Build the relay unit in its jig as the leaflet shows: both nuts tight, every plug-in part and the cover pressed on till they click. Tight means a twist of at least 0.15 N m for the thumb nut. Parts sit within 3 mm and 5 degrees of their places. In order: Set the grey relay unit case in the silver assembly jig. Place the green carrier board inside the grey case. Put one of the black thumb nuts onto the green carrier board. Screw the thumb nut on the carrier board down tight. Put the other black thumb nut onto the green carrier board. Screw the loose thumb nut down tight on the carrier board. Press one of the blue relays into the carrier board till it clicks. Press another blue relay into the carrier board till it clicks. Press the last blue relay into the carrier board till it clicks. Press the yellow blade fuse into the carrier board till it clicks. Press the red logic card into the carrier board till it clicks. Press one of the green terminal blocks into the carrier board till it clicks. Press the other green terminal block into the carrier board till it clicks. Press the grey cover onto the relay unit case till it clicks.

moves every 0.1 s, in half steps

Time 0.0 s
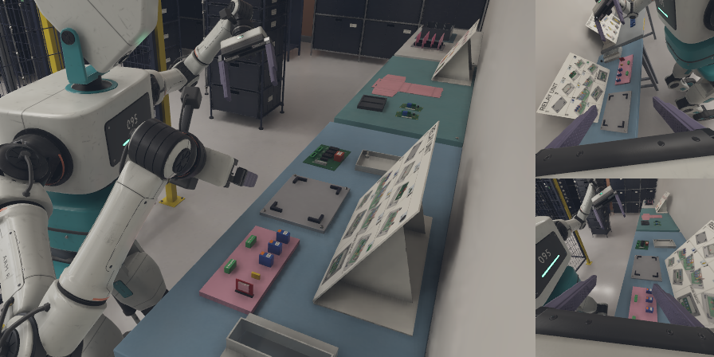C530 R485598424519553582593518467128e434621339 L496596528515564425409539516128e438607598

hold
R501502489495506506500
R500504473490514515479
R500508451480526528500
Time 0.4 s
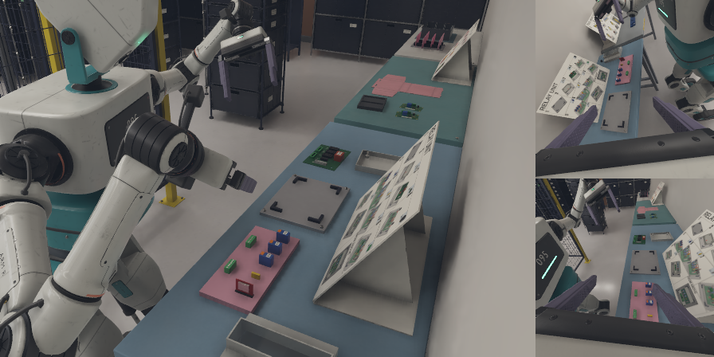C530 R485599420520560578588524459128e434618338 L496596528514564425409539516128e438607598

R499514433469540541460
R499522424466552543460
R499528420465560541467e481432480
R498534417465566536500e470428479
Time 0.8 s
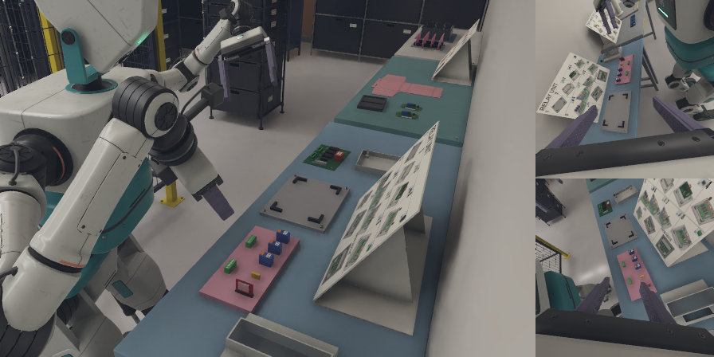C530 R485604402524584549553531421069e431604333 L496596528514564425409539516128e438607598

R497540419465568530500e469436482
R498552421464570523500e472454489 Le500498500
R498564426465572516500e477466493
R499576437469570509500e481486493
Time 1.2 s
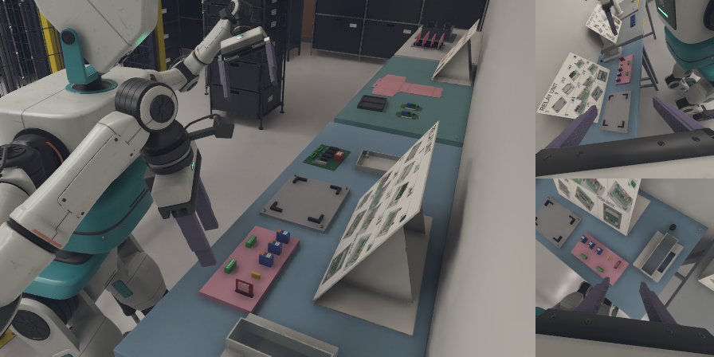C530 R484617385526596511498512401069e425593330 L496596528514564425409539516128e438607598

R500586451470564501500
R500578469479544498500
R500556487492520498500
R499530497
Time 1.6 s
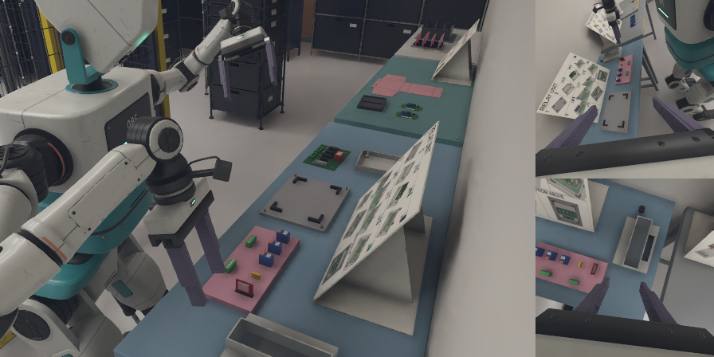C530 R484632380526596492471500404069e423595330 L496596528514564425409539516128e438607598

R500510500
hold
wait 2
B500500502
B500500509
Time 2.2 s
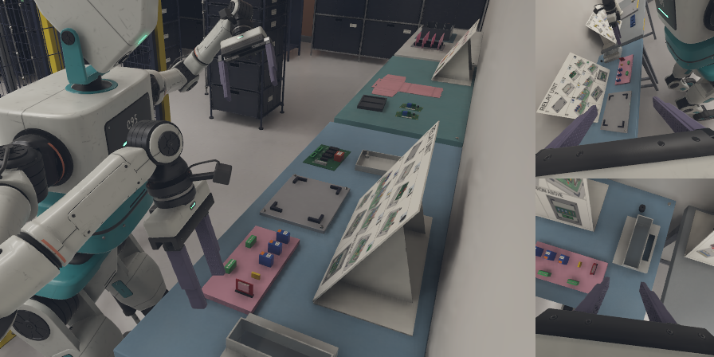C530 R484633380527596492471500404069e423595330 L496596529515565425409539516128e438607598

B500500518
B500500527
L499500502 B500500536
B500500544
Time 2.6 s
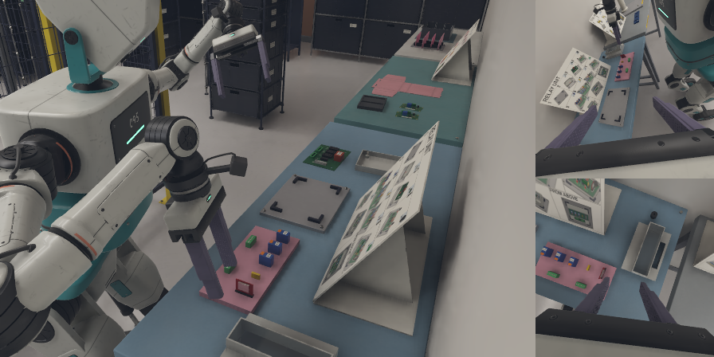C530 R491633387527596495479500402069e434595332 L491596536521565426408539509128e427607600

R501500503 B500500551
B500500557
B500500563
L499500502 B500500568
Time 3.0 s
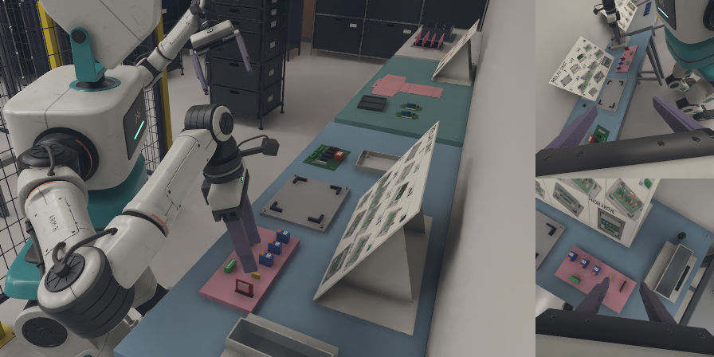C530 R503633405527596500497500400069e457595341 L477596551533564431408539492128e403607603

B500500572
B500500575
B500500578
B500500579
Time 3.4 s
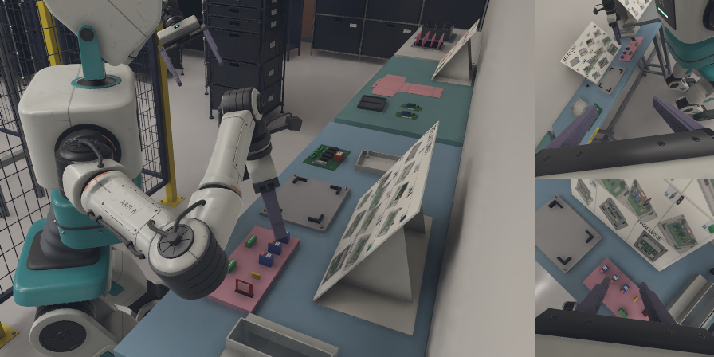C530 R515633431527596506520500402069e485595358 L454596567548564441413539471128e371607601

B500500579
B500500578
B500500577
B500500574
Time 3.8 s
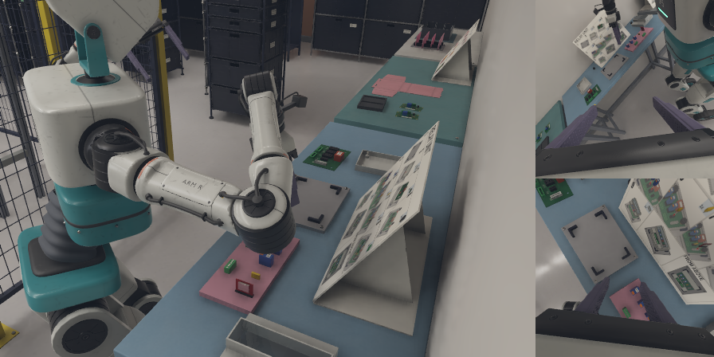C530 R520633460524596512543500410069e508595382 L428596578561564454422539451128e339607590

B500500570
B500500565
B500500559
L501500498 B500500552
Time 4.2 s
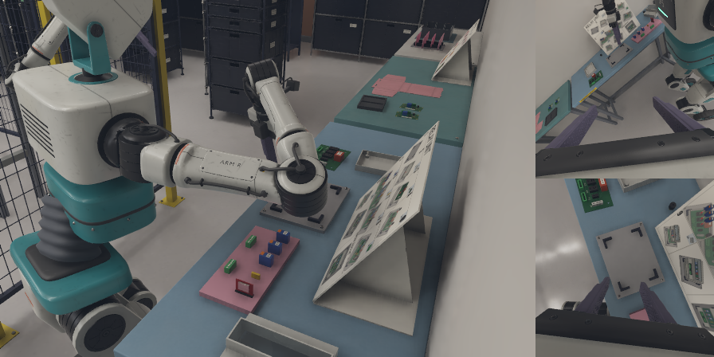C530 R518633485522596517561500421069e523595406 L404596582570564468434539436128e315607575

B500500545
B500500538
B500500530
R501500498 L502500501 B500500522
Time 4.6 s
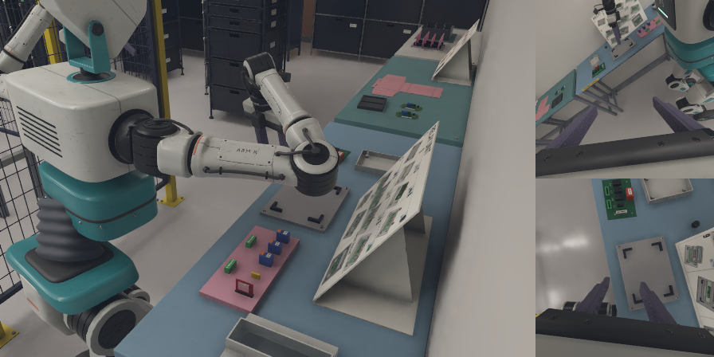C530 R515633499519596519570500429069e529595422 L390596581573564477442539428128e302607564

B500500513
R501500498 L503500499 B502500504
B510500500
B523500499
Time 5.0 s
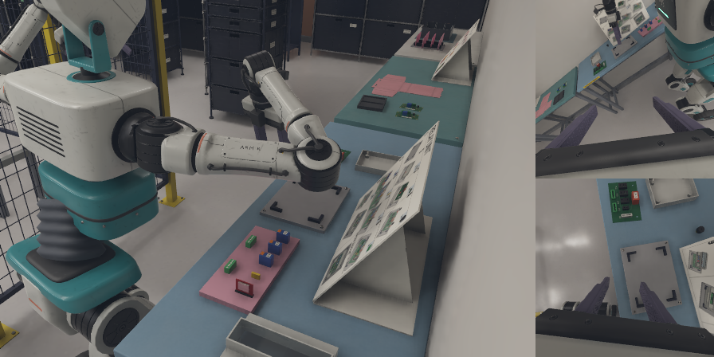C530 R515632503519596520572500430069e531595426 L389595582573564478444539427128e301607563

B537500500
B548500500
L501502503 B555500500
B558500500
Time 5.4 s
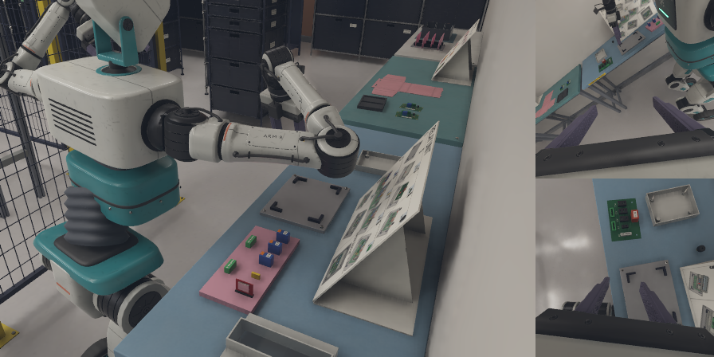C530 R528633519519596520572500430069e543595441 L401596598573564478444539427128e313607579

B557500501
B552500501
B544500500
B532500500
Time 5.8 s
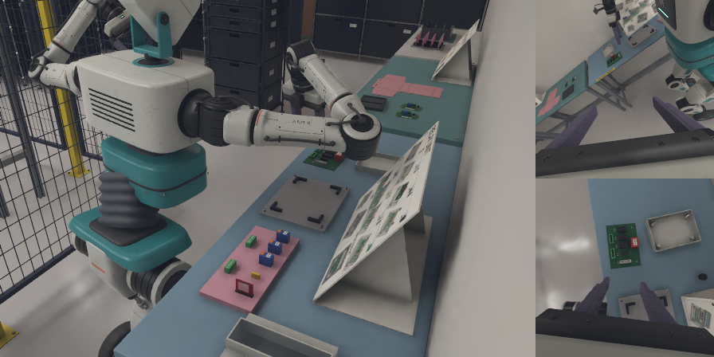C530 R542633538519596520572500430069e558595460 L416596617573565478444539427128e328607598

B518500500
B505500499
B499500494
B499500486
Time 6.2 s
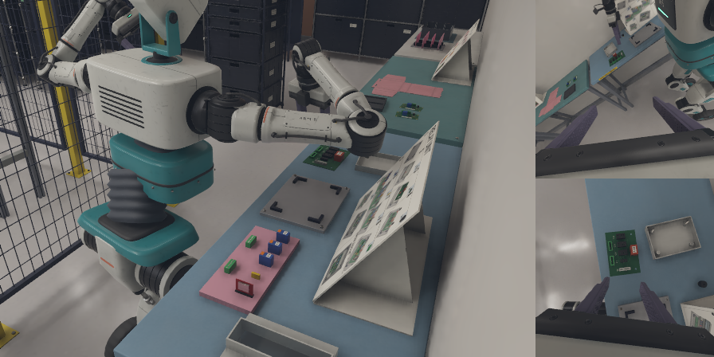C530 R545633540519596520571500430069e560595463 L419596620573564478443539428128e331607602

B500500477
L504500502 B501500469
R499500497 B501500461
B500500454
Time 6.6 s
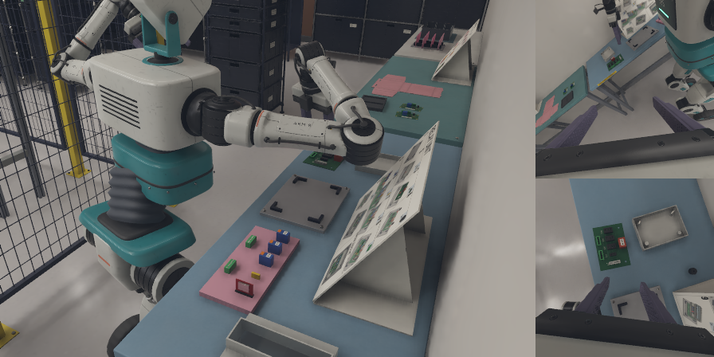C530 R548633529521596518564500423069e556595451 L430596621571564471437539433128e341607611

B500500448
R501500498 L501500498 B500500442
B500500436
B500500432
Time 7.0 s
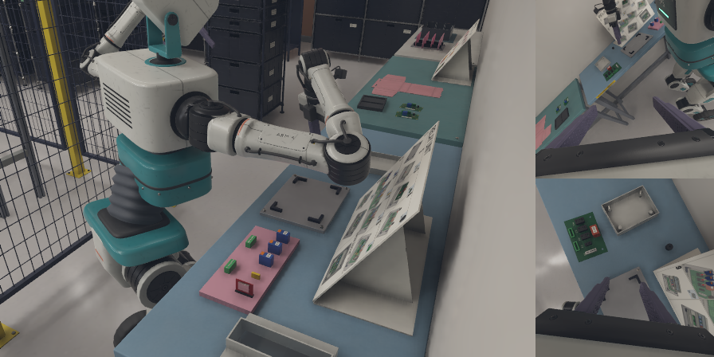C530 R550633507524596514550500413069e544595428 L451596619564565459426539446128e361607625

B500500428
B500500424
B500500422
B500500421
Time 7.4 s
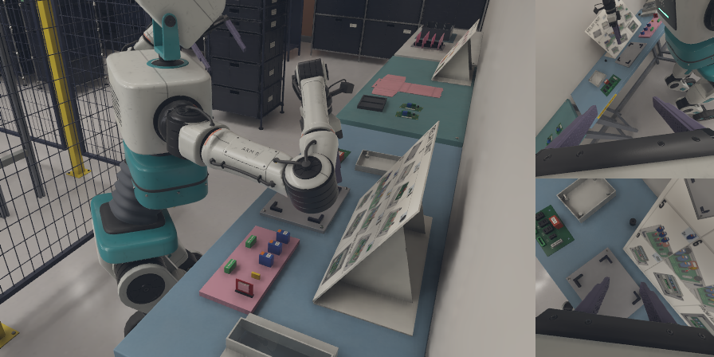C530 R547633479526596508528501404069e523595404 L477596610553565445415539464128e391606637

B500500420
B500500421
B500500422
B500500424
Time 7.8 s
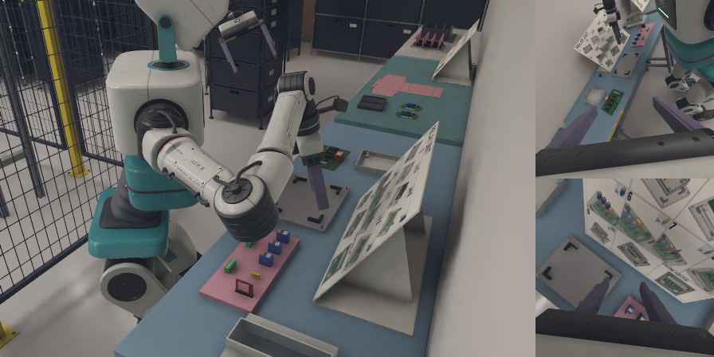C530 R537633451528596502504501400069e495595384 L502596595537565434409539486128e424606643

B500500427
B500500431
B500500435
B500500440
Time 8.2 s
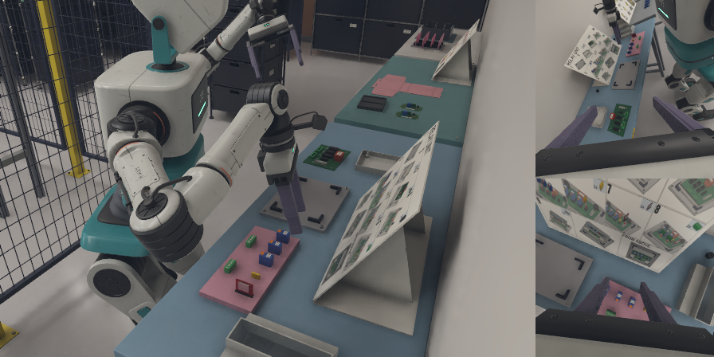C530 R523633428527596496482501402069e467595372 L520596577522565427408539507128e455606641

B500500446
B500500453
B500500460
L499500502 B500500468
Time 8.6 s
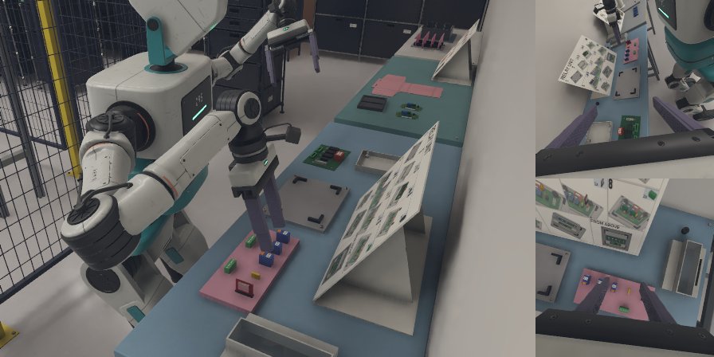C530 R510633415526596491467501406069e447595368 L529596563511565424410539520128e475607635

R502500501 B500500476
B500500484
R501500503 L499500502 B500500492
hold
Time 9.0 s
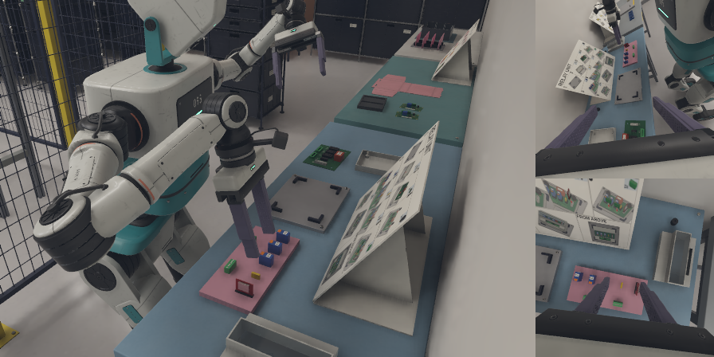C530 R506633411526596490462501407069e440595367 L532596558507565424411539525128e482607632

hold
hold
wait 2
L502502501
L504506500502502496500
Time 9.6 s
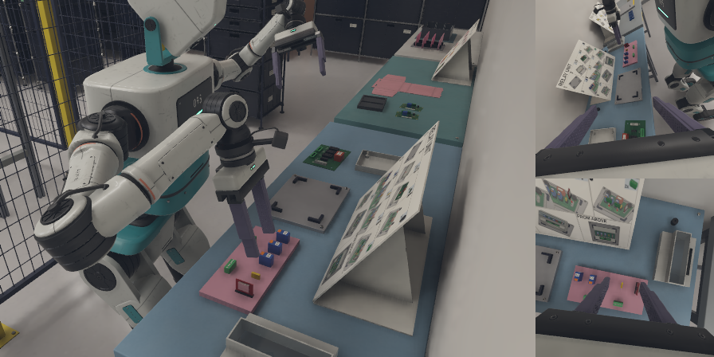C530 R506633411526596490462500407069e440595367 L532596558507564424411539525128e482607632

L508510502504506493500
L513514502503508488500e506510496
L517520502505510485500e512516493
L520524501506514483500e512508495
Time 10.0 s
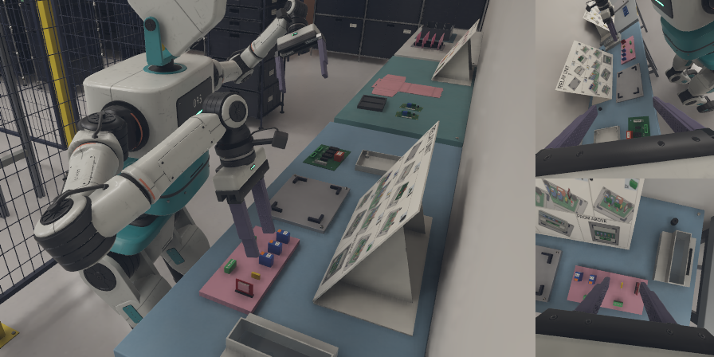C530 R506633411526596490462500407069e440595367 L535599558508566425417546531128e483609632

L522528500508518479500e515512492
L528532498511520477500e518512491
L529534496513522473500e518510491
L529538494514526471500e521512488
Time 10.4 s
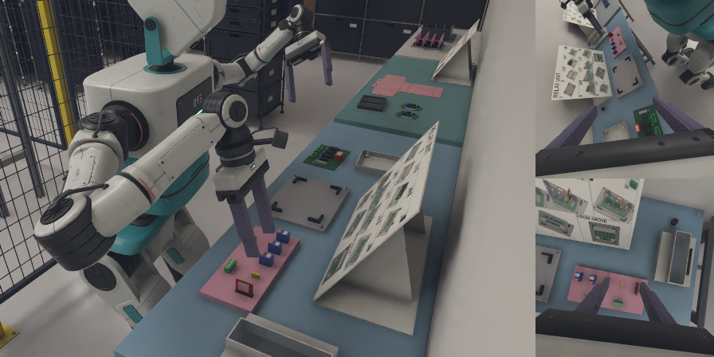C530 R506633411526596490462500407069e440595367 L541606558509570429432556548128e486611630

L532540493515530469500e528512485
L534540490518534469500e530510484
L533542487521538466500e530508484
L534540485522540464500e534504481
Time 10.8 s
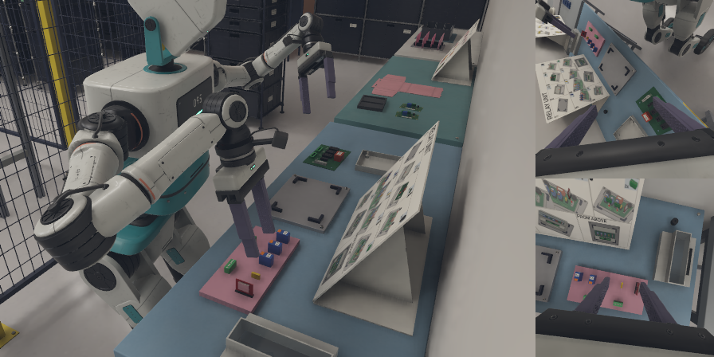C530 R506633411526596490462500407069e440595367 L548616555509577437463561570128e493613626

L535538484524542465500e534500481
L535534484526544466500e537496478
L535532484528546465500e538494476
L534530485530548466500e535486479
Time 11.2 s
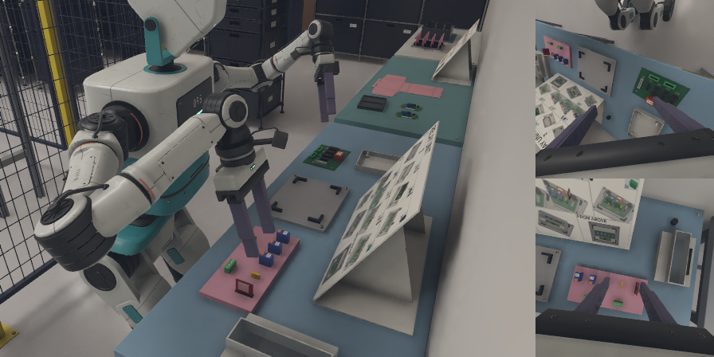C530 R506633411526596490462500407069e440595367 L556624552511586450507550587128e502613621

L535524488531548468500e531482482
L534520490531548468500e528478483
L533516492532548471500e529476481
L533510496533546474500e527478482
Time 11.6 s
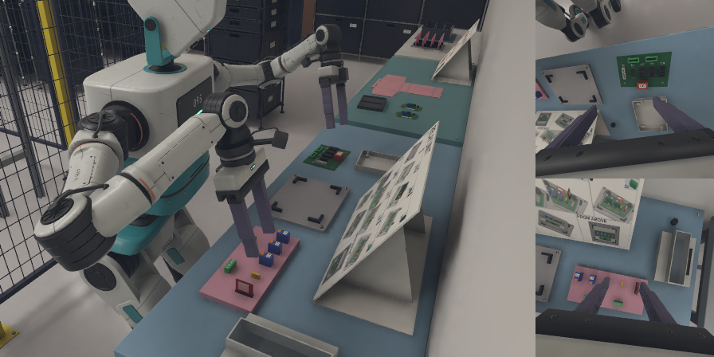C530 R506633411526596490462500407069e440595367 L563629549516593467549521584128e509608616

L531506500532542476500e524474483
L530502503531538477500e521470484
L529498505529536481500e519472485
L526496506528532483500e516476486
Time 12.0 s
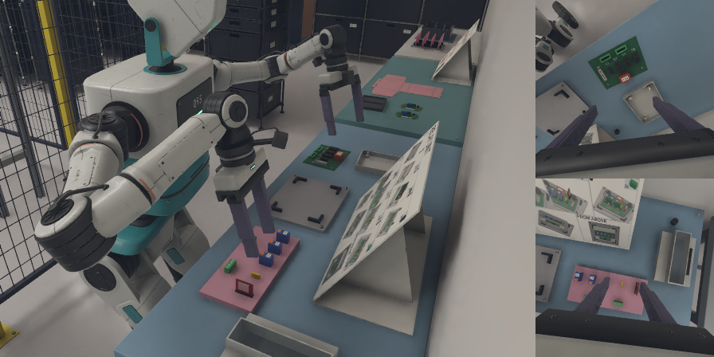C530 R506633411526596490462500407069e440596367 L570629550524596484575492566128e514602612

L522496506525526485500e512480488
L517494506521520488500e508482493
L514494507518516491500e508480493
L511494505513512495500e504488497
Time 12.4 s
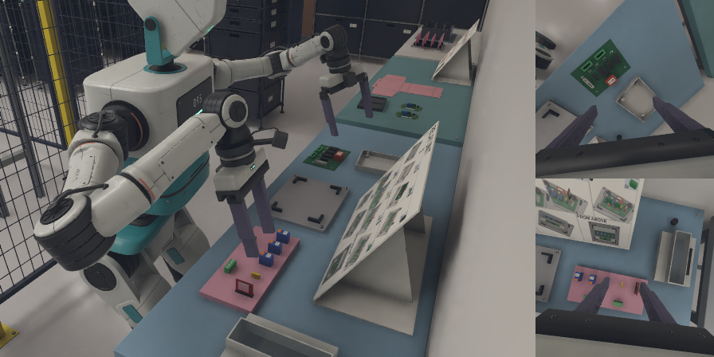C530 R506633411526596490462500407069e440596367 L574628551531595496583475549128e516598610

L507496504508508497500e504492495
hold
L500500500
hold
hold
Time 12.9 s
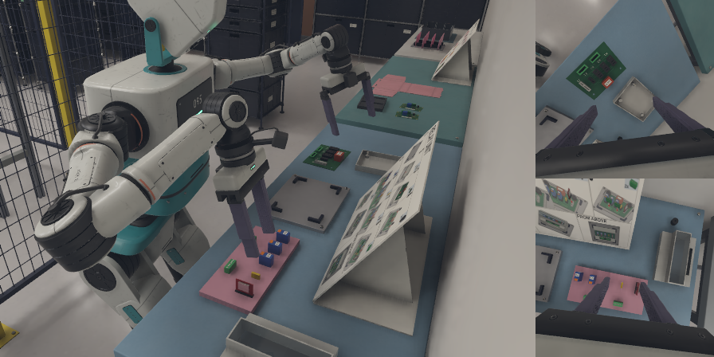C530 R506633411526596490462500407069e440596367 L575628552532595498585472545128e517596610

L508498497504514500500
L518496495510532498500
L527496491514552498500
L531494491521570499500
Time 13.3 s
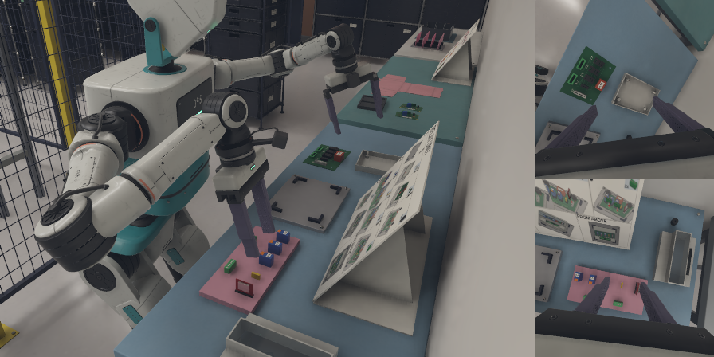C530 R506633411526596490462500407069e440596367 L579627550532595496594469515128e518596608

L532494489524578496500
L535496488525580494500
L534498490525580494500
L534498490523582494500
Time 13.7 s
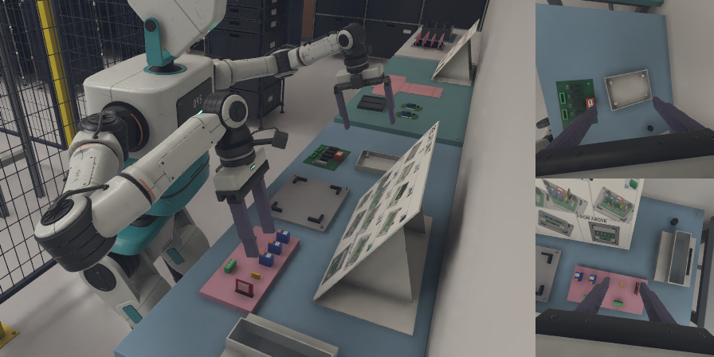C530 R506633411526596490462500407069e440596367 L587626548532595494582469452128e521595604

L535498488523582494500
L535500488524580492500
L535504488524580492500e506490487
L533508492524580492500
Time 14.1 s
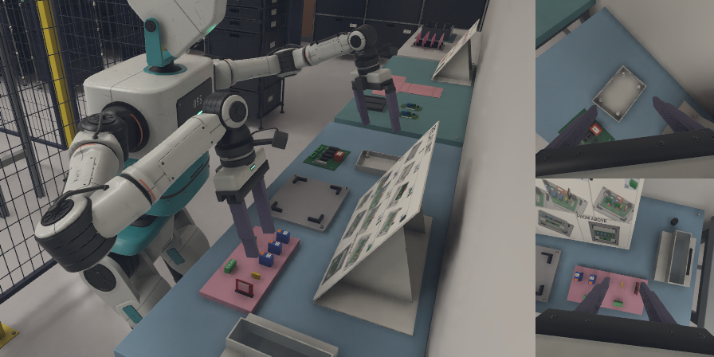C530 R506633411526596490462500407069e440596367 L595627545532594491535479409128e524593600

L534512490525582490500
L532518489523580489500
L527524491522574491500
L521528493520564492500
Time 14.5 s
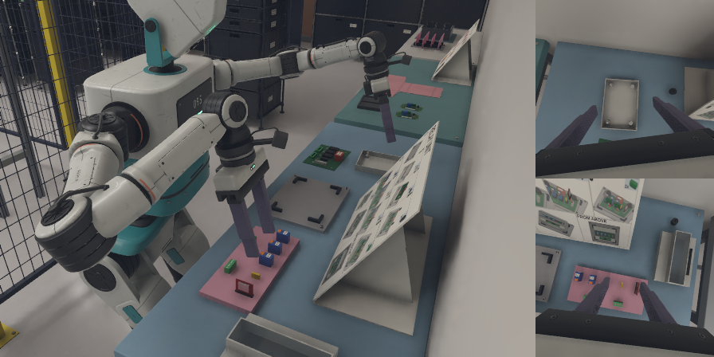C530 R506633411526596490462500407069e440596367 L601631543532594488476496403128e526594596

L515528496512542495500
L507526499504520495500
L503516499
L500506500500500500500
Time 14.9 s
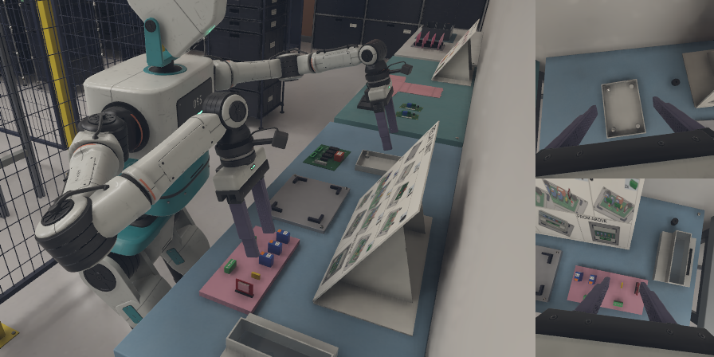C530 R506633411526596490462500407069e440596367 L603636543532594487462500407128e526596597

hold
hold
L500520504
L499542511
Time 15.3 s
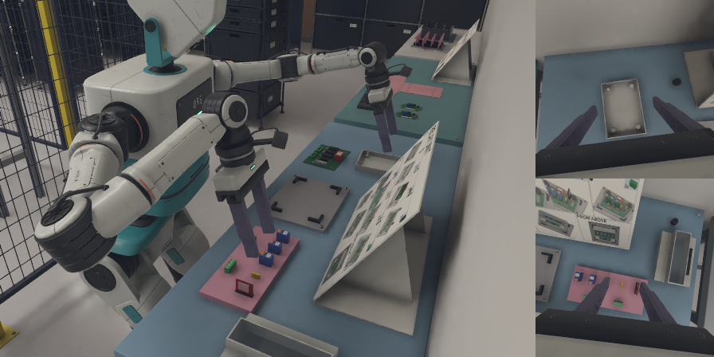C530 R506633411526596490462500407069e440596367 L603639543532594487463500407128e526597597

L499562515
L500570513
L499564511e492520512
L499550506e494512508
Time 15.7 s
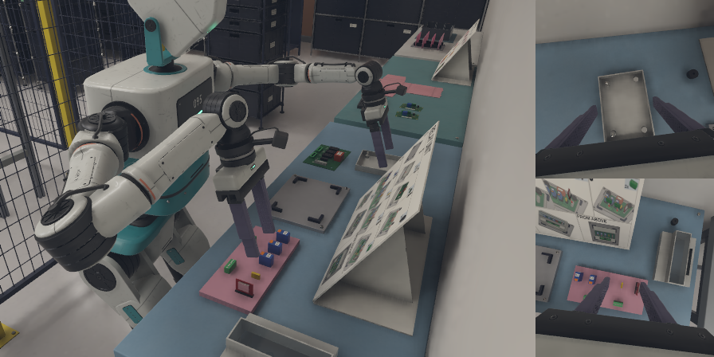C530 R506633411526596490462500407069e440596367 L603653546532594487463500407128e523602600

L501538503e496512505
L500532500e500510500
L500518500
hold
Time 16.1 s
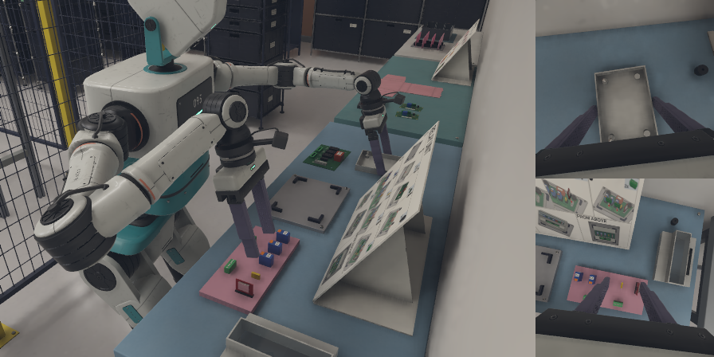C530 R506633411526596490462500407069e440595367 L603658546532594487463500407128e523604601

hold
hold
L500500500502500501460
L500500500502500501460
L500500500500500500460
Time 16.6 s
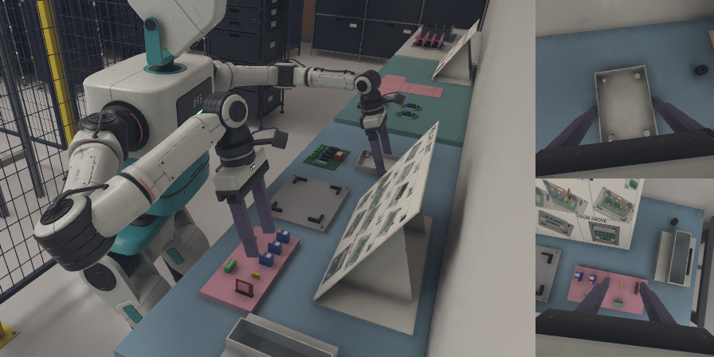C530 R506633411526596490462500407069e440595367 L603658546531594488463500407128e523604601

hold
hold
L500500500500500500490
L500500500500500500490
L500500500500500500490
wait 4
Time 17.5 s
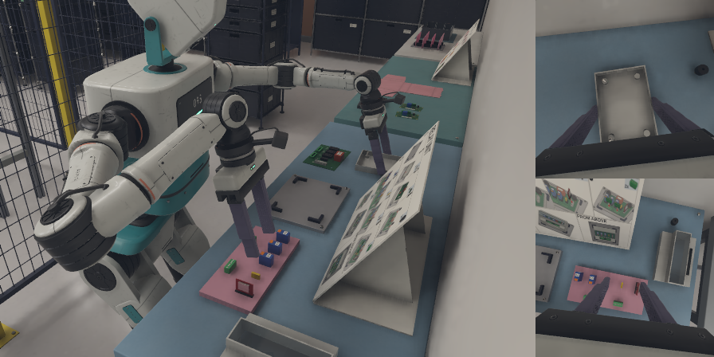C530 R506633411526596490462500407069e440595367 L603658546532594488463500407119e523604601

L497478496497494501500
L491458491494484504500
L479450483484458510500
L469456476476434517500
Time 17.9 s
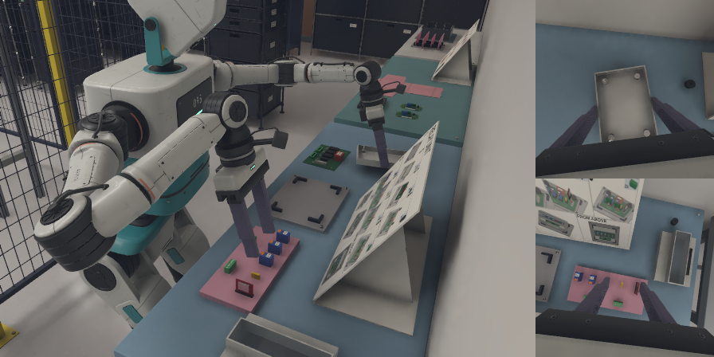C530 R506633411526596490462500407069e440595367 L599650544529595486486490401119e523602600

L466464470475424519500
L461470465474422521500
L459476466473420523500
L459480466475420523500e506492492
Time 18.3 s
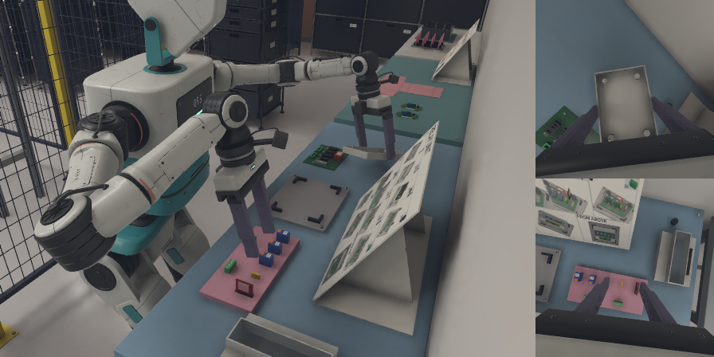C530 R506633411526596490462500407069e440595367 L591644536523596484548474416119e525601598

L459486466478420523500
L459486465480420523500
L458488464481418526500
L457490466481418526500
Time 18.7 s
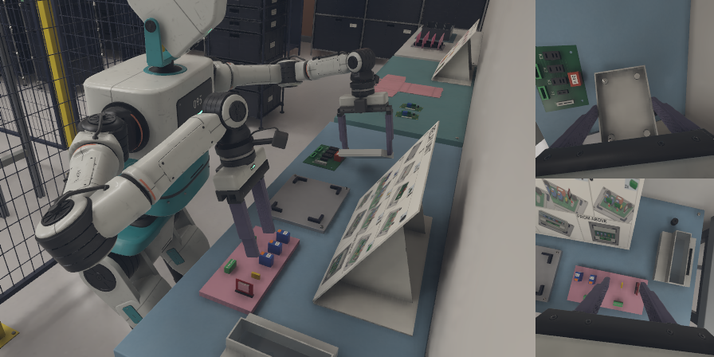C530 R506633411526596490462500407069e440596367 L581641528516597481591479466119e526601596

L459492465483418525500
L458494464485420526500
L458494464485420526500e504498491
L457496466487418527500
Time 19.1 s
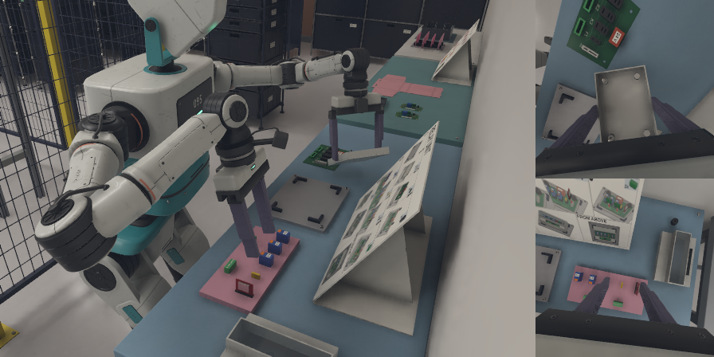C530 R506633411526596490462500407069e440596367 L572640521510597478596497529119e527602594

L457496466489418528500
L459498465490418529500
L459498465490418529500
L457500466492418530500
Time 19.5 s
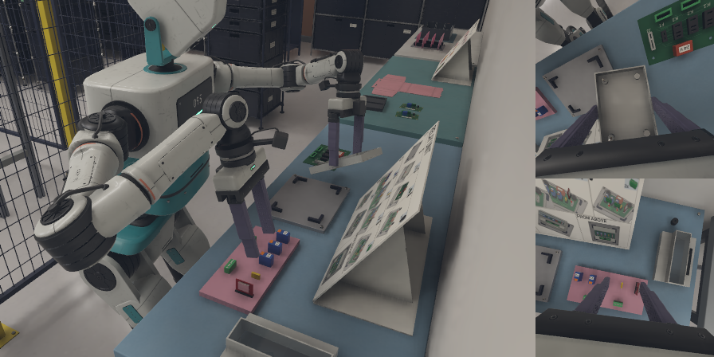C530 R506633411526596490462500407069e440595367 L562639513503597475558518580119e528603591

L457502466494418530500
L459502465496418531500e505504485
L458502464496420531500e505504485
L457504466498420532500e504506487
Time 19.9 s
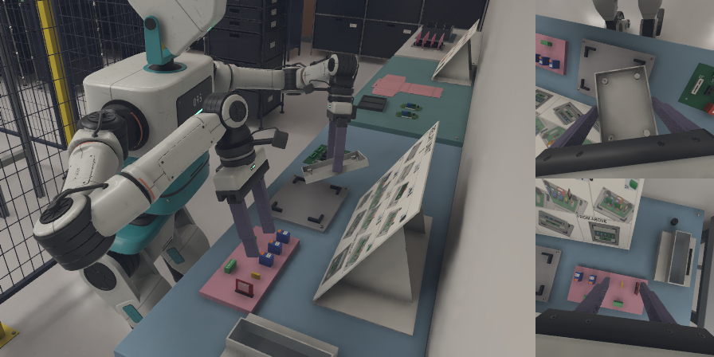C530 R506633411526596490462500407069e440595367 L553640505496596473494527596119e529605587

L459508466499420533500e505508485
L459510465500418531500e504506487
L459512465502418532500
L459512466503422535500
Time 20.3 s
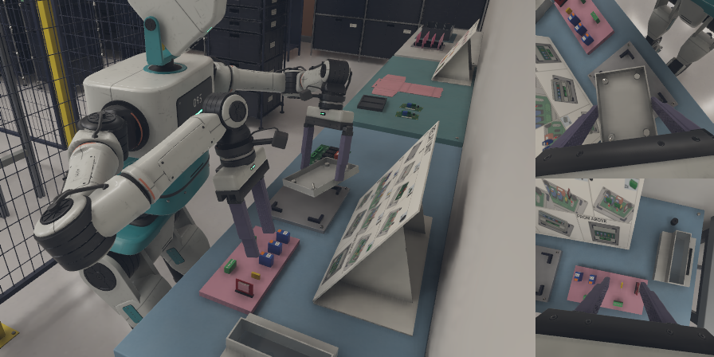C530 R506633411526596490462500407069e440595367 L543643497490595471433516573115e530606584

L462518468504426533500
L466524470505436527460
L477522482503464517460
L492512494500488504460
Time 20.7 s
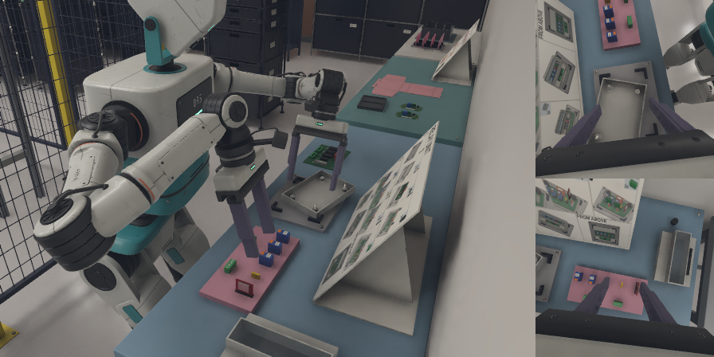C530 R506633411526596490462500407069e440595367 L537647492486594469410500543109e531610581

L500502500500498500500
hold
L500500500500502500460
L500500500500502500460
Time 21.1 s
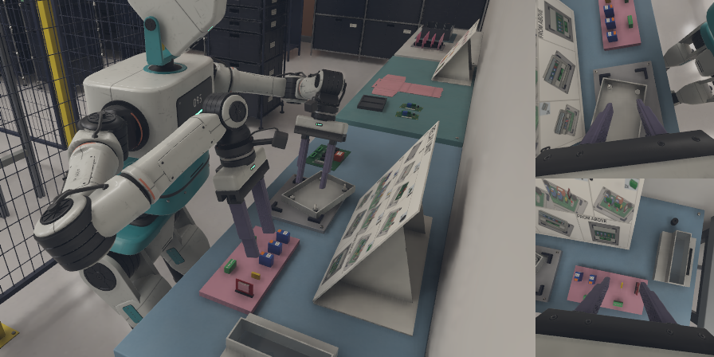C530 R506633411526596490462500407069e440595367 L537647492486594469410501543044e531610581

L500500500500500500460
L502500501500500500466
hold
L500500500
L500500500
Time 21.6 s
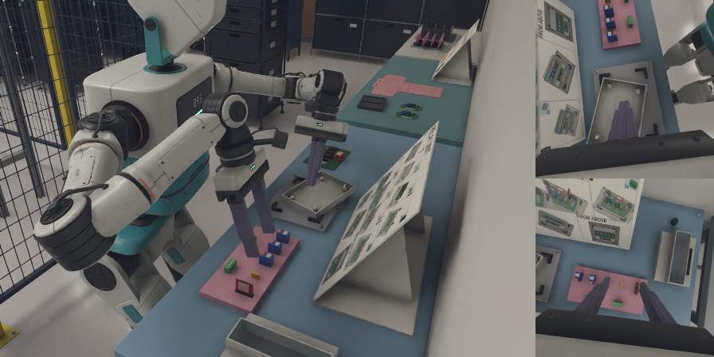C530 R506633411526596490462500407069e440595367 L537647492486594469410501543000e531610581

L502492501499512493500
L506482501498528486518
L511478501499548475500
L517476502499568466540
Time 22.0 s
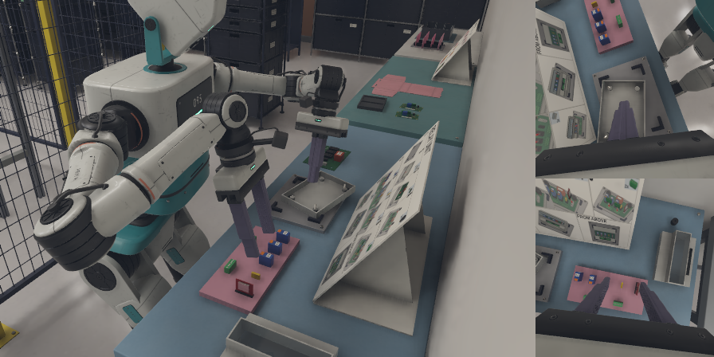C530 R506633411526596490462500407069e440595367 L539644492490595470422511561000e531608580

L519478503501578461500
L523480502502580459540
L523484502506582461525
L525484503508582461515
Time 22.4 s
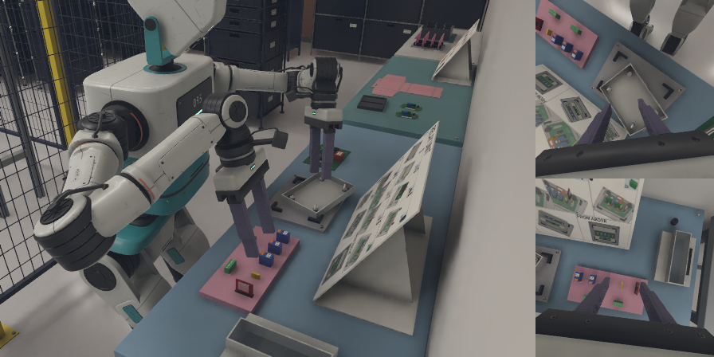C530 R506633411526596490462500407069e440595367 L544639493502597474478525594061e532604578

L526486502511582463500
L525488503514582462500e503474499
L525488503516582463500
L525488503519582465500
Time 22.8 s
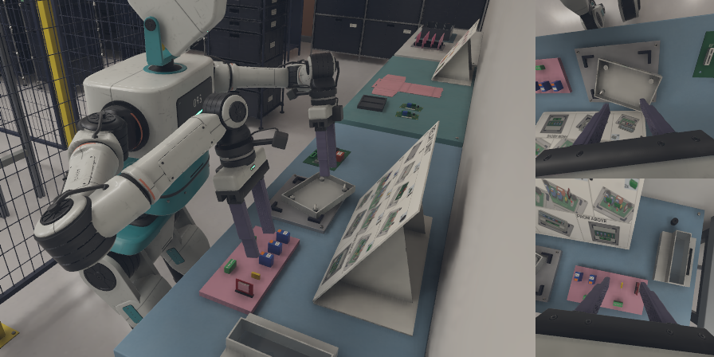C530 R506633411526596490462500407069e440595367 L549636493515596478545513589070e533599578

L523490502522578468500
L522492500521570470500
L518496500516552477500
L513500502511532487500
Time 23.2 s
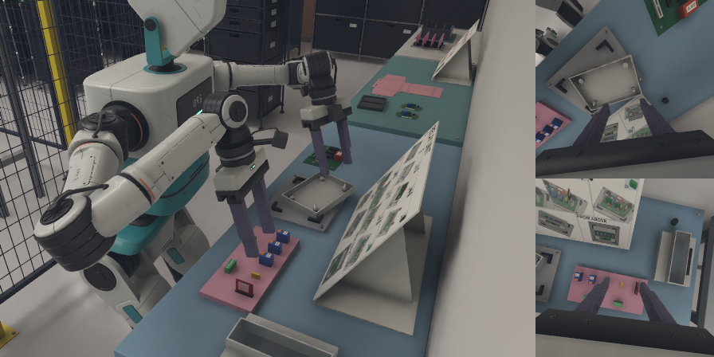C530 R506633411526596490462500407069e440595367 L554635494526595482583488554070e533596577

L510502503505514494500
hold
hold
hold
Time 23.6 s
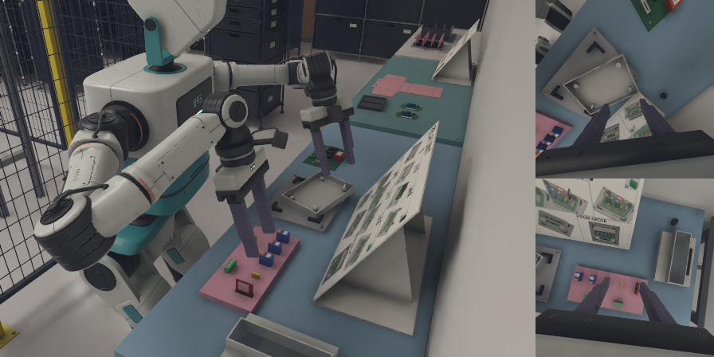C530 R506633411526596490462500407069e440595367 L555635494527595482586484548070e533596577

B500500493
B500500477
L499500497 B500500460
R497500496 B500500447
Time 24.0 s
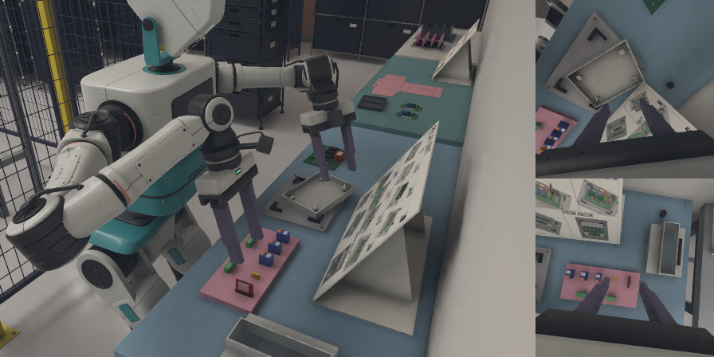C530 R497633405525596488454500411069e431595367 L554635483525595480590485541070e538596570

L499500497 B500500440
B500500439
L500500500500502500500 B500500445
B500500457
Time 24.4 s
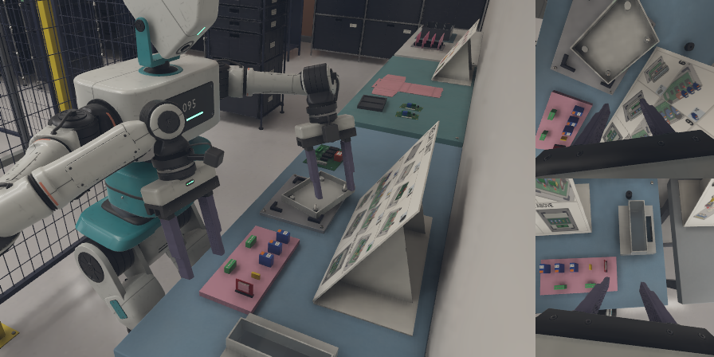C530 R478633394522596484439501421069e405595369 L548635461521595476596485523070e548596549

B500500473
R502500501 L501500503 B499500490
R504500502 L501500503500498500500 B491500503
B477500512
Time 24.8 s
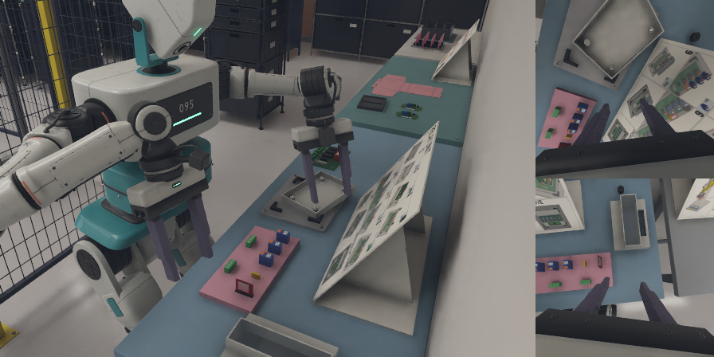C530 R474633394521596483437501422069e398595371 L545636459520595476596485522070e548596544

B462499518
B451499522
L499496502 B445499525
L501498503 B444499525
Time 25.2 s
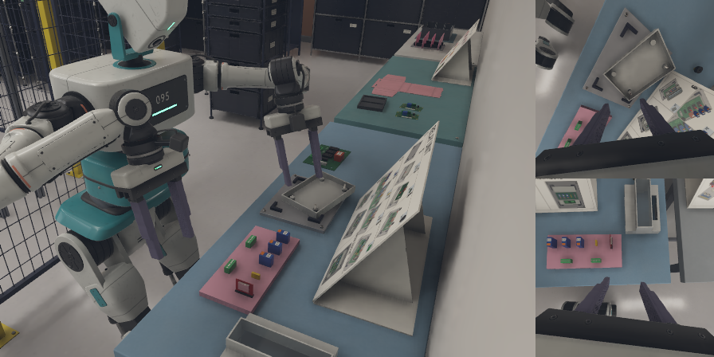C530 R462633410523596485443500418069e390595380 L529635480522595477595485529070e528596562

B448499524
B456499520
B469499514
L502504496 B484500508
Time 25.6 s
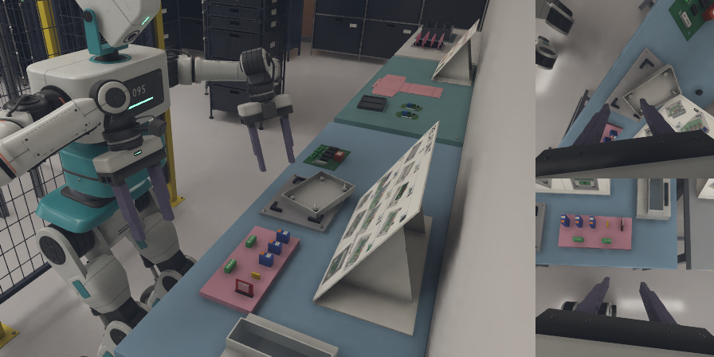C530 R452632421524596486448500415069e381595388 L514635495524594478593484534070e507596579

hold
hold
hold
hold
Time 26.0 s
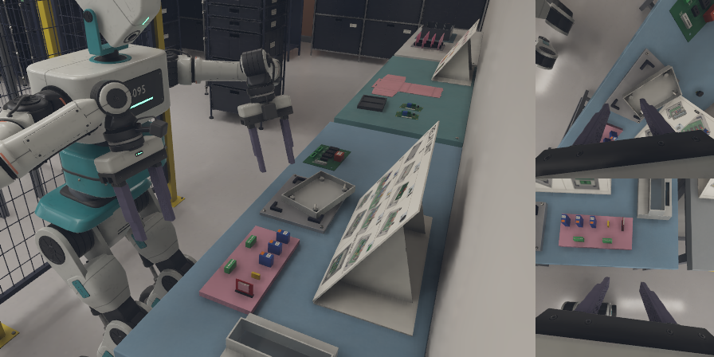C530 R453633421524596486448500415069e381595388 L515635494524595478593485534070e507596580

hold
hold
L514500498508510497500
L529500496516522494527
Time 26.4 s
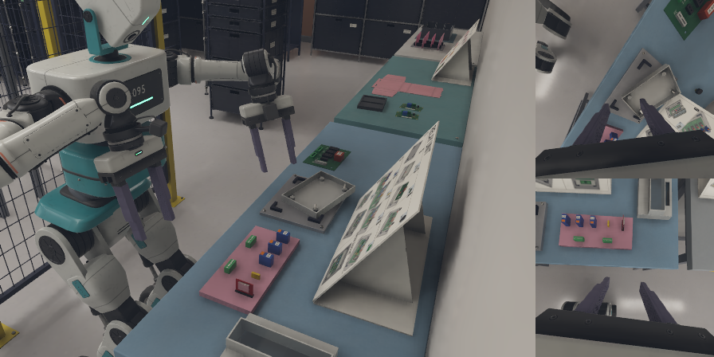C530 R453633421524596486448500415069e381595388 L517635494524595481594482528070e507596579

L544502492528538493500
L558504491539552492540
L565506490546560493540
L567510490546564496535
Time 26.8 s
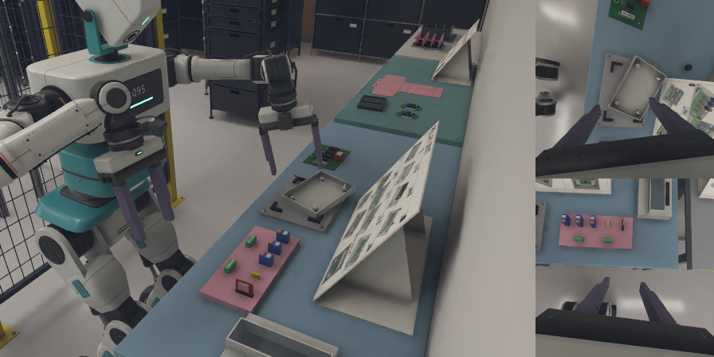C530 R452633421524596486448500415069e381595388 L530636492523597500596477482122e506590566

L567516490547564499500
L566524492548562501500
L556536494542556505500
L545542495535548506500
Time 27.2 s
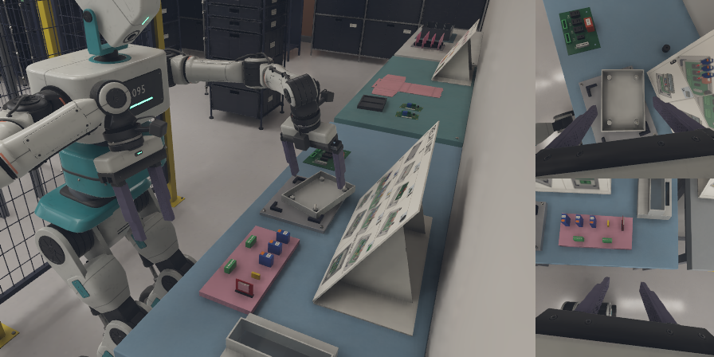C530 R452633421524596486448500415069e381595388 L543643491524594522577495436128e501587548

L526540497521530503500
L512530497507512499500
L505518498
hold
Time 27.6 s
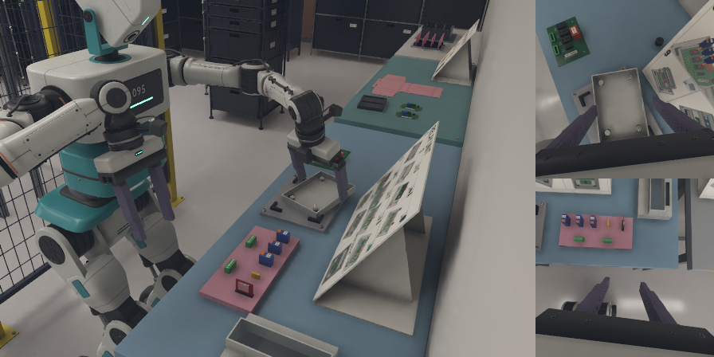C530 R453633421524596486448500415069e381595388 L545648490526593526571500429128e499590542

hold
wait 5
L502500501
hold
hold
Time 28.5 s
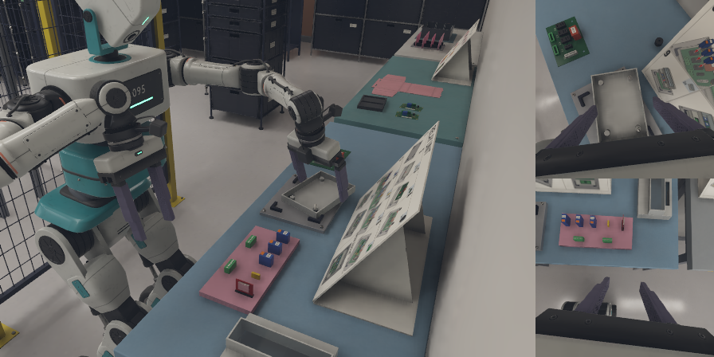C530 R453633421524596486448500415069e381595388 L546648490526593526571500429128e499590542

hold
L498496499494484499500
L498490499488466497500
L500488500480448495500
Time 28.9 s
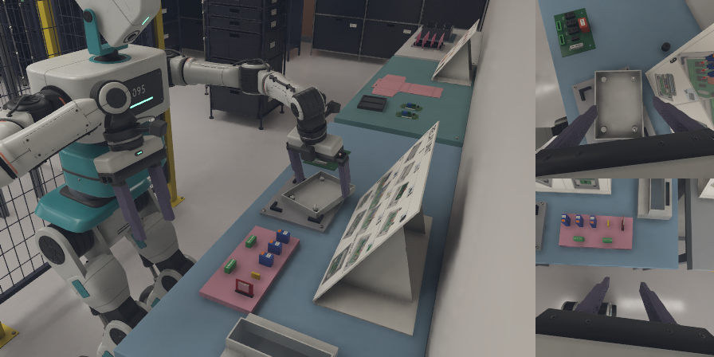C530 R453633421524596486448500415069e381595388 L545647490523594524582494443128e499590542

L499488502475430492500e505494518
L498490504472420493500e507494521
L496492503471418495500
L496494503474418498500
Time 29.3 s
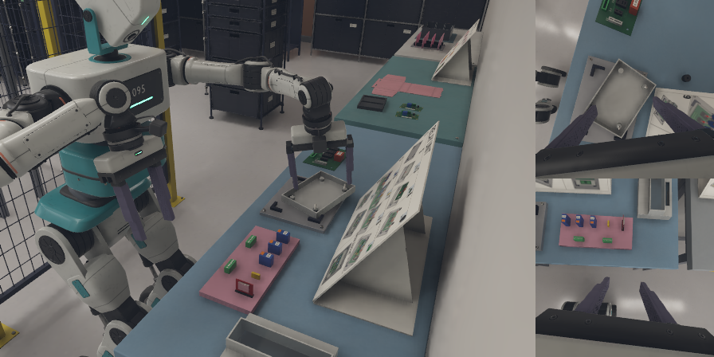C530 R453633421524596486448500415069e381595388 L545645491516598515599483504128e501590546

L498492504478418500500
L498492504479416501500
L498494504479414501500
L497496505480414504500e509502518
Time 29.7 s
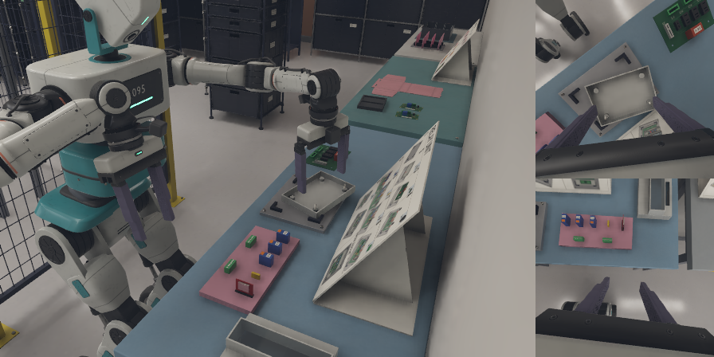C530 R452633421524596486448500415069e381595388 L545643491507599507575490565128e502591550

L497496505483416507500
L500494504485416508500
L498496504487414509500
L497498505489414513500
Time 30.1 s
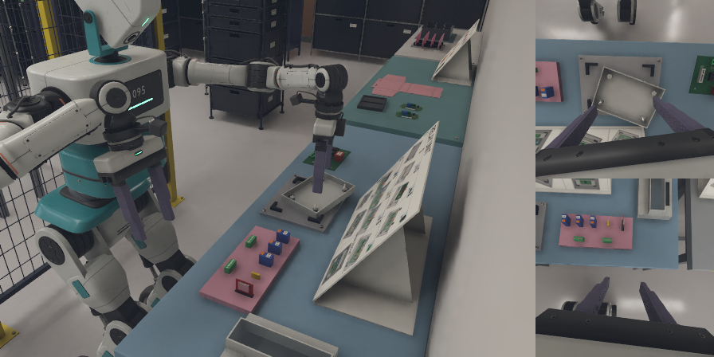C530 R453633421524596486448500415069e381596388 L544642492499600498519502598128e503593553

L497498505491416513500e505504512
L498500504493416514500
L498500504494416517500
L500504504496420518500
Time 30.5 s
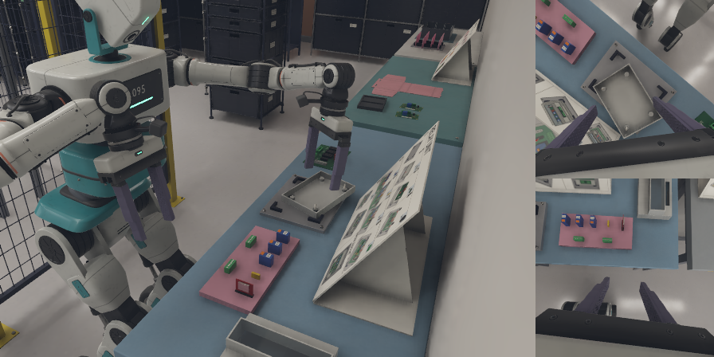C530 R453633421524596486448500415069e381595388 L544642493491599490455505589128e504594556

L498506504498430517500
L499510502498452513500
L500510500499474506500e503502508
L500506500501488503500
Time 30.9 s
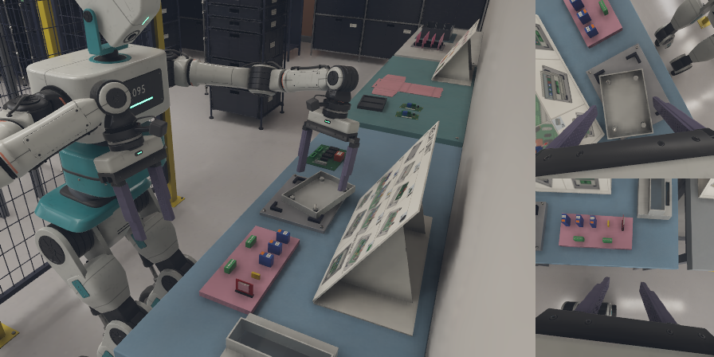C530 R453633421524596486448500415069e381595388 L544644494487598486428501570128e505596558

hold
hold
hold
L500514500
L500528500
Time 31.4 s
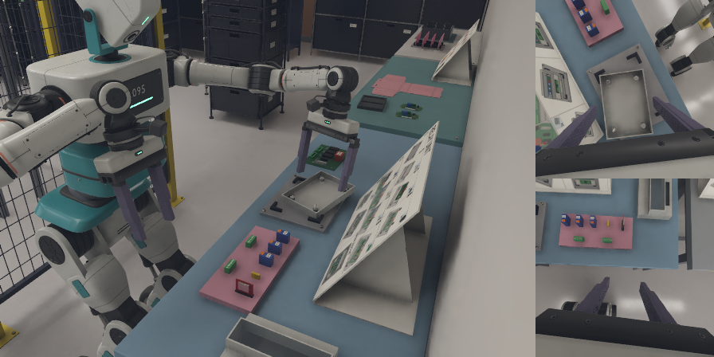C530 R452633421524596486448500415069e381595388 L544645494487598486428501570128e505597558

L502536501
L500536500
L500530500
L500522500
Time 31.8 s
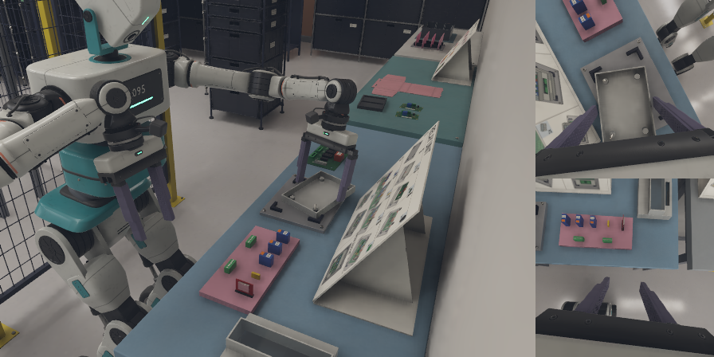C530 R453633421524596486448500415069e381595388 L544653494487598486428500570128e505601559

L500512500
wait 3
L500500500500500500460
L500500500500500500460
L500500500500500500460
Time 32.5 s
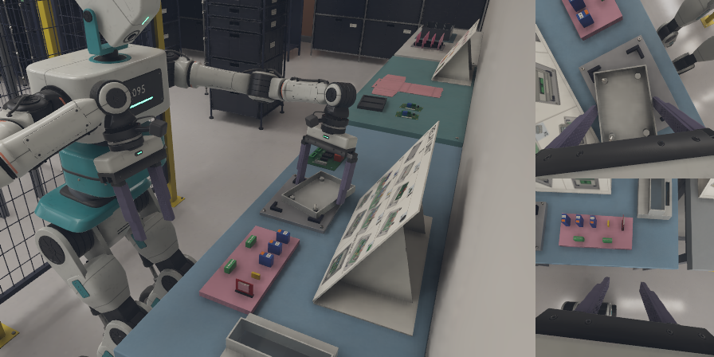C530 R453633421524596486448500415069e381595388 L544654494487598486428501570128e505602559

hold
L500500500500500500460
L500500500500500500490
L500500500500500500490
L500500500500500500490
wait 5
L496478500500492500500
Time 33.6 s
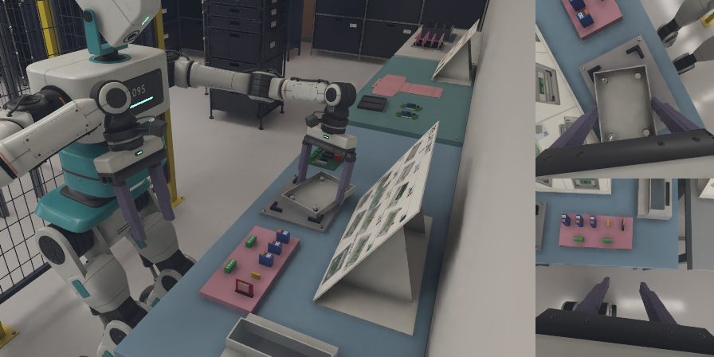C530 R453633421524596486448500415069e381595388 L544654494487598486428501570119e505602559

L490458497497482501500
L475460492494468504500
L462478491492460507500
L468504493493466505500
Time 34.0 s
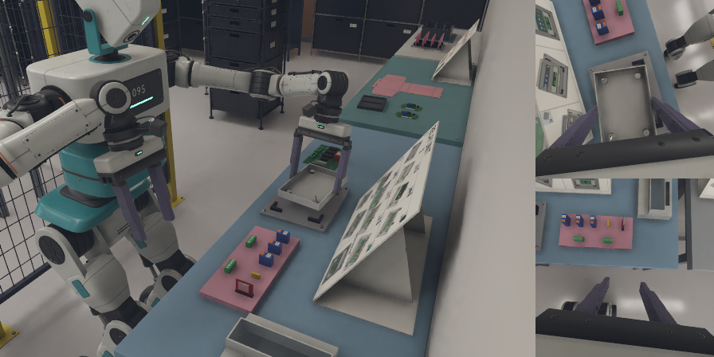C530 R453633421524596486448500415069e381595388 L539647492489597480414501552119e506603566

L482520496496480505500
L492524498498492504500e500508513
L498516499e499506506
L500508500e499504502
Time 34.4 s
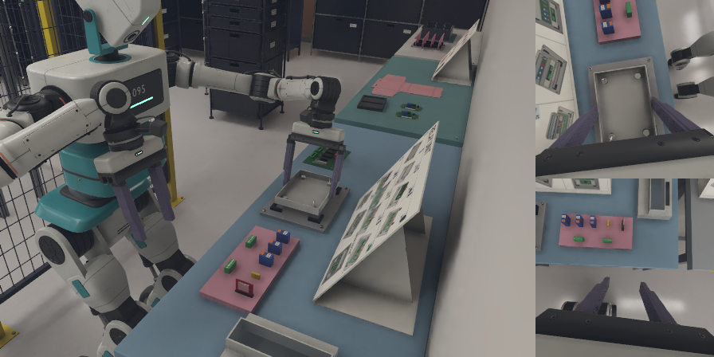C530 R453633421524596486448500415069e381595388 L536652492489597477410500543119e506606569

hold
hold
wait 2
L500502500
L498506499500498500500
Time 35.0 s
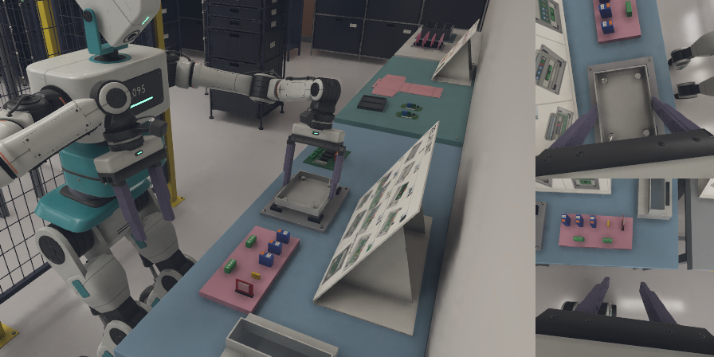C530 R453633421524596486448500415069e381595388 L536652492489597477410500543119e505606569

L498510499
L499508502
L499508502
L500512500497500501500
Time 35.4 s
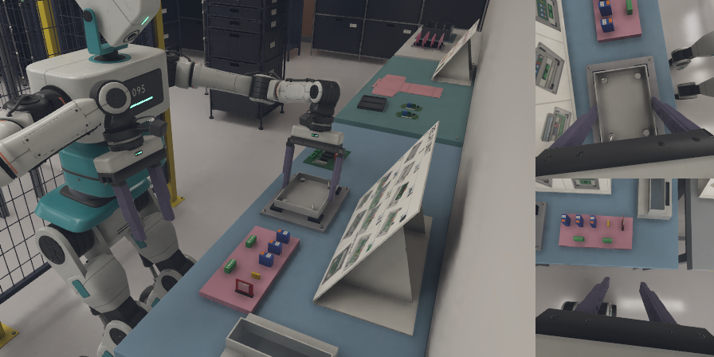C530 R452633421524596486448500415069e381595388 L536654492489597477409500543119e505607569

L500500500500500500500
L500498500498500499500
hold
hold
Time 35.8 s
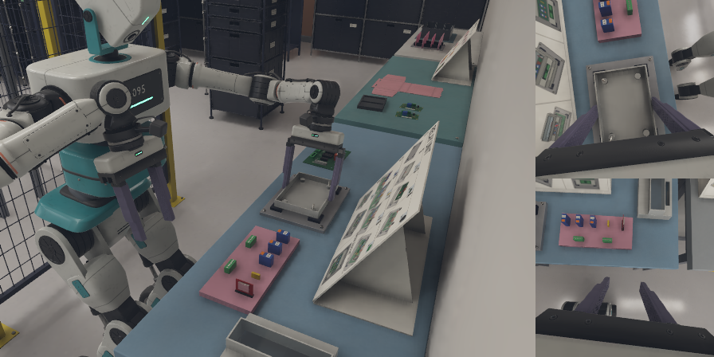C530 R452633421524596486448500415069e381595388 L536654492489597476409500543119e505607570

hold
hold
L501496498
L501494498
L500494500
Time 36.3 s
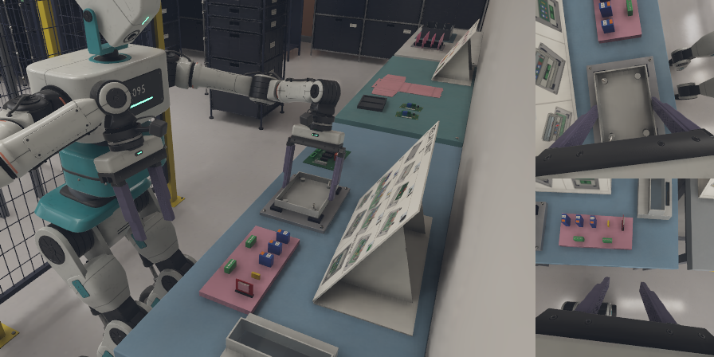C530 R453633421524596486448500415069e381595388 L536653492489597477409500543119e505607569

hold
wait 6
L499500502
L499504502498502499500
L500508500
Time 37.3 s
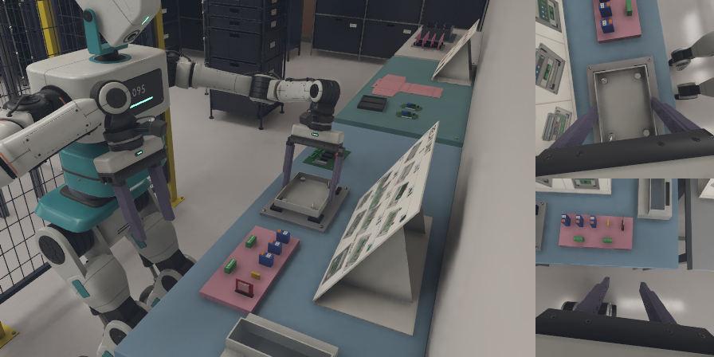C530 R453633421524596486448500415069e381595388 L536653492489596476410500543119e505607570

L500510500
L500514500
L500500500
hold
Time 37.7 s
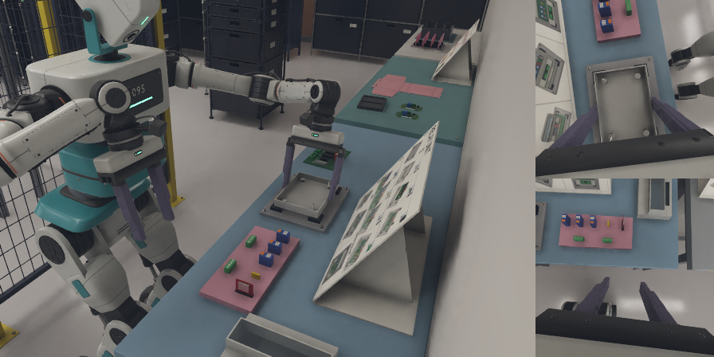C530 R452633421524596486448500415069e381595388 L536654492488596476410500543119e505607570

hold
hold
hold
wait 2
L500504500
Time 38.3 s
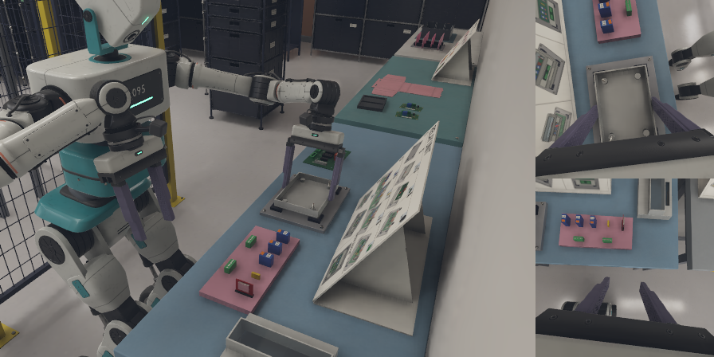C530 R453633421524596486448500415069e381595388 L536654492489596476410500543119e505607570

L500506500
L500508500
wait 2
L498508499
L500508500
L499508502
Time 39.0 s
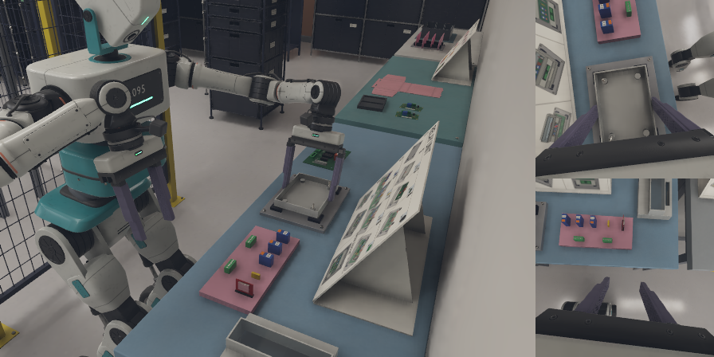C530 R452633421524596486448500415069e381595388 L536654492488596475410500543119e505608570

L501508503
L502508501
L503508499
L502508501
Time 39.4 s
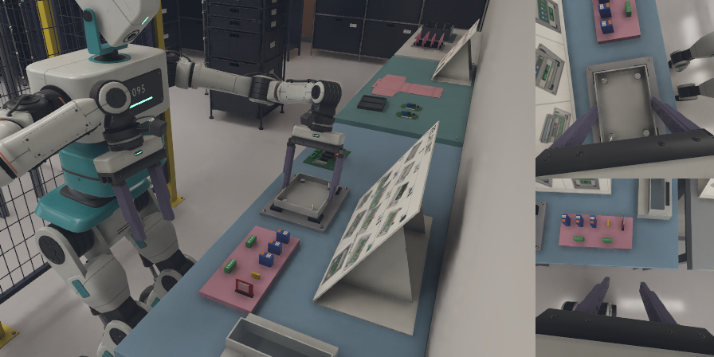C530 R452633421524596486448500415069e381595388 L536654492487596475410499544119e505608570

L499508502
hold
L499510502504502497500
L501510503
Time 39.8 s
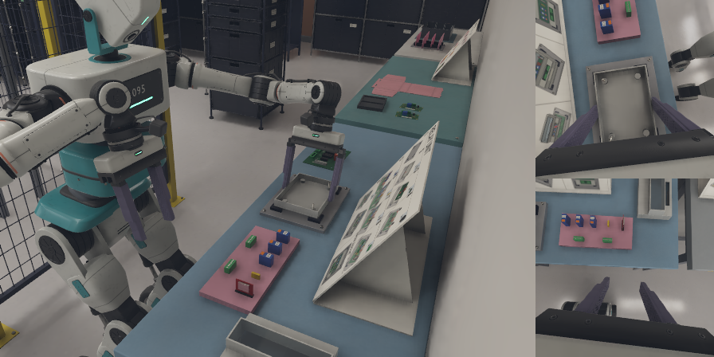C530 R452633421524596486448500415069e381595388 L536654492487596475410499544119e505608570

L501508503504504497500
L498508499
L497508501
hold
L495508502
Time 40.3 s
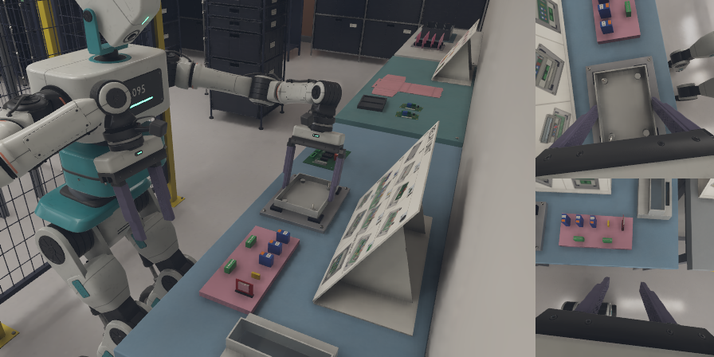C530 R453633421524596486448500415069e381595388 L536654492487596475410499544119e505608570

hold
L494510504
L496510505
hold
L496510507
hold
L499510506
L501510507
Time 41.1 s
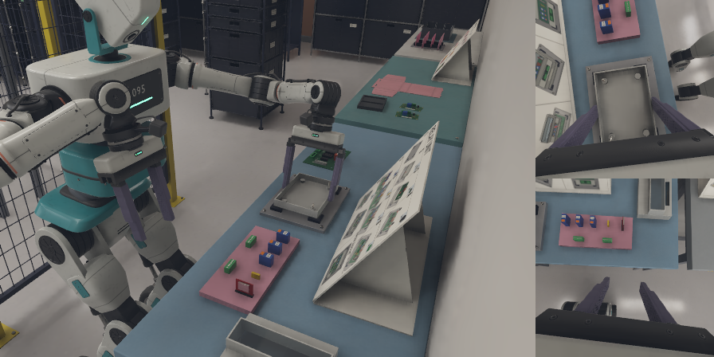C530 R452633421524596486448500415069e381595388 L536654492487596475410500544119e505608570

L503510508
hold
L505508507
L506510505
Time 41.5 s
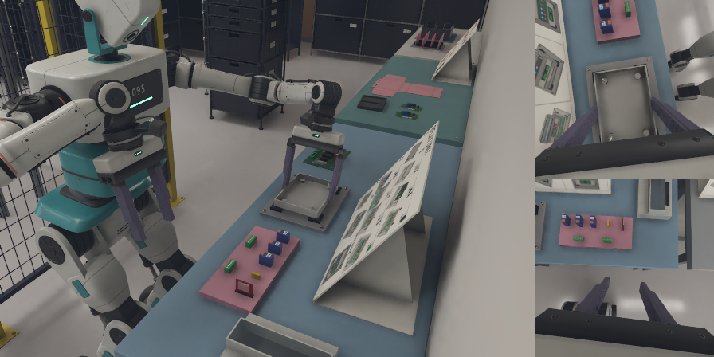C530 R452633421524596486448500415069e381595388 L536654492487596475410499544119e505608570

hold
L505508504503498495500
L503508504503492495500
L503510504502488496500
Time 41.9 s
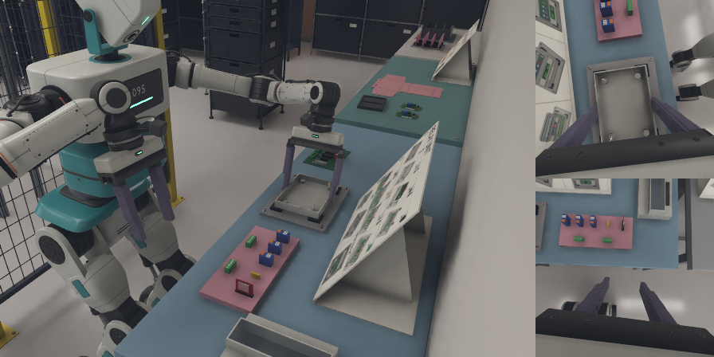C530 R453633421524596486448500415069e381595388 L536655492489596475409501542119e505608570

L501506503503490499500
L501504503502492501500
L501506503502498501500
L503508504501502498500
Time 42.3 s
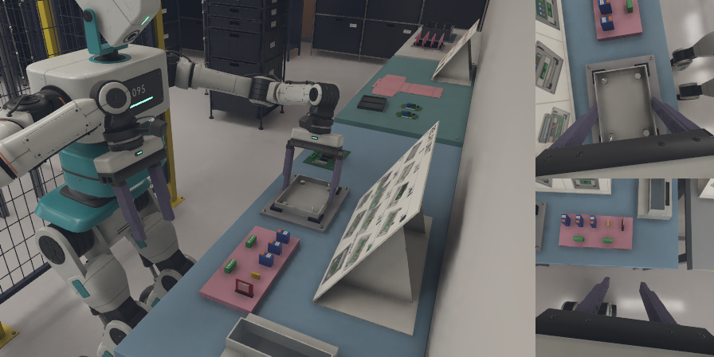C530 R453633421524596486448500415069e381595388 L536656492489596476410500543119e505609570

L504504502499506497500
L504504502499508497500
L502506501501508498500
L502508501501504498500
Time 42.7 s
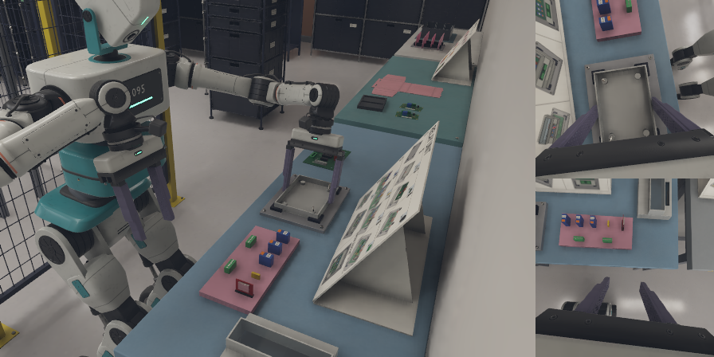C530 R452633421524596486448500415069e381595388 L536656492489596476410501544119e505609570

L502508501503502499500
L500510500503498499500
L500510500502496501500
L500510500502494501500
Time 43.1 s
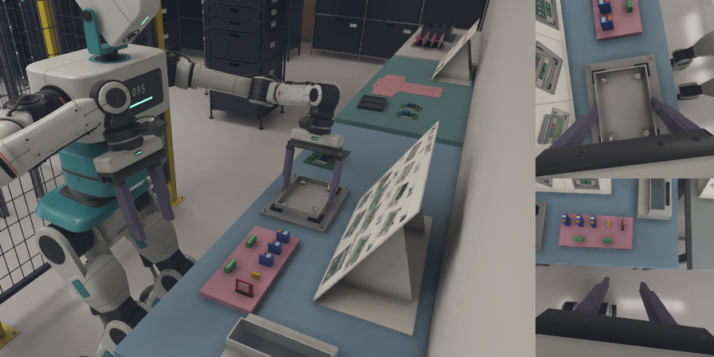C530 R452633421524596486448500415069e381595388 L536656491489596476409500542119e505609570

L500508500501496503500
L500500500500500500500
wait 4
L500500500500500500510
hold
hold
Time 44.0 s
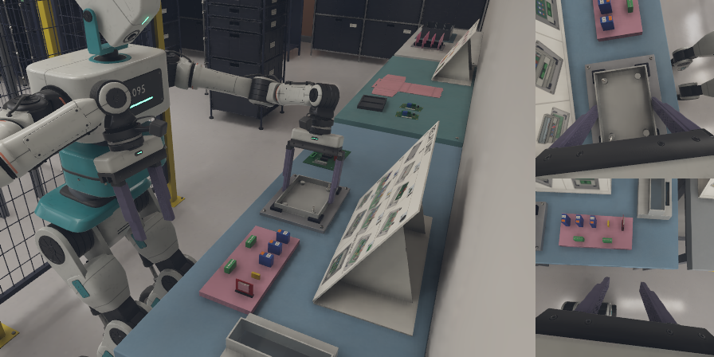C530 R453633421524596486448500415069e381595388 L536656492489596476409500542119e505609570

hold
hold
hold
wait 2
L500482500
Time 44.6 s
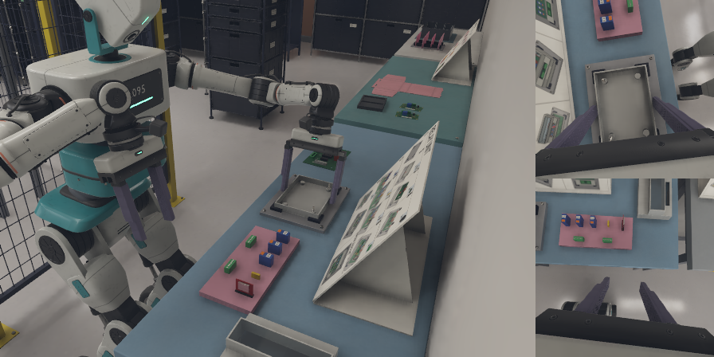C530 R453633421524596486448500415069e381595388 L536656492489596476409500542128e505609570

L502464501500502500500
L504460506500512496500
L506464514498526490500
L514470527495550482500
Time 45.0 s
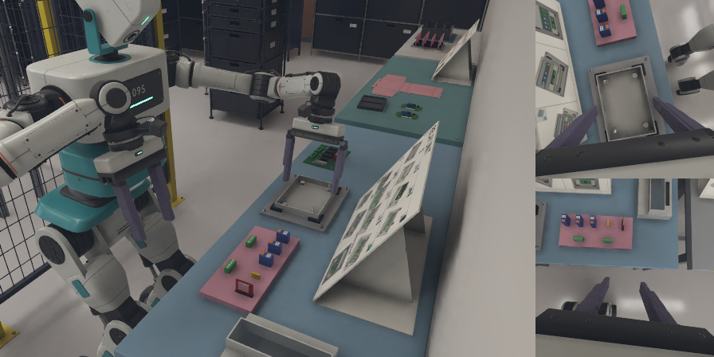C530 R453633421524596486448500415069e381595388 L537648493490597476414504551128e506605570

L516478535495570478489
L519484538497580474500
L519488538496582471478
L518492540498584472500e500490536
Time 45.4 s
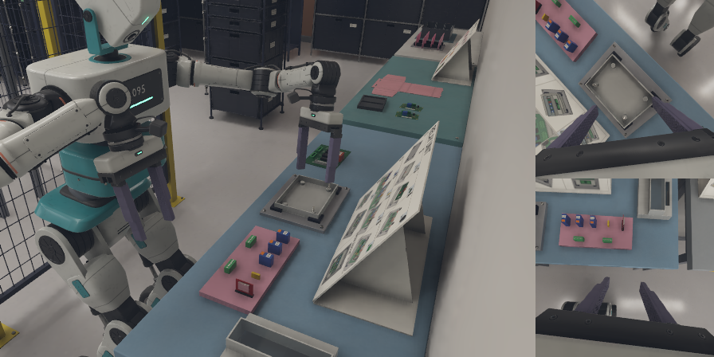C530 R453633421524596486448500415069e381595388 L541644501496597477460520589113e506603577

L518494540500584473482e499490535
L519492538502584472500e498492532
L521496539502582472490e498494532
L520496541504582473500
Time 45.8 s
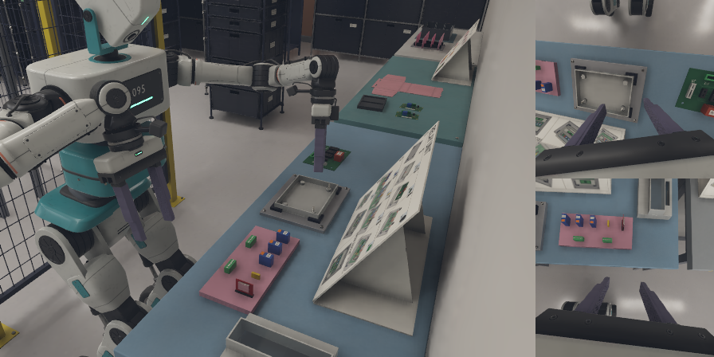C530 R452633421524596486448500415069e380595388 L545642510502597478526521594085e506602585

L520496541506584474489
L518496540507584472500
L518496540507584472490
L518498540510584474500
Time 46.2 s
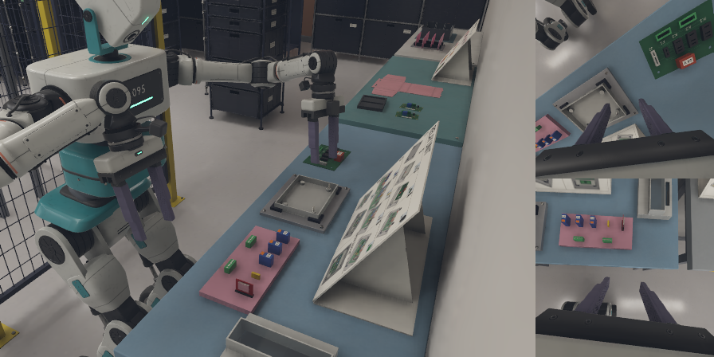C530 R453633421524596486448500415069e381595388 L550641519508597478581506558064e504601592

L521500539510584474490
L521500539512584475500e490492533
L520500541512582475500e490490533
L518500540515582474500
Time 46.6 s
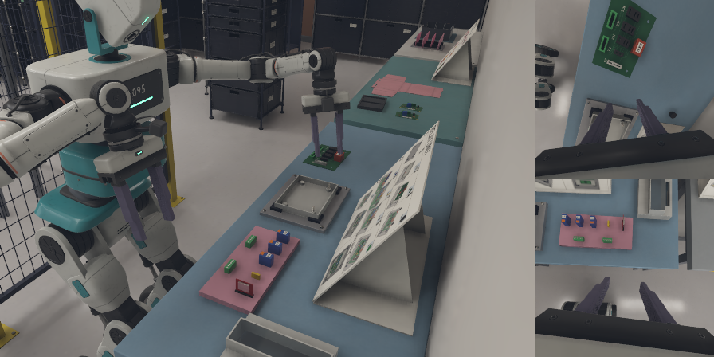C530 R453633421524596486448500415069e381595388 L554641528514597479599485497054e502600599

L518502540515582474500
L520502541517582475500
L521502539519584474500
L519504538521584475500
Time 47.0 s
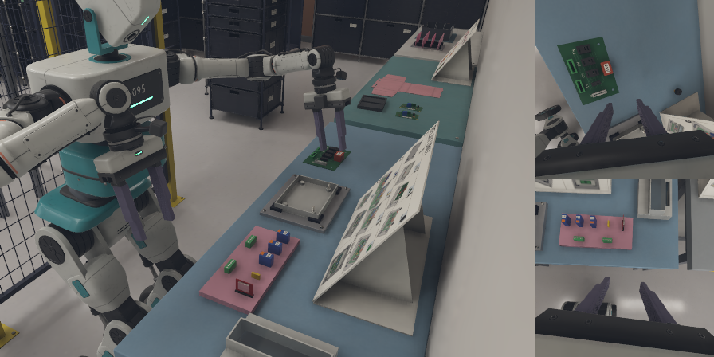C530 R453633421524596486448500415069e381595388 L559642537520596480572472437054e500600606

L518504540521582475500
L518506540521580475500
L518506540523580476500
L521508539525582477500e483492530
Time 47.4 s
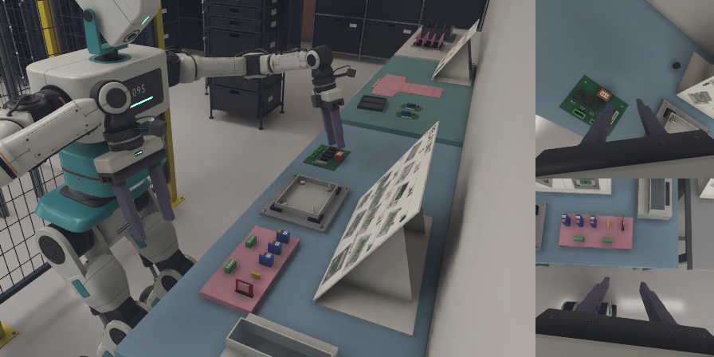C530 R452633421524596486448500415069e380595388 L563643546527594481515477404054e497600612

L519510538527580477500
L517512537526574479500
L515514532523564480500
L514520527513540486500
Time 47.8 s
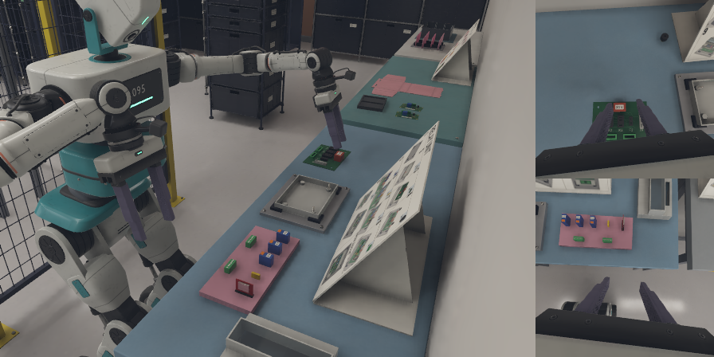C530 R453633421524596486448500415069e380595388 L567645554532593482458497409054e493599618

L508524520504516495500
L504516511
hold
hold
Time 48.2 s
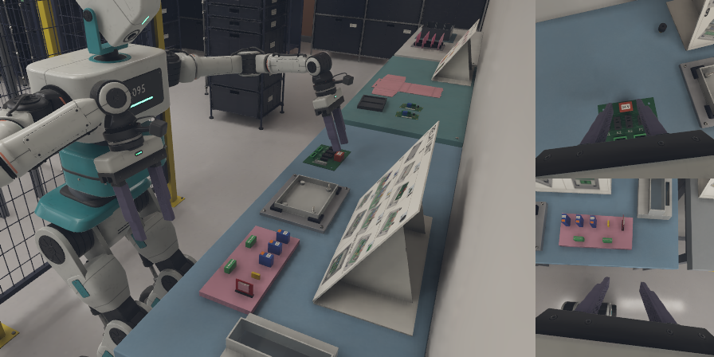C530 R453633421524596486448500415069e380595388 L568649557533593482452500413054e492600620

L500512500
L500526500500498500500
L498532499
L498532499
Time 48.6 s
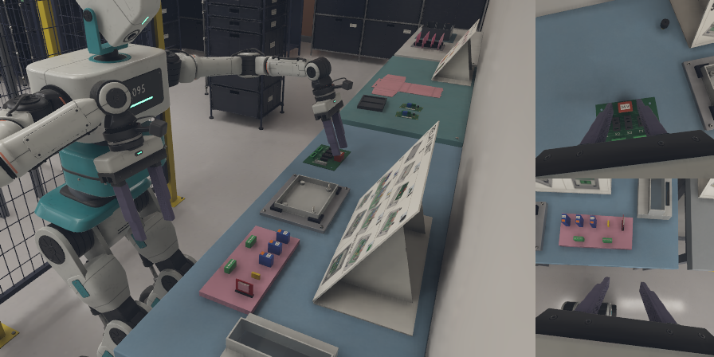C530 R453633421524596486448500415069e380595388 L568653557533593482452500412054e492602620

L500526500
L500520500
L500512500
hold
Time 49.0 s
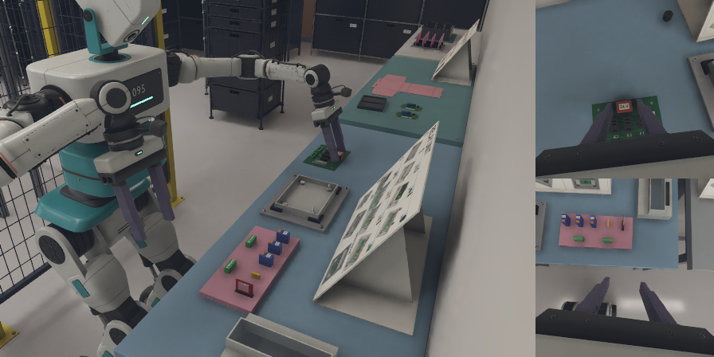C530 R453633421524596486448500415069e380595388 L568658557533593482452500412054e491603620

hold
L500498500500500500460
L500498500500500500460
L500500500500500500460
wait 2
L500500500500500500466
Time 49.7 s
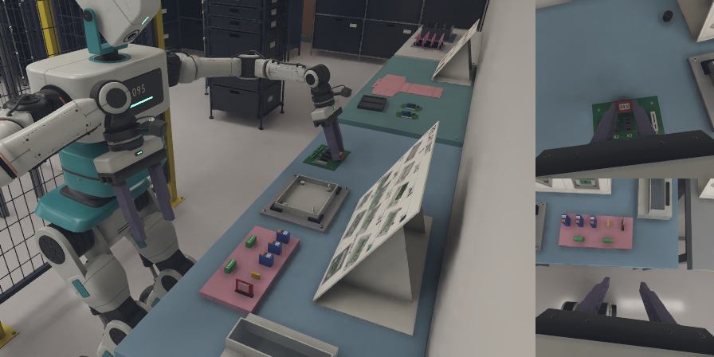C530 R453633421524596486448500415069e380595388 L568658557533593482452500412034e491603620

hold
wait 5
L498478490
L493458474
L481450439500498500500
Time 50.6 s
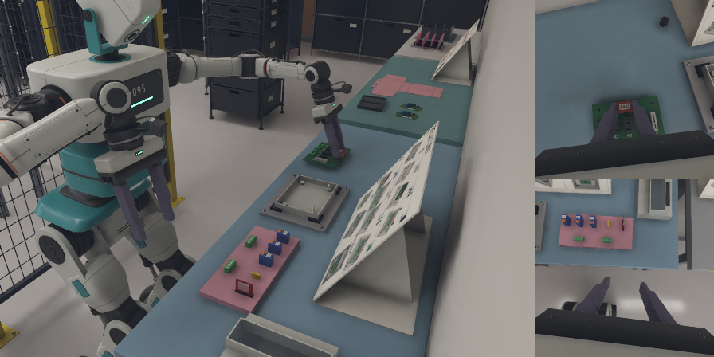C530 R453633421524596486448500415069e381595388 L567653554533593482453500412033e492602619

L470456407
L465466389502498501500e539486434
L463474384500496500500
L462482381
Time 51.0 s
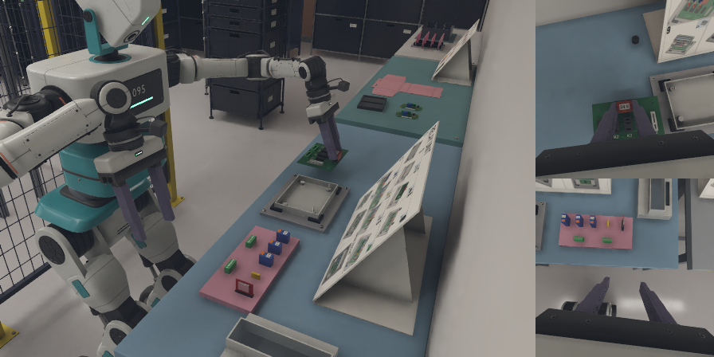C530 R453633421524596486448500415069e381595388 L560646531533593483455500411033e500600605

L460488381500498500500
L460492381500498500500
L462496381500498500500
L465500389500498500500
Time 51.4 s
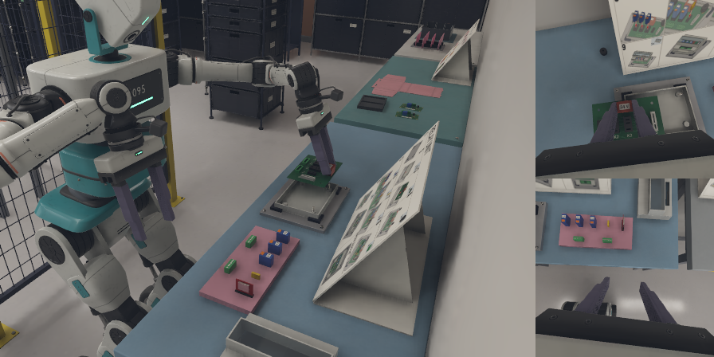C530 R453633421524596486448500415069e381595388 L551644504533593485456501410033e506599584

L469504400498498499500
L477506429
L485510457
L494512481
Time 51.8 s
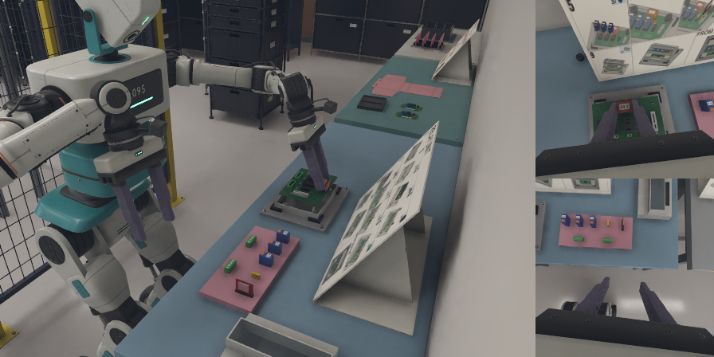C530 R453633421524596486448500415069e381595388 L546646488534593485457501410033e506599570

L498514495
L500508500
hold
L499500502
hold
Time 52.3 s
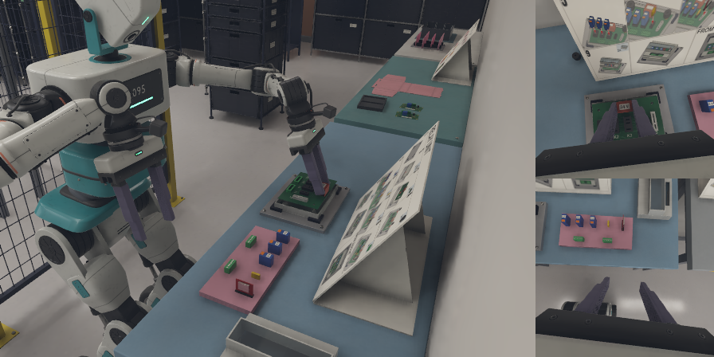C530 R453633421524596486448500415069e381595388 L545648487534593484457500410033e506601570

hold
L500502500
L499506502
L499508502
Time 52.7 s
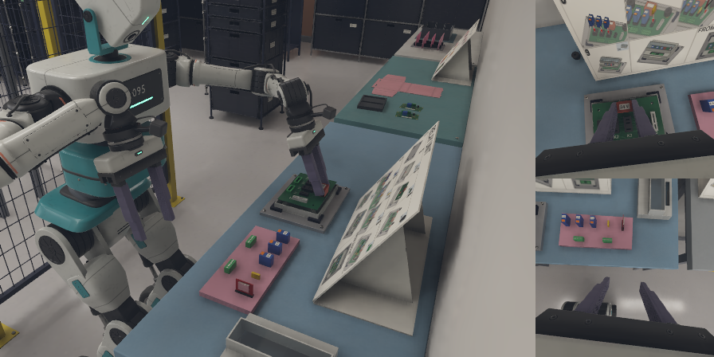C530 R453633421524596486448500415069e381595388 L545649487534593484457500410033e506601570

L500508500
L500510500
L500510500e501496498
L500508500
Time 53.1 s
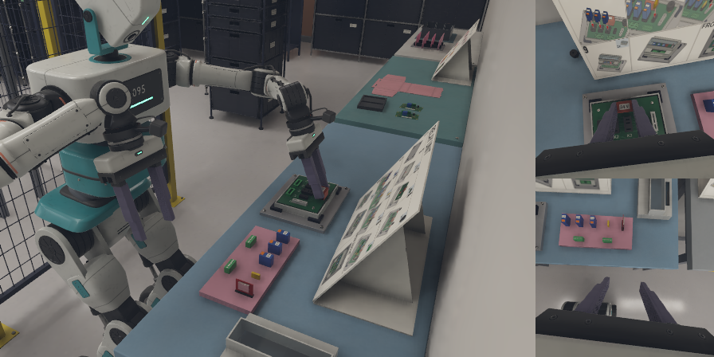C530 R453633421524596486448500415069e381595388 L545651487534593484457500410033e506601570

L500506500
L498510499
L500508500
L500504500
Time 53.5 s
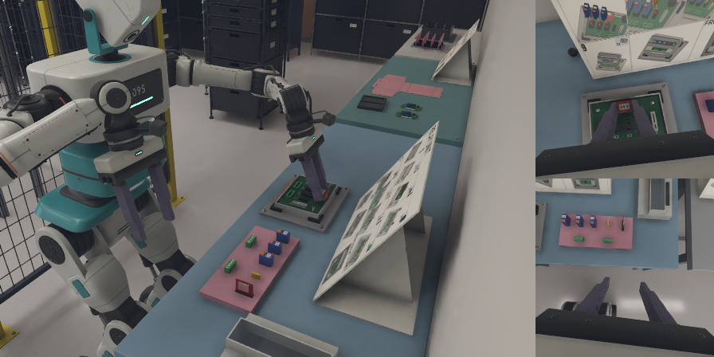C530 R452633421524596486448500415069e381595388 L545653487534593484457500410033e506602570

hold
hold
L500500500
hold
hold
hold
L500500500500500500513
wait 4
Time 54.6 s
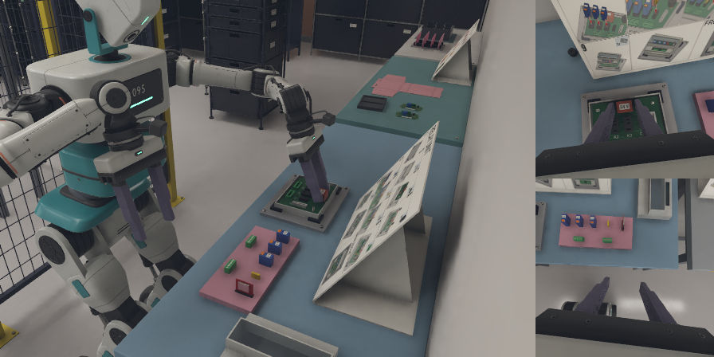C530 R453633421524596486448500415069e381595388 L545653487534593484457500410046e506602570

hold
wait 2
L500486500
L499468502499498502500
L501454512494484504500
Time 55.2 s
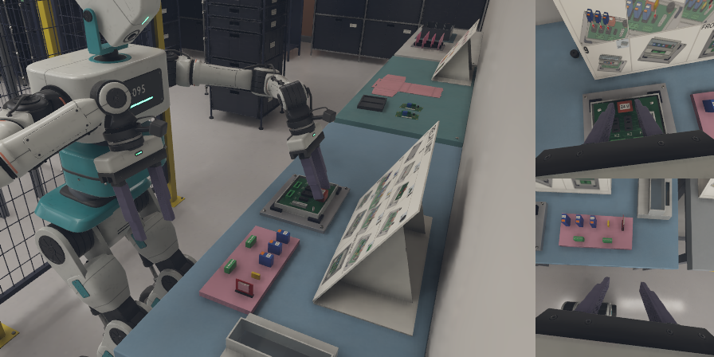C530 R453633421524596486448500415069e381595388 L545649488534593484458500409046e506600570

L504450524488464505504
L505456540482444509500
L506466552476428513510
L508474557473422514500
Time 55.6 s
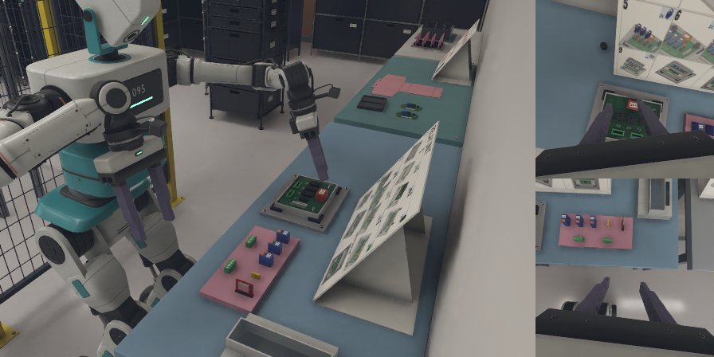C530 R453633421524596486448500415069e381595388 L546639496534593485498485401056e506599576

L509480560474422512505
L509486560476422513500
L509490560474420512506
L509490560474420512500e493502546
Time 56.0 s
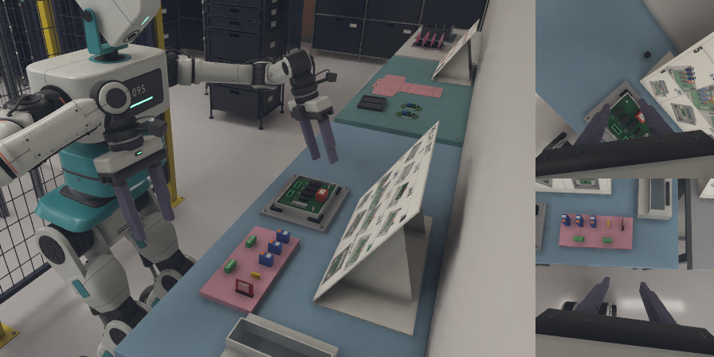C530 R453633421524596486448501415069e380595388 L548636509534593487556469423067e506601585

L508492562474422512503e492504543
L508492562475422510500e491508542
L509496560475420510500
L509498560475420510500
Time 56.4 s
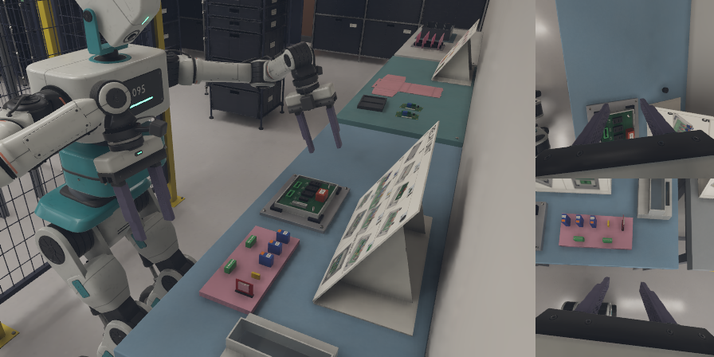C530 R453633421524596486448501415069e380595388 L550634523534593488590464477070e504602595

L508498562475420510500
L508498562473420509500
L509500560474422507500
L509504555476428508500
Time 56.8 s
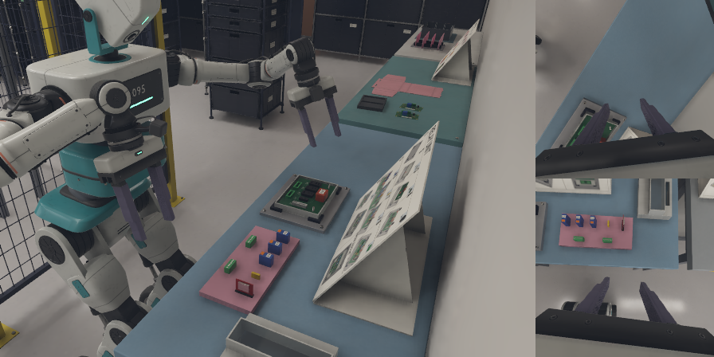C530 R453633421524596486448501415069e381595388 L552634536534594491587472540070e500605603

L508504548480438508500
L505506540488460505500
L504508529495482502500
L502504514498494499500
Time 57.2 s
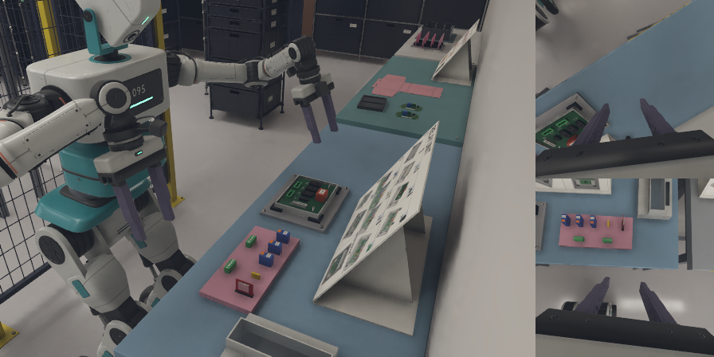C530 R453633421524596486448500415069e381595388 L553635545533594492570481569070e498606609

hold
hold
B501500500
B508500500
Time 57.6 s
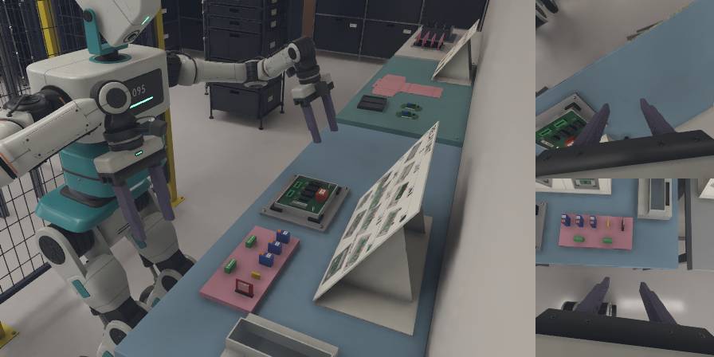C530 R453632421524596486448500415069e381595388 L554635546534594492570481569070e498606609

B522500500
L503504499 B537500500
B548500500
B554500500
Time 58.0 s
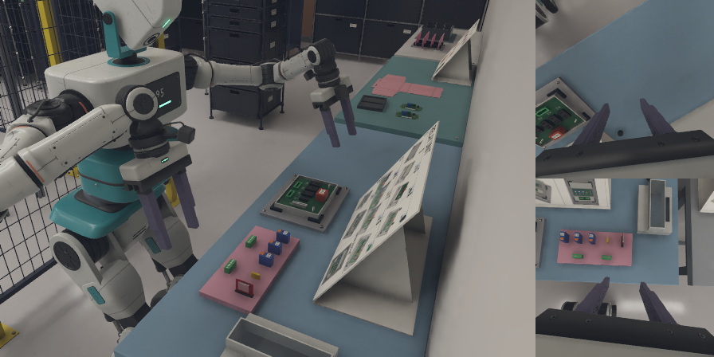C530 R469633413524596486448500415069e394595382 L570635538534594492570481569070e511606603

B555500500
B550500500
B540500500
B527500500
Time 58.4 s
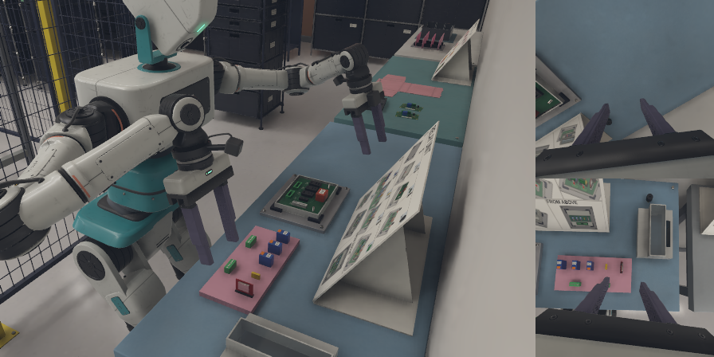C530 R488633404523596486448500415069e414595372 L589636529533594492570481569070e531606594

B512500500
hold
hold
L502500492492486503500 B501500500
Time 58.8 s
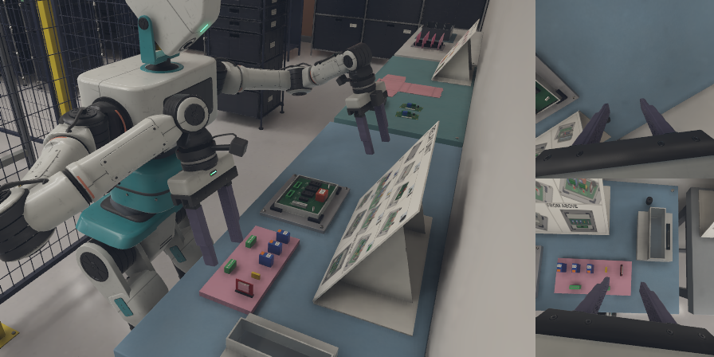C530 R488632404524596486448500415069e417595371 L589635529534594492569482570070e534606592

L508502479485468508494
L510502469476448513500
L509498464467430517486
L509500464465422521500
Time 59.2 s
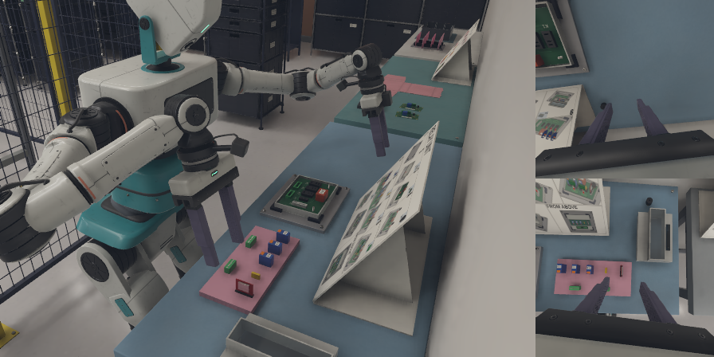C530 R489633404524596486448500415069e417595371 L592635522527595486532505595056e537608586

L511504463466420524492e510496474
L512506461470420525500e510490476
L509504462470418525494
L510506461471418528500
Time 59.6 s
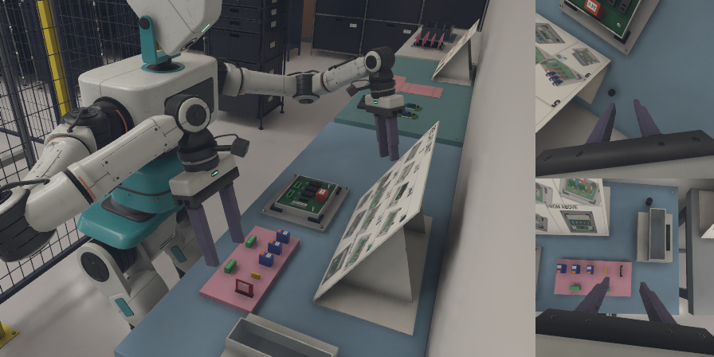C530 R489633403524596486448500415069e417595371 L594637513519596478467527590042e539608579

L511510463474420530500
L509512462476420531500
L509514462475418532500
L510520465479418534500
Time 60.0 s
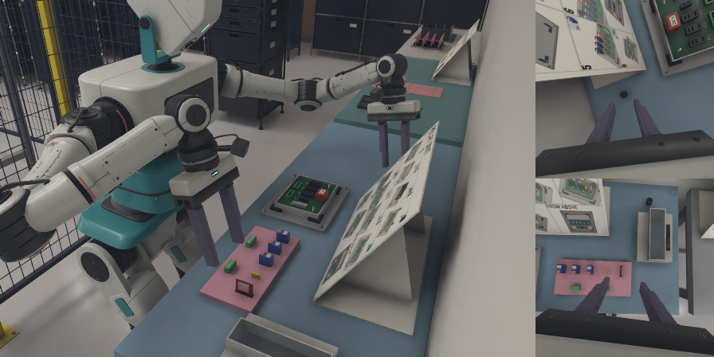C530 R489633403524596486448500415069e417595371 L597639505511595470415525547042e541611571

L510526467481420535500e502512472
L508530470483426534500e501510480
L505532476487436531500e498516481
L503532484490458520500
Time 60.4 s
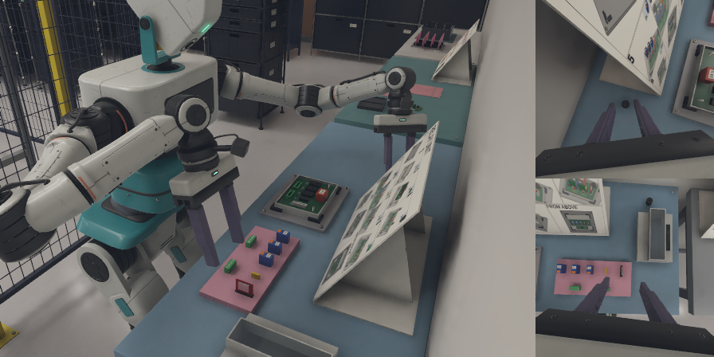C530 R489633404524596486448500415069e417595371 L598646498504593464400503495042e541613565

L504530493496480509500
L501516498498494504500
hold
L500500500
hold
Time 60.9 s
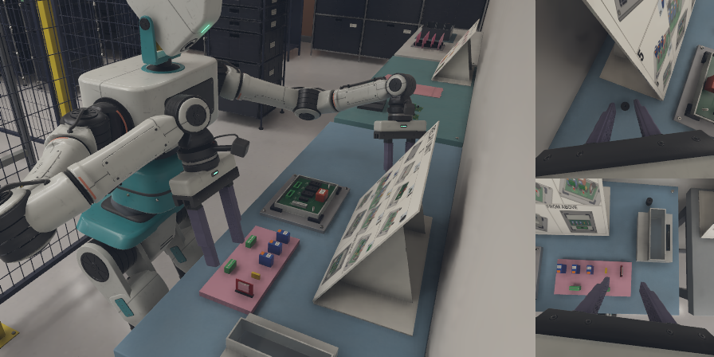C530 R489633403524596486448500415069e417595371 L598649498504593463400500490042e540616564

L500504500
L500520500
L501536503
L501538503
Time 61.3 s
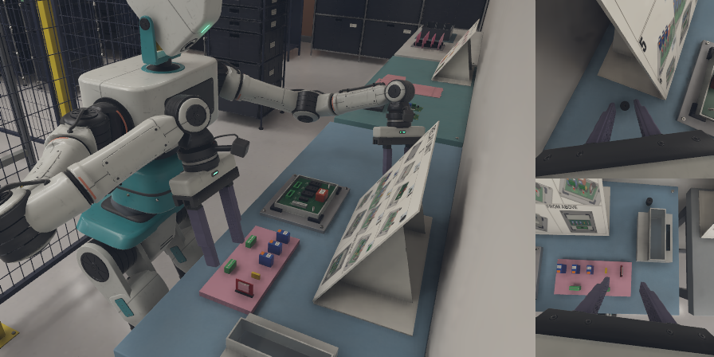C530 R489633404524596486448500415069e417595371 L598655498503593463400500490042e539618565

L502532501
L500518500
hold
hold
hold
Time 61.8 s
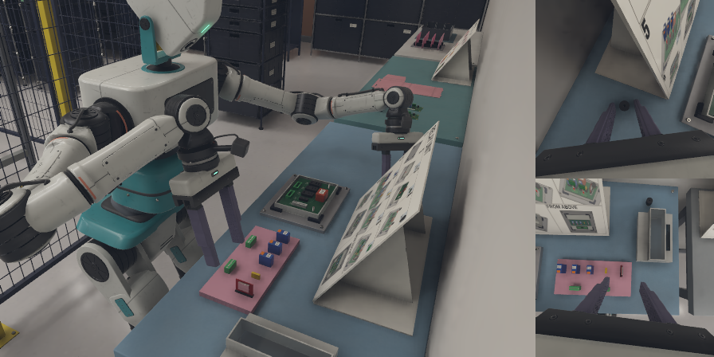C530 R489633403524596486448500415069e417595371 L598658498504593463400500490042e539620565

L502500501500500500460
L502500501500500500460
L500500500500500500460
hold
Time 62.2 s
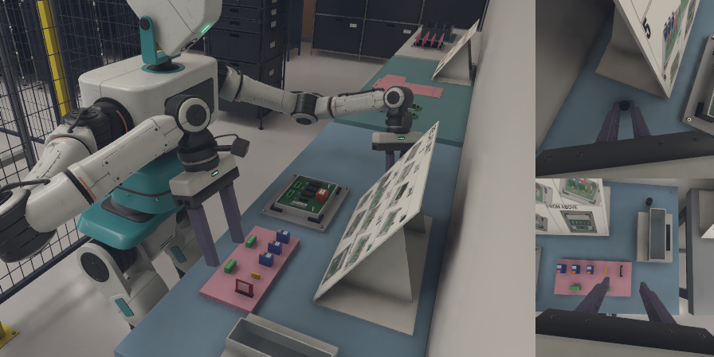C530 R489633403524596486448500415069e417595371 L598658498504593463400500490022e539620565

L500500500500500500478
hold
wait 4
L488480501500502500500
L471460506500504500500
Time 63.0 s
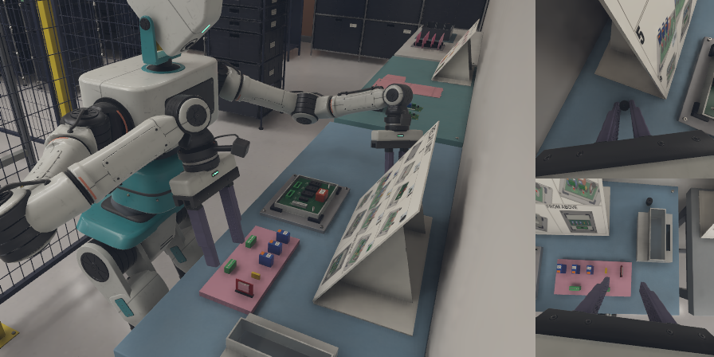C530 R489633403524596486448500415069e417595371 L597655499504593463400500491022e539620566

L437454516500512500500
L401460521502520501500e487510554
L382466523502524501500e482504569
L374476521501526503500e482488574
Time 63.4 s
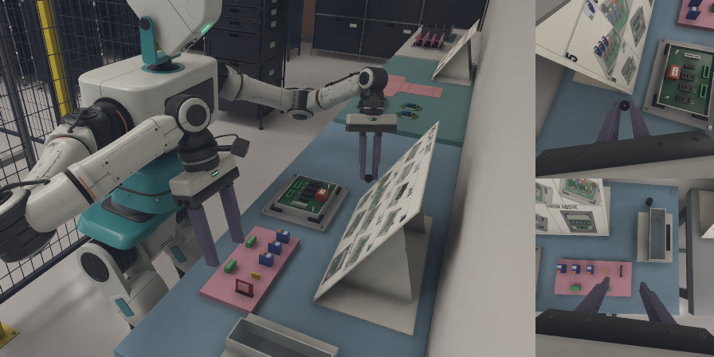C530 R489633403524596486448501415069e417595371 L575646503500593463400502506022e536621578

L377486511500528504500e484486559
L386492500500528504500e489494537
L418502491500524504500
L449510486500516504500
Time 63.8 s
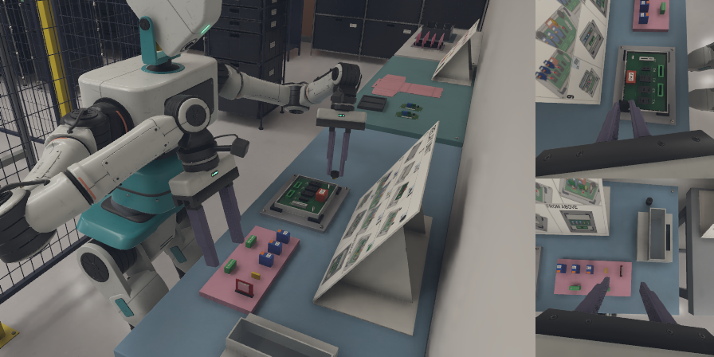C530 R489633403524596486448500415069e417596371 L554646503492593464403501523022e533620587

L477514489498508504500
L494514495
L500510500
hold
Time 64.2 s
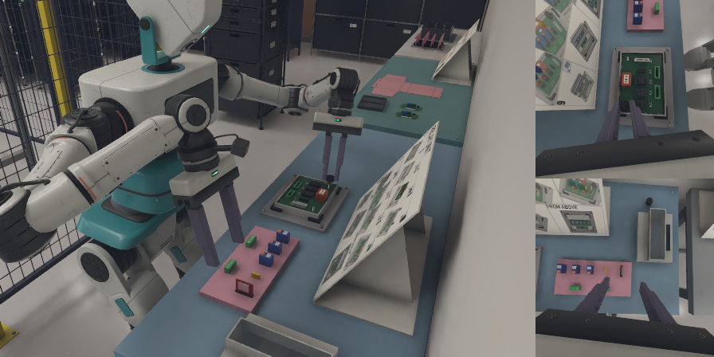C530 R489633404524596486448500415069e417595371 L552648502490593464403500526022e533622587

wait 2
L498500499
L498504499
L498508499
L498510499
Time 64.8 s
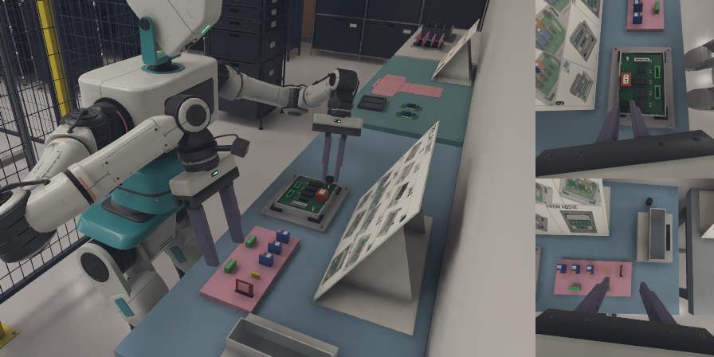C530 R489633403524596486448500415069e417595371 L552649502490593464403500525022e532622587

L500510500
L500512500
L500514500
L500510500
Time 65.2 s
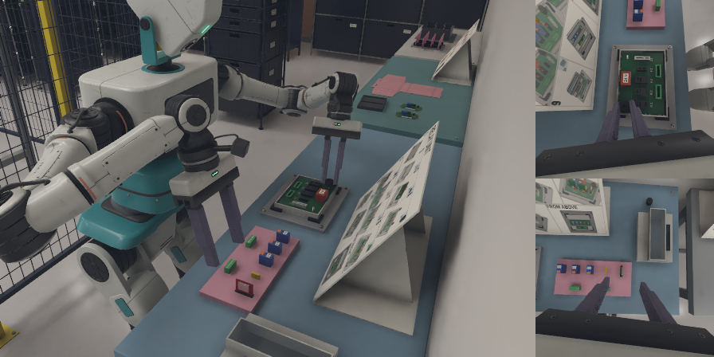C530 R489633404524596486448500415069e417595371 L552651502490593464403500525022e532623588

L498506499
hold
hold
L500500500
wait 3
L500500500500500500510
L500500500500500500508
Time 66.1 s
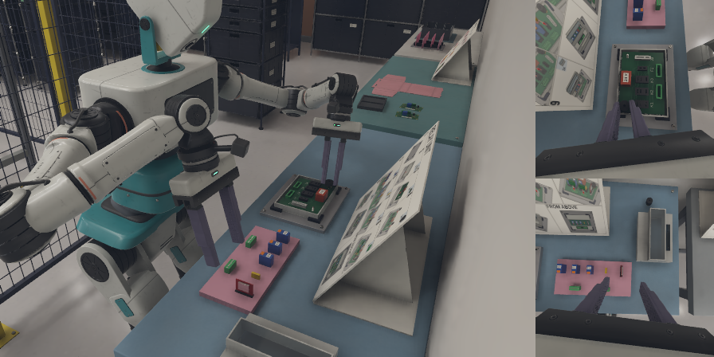C530 R489633403524596486448500415069e417595371 L552651502491593464403500525022e532623588

hold
hold
L500502500505500498500
L500502500518500495500
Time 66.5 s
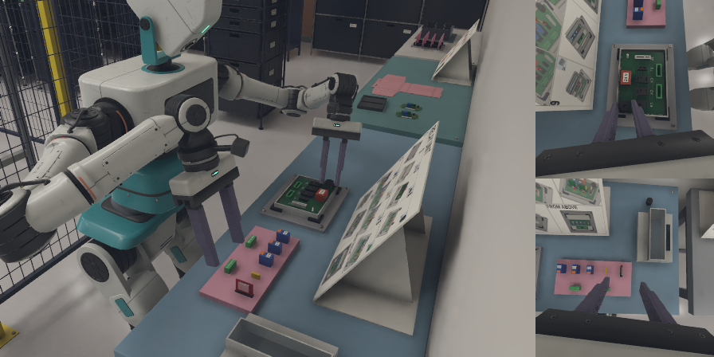C530 R489633404524596486448500415069e417595371 L552652502491593465403500525030e532623587

L499502497528500493500e528470456
L499502497533500492500e531458455
L500502500533500492500e528458451
L500500500531500491500e524458451
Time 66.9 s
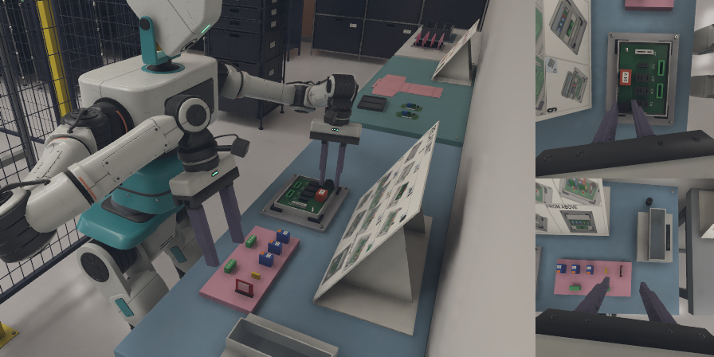C530 R489633403524596486448500415069e417595371 L551652502497599488403500526030e538615577

L500498500526504493500e518460462
L500498500513512495500e511468483
L500500500503516499500e504476506
hold
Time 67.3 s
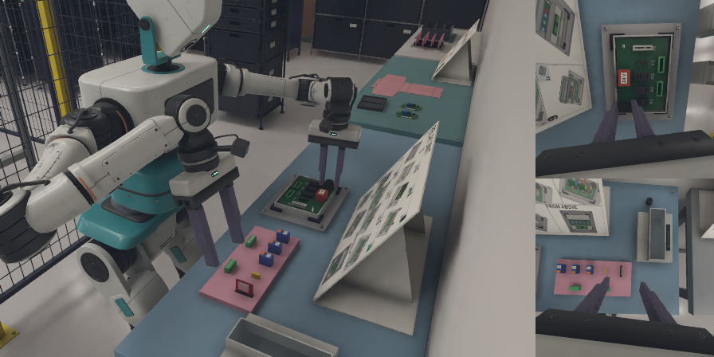C530 R489633403524596486448500415069e417596371 L552652502500600501406500533030e541607572

hold
hold
L500500500500500500470
hold
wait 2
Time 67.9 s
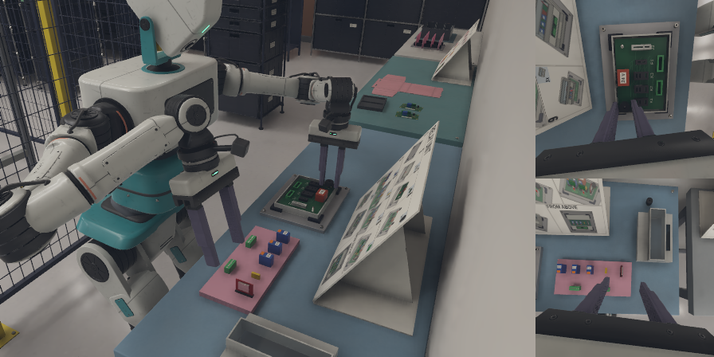C530 R489633403524596486448500415069e417596371 L552652502500600500406500534024e541607572

hold
hold
L498500499500516500500e501488503
L498500499500556500500e502460514
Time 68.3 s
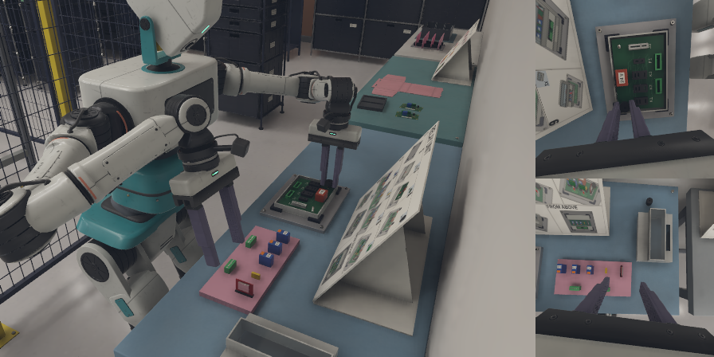C530 R489633404524596486448500415069e417595371 L552652502500600500410500544021e541606573

L500500500500588500500e502460510
L500500500500598500500
L500500500500600500500
L500500500501602498500
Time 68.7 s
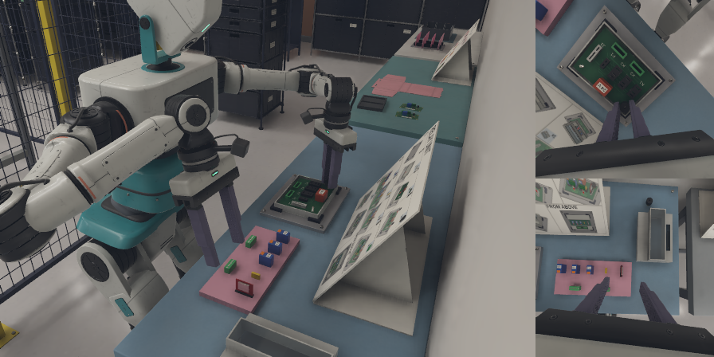C530 R489633404524596486448500415069e417595371 L552652502500600500465500594021e541601575

L500500500501602498500
L500500500502600501500e501496498
L500500500500600500500
L500500500501600498500
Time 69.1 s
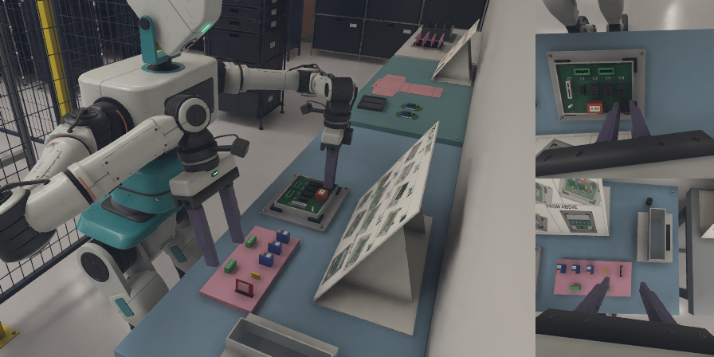C530 R489633403524596486448500415069e417595371 L552652502500600499541501591021e541601575

L500500500501600498500
L498500499501600498500e501494498
L498500499501600498500
L498500499501602498500
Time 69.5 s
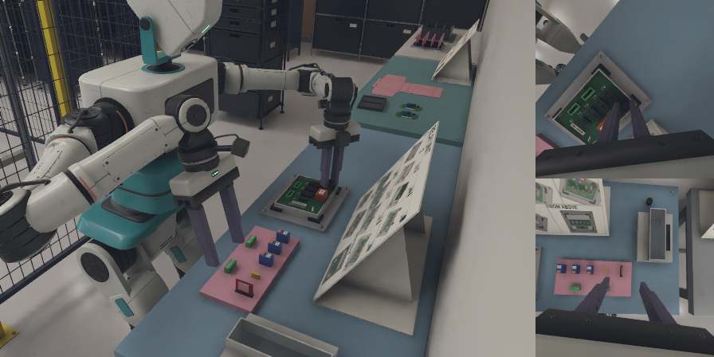C530 R489633404524596486448500415069e417596371 L552652502500600499593501537021e541601575

L498500499501602498500
L498500499501600498500
L498500499503600499500e501496498
L498500499501602498500
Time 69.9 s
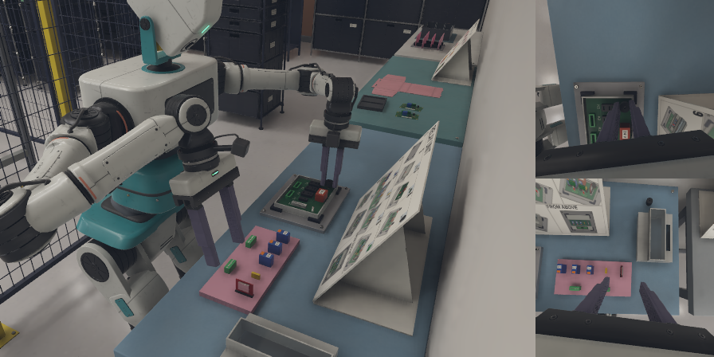C530 R489633404524596486448500415069e417595371 L552652502499600500592500461021e541600575

L498500499501602498500
L498500499500600500500
L498500499500600500500e501492498
L498500499500600500500
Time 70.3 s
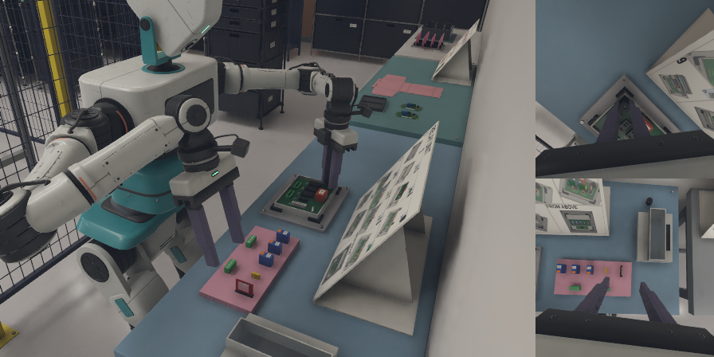C530 R489633404524596486448500415069e417596371 L552652502499600500538500408021e541600575

L498500499500584500500
L498500499500546500500
hold
hold
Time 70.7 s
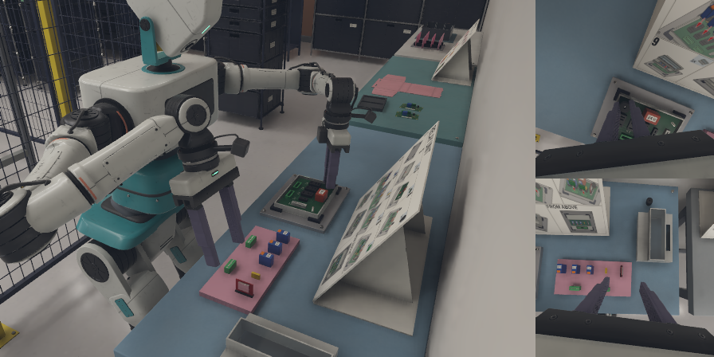C530 R489633404524596486448500415069e417596371 L552652502499600500509500400021e541600575

L498500499500542500500
L498500499500586500500
L498500499501600498500
L498500499501600498500e500496500
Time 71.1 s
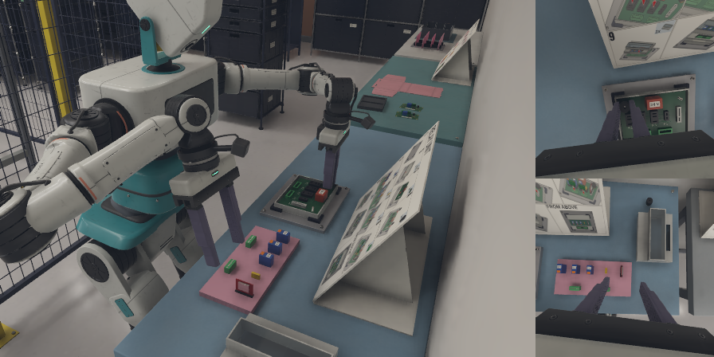C530 R489633404524596486448500415069e417596371 L552652502500600500450500414021e541600574

L500500500500600500500
L500500500500594500500
L500500500500558500500
hold
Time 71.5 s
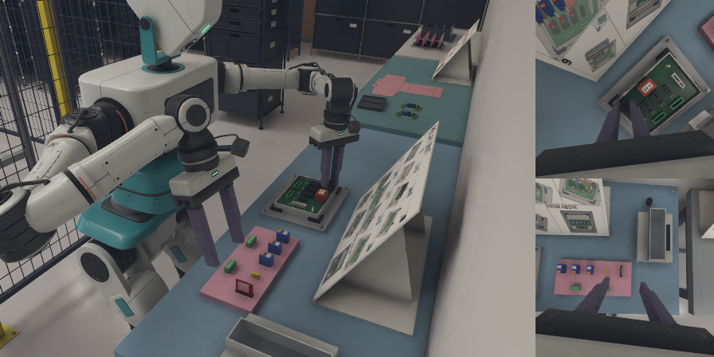C530 R489633404524596486448500415069e417595371 L552652502500600500412500452021e541600575

hold
L500500500500500500500
L500500500500500500510
L500500500500500500509
hold
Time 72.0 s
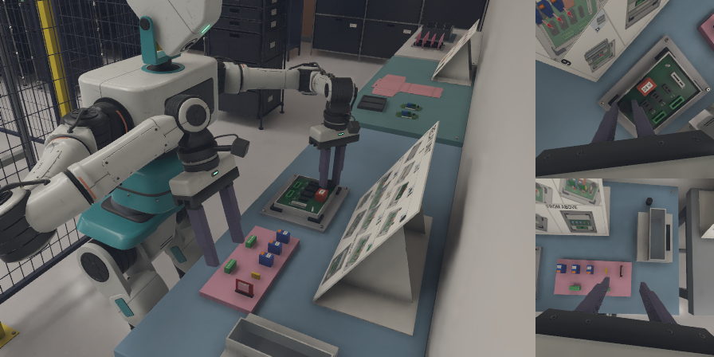C530 R489633403524596486448500415069e417595371 L552652502500600500412500452031e541600575

hold
L500500500500492500500
L500500500500456500500
L500500500500418500500e501494498
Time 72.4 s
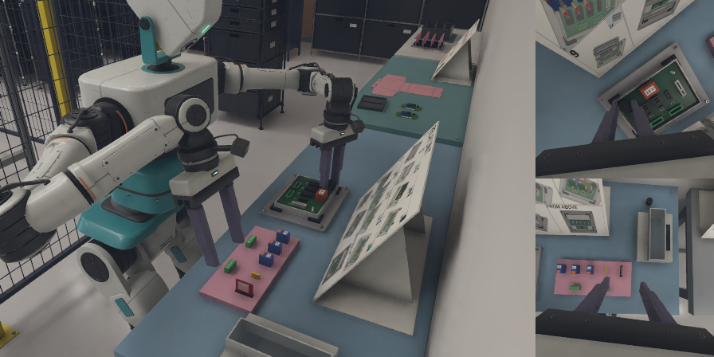C530 R489633403524596486448500415069e417595371 L551652502500600500426500433030e541600575

L500500500500400500500
L500500500500396500500
L500500500500398500500
L500500500500398500500
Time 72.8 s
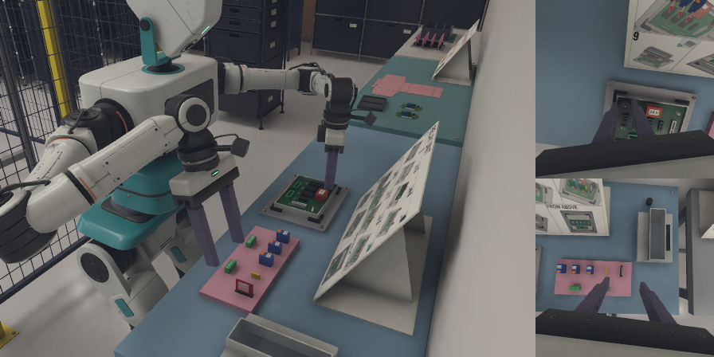C530 R489633404524596486448500415069e418596371 L552652502500600500495500400030e541600574

L500500500499396502500
L500500500499396502500e500494500
L500500500500398500500
L500500500500398500500
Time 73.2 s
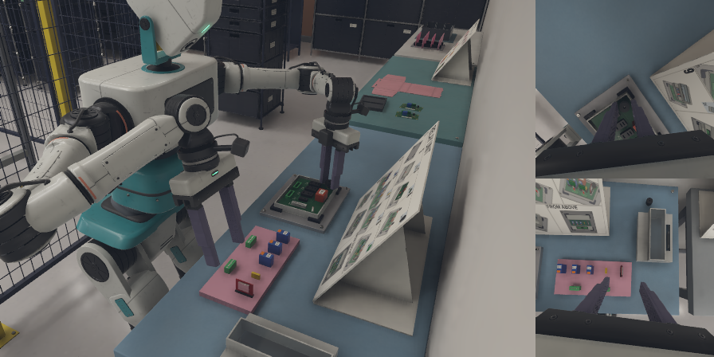C530 R489633403524596486448500415069e417595371 L551652502500600500568500427030e541599575

L500502500500396500500
L500500500500396500500
L498498499500398500500
L500500500500398500500e500496500
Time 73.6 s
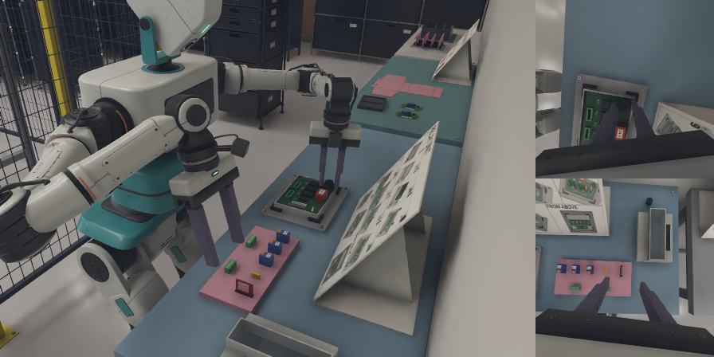C530 R489633403524596486448500415069e417595371 L551652502500600500600500498030e541601574

L500500500500398500500
L500500500500396500500
L500502500498396499500
L500500500498398499500
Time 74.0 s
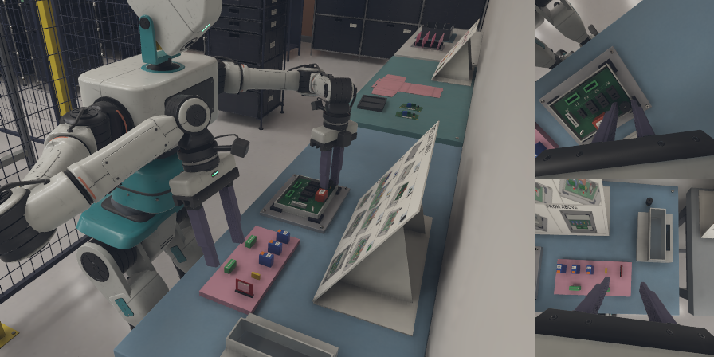C530 R489633403524596486448500415069e417595371 L551652502501600500571500570030e541601575

L500500500499398502500e501496498
L500500500499398502500
L500500500500396500500
L500500500500396500500
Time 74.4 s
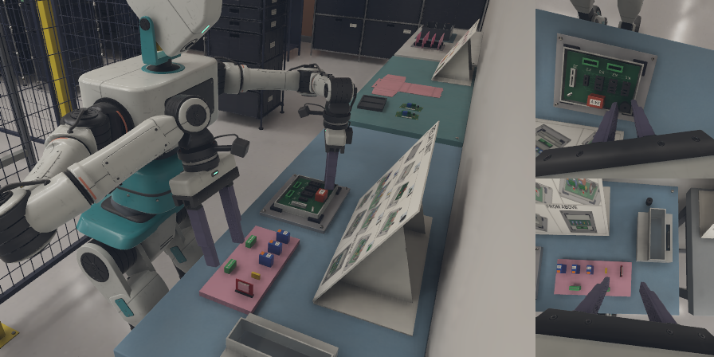C530 R489633403524596486448500415069e417595371 L551652502500600500499500600030e541601574

L500500500497398501500
L500500500497398501500e500496500
L500500500500398500500
L500498500500396500500
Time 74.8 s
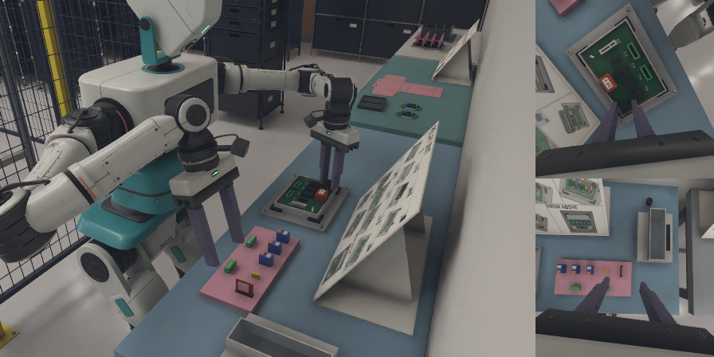C530 R489633403524596486448500415069e417596371 L551652502500600500428500570030e541601574

L500500500500396500500
L500500500500404500500
L500500500498442499500
L500500500498482499500
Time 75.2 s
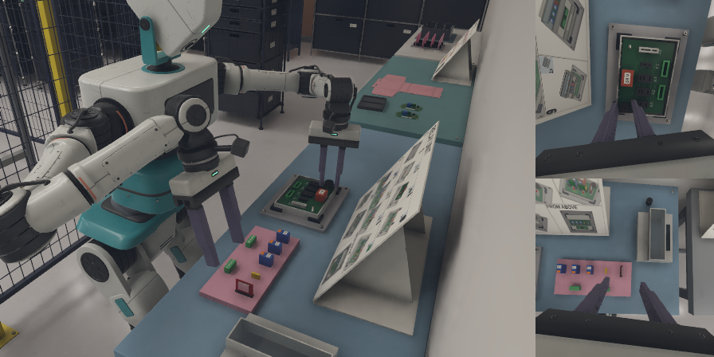C530 R489633403524596486448500415069e417596371 L551652502501600500402501521030e541602574

L500500500500498500500
L500500500500500500470
hold
hold
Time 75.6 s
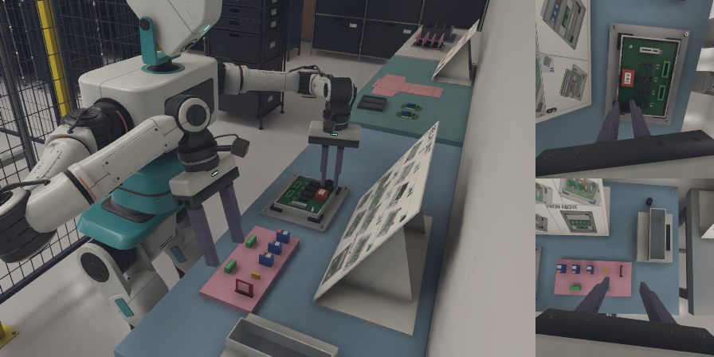C530 R489633404524596486448500415069e417596371 L552652502501600500402501520022e541602574

hold
L499500502500508500500
L500500500502546501500
L500500500502586501500
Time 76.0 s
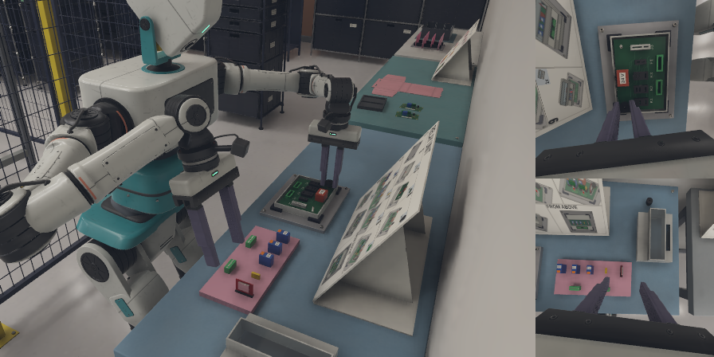C530 R489633404524596486448500415069e417596371 L552652502501600500410500544022e541602574

L500500500500602500500e499494506
L500500500500604500500
L500500500502606501500
L500500500502606501500
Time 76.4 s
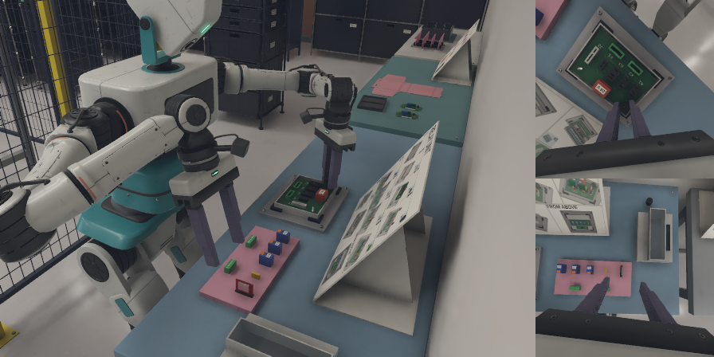C530 R489633404524596486448500415069e417595371 L552652502500600500470500595022e541601574

L500500500501606498500
L500500500501606498500e501490498
L500500500503606499500
L498500499503606499500
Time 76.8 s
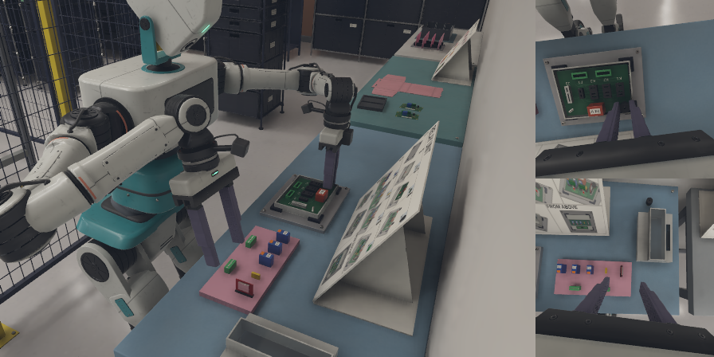C530 R489633404524596486448500415069e417595371 L552652502500600499549501587022e541600575

L498500499503606499500
L498500499500606500500
L499502497500606500500
L499500497501606498500
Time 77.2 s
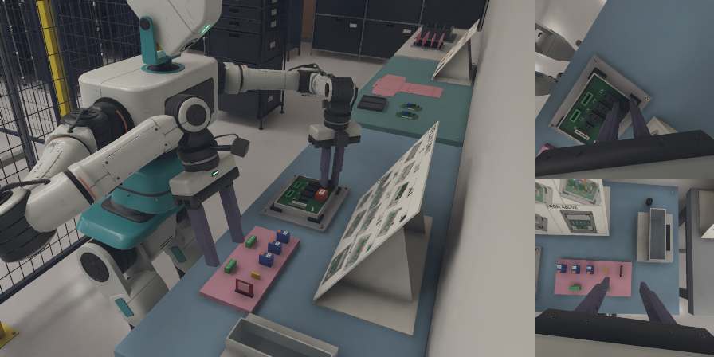C530 R489633404524596486448500415069e417595371 L552652502499600500597501524022e541601575

L499500497501606498500e501494498
L499500497501606498500
L499500497500606500500
L499500497500606500500
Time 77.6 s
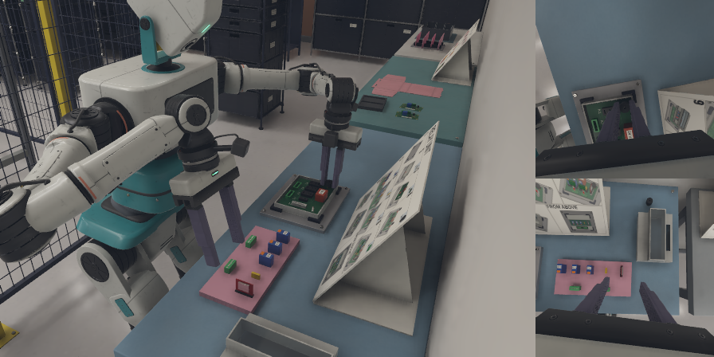C530 R489633404524596486448500415069e417595371 L552652502499600500584501445022e541600575

L498500499500606500500
L498500499500606500500e501492498
L498500499501606498500
L498500499501606498500
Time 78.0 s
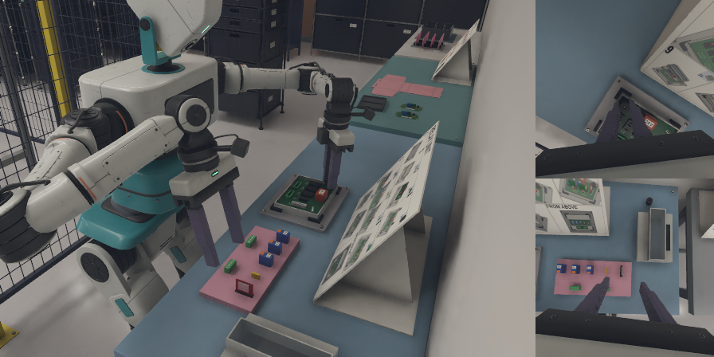C530 R489633403524596486448500415069e417596371 L552652502500600500517500402022e541600575

L498500499500606500500
L498500499500606500500
L498500499502606501500
L498500499502606501500e501492498
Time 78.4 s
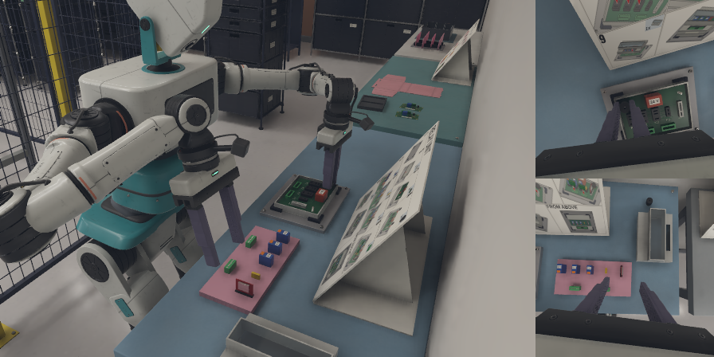C530 R489633404524596486448500415069e417596371 L552652502500600500440500420022e541600574

L497500501500606500500
L497500501501598498500
L497500501500560500500
L499502502502520501500
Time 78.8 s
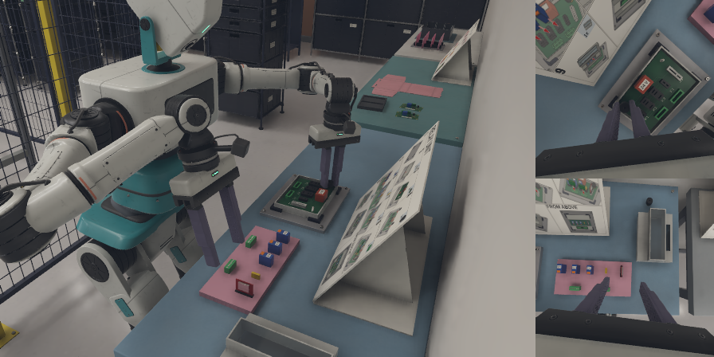C530 R489633403524596486448500415069e417596371 L552652502500600500406500465022e541599575

hold
L499500502
L499500502500500500510
L499500502500500500508
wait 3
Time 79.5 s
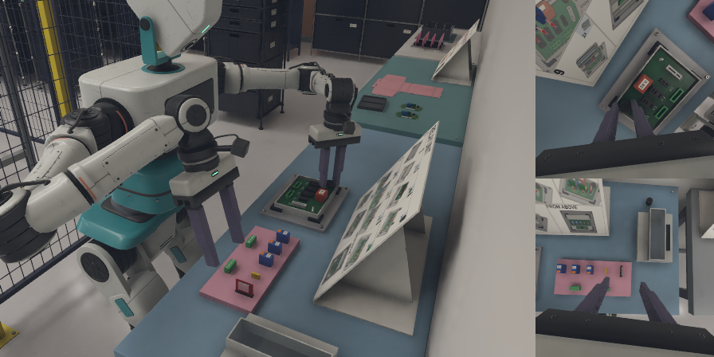C530 R489633403524596486448500415069e417596371 L551652502500600500406500466030e541599575

L500500500
L500500500500492500500
L500500500500454500500
L500500500500414500500
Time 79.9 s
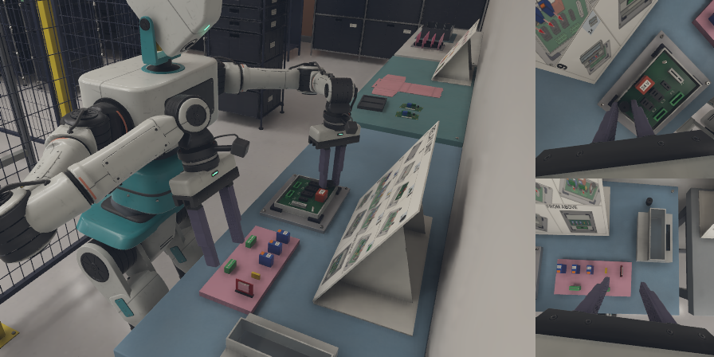C530 R489633403524596486448500415069e417596371 L551652502500600500412500452030e541600575

L501500498500398500500
L501500498500394500500e501496498
L500500500500394500500
L500498500500394500500
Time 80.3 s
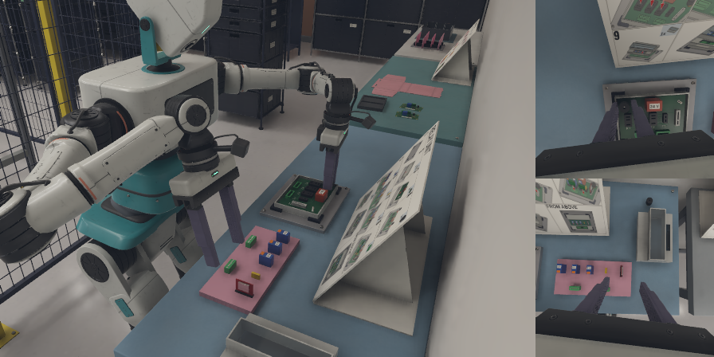C530 R489633403524596486448500415069e417596371 L551652502500600500474500403030e541600574

L500500500500394500500
L500500500500394500500
L500500500498394499500e499498502
L500500500498394499500
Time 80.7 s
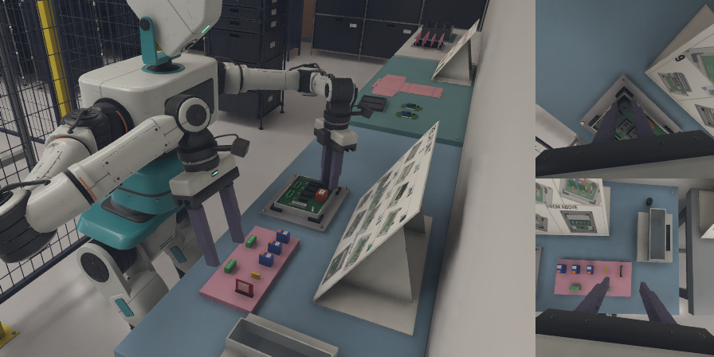C530 R489633403524596486448500415069e417595371 L551652502500600500553500415030e541600575

L500502500500394500500
L500502500499394502500e501496498
L500500500499394502500
L500500500500396500500
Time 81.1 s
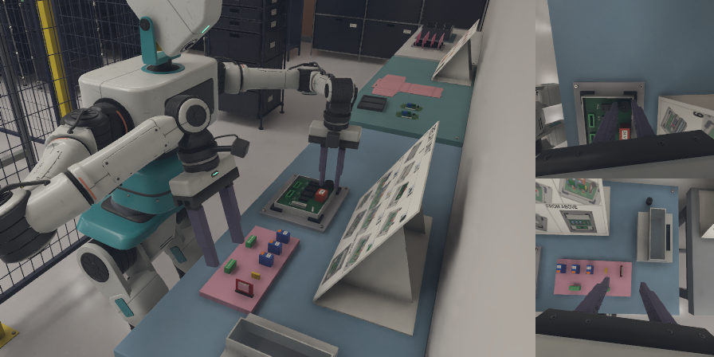C530 R489633403524596486448500415069e417596371 L552652502500600500598500481030e541600575

L500500500500396500500
L500500500500394500500
L500500500500394500500
L500500500497394501500e499500502
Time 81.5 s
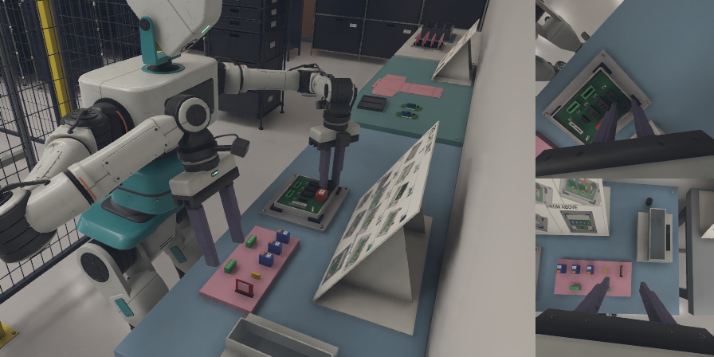C530 R489633403524596486448500415069e417596371 L551652502500600500581500558030e541601574

L500500500497394501500
L500500500500394500500
L498500499500394500500
L500500500499394502500e501494498
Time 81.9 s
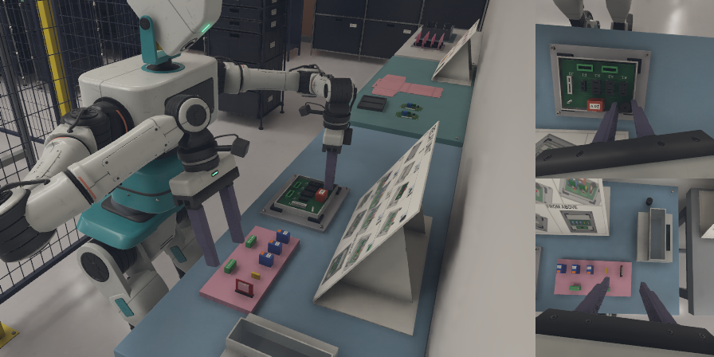C530 R489633403524596486448500415069e417595371 L551652502501600500513500599030e541602574

L500500500499394502500
L500498500498394499500
L500500500498396499500
L502500501500394500500
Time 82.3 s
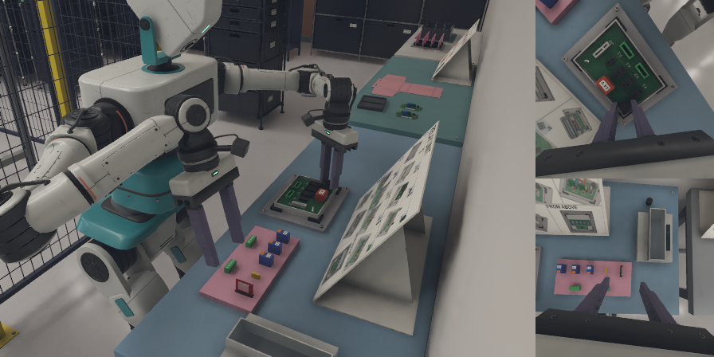C530 R489633403524596486448500415069e417596371 L551652502501600500437501577030e541601575

L500500500499394502500
L500500500500402500500e500500500
L499500502500440500500
L500500500500480500500
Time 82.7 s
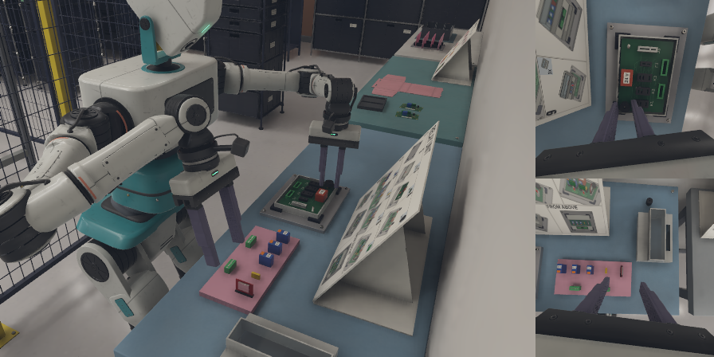C530 R489633404524596486448500415069e417595371 L551652502500600500402500521030e541602574

hold
L500500500500500500470
hold
hold
hold
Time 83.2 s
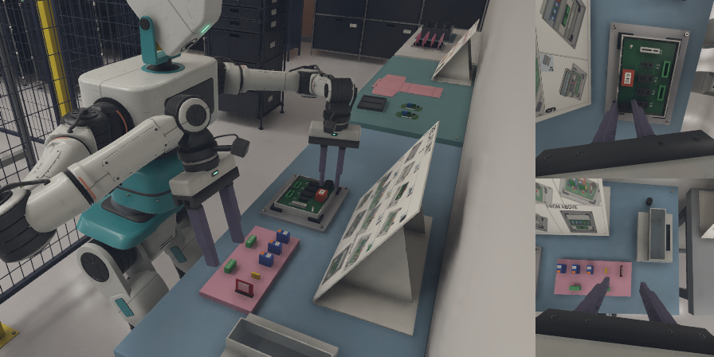C530 R489633404524596486448500415069e417595371 L552652502500600500402500520023e541602574

hold
hold
L500500500500508500500
L500500500500546500500
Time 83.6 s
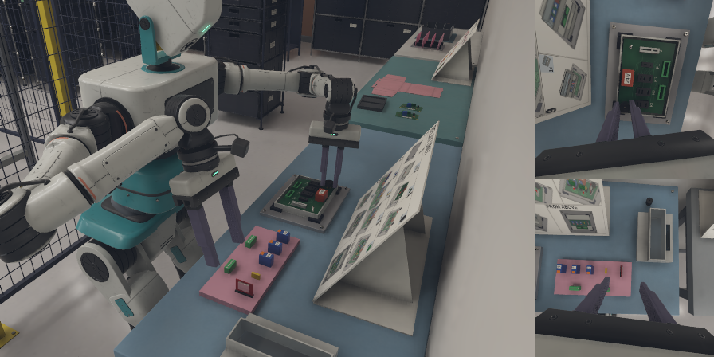C530 R489633403524596486448500415069e417595371 L552652502500600500402500522022e541602574

L500500500500586500500
L500500500500602500500
L500500500500606500500e500492504
L500500500500606500500
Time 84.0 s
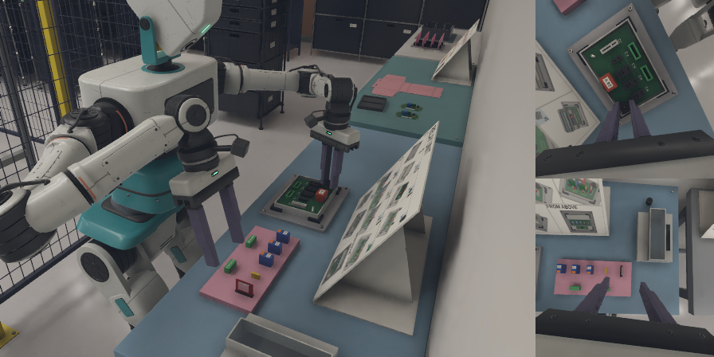C530 R489633404524596486448500415069e417596371 L551652502500600500442500582022e541601575

L500500500501606498500
L500500500501606498500
L500500500501606498500
L500500500501606498500
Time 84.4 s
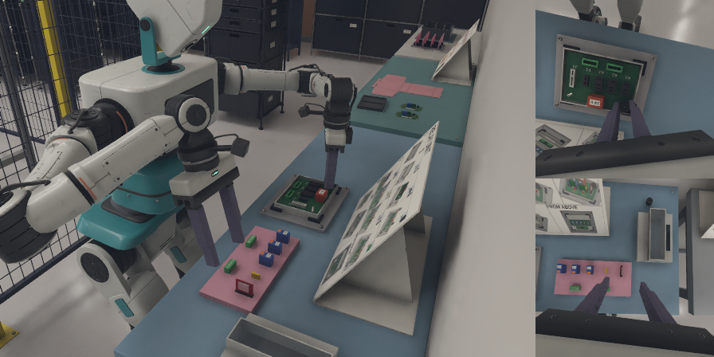C530 R489633404524596486448500415069e418596371 L551652502500600499520501598022e541601575

L500500500503606499500e501492498
L500500500503606499500
L500500500501606498500
L500500500501606498500
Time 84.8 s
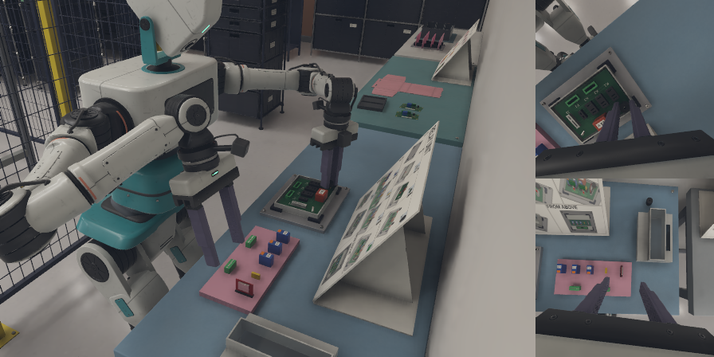C530 R489633404524596486448500415069e417596371 L552652502500600499585501552022e541601575

L498500499501606498500
L498500499501604498500
L498500499501606498500e501492498
L498500499501606498500
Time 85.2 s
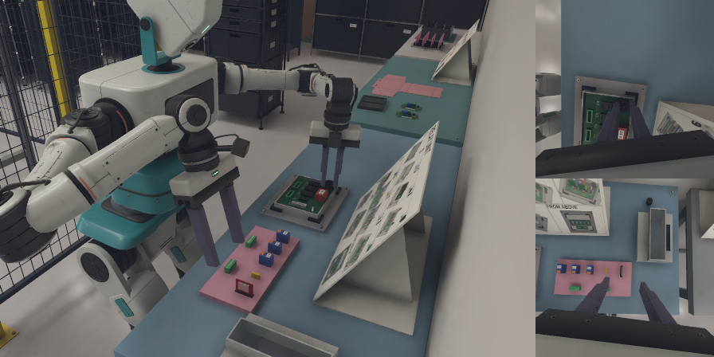C530 R489633404524596486448500415069e417596371 L552652502499600500596501474022e541600575

L498500499501606498500
L498500499501606498500
L498500499500606500500
L498500499500606500500
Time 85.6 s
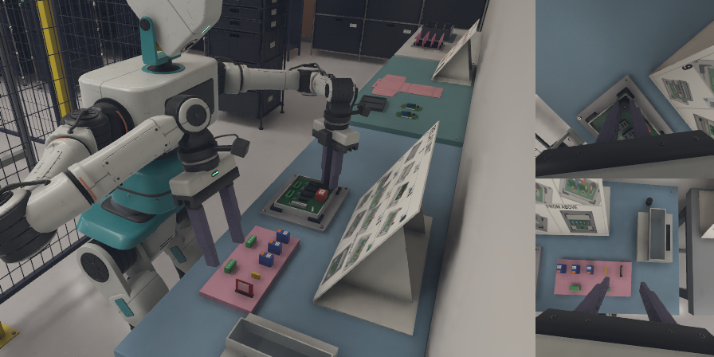C530 R489633403524596486448500415069e417596371 L552652502500600500547500412022e541600575

L498500499500606500500e500496500
L498500499500606500500
L498500499501606498500
L498500499501606498500
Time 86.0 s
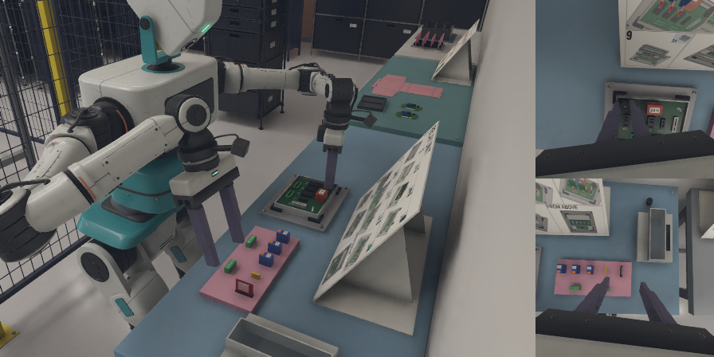C530 R489633404524596486448500415069e417595371 L552652502500600500468500405022e541600575

L498500499500606500500e501492498
L498500499502606501500
L498500499503598499500
L500500500500560500500
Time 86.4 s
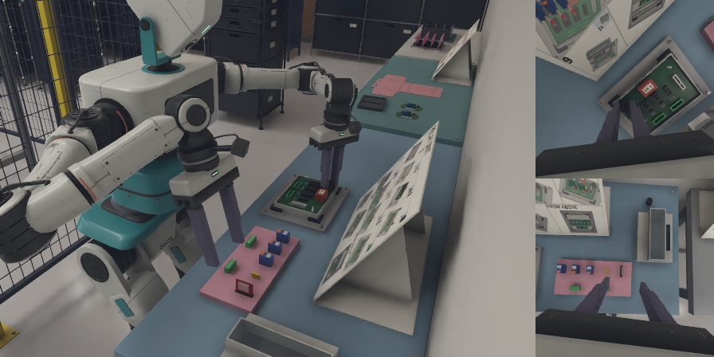C530 R489633404524596486448500415069e417596371 L552652502500600500410500457022e541599575

L500500500500520500500
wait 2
L500500500500500500510
L500500500500500500508
hold
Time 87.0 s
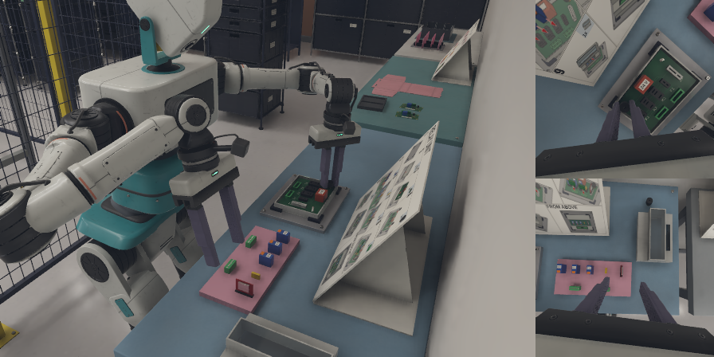C530 R489633404524596486448500415069e417596371 L552652502500600500406500465022e541599575

hold
hold
hold
L500500500500476500500
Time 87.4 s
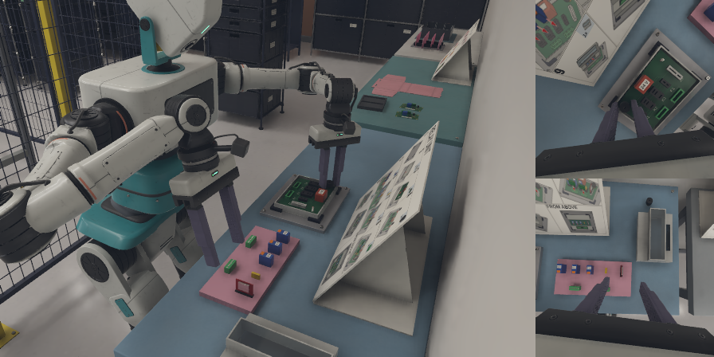C530 R489633404524596486448500415069e417596371 L552652502500600500407500463030e541599575

L500500500500432500500
L500500500500404500500
L500500500500396500500e500498500
L500500500500394500500
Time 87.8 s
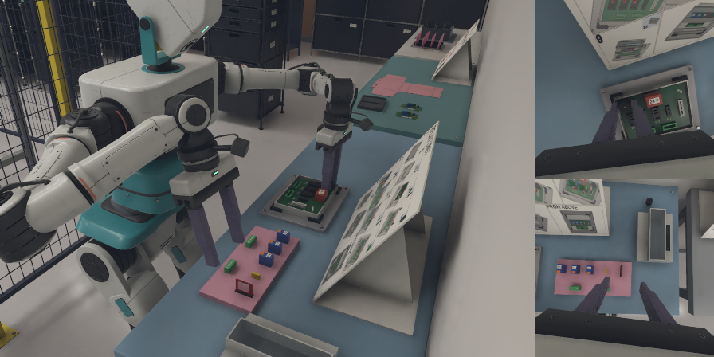C530 R489633403524596486448500415069e417595371 L552652502500600500455500411030e541600574

L500500500500394500500
L500500500500394500500
L500500500500394500500e500496500
L500500500498394499500
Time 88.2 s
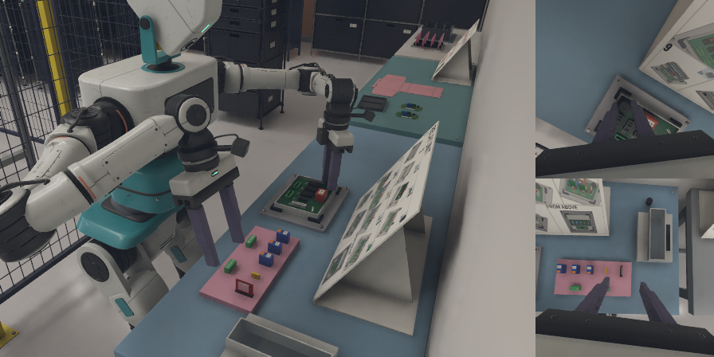C530 R489633403524596486448500415069e417595371 L551652502500600500535500406030e541600574

L500500500498396499500
L500500500500396500500
L498502499499394502500
L500500500499394502500e501496498
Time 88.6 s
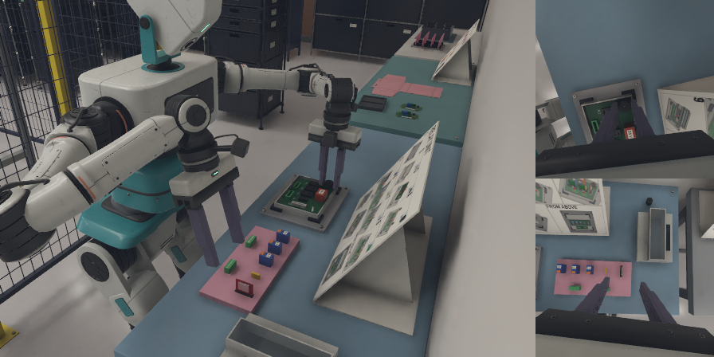C530 R489633403524596486448500415069e417595371 L551652502500600499592500461030e541601575

L500500500500394500500
L500500500500394500500
L498500499500396500500
L500500500500396500500
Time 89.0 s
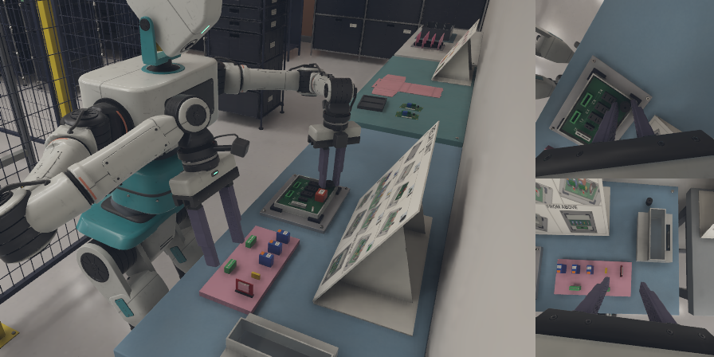C530 R489633404524596486448500415069e417596371 L551652502500600500592500540030e541601575

L501502498499394502500e500498500
L500502500499394502500
L502500501500394500500
L500500500500394500500
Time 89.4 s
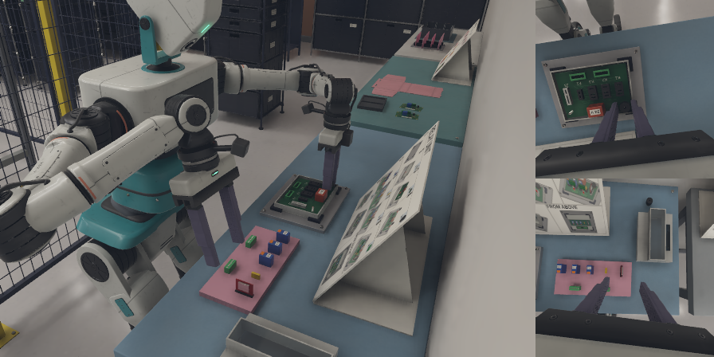C530 R489633404524596486448500415069e417595371 L552652502500600500533500594030e541601574

L500500500498394499500
L500500500498396499500e500498500
L500498500499396502500
L500498500499418502500
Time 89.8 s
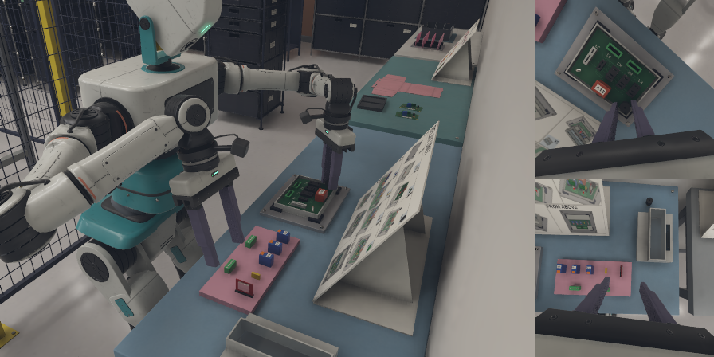C530 R489633403524596486448500415069e417595371 L552652502500600500457500590030e541601574

L500500500500462500500
hold
L500500500500500500500
L500500500500500500470
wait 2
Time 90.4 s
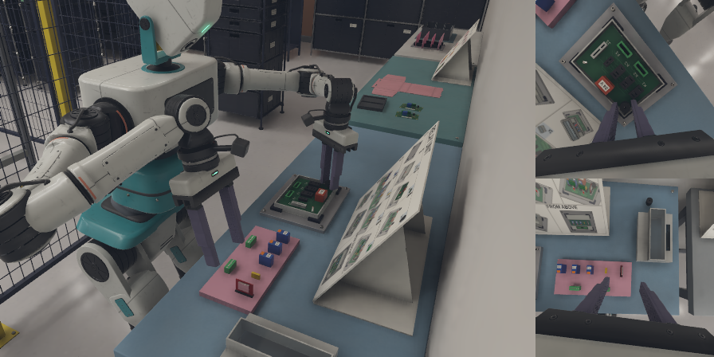C530 R489633403524596486448500415069e417595371 L552652502500600500448500585030e541602574

hold
hold
hold
L498500499500524500500
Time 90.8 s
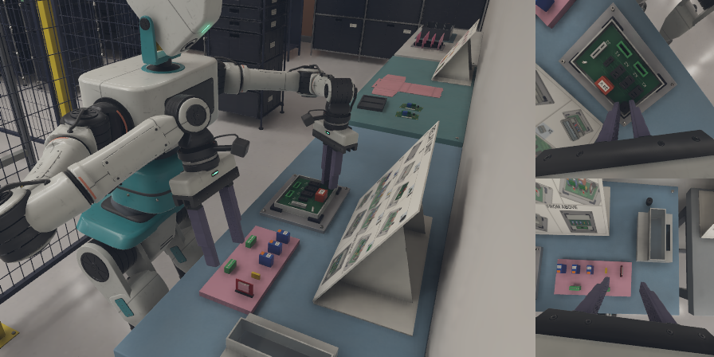C530 R489633404524596486448500415069e417595371 L552652502500600500450500587021e541601574

L498500499500568500500
L500500500500596500500
L500500500500604500500e500494500
L500500500500604500500
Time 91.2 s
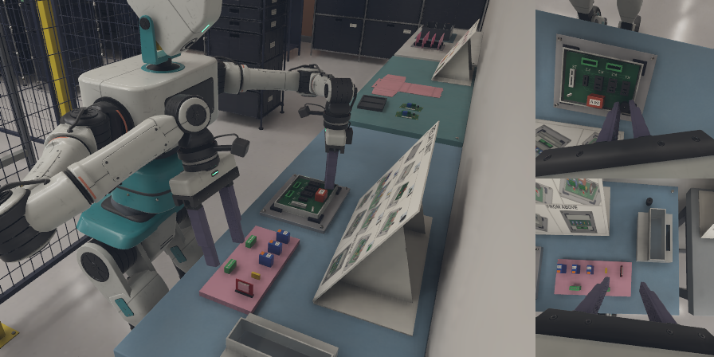C530 R489632404524596486448500415069e417595371 L552652502500600500520500598021e541601575

L500500500500604500500
L498500499500604500500
L498500499501604498500
L498500499501606498500e501494498
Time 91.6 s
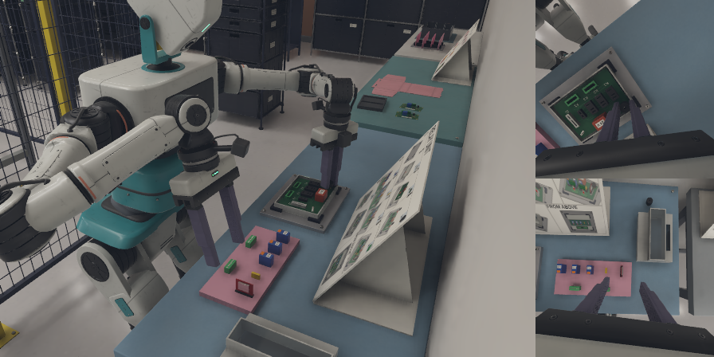C530 R489633404524596486448500415069e417595371 L552652502500600499585500553021e541601575

L500500500501606498500
L500500500501604498500
L498500499503606499500
L497502501503608499500
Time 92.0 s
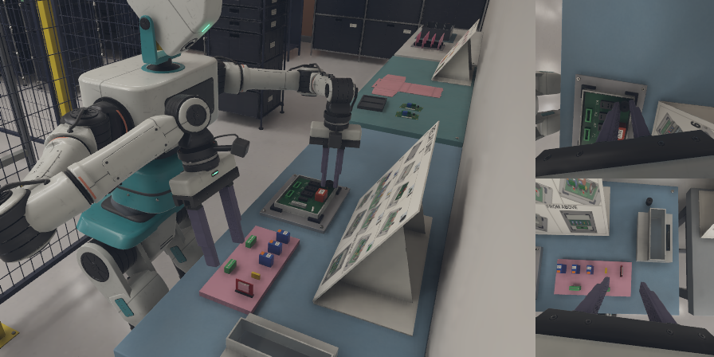C530 R489633404524596486448500415069e417595371 L552652502500600500597500476022e541601575

L497502501501606498500e501492498
L497502501500606500500
L498502499502608501500
L500502500502608501500
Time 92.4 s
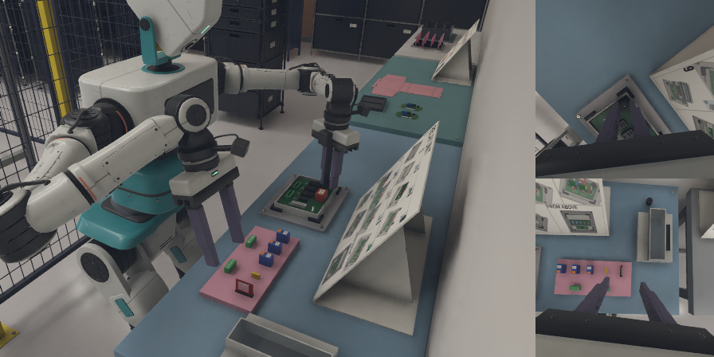C530 R489633404524596486448500415069e417596371 L551652502499600500550501413022e541600574

L499500502501608498500
L499500502498606499500
L500500500500606500500e500496500
L500500500500584500500
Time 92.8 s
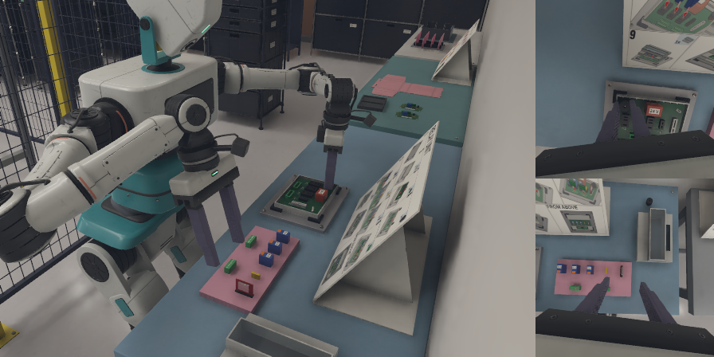C530 R489632404524596486448500415069e417595371 L551652502500600500474500403022e541600575

L500500500500540500500
hold
L501500498500504500500
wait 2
L501500498500502500513
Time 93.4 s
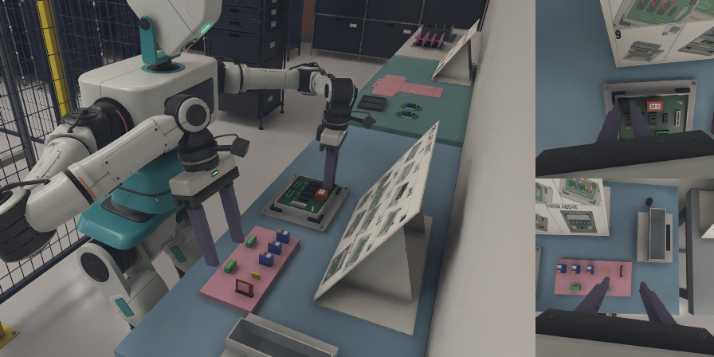C530 R489633404524596486448500415069e417595371 L551652502500600500465500406022e541600575

hold
hold
hold
hold
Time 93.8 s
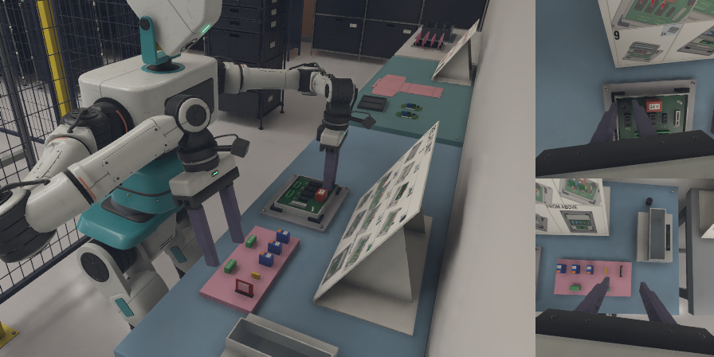C530 R489633403524596486448500415069e417595371 L551652502500600500465500406035e541600574

hold
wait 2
R516500486 L499480502
R534500467500502500493 L504460506501498498503e501474503
R557500448499502497500 L521446526499482493500e494452522
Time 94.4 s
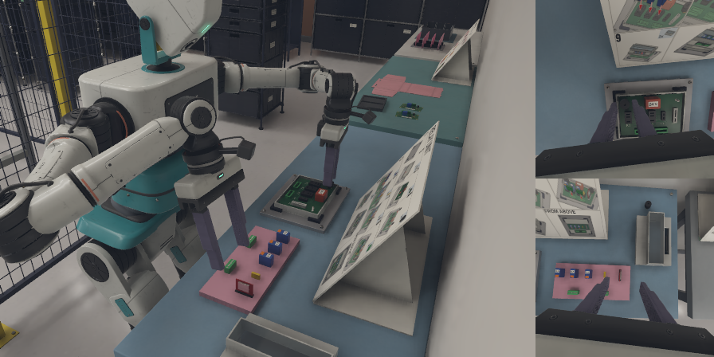C530 R493633400524596486447500415069e419596371 L552648502500600500465500406035e541597575

R573500433497502496484 L540440551498462490519e488454543
R581500426495504496500 L559448575495446487500e480470559
R585502421495504496490 L572462593494434484516
R588506420495504496500 L578474600491430482500
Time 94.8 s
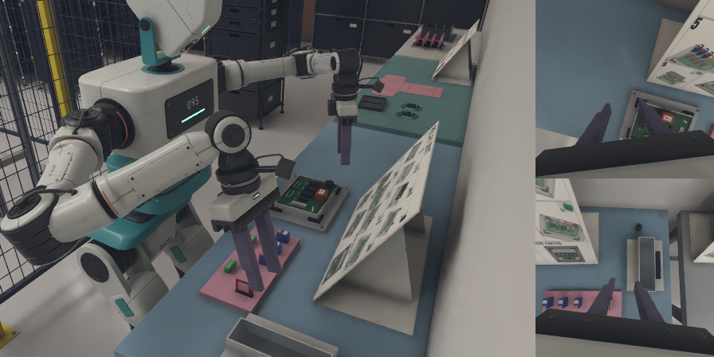C530 R510633384525595484445500416043e428597372 L564637518511599499504499400070e537590588

R588508420495504493500 L580480601490432480500
R586512420495504493500 L579486603487432480500
R586516420496504494500 L578492600485432481500
R585524421496504494500 L574498594485438481500e460502554
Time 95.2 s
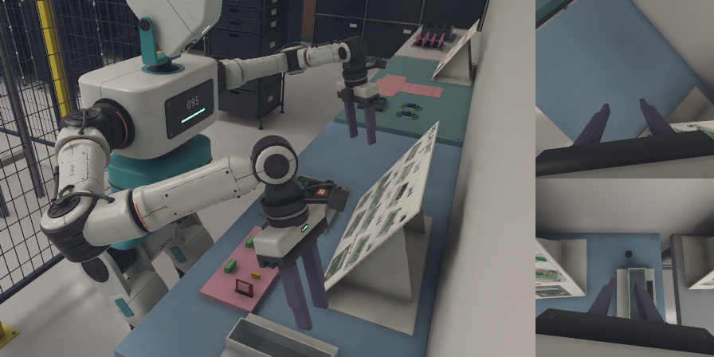C530 R529636366527594481443500418043e440598375 L582633541525597499553485417070e529592603

R581532426495504493500 L565502585486446484500
R569542436495504493500 L547504563489466490500
R553550450495504496500 L528508538495486496500
R533546469 L513504515499496497500
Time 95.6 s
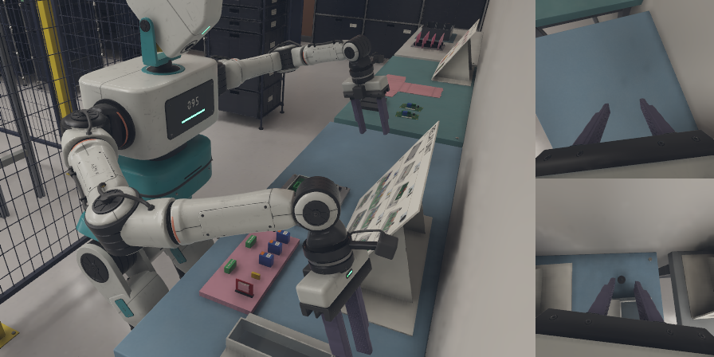C530 R544645352529593479440500420043e453599381 L593635555533594499572474436070e523593610

R515534487 L503500504
R504516495 L500500500
R503504499
hold
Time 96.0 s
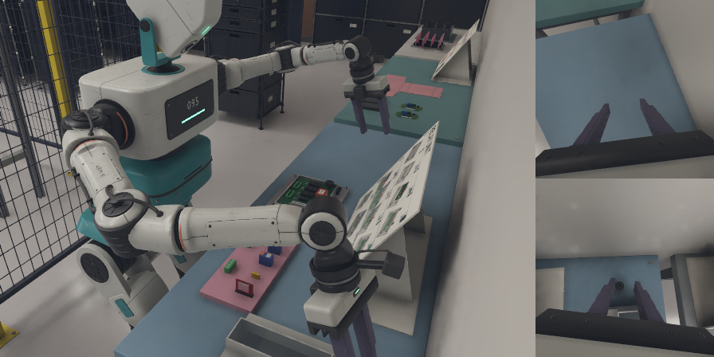C530 R546650350530593478440500420043e454601382 L593635555534594499572473436070e523593610

hold
R499518511
R501534521
R502538514
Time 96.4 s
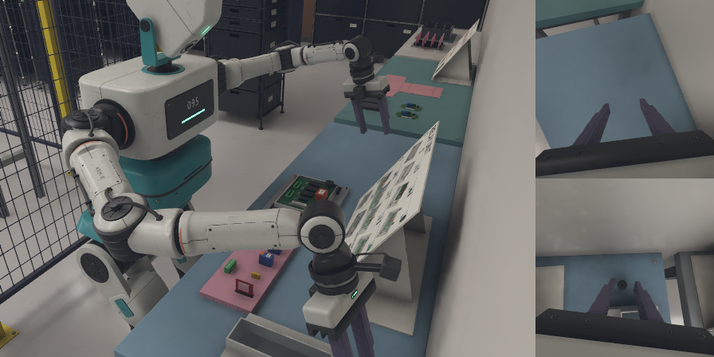C530 R546654353530593478440500420043e453603382 L593635555534594499572474436070e523593610

R502532505
R499520502
R499506502
hold
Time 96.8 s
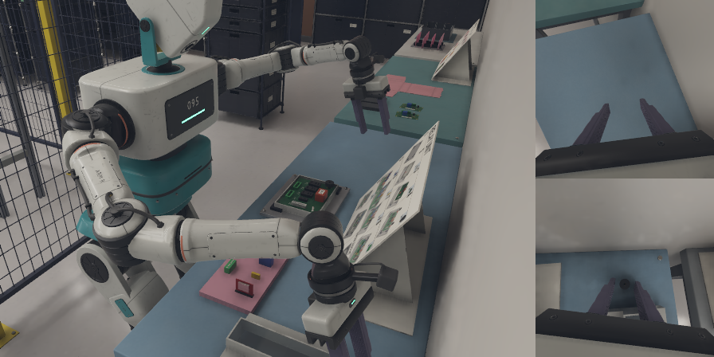C530 R546658353530593478440500420043e453605382 L593635555534594499572474436070e523593610

R500500500
R500500500500500500460
R500500500500500500460
R500500500500500500460
R500500500500500500465
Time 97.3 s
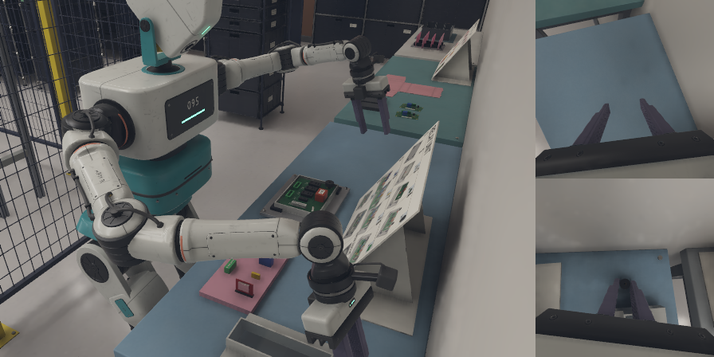C530 R546658353530593478440500420022e453605382 L593635555534594499572474436070e523593610

hold
hold
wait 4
R500476500
R500450500
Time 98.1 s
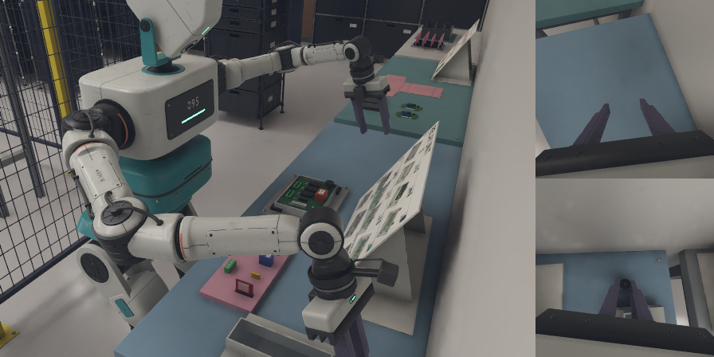C530 R546654353530593478440500420022e453605381 L593635555534594499572474436070e523593610

R498438504
R491440513500498500500
R474448540499488502500
R455458569500478504500e458484477
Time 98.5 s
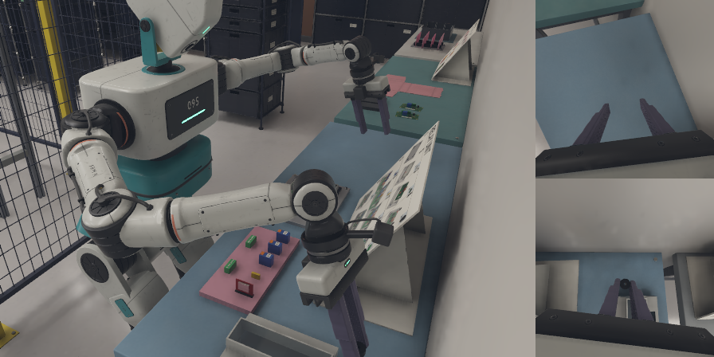C530 R542642360531593479445499416022e450600380 L593635555534594499572474436070e523593610

R445468595504472506500
R438478608504468506500
R440488613504466506500
R446490616504464506500
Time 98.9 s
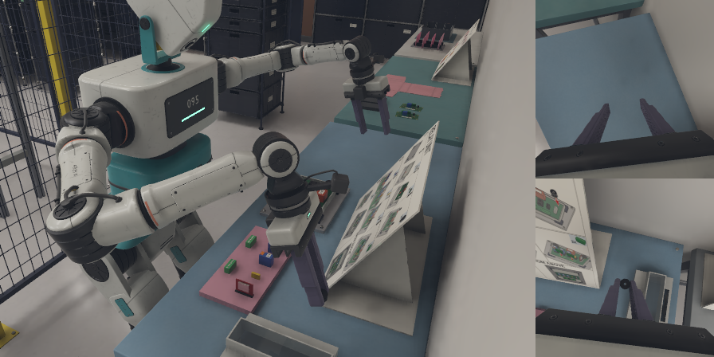C530 R530637384532594487467499406022e440599375 L593635555534594499572474436070e523592610

R454492622504464506500
R463496626505464504500
R475498628505464504500
R486500629504462502500
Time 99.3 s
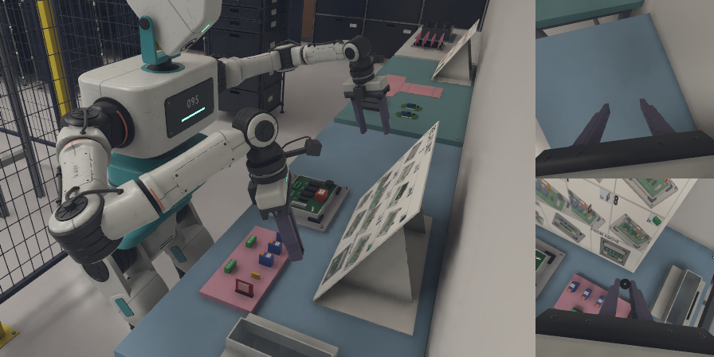C530 R523636411532595498494499400022e440599375 L593635555534594499572474436070e523592610

R499502631503462499500
R509504631503464499500
R520506628503464499500
R530508626504464497500
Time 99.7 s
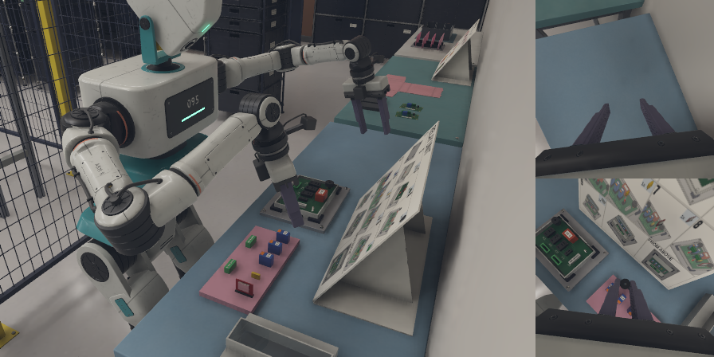C530 R525637440532594508523500403022e454600382 L593635555534594499572474436070e523592610

R538512623503466495500e573504551
R540516618503466495500e568500556
R542522610503470495500
R540528595503476495500
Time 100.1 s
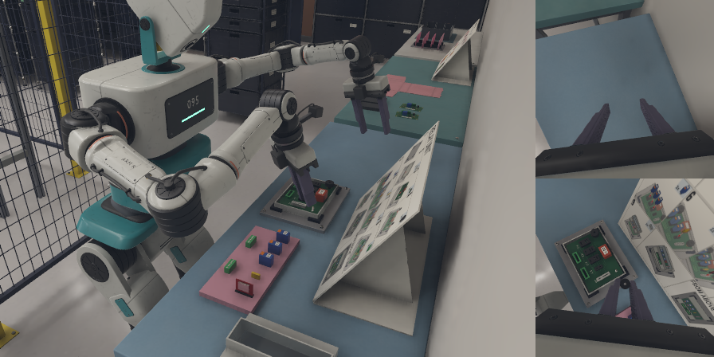C530 R534641466532593517545500411022e470601395 L593635555534594499572473436070e523592610

R528530565503486495500
R516530535
R507526512501500498500
R502518501
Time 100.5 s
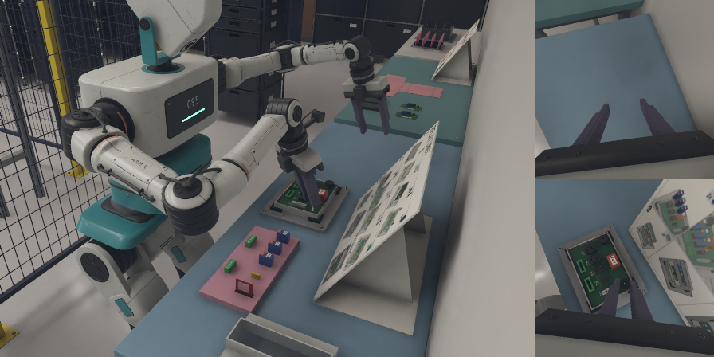C530 R538647473533593518549500413022e475604401 L593635555534594499572474436070e523592610

R501508498
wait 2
R500500500
R502504501
R502508501
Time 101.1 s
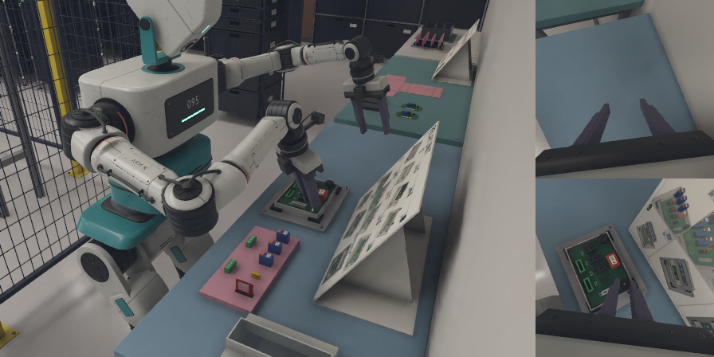C530 R538648473533593518549500413022e475605400 L593635555534594499572474436070e523592610

R502508501
R500508500
R500510500
R500510500
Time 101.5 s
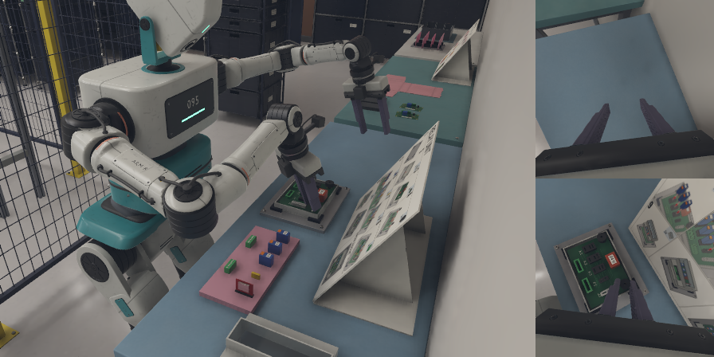C530 R538650473533593518549500413022e474606400 L593635555534594499572474436070e523592610

R500510500
R500508500
R500508500
hold
R500500500
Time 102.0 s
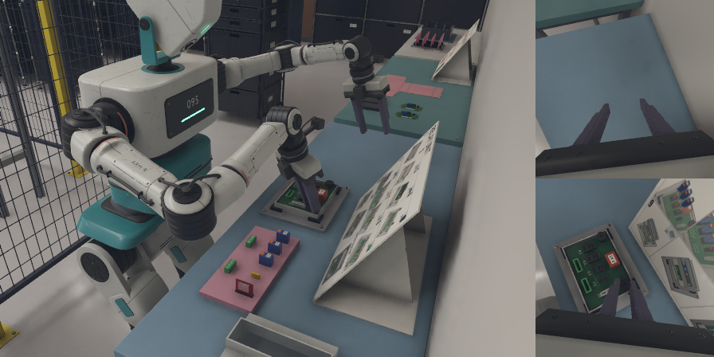C530 R538651473533593519549500413022e474607400 L593635555534594499572473436070e523592610

hold
hold
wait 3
R500502500500500500510
R500502500500500500508
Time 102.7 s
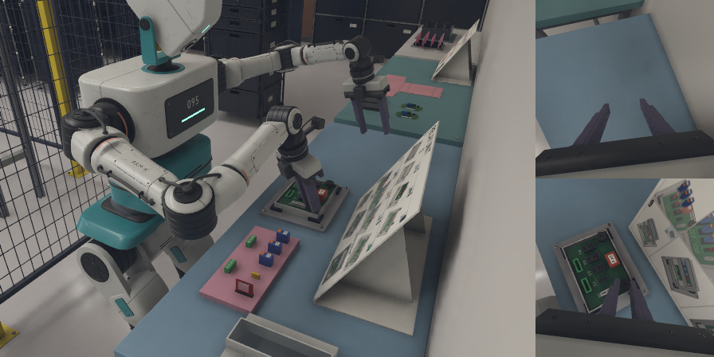C530 R538651473533593519549500413022e474606400 L593635555534594499572474436070e523592610

hold
hold
R498502504498500504500
R499502502493500514500
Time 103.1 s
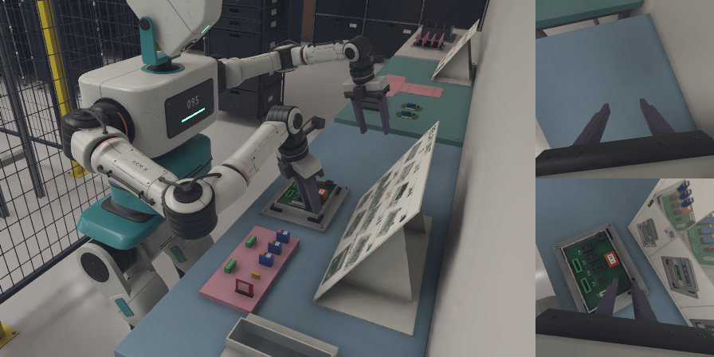C530 R538651473532593518549500413030e475606401 L593635555534594499572473436070e523592610

R500502500487500522500
R502502501484500528500
R502500501484500528500
R500498500482500527500
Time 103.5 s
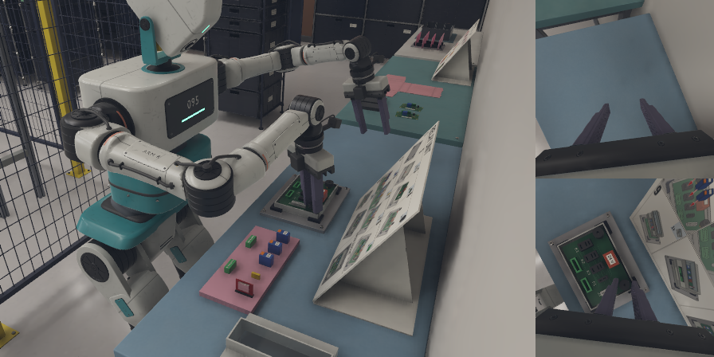C530 R538651473512599507549500413030e483600412 L593635555534594499572474436070e523592610

R500498500483492525500
R501498503490456515500
R500500500496420503500
R499500497501404498500
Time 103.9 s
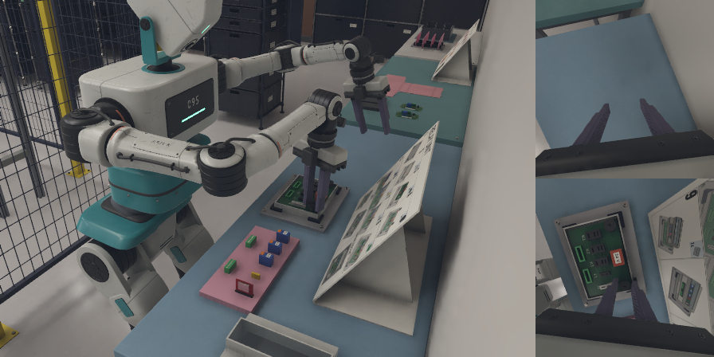C530 R538651473500600500574500433030e487597420 L593635555534594499572474436070e523592610

R500500500500400500500
R502500501500400500500
R502500501500402500500
R500500500500402500500
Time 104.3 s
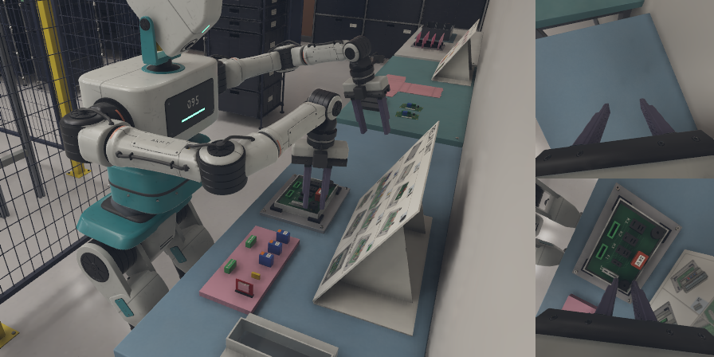C530 R538651473500600500600500503030e487596420 L593635555534594499572473436070e523592610

R499500502500400500500
R500500500500400500500
R500500500500400500500
R500500500502400501500
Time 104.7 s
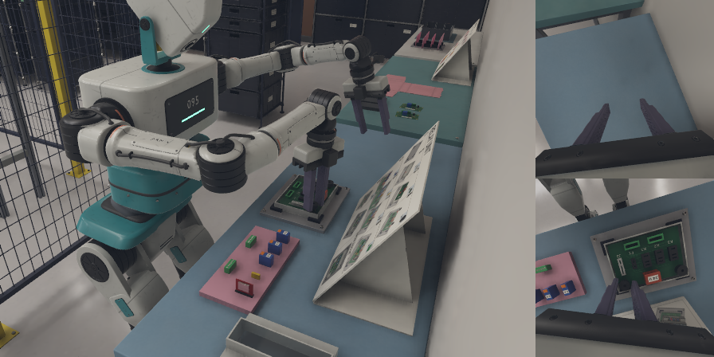C530 R538651473500600500569500572030e487595420 L593635555534594499572474436070e523592610

R500500500502402501500
R501500498500402500500
R500500500500400500500
R500500500500400500500
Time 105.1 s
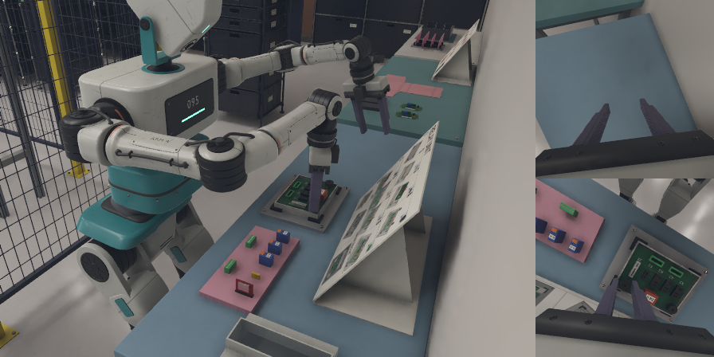C530 R538651473500600500500500600030e487594420 L593635555534594499572474436070e523592610

R500500500500408500500
R498500499500444500500
R500500500500482500500
hold
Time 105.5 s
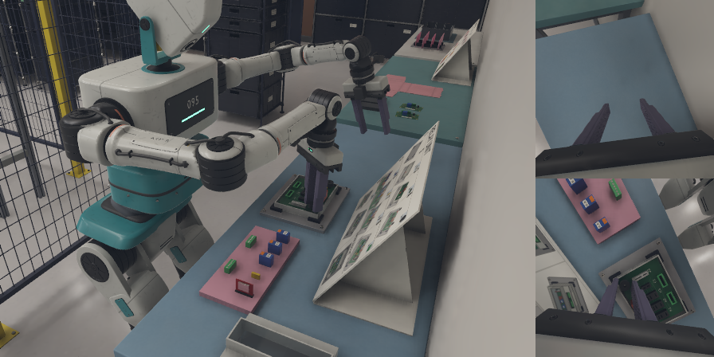C530 R538651473500600500457500590030e487594420 L593635555534594499572474436070e523592610

R500500500500500500470
hold
hold
hold
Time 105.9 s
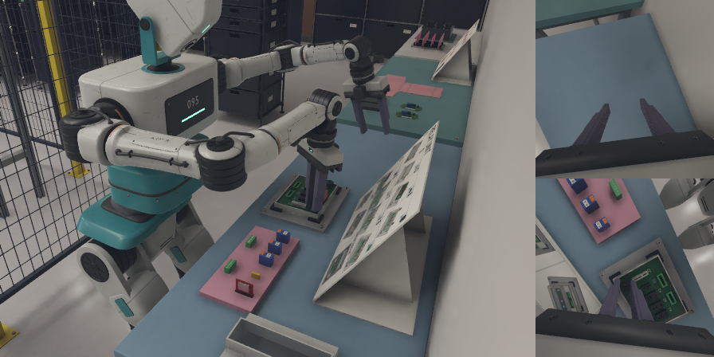C530 R538651473500600500457500590022e487594420 L593635555534594499572474436070e523592610

hold
hold
R500500500500508500500
R500500500500544500500
R500502500500580500500e502510501
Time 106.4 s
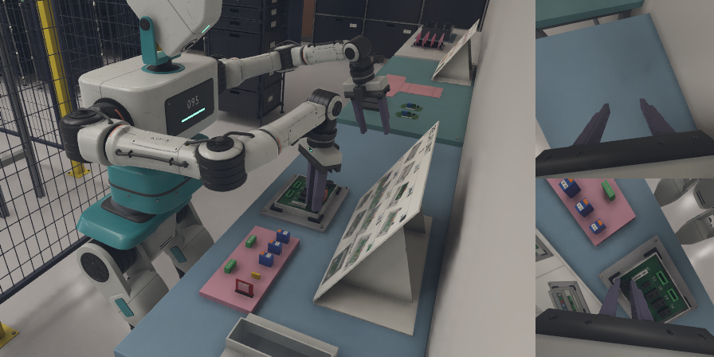C530 R538651473500600500471500596022e486594420 L593635555534594499572474436070e523592610

R500502500500596500500
R500500500500600500500
R500500500500602500500
R500502500498600499500
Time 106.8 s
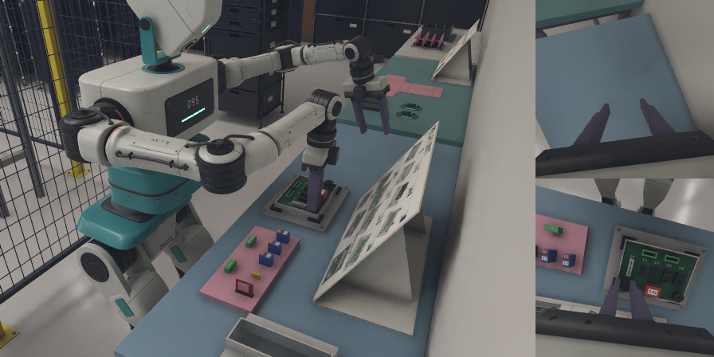C530 R538651473500600501545500589022e486595419 L593635555534594499572473436070e523592610

R500500500500600500500
R500500500500600500500
R500500500499600502500
R500502500500600500500
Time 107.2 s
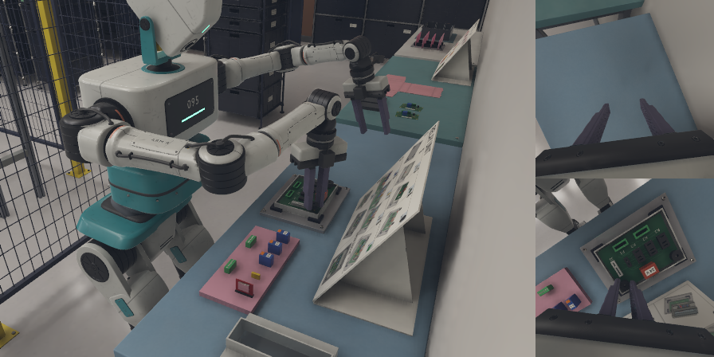C530 R538651473500600500594500533022e487595420 L593635555534594499572474436070e523592610

R500502500500602500500
R500500500499602502500
R500500500499600502500e501510503 Le499500502
R498502499500600500500
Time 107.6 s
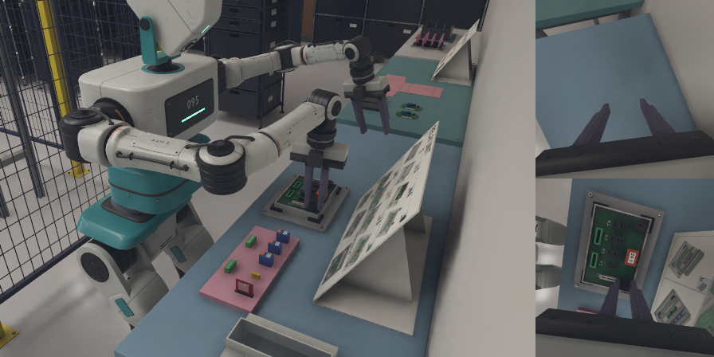C530 R538651473500600500590500457022e487596420 L593635555534594499572473436070e523592610

R498502499500600500500
R500500500500600500500
R500500500500600500500
R500500500500600500500
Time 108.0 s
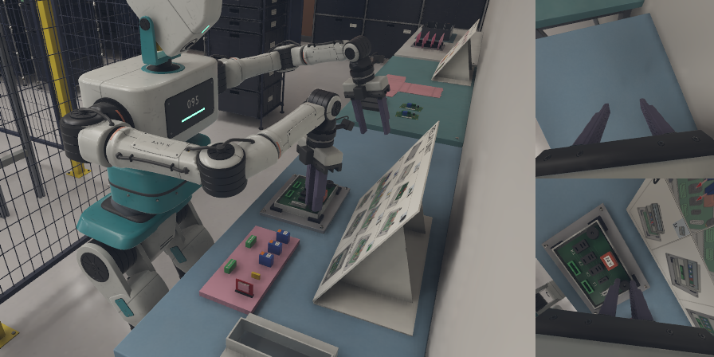C530 R538651473500600500534500406022e487597420 L593635555534594499572474436070e523592610

R500500500500602500500
R500500500500602500500e499490497
R500500500500600500500
R500502500500600500500
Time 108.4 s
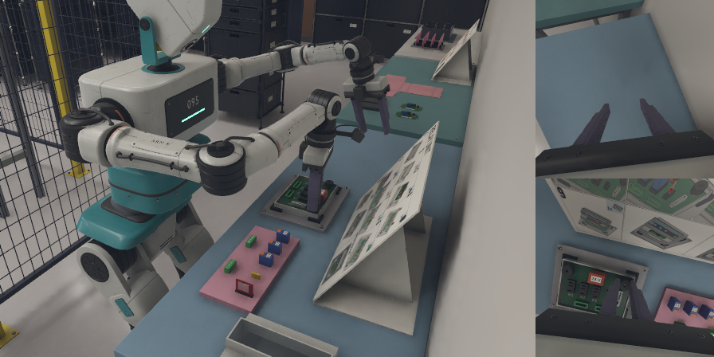C530 R538651473500600500458500409022e487596420 L593635555534594499572474436070e523592610

R500500500500600500500
R499500502500600500500
R499500502500600500500
R499502502500600500500
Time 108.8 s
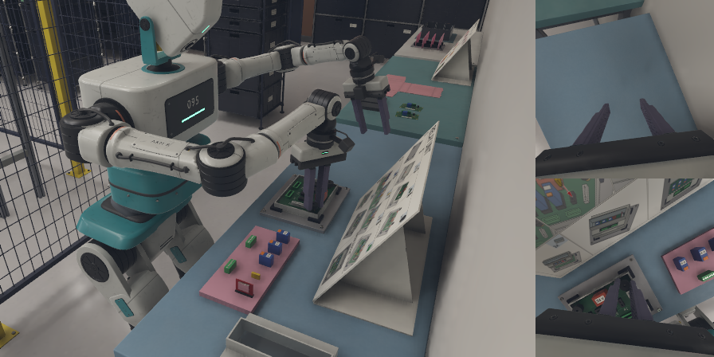C530 R538651473500600500407500464022e487597420 L593635555534594499572474436070e523592610

R500500500500600500500
R500500500500594500500
R500500500500558500500
R500500500500520500500
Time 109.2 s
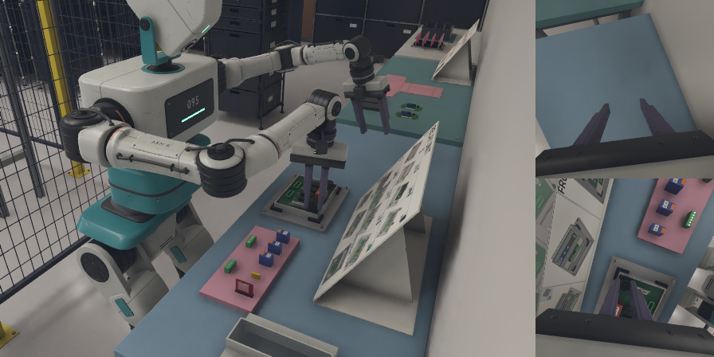C530 R538651473500600500404500527022e487597420 L593635555534594499572474436070e523592610

hold
hold
R502500501500500500510
R502500501500500500508
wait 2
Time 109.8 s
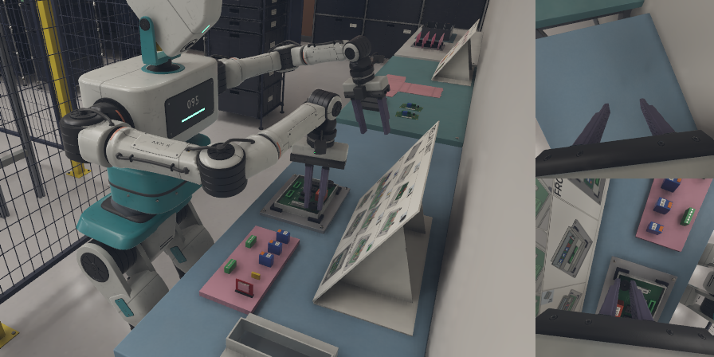C530 R538651473500600500404500528025e487597420 L593635555534594499572474436070e523592610

hold
hold
R498500499500492500500
R498500499500456500500
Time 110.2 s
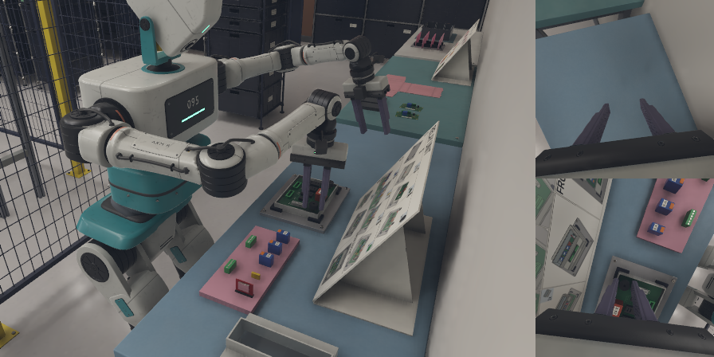C530 R538651473500600500402500521030e487597420 L593635555534594499572474436070e523592610

R500500500500416500500
R500500500500400500500
R500500500500398500500
R500502500500396500500
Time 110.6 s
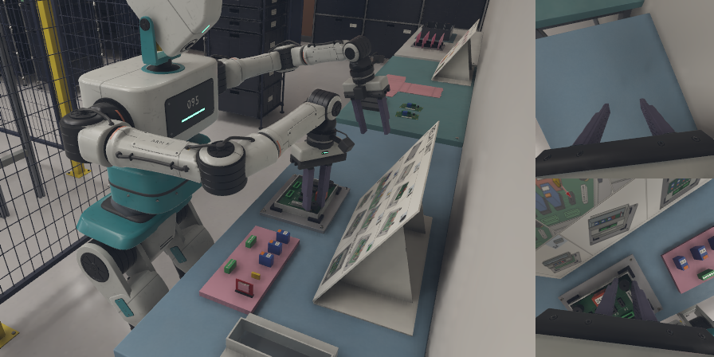C530 R538651473500600500415500448030e487596420 L593635555534594499572474436070e523592610

R500502500500396500500
R500500500500398500500
R500498500500398500500
R500500500500396500500
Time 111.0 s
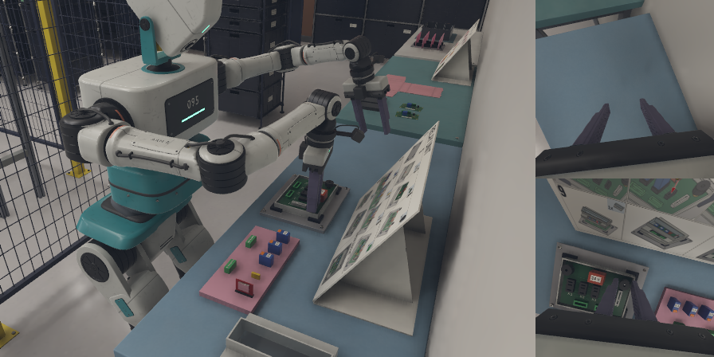C530 R538651473500600499478499403030e487595420 L593635555534594499572474436070e523592610

R502500501502396501500
R500500500502398501500
R500500500501398498500
R500500500501396498500
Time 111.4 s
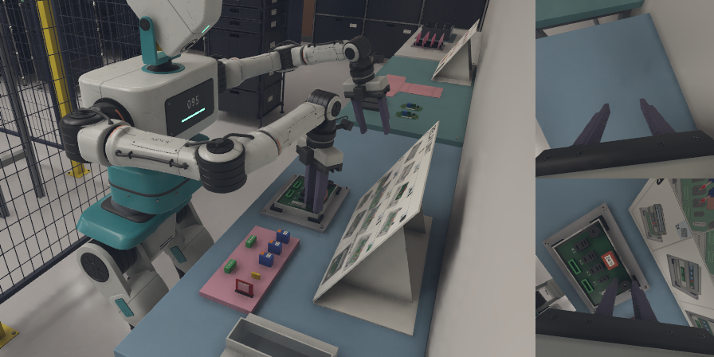C530 R538651473501600500554500416030e486595419 L593635555534594499572474436070e523592610

R500500500500396500500
R500500500500398500500
R500500500500398500500
R500500500500398500500
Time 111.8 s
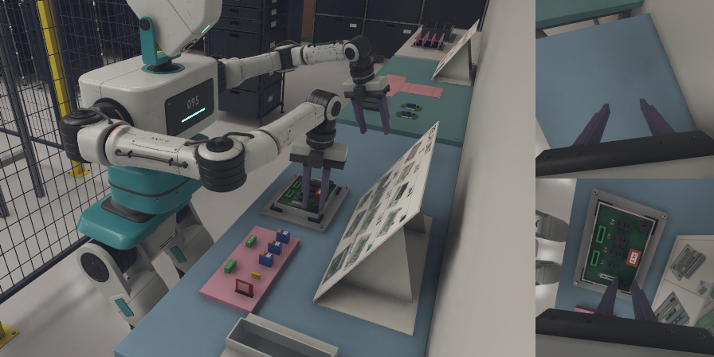C530 R538651473500600500598500480030e486594419 L593635555534594499572474436070e523592610

R500500500500396500500
R500500500500396500500
R500500500500398500500
R500500500500398500500
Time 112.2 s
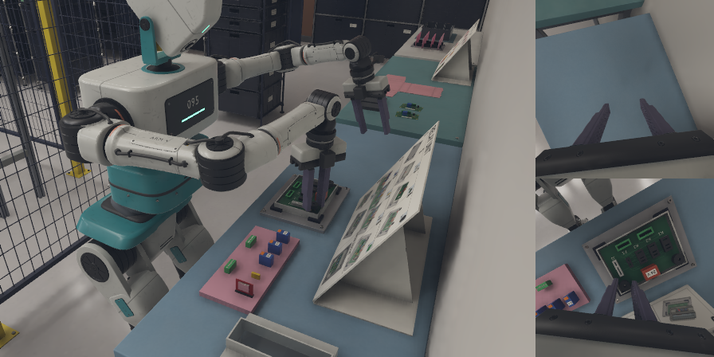C530 R538651473500600500583500556030e486594419 L593635555534594499572474436070e523592610

R500500500500396500500
R500500500500396500500
R500500500500398500500
R501500498500398500500
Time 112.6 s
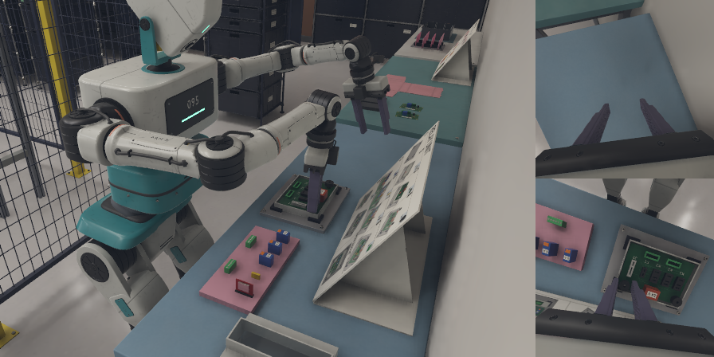C530 R538651473500600501517499598030e486593419 L593635555534594499572474436070e523592610

R500500500500398500500
R500500500498396499500
R500500500498404499500
R500500500500442500500
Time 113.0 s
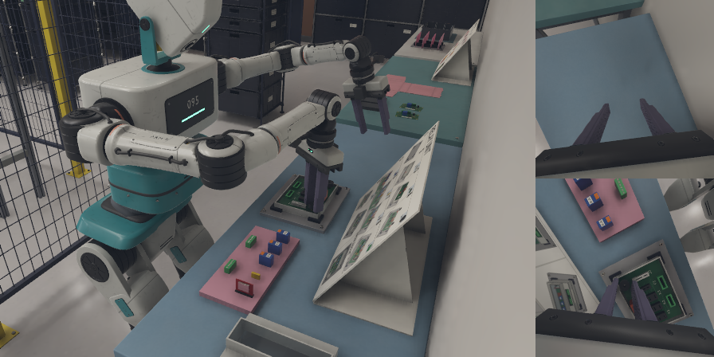C530 R538651473500600500448500585030e486593419 L593635555534594499572474436070e523592610

R500500500500480500500
hold
R500500500500500500470
hold
hold
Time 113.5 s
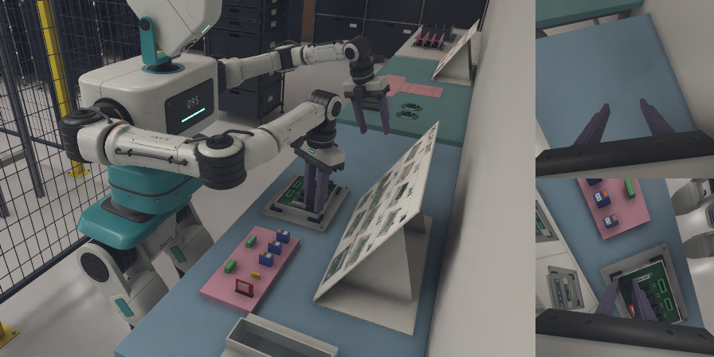C530 R538651473500600500444500583026e486593419 L593635555534594499572474436070e523592610

hold
R500500500500508500500
R500500500500546500500
R500500500500586500500
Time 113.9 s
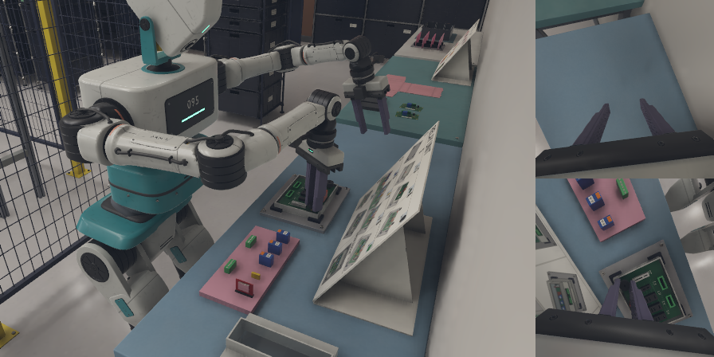C530 R538651473500600500458500591021e486593419 L593635555534594499572474436070e523592610

R500500500500602500500e503508504
R500500500500606500500
R500500500500606500500
R500500500500606500500
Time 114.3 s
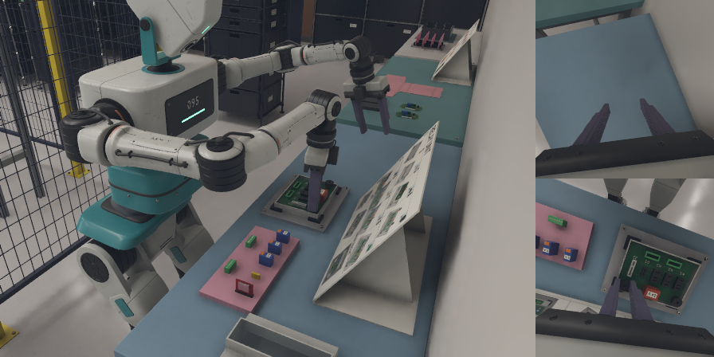C530 R538651473500600500536500593021e486594419 L593635555534594499572474436070e523592610

R500500500500606500500
R500500500500606500500
R500500500500606500500
R500500500500606500500
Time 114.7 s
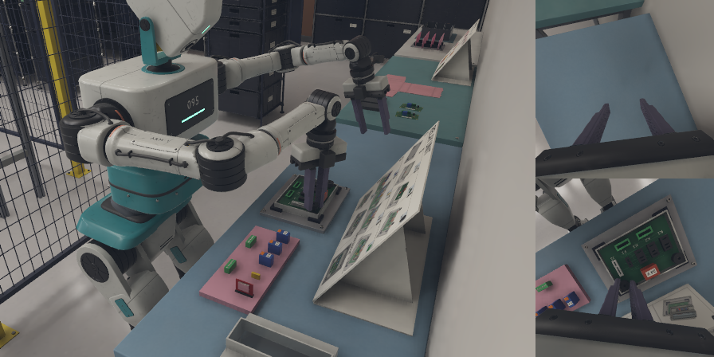C530 R538651473500600500593500537021e486594419 L593635555534594499572473436070e523592610

R500500500500606500500
R500500500500606500500
R500500500500606500500
R500500500500604500500
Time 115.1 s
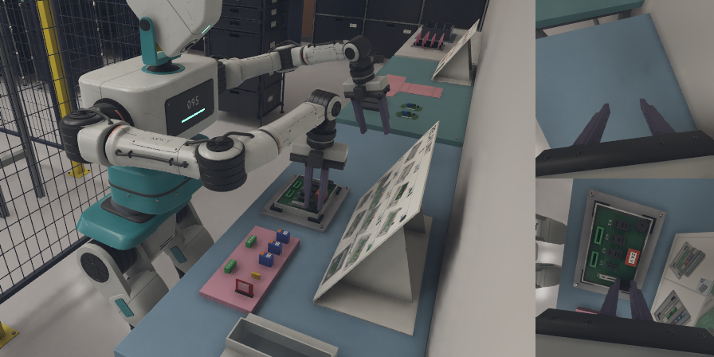C530 R538651473500600500591500458021e486594419 L593635555534594499572474436070e523592610

R500500500500604500500
R500500500500606500500
R500500500500606500500e502510501
R500500500500606500500
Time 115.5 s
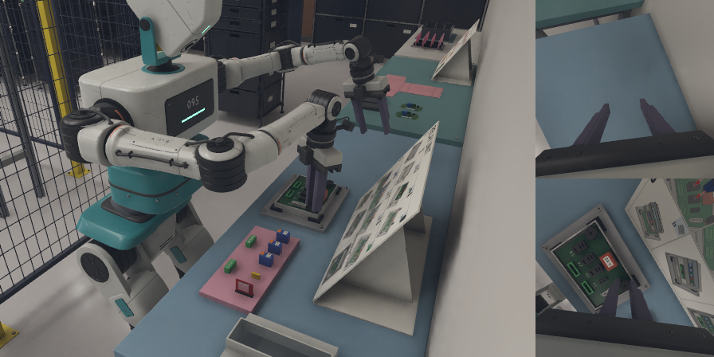C530 R538651473500600500532500405021e487595420 L593635555534594499572473436070e523592610

R500500500500606500500
R500500500500606500500
R500500500500606500500
R500500500500606500500
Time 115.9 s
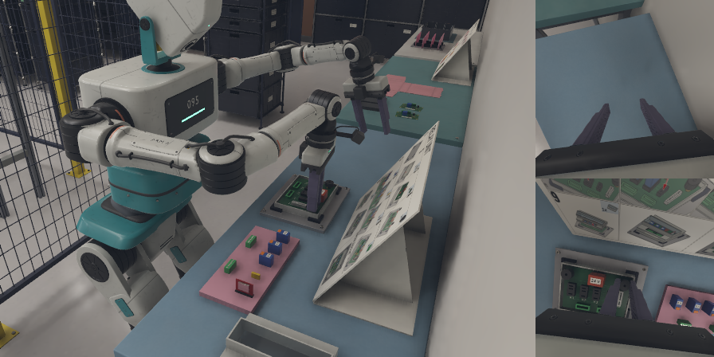C530 R538651473500600500452500412021e487596420 L593635555534594499572474436070e523592610

R500500500500606500500
R500500500500606500500
R500500500500606500500
R500500500500606500500
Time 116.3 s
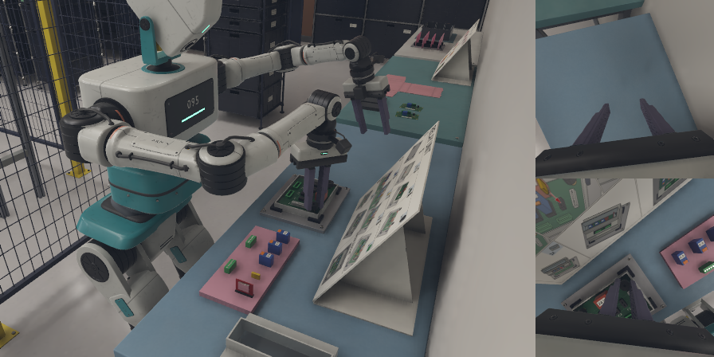C530 R538651473500600500403500475021e487596420 L593635555534594499572474436070e523592610

R500500500500606500500
R500500500500598500500
R500500500500560500500
hold
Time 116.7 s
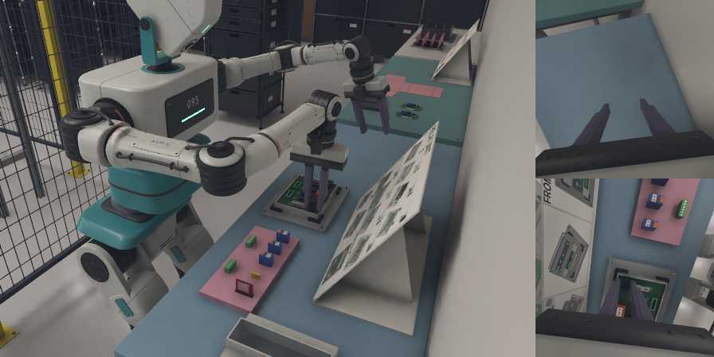C530 R538651473500600500408500540021e487596420 L593635555534594499572474436070e523592610

hold
R500500500500500500500
R500500500500500500510
R500500500500500500508
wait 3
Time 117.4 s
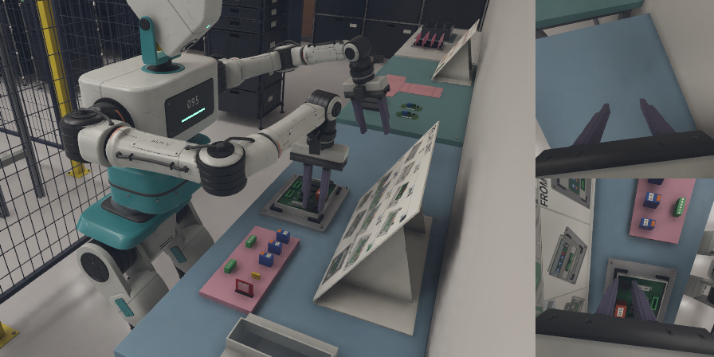C530 R538651473500600500409500541029e487596420 L593635555534594499572474436070e523592610

hold
R500500500500492500500
R500500500500454500500
R500500500500414500500
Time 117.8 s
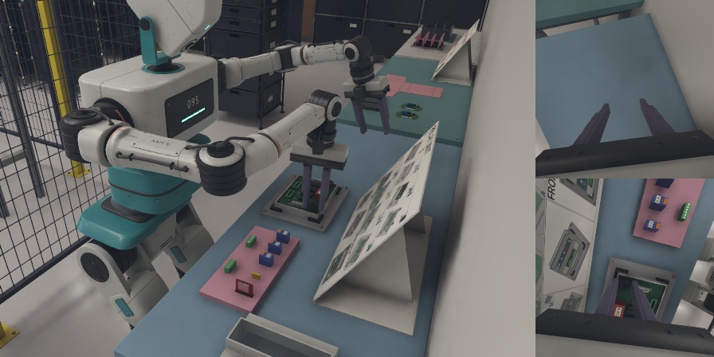C530 R538651473500600500404500526029e487596420 L593635555534594499572474436070e523592610

R500500500500398500500
R500500500500396500500
R500500500500394500500
R500498500500394500500
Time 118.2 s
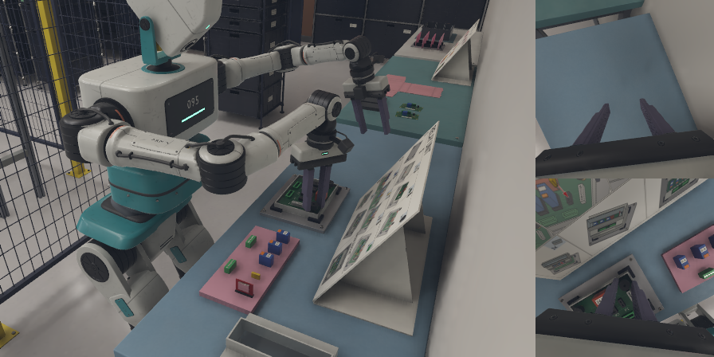C530 R538651473500600500414500449029e487595420 L593635555534594499572474436070e523592610

R500498500500394500500
R500500500500394500500
R500502500500396500500
R500500500500396500500
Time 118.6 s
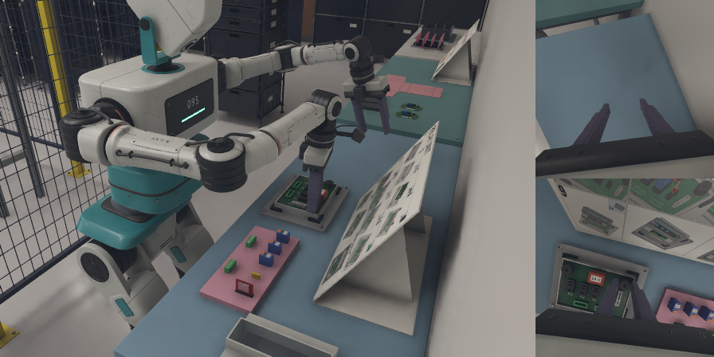C530 R538651473500600500478500402029e487594420 L593635555534594499572474436070e523592610

R500500500500394500500
R500500500502394501500
R500500500502394501500
R500500500501394498500
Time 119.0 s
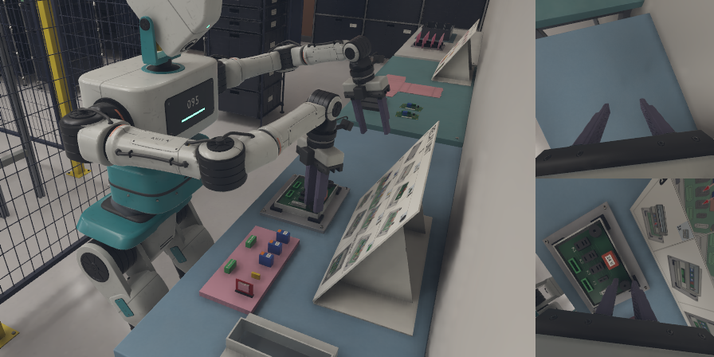C530 R538651473500600500556500417029e487594420 L593635555534594499572474436070e523592610

R500500500501394498500
R500500500500394500500
R500500500499396502500
R500500500500396500500
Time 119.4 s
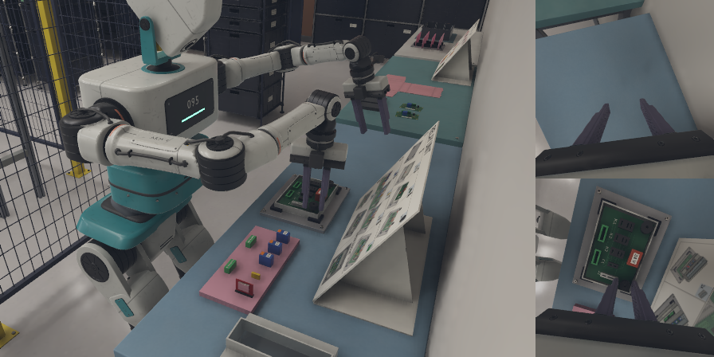C530 R538651473500600500599500484029e486593419 L593635555534594499572474436070e523592610

R500500500500394500500e500506500
R500500500500394500500
R500500500500394500500
R500500500500394500500
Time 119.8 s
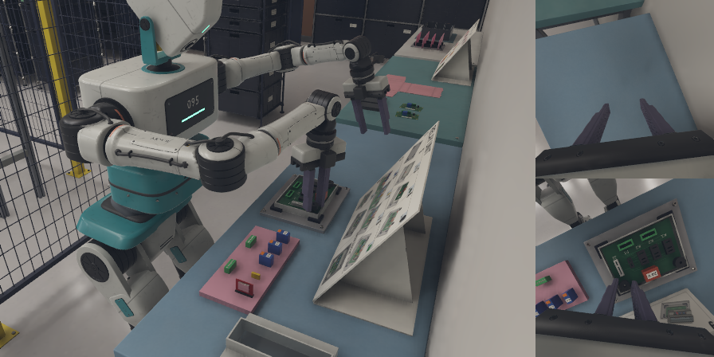C530 R538651473500600500579500562029e486594419 L593635555534594499572474436070e523592610

R500500500500394500500
R500500500500394500500
R500500500500396500500
R500500500500396500500
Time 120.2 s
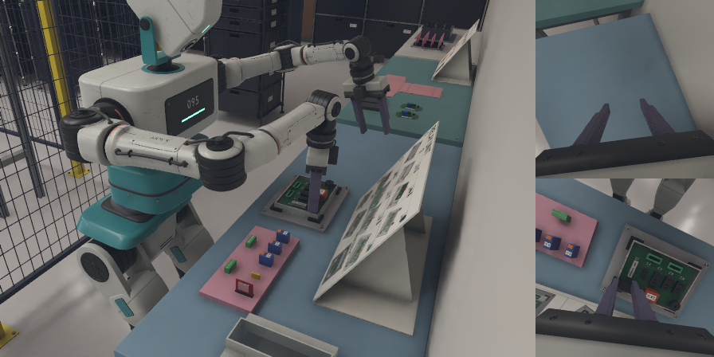C530 R538651473500600500509500600029e486594419 L593635555534594499572474436070e523592610

R500500500500394500500
R500500500500402500500
R500500500500440500500
R500500500498480499500
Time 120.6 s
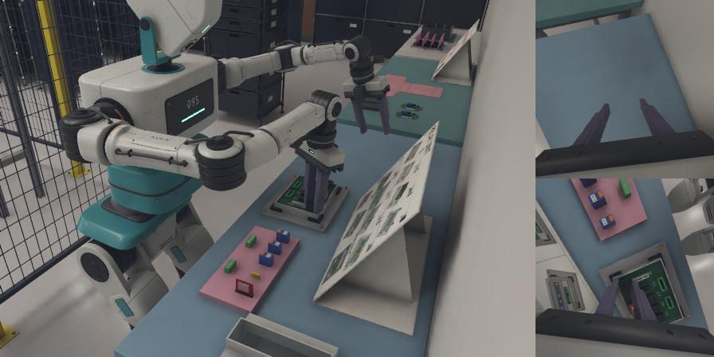C530 R538651473500600501446499584029e486593419 L593635555534594499572474436070e523592610

hold
R500500500500500500471
hold
hold
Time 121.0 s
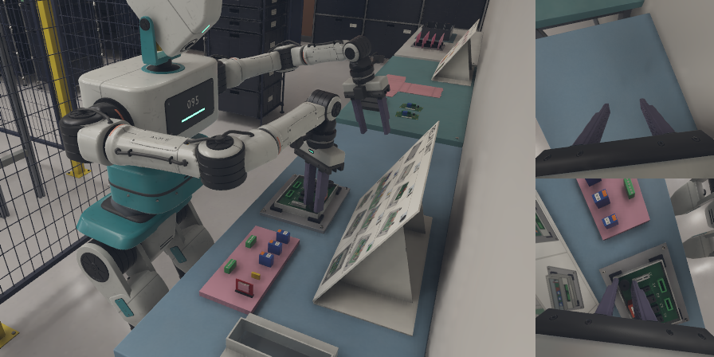C530 R538651473500600500444500583026e486593419 L593635555534594499572474436070e523592610

hold
R500500500500508500500
R500500500500546500500
R500500500500586500500
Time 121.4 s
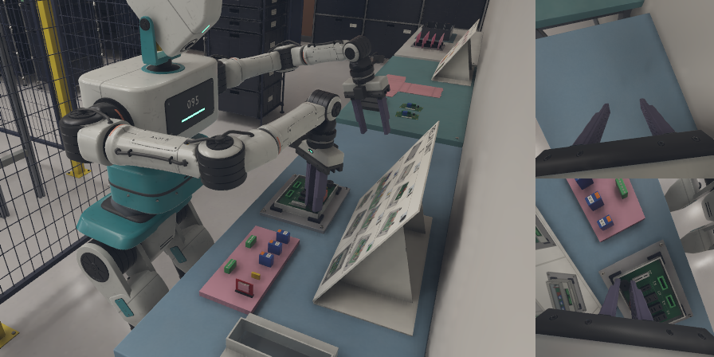C530 R538651473500600500458500591021e486593419 L593635555534594499572474436070e523592610

R500500500500602500500
R500500500500606500500
R500500500500606500500
R500500500500606500500
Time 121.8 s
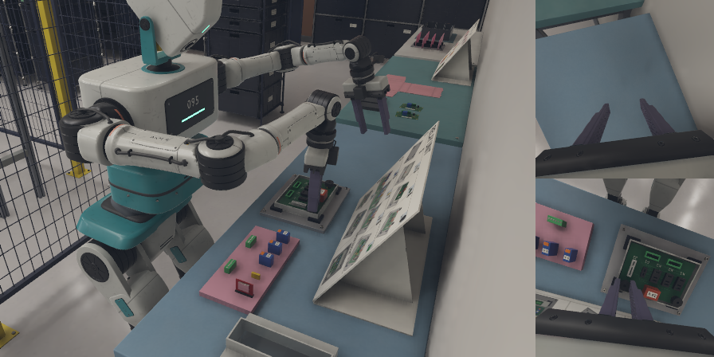C530 R538651473500600500536500593021e486593419 L593635555534594499572474436070e523592610

R500500500500606500500e500508500
R500500500500606500500
R500500500500604500500
R500500500500604500500
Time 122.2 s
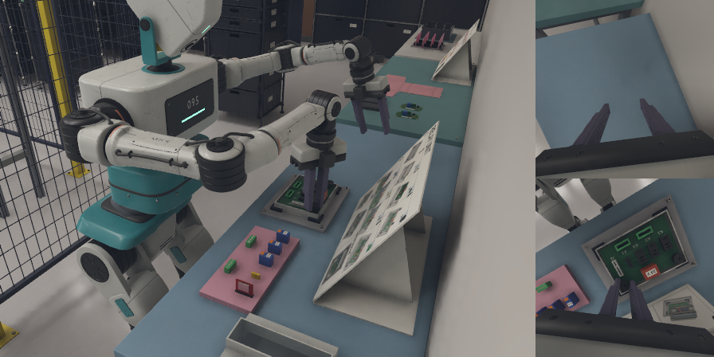C530 R538651473500600500593500538021e486594419 L593635555534594499572474436070e523592610

R500500500500606500500
R500500500500606500500
R500500500500606500500
R500500500500606500500
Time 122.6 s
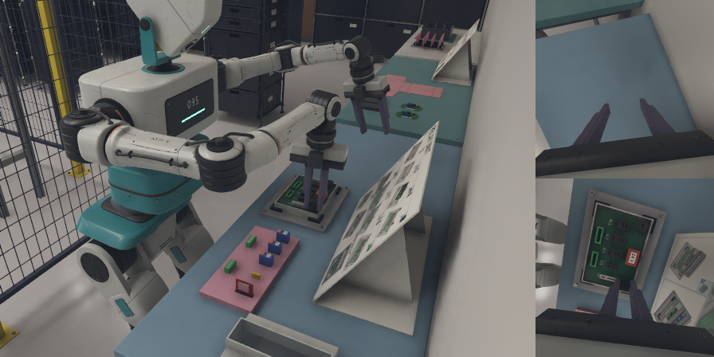C530 R538651473500600500591500458021e486594419 L593635555534594499572473436070e523592610

R500500500500606500500
R500500500500606500500
R500500500500606500500
R500500500500606500500e502508501
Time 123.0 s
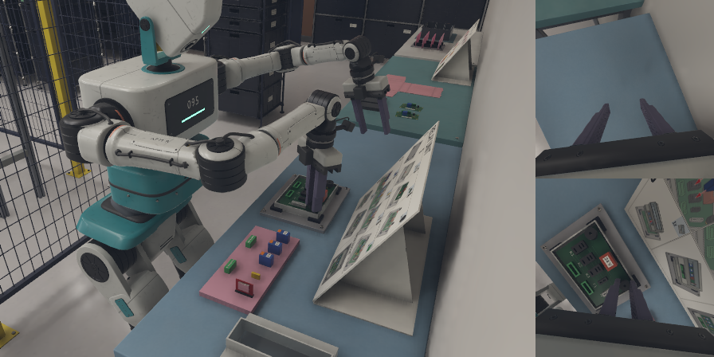C530 R538651473500600500531500405021e486594420 L593635555534594499572474436070e523592610

R500500500500606500500
R500500500500606500500
R500500500500606500500
R500500500500606500500
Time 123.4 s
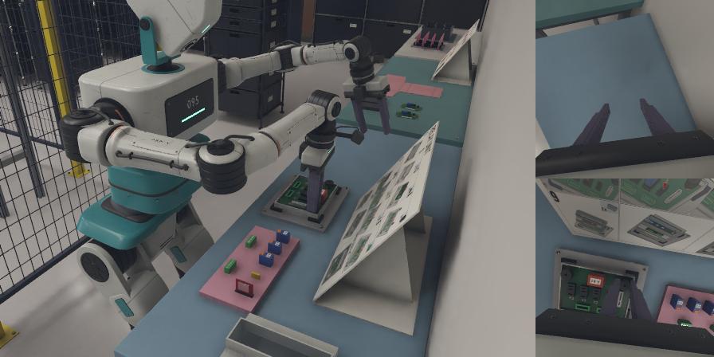C530 R538652473500600500452500412021e487595420 L593635555534594499572473436070e523592610

R500500500500604500500
R500500500500604500500
R500500500500606500500
R500500500500606500500
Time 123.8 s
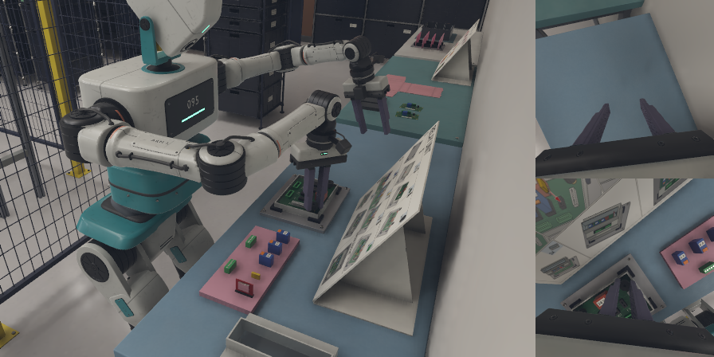C530 R538652473500600500403500475021e487596420 L593635555534594499572474436070e523592610

R500500500500606500500
R500500500500598500500
R500500500500560500500
R500500500500520500500
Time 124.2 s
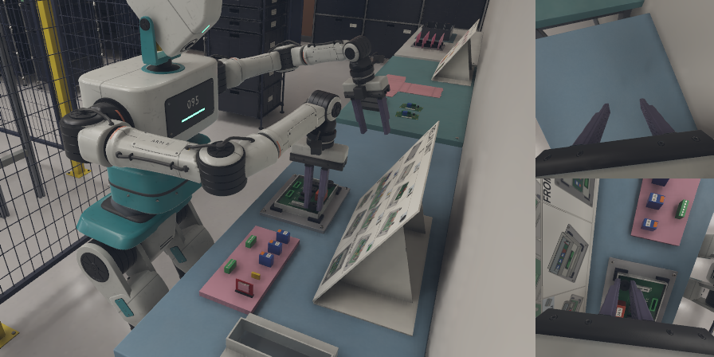C530 R538652473500600500408500540021e487596420 L593635555534594499572474436070e523592610

hold
hold
R500500500500500500510
R500500500500500500509
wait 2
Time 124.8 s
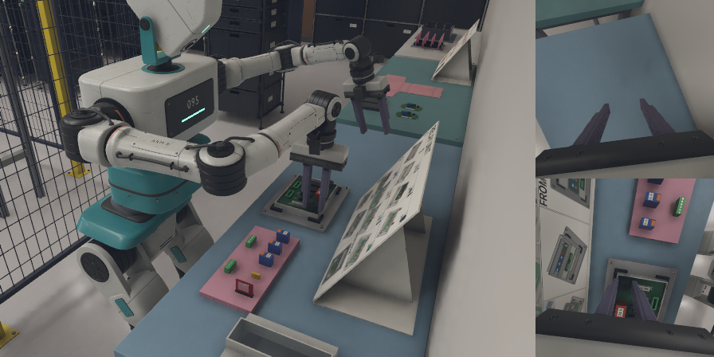C530 R538652473500600500409500541031e487596420 L593635555534594499572474436070e523592610

hold
hold
R500500500500476500500
R500500500500432500500
R500500500500404500500
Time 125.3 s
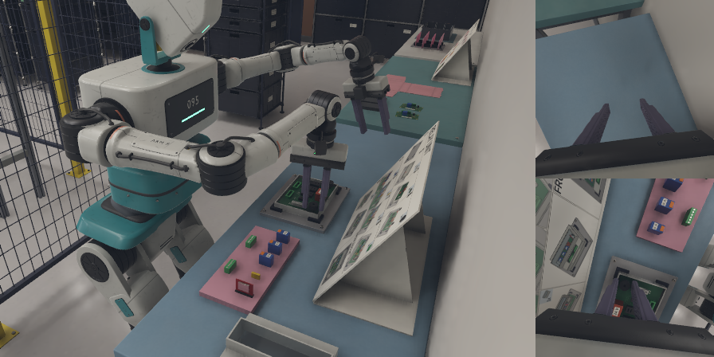C530 R538652473500600500402500518030e487596420 L593635555534594499572474436070e523592610

R500500500500396500500
R500498500500394500500e498504499
R501498498500394500500
R500500500500394500500
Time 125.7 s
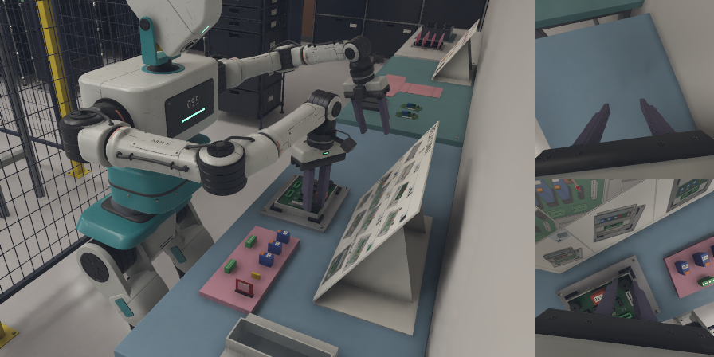C530 R538651473500600500419500441030e487596420 L593635555534594499572474436070e523592610

R500500500500394500500
R500500500500394500500
R500500500500396500500
R500500500500396500500
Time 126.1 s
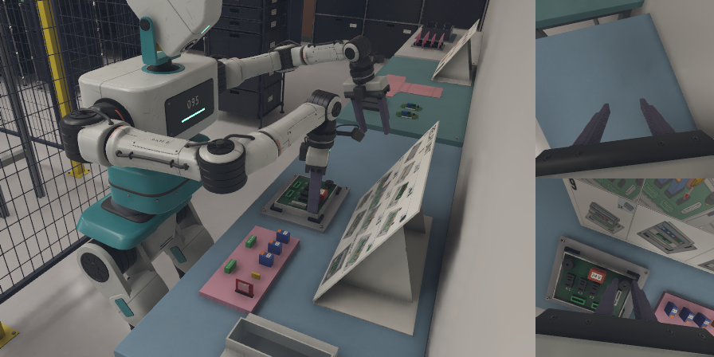C530 R538651473500600500488500401030e487595420 L593635555534594499572474436070e523592610

R500500500500394500500
R500500500502394501500
R500500500502394501500
R500500500500394500500
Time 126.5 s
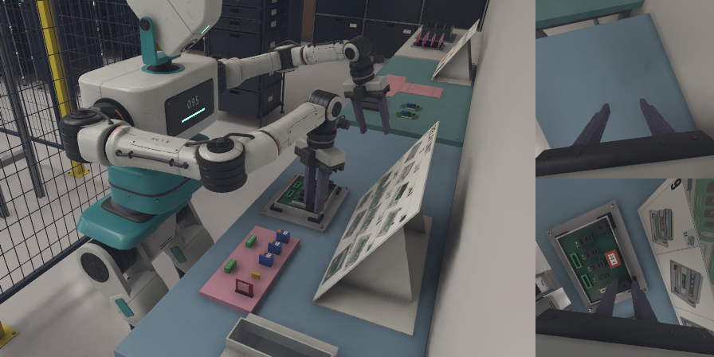C530 R538651473500600500564500423030e487594420 L593635555534594499572474436070e523592610

R500500500500394500500
R500500500500394500500
R500500500502396501500
R500500500502396501500
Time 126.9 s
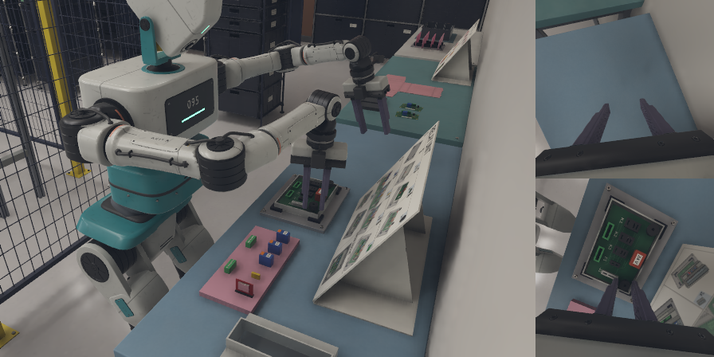C530 R538651473500600500600500494030e486594420 L593635555534594499572474436070e523592610

R500500500500394500500
R500500500500394500500
R500500500500394500500
R500500500500394500500
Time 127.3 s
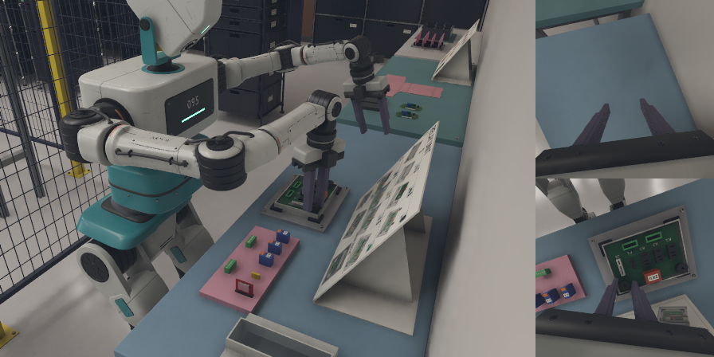C530 R538651473500600500572500569030e486594419 L593635555534594499572474436070e523592610

R500500500500396500500
R500500500500420500500
R500500500500462500500
hold
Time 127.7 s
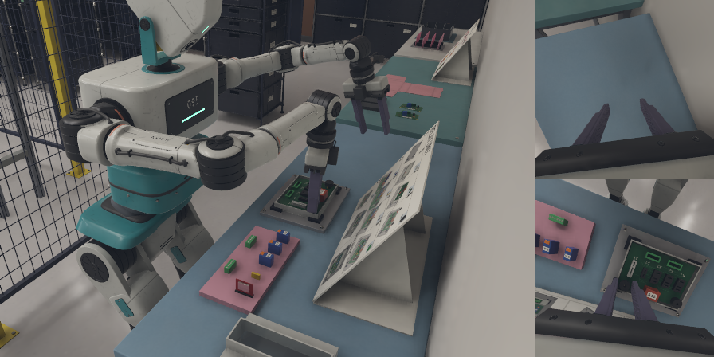C530 R538651473500600500523500597030e486593419 L593635555534594499572474436070e523592610

hold
R500500500500500500470
hold
hold
hold
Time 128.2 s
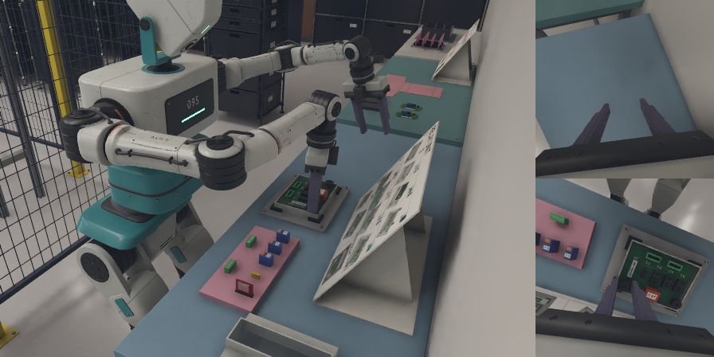C530 R538651473500600500523500597025e486593419 L593635555534594499572474436070e523592610

hold
hold
R500500500500524500500
R500500500500568500500
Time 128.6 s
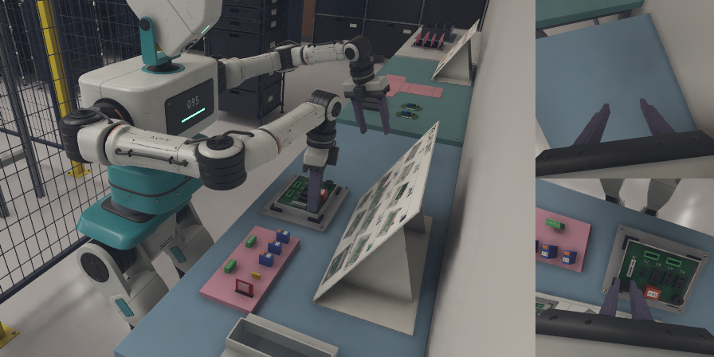C530 R538651473500600500537500593022e486593419 L593635555534594499572474436070e523592610

R500500500500596500500
R500500500500604500500
R501500498500604500500e502508501
R501500498500604500500
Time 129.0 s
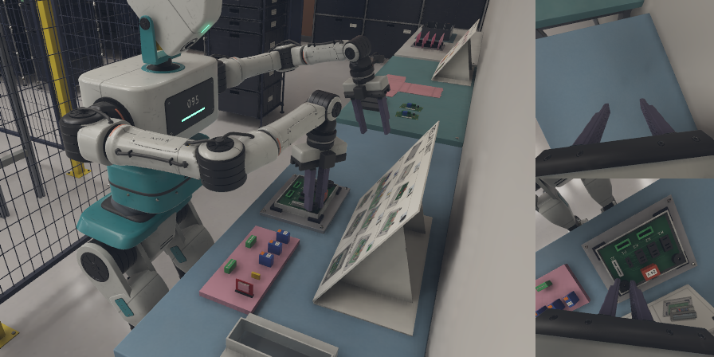C530 R538651473500600500592500538022e486594419 L593635555534594499572473436070e523592610

R500500500500604500500
R499500502500606500500
R499500502500606500500
R500500500500604500500
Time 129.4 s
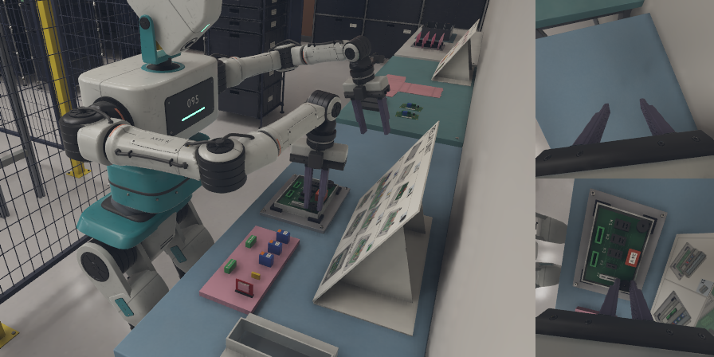C530 R538652473500600500591500459022e486594419 L593635555534594499572474436070e523592610

R500500500500604500500
R500500500500604500500
R500500500500606500500
R500500500500606500500
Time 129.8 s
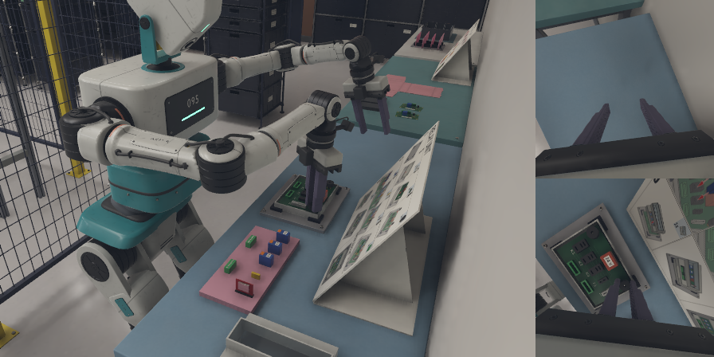C530 R538652473500600500534500406022e486595419 L593635555534594499572474436070e523592610

R500500500500606500500
R500500500500606500500
R500500500500606500500
R500500500500608500500
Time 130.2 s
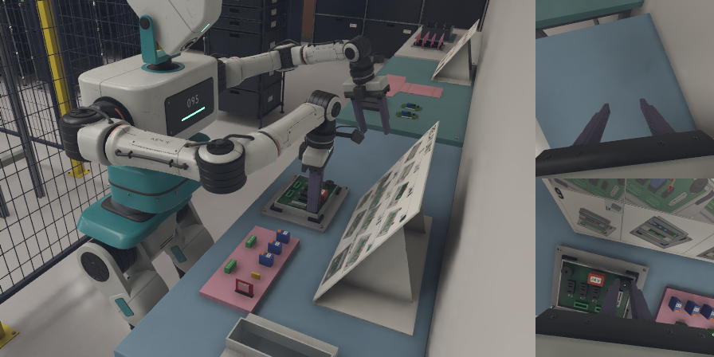C530 R538652473501600500456500410023e486595419 L593635555534594499572473436070e523592610

R500500500499608502500
R500500500499608502500
R499500502500582500500
R500500500500540500500
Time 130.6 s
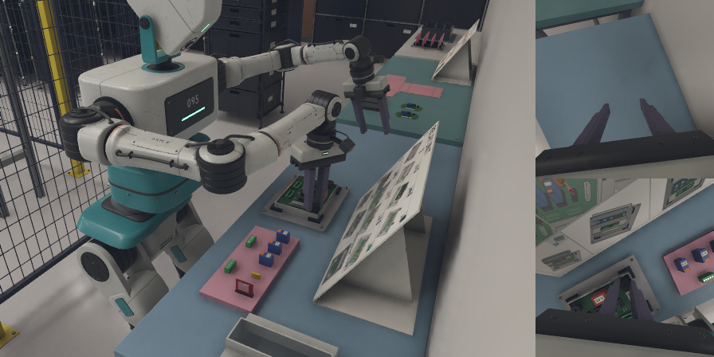C530 R538652473500600500410500456022e487595420 L593635555534594499572474436070e523592610

R500500500
hold
hold
R500500500500502500512
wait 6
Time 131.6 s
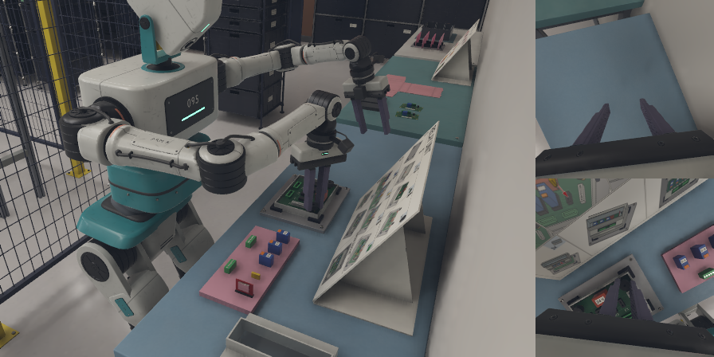C530 R538652473500600500409500458022e487595420 L593635555534594499572474436070e523592610

hold
hold
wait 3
R500502500
R500504500500500500466
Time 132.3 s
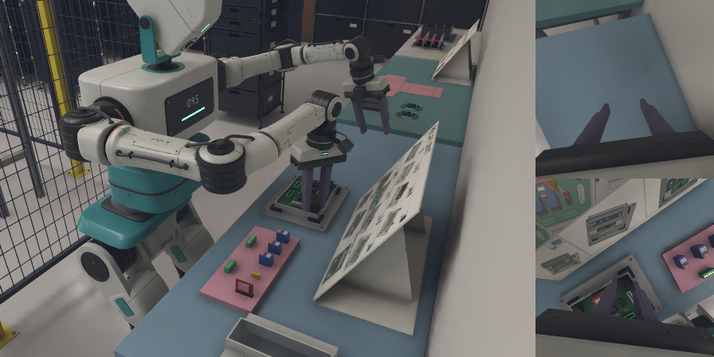C530 R538652473500600500409500459034e487595420 L593635555534594499572474436070e523592610

R500504500
hold
hold
hold
hold
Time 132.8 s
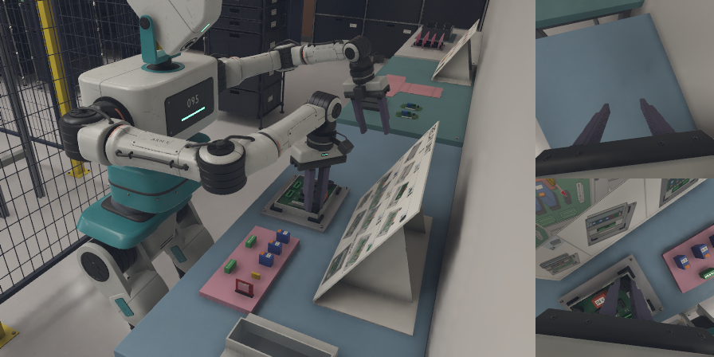C530 R538652473500600500409500459022e487596420 L593635555534594499572474436070e523592610

R500500500500506500500
R500500500500542500500e498512499
R500500500500582500500
R500500500500598500500
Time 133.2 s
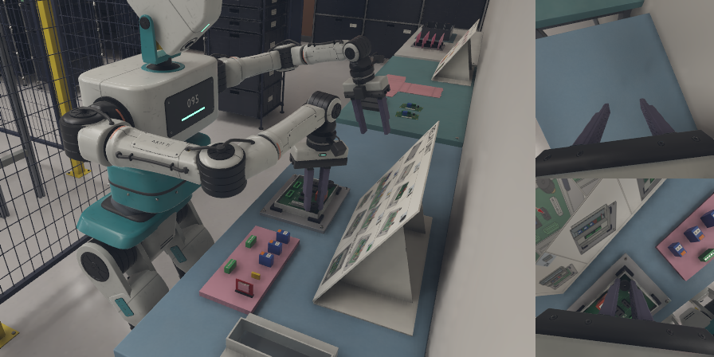C530 R538652473500600500401500488022e487597420 L593635555534594499572474436070e523592610

R500500500500594500500
R500502500498560499500
hold
R500502500500506500500
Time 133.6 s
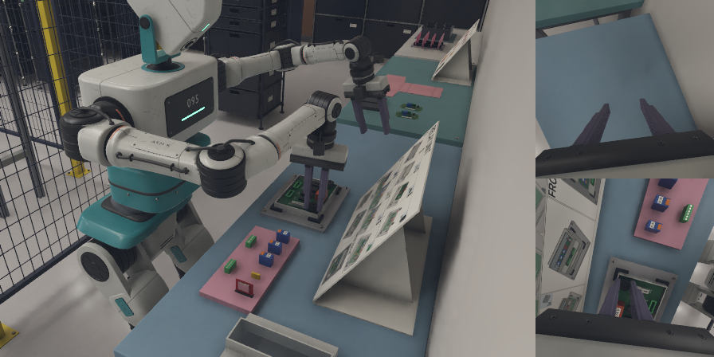C530 R538652473500600500405500532022e487597420 L593635555534594499572474436070e523592610

hold
R500502500500502500512
hold
hold
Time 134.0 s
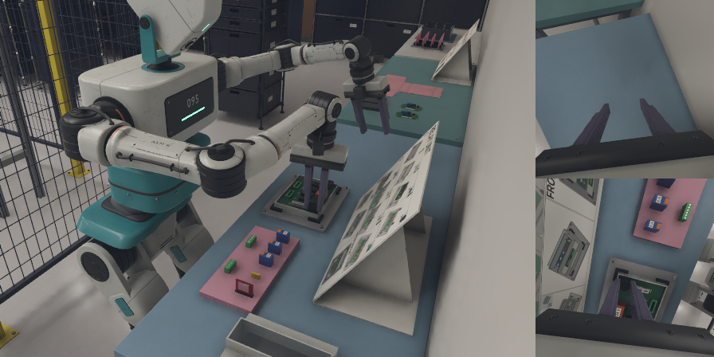C530 R538652473500600500406500533022e487597420 L593635555534594499572474436070e523592610

hold
hold
hold
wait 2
R500484500
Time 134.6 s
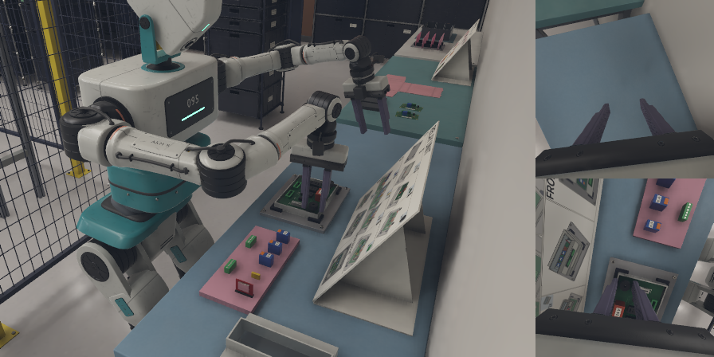C530 R538652473500600500406500534034e487597420 L593635555534594499572474436070e523592610

R500466500498494499506
R499454497499472493500
R497452492499446488521
R494454481498430486500
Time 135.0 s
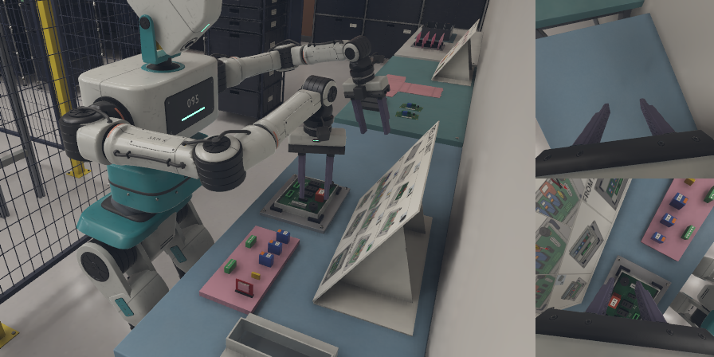C530 R538642472506600500400506505055e486593418 L593635555534594499572473436070e523592610

R492462476495422482521
R491470473494420481500
R486478473491420482500
R487484471486422482500
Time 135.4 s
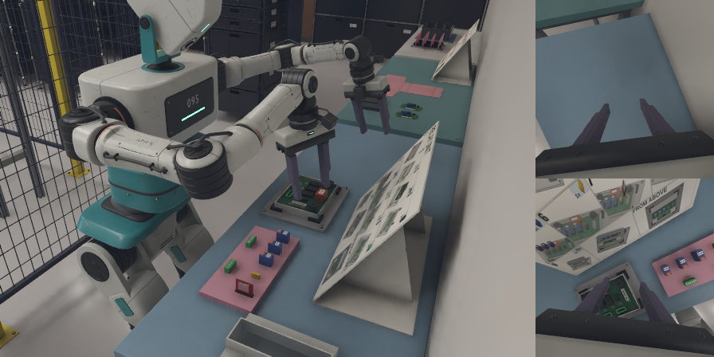C530 R535635466520598502418518446069e480590407 L593635555534594499572473436070e523592610

R487490471485424481500
R486494473484428483500
R487498476483438485500
R491502482487458489500
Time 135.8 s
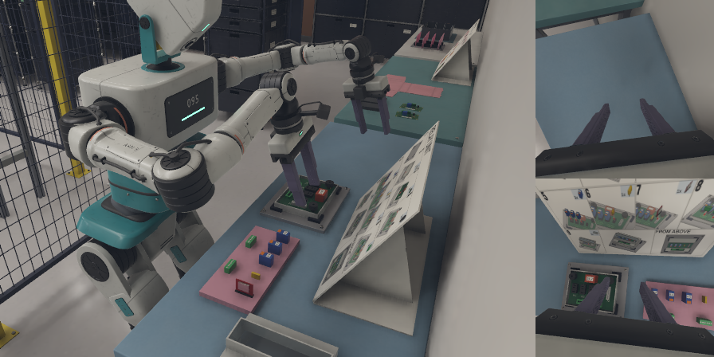C530 R532634460532595503457517411069e473590398 L593635555534594499572473436070e523592610

R494506486493478496500
R497506492496490498500
hold
hold
hold
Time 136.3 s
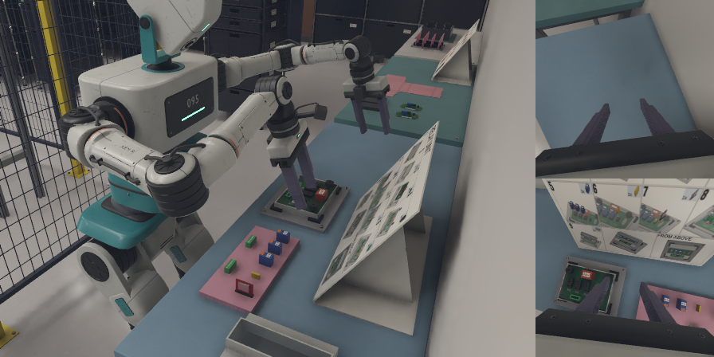C530 R532635459533594503464516408069e471591395 L593635555534594499572474436070e523592610

B498500495
B490500482
R498498499 B481501465
L496496498 B473501450
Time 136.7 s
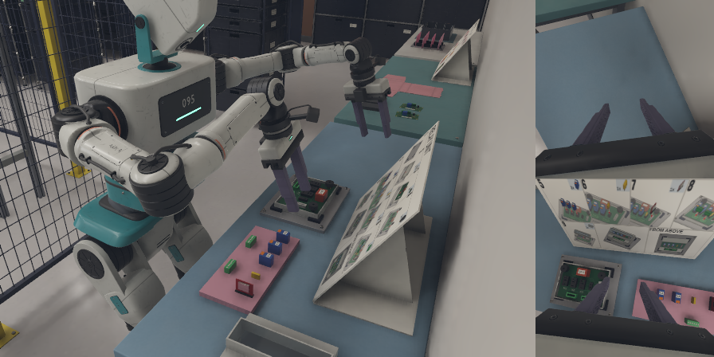C530 R525635455533594501459515410069e461591395 L592635548533594497569474432070e525592607

L499498497 B469501442
R498500499 B469501442
B474502450
B481501463
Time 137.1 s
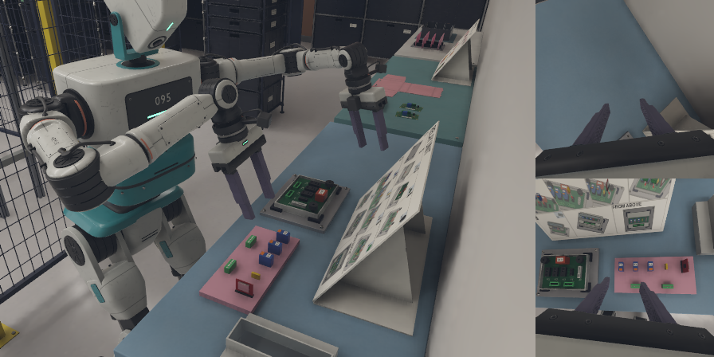C530 R502635445533594495444516419069e429591397 L585634525533594492556474422070e529592595

B490500481
R503502499 L502502501 B498500500
R504502502 L501502503 B501500519
B501500535
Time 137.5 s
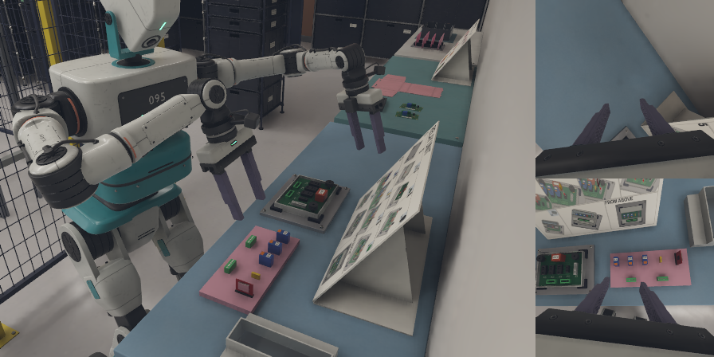C530 R500635446533594495443516419069e426591399 L583635525533594492555474421070e528592595

L500498504 B500500549
L500498504 B500500559
R502500501 B500500563
B500500562
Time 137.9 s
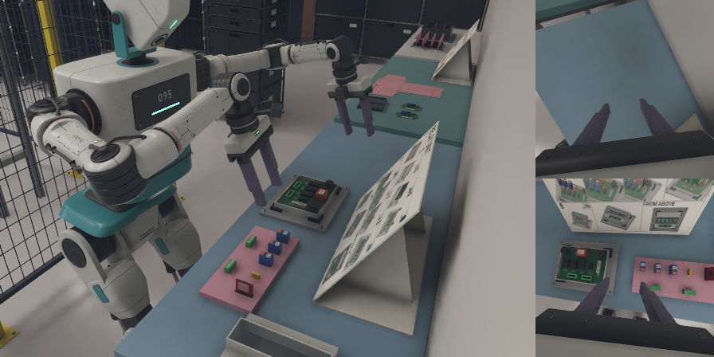C530 R512635463533594501458515411069e447591403 L580635555534594497568473432070e512592615

B499500557
B499500547
B500500533
L499500497 B501500516
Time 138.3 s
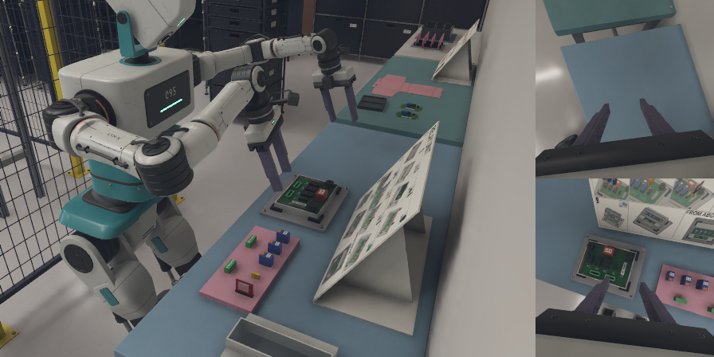C530 R519635478533594505471515405069e463591410 L572635580534594502577473443070e497592629

R499500497 L501500494
L502500496
hold
hold
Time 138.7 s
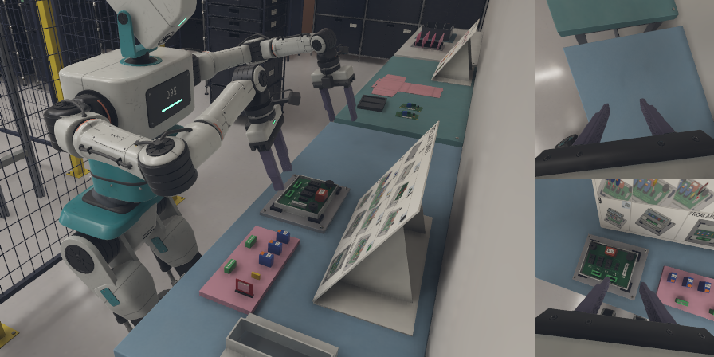C530 R519635478533594506472515405069e464591410 L572635580534594502578473443070e497592629

hold
hold
R499500479497502501497
R499500457496504500472
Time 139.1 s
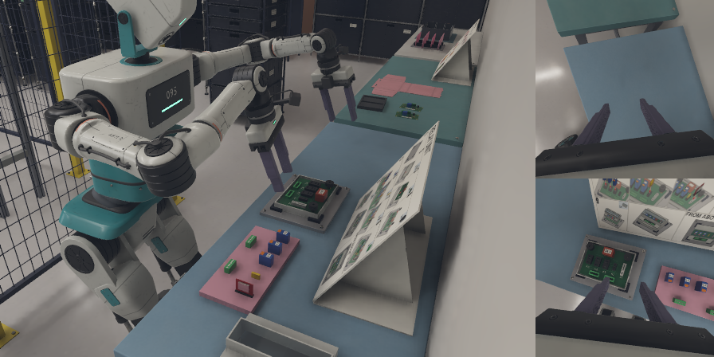C530 R519635475533594504471514405069e463591409 L572635580534594502578474443070e497592629

R498500432491508500500
R497504410488512501460
R496510398487514500480
R496518398487512500500
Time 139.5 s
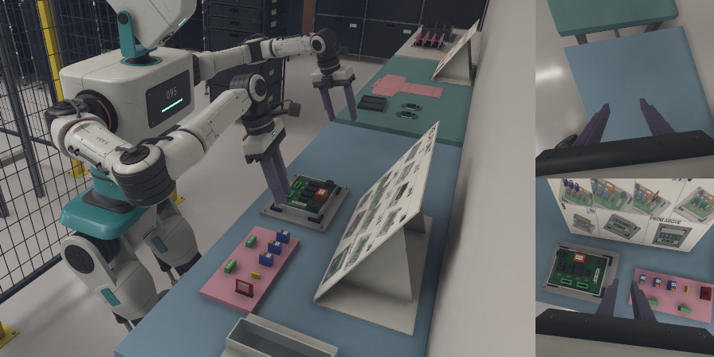C530 R518636455533594493463506407028e456591401 L572635580534594502578473443070e497592629

R496530413487510500500
R497538434489510499500
R499534462494506499500
R501526485
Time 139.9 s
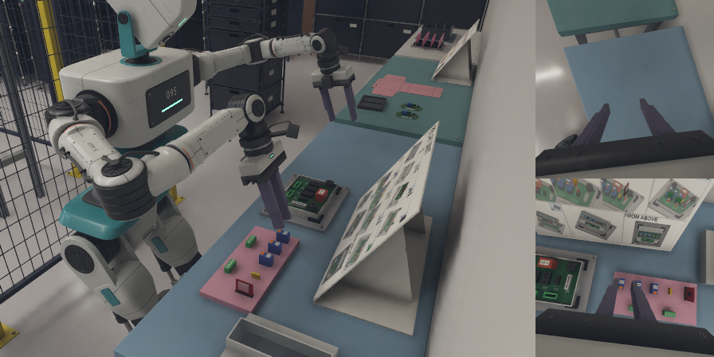C530 R518644443532594486458501409028e449594396 L572635580534594502578473443070e497592629

R500514496
hold
hold
hold
R504512506500502500500
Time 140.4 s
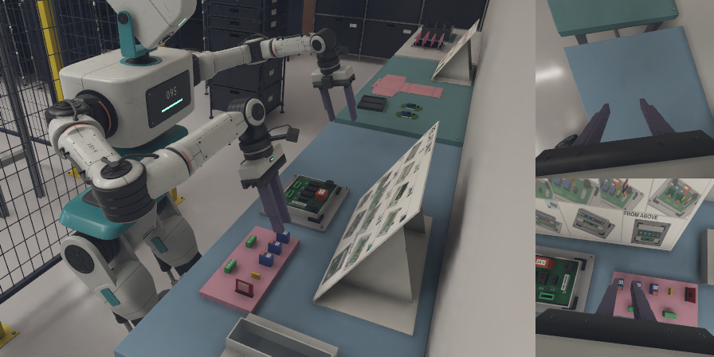C530 R518645443532594485458500409028e449595395 L572635580534594502578474443070e497592629

R505524512
R505532509499502502500
R504532506
R503526504
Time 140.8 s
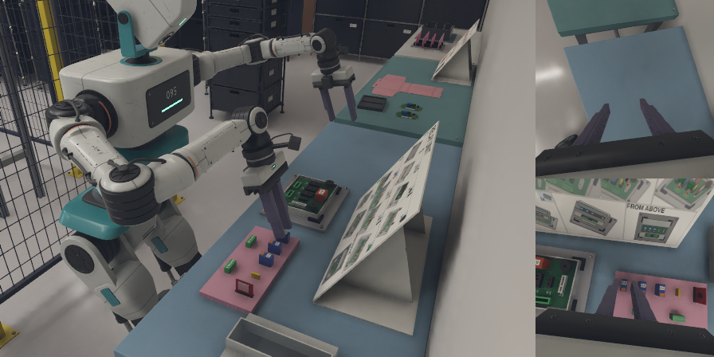C530 R519651445531594485456500410028e451598397 L572635580534594502578474443070e497592629

R499520502
R500512500
hold
R500500500
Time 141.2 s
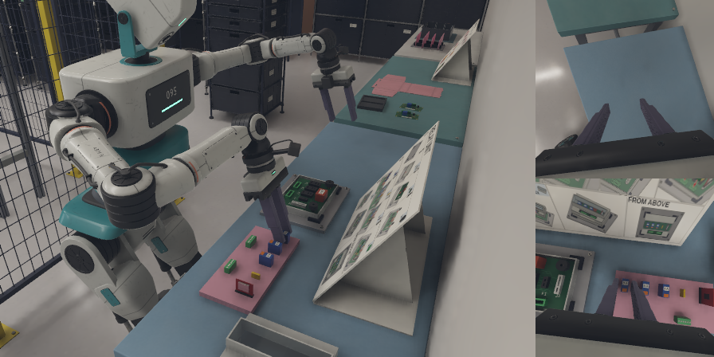C530 R519654445531594485456500410028e451599397 L572635580534594502578474443070e497592629

hold
R500498500500500500472
hold
R500500500
hold
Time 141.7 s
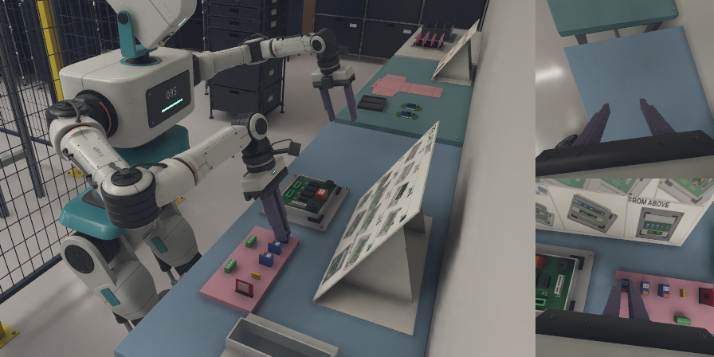C530 R519654445531594485456500410014e451599397 L572635580534594502578474443070e497592629

hold
hold
R501480503
R504458511
R516444539
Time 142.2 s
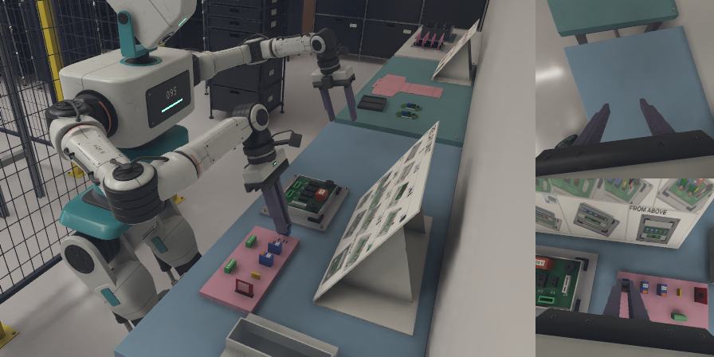C530 R520648447531594485456500410014e452597398 L572635580534594502578474443070e497592629

R528442570
R538452592e568464571
R542466605499500497500
R544480611
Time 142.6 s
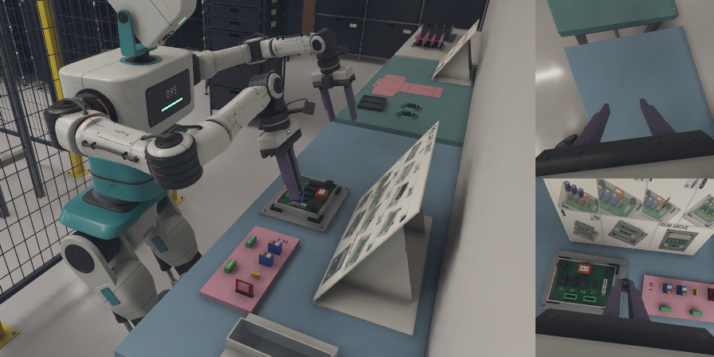C530 R528638468531594484456499410014e466590413 L572635580534594502578474443070e497591629

R545490613
R547496614
R546504611501500498500
R543514603
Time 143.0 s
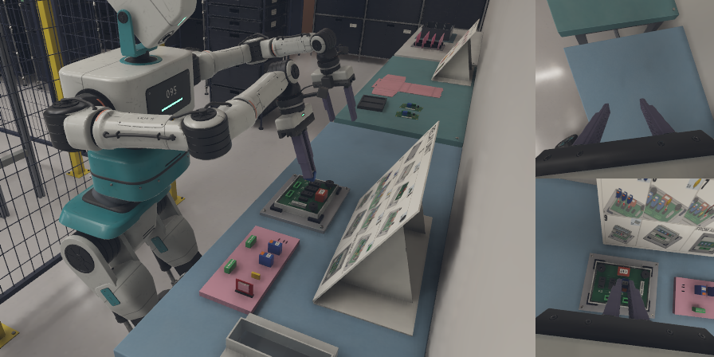C530 R538638493531594484456499410014e478587438 L572635580534594502578474443070e497591629

R538524590
R526528560
R514530531
R505526512
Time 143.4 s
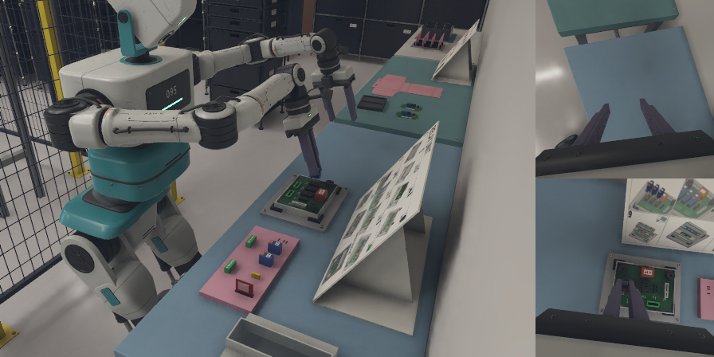C530 R543645505531594484456499410014e480589453 L572635580534594502578474443070e497591629

R503518504
hold
R501502498
hold
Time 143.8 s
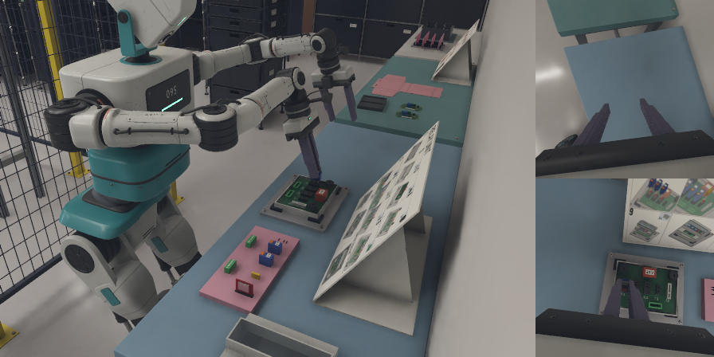C530 R543646505532593484456500410014e481590453 L572635580534594502578473443070e497591629

hold
R499504497502500501500
R499510497
R499512497
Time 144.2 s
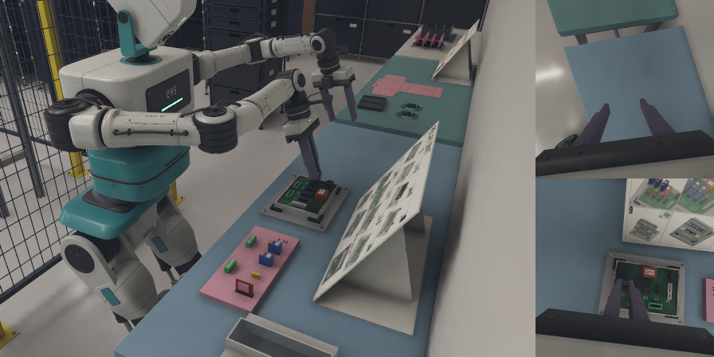C530 R543647504532594485456500410014e481591452 L572635580534594502578474443070e497591629

R498514499
R500518500
R499522497
R499526497
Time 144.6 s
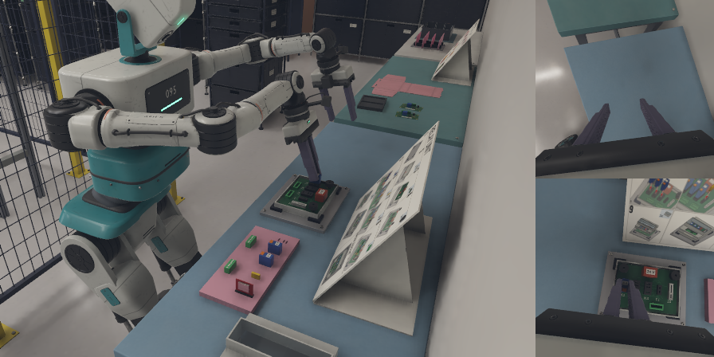C530 R543648504533593485456501410014e481592452 L572635580534594502578473443070e497591629

R499528497
hold
R499520497
R499510497
R499500497
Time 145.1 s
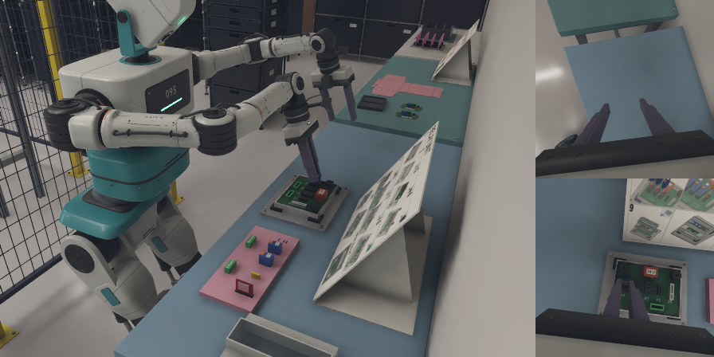C530 R543649504532593485456501410014e481592451 L572635580534594502578473443070e497591629

R499498497
hold
hold
hold
R501498498500500500510
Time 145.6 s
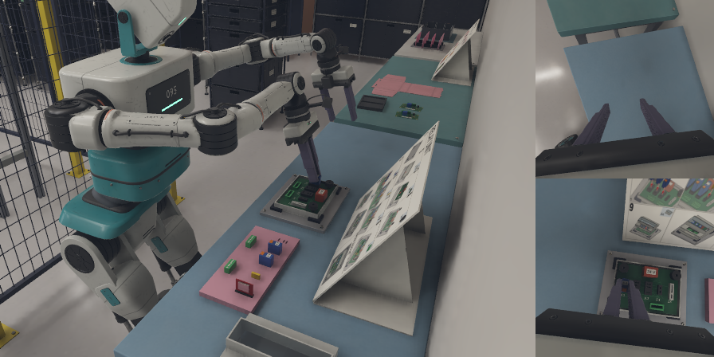C530 R543649504531594485456501410014e481592452 L572635580534594502578473443070e497591629

R501498498500500500507
hold
hold
hold
R499500502
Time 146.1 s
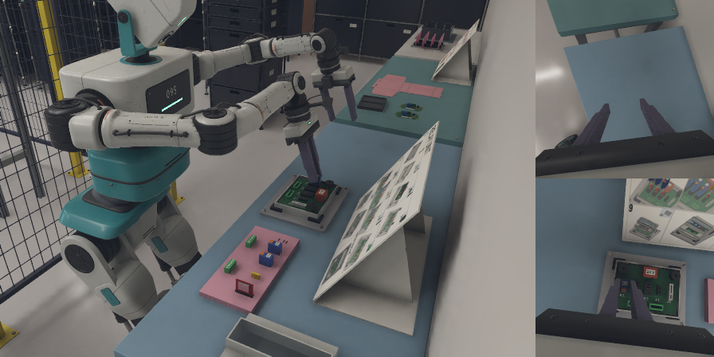C530 R543649504531594485456501410021e480592451 L572635580534594502578474443070e497591629

hold
hold
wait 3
R500482500
R497464496
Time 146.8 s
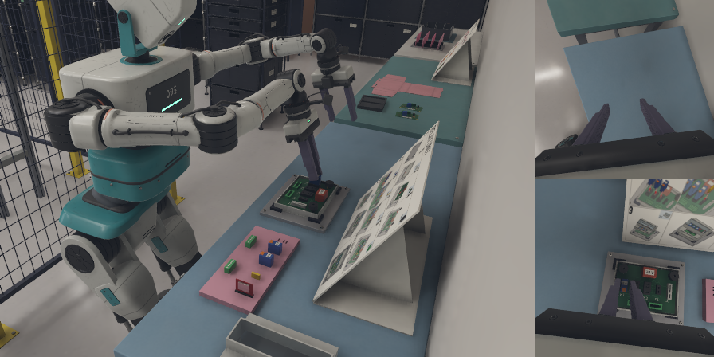C530 R543646504532594485456500410021e480591452 L572635580534594502578474443070e497591629

R491458478
R482460455500500500503
R469468422
R458478399499500502505
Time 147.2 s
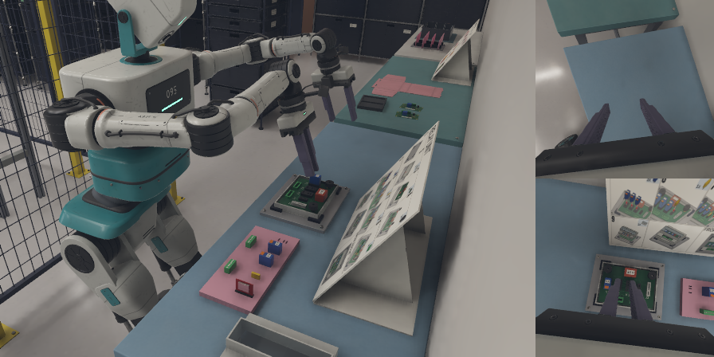C530 R537638491532594485456501410021e478587440 L572635580534594502578473443070e497591629

R454486389
R452494388501500503507
R451502387
R452508385499500502500
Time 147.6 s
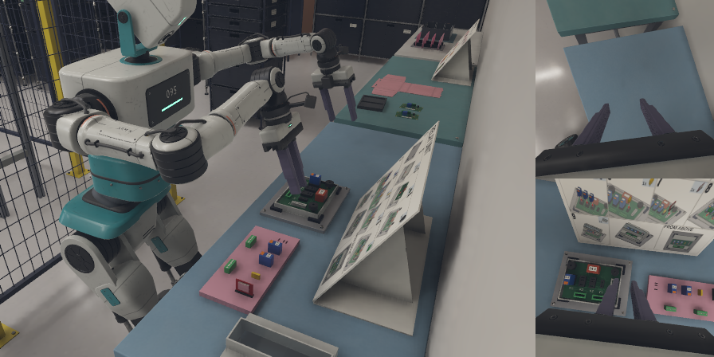C530 R527637466532594486457501410028e468588416 L572635580534594502578473443070e497591629

R453514386
R454520389
R456532394
R460544405
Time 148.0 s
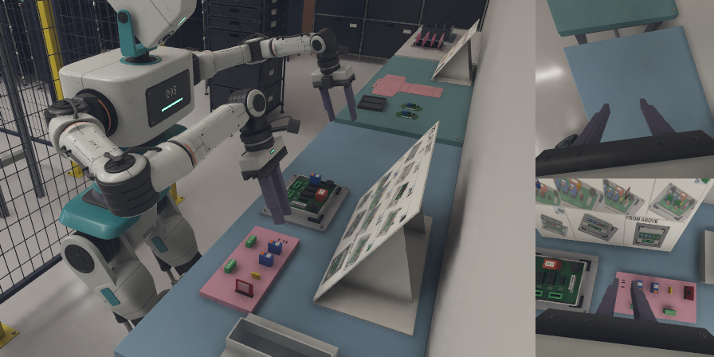C530 R517642442532594486457501410028e450593397 L572635580534594502578473443070e497591629

R471550432
R484552463
R494544484
R498534495
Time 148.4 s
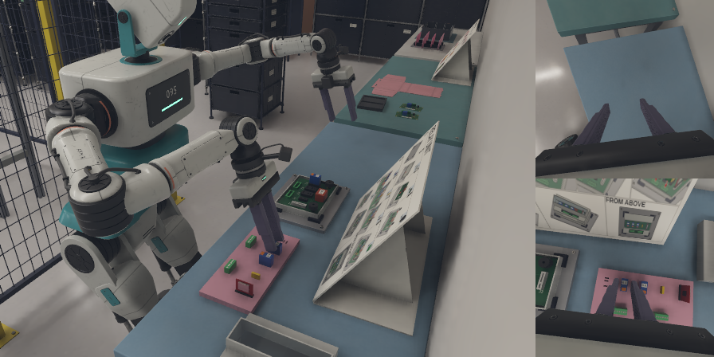C530 R514653434531594485457500410028e441598390 L572635580534594502578473443070e497591629

R500518500
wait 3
R500500500500500500472
hold
hold
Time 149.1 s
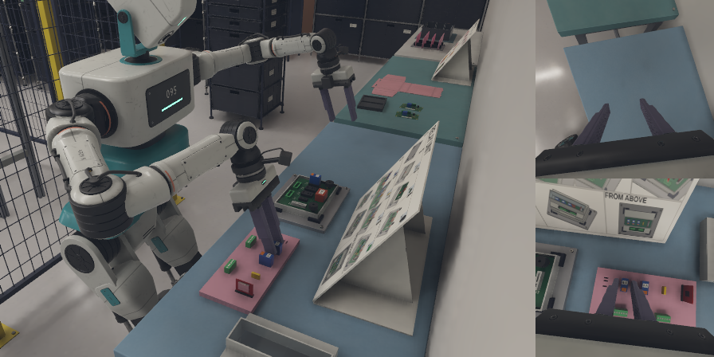C530 R514654434531594485457500410028e441599390 L572635580534594502578474443070e497591629

hold
hold
hold
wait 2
R501478503
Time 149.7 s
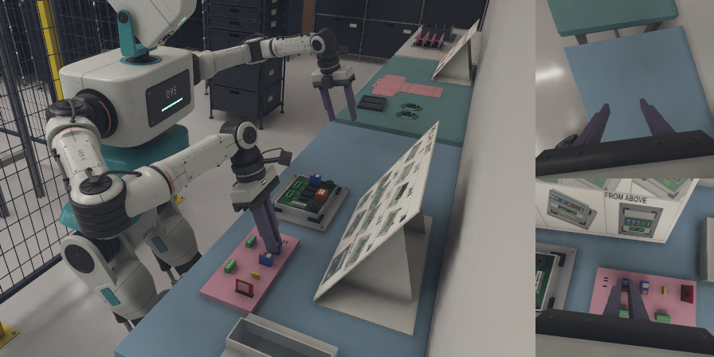C530 R514654434531594485457500410014e441599390 L572635580534594502578474443070e497591629

R505454512
R517442542
R530442575
R539454597
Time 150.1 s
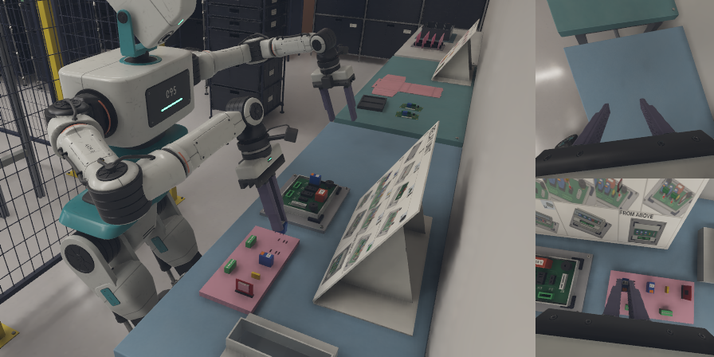C530 R517642444531594485457500410014e450594396 L572635580534594502578474443070e497591629

R544468611
R547480614
R548488617
R548498617
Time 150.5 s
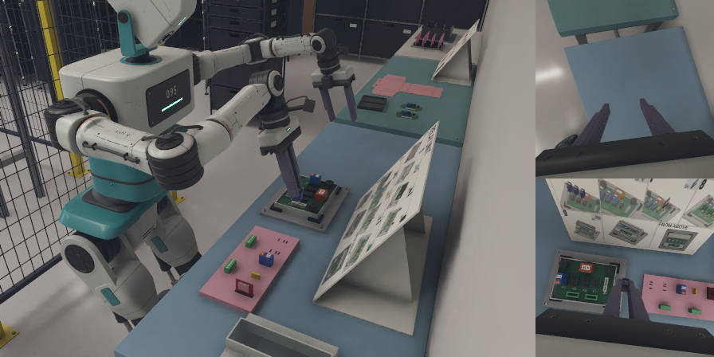C530 R528637469530594485456499410014e469590416 L572635580534594502578474443070e497591629

R547506614501500498500
R543514608
R540522595
R530530566
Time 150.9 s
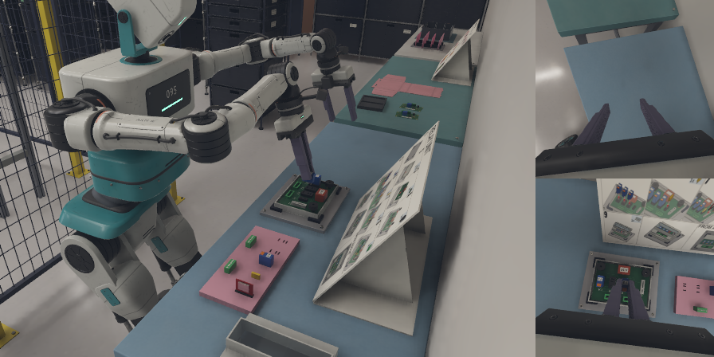C530 R537640493530594484456499410014e478589440 L572635580534594502578474443070e497591629

R516532535501500498500
R507526512
R503518504
R500510500
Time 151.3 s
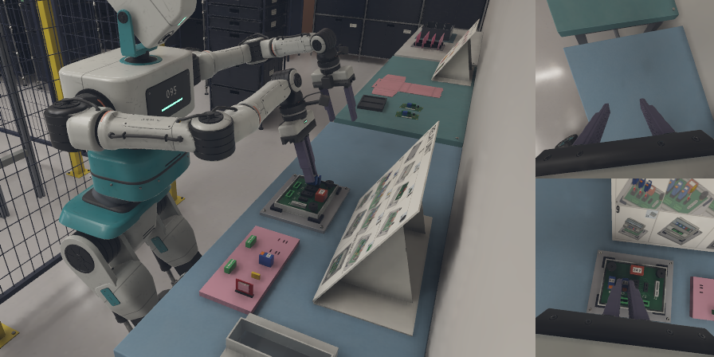C530 R539646498531594485456500410014e480592444 L572635580534594502578474443070e497591629

hold
hold
R501504498
R501510498
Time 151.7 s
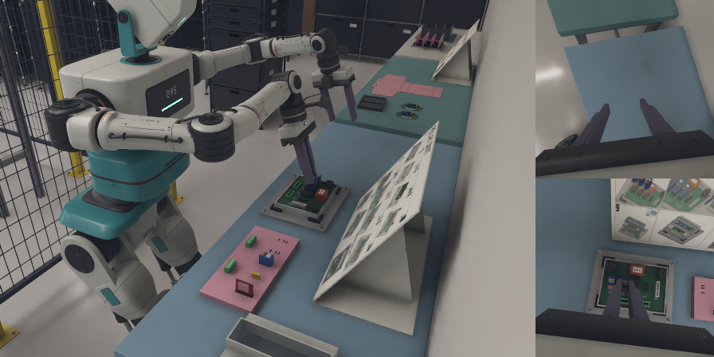C530 R539647497531594485456500410014e480592444 L572635580534594502578474443070e497591629

R501512498501500498500
R501512498
R501516498
R501520498
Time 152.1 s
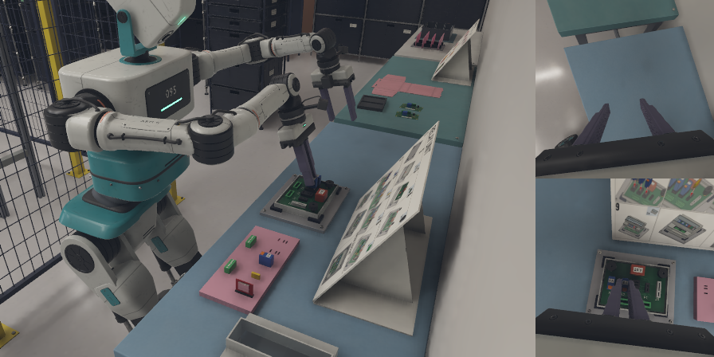C530 R539648498532594485456501410014e479593443 L572635580534594502578473443070e497591629

R501524498
R501526498
R501526498
R501518498
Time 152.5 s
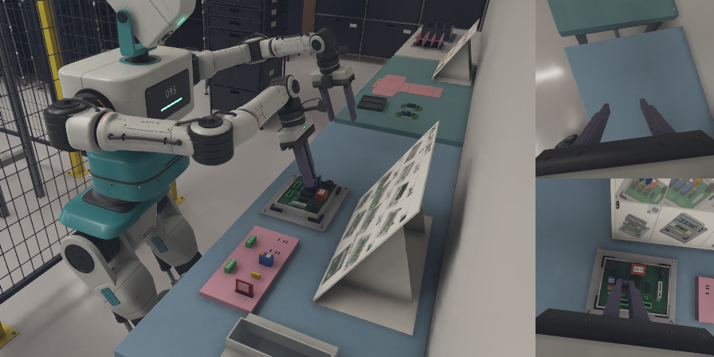C530 R539649498532593485456501410014e479594443 L572635580534594502578473443070e497591629

R501508498
R501498498
R501496498
hold
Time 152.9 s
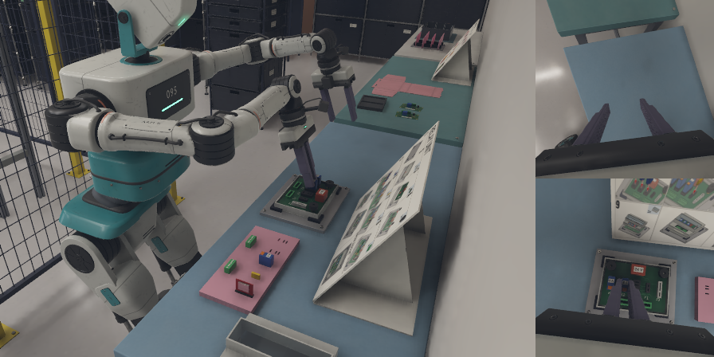C530 R540649497531594485456501410014e479594443 L572635580534594502578474443070e497591629

hold
hold
R501496498500500500510
R499496497500500500507
hold
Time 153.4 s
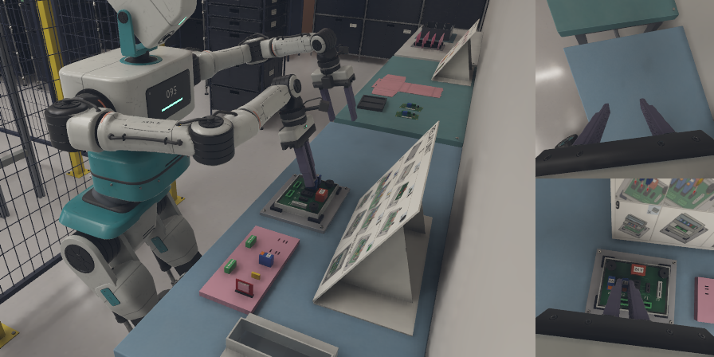C530 R540649497531594486456501410020e479593443 L572635580534594502578473443070e497591629

hold
R499502502
hold
hold
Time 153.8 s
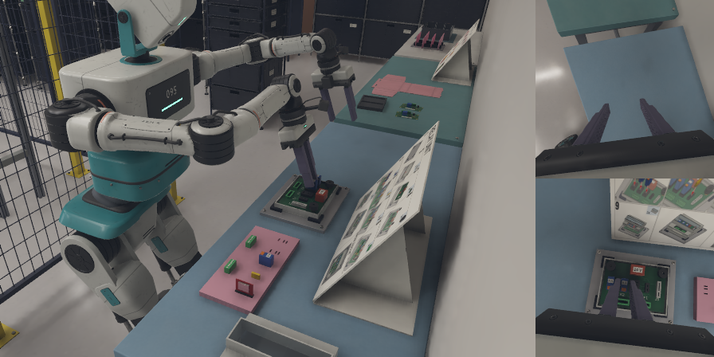C530 R539648497531594485456501410021e479593443 L572635580534594502578474443070e497591629

hold
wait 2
R500482500
R499462497
R490456475
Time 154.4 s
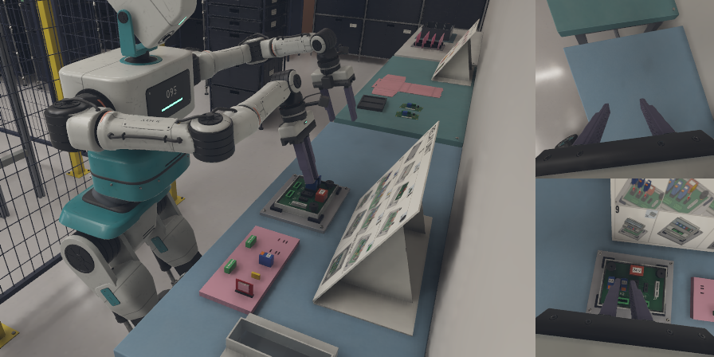C530 R539644497531594485456501410021e479591443 L572635580534594502578474443070e497591629

R480460450500500500503
R467468417
R458476395500500500505
R452486385499500502500
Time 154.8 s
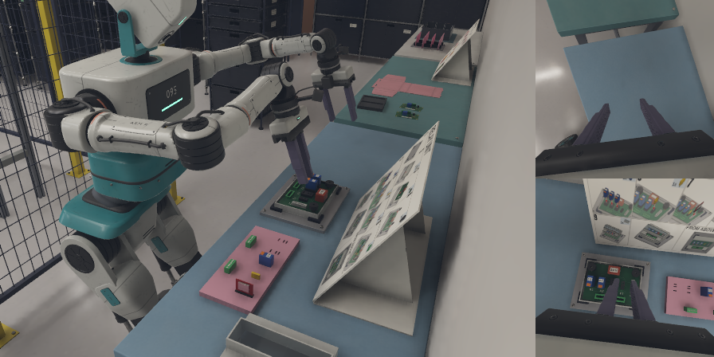C530 R532637480532594486457501410026e474589426 L572635580534594502578473443070e497591629

R451494382
R451500382
R451506382
R452514383
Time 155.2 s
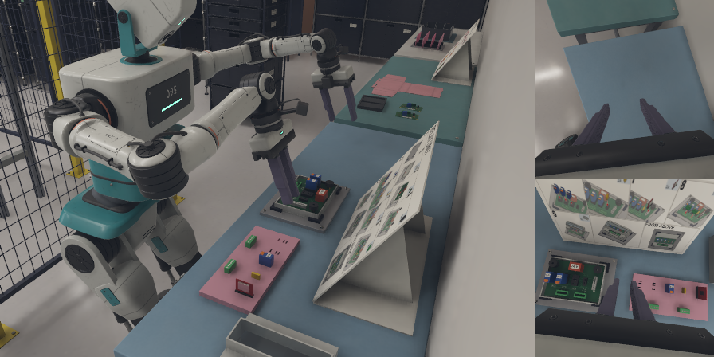C530 R521636454532594486457501410026e458591404 L572635580534594502578473443070e497591629

R452522385499500502503
R454532389
R458542399
R471550428
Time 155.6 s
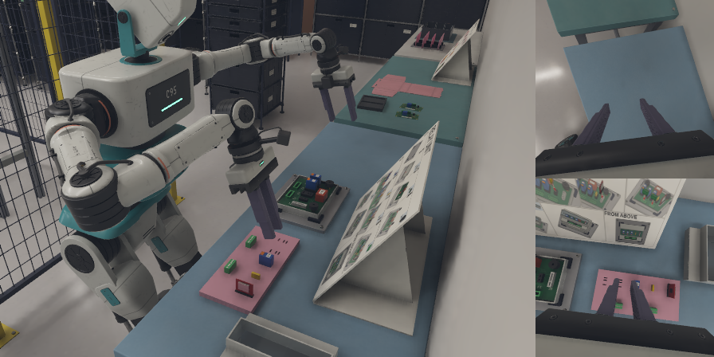C530 R511643430532594486457501410029e437596388 L572635580534594502578473443070e497591629

R483552458
R491546482
R497534496
R500518500
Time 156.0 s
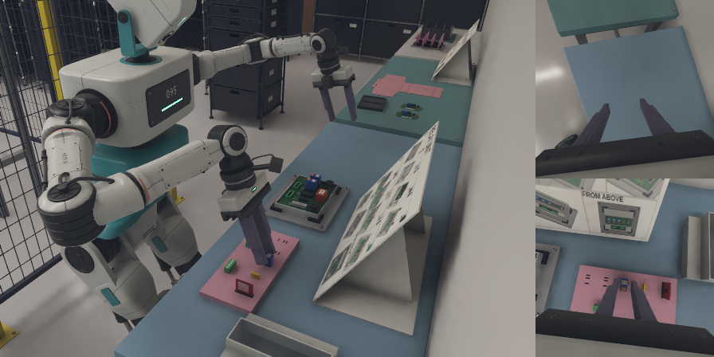C530 R509653424531594485457500410029e431600386 L572635580534594502578473443070e497591629

hold
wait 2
R500500500500500500471
hold
hold
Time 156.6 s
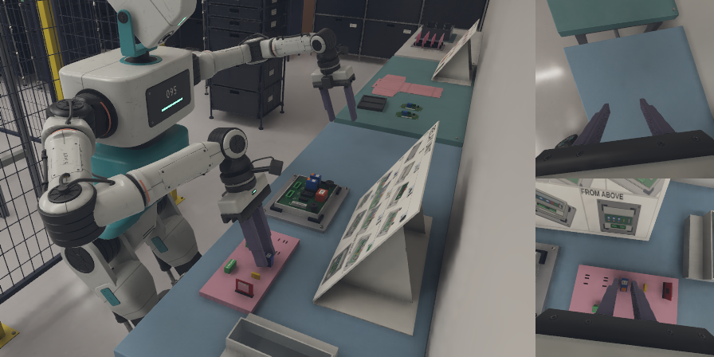C530 R509654424531594485457500410018e431600386 L572635580534594502578474443070e497591629

hold
hold
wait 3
R502480501e503486499
R505460509e515478505
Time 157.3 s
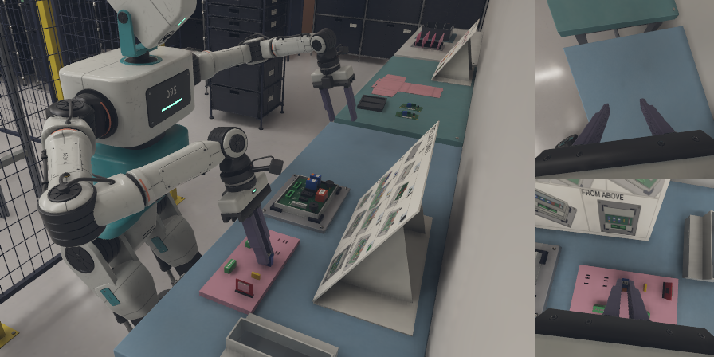C530 R509652424531594485457500410014e431599386 L572635580534594502578474443070e497591629

R514446536e538474514
R526444561
R535454584
R541464598
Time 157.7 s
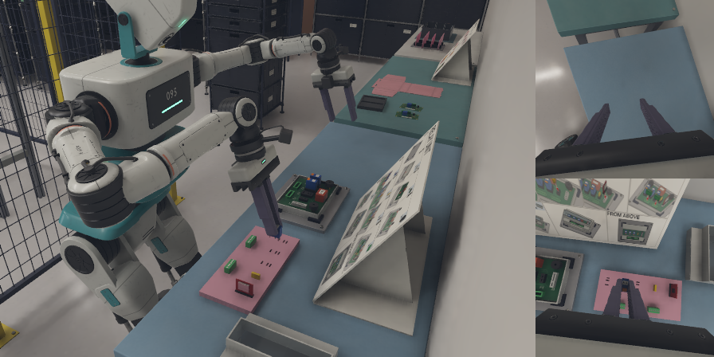C530 R514641437531594485457500410014e444594392 L572635580534594502578474443070e497592629

R543476603
R544484606
R543492608
R543498608
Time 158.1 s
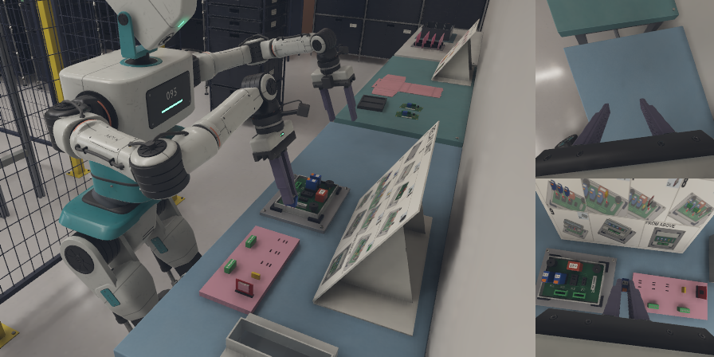C530 R524637460530594485456500410014e463590409 L572635580534594502578474443070e497592628

R544504606
R543510603
R539518593501500498500
R533526578
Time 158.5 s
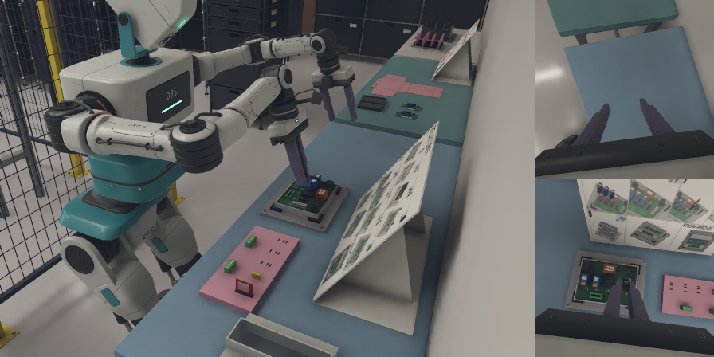C530 R533639483530594484456499410014e475589430 L572635580534594502578474443070e497592629

R521528553
R512528526
R505522507
R502516501
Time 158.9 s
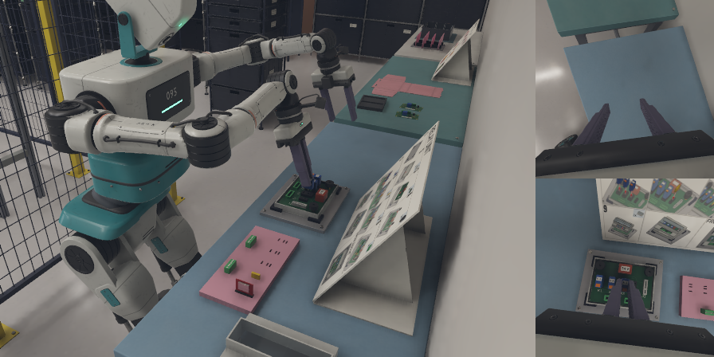C530 R536645491531594485456500410014e478592437 L572635580534594502578474443070e497592628

hold
R500504500
hold
hold
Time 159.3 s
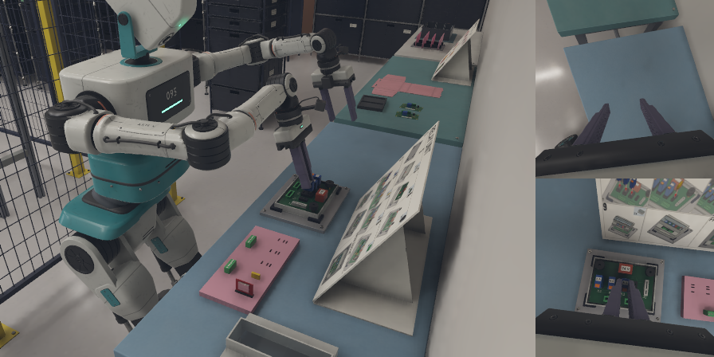C530 R536646491531594485456500410014e478592436 L572635580534594502578474443070e497592629

R500504500
R500508500
R501512498
R501512498
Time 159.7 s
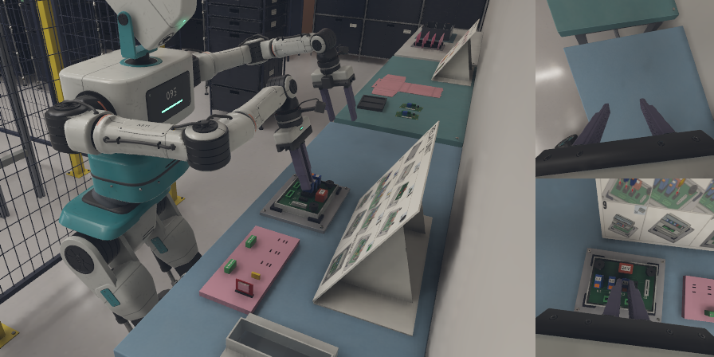C530 R536647491531594485456500410014e478593436 L572635580534594502578473443070e497592629

R501516498
R501518498
R501524498
R501526498
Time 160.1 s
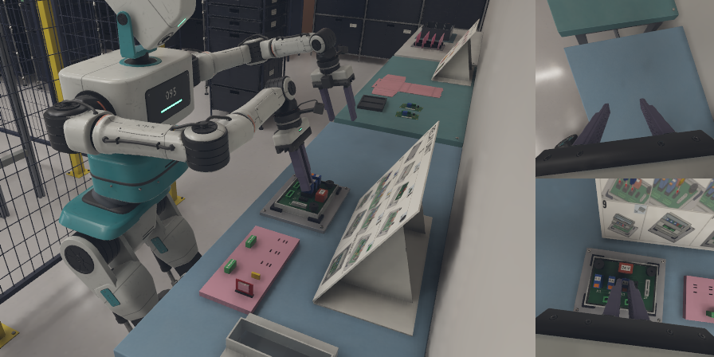C530 R536648491532594485456500410014e478594436 L572634580534594502578473443070e497592629

R501524498
R501516498
R501506498
R501496498
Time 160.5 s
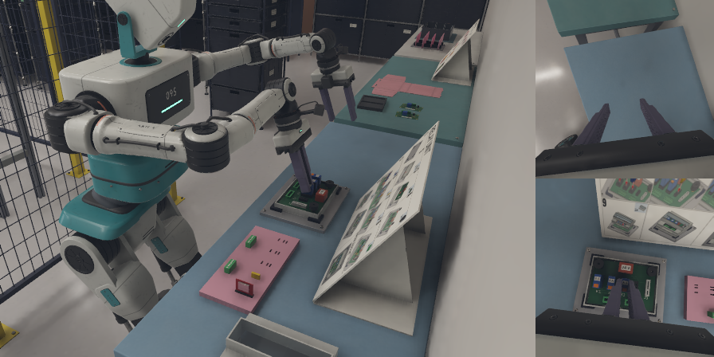C530 R536649491531594485457500410014e478594436 L572635580534594502578473443070e497592629

R501494498
hold
hold
hold
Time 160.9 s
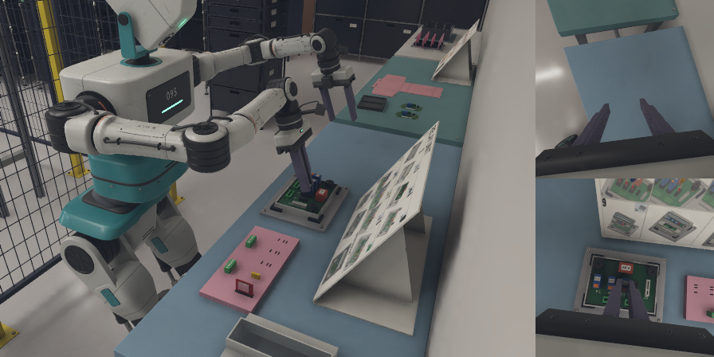C530 R536649491530594485456500410014e478594436 L572635580534594502578474443070e497592629

R500500500500500500500
hold
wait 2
R500498500500500500510
R500498500500500500507
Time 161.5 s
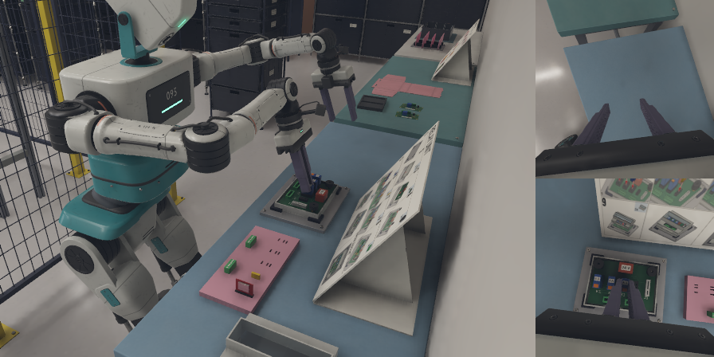C530 R536649491530594486456500410014e478594436 L572635580534594502578474443070e497592629

hold
hold
hold
hold
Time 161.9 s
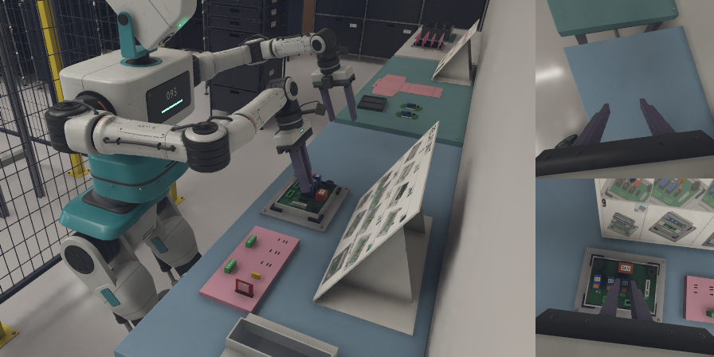C530 R536649491530594486456500410021e478594436 L572635580534594502578474443070e497592629

hold
hold
R500480500498500499500
R498460495
R489454472
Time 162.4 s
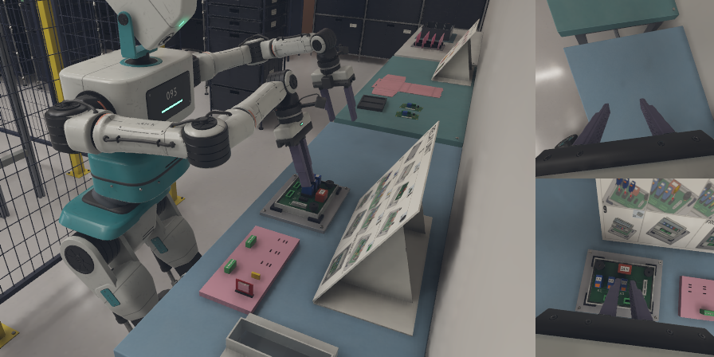C530 R536643490531594485457500410021e478591436 L572635580534594502578473443070e497592629

R478458445
R464466414
R453476392
R448488383501500503500
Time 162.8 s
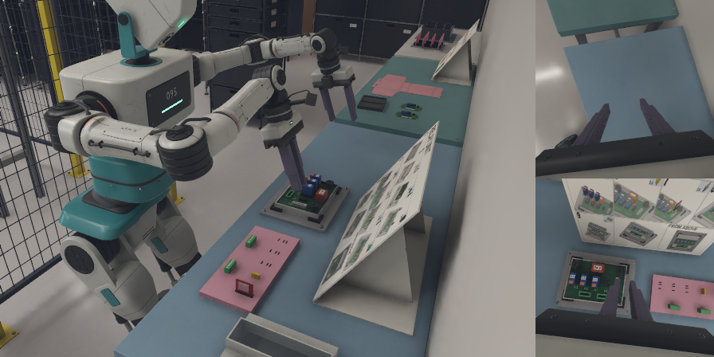C530 R527636469531594485457500410021e470589419 L572635580534594502578473443070e497592629

R449496382
R449504382
R447510381
R447516381501500503500
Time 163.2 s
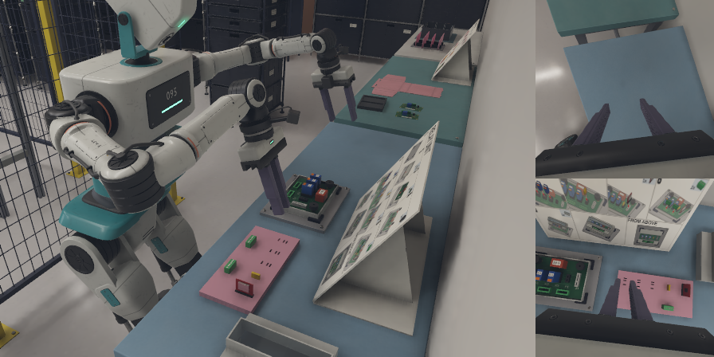C530 R515637443531594486457501410021e452592398 L572635580534594502578473443070e497592629

R448522383
R451532387
R454544393
R463556415
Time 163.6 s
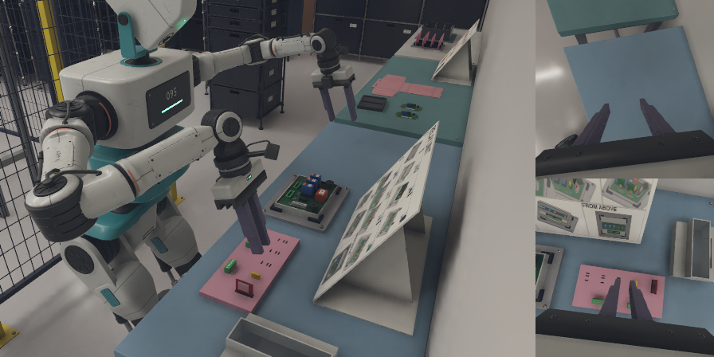C530 R505645419530594486457501410021e428597385 L572635580534594502578473443070e497592629

R474562443
R486554473499500502500
R497538492
R501520498
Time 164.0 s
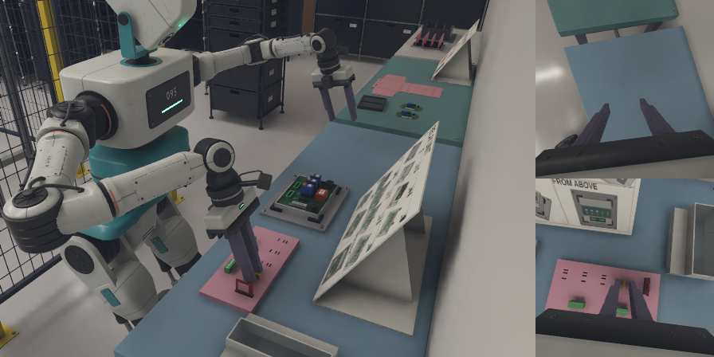C530 R502656413529595486457500410021e419601382 L572635580534594502578474443070e497592629

R500506500
hold
hold
R500502500500500500479
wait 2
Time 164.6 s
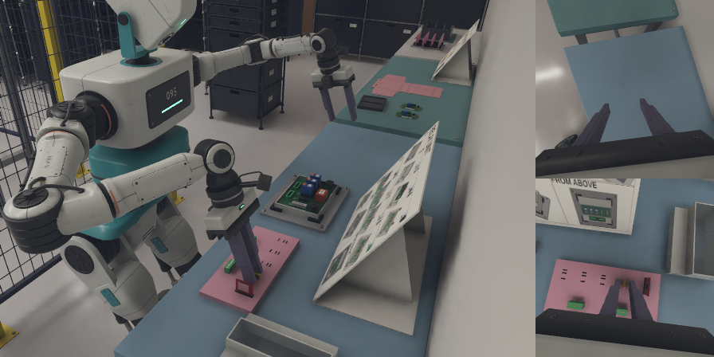C530 R502656413530594486457500410015e419601382 L572635580534594502578473443070e497592629

hold
hold
hold
hold
hold
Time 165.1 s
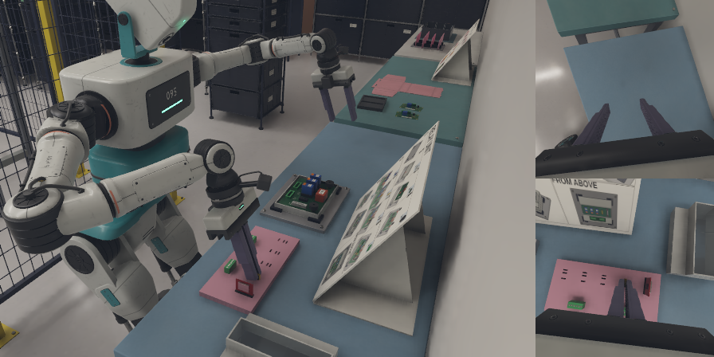C530 R502656413530594486457500410004e419601382 L572635580534594502578473443070e497592629

R501480503
R504458511
R516444539e544476510
R529442568
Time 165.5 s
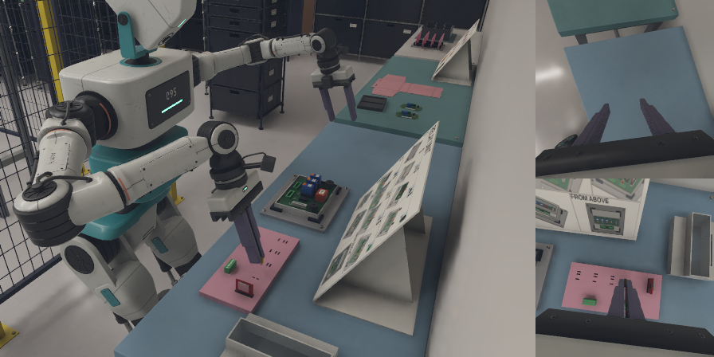C530 R505646419530594486457500410004e424598383 L572635580534594502578474443070e497592628

R538452590
R543466603
R547476608
R547484610500500500500
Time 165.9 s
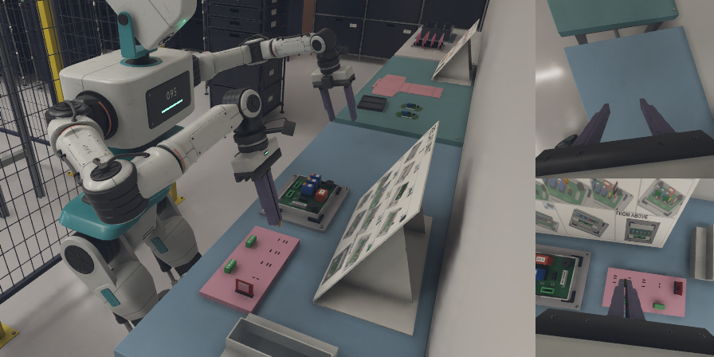C530 R515639442529595486457500410004e446594394 L572635580534594502578474443070e497592629

R546492611
R546498611e582482582
R548504612e572486584
R547508610
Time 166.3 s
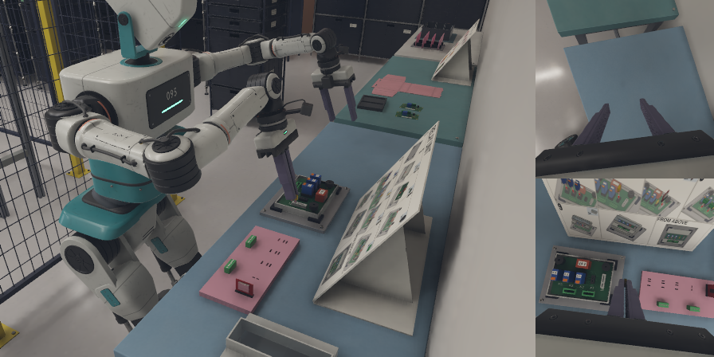C530 R525639467528595485457499410004e466591412 L572634580534594502578473443070e497592628

R542518601501500498500
R537528587
R525532559
R512530530
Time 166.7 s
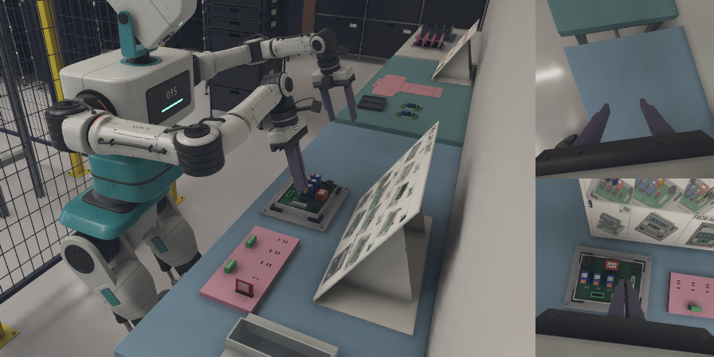C530 R532645484529595485456499410004e475592429 L572635580534594502578474443070e497592629

R506524510
R501518503
R500510500
hold
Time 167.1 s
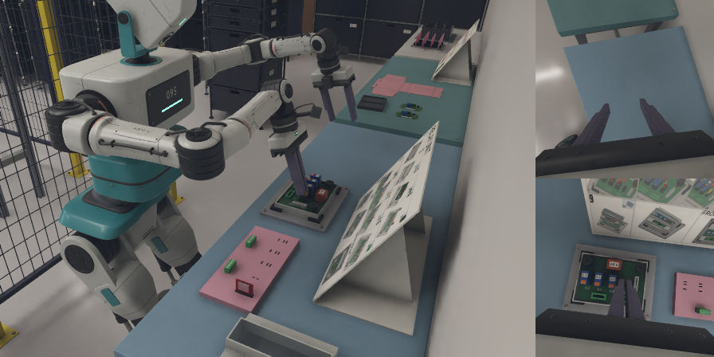C530 R532648485529595486457500410004e475594430 L572635580534594502578473443070e497592629

hold
hold
R500504500
R500510500
R500512500
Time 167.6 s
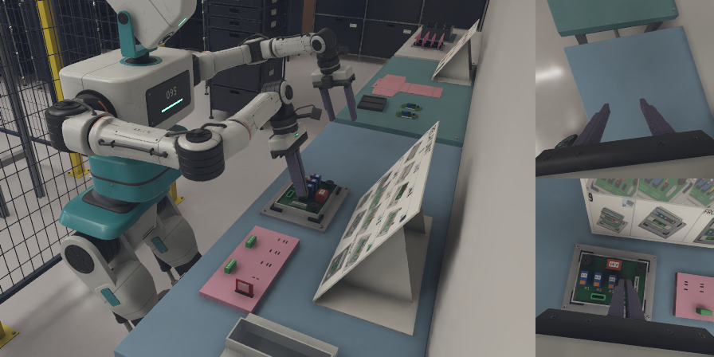C530 R532649485529595486456500410004e475595430 L572635580534594502578473443070e497592629

R500512500
R500516500
R500520500
R500524500
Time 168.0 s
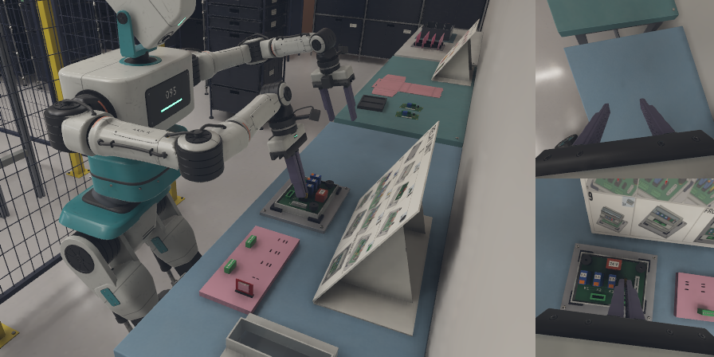C530 R532650485530594485456500410004e475595430 L572635580534594502578473443070e497592629

R500526500
hold
hold
R500506500
R500496500
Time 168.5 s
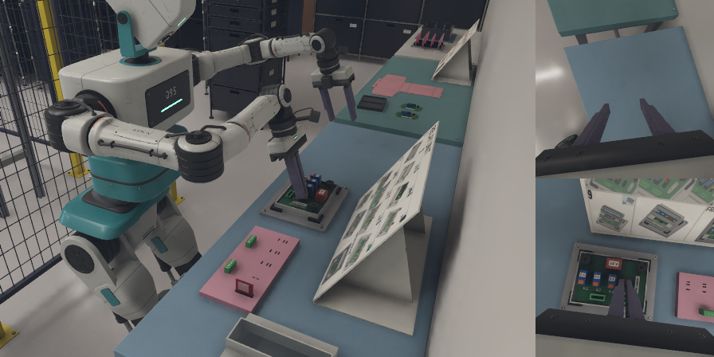C530 R532651485530594485456500410004e475596430 L572635580534594502578473443070e497592629

R500494500
hold
hold
hold
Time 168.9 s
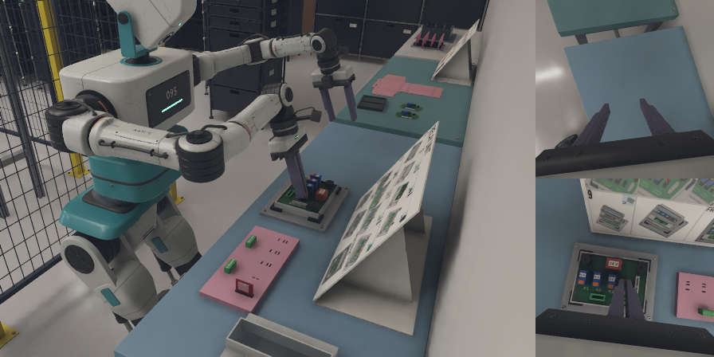C530 R532651485529595486457500410004e475595430 L572635580534594502578474443070e497592629

R500498500500500500510
hold
hold
hold
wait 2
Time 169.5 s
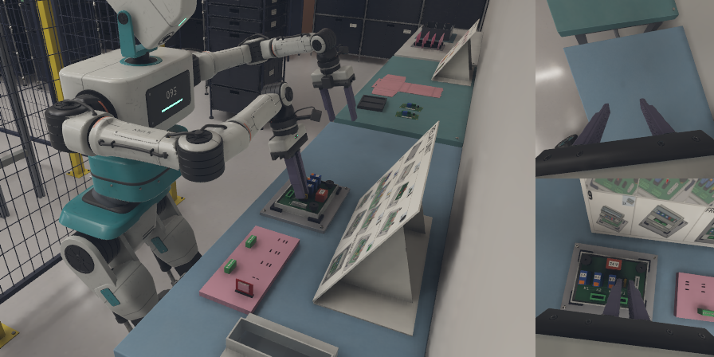C530 R532650485529595486457500410014e475595430 L572635580534594502578473443070e497592629

R499484497
R497466492
R488460470
R476462444
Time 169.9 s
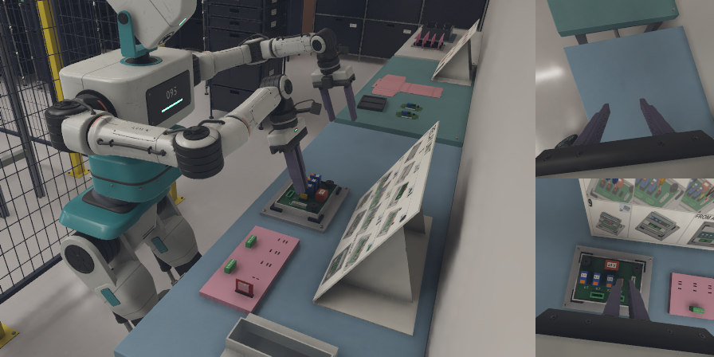C530 R531644482529595486457500410014e474592427 L572635580534594502578473443070e497592629

R465470416
R459476398500500500503
R455486391
R455492391500500500505
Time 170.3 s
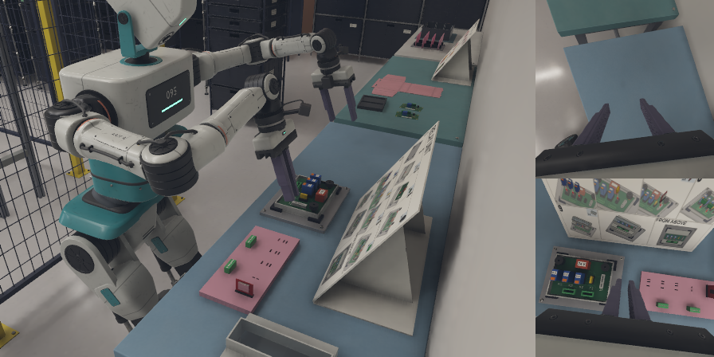C530 R522639461530594486457501410017e463591408 L572635580534594502578473443070e497592629

R453496390
R454498389
R456504389
R455508391
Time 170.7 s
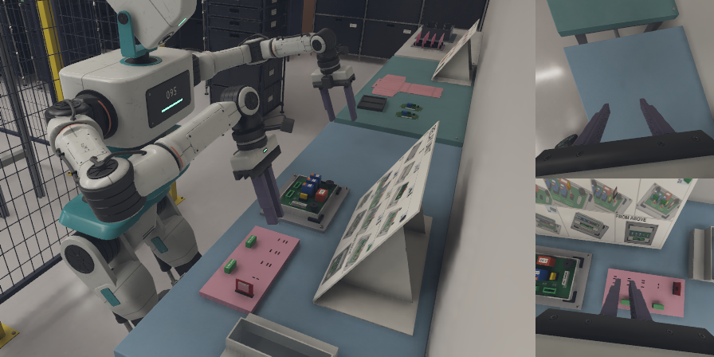C530 R512638436530594486457501410019e443593391 L572635580534594502578473443070e497592629

R455510391
R454514393
R457522397
R462530406
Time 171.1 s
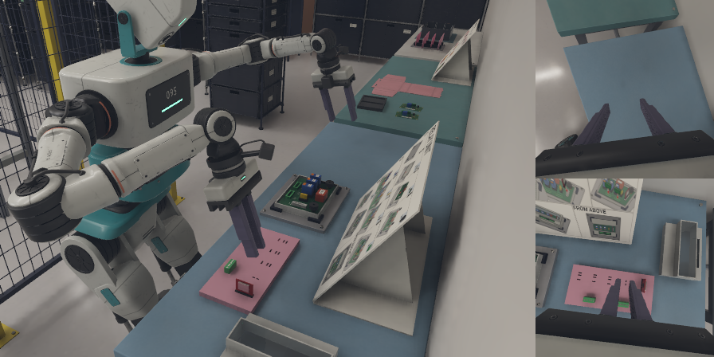C530 R502642412530594486457501410019e420596382 L572635580534594502578473443070e497592629

R472538430
R484542459
R493538483
R498530495
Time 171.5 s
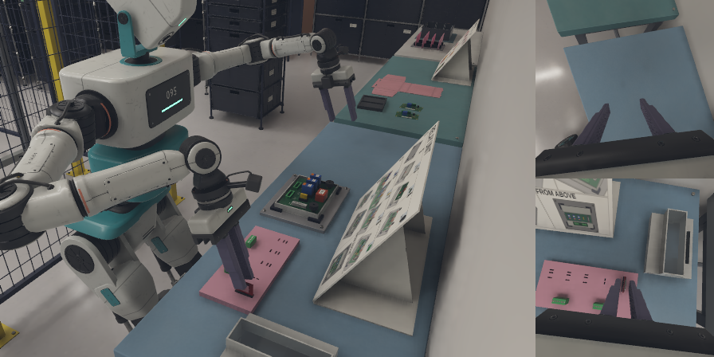C530 R498650401530594486457500410019e410598381 L572635580534594502578473443070e497592629

R500518500
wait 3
R500500500500500500481
hold
hold
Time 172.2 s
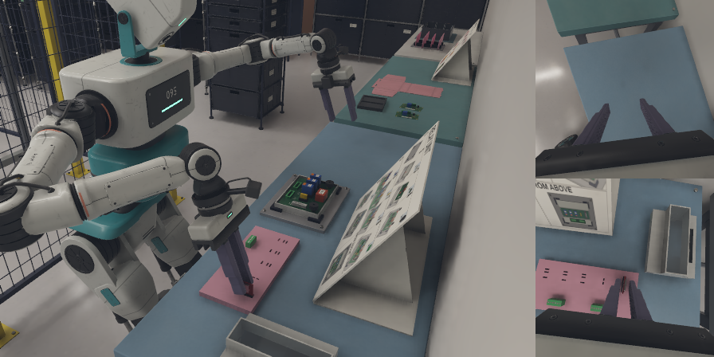C530 R498653401530594486457500410019e409599381 L572635580534594502578474443070e497592629

hold
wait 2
R500500500
hold
hold
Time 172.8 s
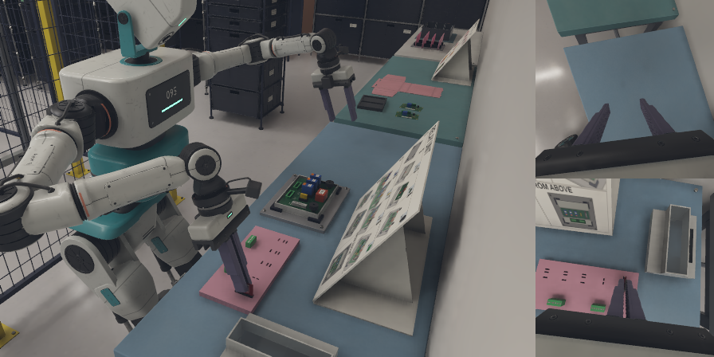C530 R498652401530594486457500410005e409599381 L572635580534594502578474443070e497592629

R501478503
R505454512
R519442543
R532444576e577480511
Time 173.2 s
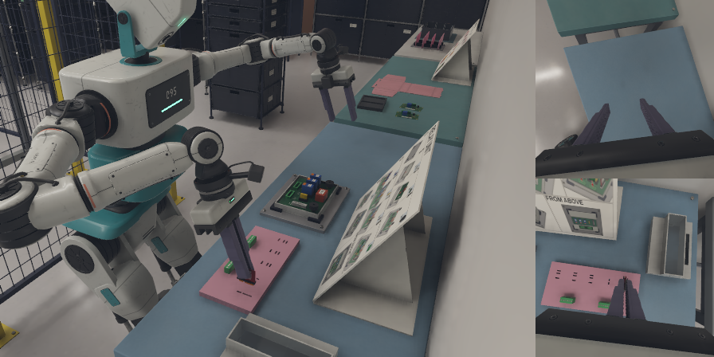C530 R500644406530594486457501410005e414597381 L572635580534594502578473443070e497592629

R541452598e598478523
R547464610e608478535
R549478613500500500500
R548486615
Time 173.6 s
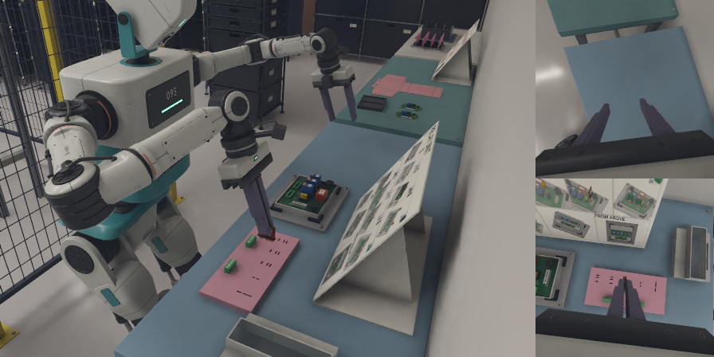C530 R510636429529594485457500410005e438592389 L572635580534594502578474443070e497592629

R548492615
R548498615
R549504618e584478579
R550508616e571466582
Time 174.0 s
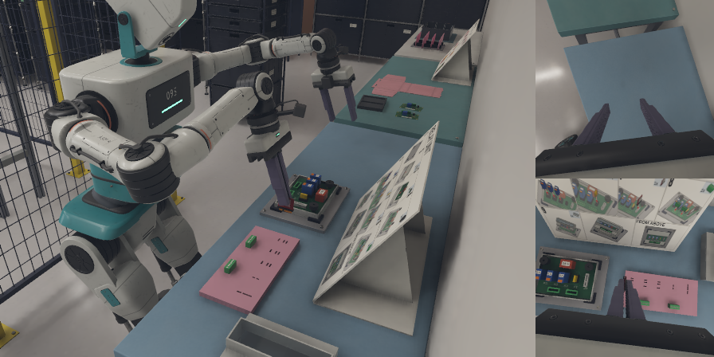C530 R521635455529595485456499410005e460589405 L572635580534594502578474443070e497592629

R547516610
R540526595
R528532565
R516532535
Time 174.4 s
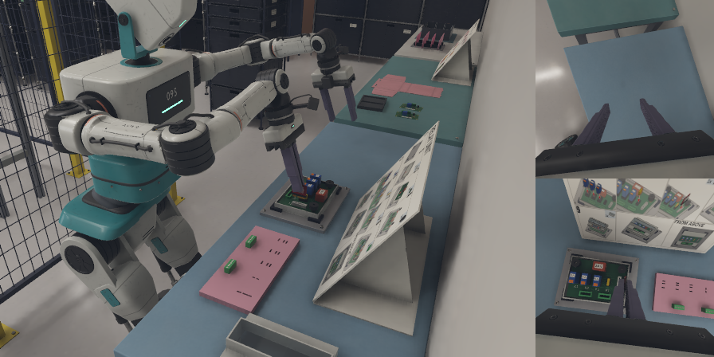C530 R529640476529594485456499410005e471587422 L572635580534594502578474443070e497592628

R506526514
R501518503
hold
hold
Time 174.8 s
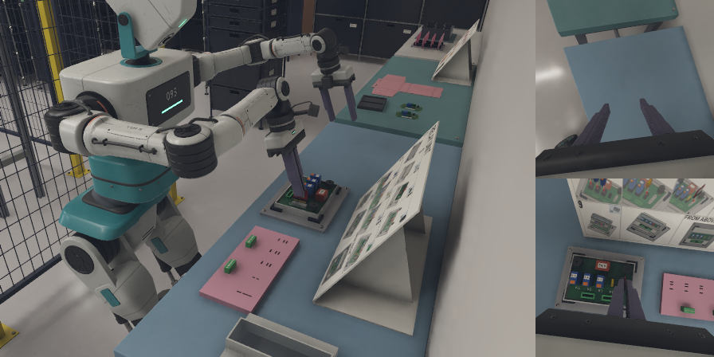C530 R530645478530594486457500410005e472590423 L572635580534594502578473443070e497592628

R500500500
hold
R500502500
R500506500
R499510502
R499512502
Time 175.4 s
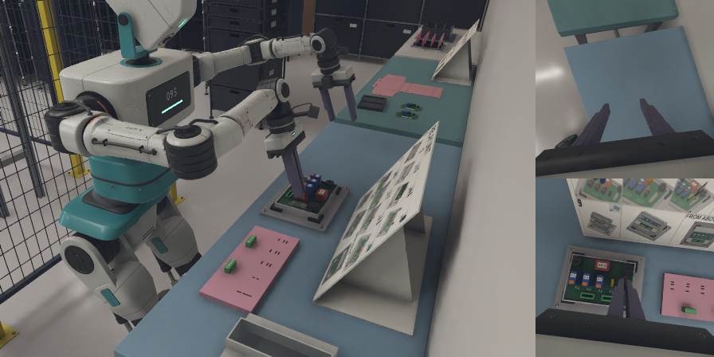C530 R530646478530594486457500410005e472590423 L572635580534594502578474443070e497592628

R500512500
R500516500
R500522500
R500526500
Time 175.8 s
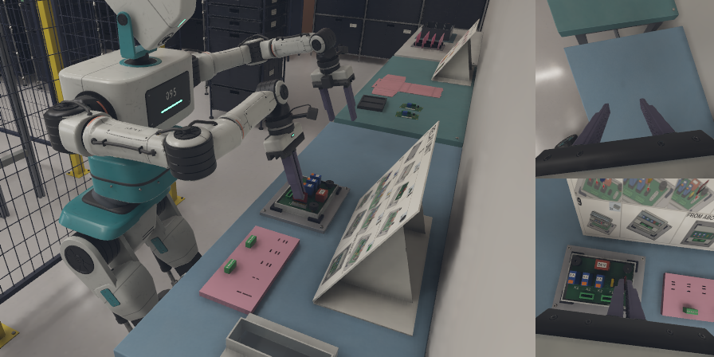C530 R530647478531594485457500410005e472591423 L572635580534594502578473443070e497592629

R500526500
R500520500
hold
R500508500
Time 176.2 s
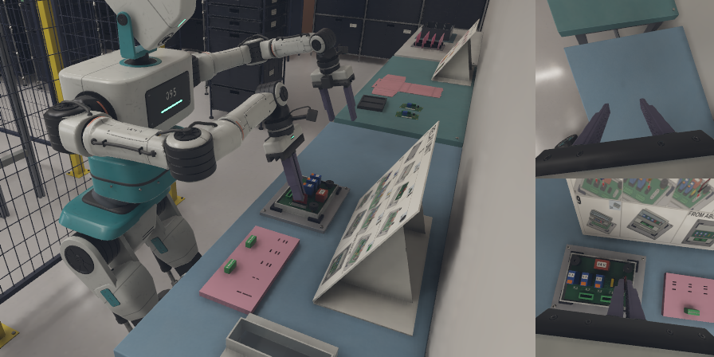C530 R530648478531594485457500410005e472591423 L572635580534594502578473443070e497592629

R500498500
R500496500
hold
hold
hold
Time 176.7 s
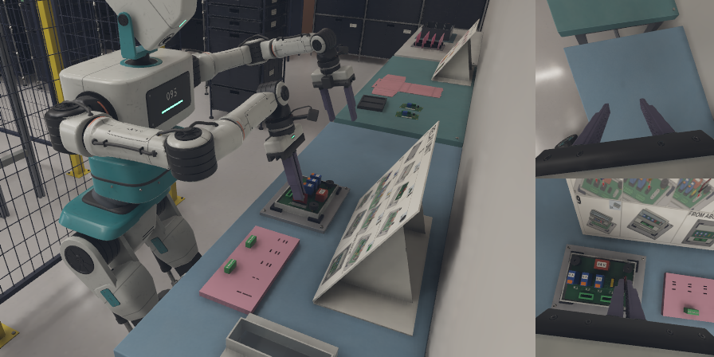C530 R530647478530594486457500410005e472591423 L572635580534594502578474443070e497592629

R500498500500500500510
hold
hold
hold
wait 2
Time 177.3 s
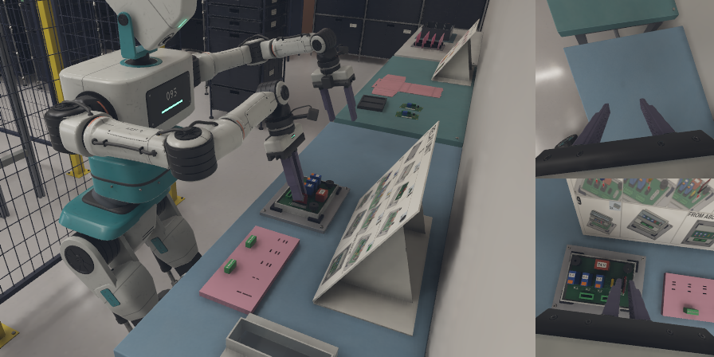C530 R530647478530594486457500410015e472591423 L572635580534594502578473443070e497592628

R500484500
R497468496
R486464484
R471472464500500500517
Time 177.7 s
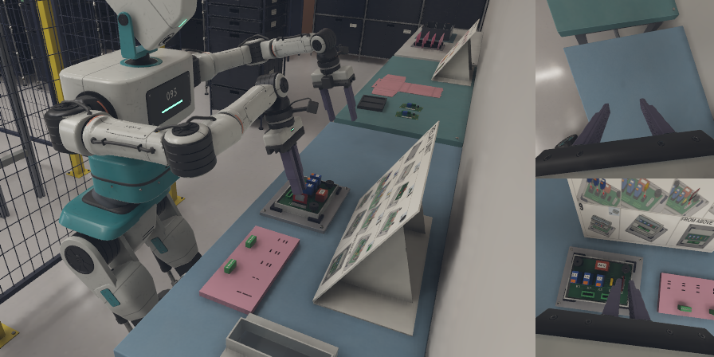C530 R529641476530594486457500410015e471588421 L572635580534594502578474443070e497592629

R453482437
R435492419499500502529
R426504410
R425516408
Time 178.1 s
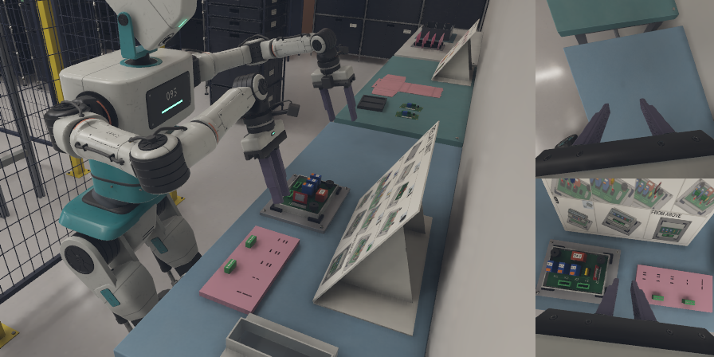C530 R515639460530594486457500410039e459589405 L572635580534594502578473443070e497592629

R427530409
R433544418
R452556443
R472560466
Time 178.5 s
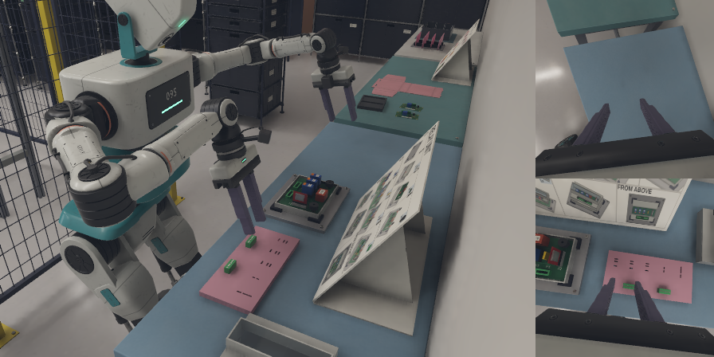C530 R502648443530594486457500410044e441595390 L572635580534594502578473443070e497592629

R489548486
R495534496
R500518500
hold
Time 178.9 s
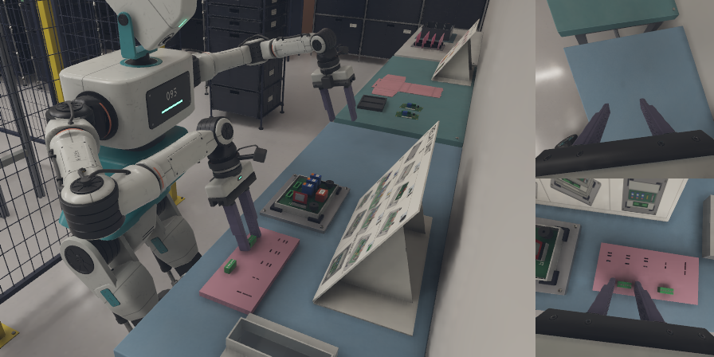C530 R500656441530594485457500410044e438599389 L572635580534594502578473443070e497592629

hold
R500504500502500501460
R500504500500500500460
R500502500500500500460
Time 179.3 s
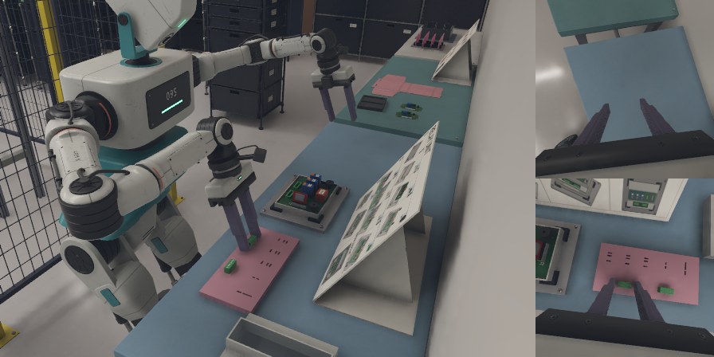C530 R500656441530594486457500410044e438599389 L572635580534594502578473443070e497592629

hold
hold
R501502498500500500470
hold
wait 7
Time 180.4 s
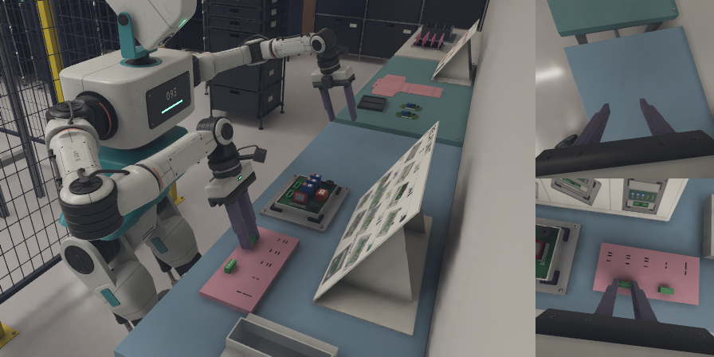C530 R500656441530595486457500410030e438599389 L572635580534594502578473443070e497592628

R502482501e504484502
R506458510
R520442541
R536440573
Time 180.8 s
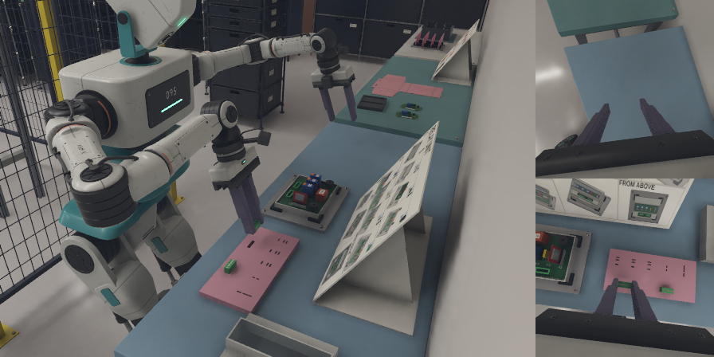C530 R503646447530595486457500410030e443594391 L572635580534594502578474443070e497592629

R547452594
R553466606
R556480610e586478593
R556488612e574478599
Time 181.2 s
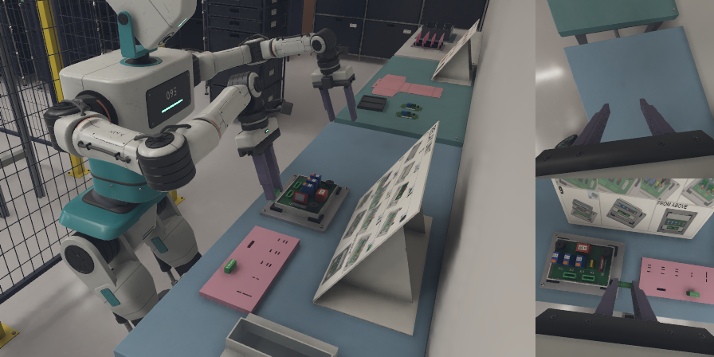C530 R515640471529595486457499410030e464588410 L572635580534594502578474443070e497592629

R556498612501500498500
R555504611
R553514606
R548524593
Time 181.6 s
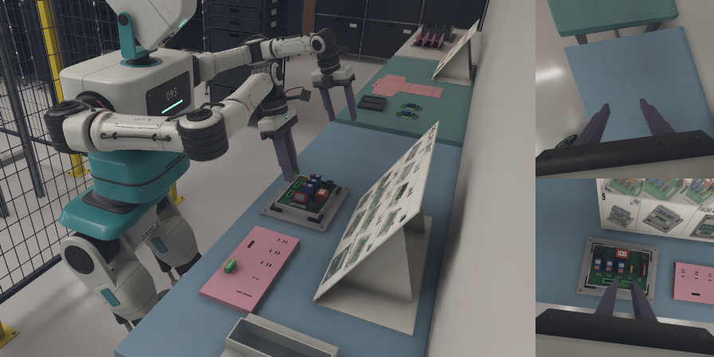C530 R527641495528595485456499410030e476586434 L572635580534594502578474443070e497592628

R534530563
R519532534
R509526513
R504518502
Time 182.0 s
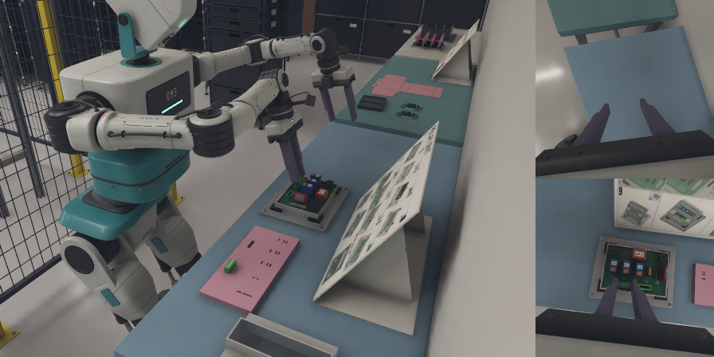C530 R531647502529595486457500410030e479589443 L572635580534594502578474443070e497592628

R500510500
hold
hold
hold
R501504498
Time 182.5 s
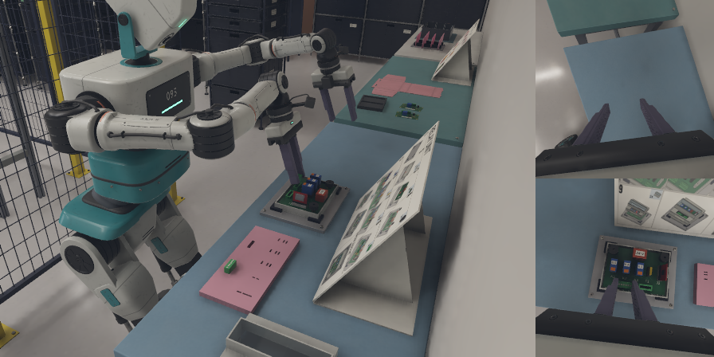C530 R530648502529595486457500410030e479590443 L572635580534594502578474443070e497592628

R501510498
R499512497
R499512497
R501512498
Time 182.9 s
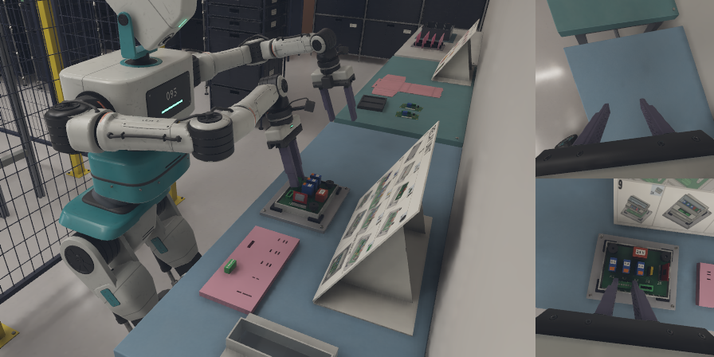C530 R530651502530595486457500410030e479591443 L572635580534594502578473443070e497592629

R500512500
R500516500
R500520500
R501522498
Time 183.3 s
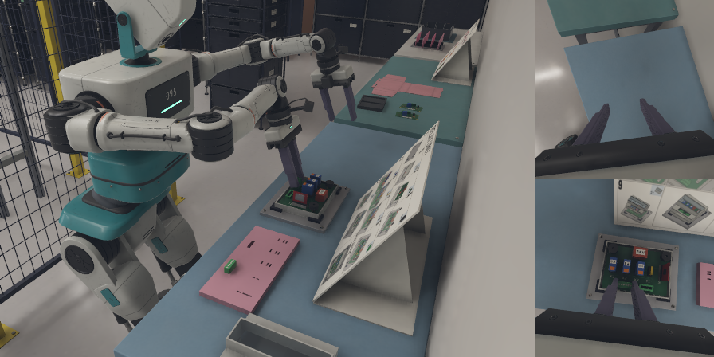C530 R530651502530594486457500410030e479591443 L572635580534594502578473443070e497592629

R501518498
R501508498
R501498498
R501496498
hold
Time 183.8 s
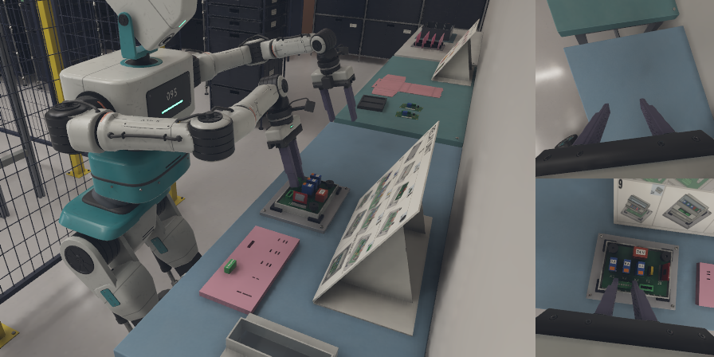C530 R530651502529595486457500410030e479591443 L572635580534594502578474443070e497592629

hold
hold
R500498500498500499510
R500498500499500497508
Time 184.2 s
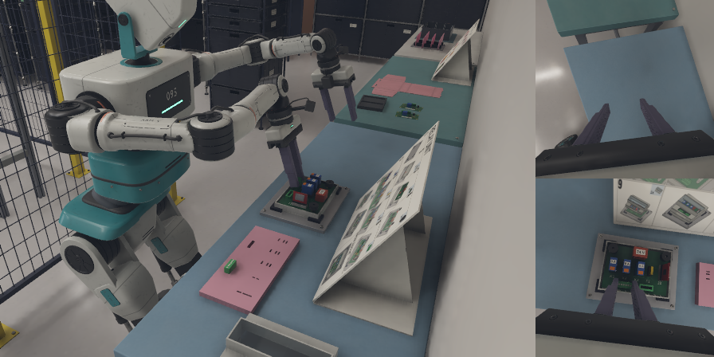C530 R530651501529595485457499410030e479591443 L572635580534594502578474443070e497592628

R500498500501500498500
hold
R500500500
hold
R500500500
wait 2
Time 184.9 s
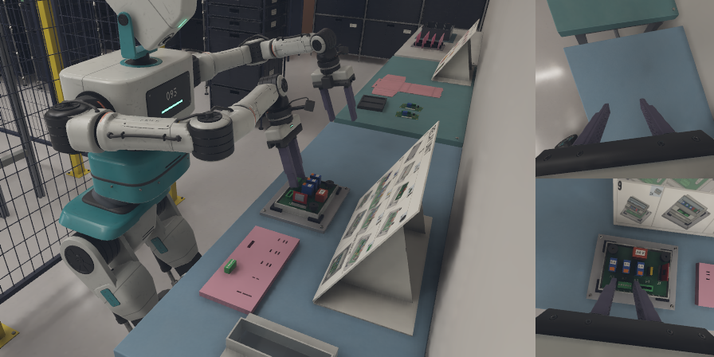C530 R530650501530594486457500410038e479591443 L572635580534594502578474443070e497592628

R500482500
R498464495
R488460474
R474462447500500500503
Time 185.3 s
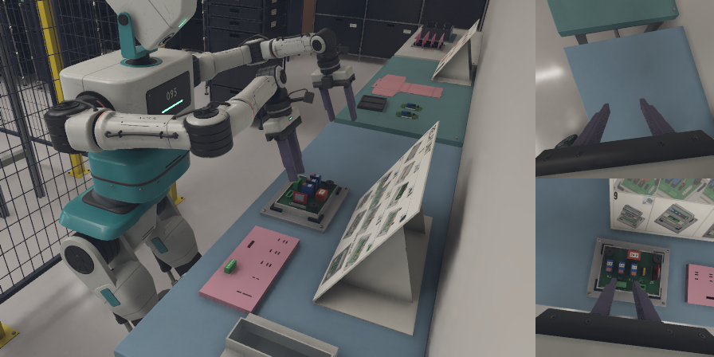C530 R529643497530594486457500410038e478588440 L572635580534594502578473443070e497592629

R461468421
R452476403
R448486392
R447492390e439496397
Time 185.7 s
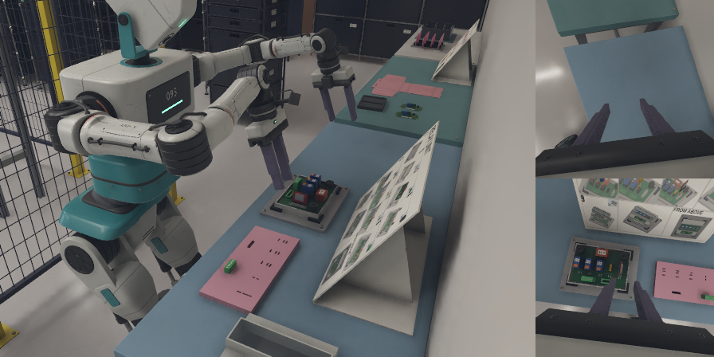C530 R518638476531594486457501410041e470586419 L572635580534594502578473443070e497592629

R444498390e428494400
R444502390500502504503
R445506389
R444512390
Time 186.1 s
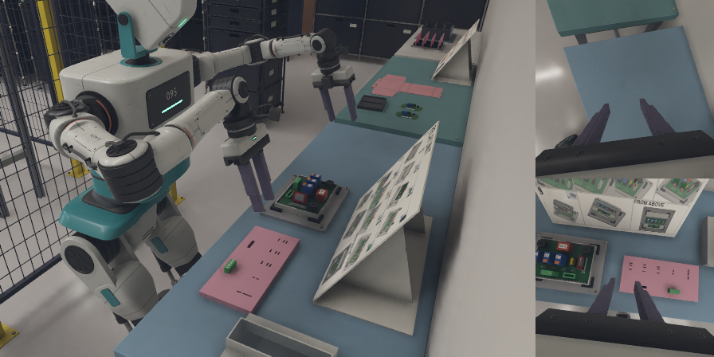C530 R506639451530595487456501410044e452587398 L572635580534594502578473443070e497592629

R446516391
R448522392
R448532397
R453542406499500502500
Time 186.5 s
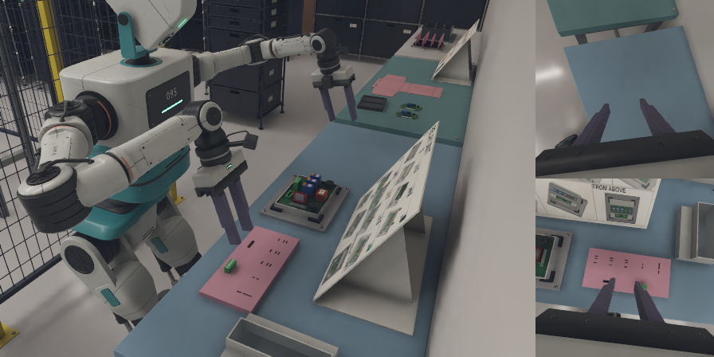C530 R494645428529595486456501410044e426592384 L572635580534594502578473443070e497592629

R465548430
R479552456499500502500
R490546480
R496532494
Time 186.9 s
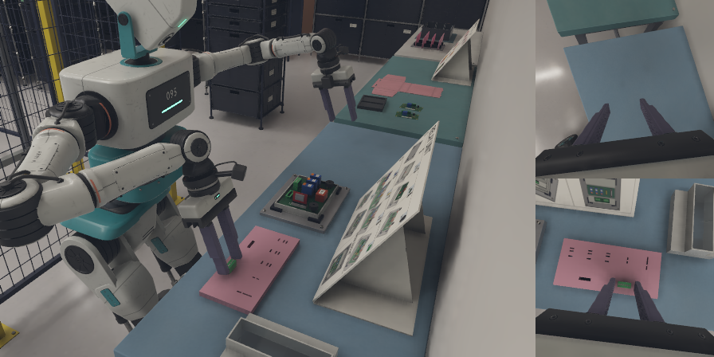C530 R490655419528595486457500410044e413597381 L572635580534594502578473443070e497592629

R500516500
R500506500
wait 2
R500502500500500500460
R500502500500500500460
R500502500500500500460
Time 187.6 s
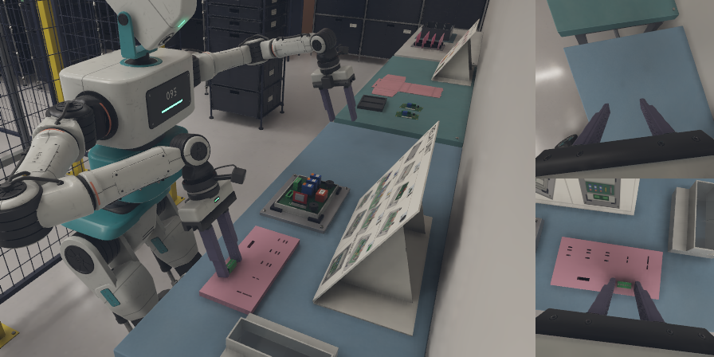C530 R490656419529595486457500410044e412597381 L572635580534594502578473443070e497592629

hold
R500502500499500502470
hold
hold
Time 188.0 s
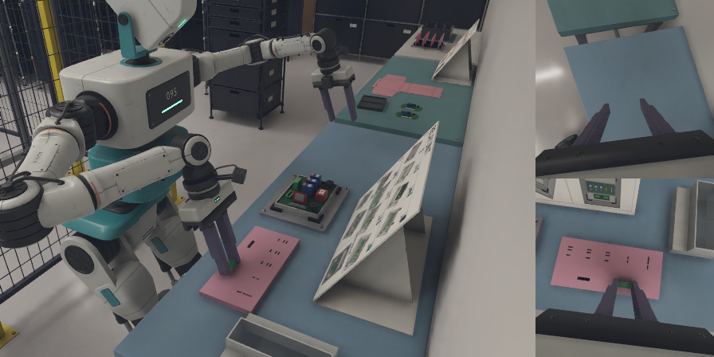C530 R490656419528595486457500410030e413597381 L572635580534594502578473443070e497592629

hold
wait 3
R501482503e506488501
R504460511e517480502
R519444538e549478508
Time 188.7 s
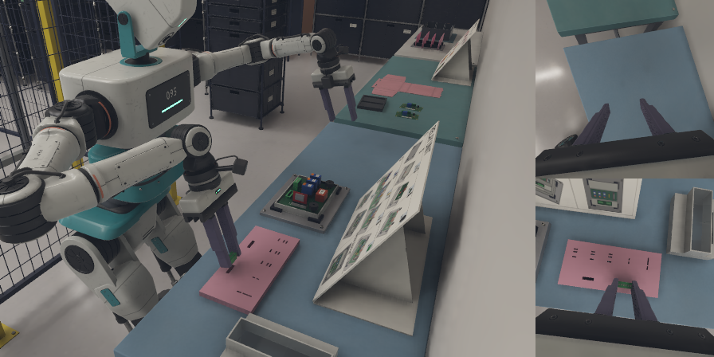C530 R491650422528595486457500410030e414595381 L572635580534594502578474443070e497592629

R536440567e588476521
R546452589e612474535
R551466601e620478550
R555476607e617476562
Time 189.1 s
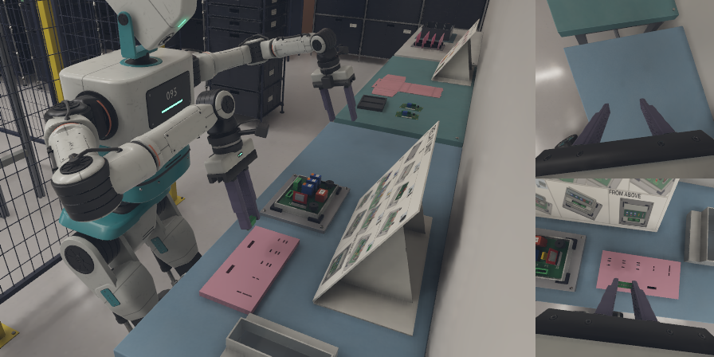C530 R501640442528595486457499410030e437590389 L572635580534594502578474443070e497592629

R554484609
R553490610501500498500
R553498610
R556504610
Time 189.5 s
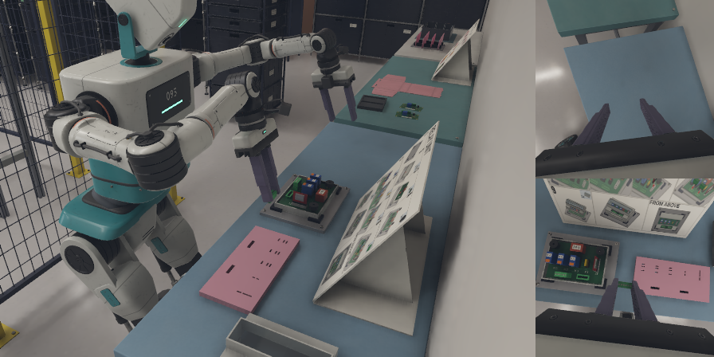C530 R513639467527595486456499410030e461586407 L572635580534594502578474443070e497592628

R556510608
R551518601
R544526588
R529530559
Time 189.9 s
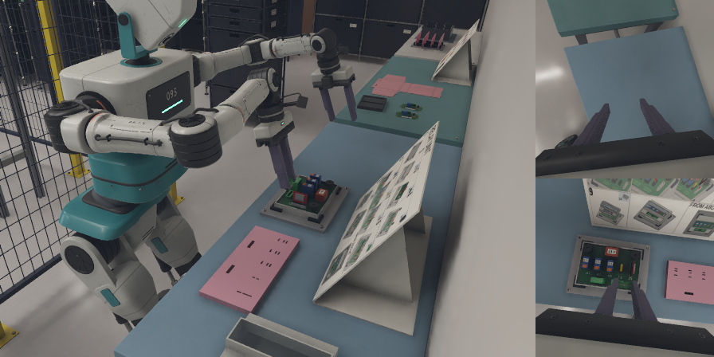C530 R523643488527595485456499410030e474587427 L572635580534594502578474443070e497592628

R516530530
R508526511
R502518501
R500508500
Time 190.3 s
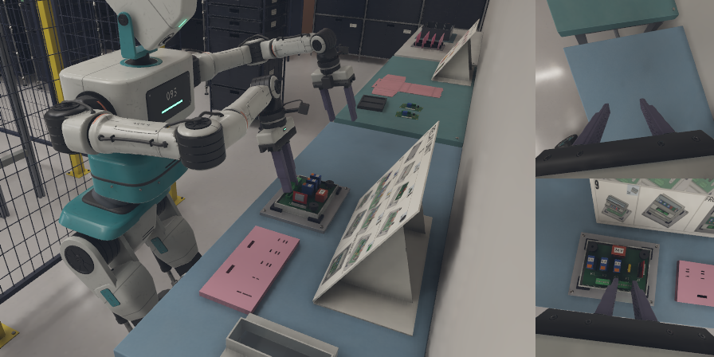C530 R525648490528595486456500410030e476589431 L572635580534594502578474443070e497592628

hold
hold
R501506498
R502510496
R502510496
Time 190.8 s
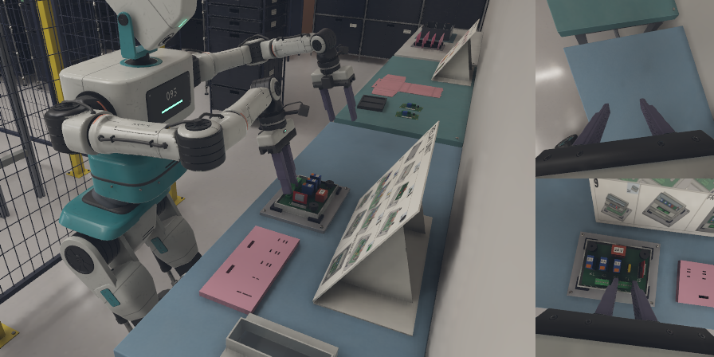C530 R525649490528595486456500410030e476590430 L572635580534594502578474443070e497592629

R501512498
R501516498
R501522498
R501528498
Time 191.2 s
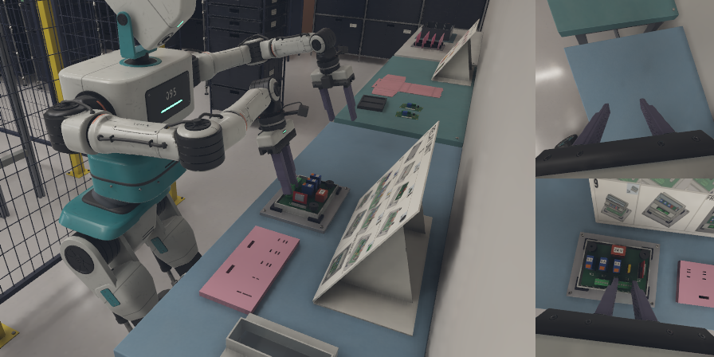C530 R525649490529595486456500410030e476590431 L572634580534594502578473443070e497592629

R499532497
hold
hold
R501520498
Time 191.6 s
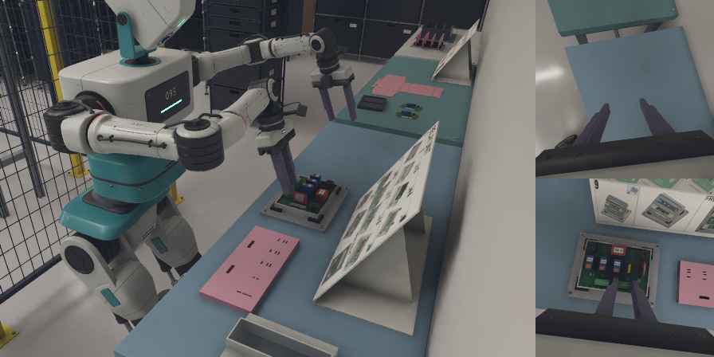C530 R525649490530594485456500410030e476590430 L572635580534594502578473443070e497592629

R501510498
R499508497
hold
hold
hold
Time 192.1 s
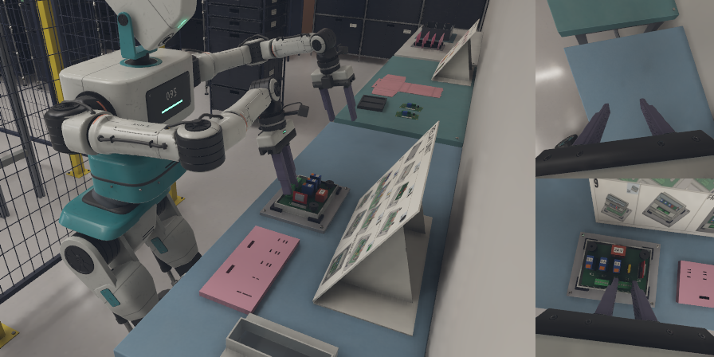C530 R525649490529595486457500410030e475590430 L572635580534594502578473443070e497592629

R501502498
R501496498
R501494498500500500500
R498496499
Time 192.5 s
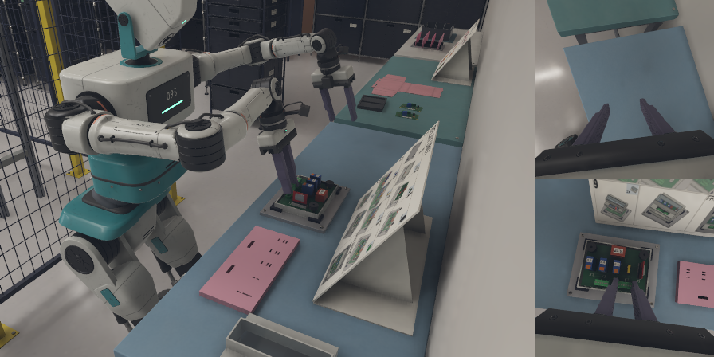C530 R525649489528595486456500410030e475590430 L572635580534594502578474443070e497592628

hold
hold
R501504503
R501508503
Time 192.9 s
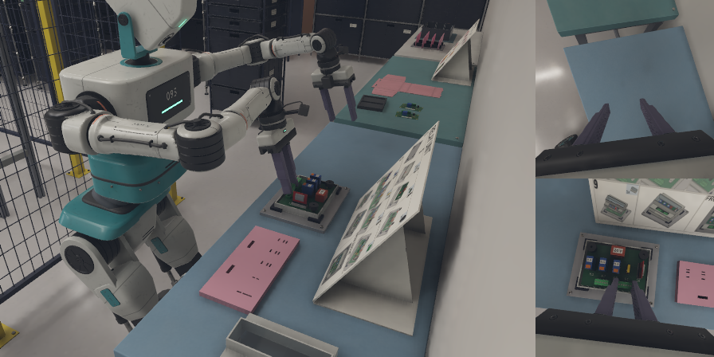C530 R525649490529595486457500410030e475590430 L572635580534594502578473443070e497592628

R499512502
R500512500
R500518500
R500522500
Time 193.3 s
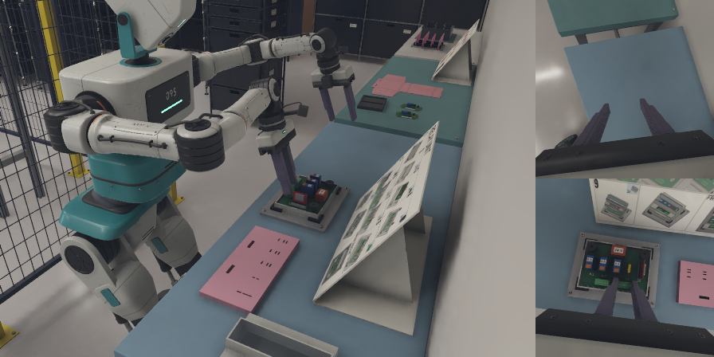C530 R525649490530594486457500410030e476590430 L572634580534594502578473443070e497592628

R500528500
R500532500
hold
R500530500
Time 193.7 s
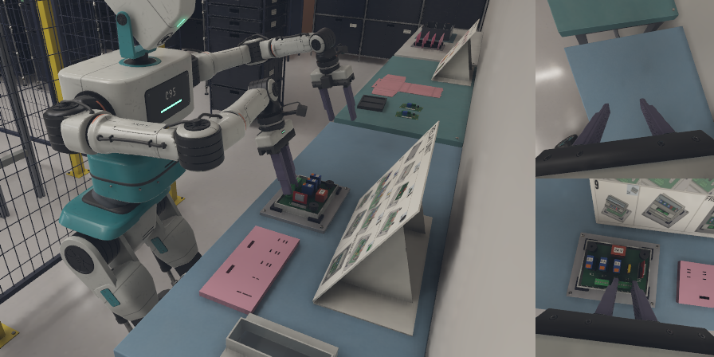C530 R525649490531594485456500410030e476590430 L572634580534594502578473443070e497592629

R500520500
R500510500
R500508500
hold
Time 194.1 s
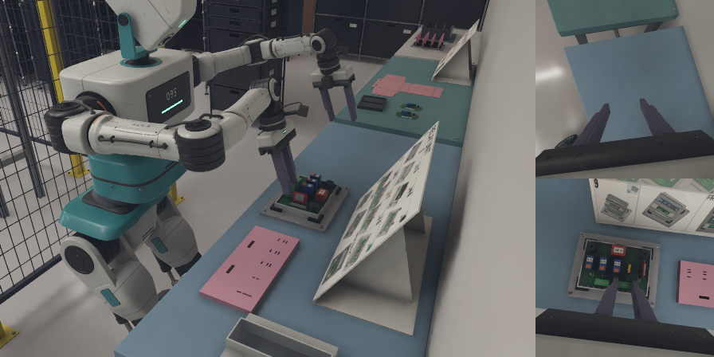C530 R525649490529595486456500410030e476590430 L572635580534594502578474443070e497592629

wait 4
R500510500
hold
R498508499
hold
R499508502
R501508503
R502508501
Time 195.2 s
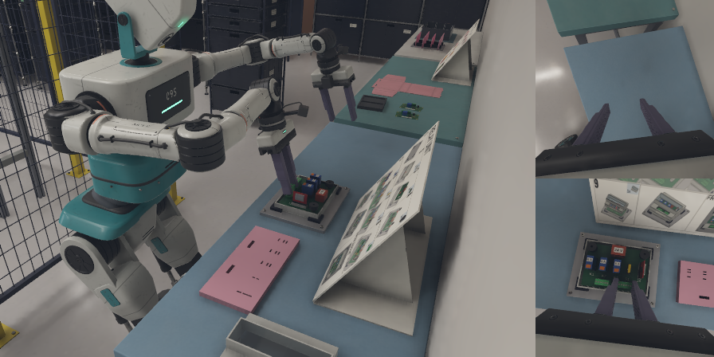C530 R525649490529595486456500410030e476590431 L572635580534594502578473443070e497592628

hold
R503510499
R502508496
hold
R500508496
hold
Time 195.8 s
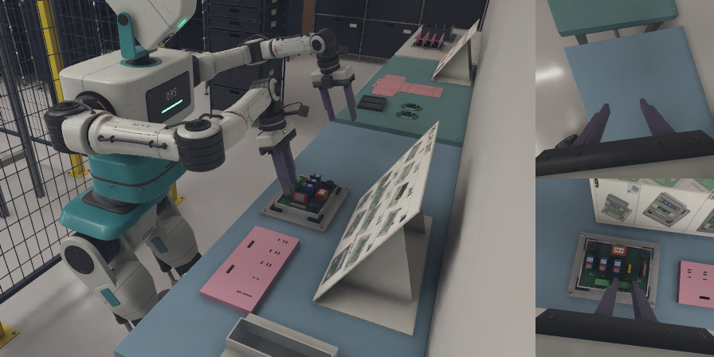C530 R525649490529595486457500410030e475590430 L572635580534594502578473443070e497592629

R498508495
R496508494
R495508496
R496508500
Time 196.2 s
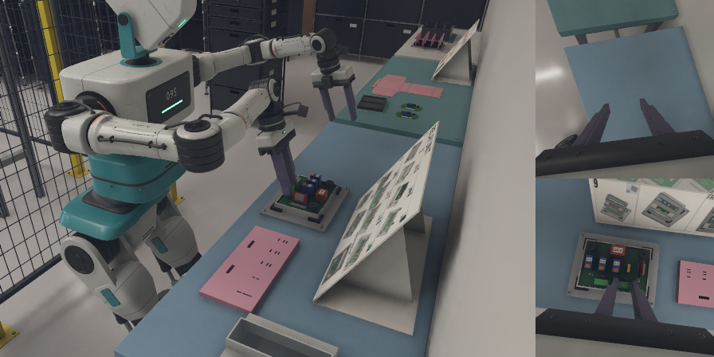C530 R525649489529595486457501410030e475590430 L572635580534594502578473443070e497592629

R497510501
R498508504
R497508505
R498508508
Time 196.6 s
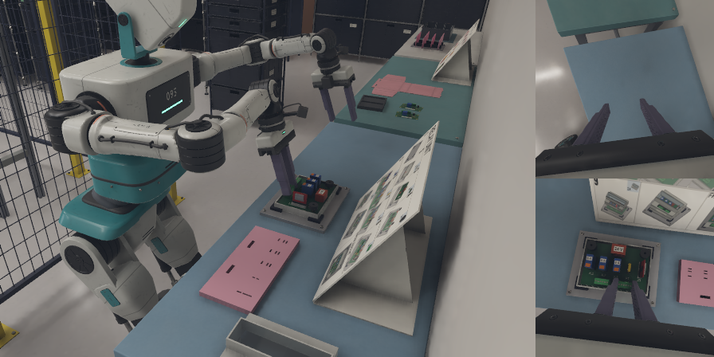C530 R525650490529595486457500410030e476591430 L572635580534594502578474443070e497592628

R502504501
R502502496
R502506496
R501508498
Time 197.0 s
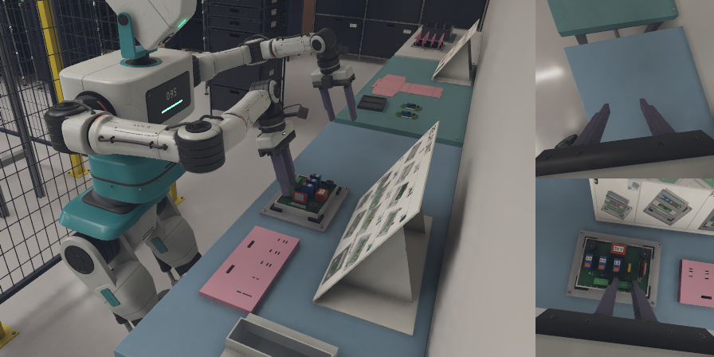C530 R525651490529595486457500410030e476591430 L572635580534594502578473443070e497592629

R501512498
R501514498
R501516498
R501520498
hold
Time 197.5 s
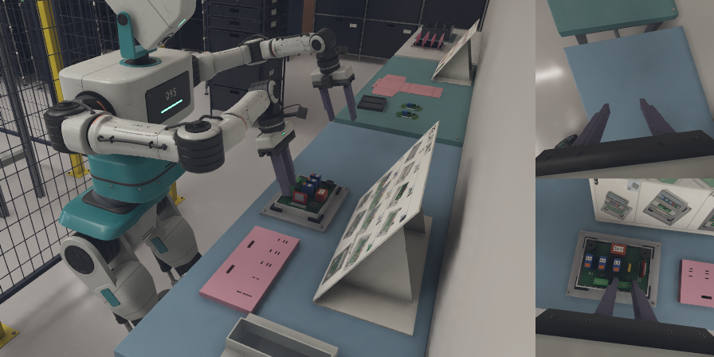C530 R525651490530595486456500410030e476591430 L572634580534594502578473443070e497592628

R498522499
R498524499501500503500
R498526499
R498528499500500504500
R503502499500500500500
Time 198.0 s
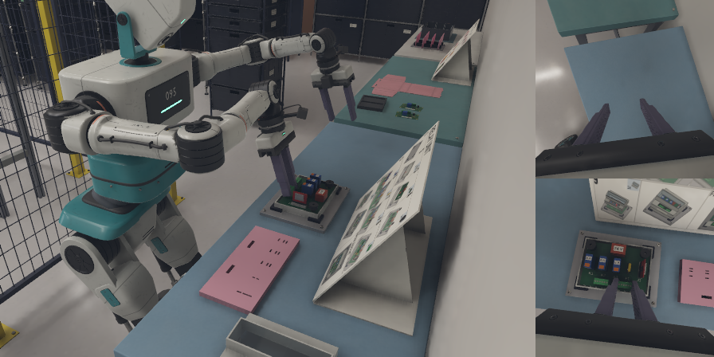C530 R525651490529595486456500410030e476591430 L572635580534594502578473443070e497592629

hold
hold
hold
hold
R500502500500500500510
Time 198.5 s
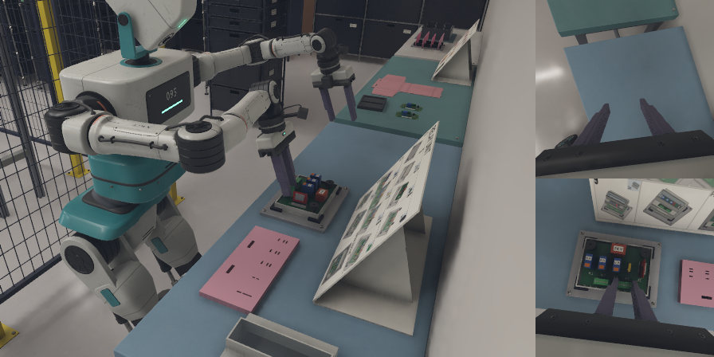C530 R525651490529595486457500410030e476591430 L572635580534594502578473443070e497592628

R500502500500500500508
hold
hold
hold
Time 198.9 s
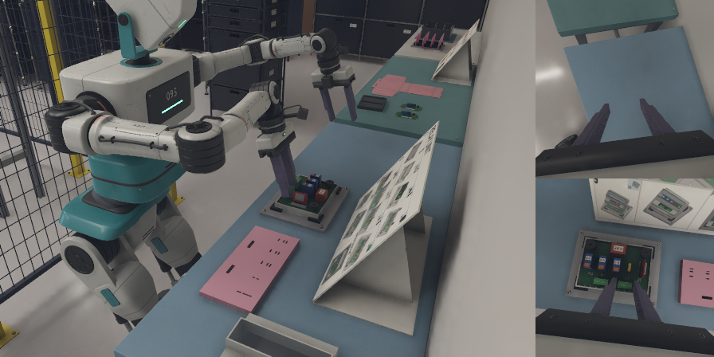C530 R525651490529595486457500410038e476591430 L572635580534594502578474443070e497592628

hold
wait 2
R500482500
R501462494
R497450470
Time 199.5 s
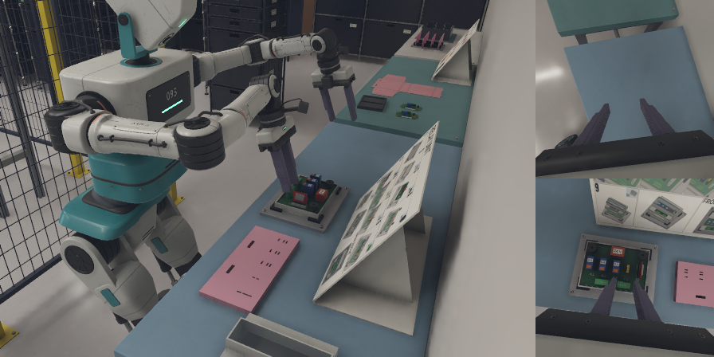C530 R525646489529595486457500410038e475589430 L572635580534594502578473443070e497592628

R495450442501500503505
R492456412504500506500
R491466391504500506513
R489474381504500506500
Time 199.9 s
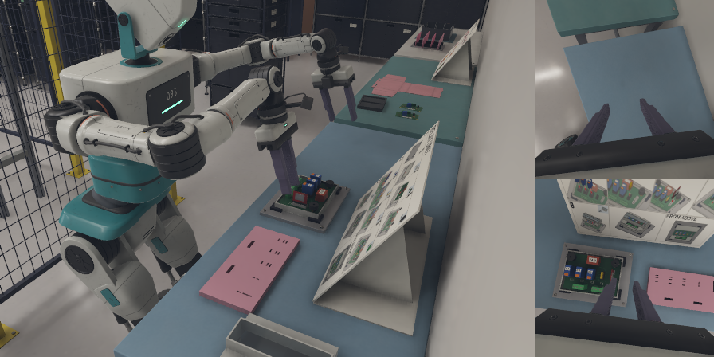C530 R523636468526596489457501410044e467586415 L572635580534594502578473443070e497592629

R489480381503500508520
R489486381501502507500
R488490378501502507508
R488492378503500508500
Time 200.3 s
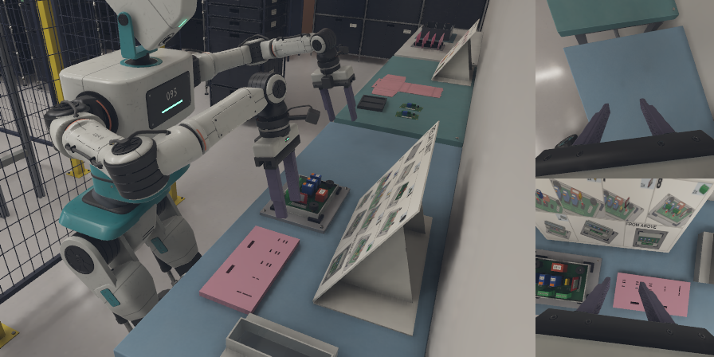C530 R520633441521597491456501410066e454587400 L572635580534594502578473443070e497592629

R490496379503500508506
R490498379501500507500
R490500379501500507500
R488502378502502505500
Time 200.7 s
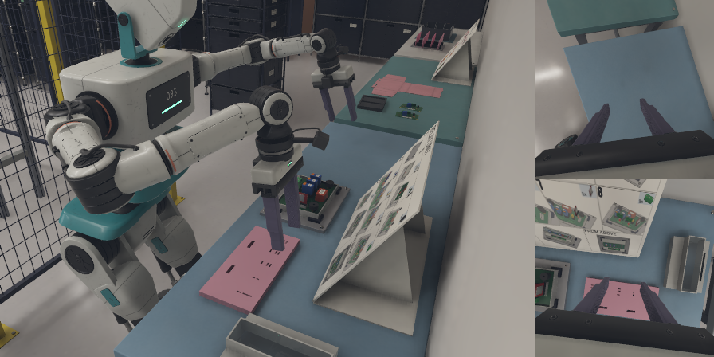C530 R518633413515599493456501410072e442588391 L572635580534594502578473443070e497592629

R488504378502502505500
R490506379501500507500
R490508379503500508500
R490512379502500505500
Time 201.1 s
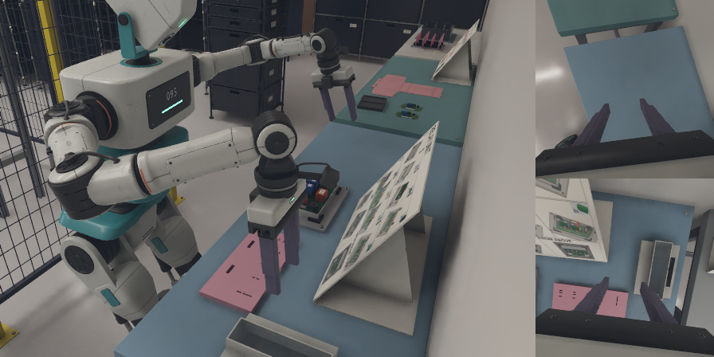C530 R515634386510599496456501410072e437589388 L572635580534594502578473443070e497592629

R490516379502500505500
R492524389500500504500
R494528408498500504500
R497530438
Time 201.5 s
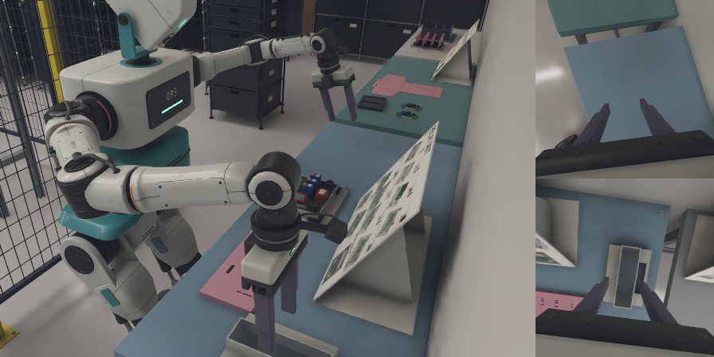C530 R513640364506600498456501410072e439589389 L572635580534594502578473443070e497592629

R501526467
R503514486
hold
R502500501
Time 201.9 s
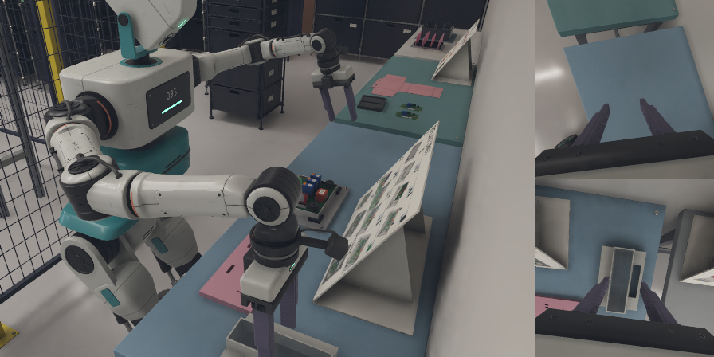C530 R513642361506600497456500410072e440590390 L572635580534594502578474443070e497592629

hold
R501502503
R502512510
R504524515
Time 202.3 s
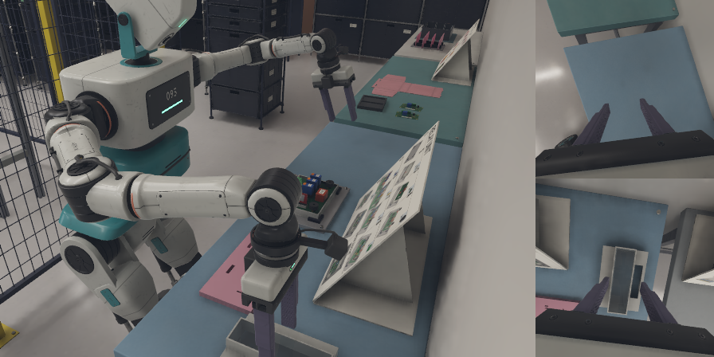C530 R513644362506600497456500410072e439591390 L572635580534594502578473443070e497592628

R505532513
R502534510502500501500
R500530504
R500522500500500500500
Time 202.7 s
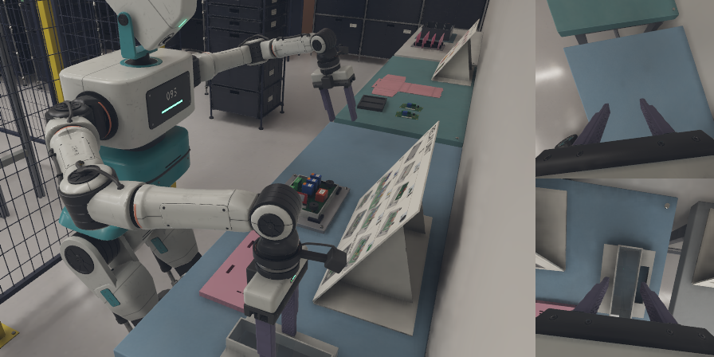C530 R514651364506600497456500410072e439594389 L572635580534594502578474443070e497592628

R500512500
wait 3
R500500500500500500460
R500500500500500500460
R500500500500500500460
hold
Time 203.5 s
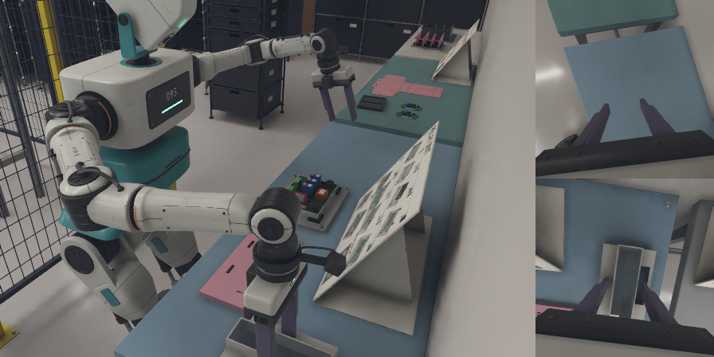C530 R514652364506600497456500410072e439595389 L572635580534594502578474443070e497592628

hold
R500500500500500500460
R500500500500500500490
R500500500500500500490
R500500500500500500490
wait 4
R498476508
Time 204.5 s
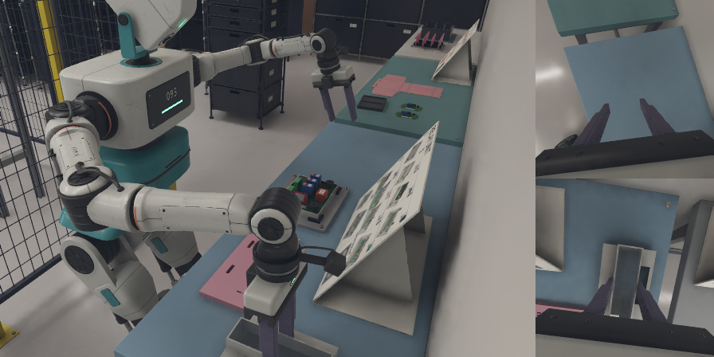C530 R514652364506600497456500410051e439595389 L572635580534594502578474443070e497592629

R494454522500504500500
R484440555500518500500
R476440586502532501500e469478487
R471450604503538504500
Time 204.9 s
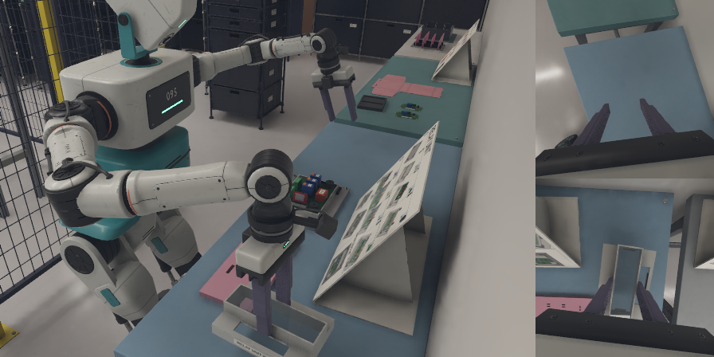C530 R511641375506600496444500417051e434591387 L572635580534594502578474443070e497592628

R472462616503540504500
R477472620504542502500
R479474621504542502500
R484480624504542502500e519470511
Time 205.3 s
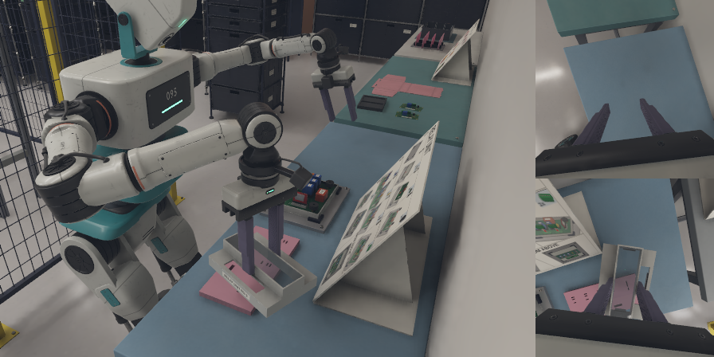C530 R505634401504600496421500438051e433589387 L572635580534594502578474443070e497592628

R491484627502544501500e531456519
R500486627501544503500e546460529
R510488625501544503500e562466541
R522490624502544501500
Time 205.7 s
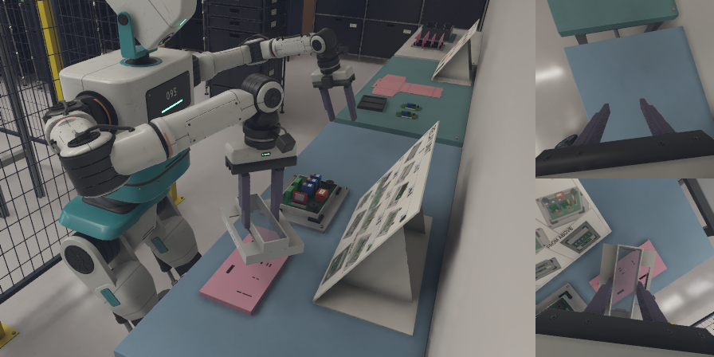C530 R505631429501600495405500468051e443580393 L572635580534594502578474443070e497592628

R532492622502542501500
R540494619500542500500
R546498616500544500500
R555500611501544498500
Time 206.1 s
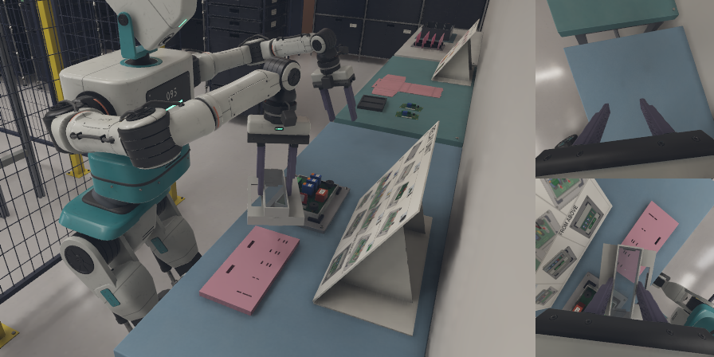C530 R514629456498600495400499501051e461576409 L572635580534594502578474443070e497592628

R561502608499542497500
R566506606499542497500
R568508602499540497500
R563510591499532497500
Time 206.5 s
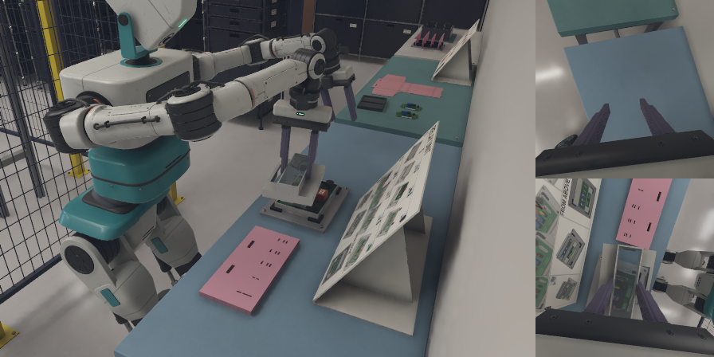C530 R528631480497600494406499533051e474575435 L572635580534594502578474443070e497592628

R554514576499524497500
R539520548
R522526524
R510528507501500498500
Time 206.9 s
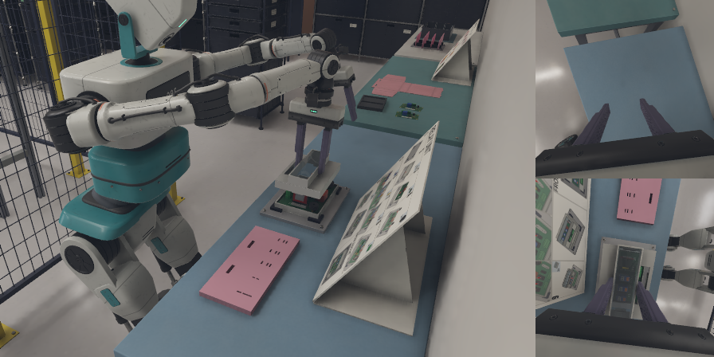C530 R536635492497600494410500543051e479578452 L572635580534594502578474443070e497592628

R503528499
R501526498
R498524499
hold
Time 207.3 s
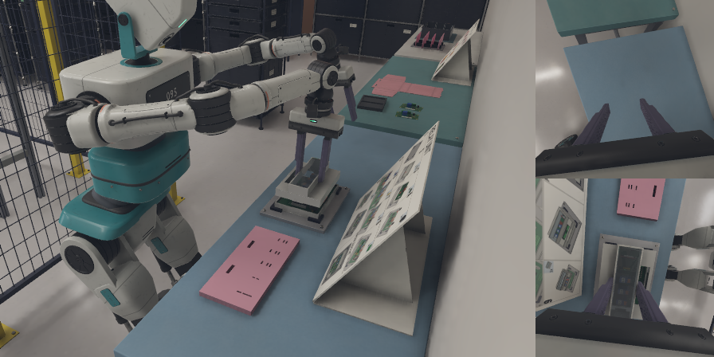C530 R537641492497600494410500543051e479581450 L572635580534594502578474443070e497592628

R500502500
hold
R500500500
R500502500
R501508498
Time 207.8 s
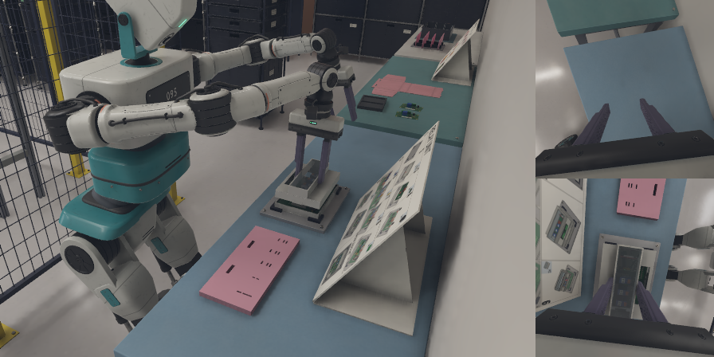C530 R537642492497600494410500543051e479581450 L572635580534594502578474443070e497592629

R499516497
R499518497
R501514498
R500512500
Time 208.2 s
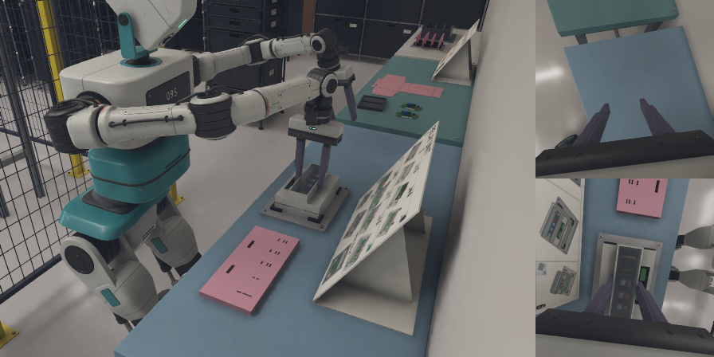C530 R537645492497600494410500543051e479583449 L572635580534594502578474443070e497592629

R500514500
R500520500
R500524500
R500524500
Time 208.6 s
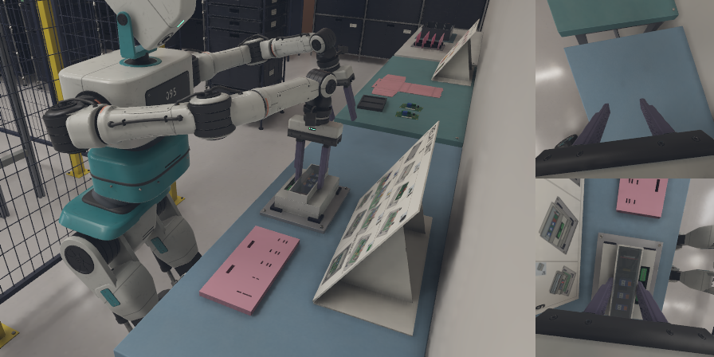C530 R537646492498600494410500543051e479583449 L572634580534594502578473443070e497592629

R500522500
R500512500
R500502500
R500500500
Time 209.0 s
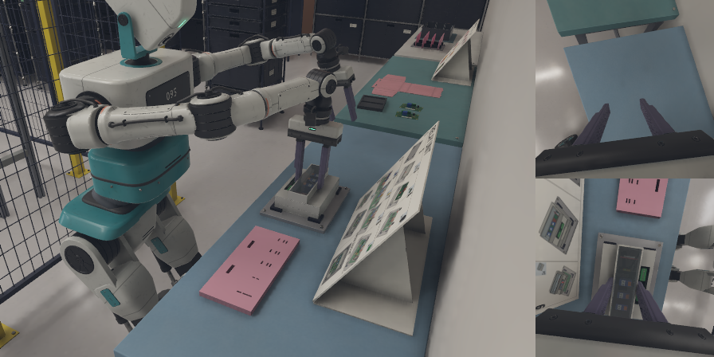C530 R537646492498600494410500543051e479583449 L572635580534594502578474443070e497592629

hold
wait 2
R500500500500500500517
hold
hold
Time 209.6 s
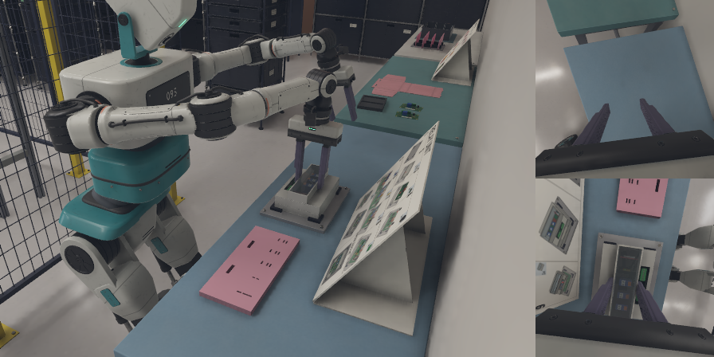C530 R537646492498600494410500543052e479583449 L572635580534594502578473443070e497592628

hold
hold
hold
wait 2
R500482500
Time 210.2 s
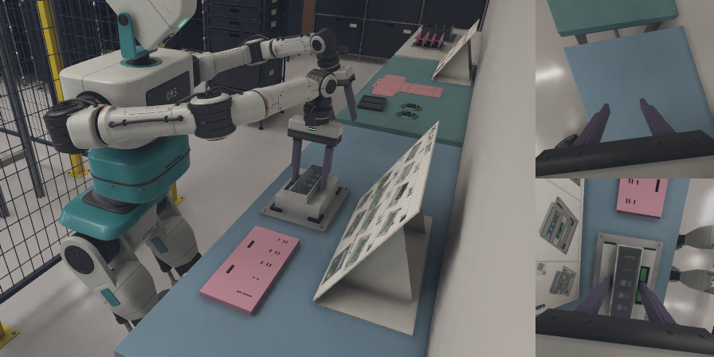C530 R537645492497600494410500543068e479583449 L572635580534594502578474443070e497592628

R499464497500498500500
R497448483500484496500
R496442462501466489500
R492450434501444485500
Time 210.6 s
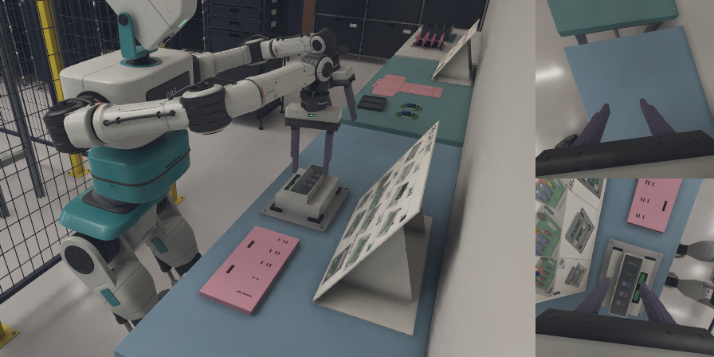C530 R536634486505600494403506525068e477577443 L572635580534594502578473443070e497592629

R488464412499426479500
R486480402494420477500
R484492401489420477500
R487506409486426478500
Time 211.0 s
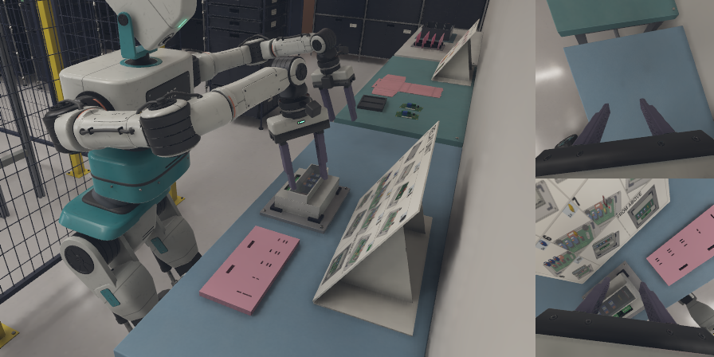C530 R533630464526597497409523465068e465575416 L572635580534594502578473443070e497592629

R488516421486436480500
R491524446488458488500
R494524471494482495500
R499516488498494499500
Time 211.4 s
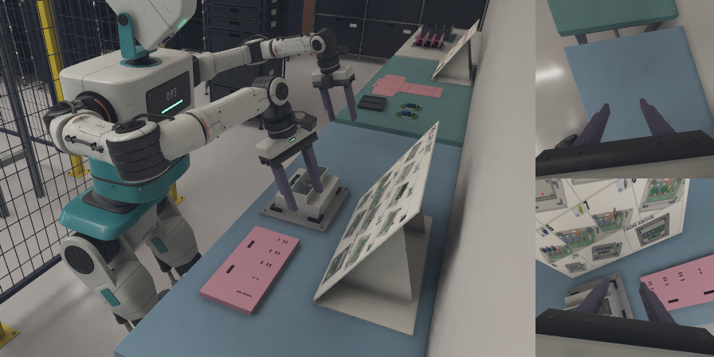C530 R531635454535594499424527441068e455580402 L572635580534594502578473443070e497592629

hold
hold
hold
hold
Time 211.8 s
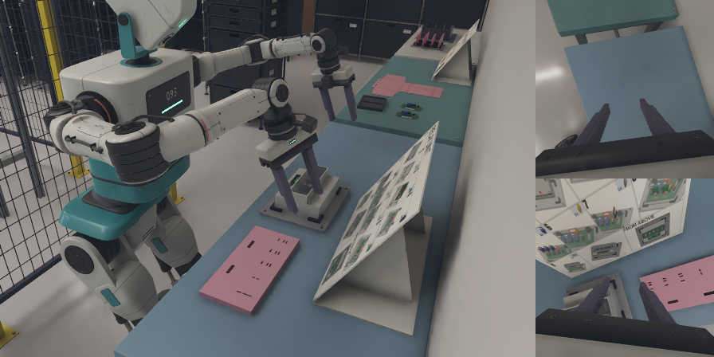C530 R531635454534594499424527441068e455581402 L572635580534594502578474443070e497592629

hold
hold
hold
hold
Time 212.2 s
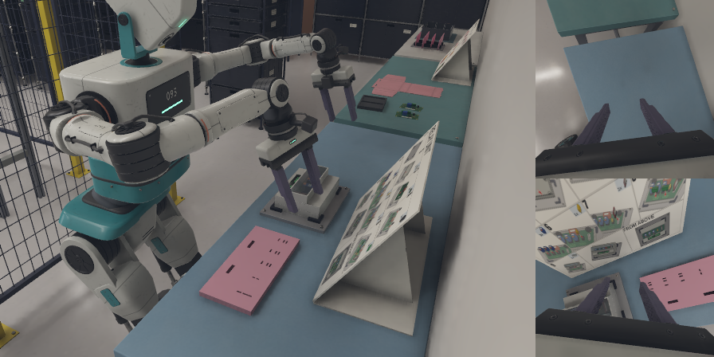C530 R531635454534594499424527441068e455581402 L572635580534594502578474443070e497592628

done
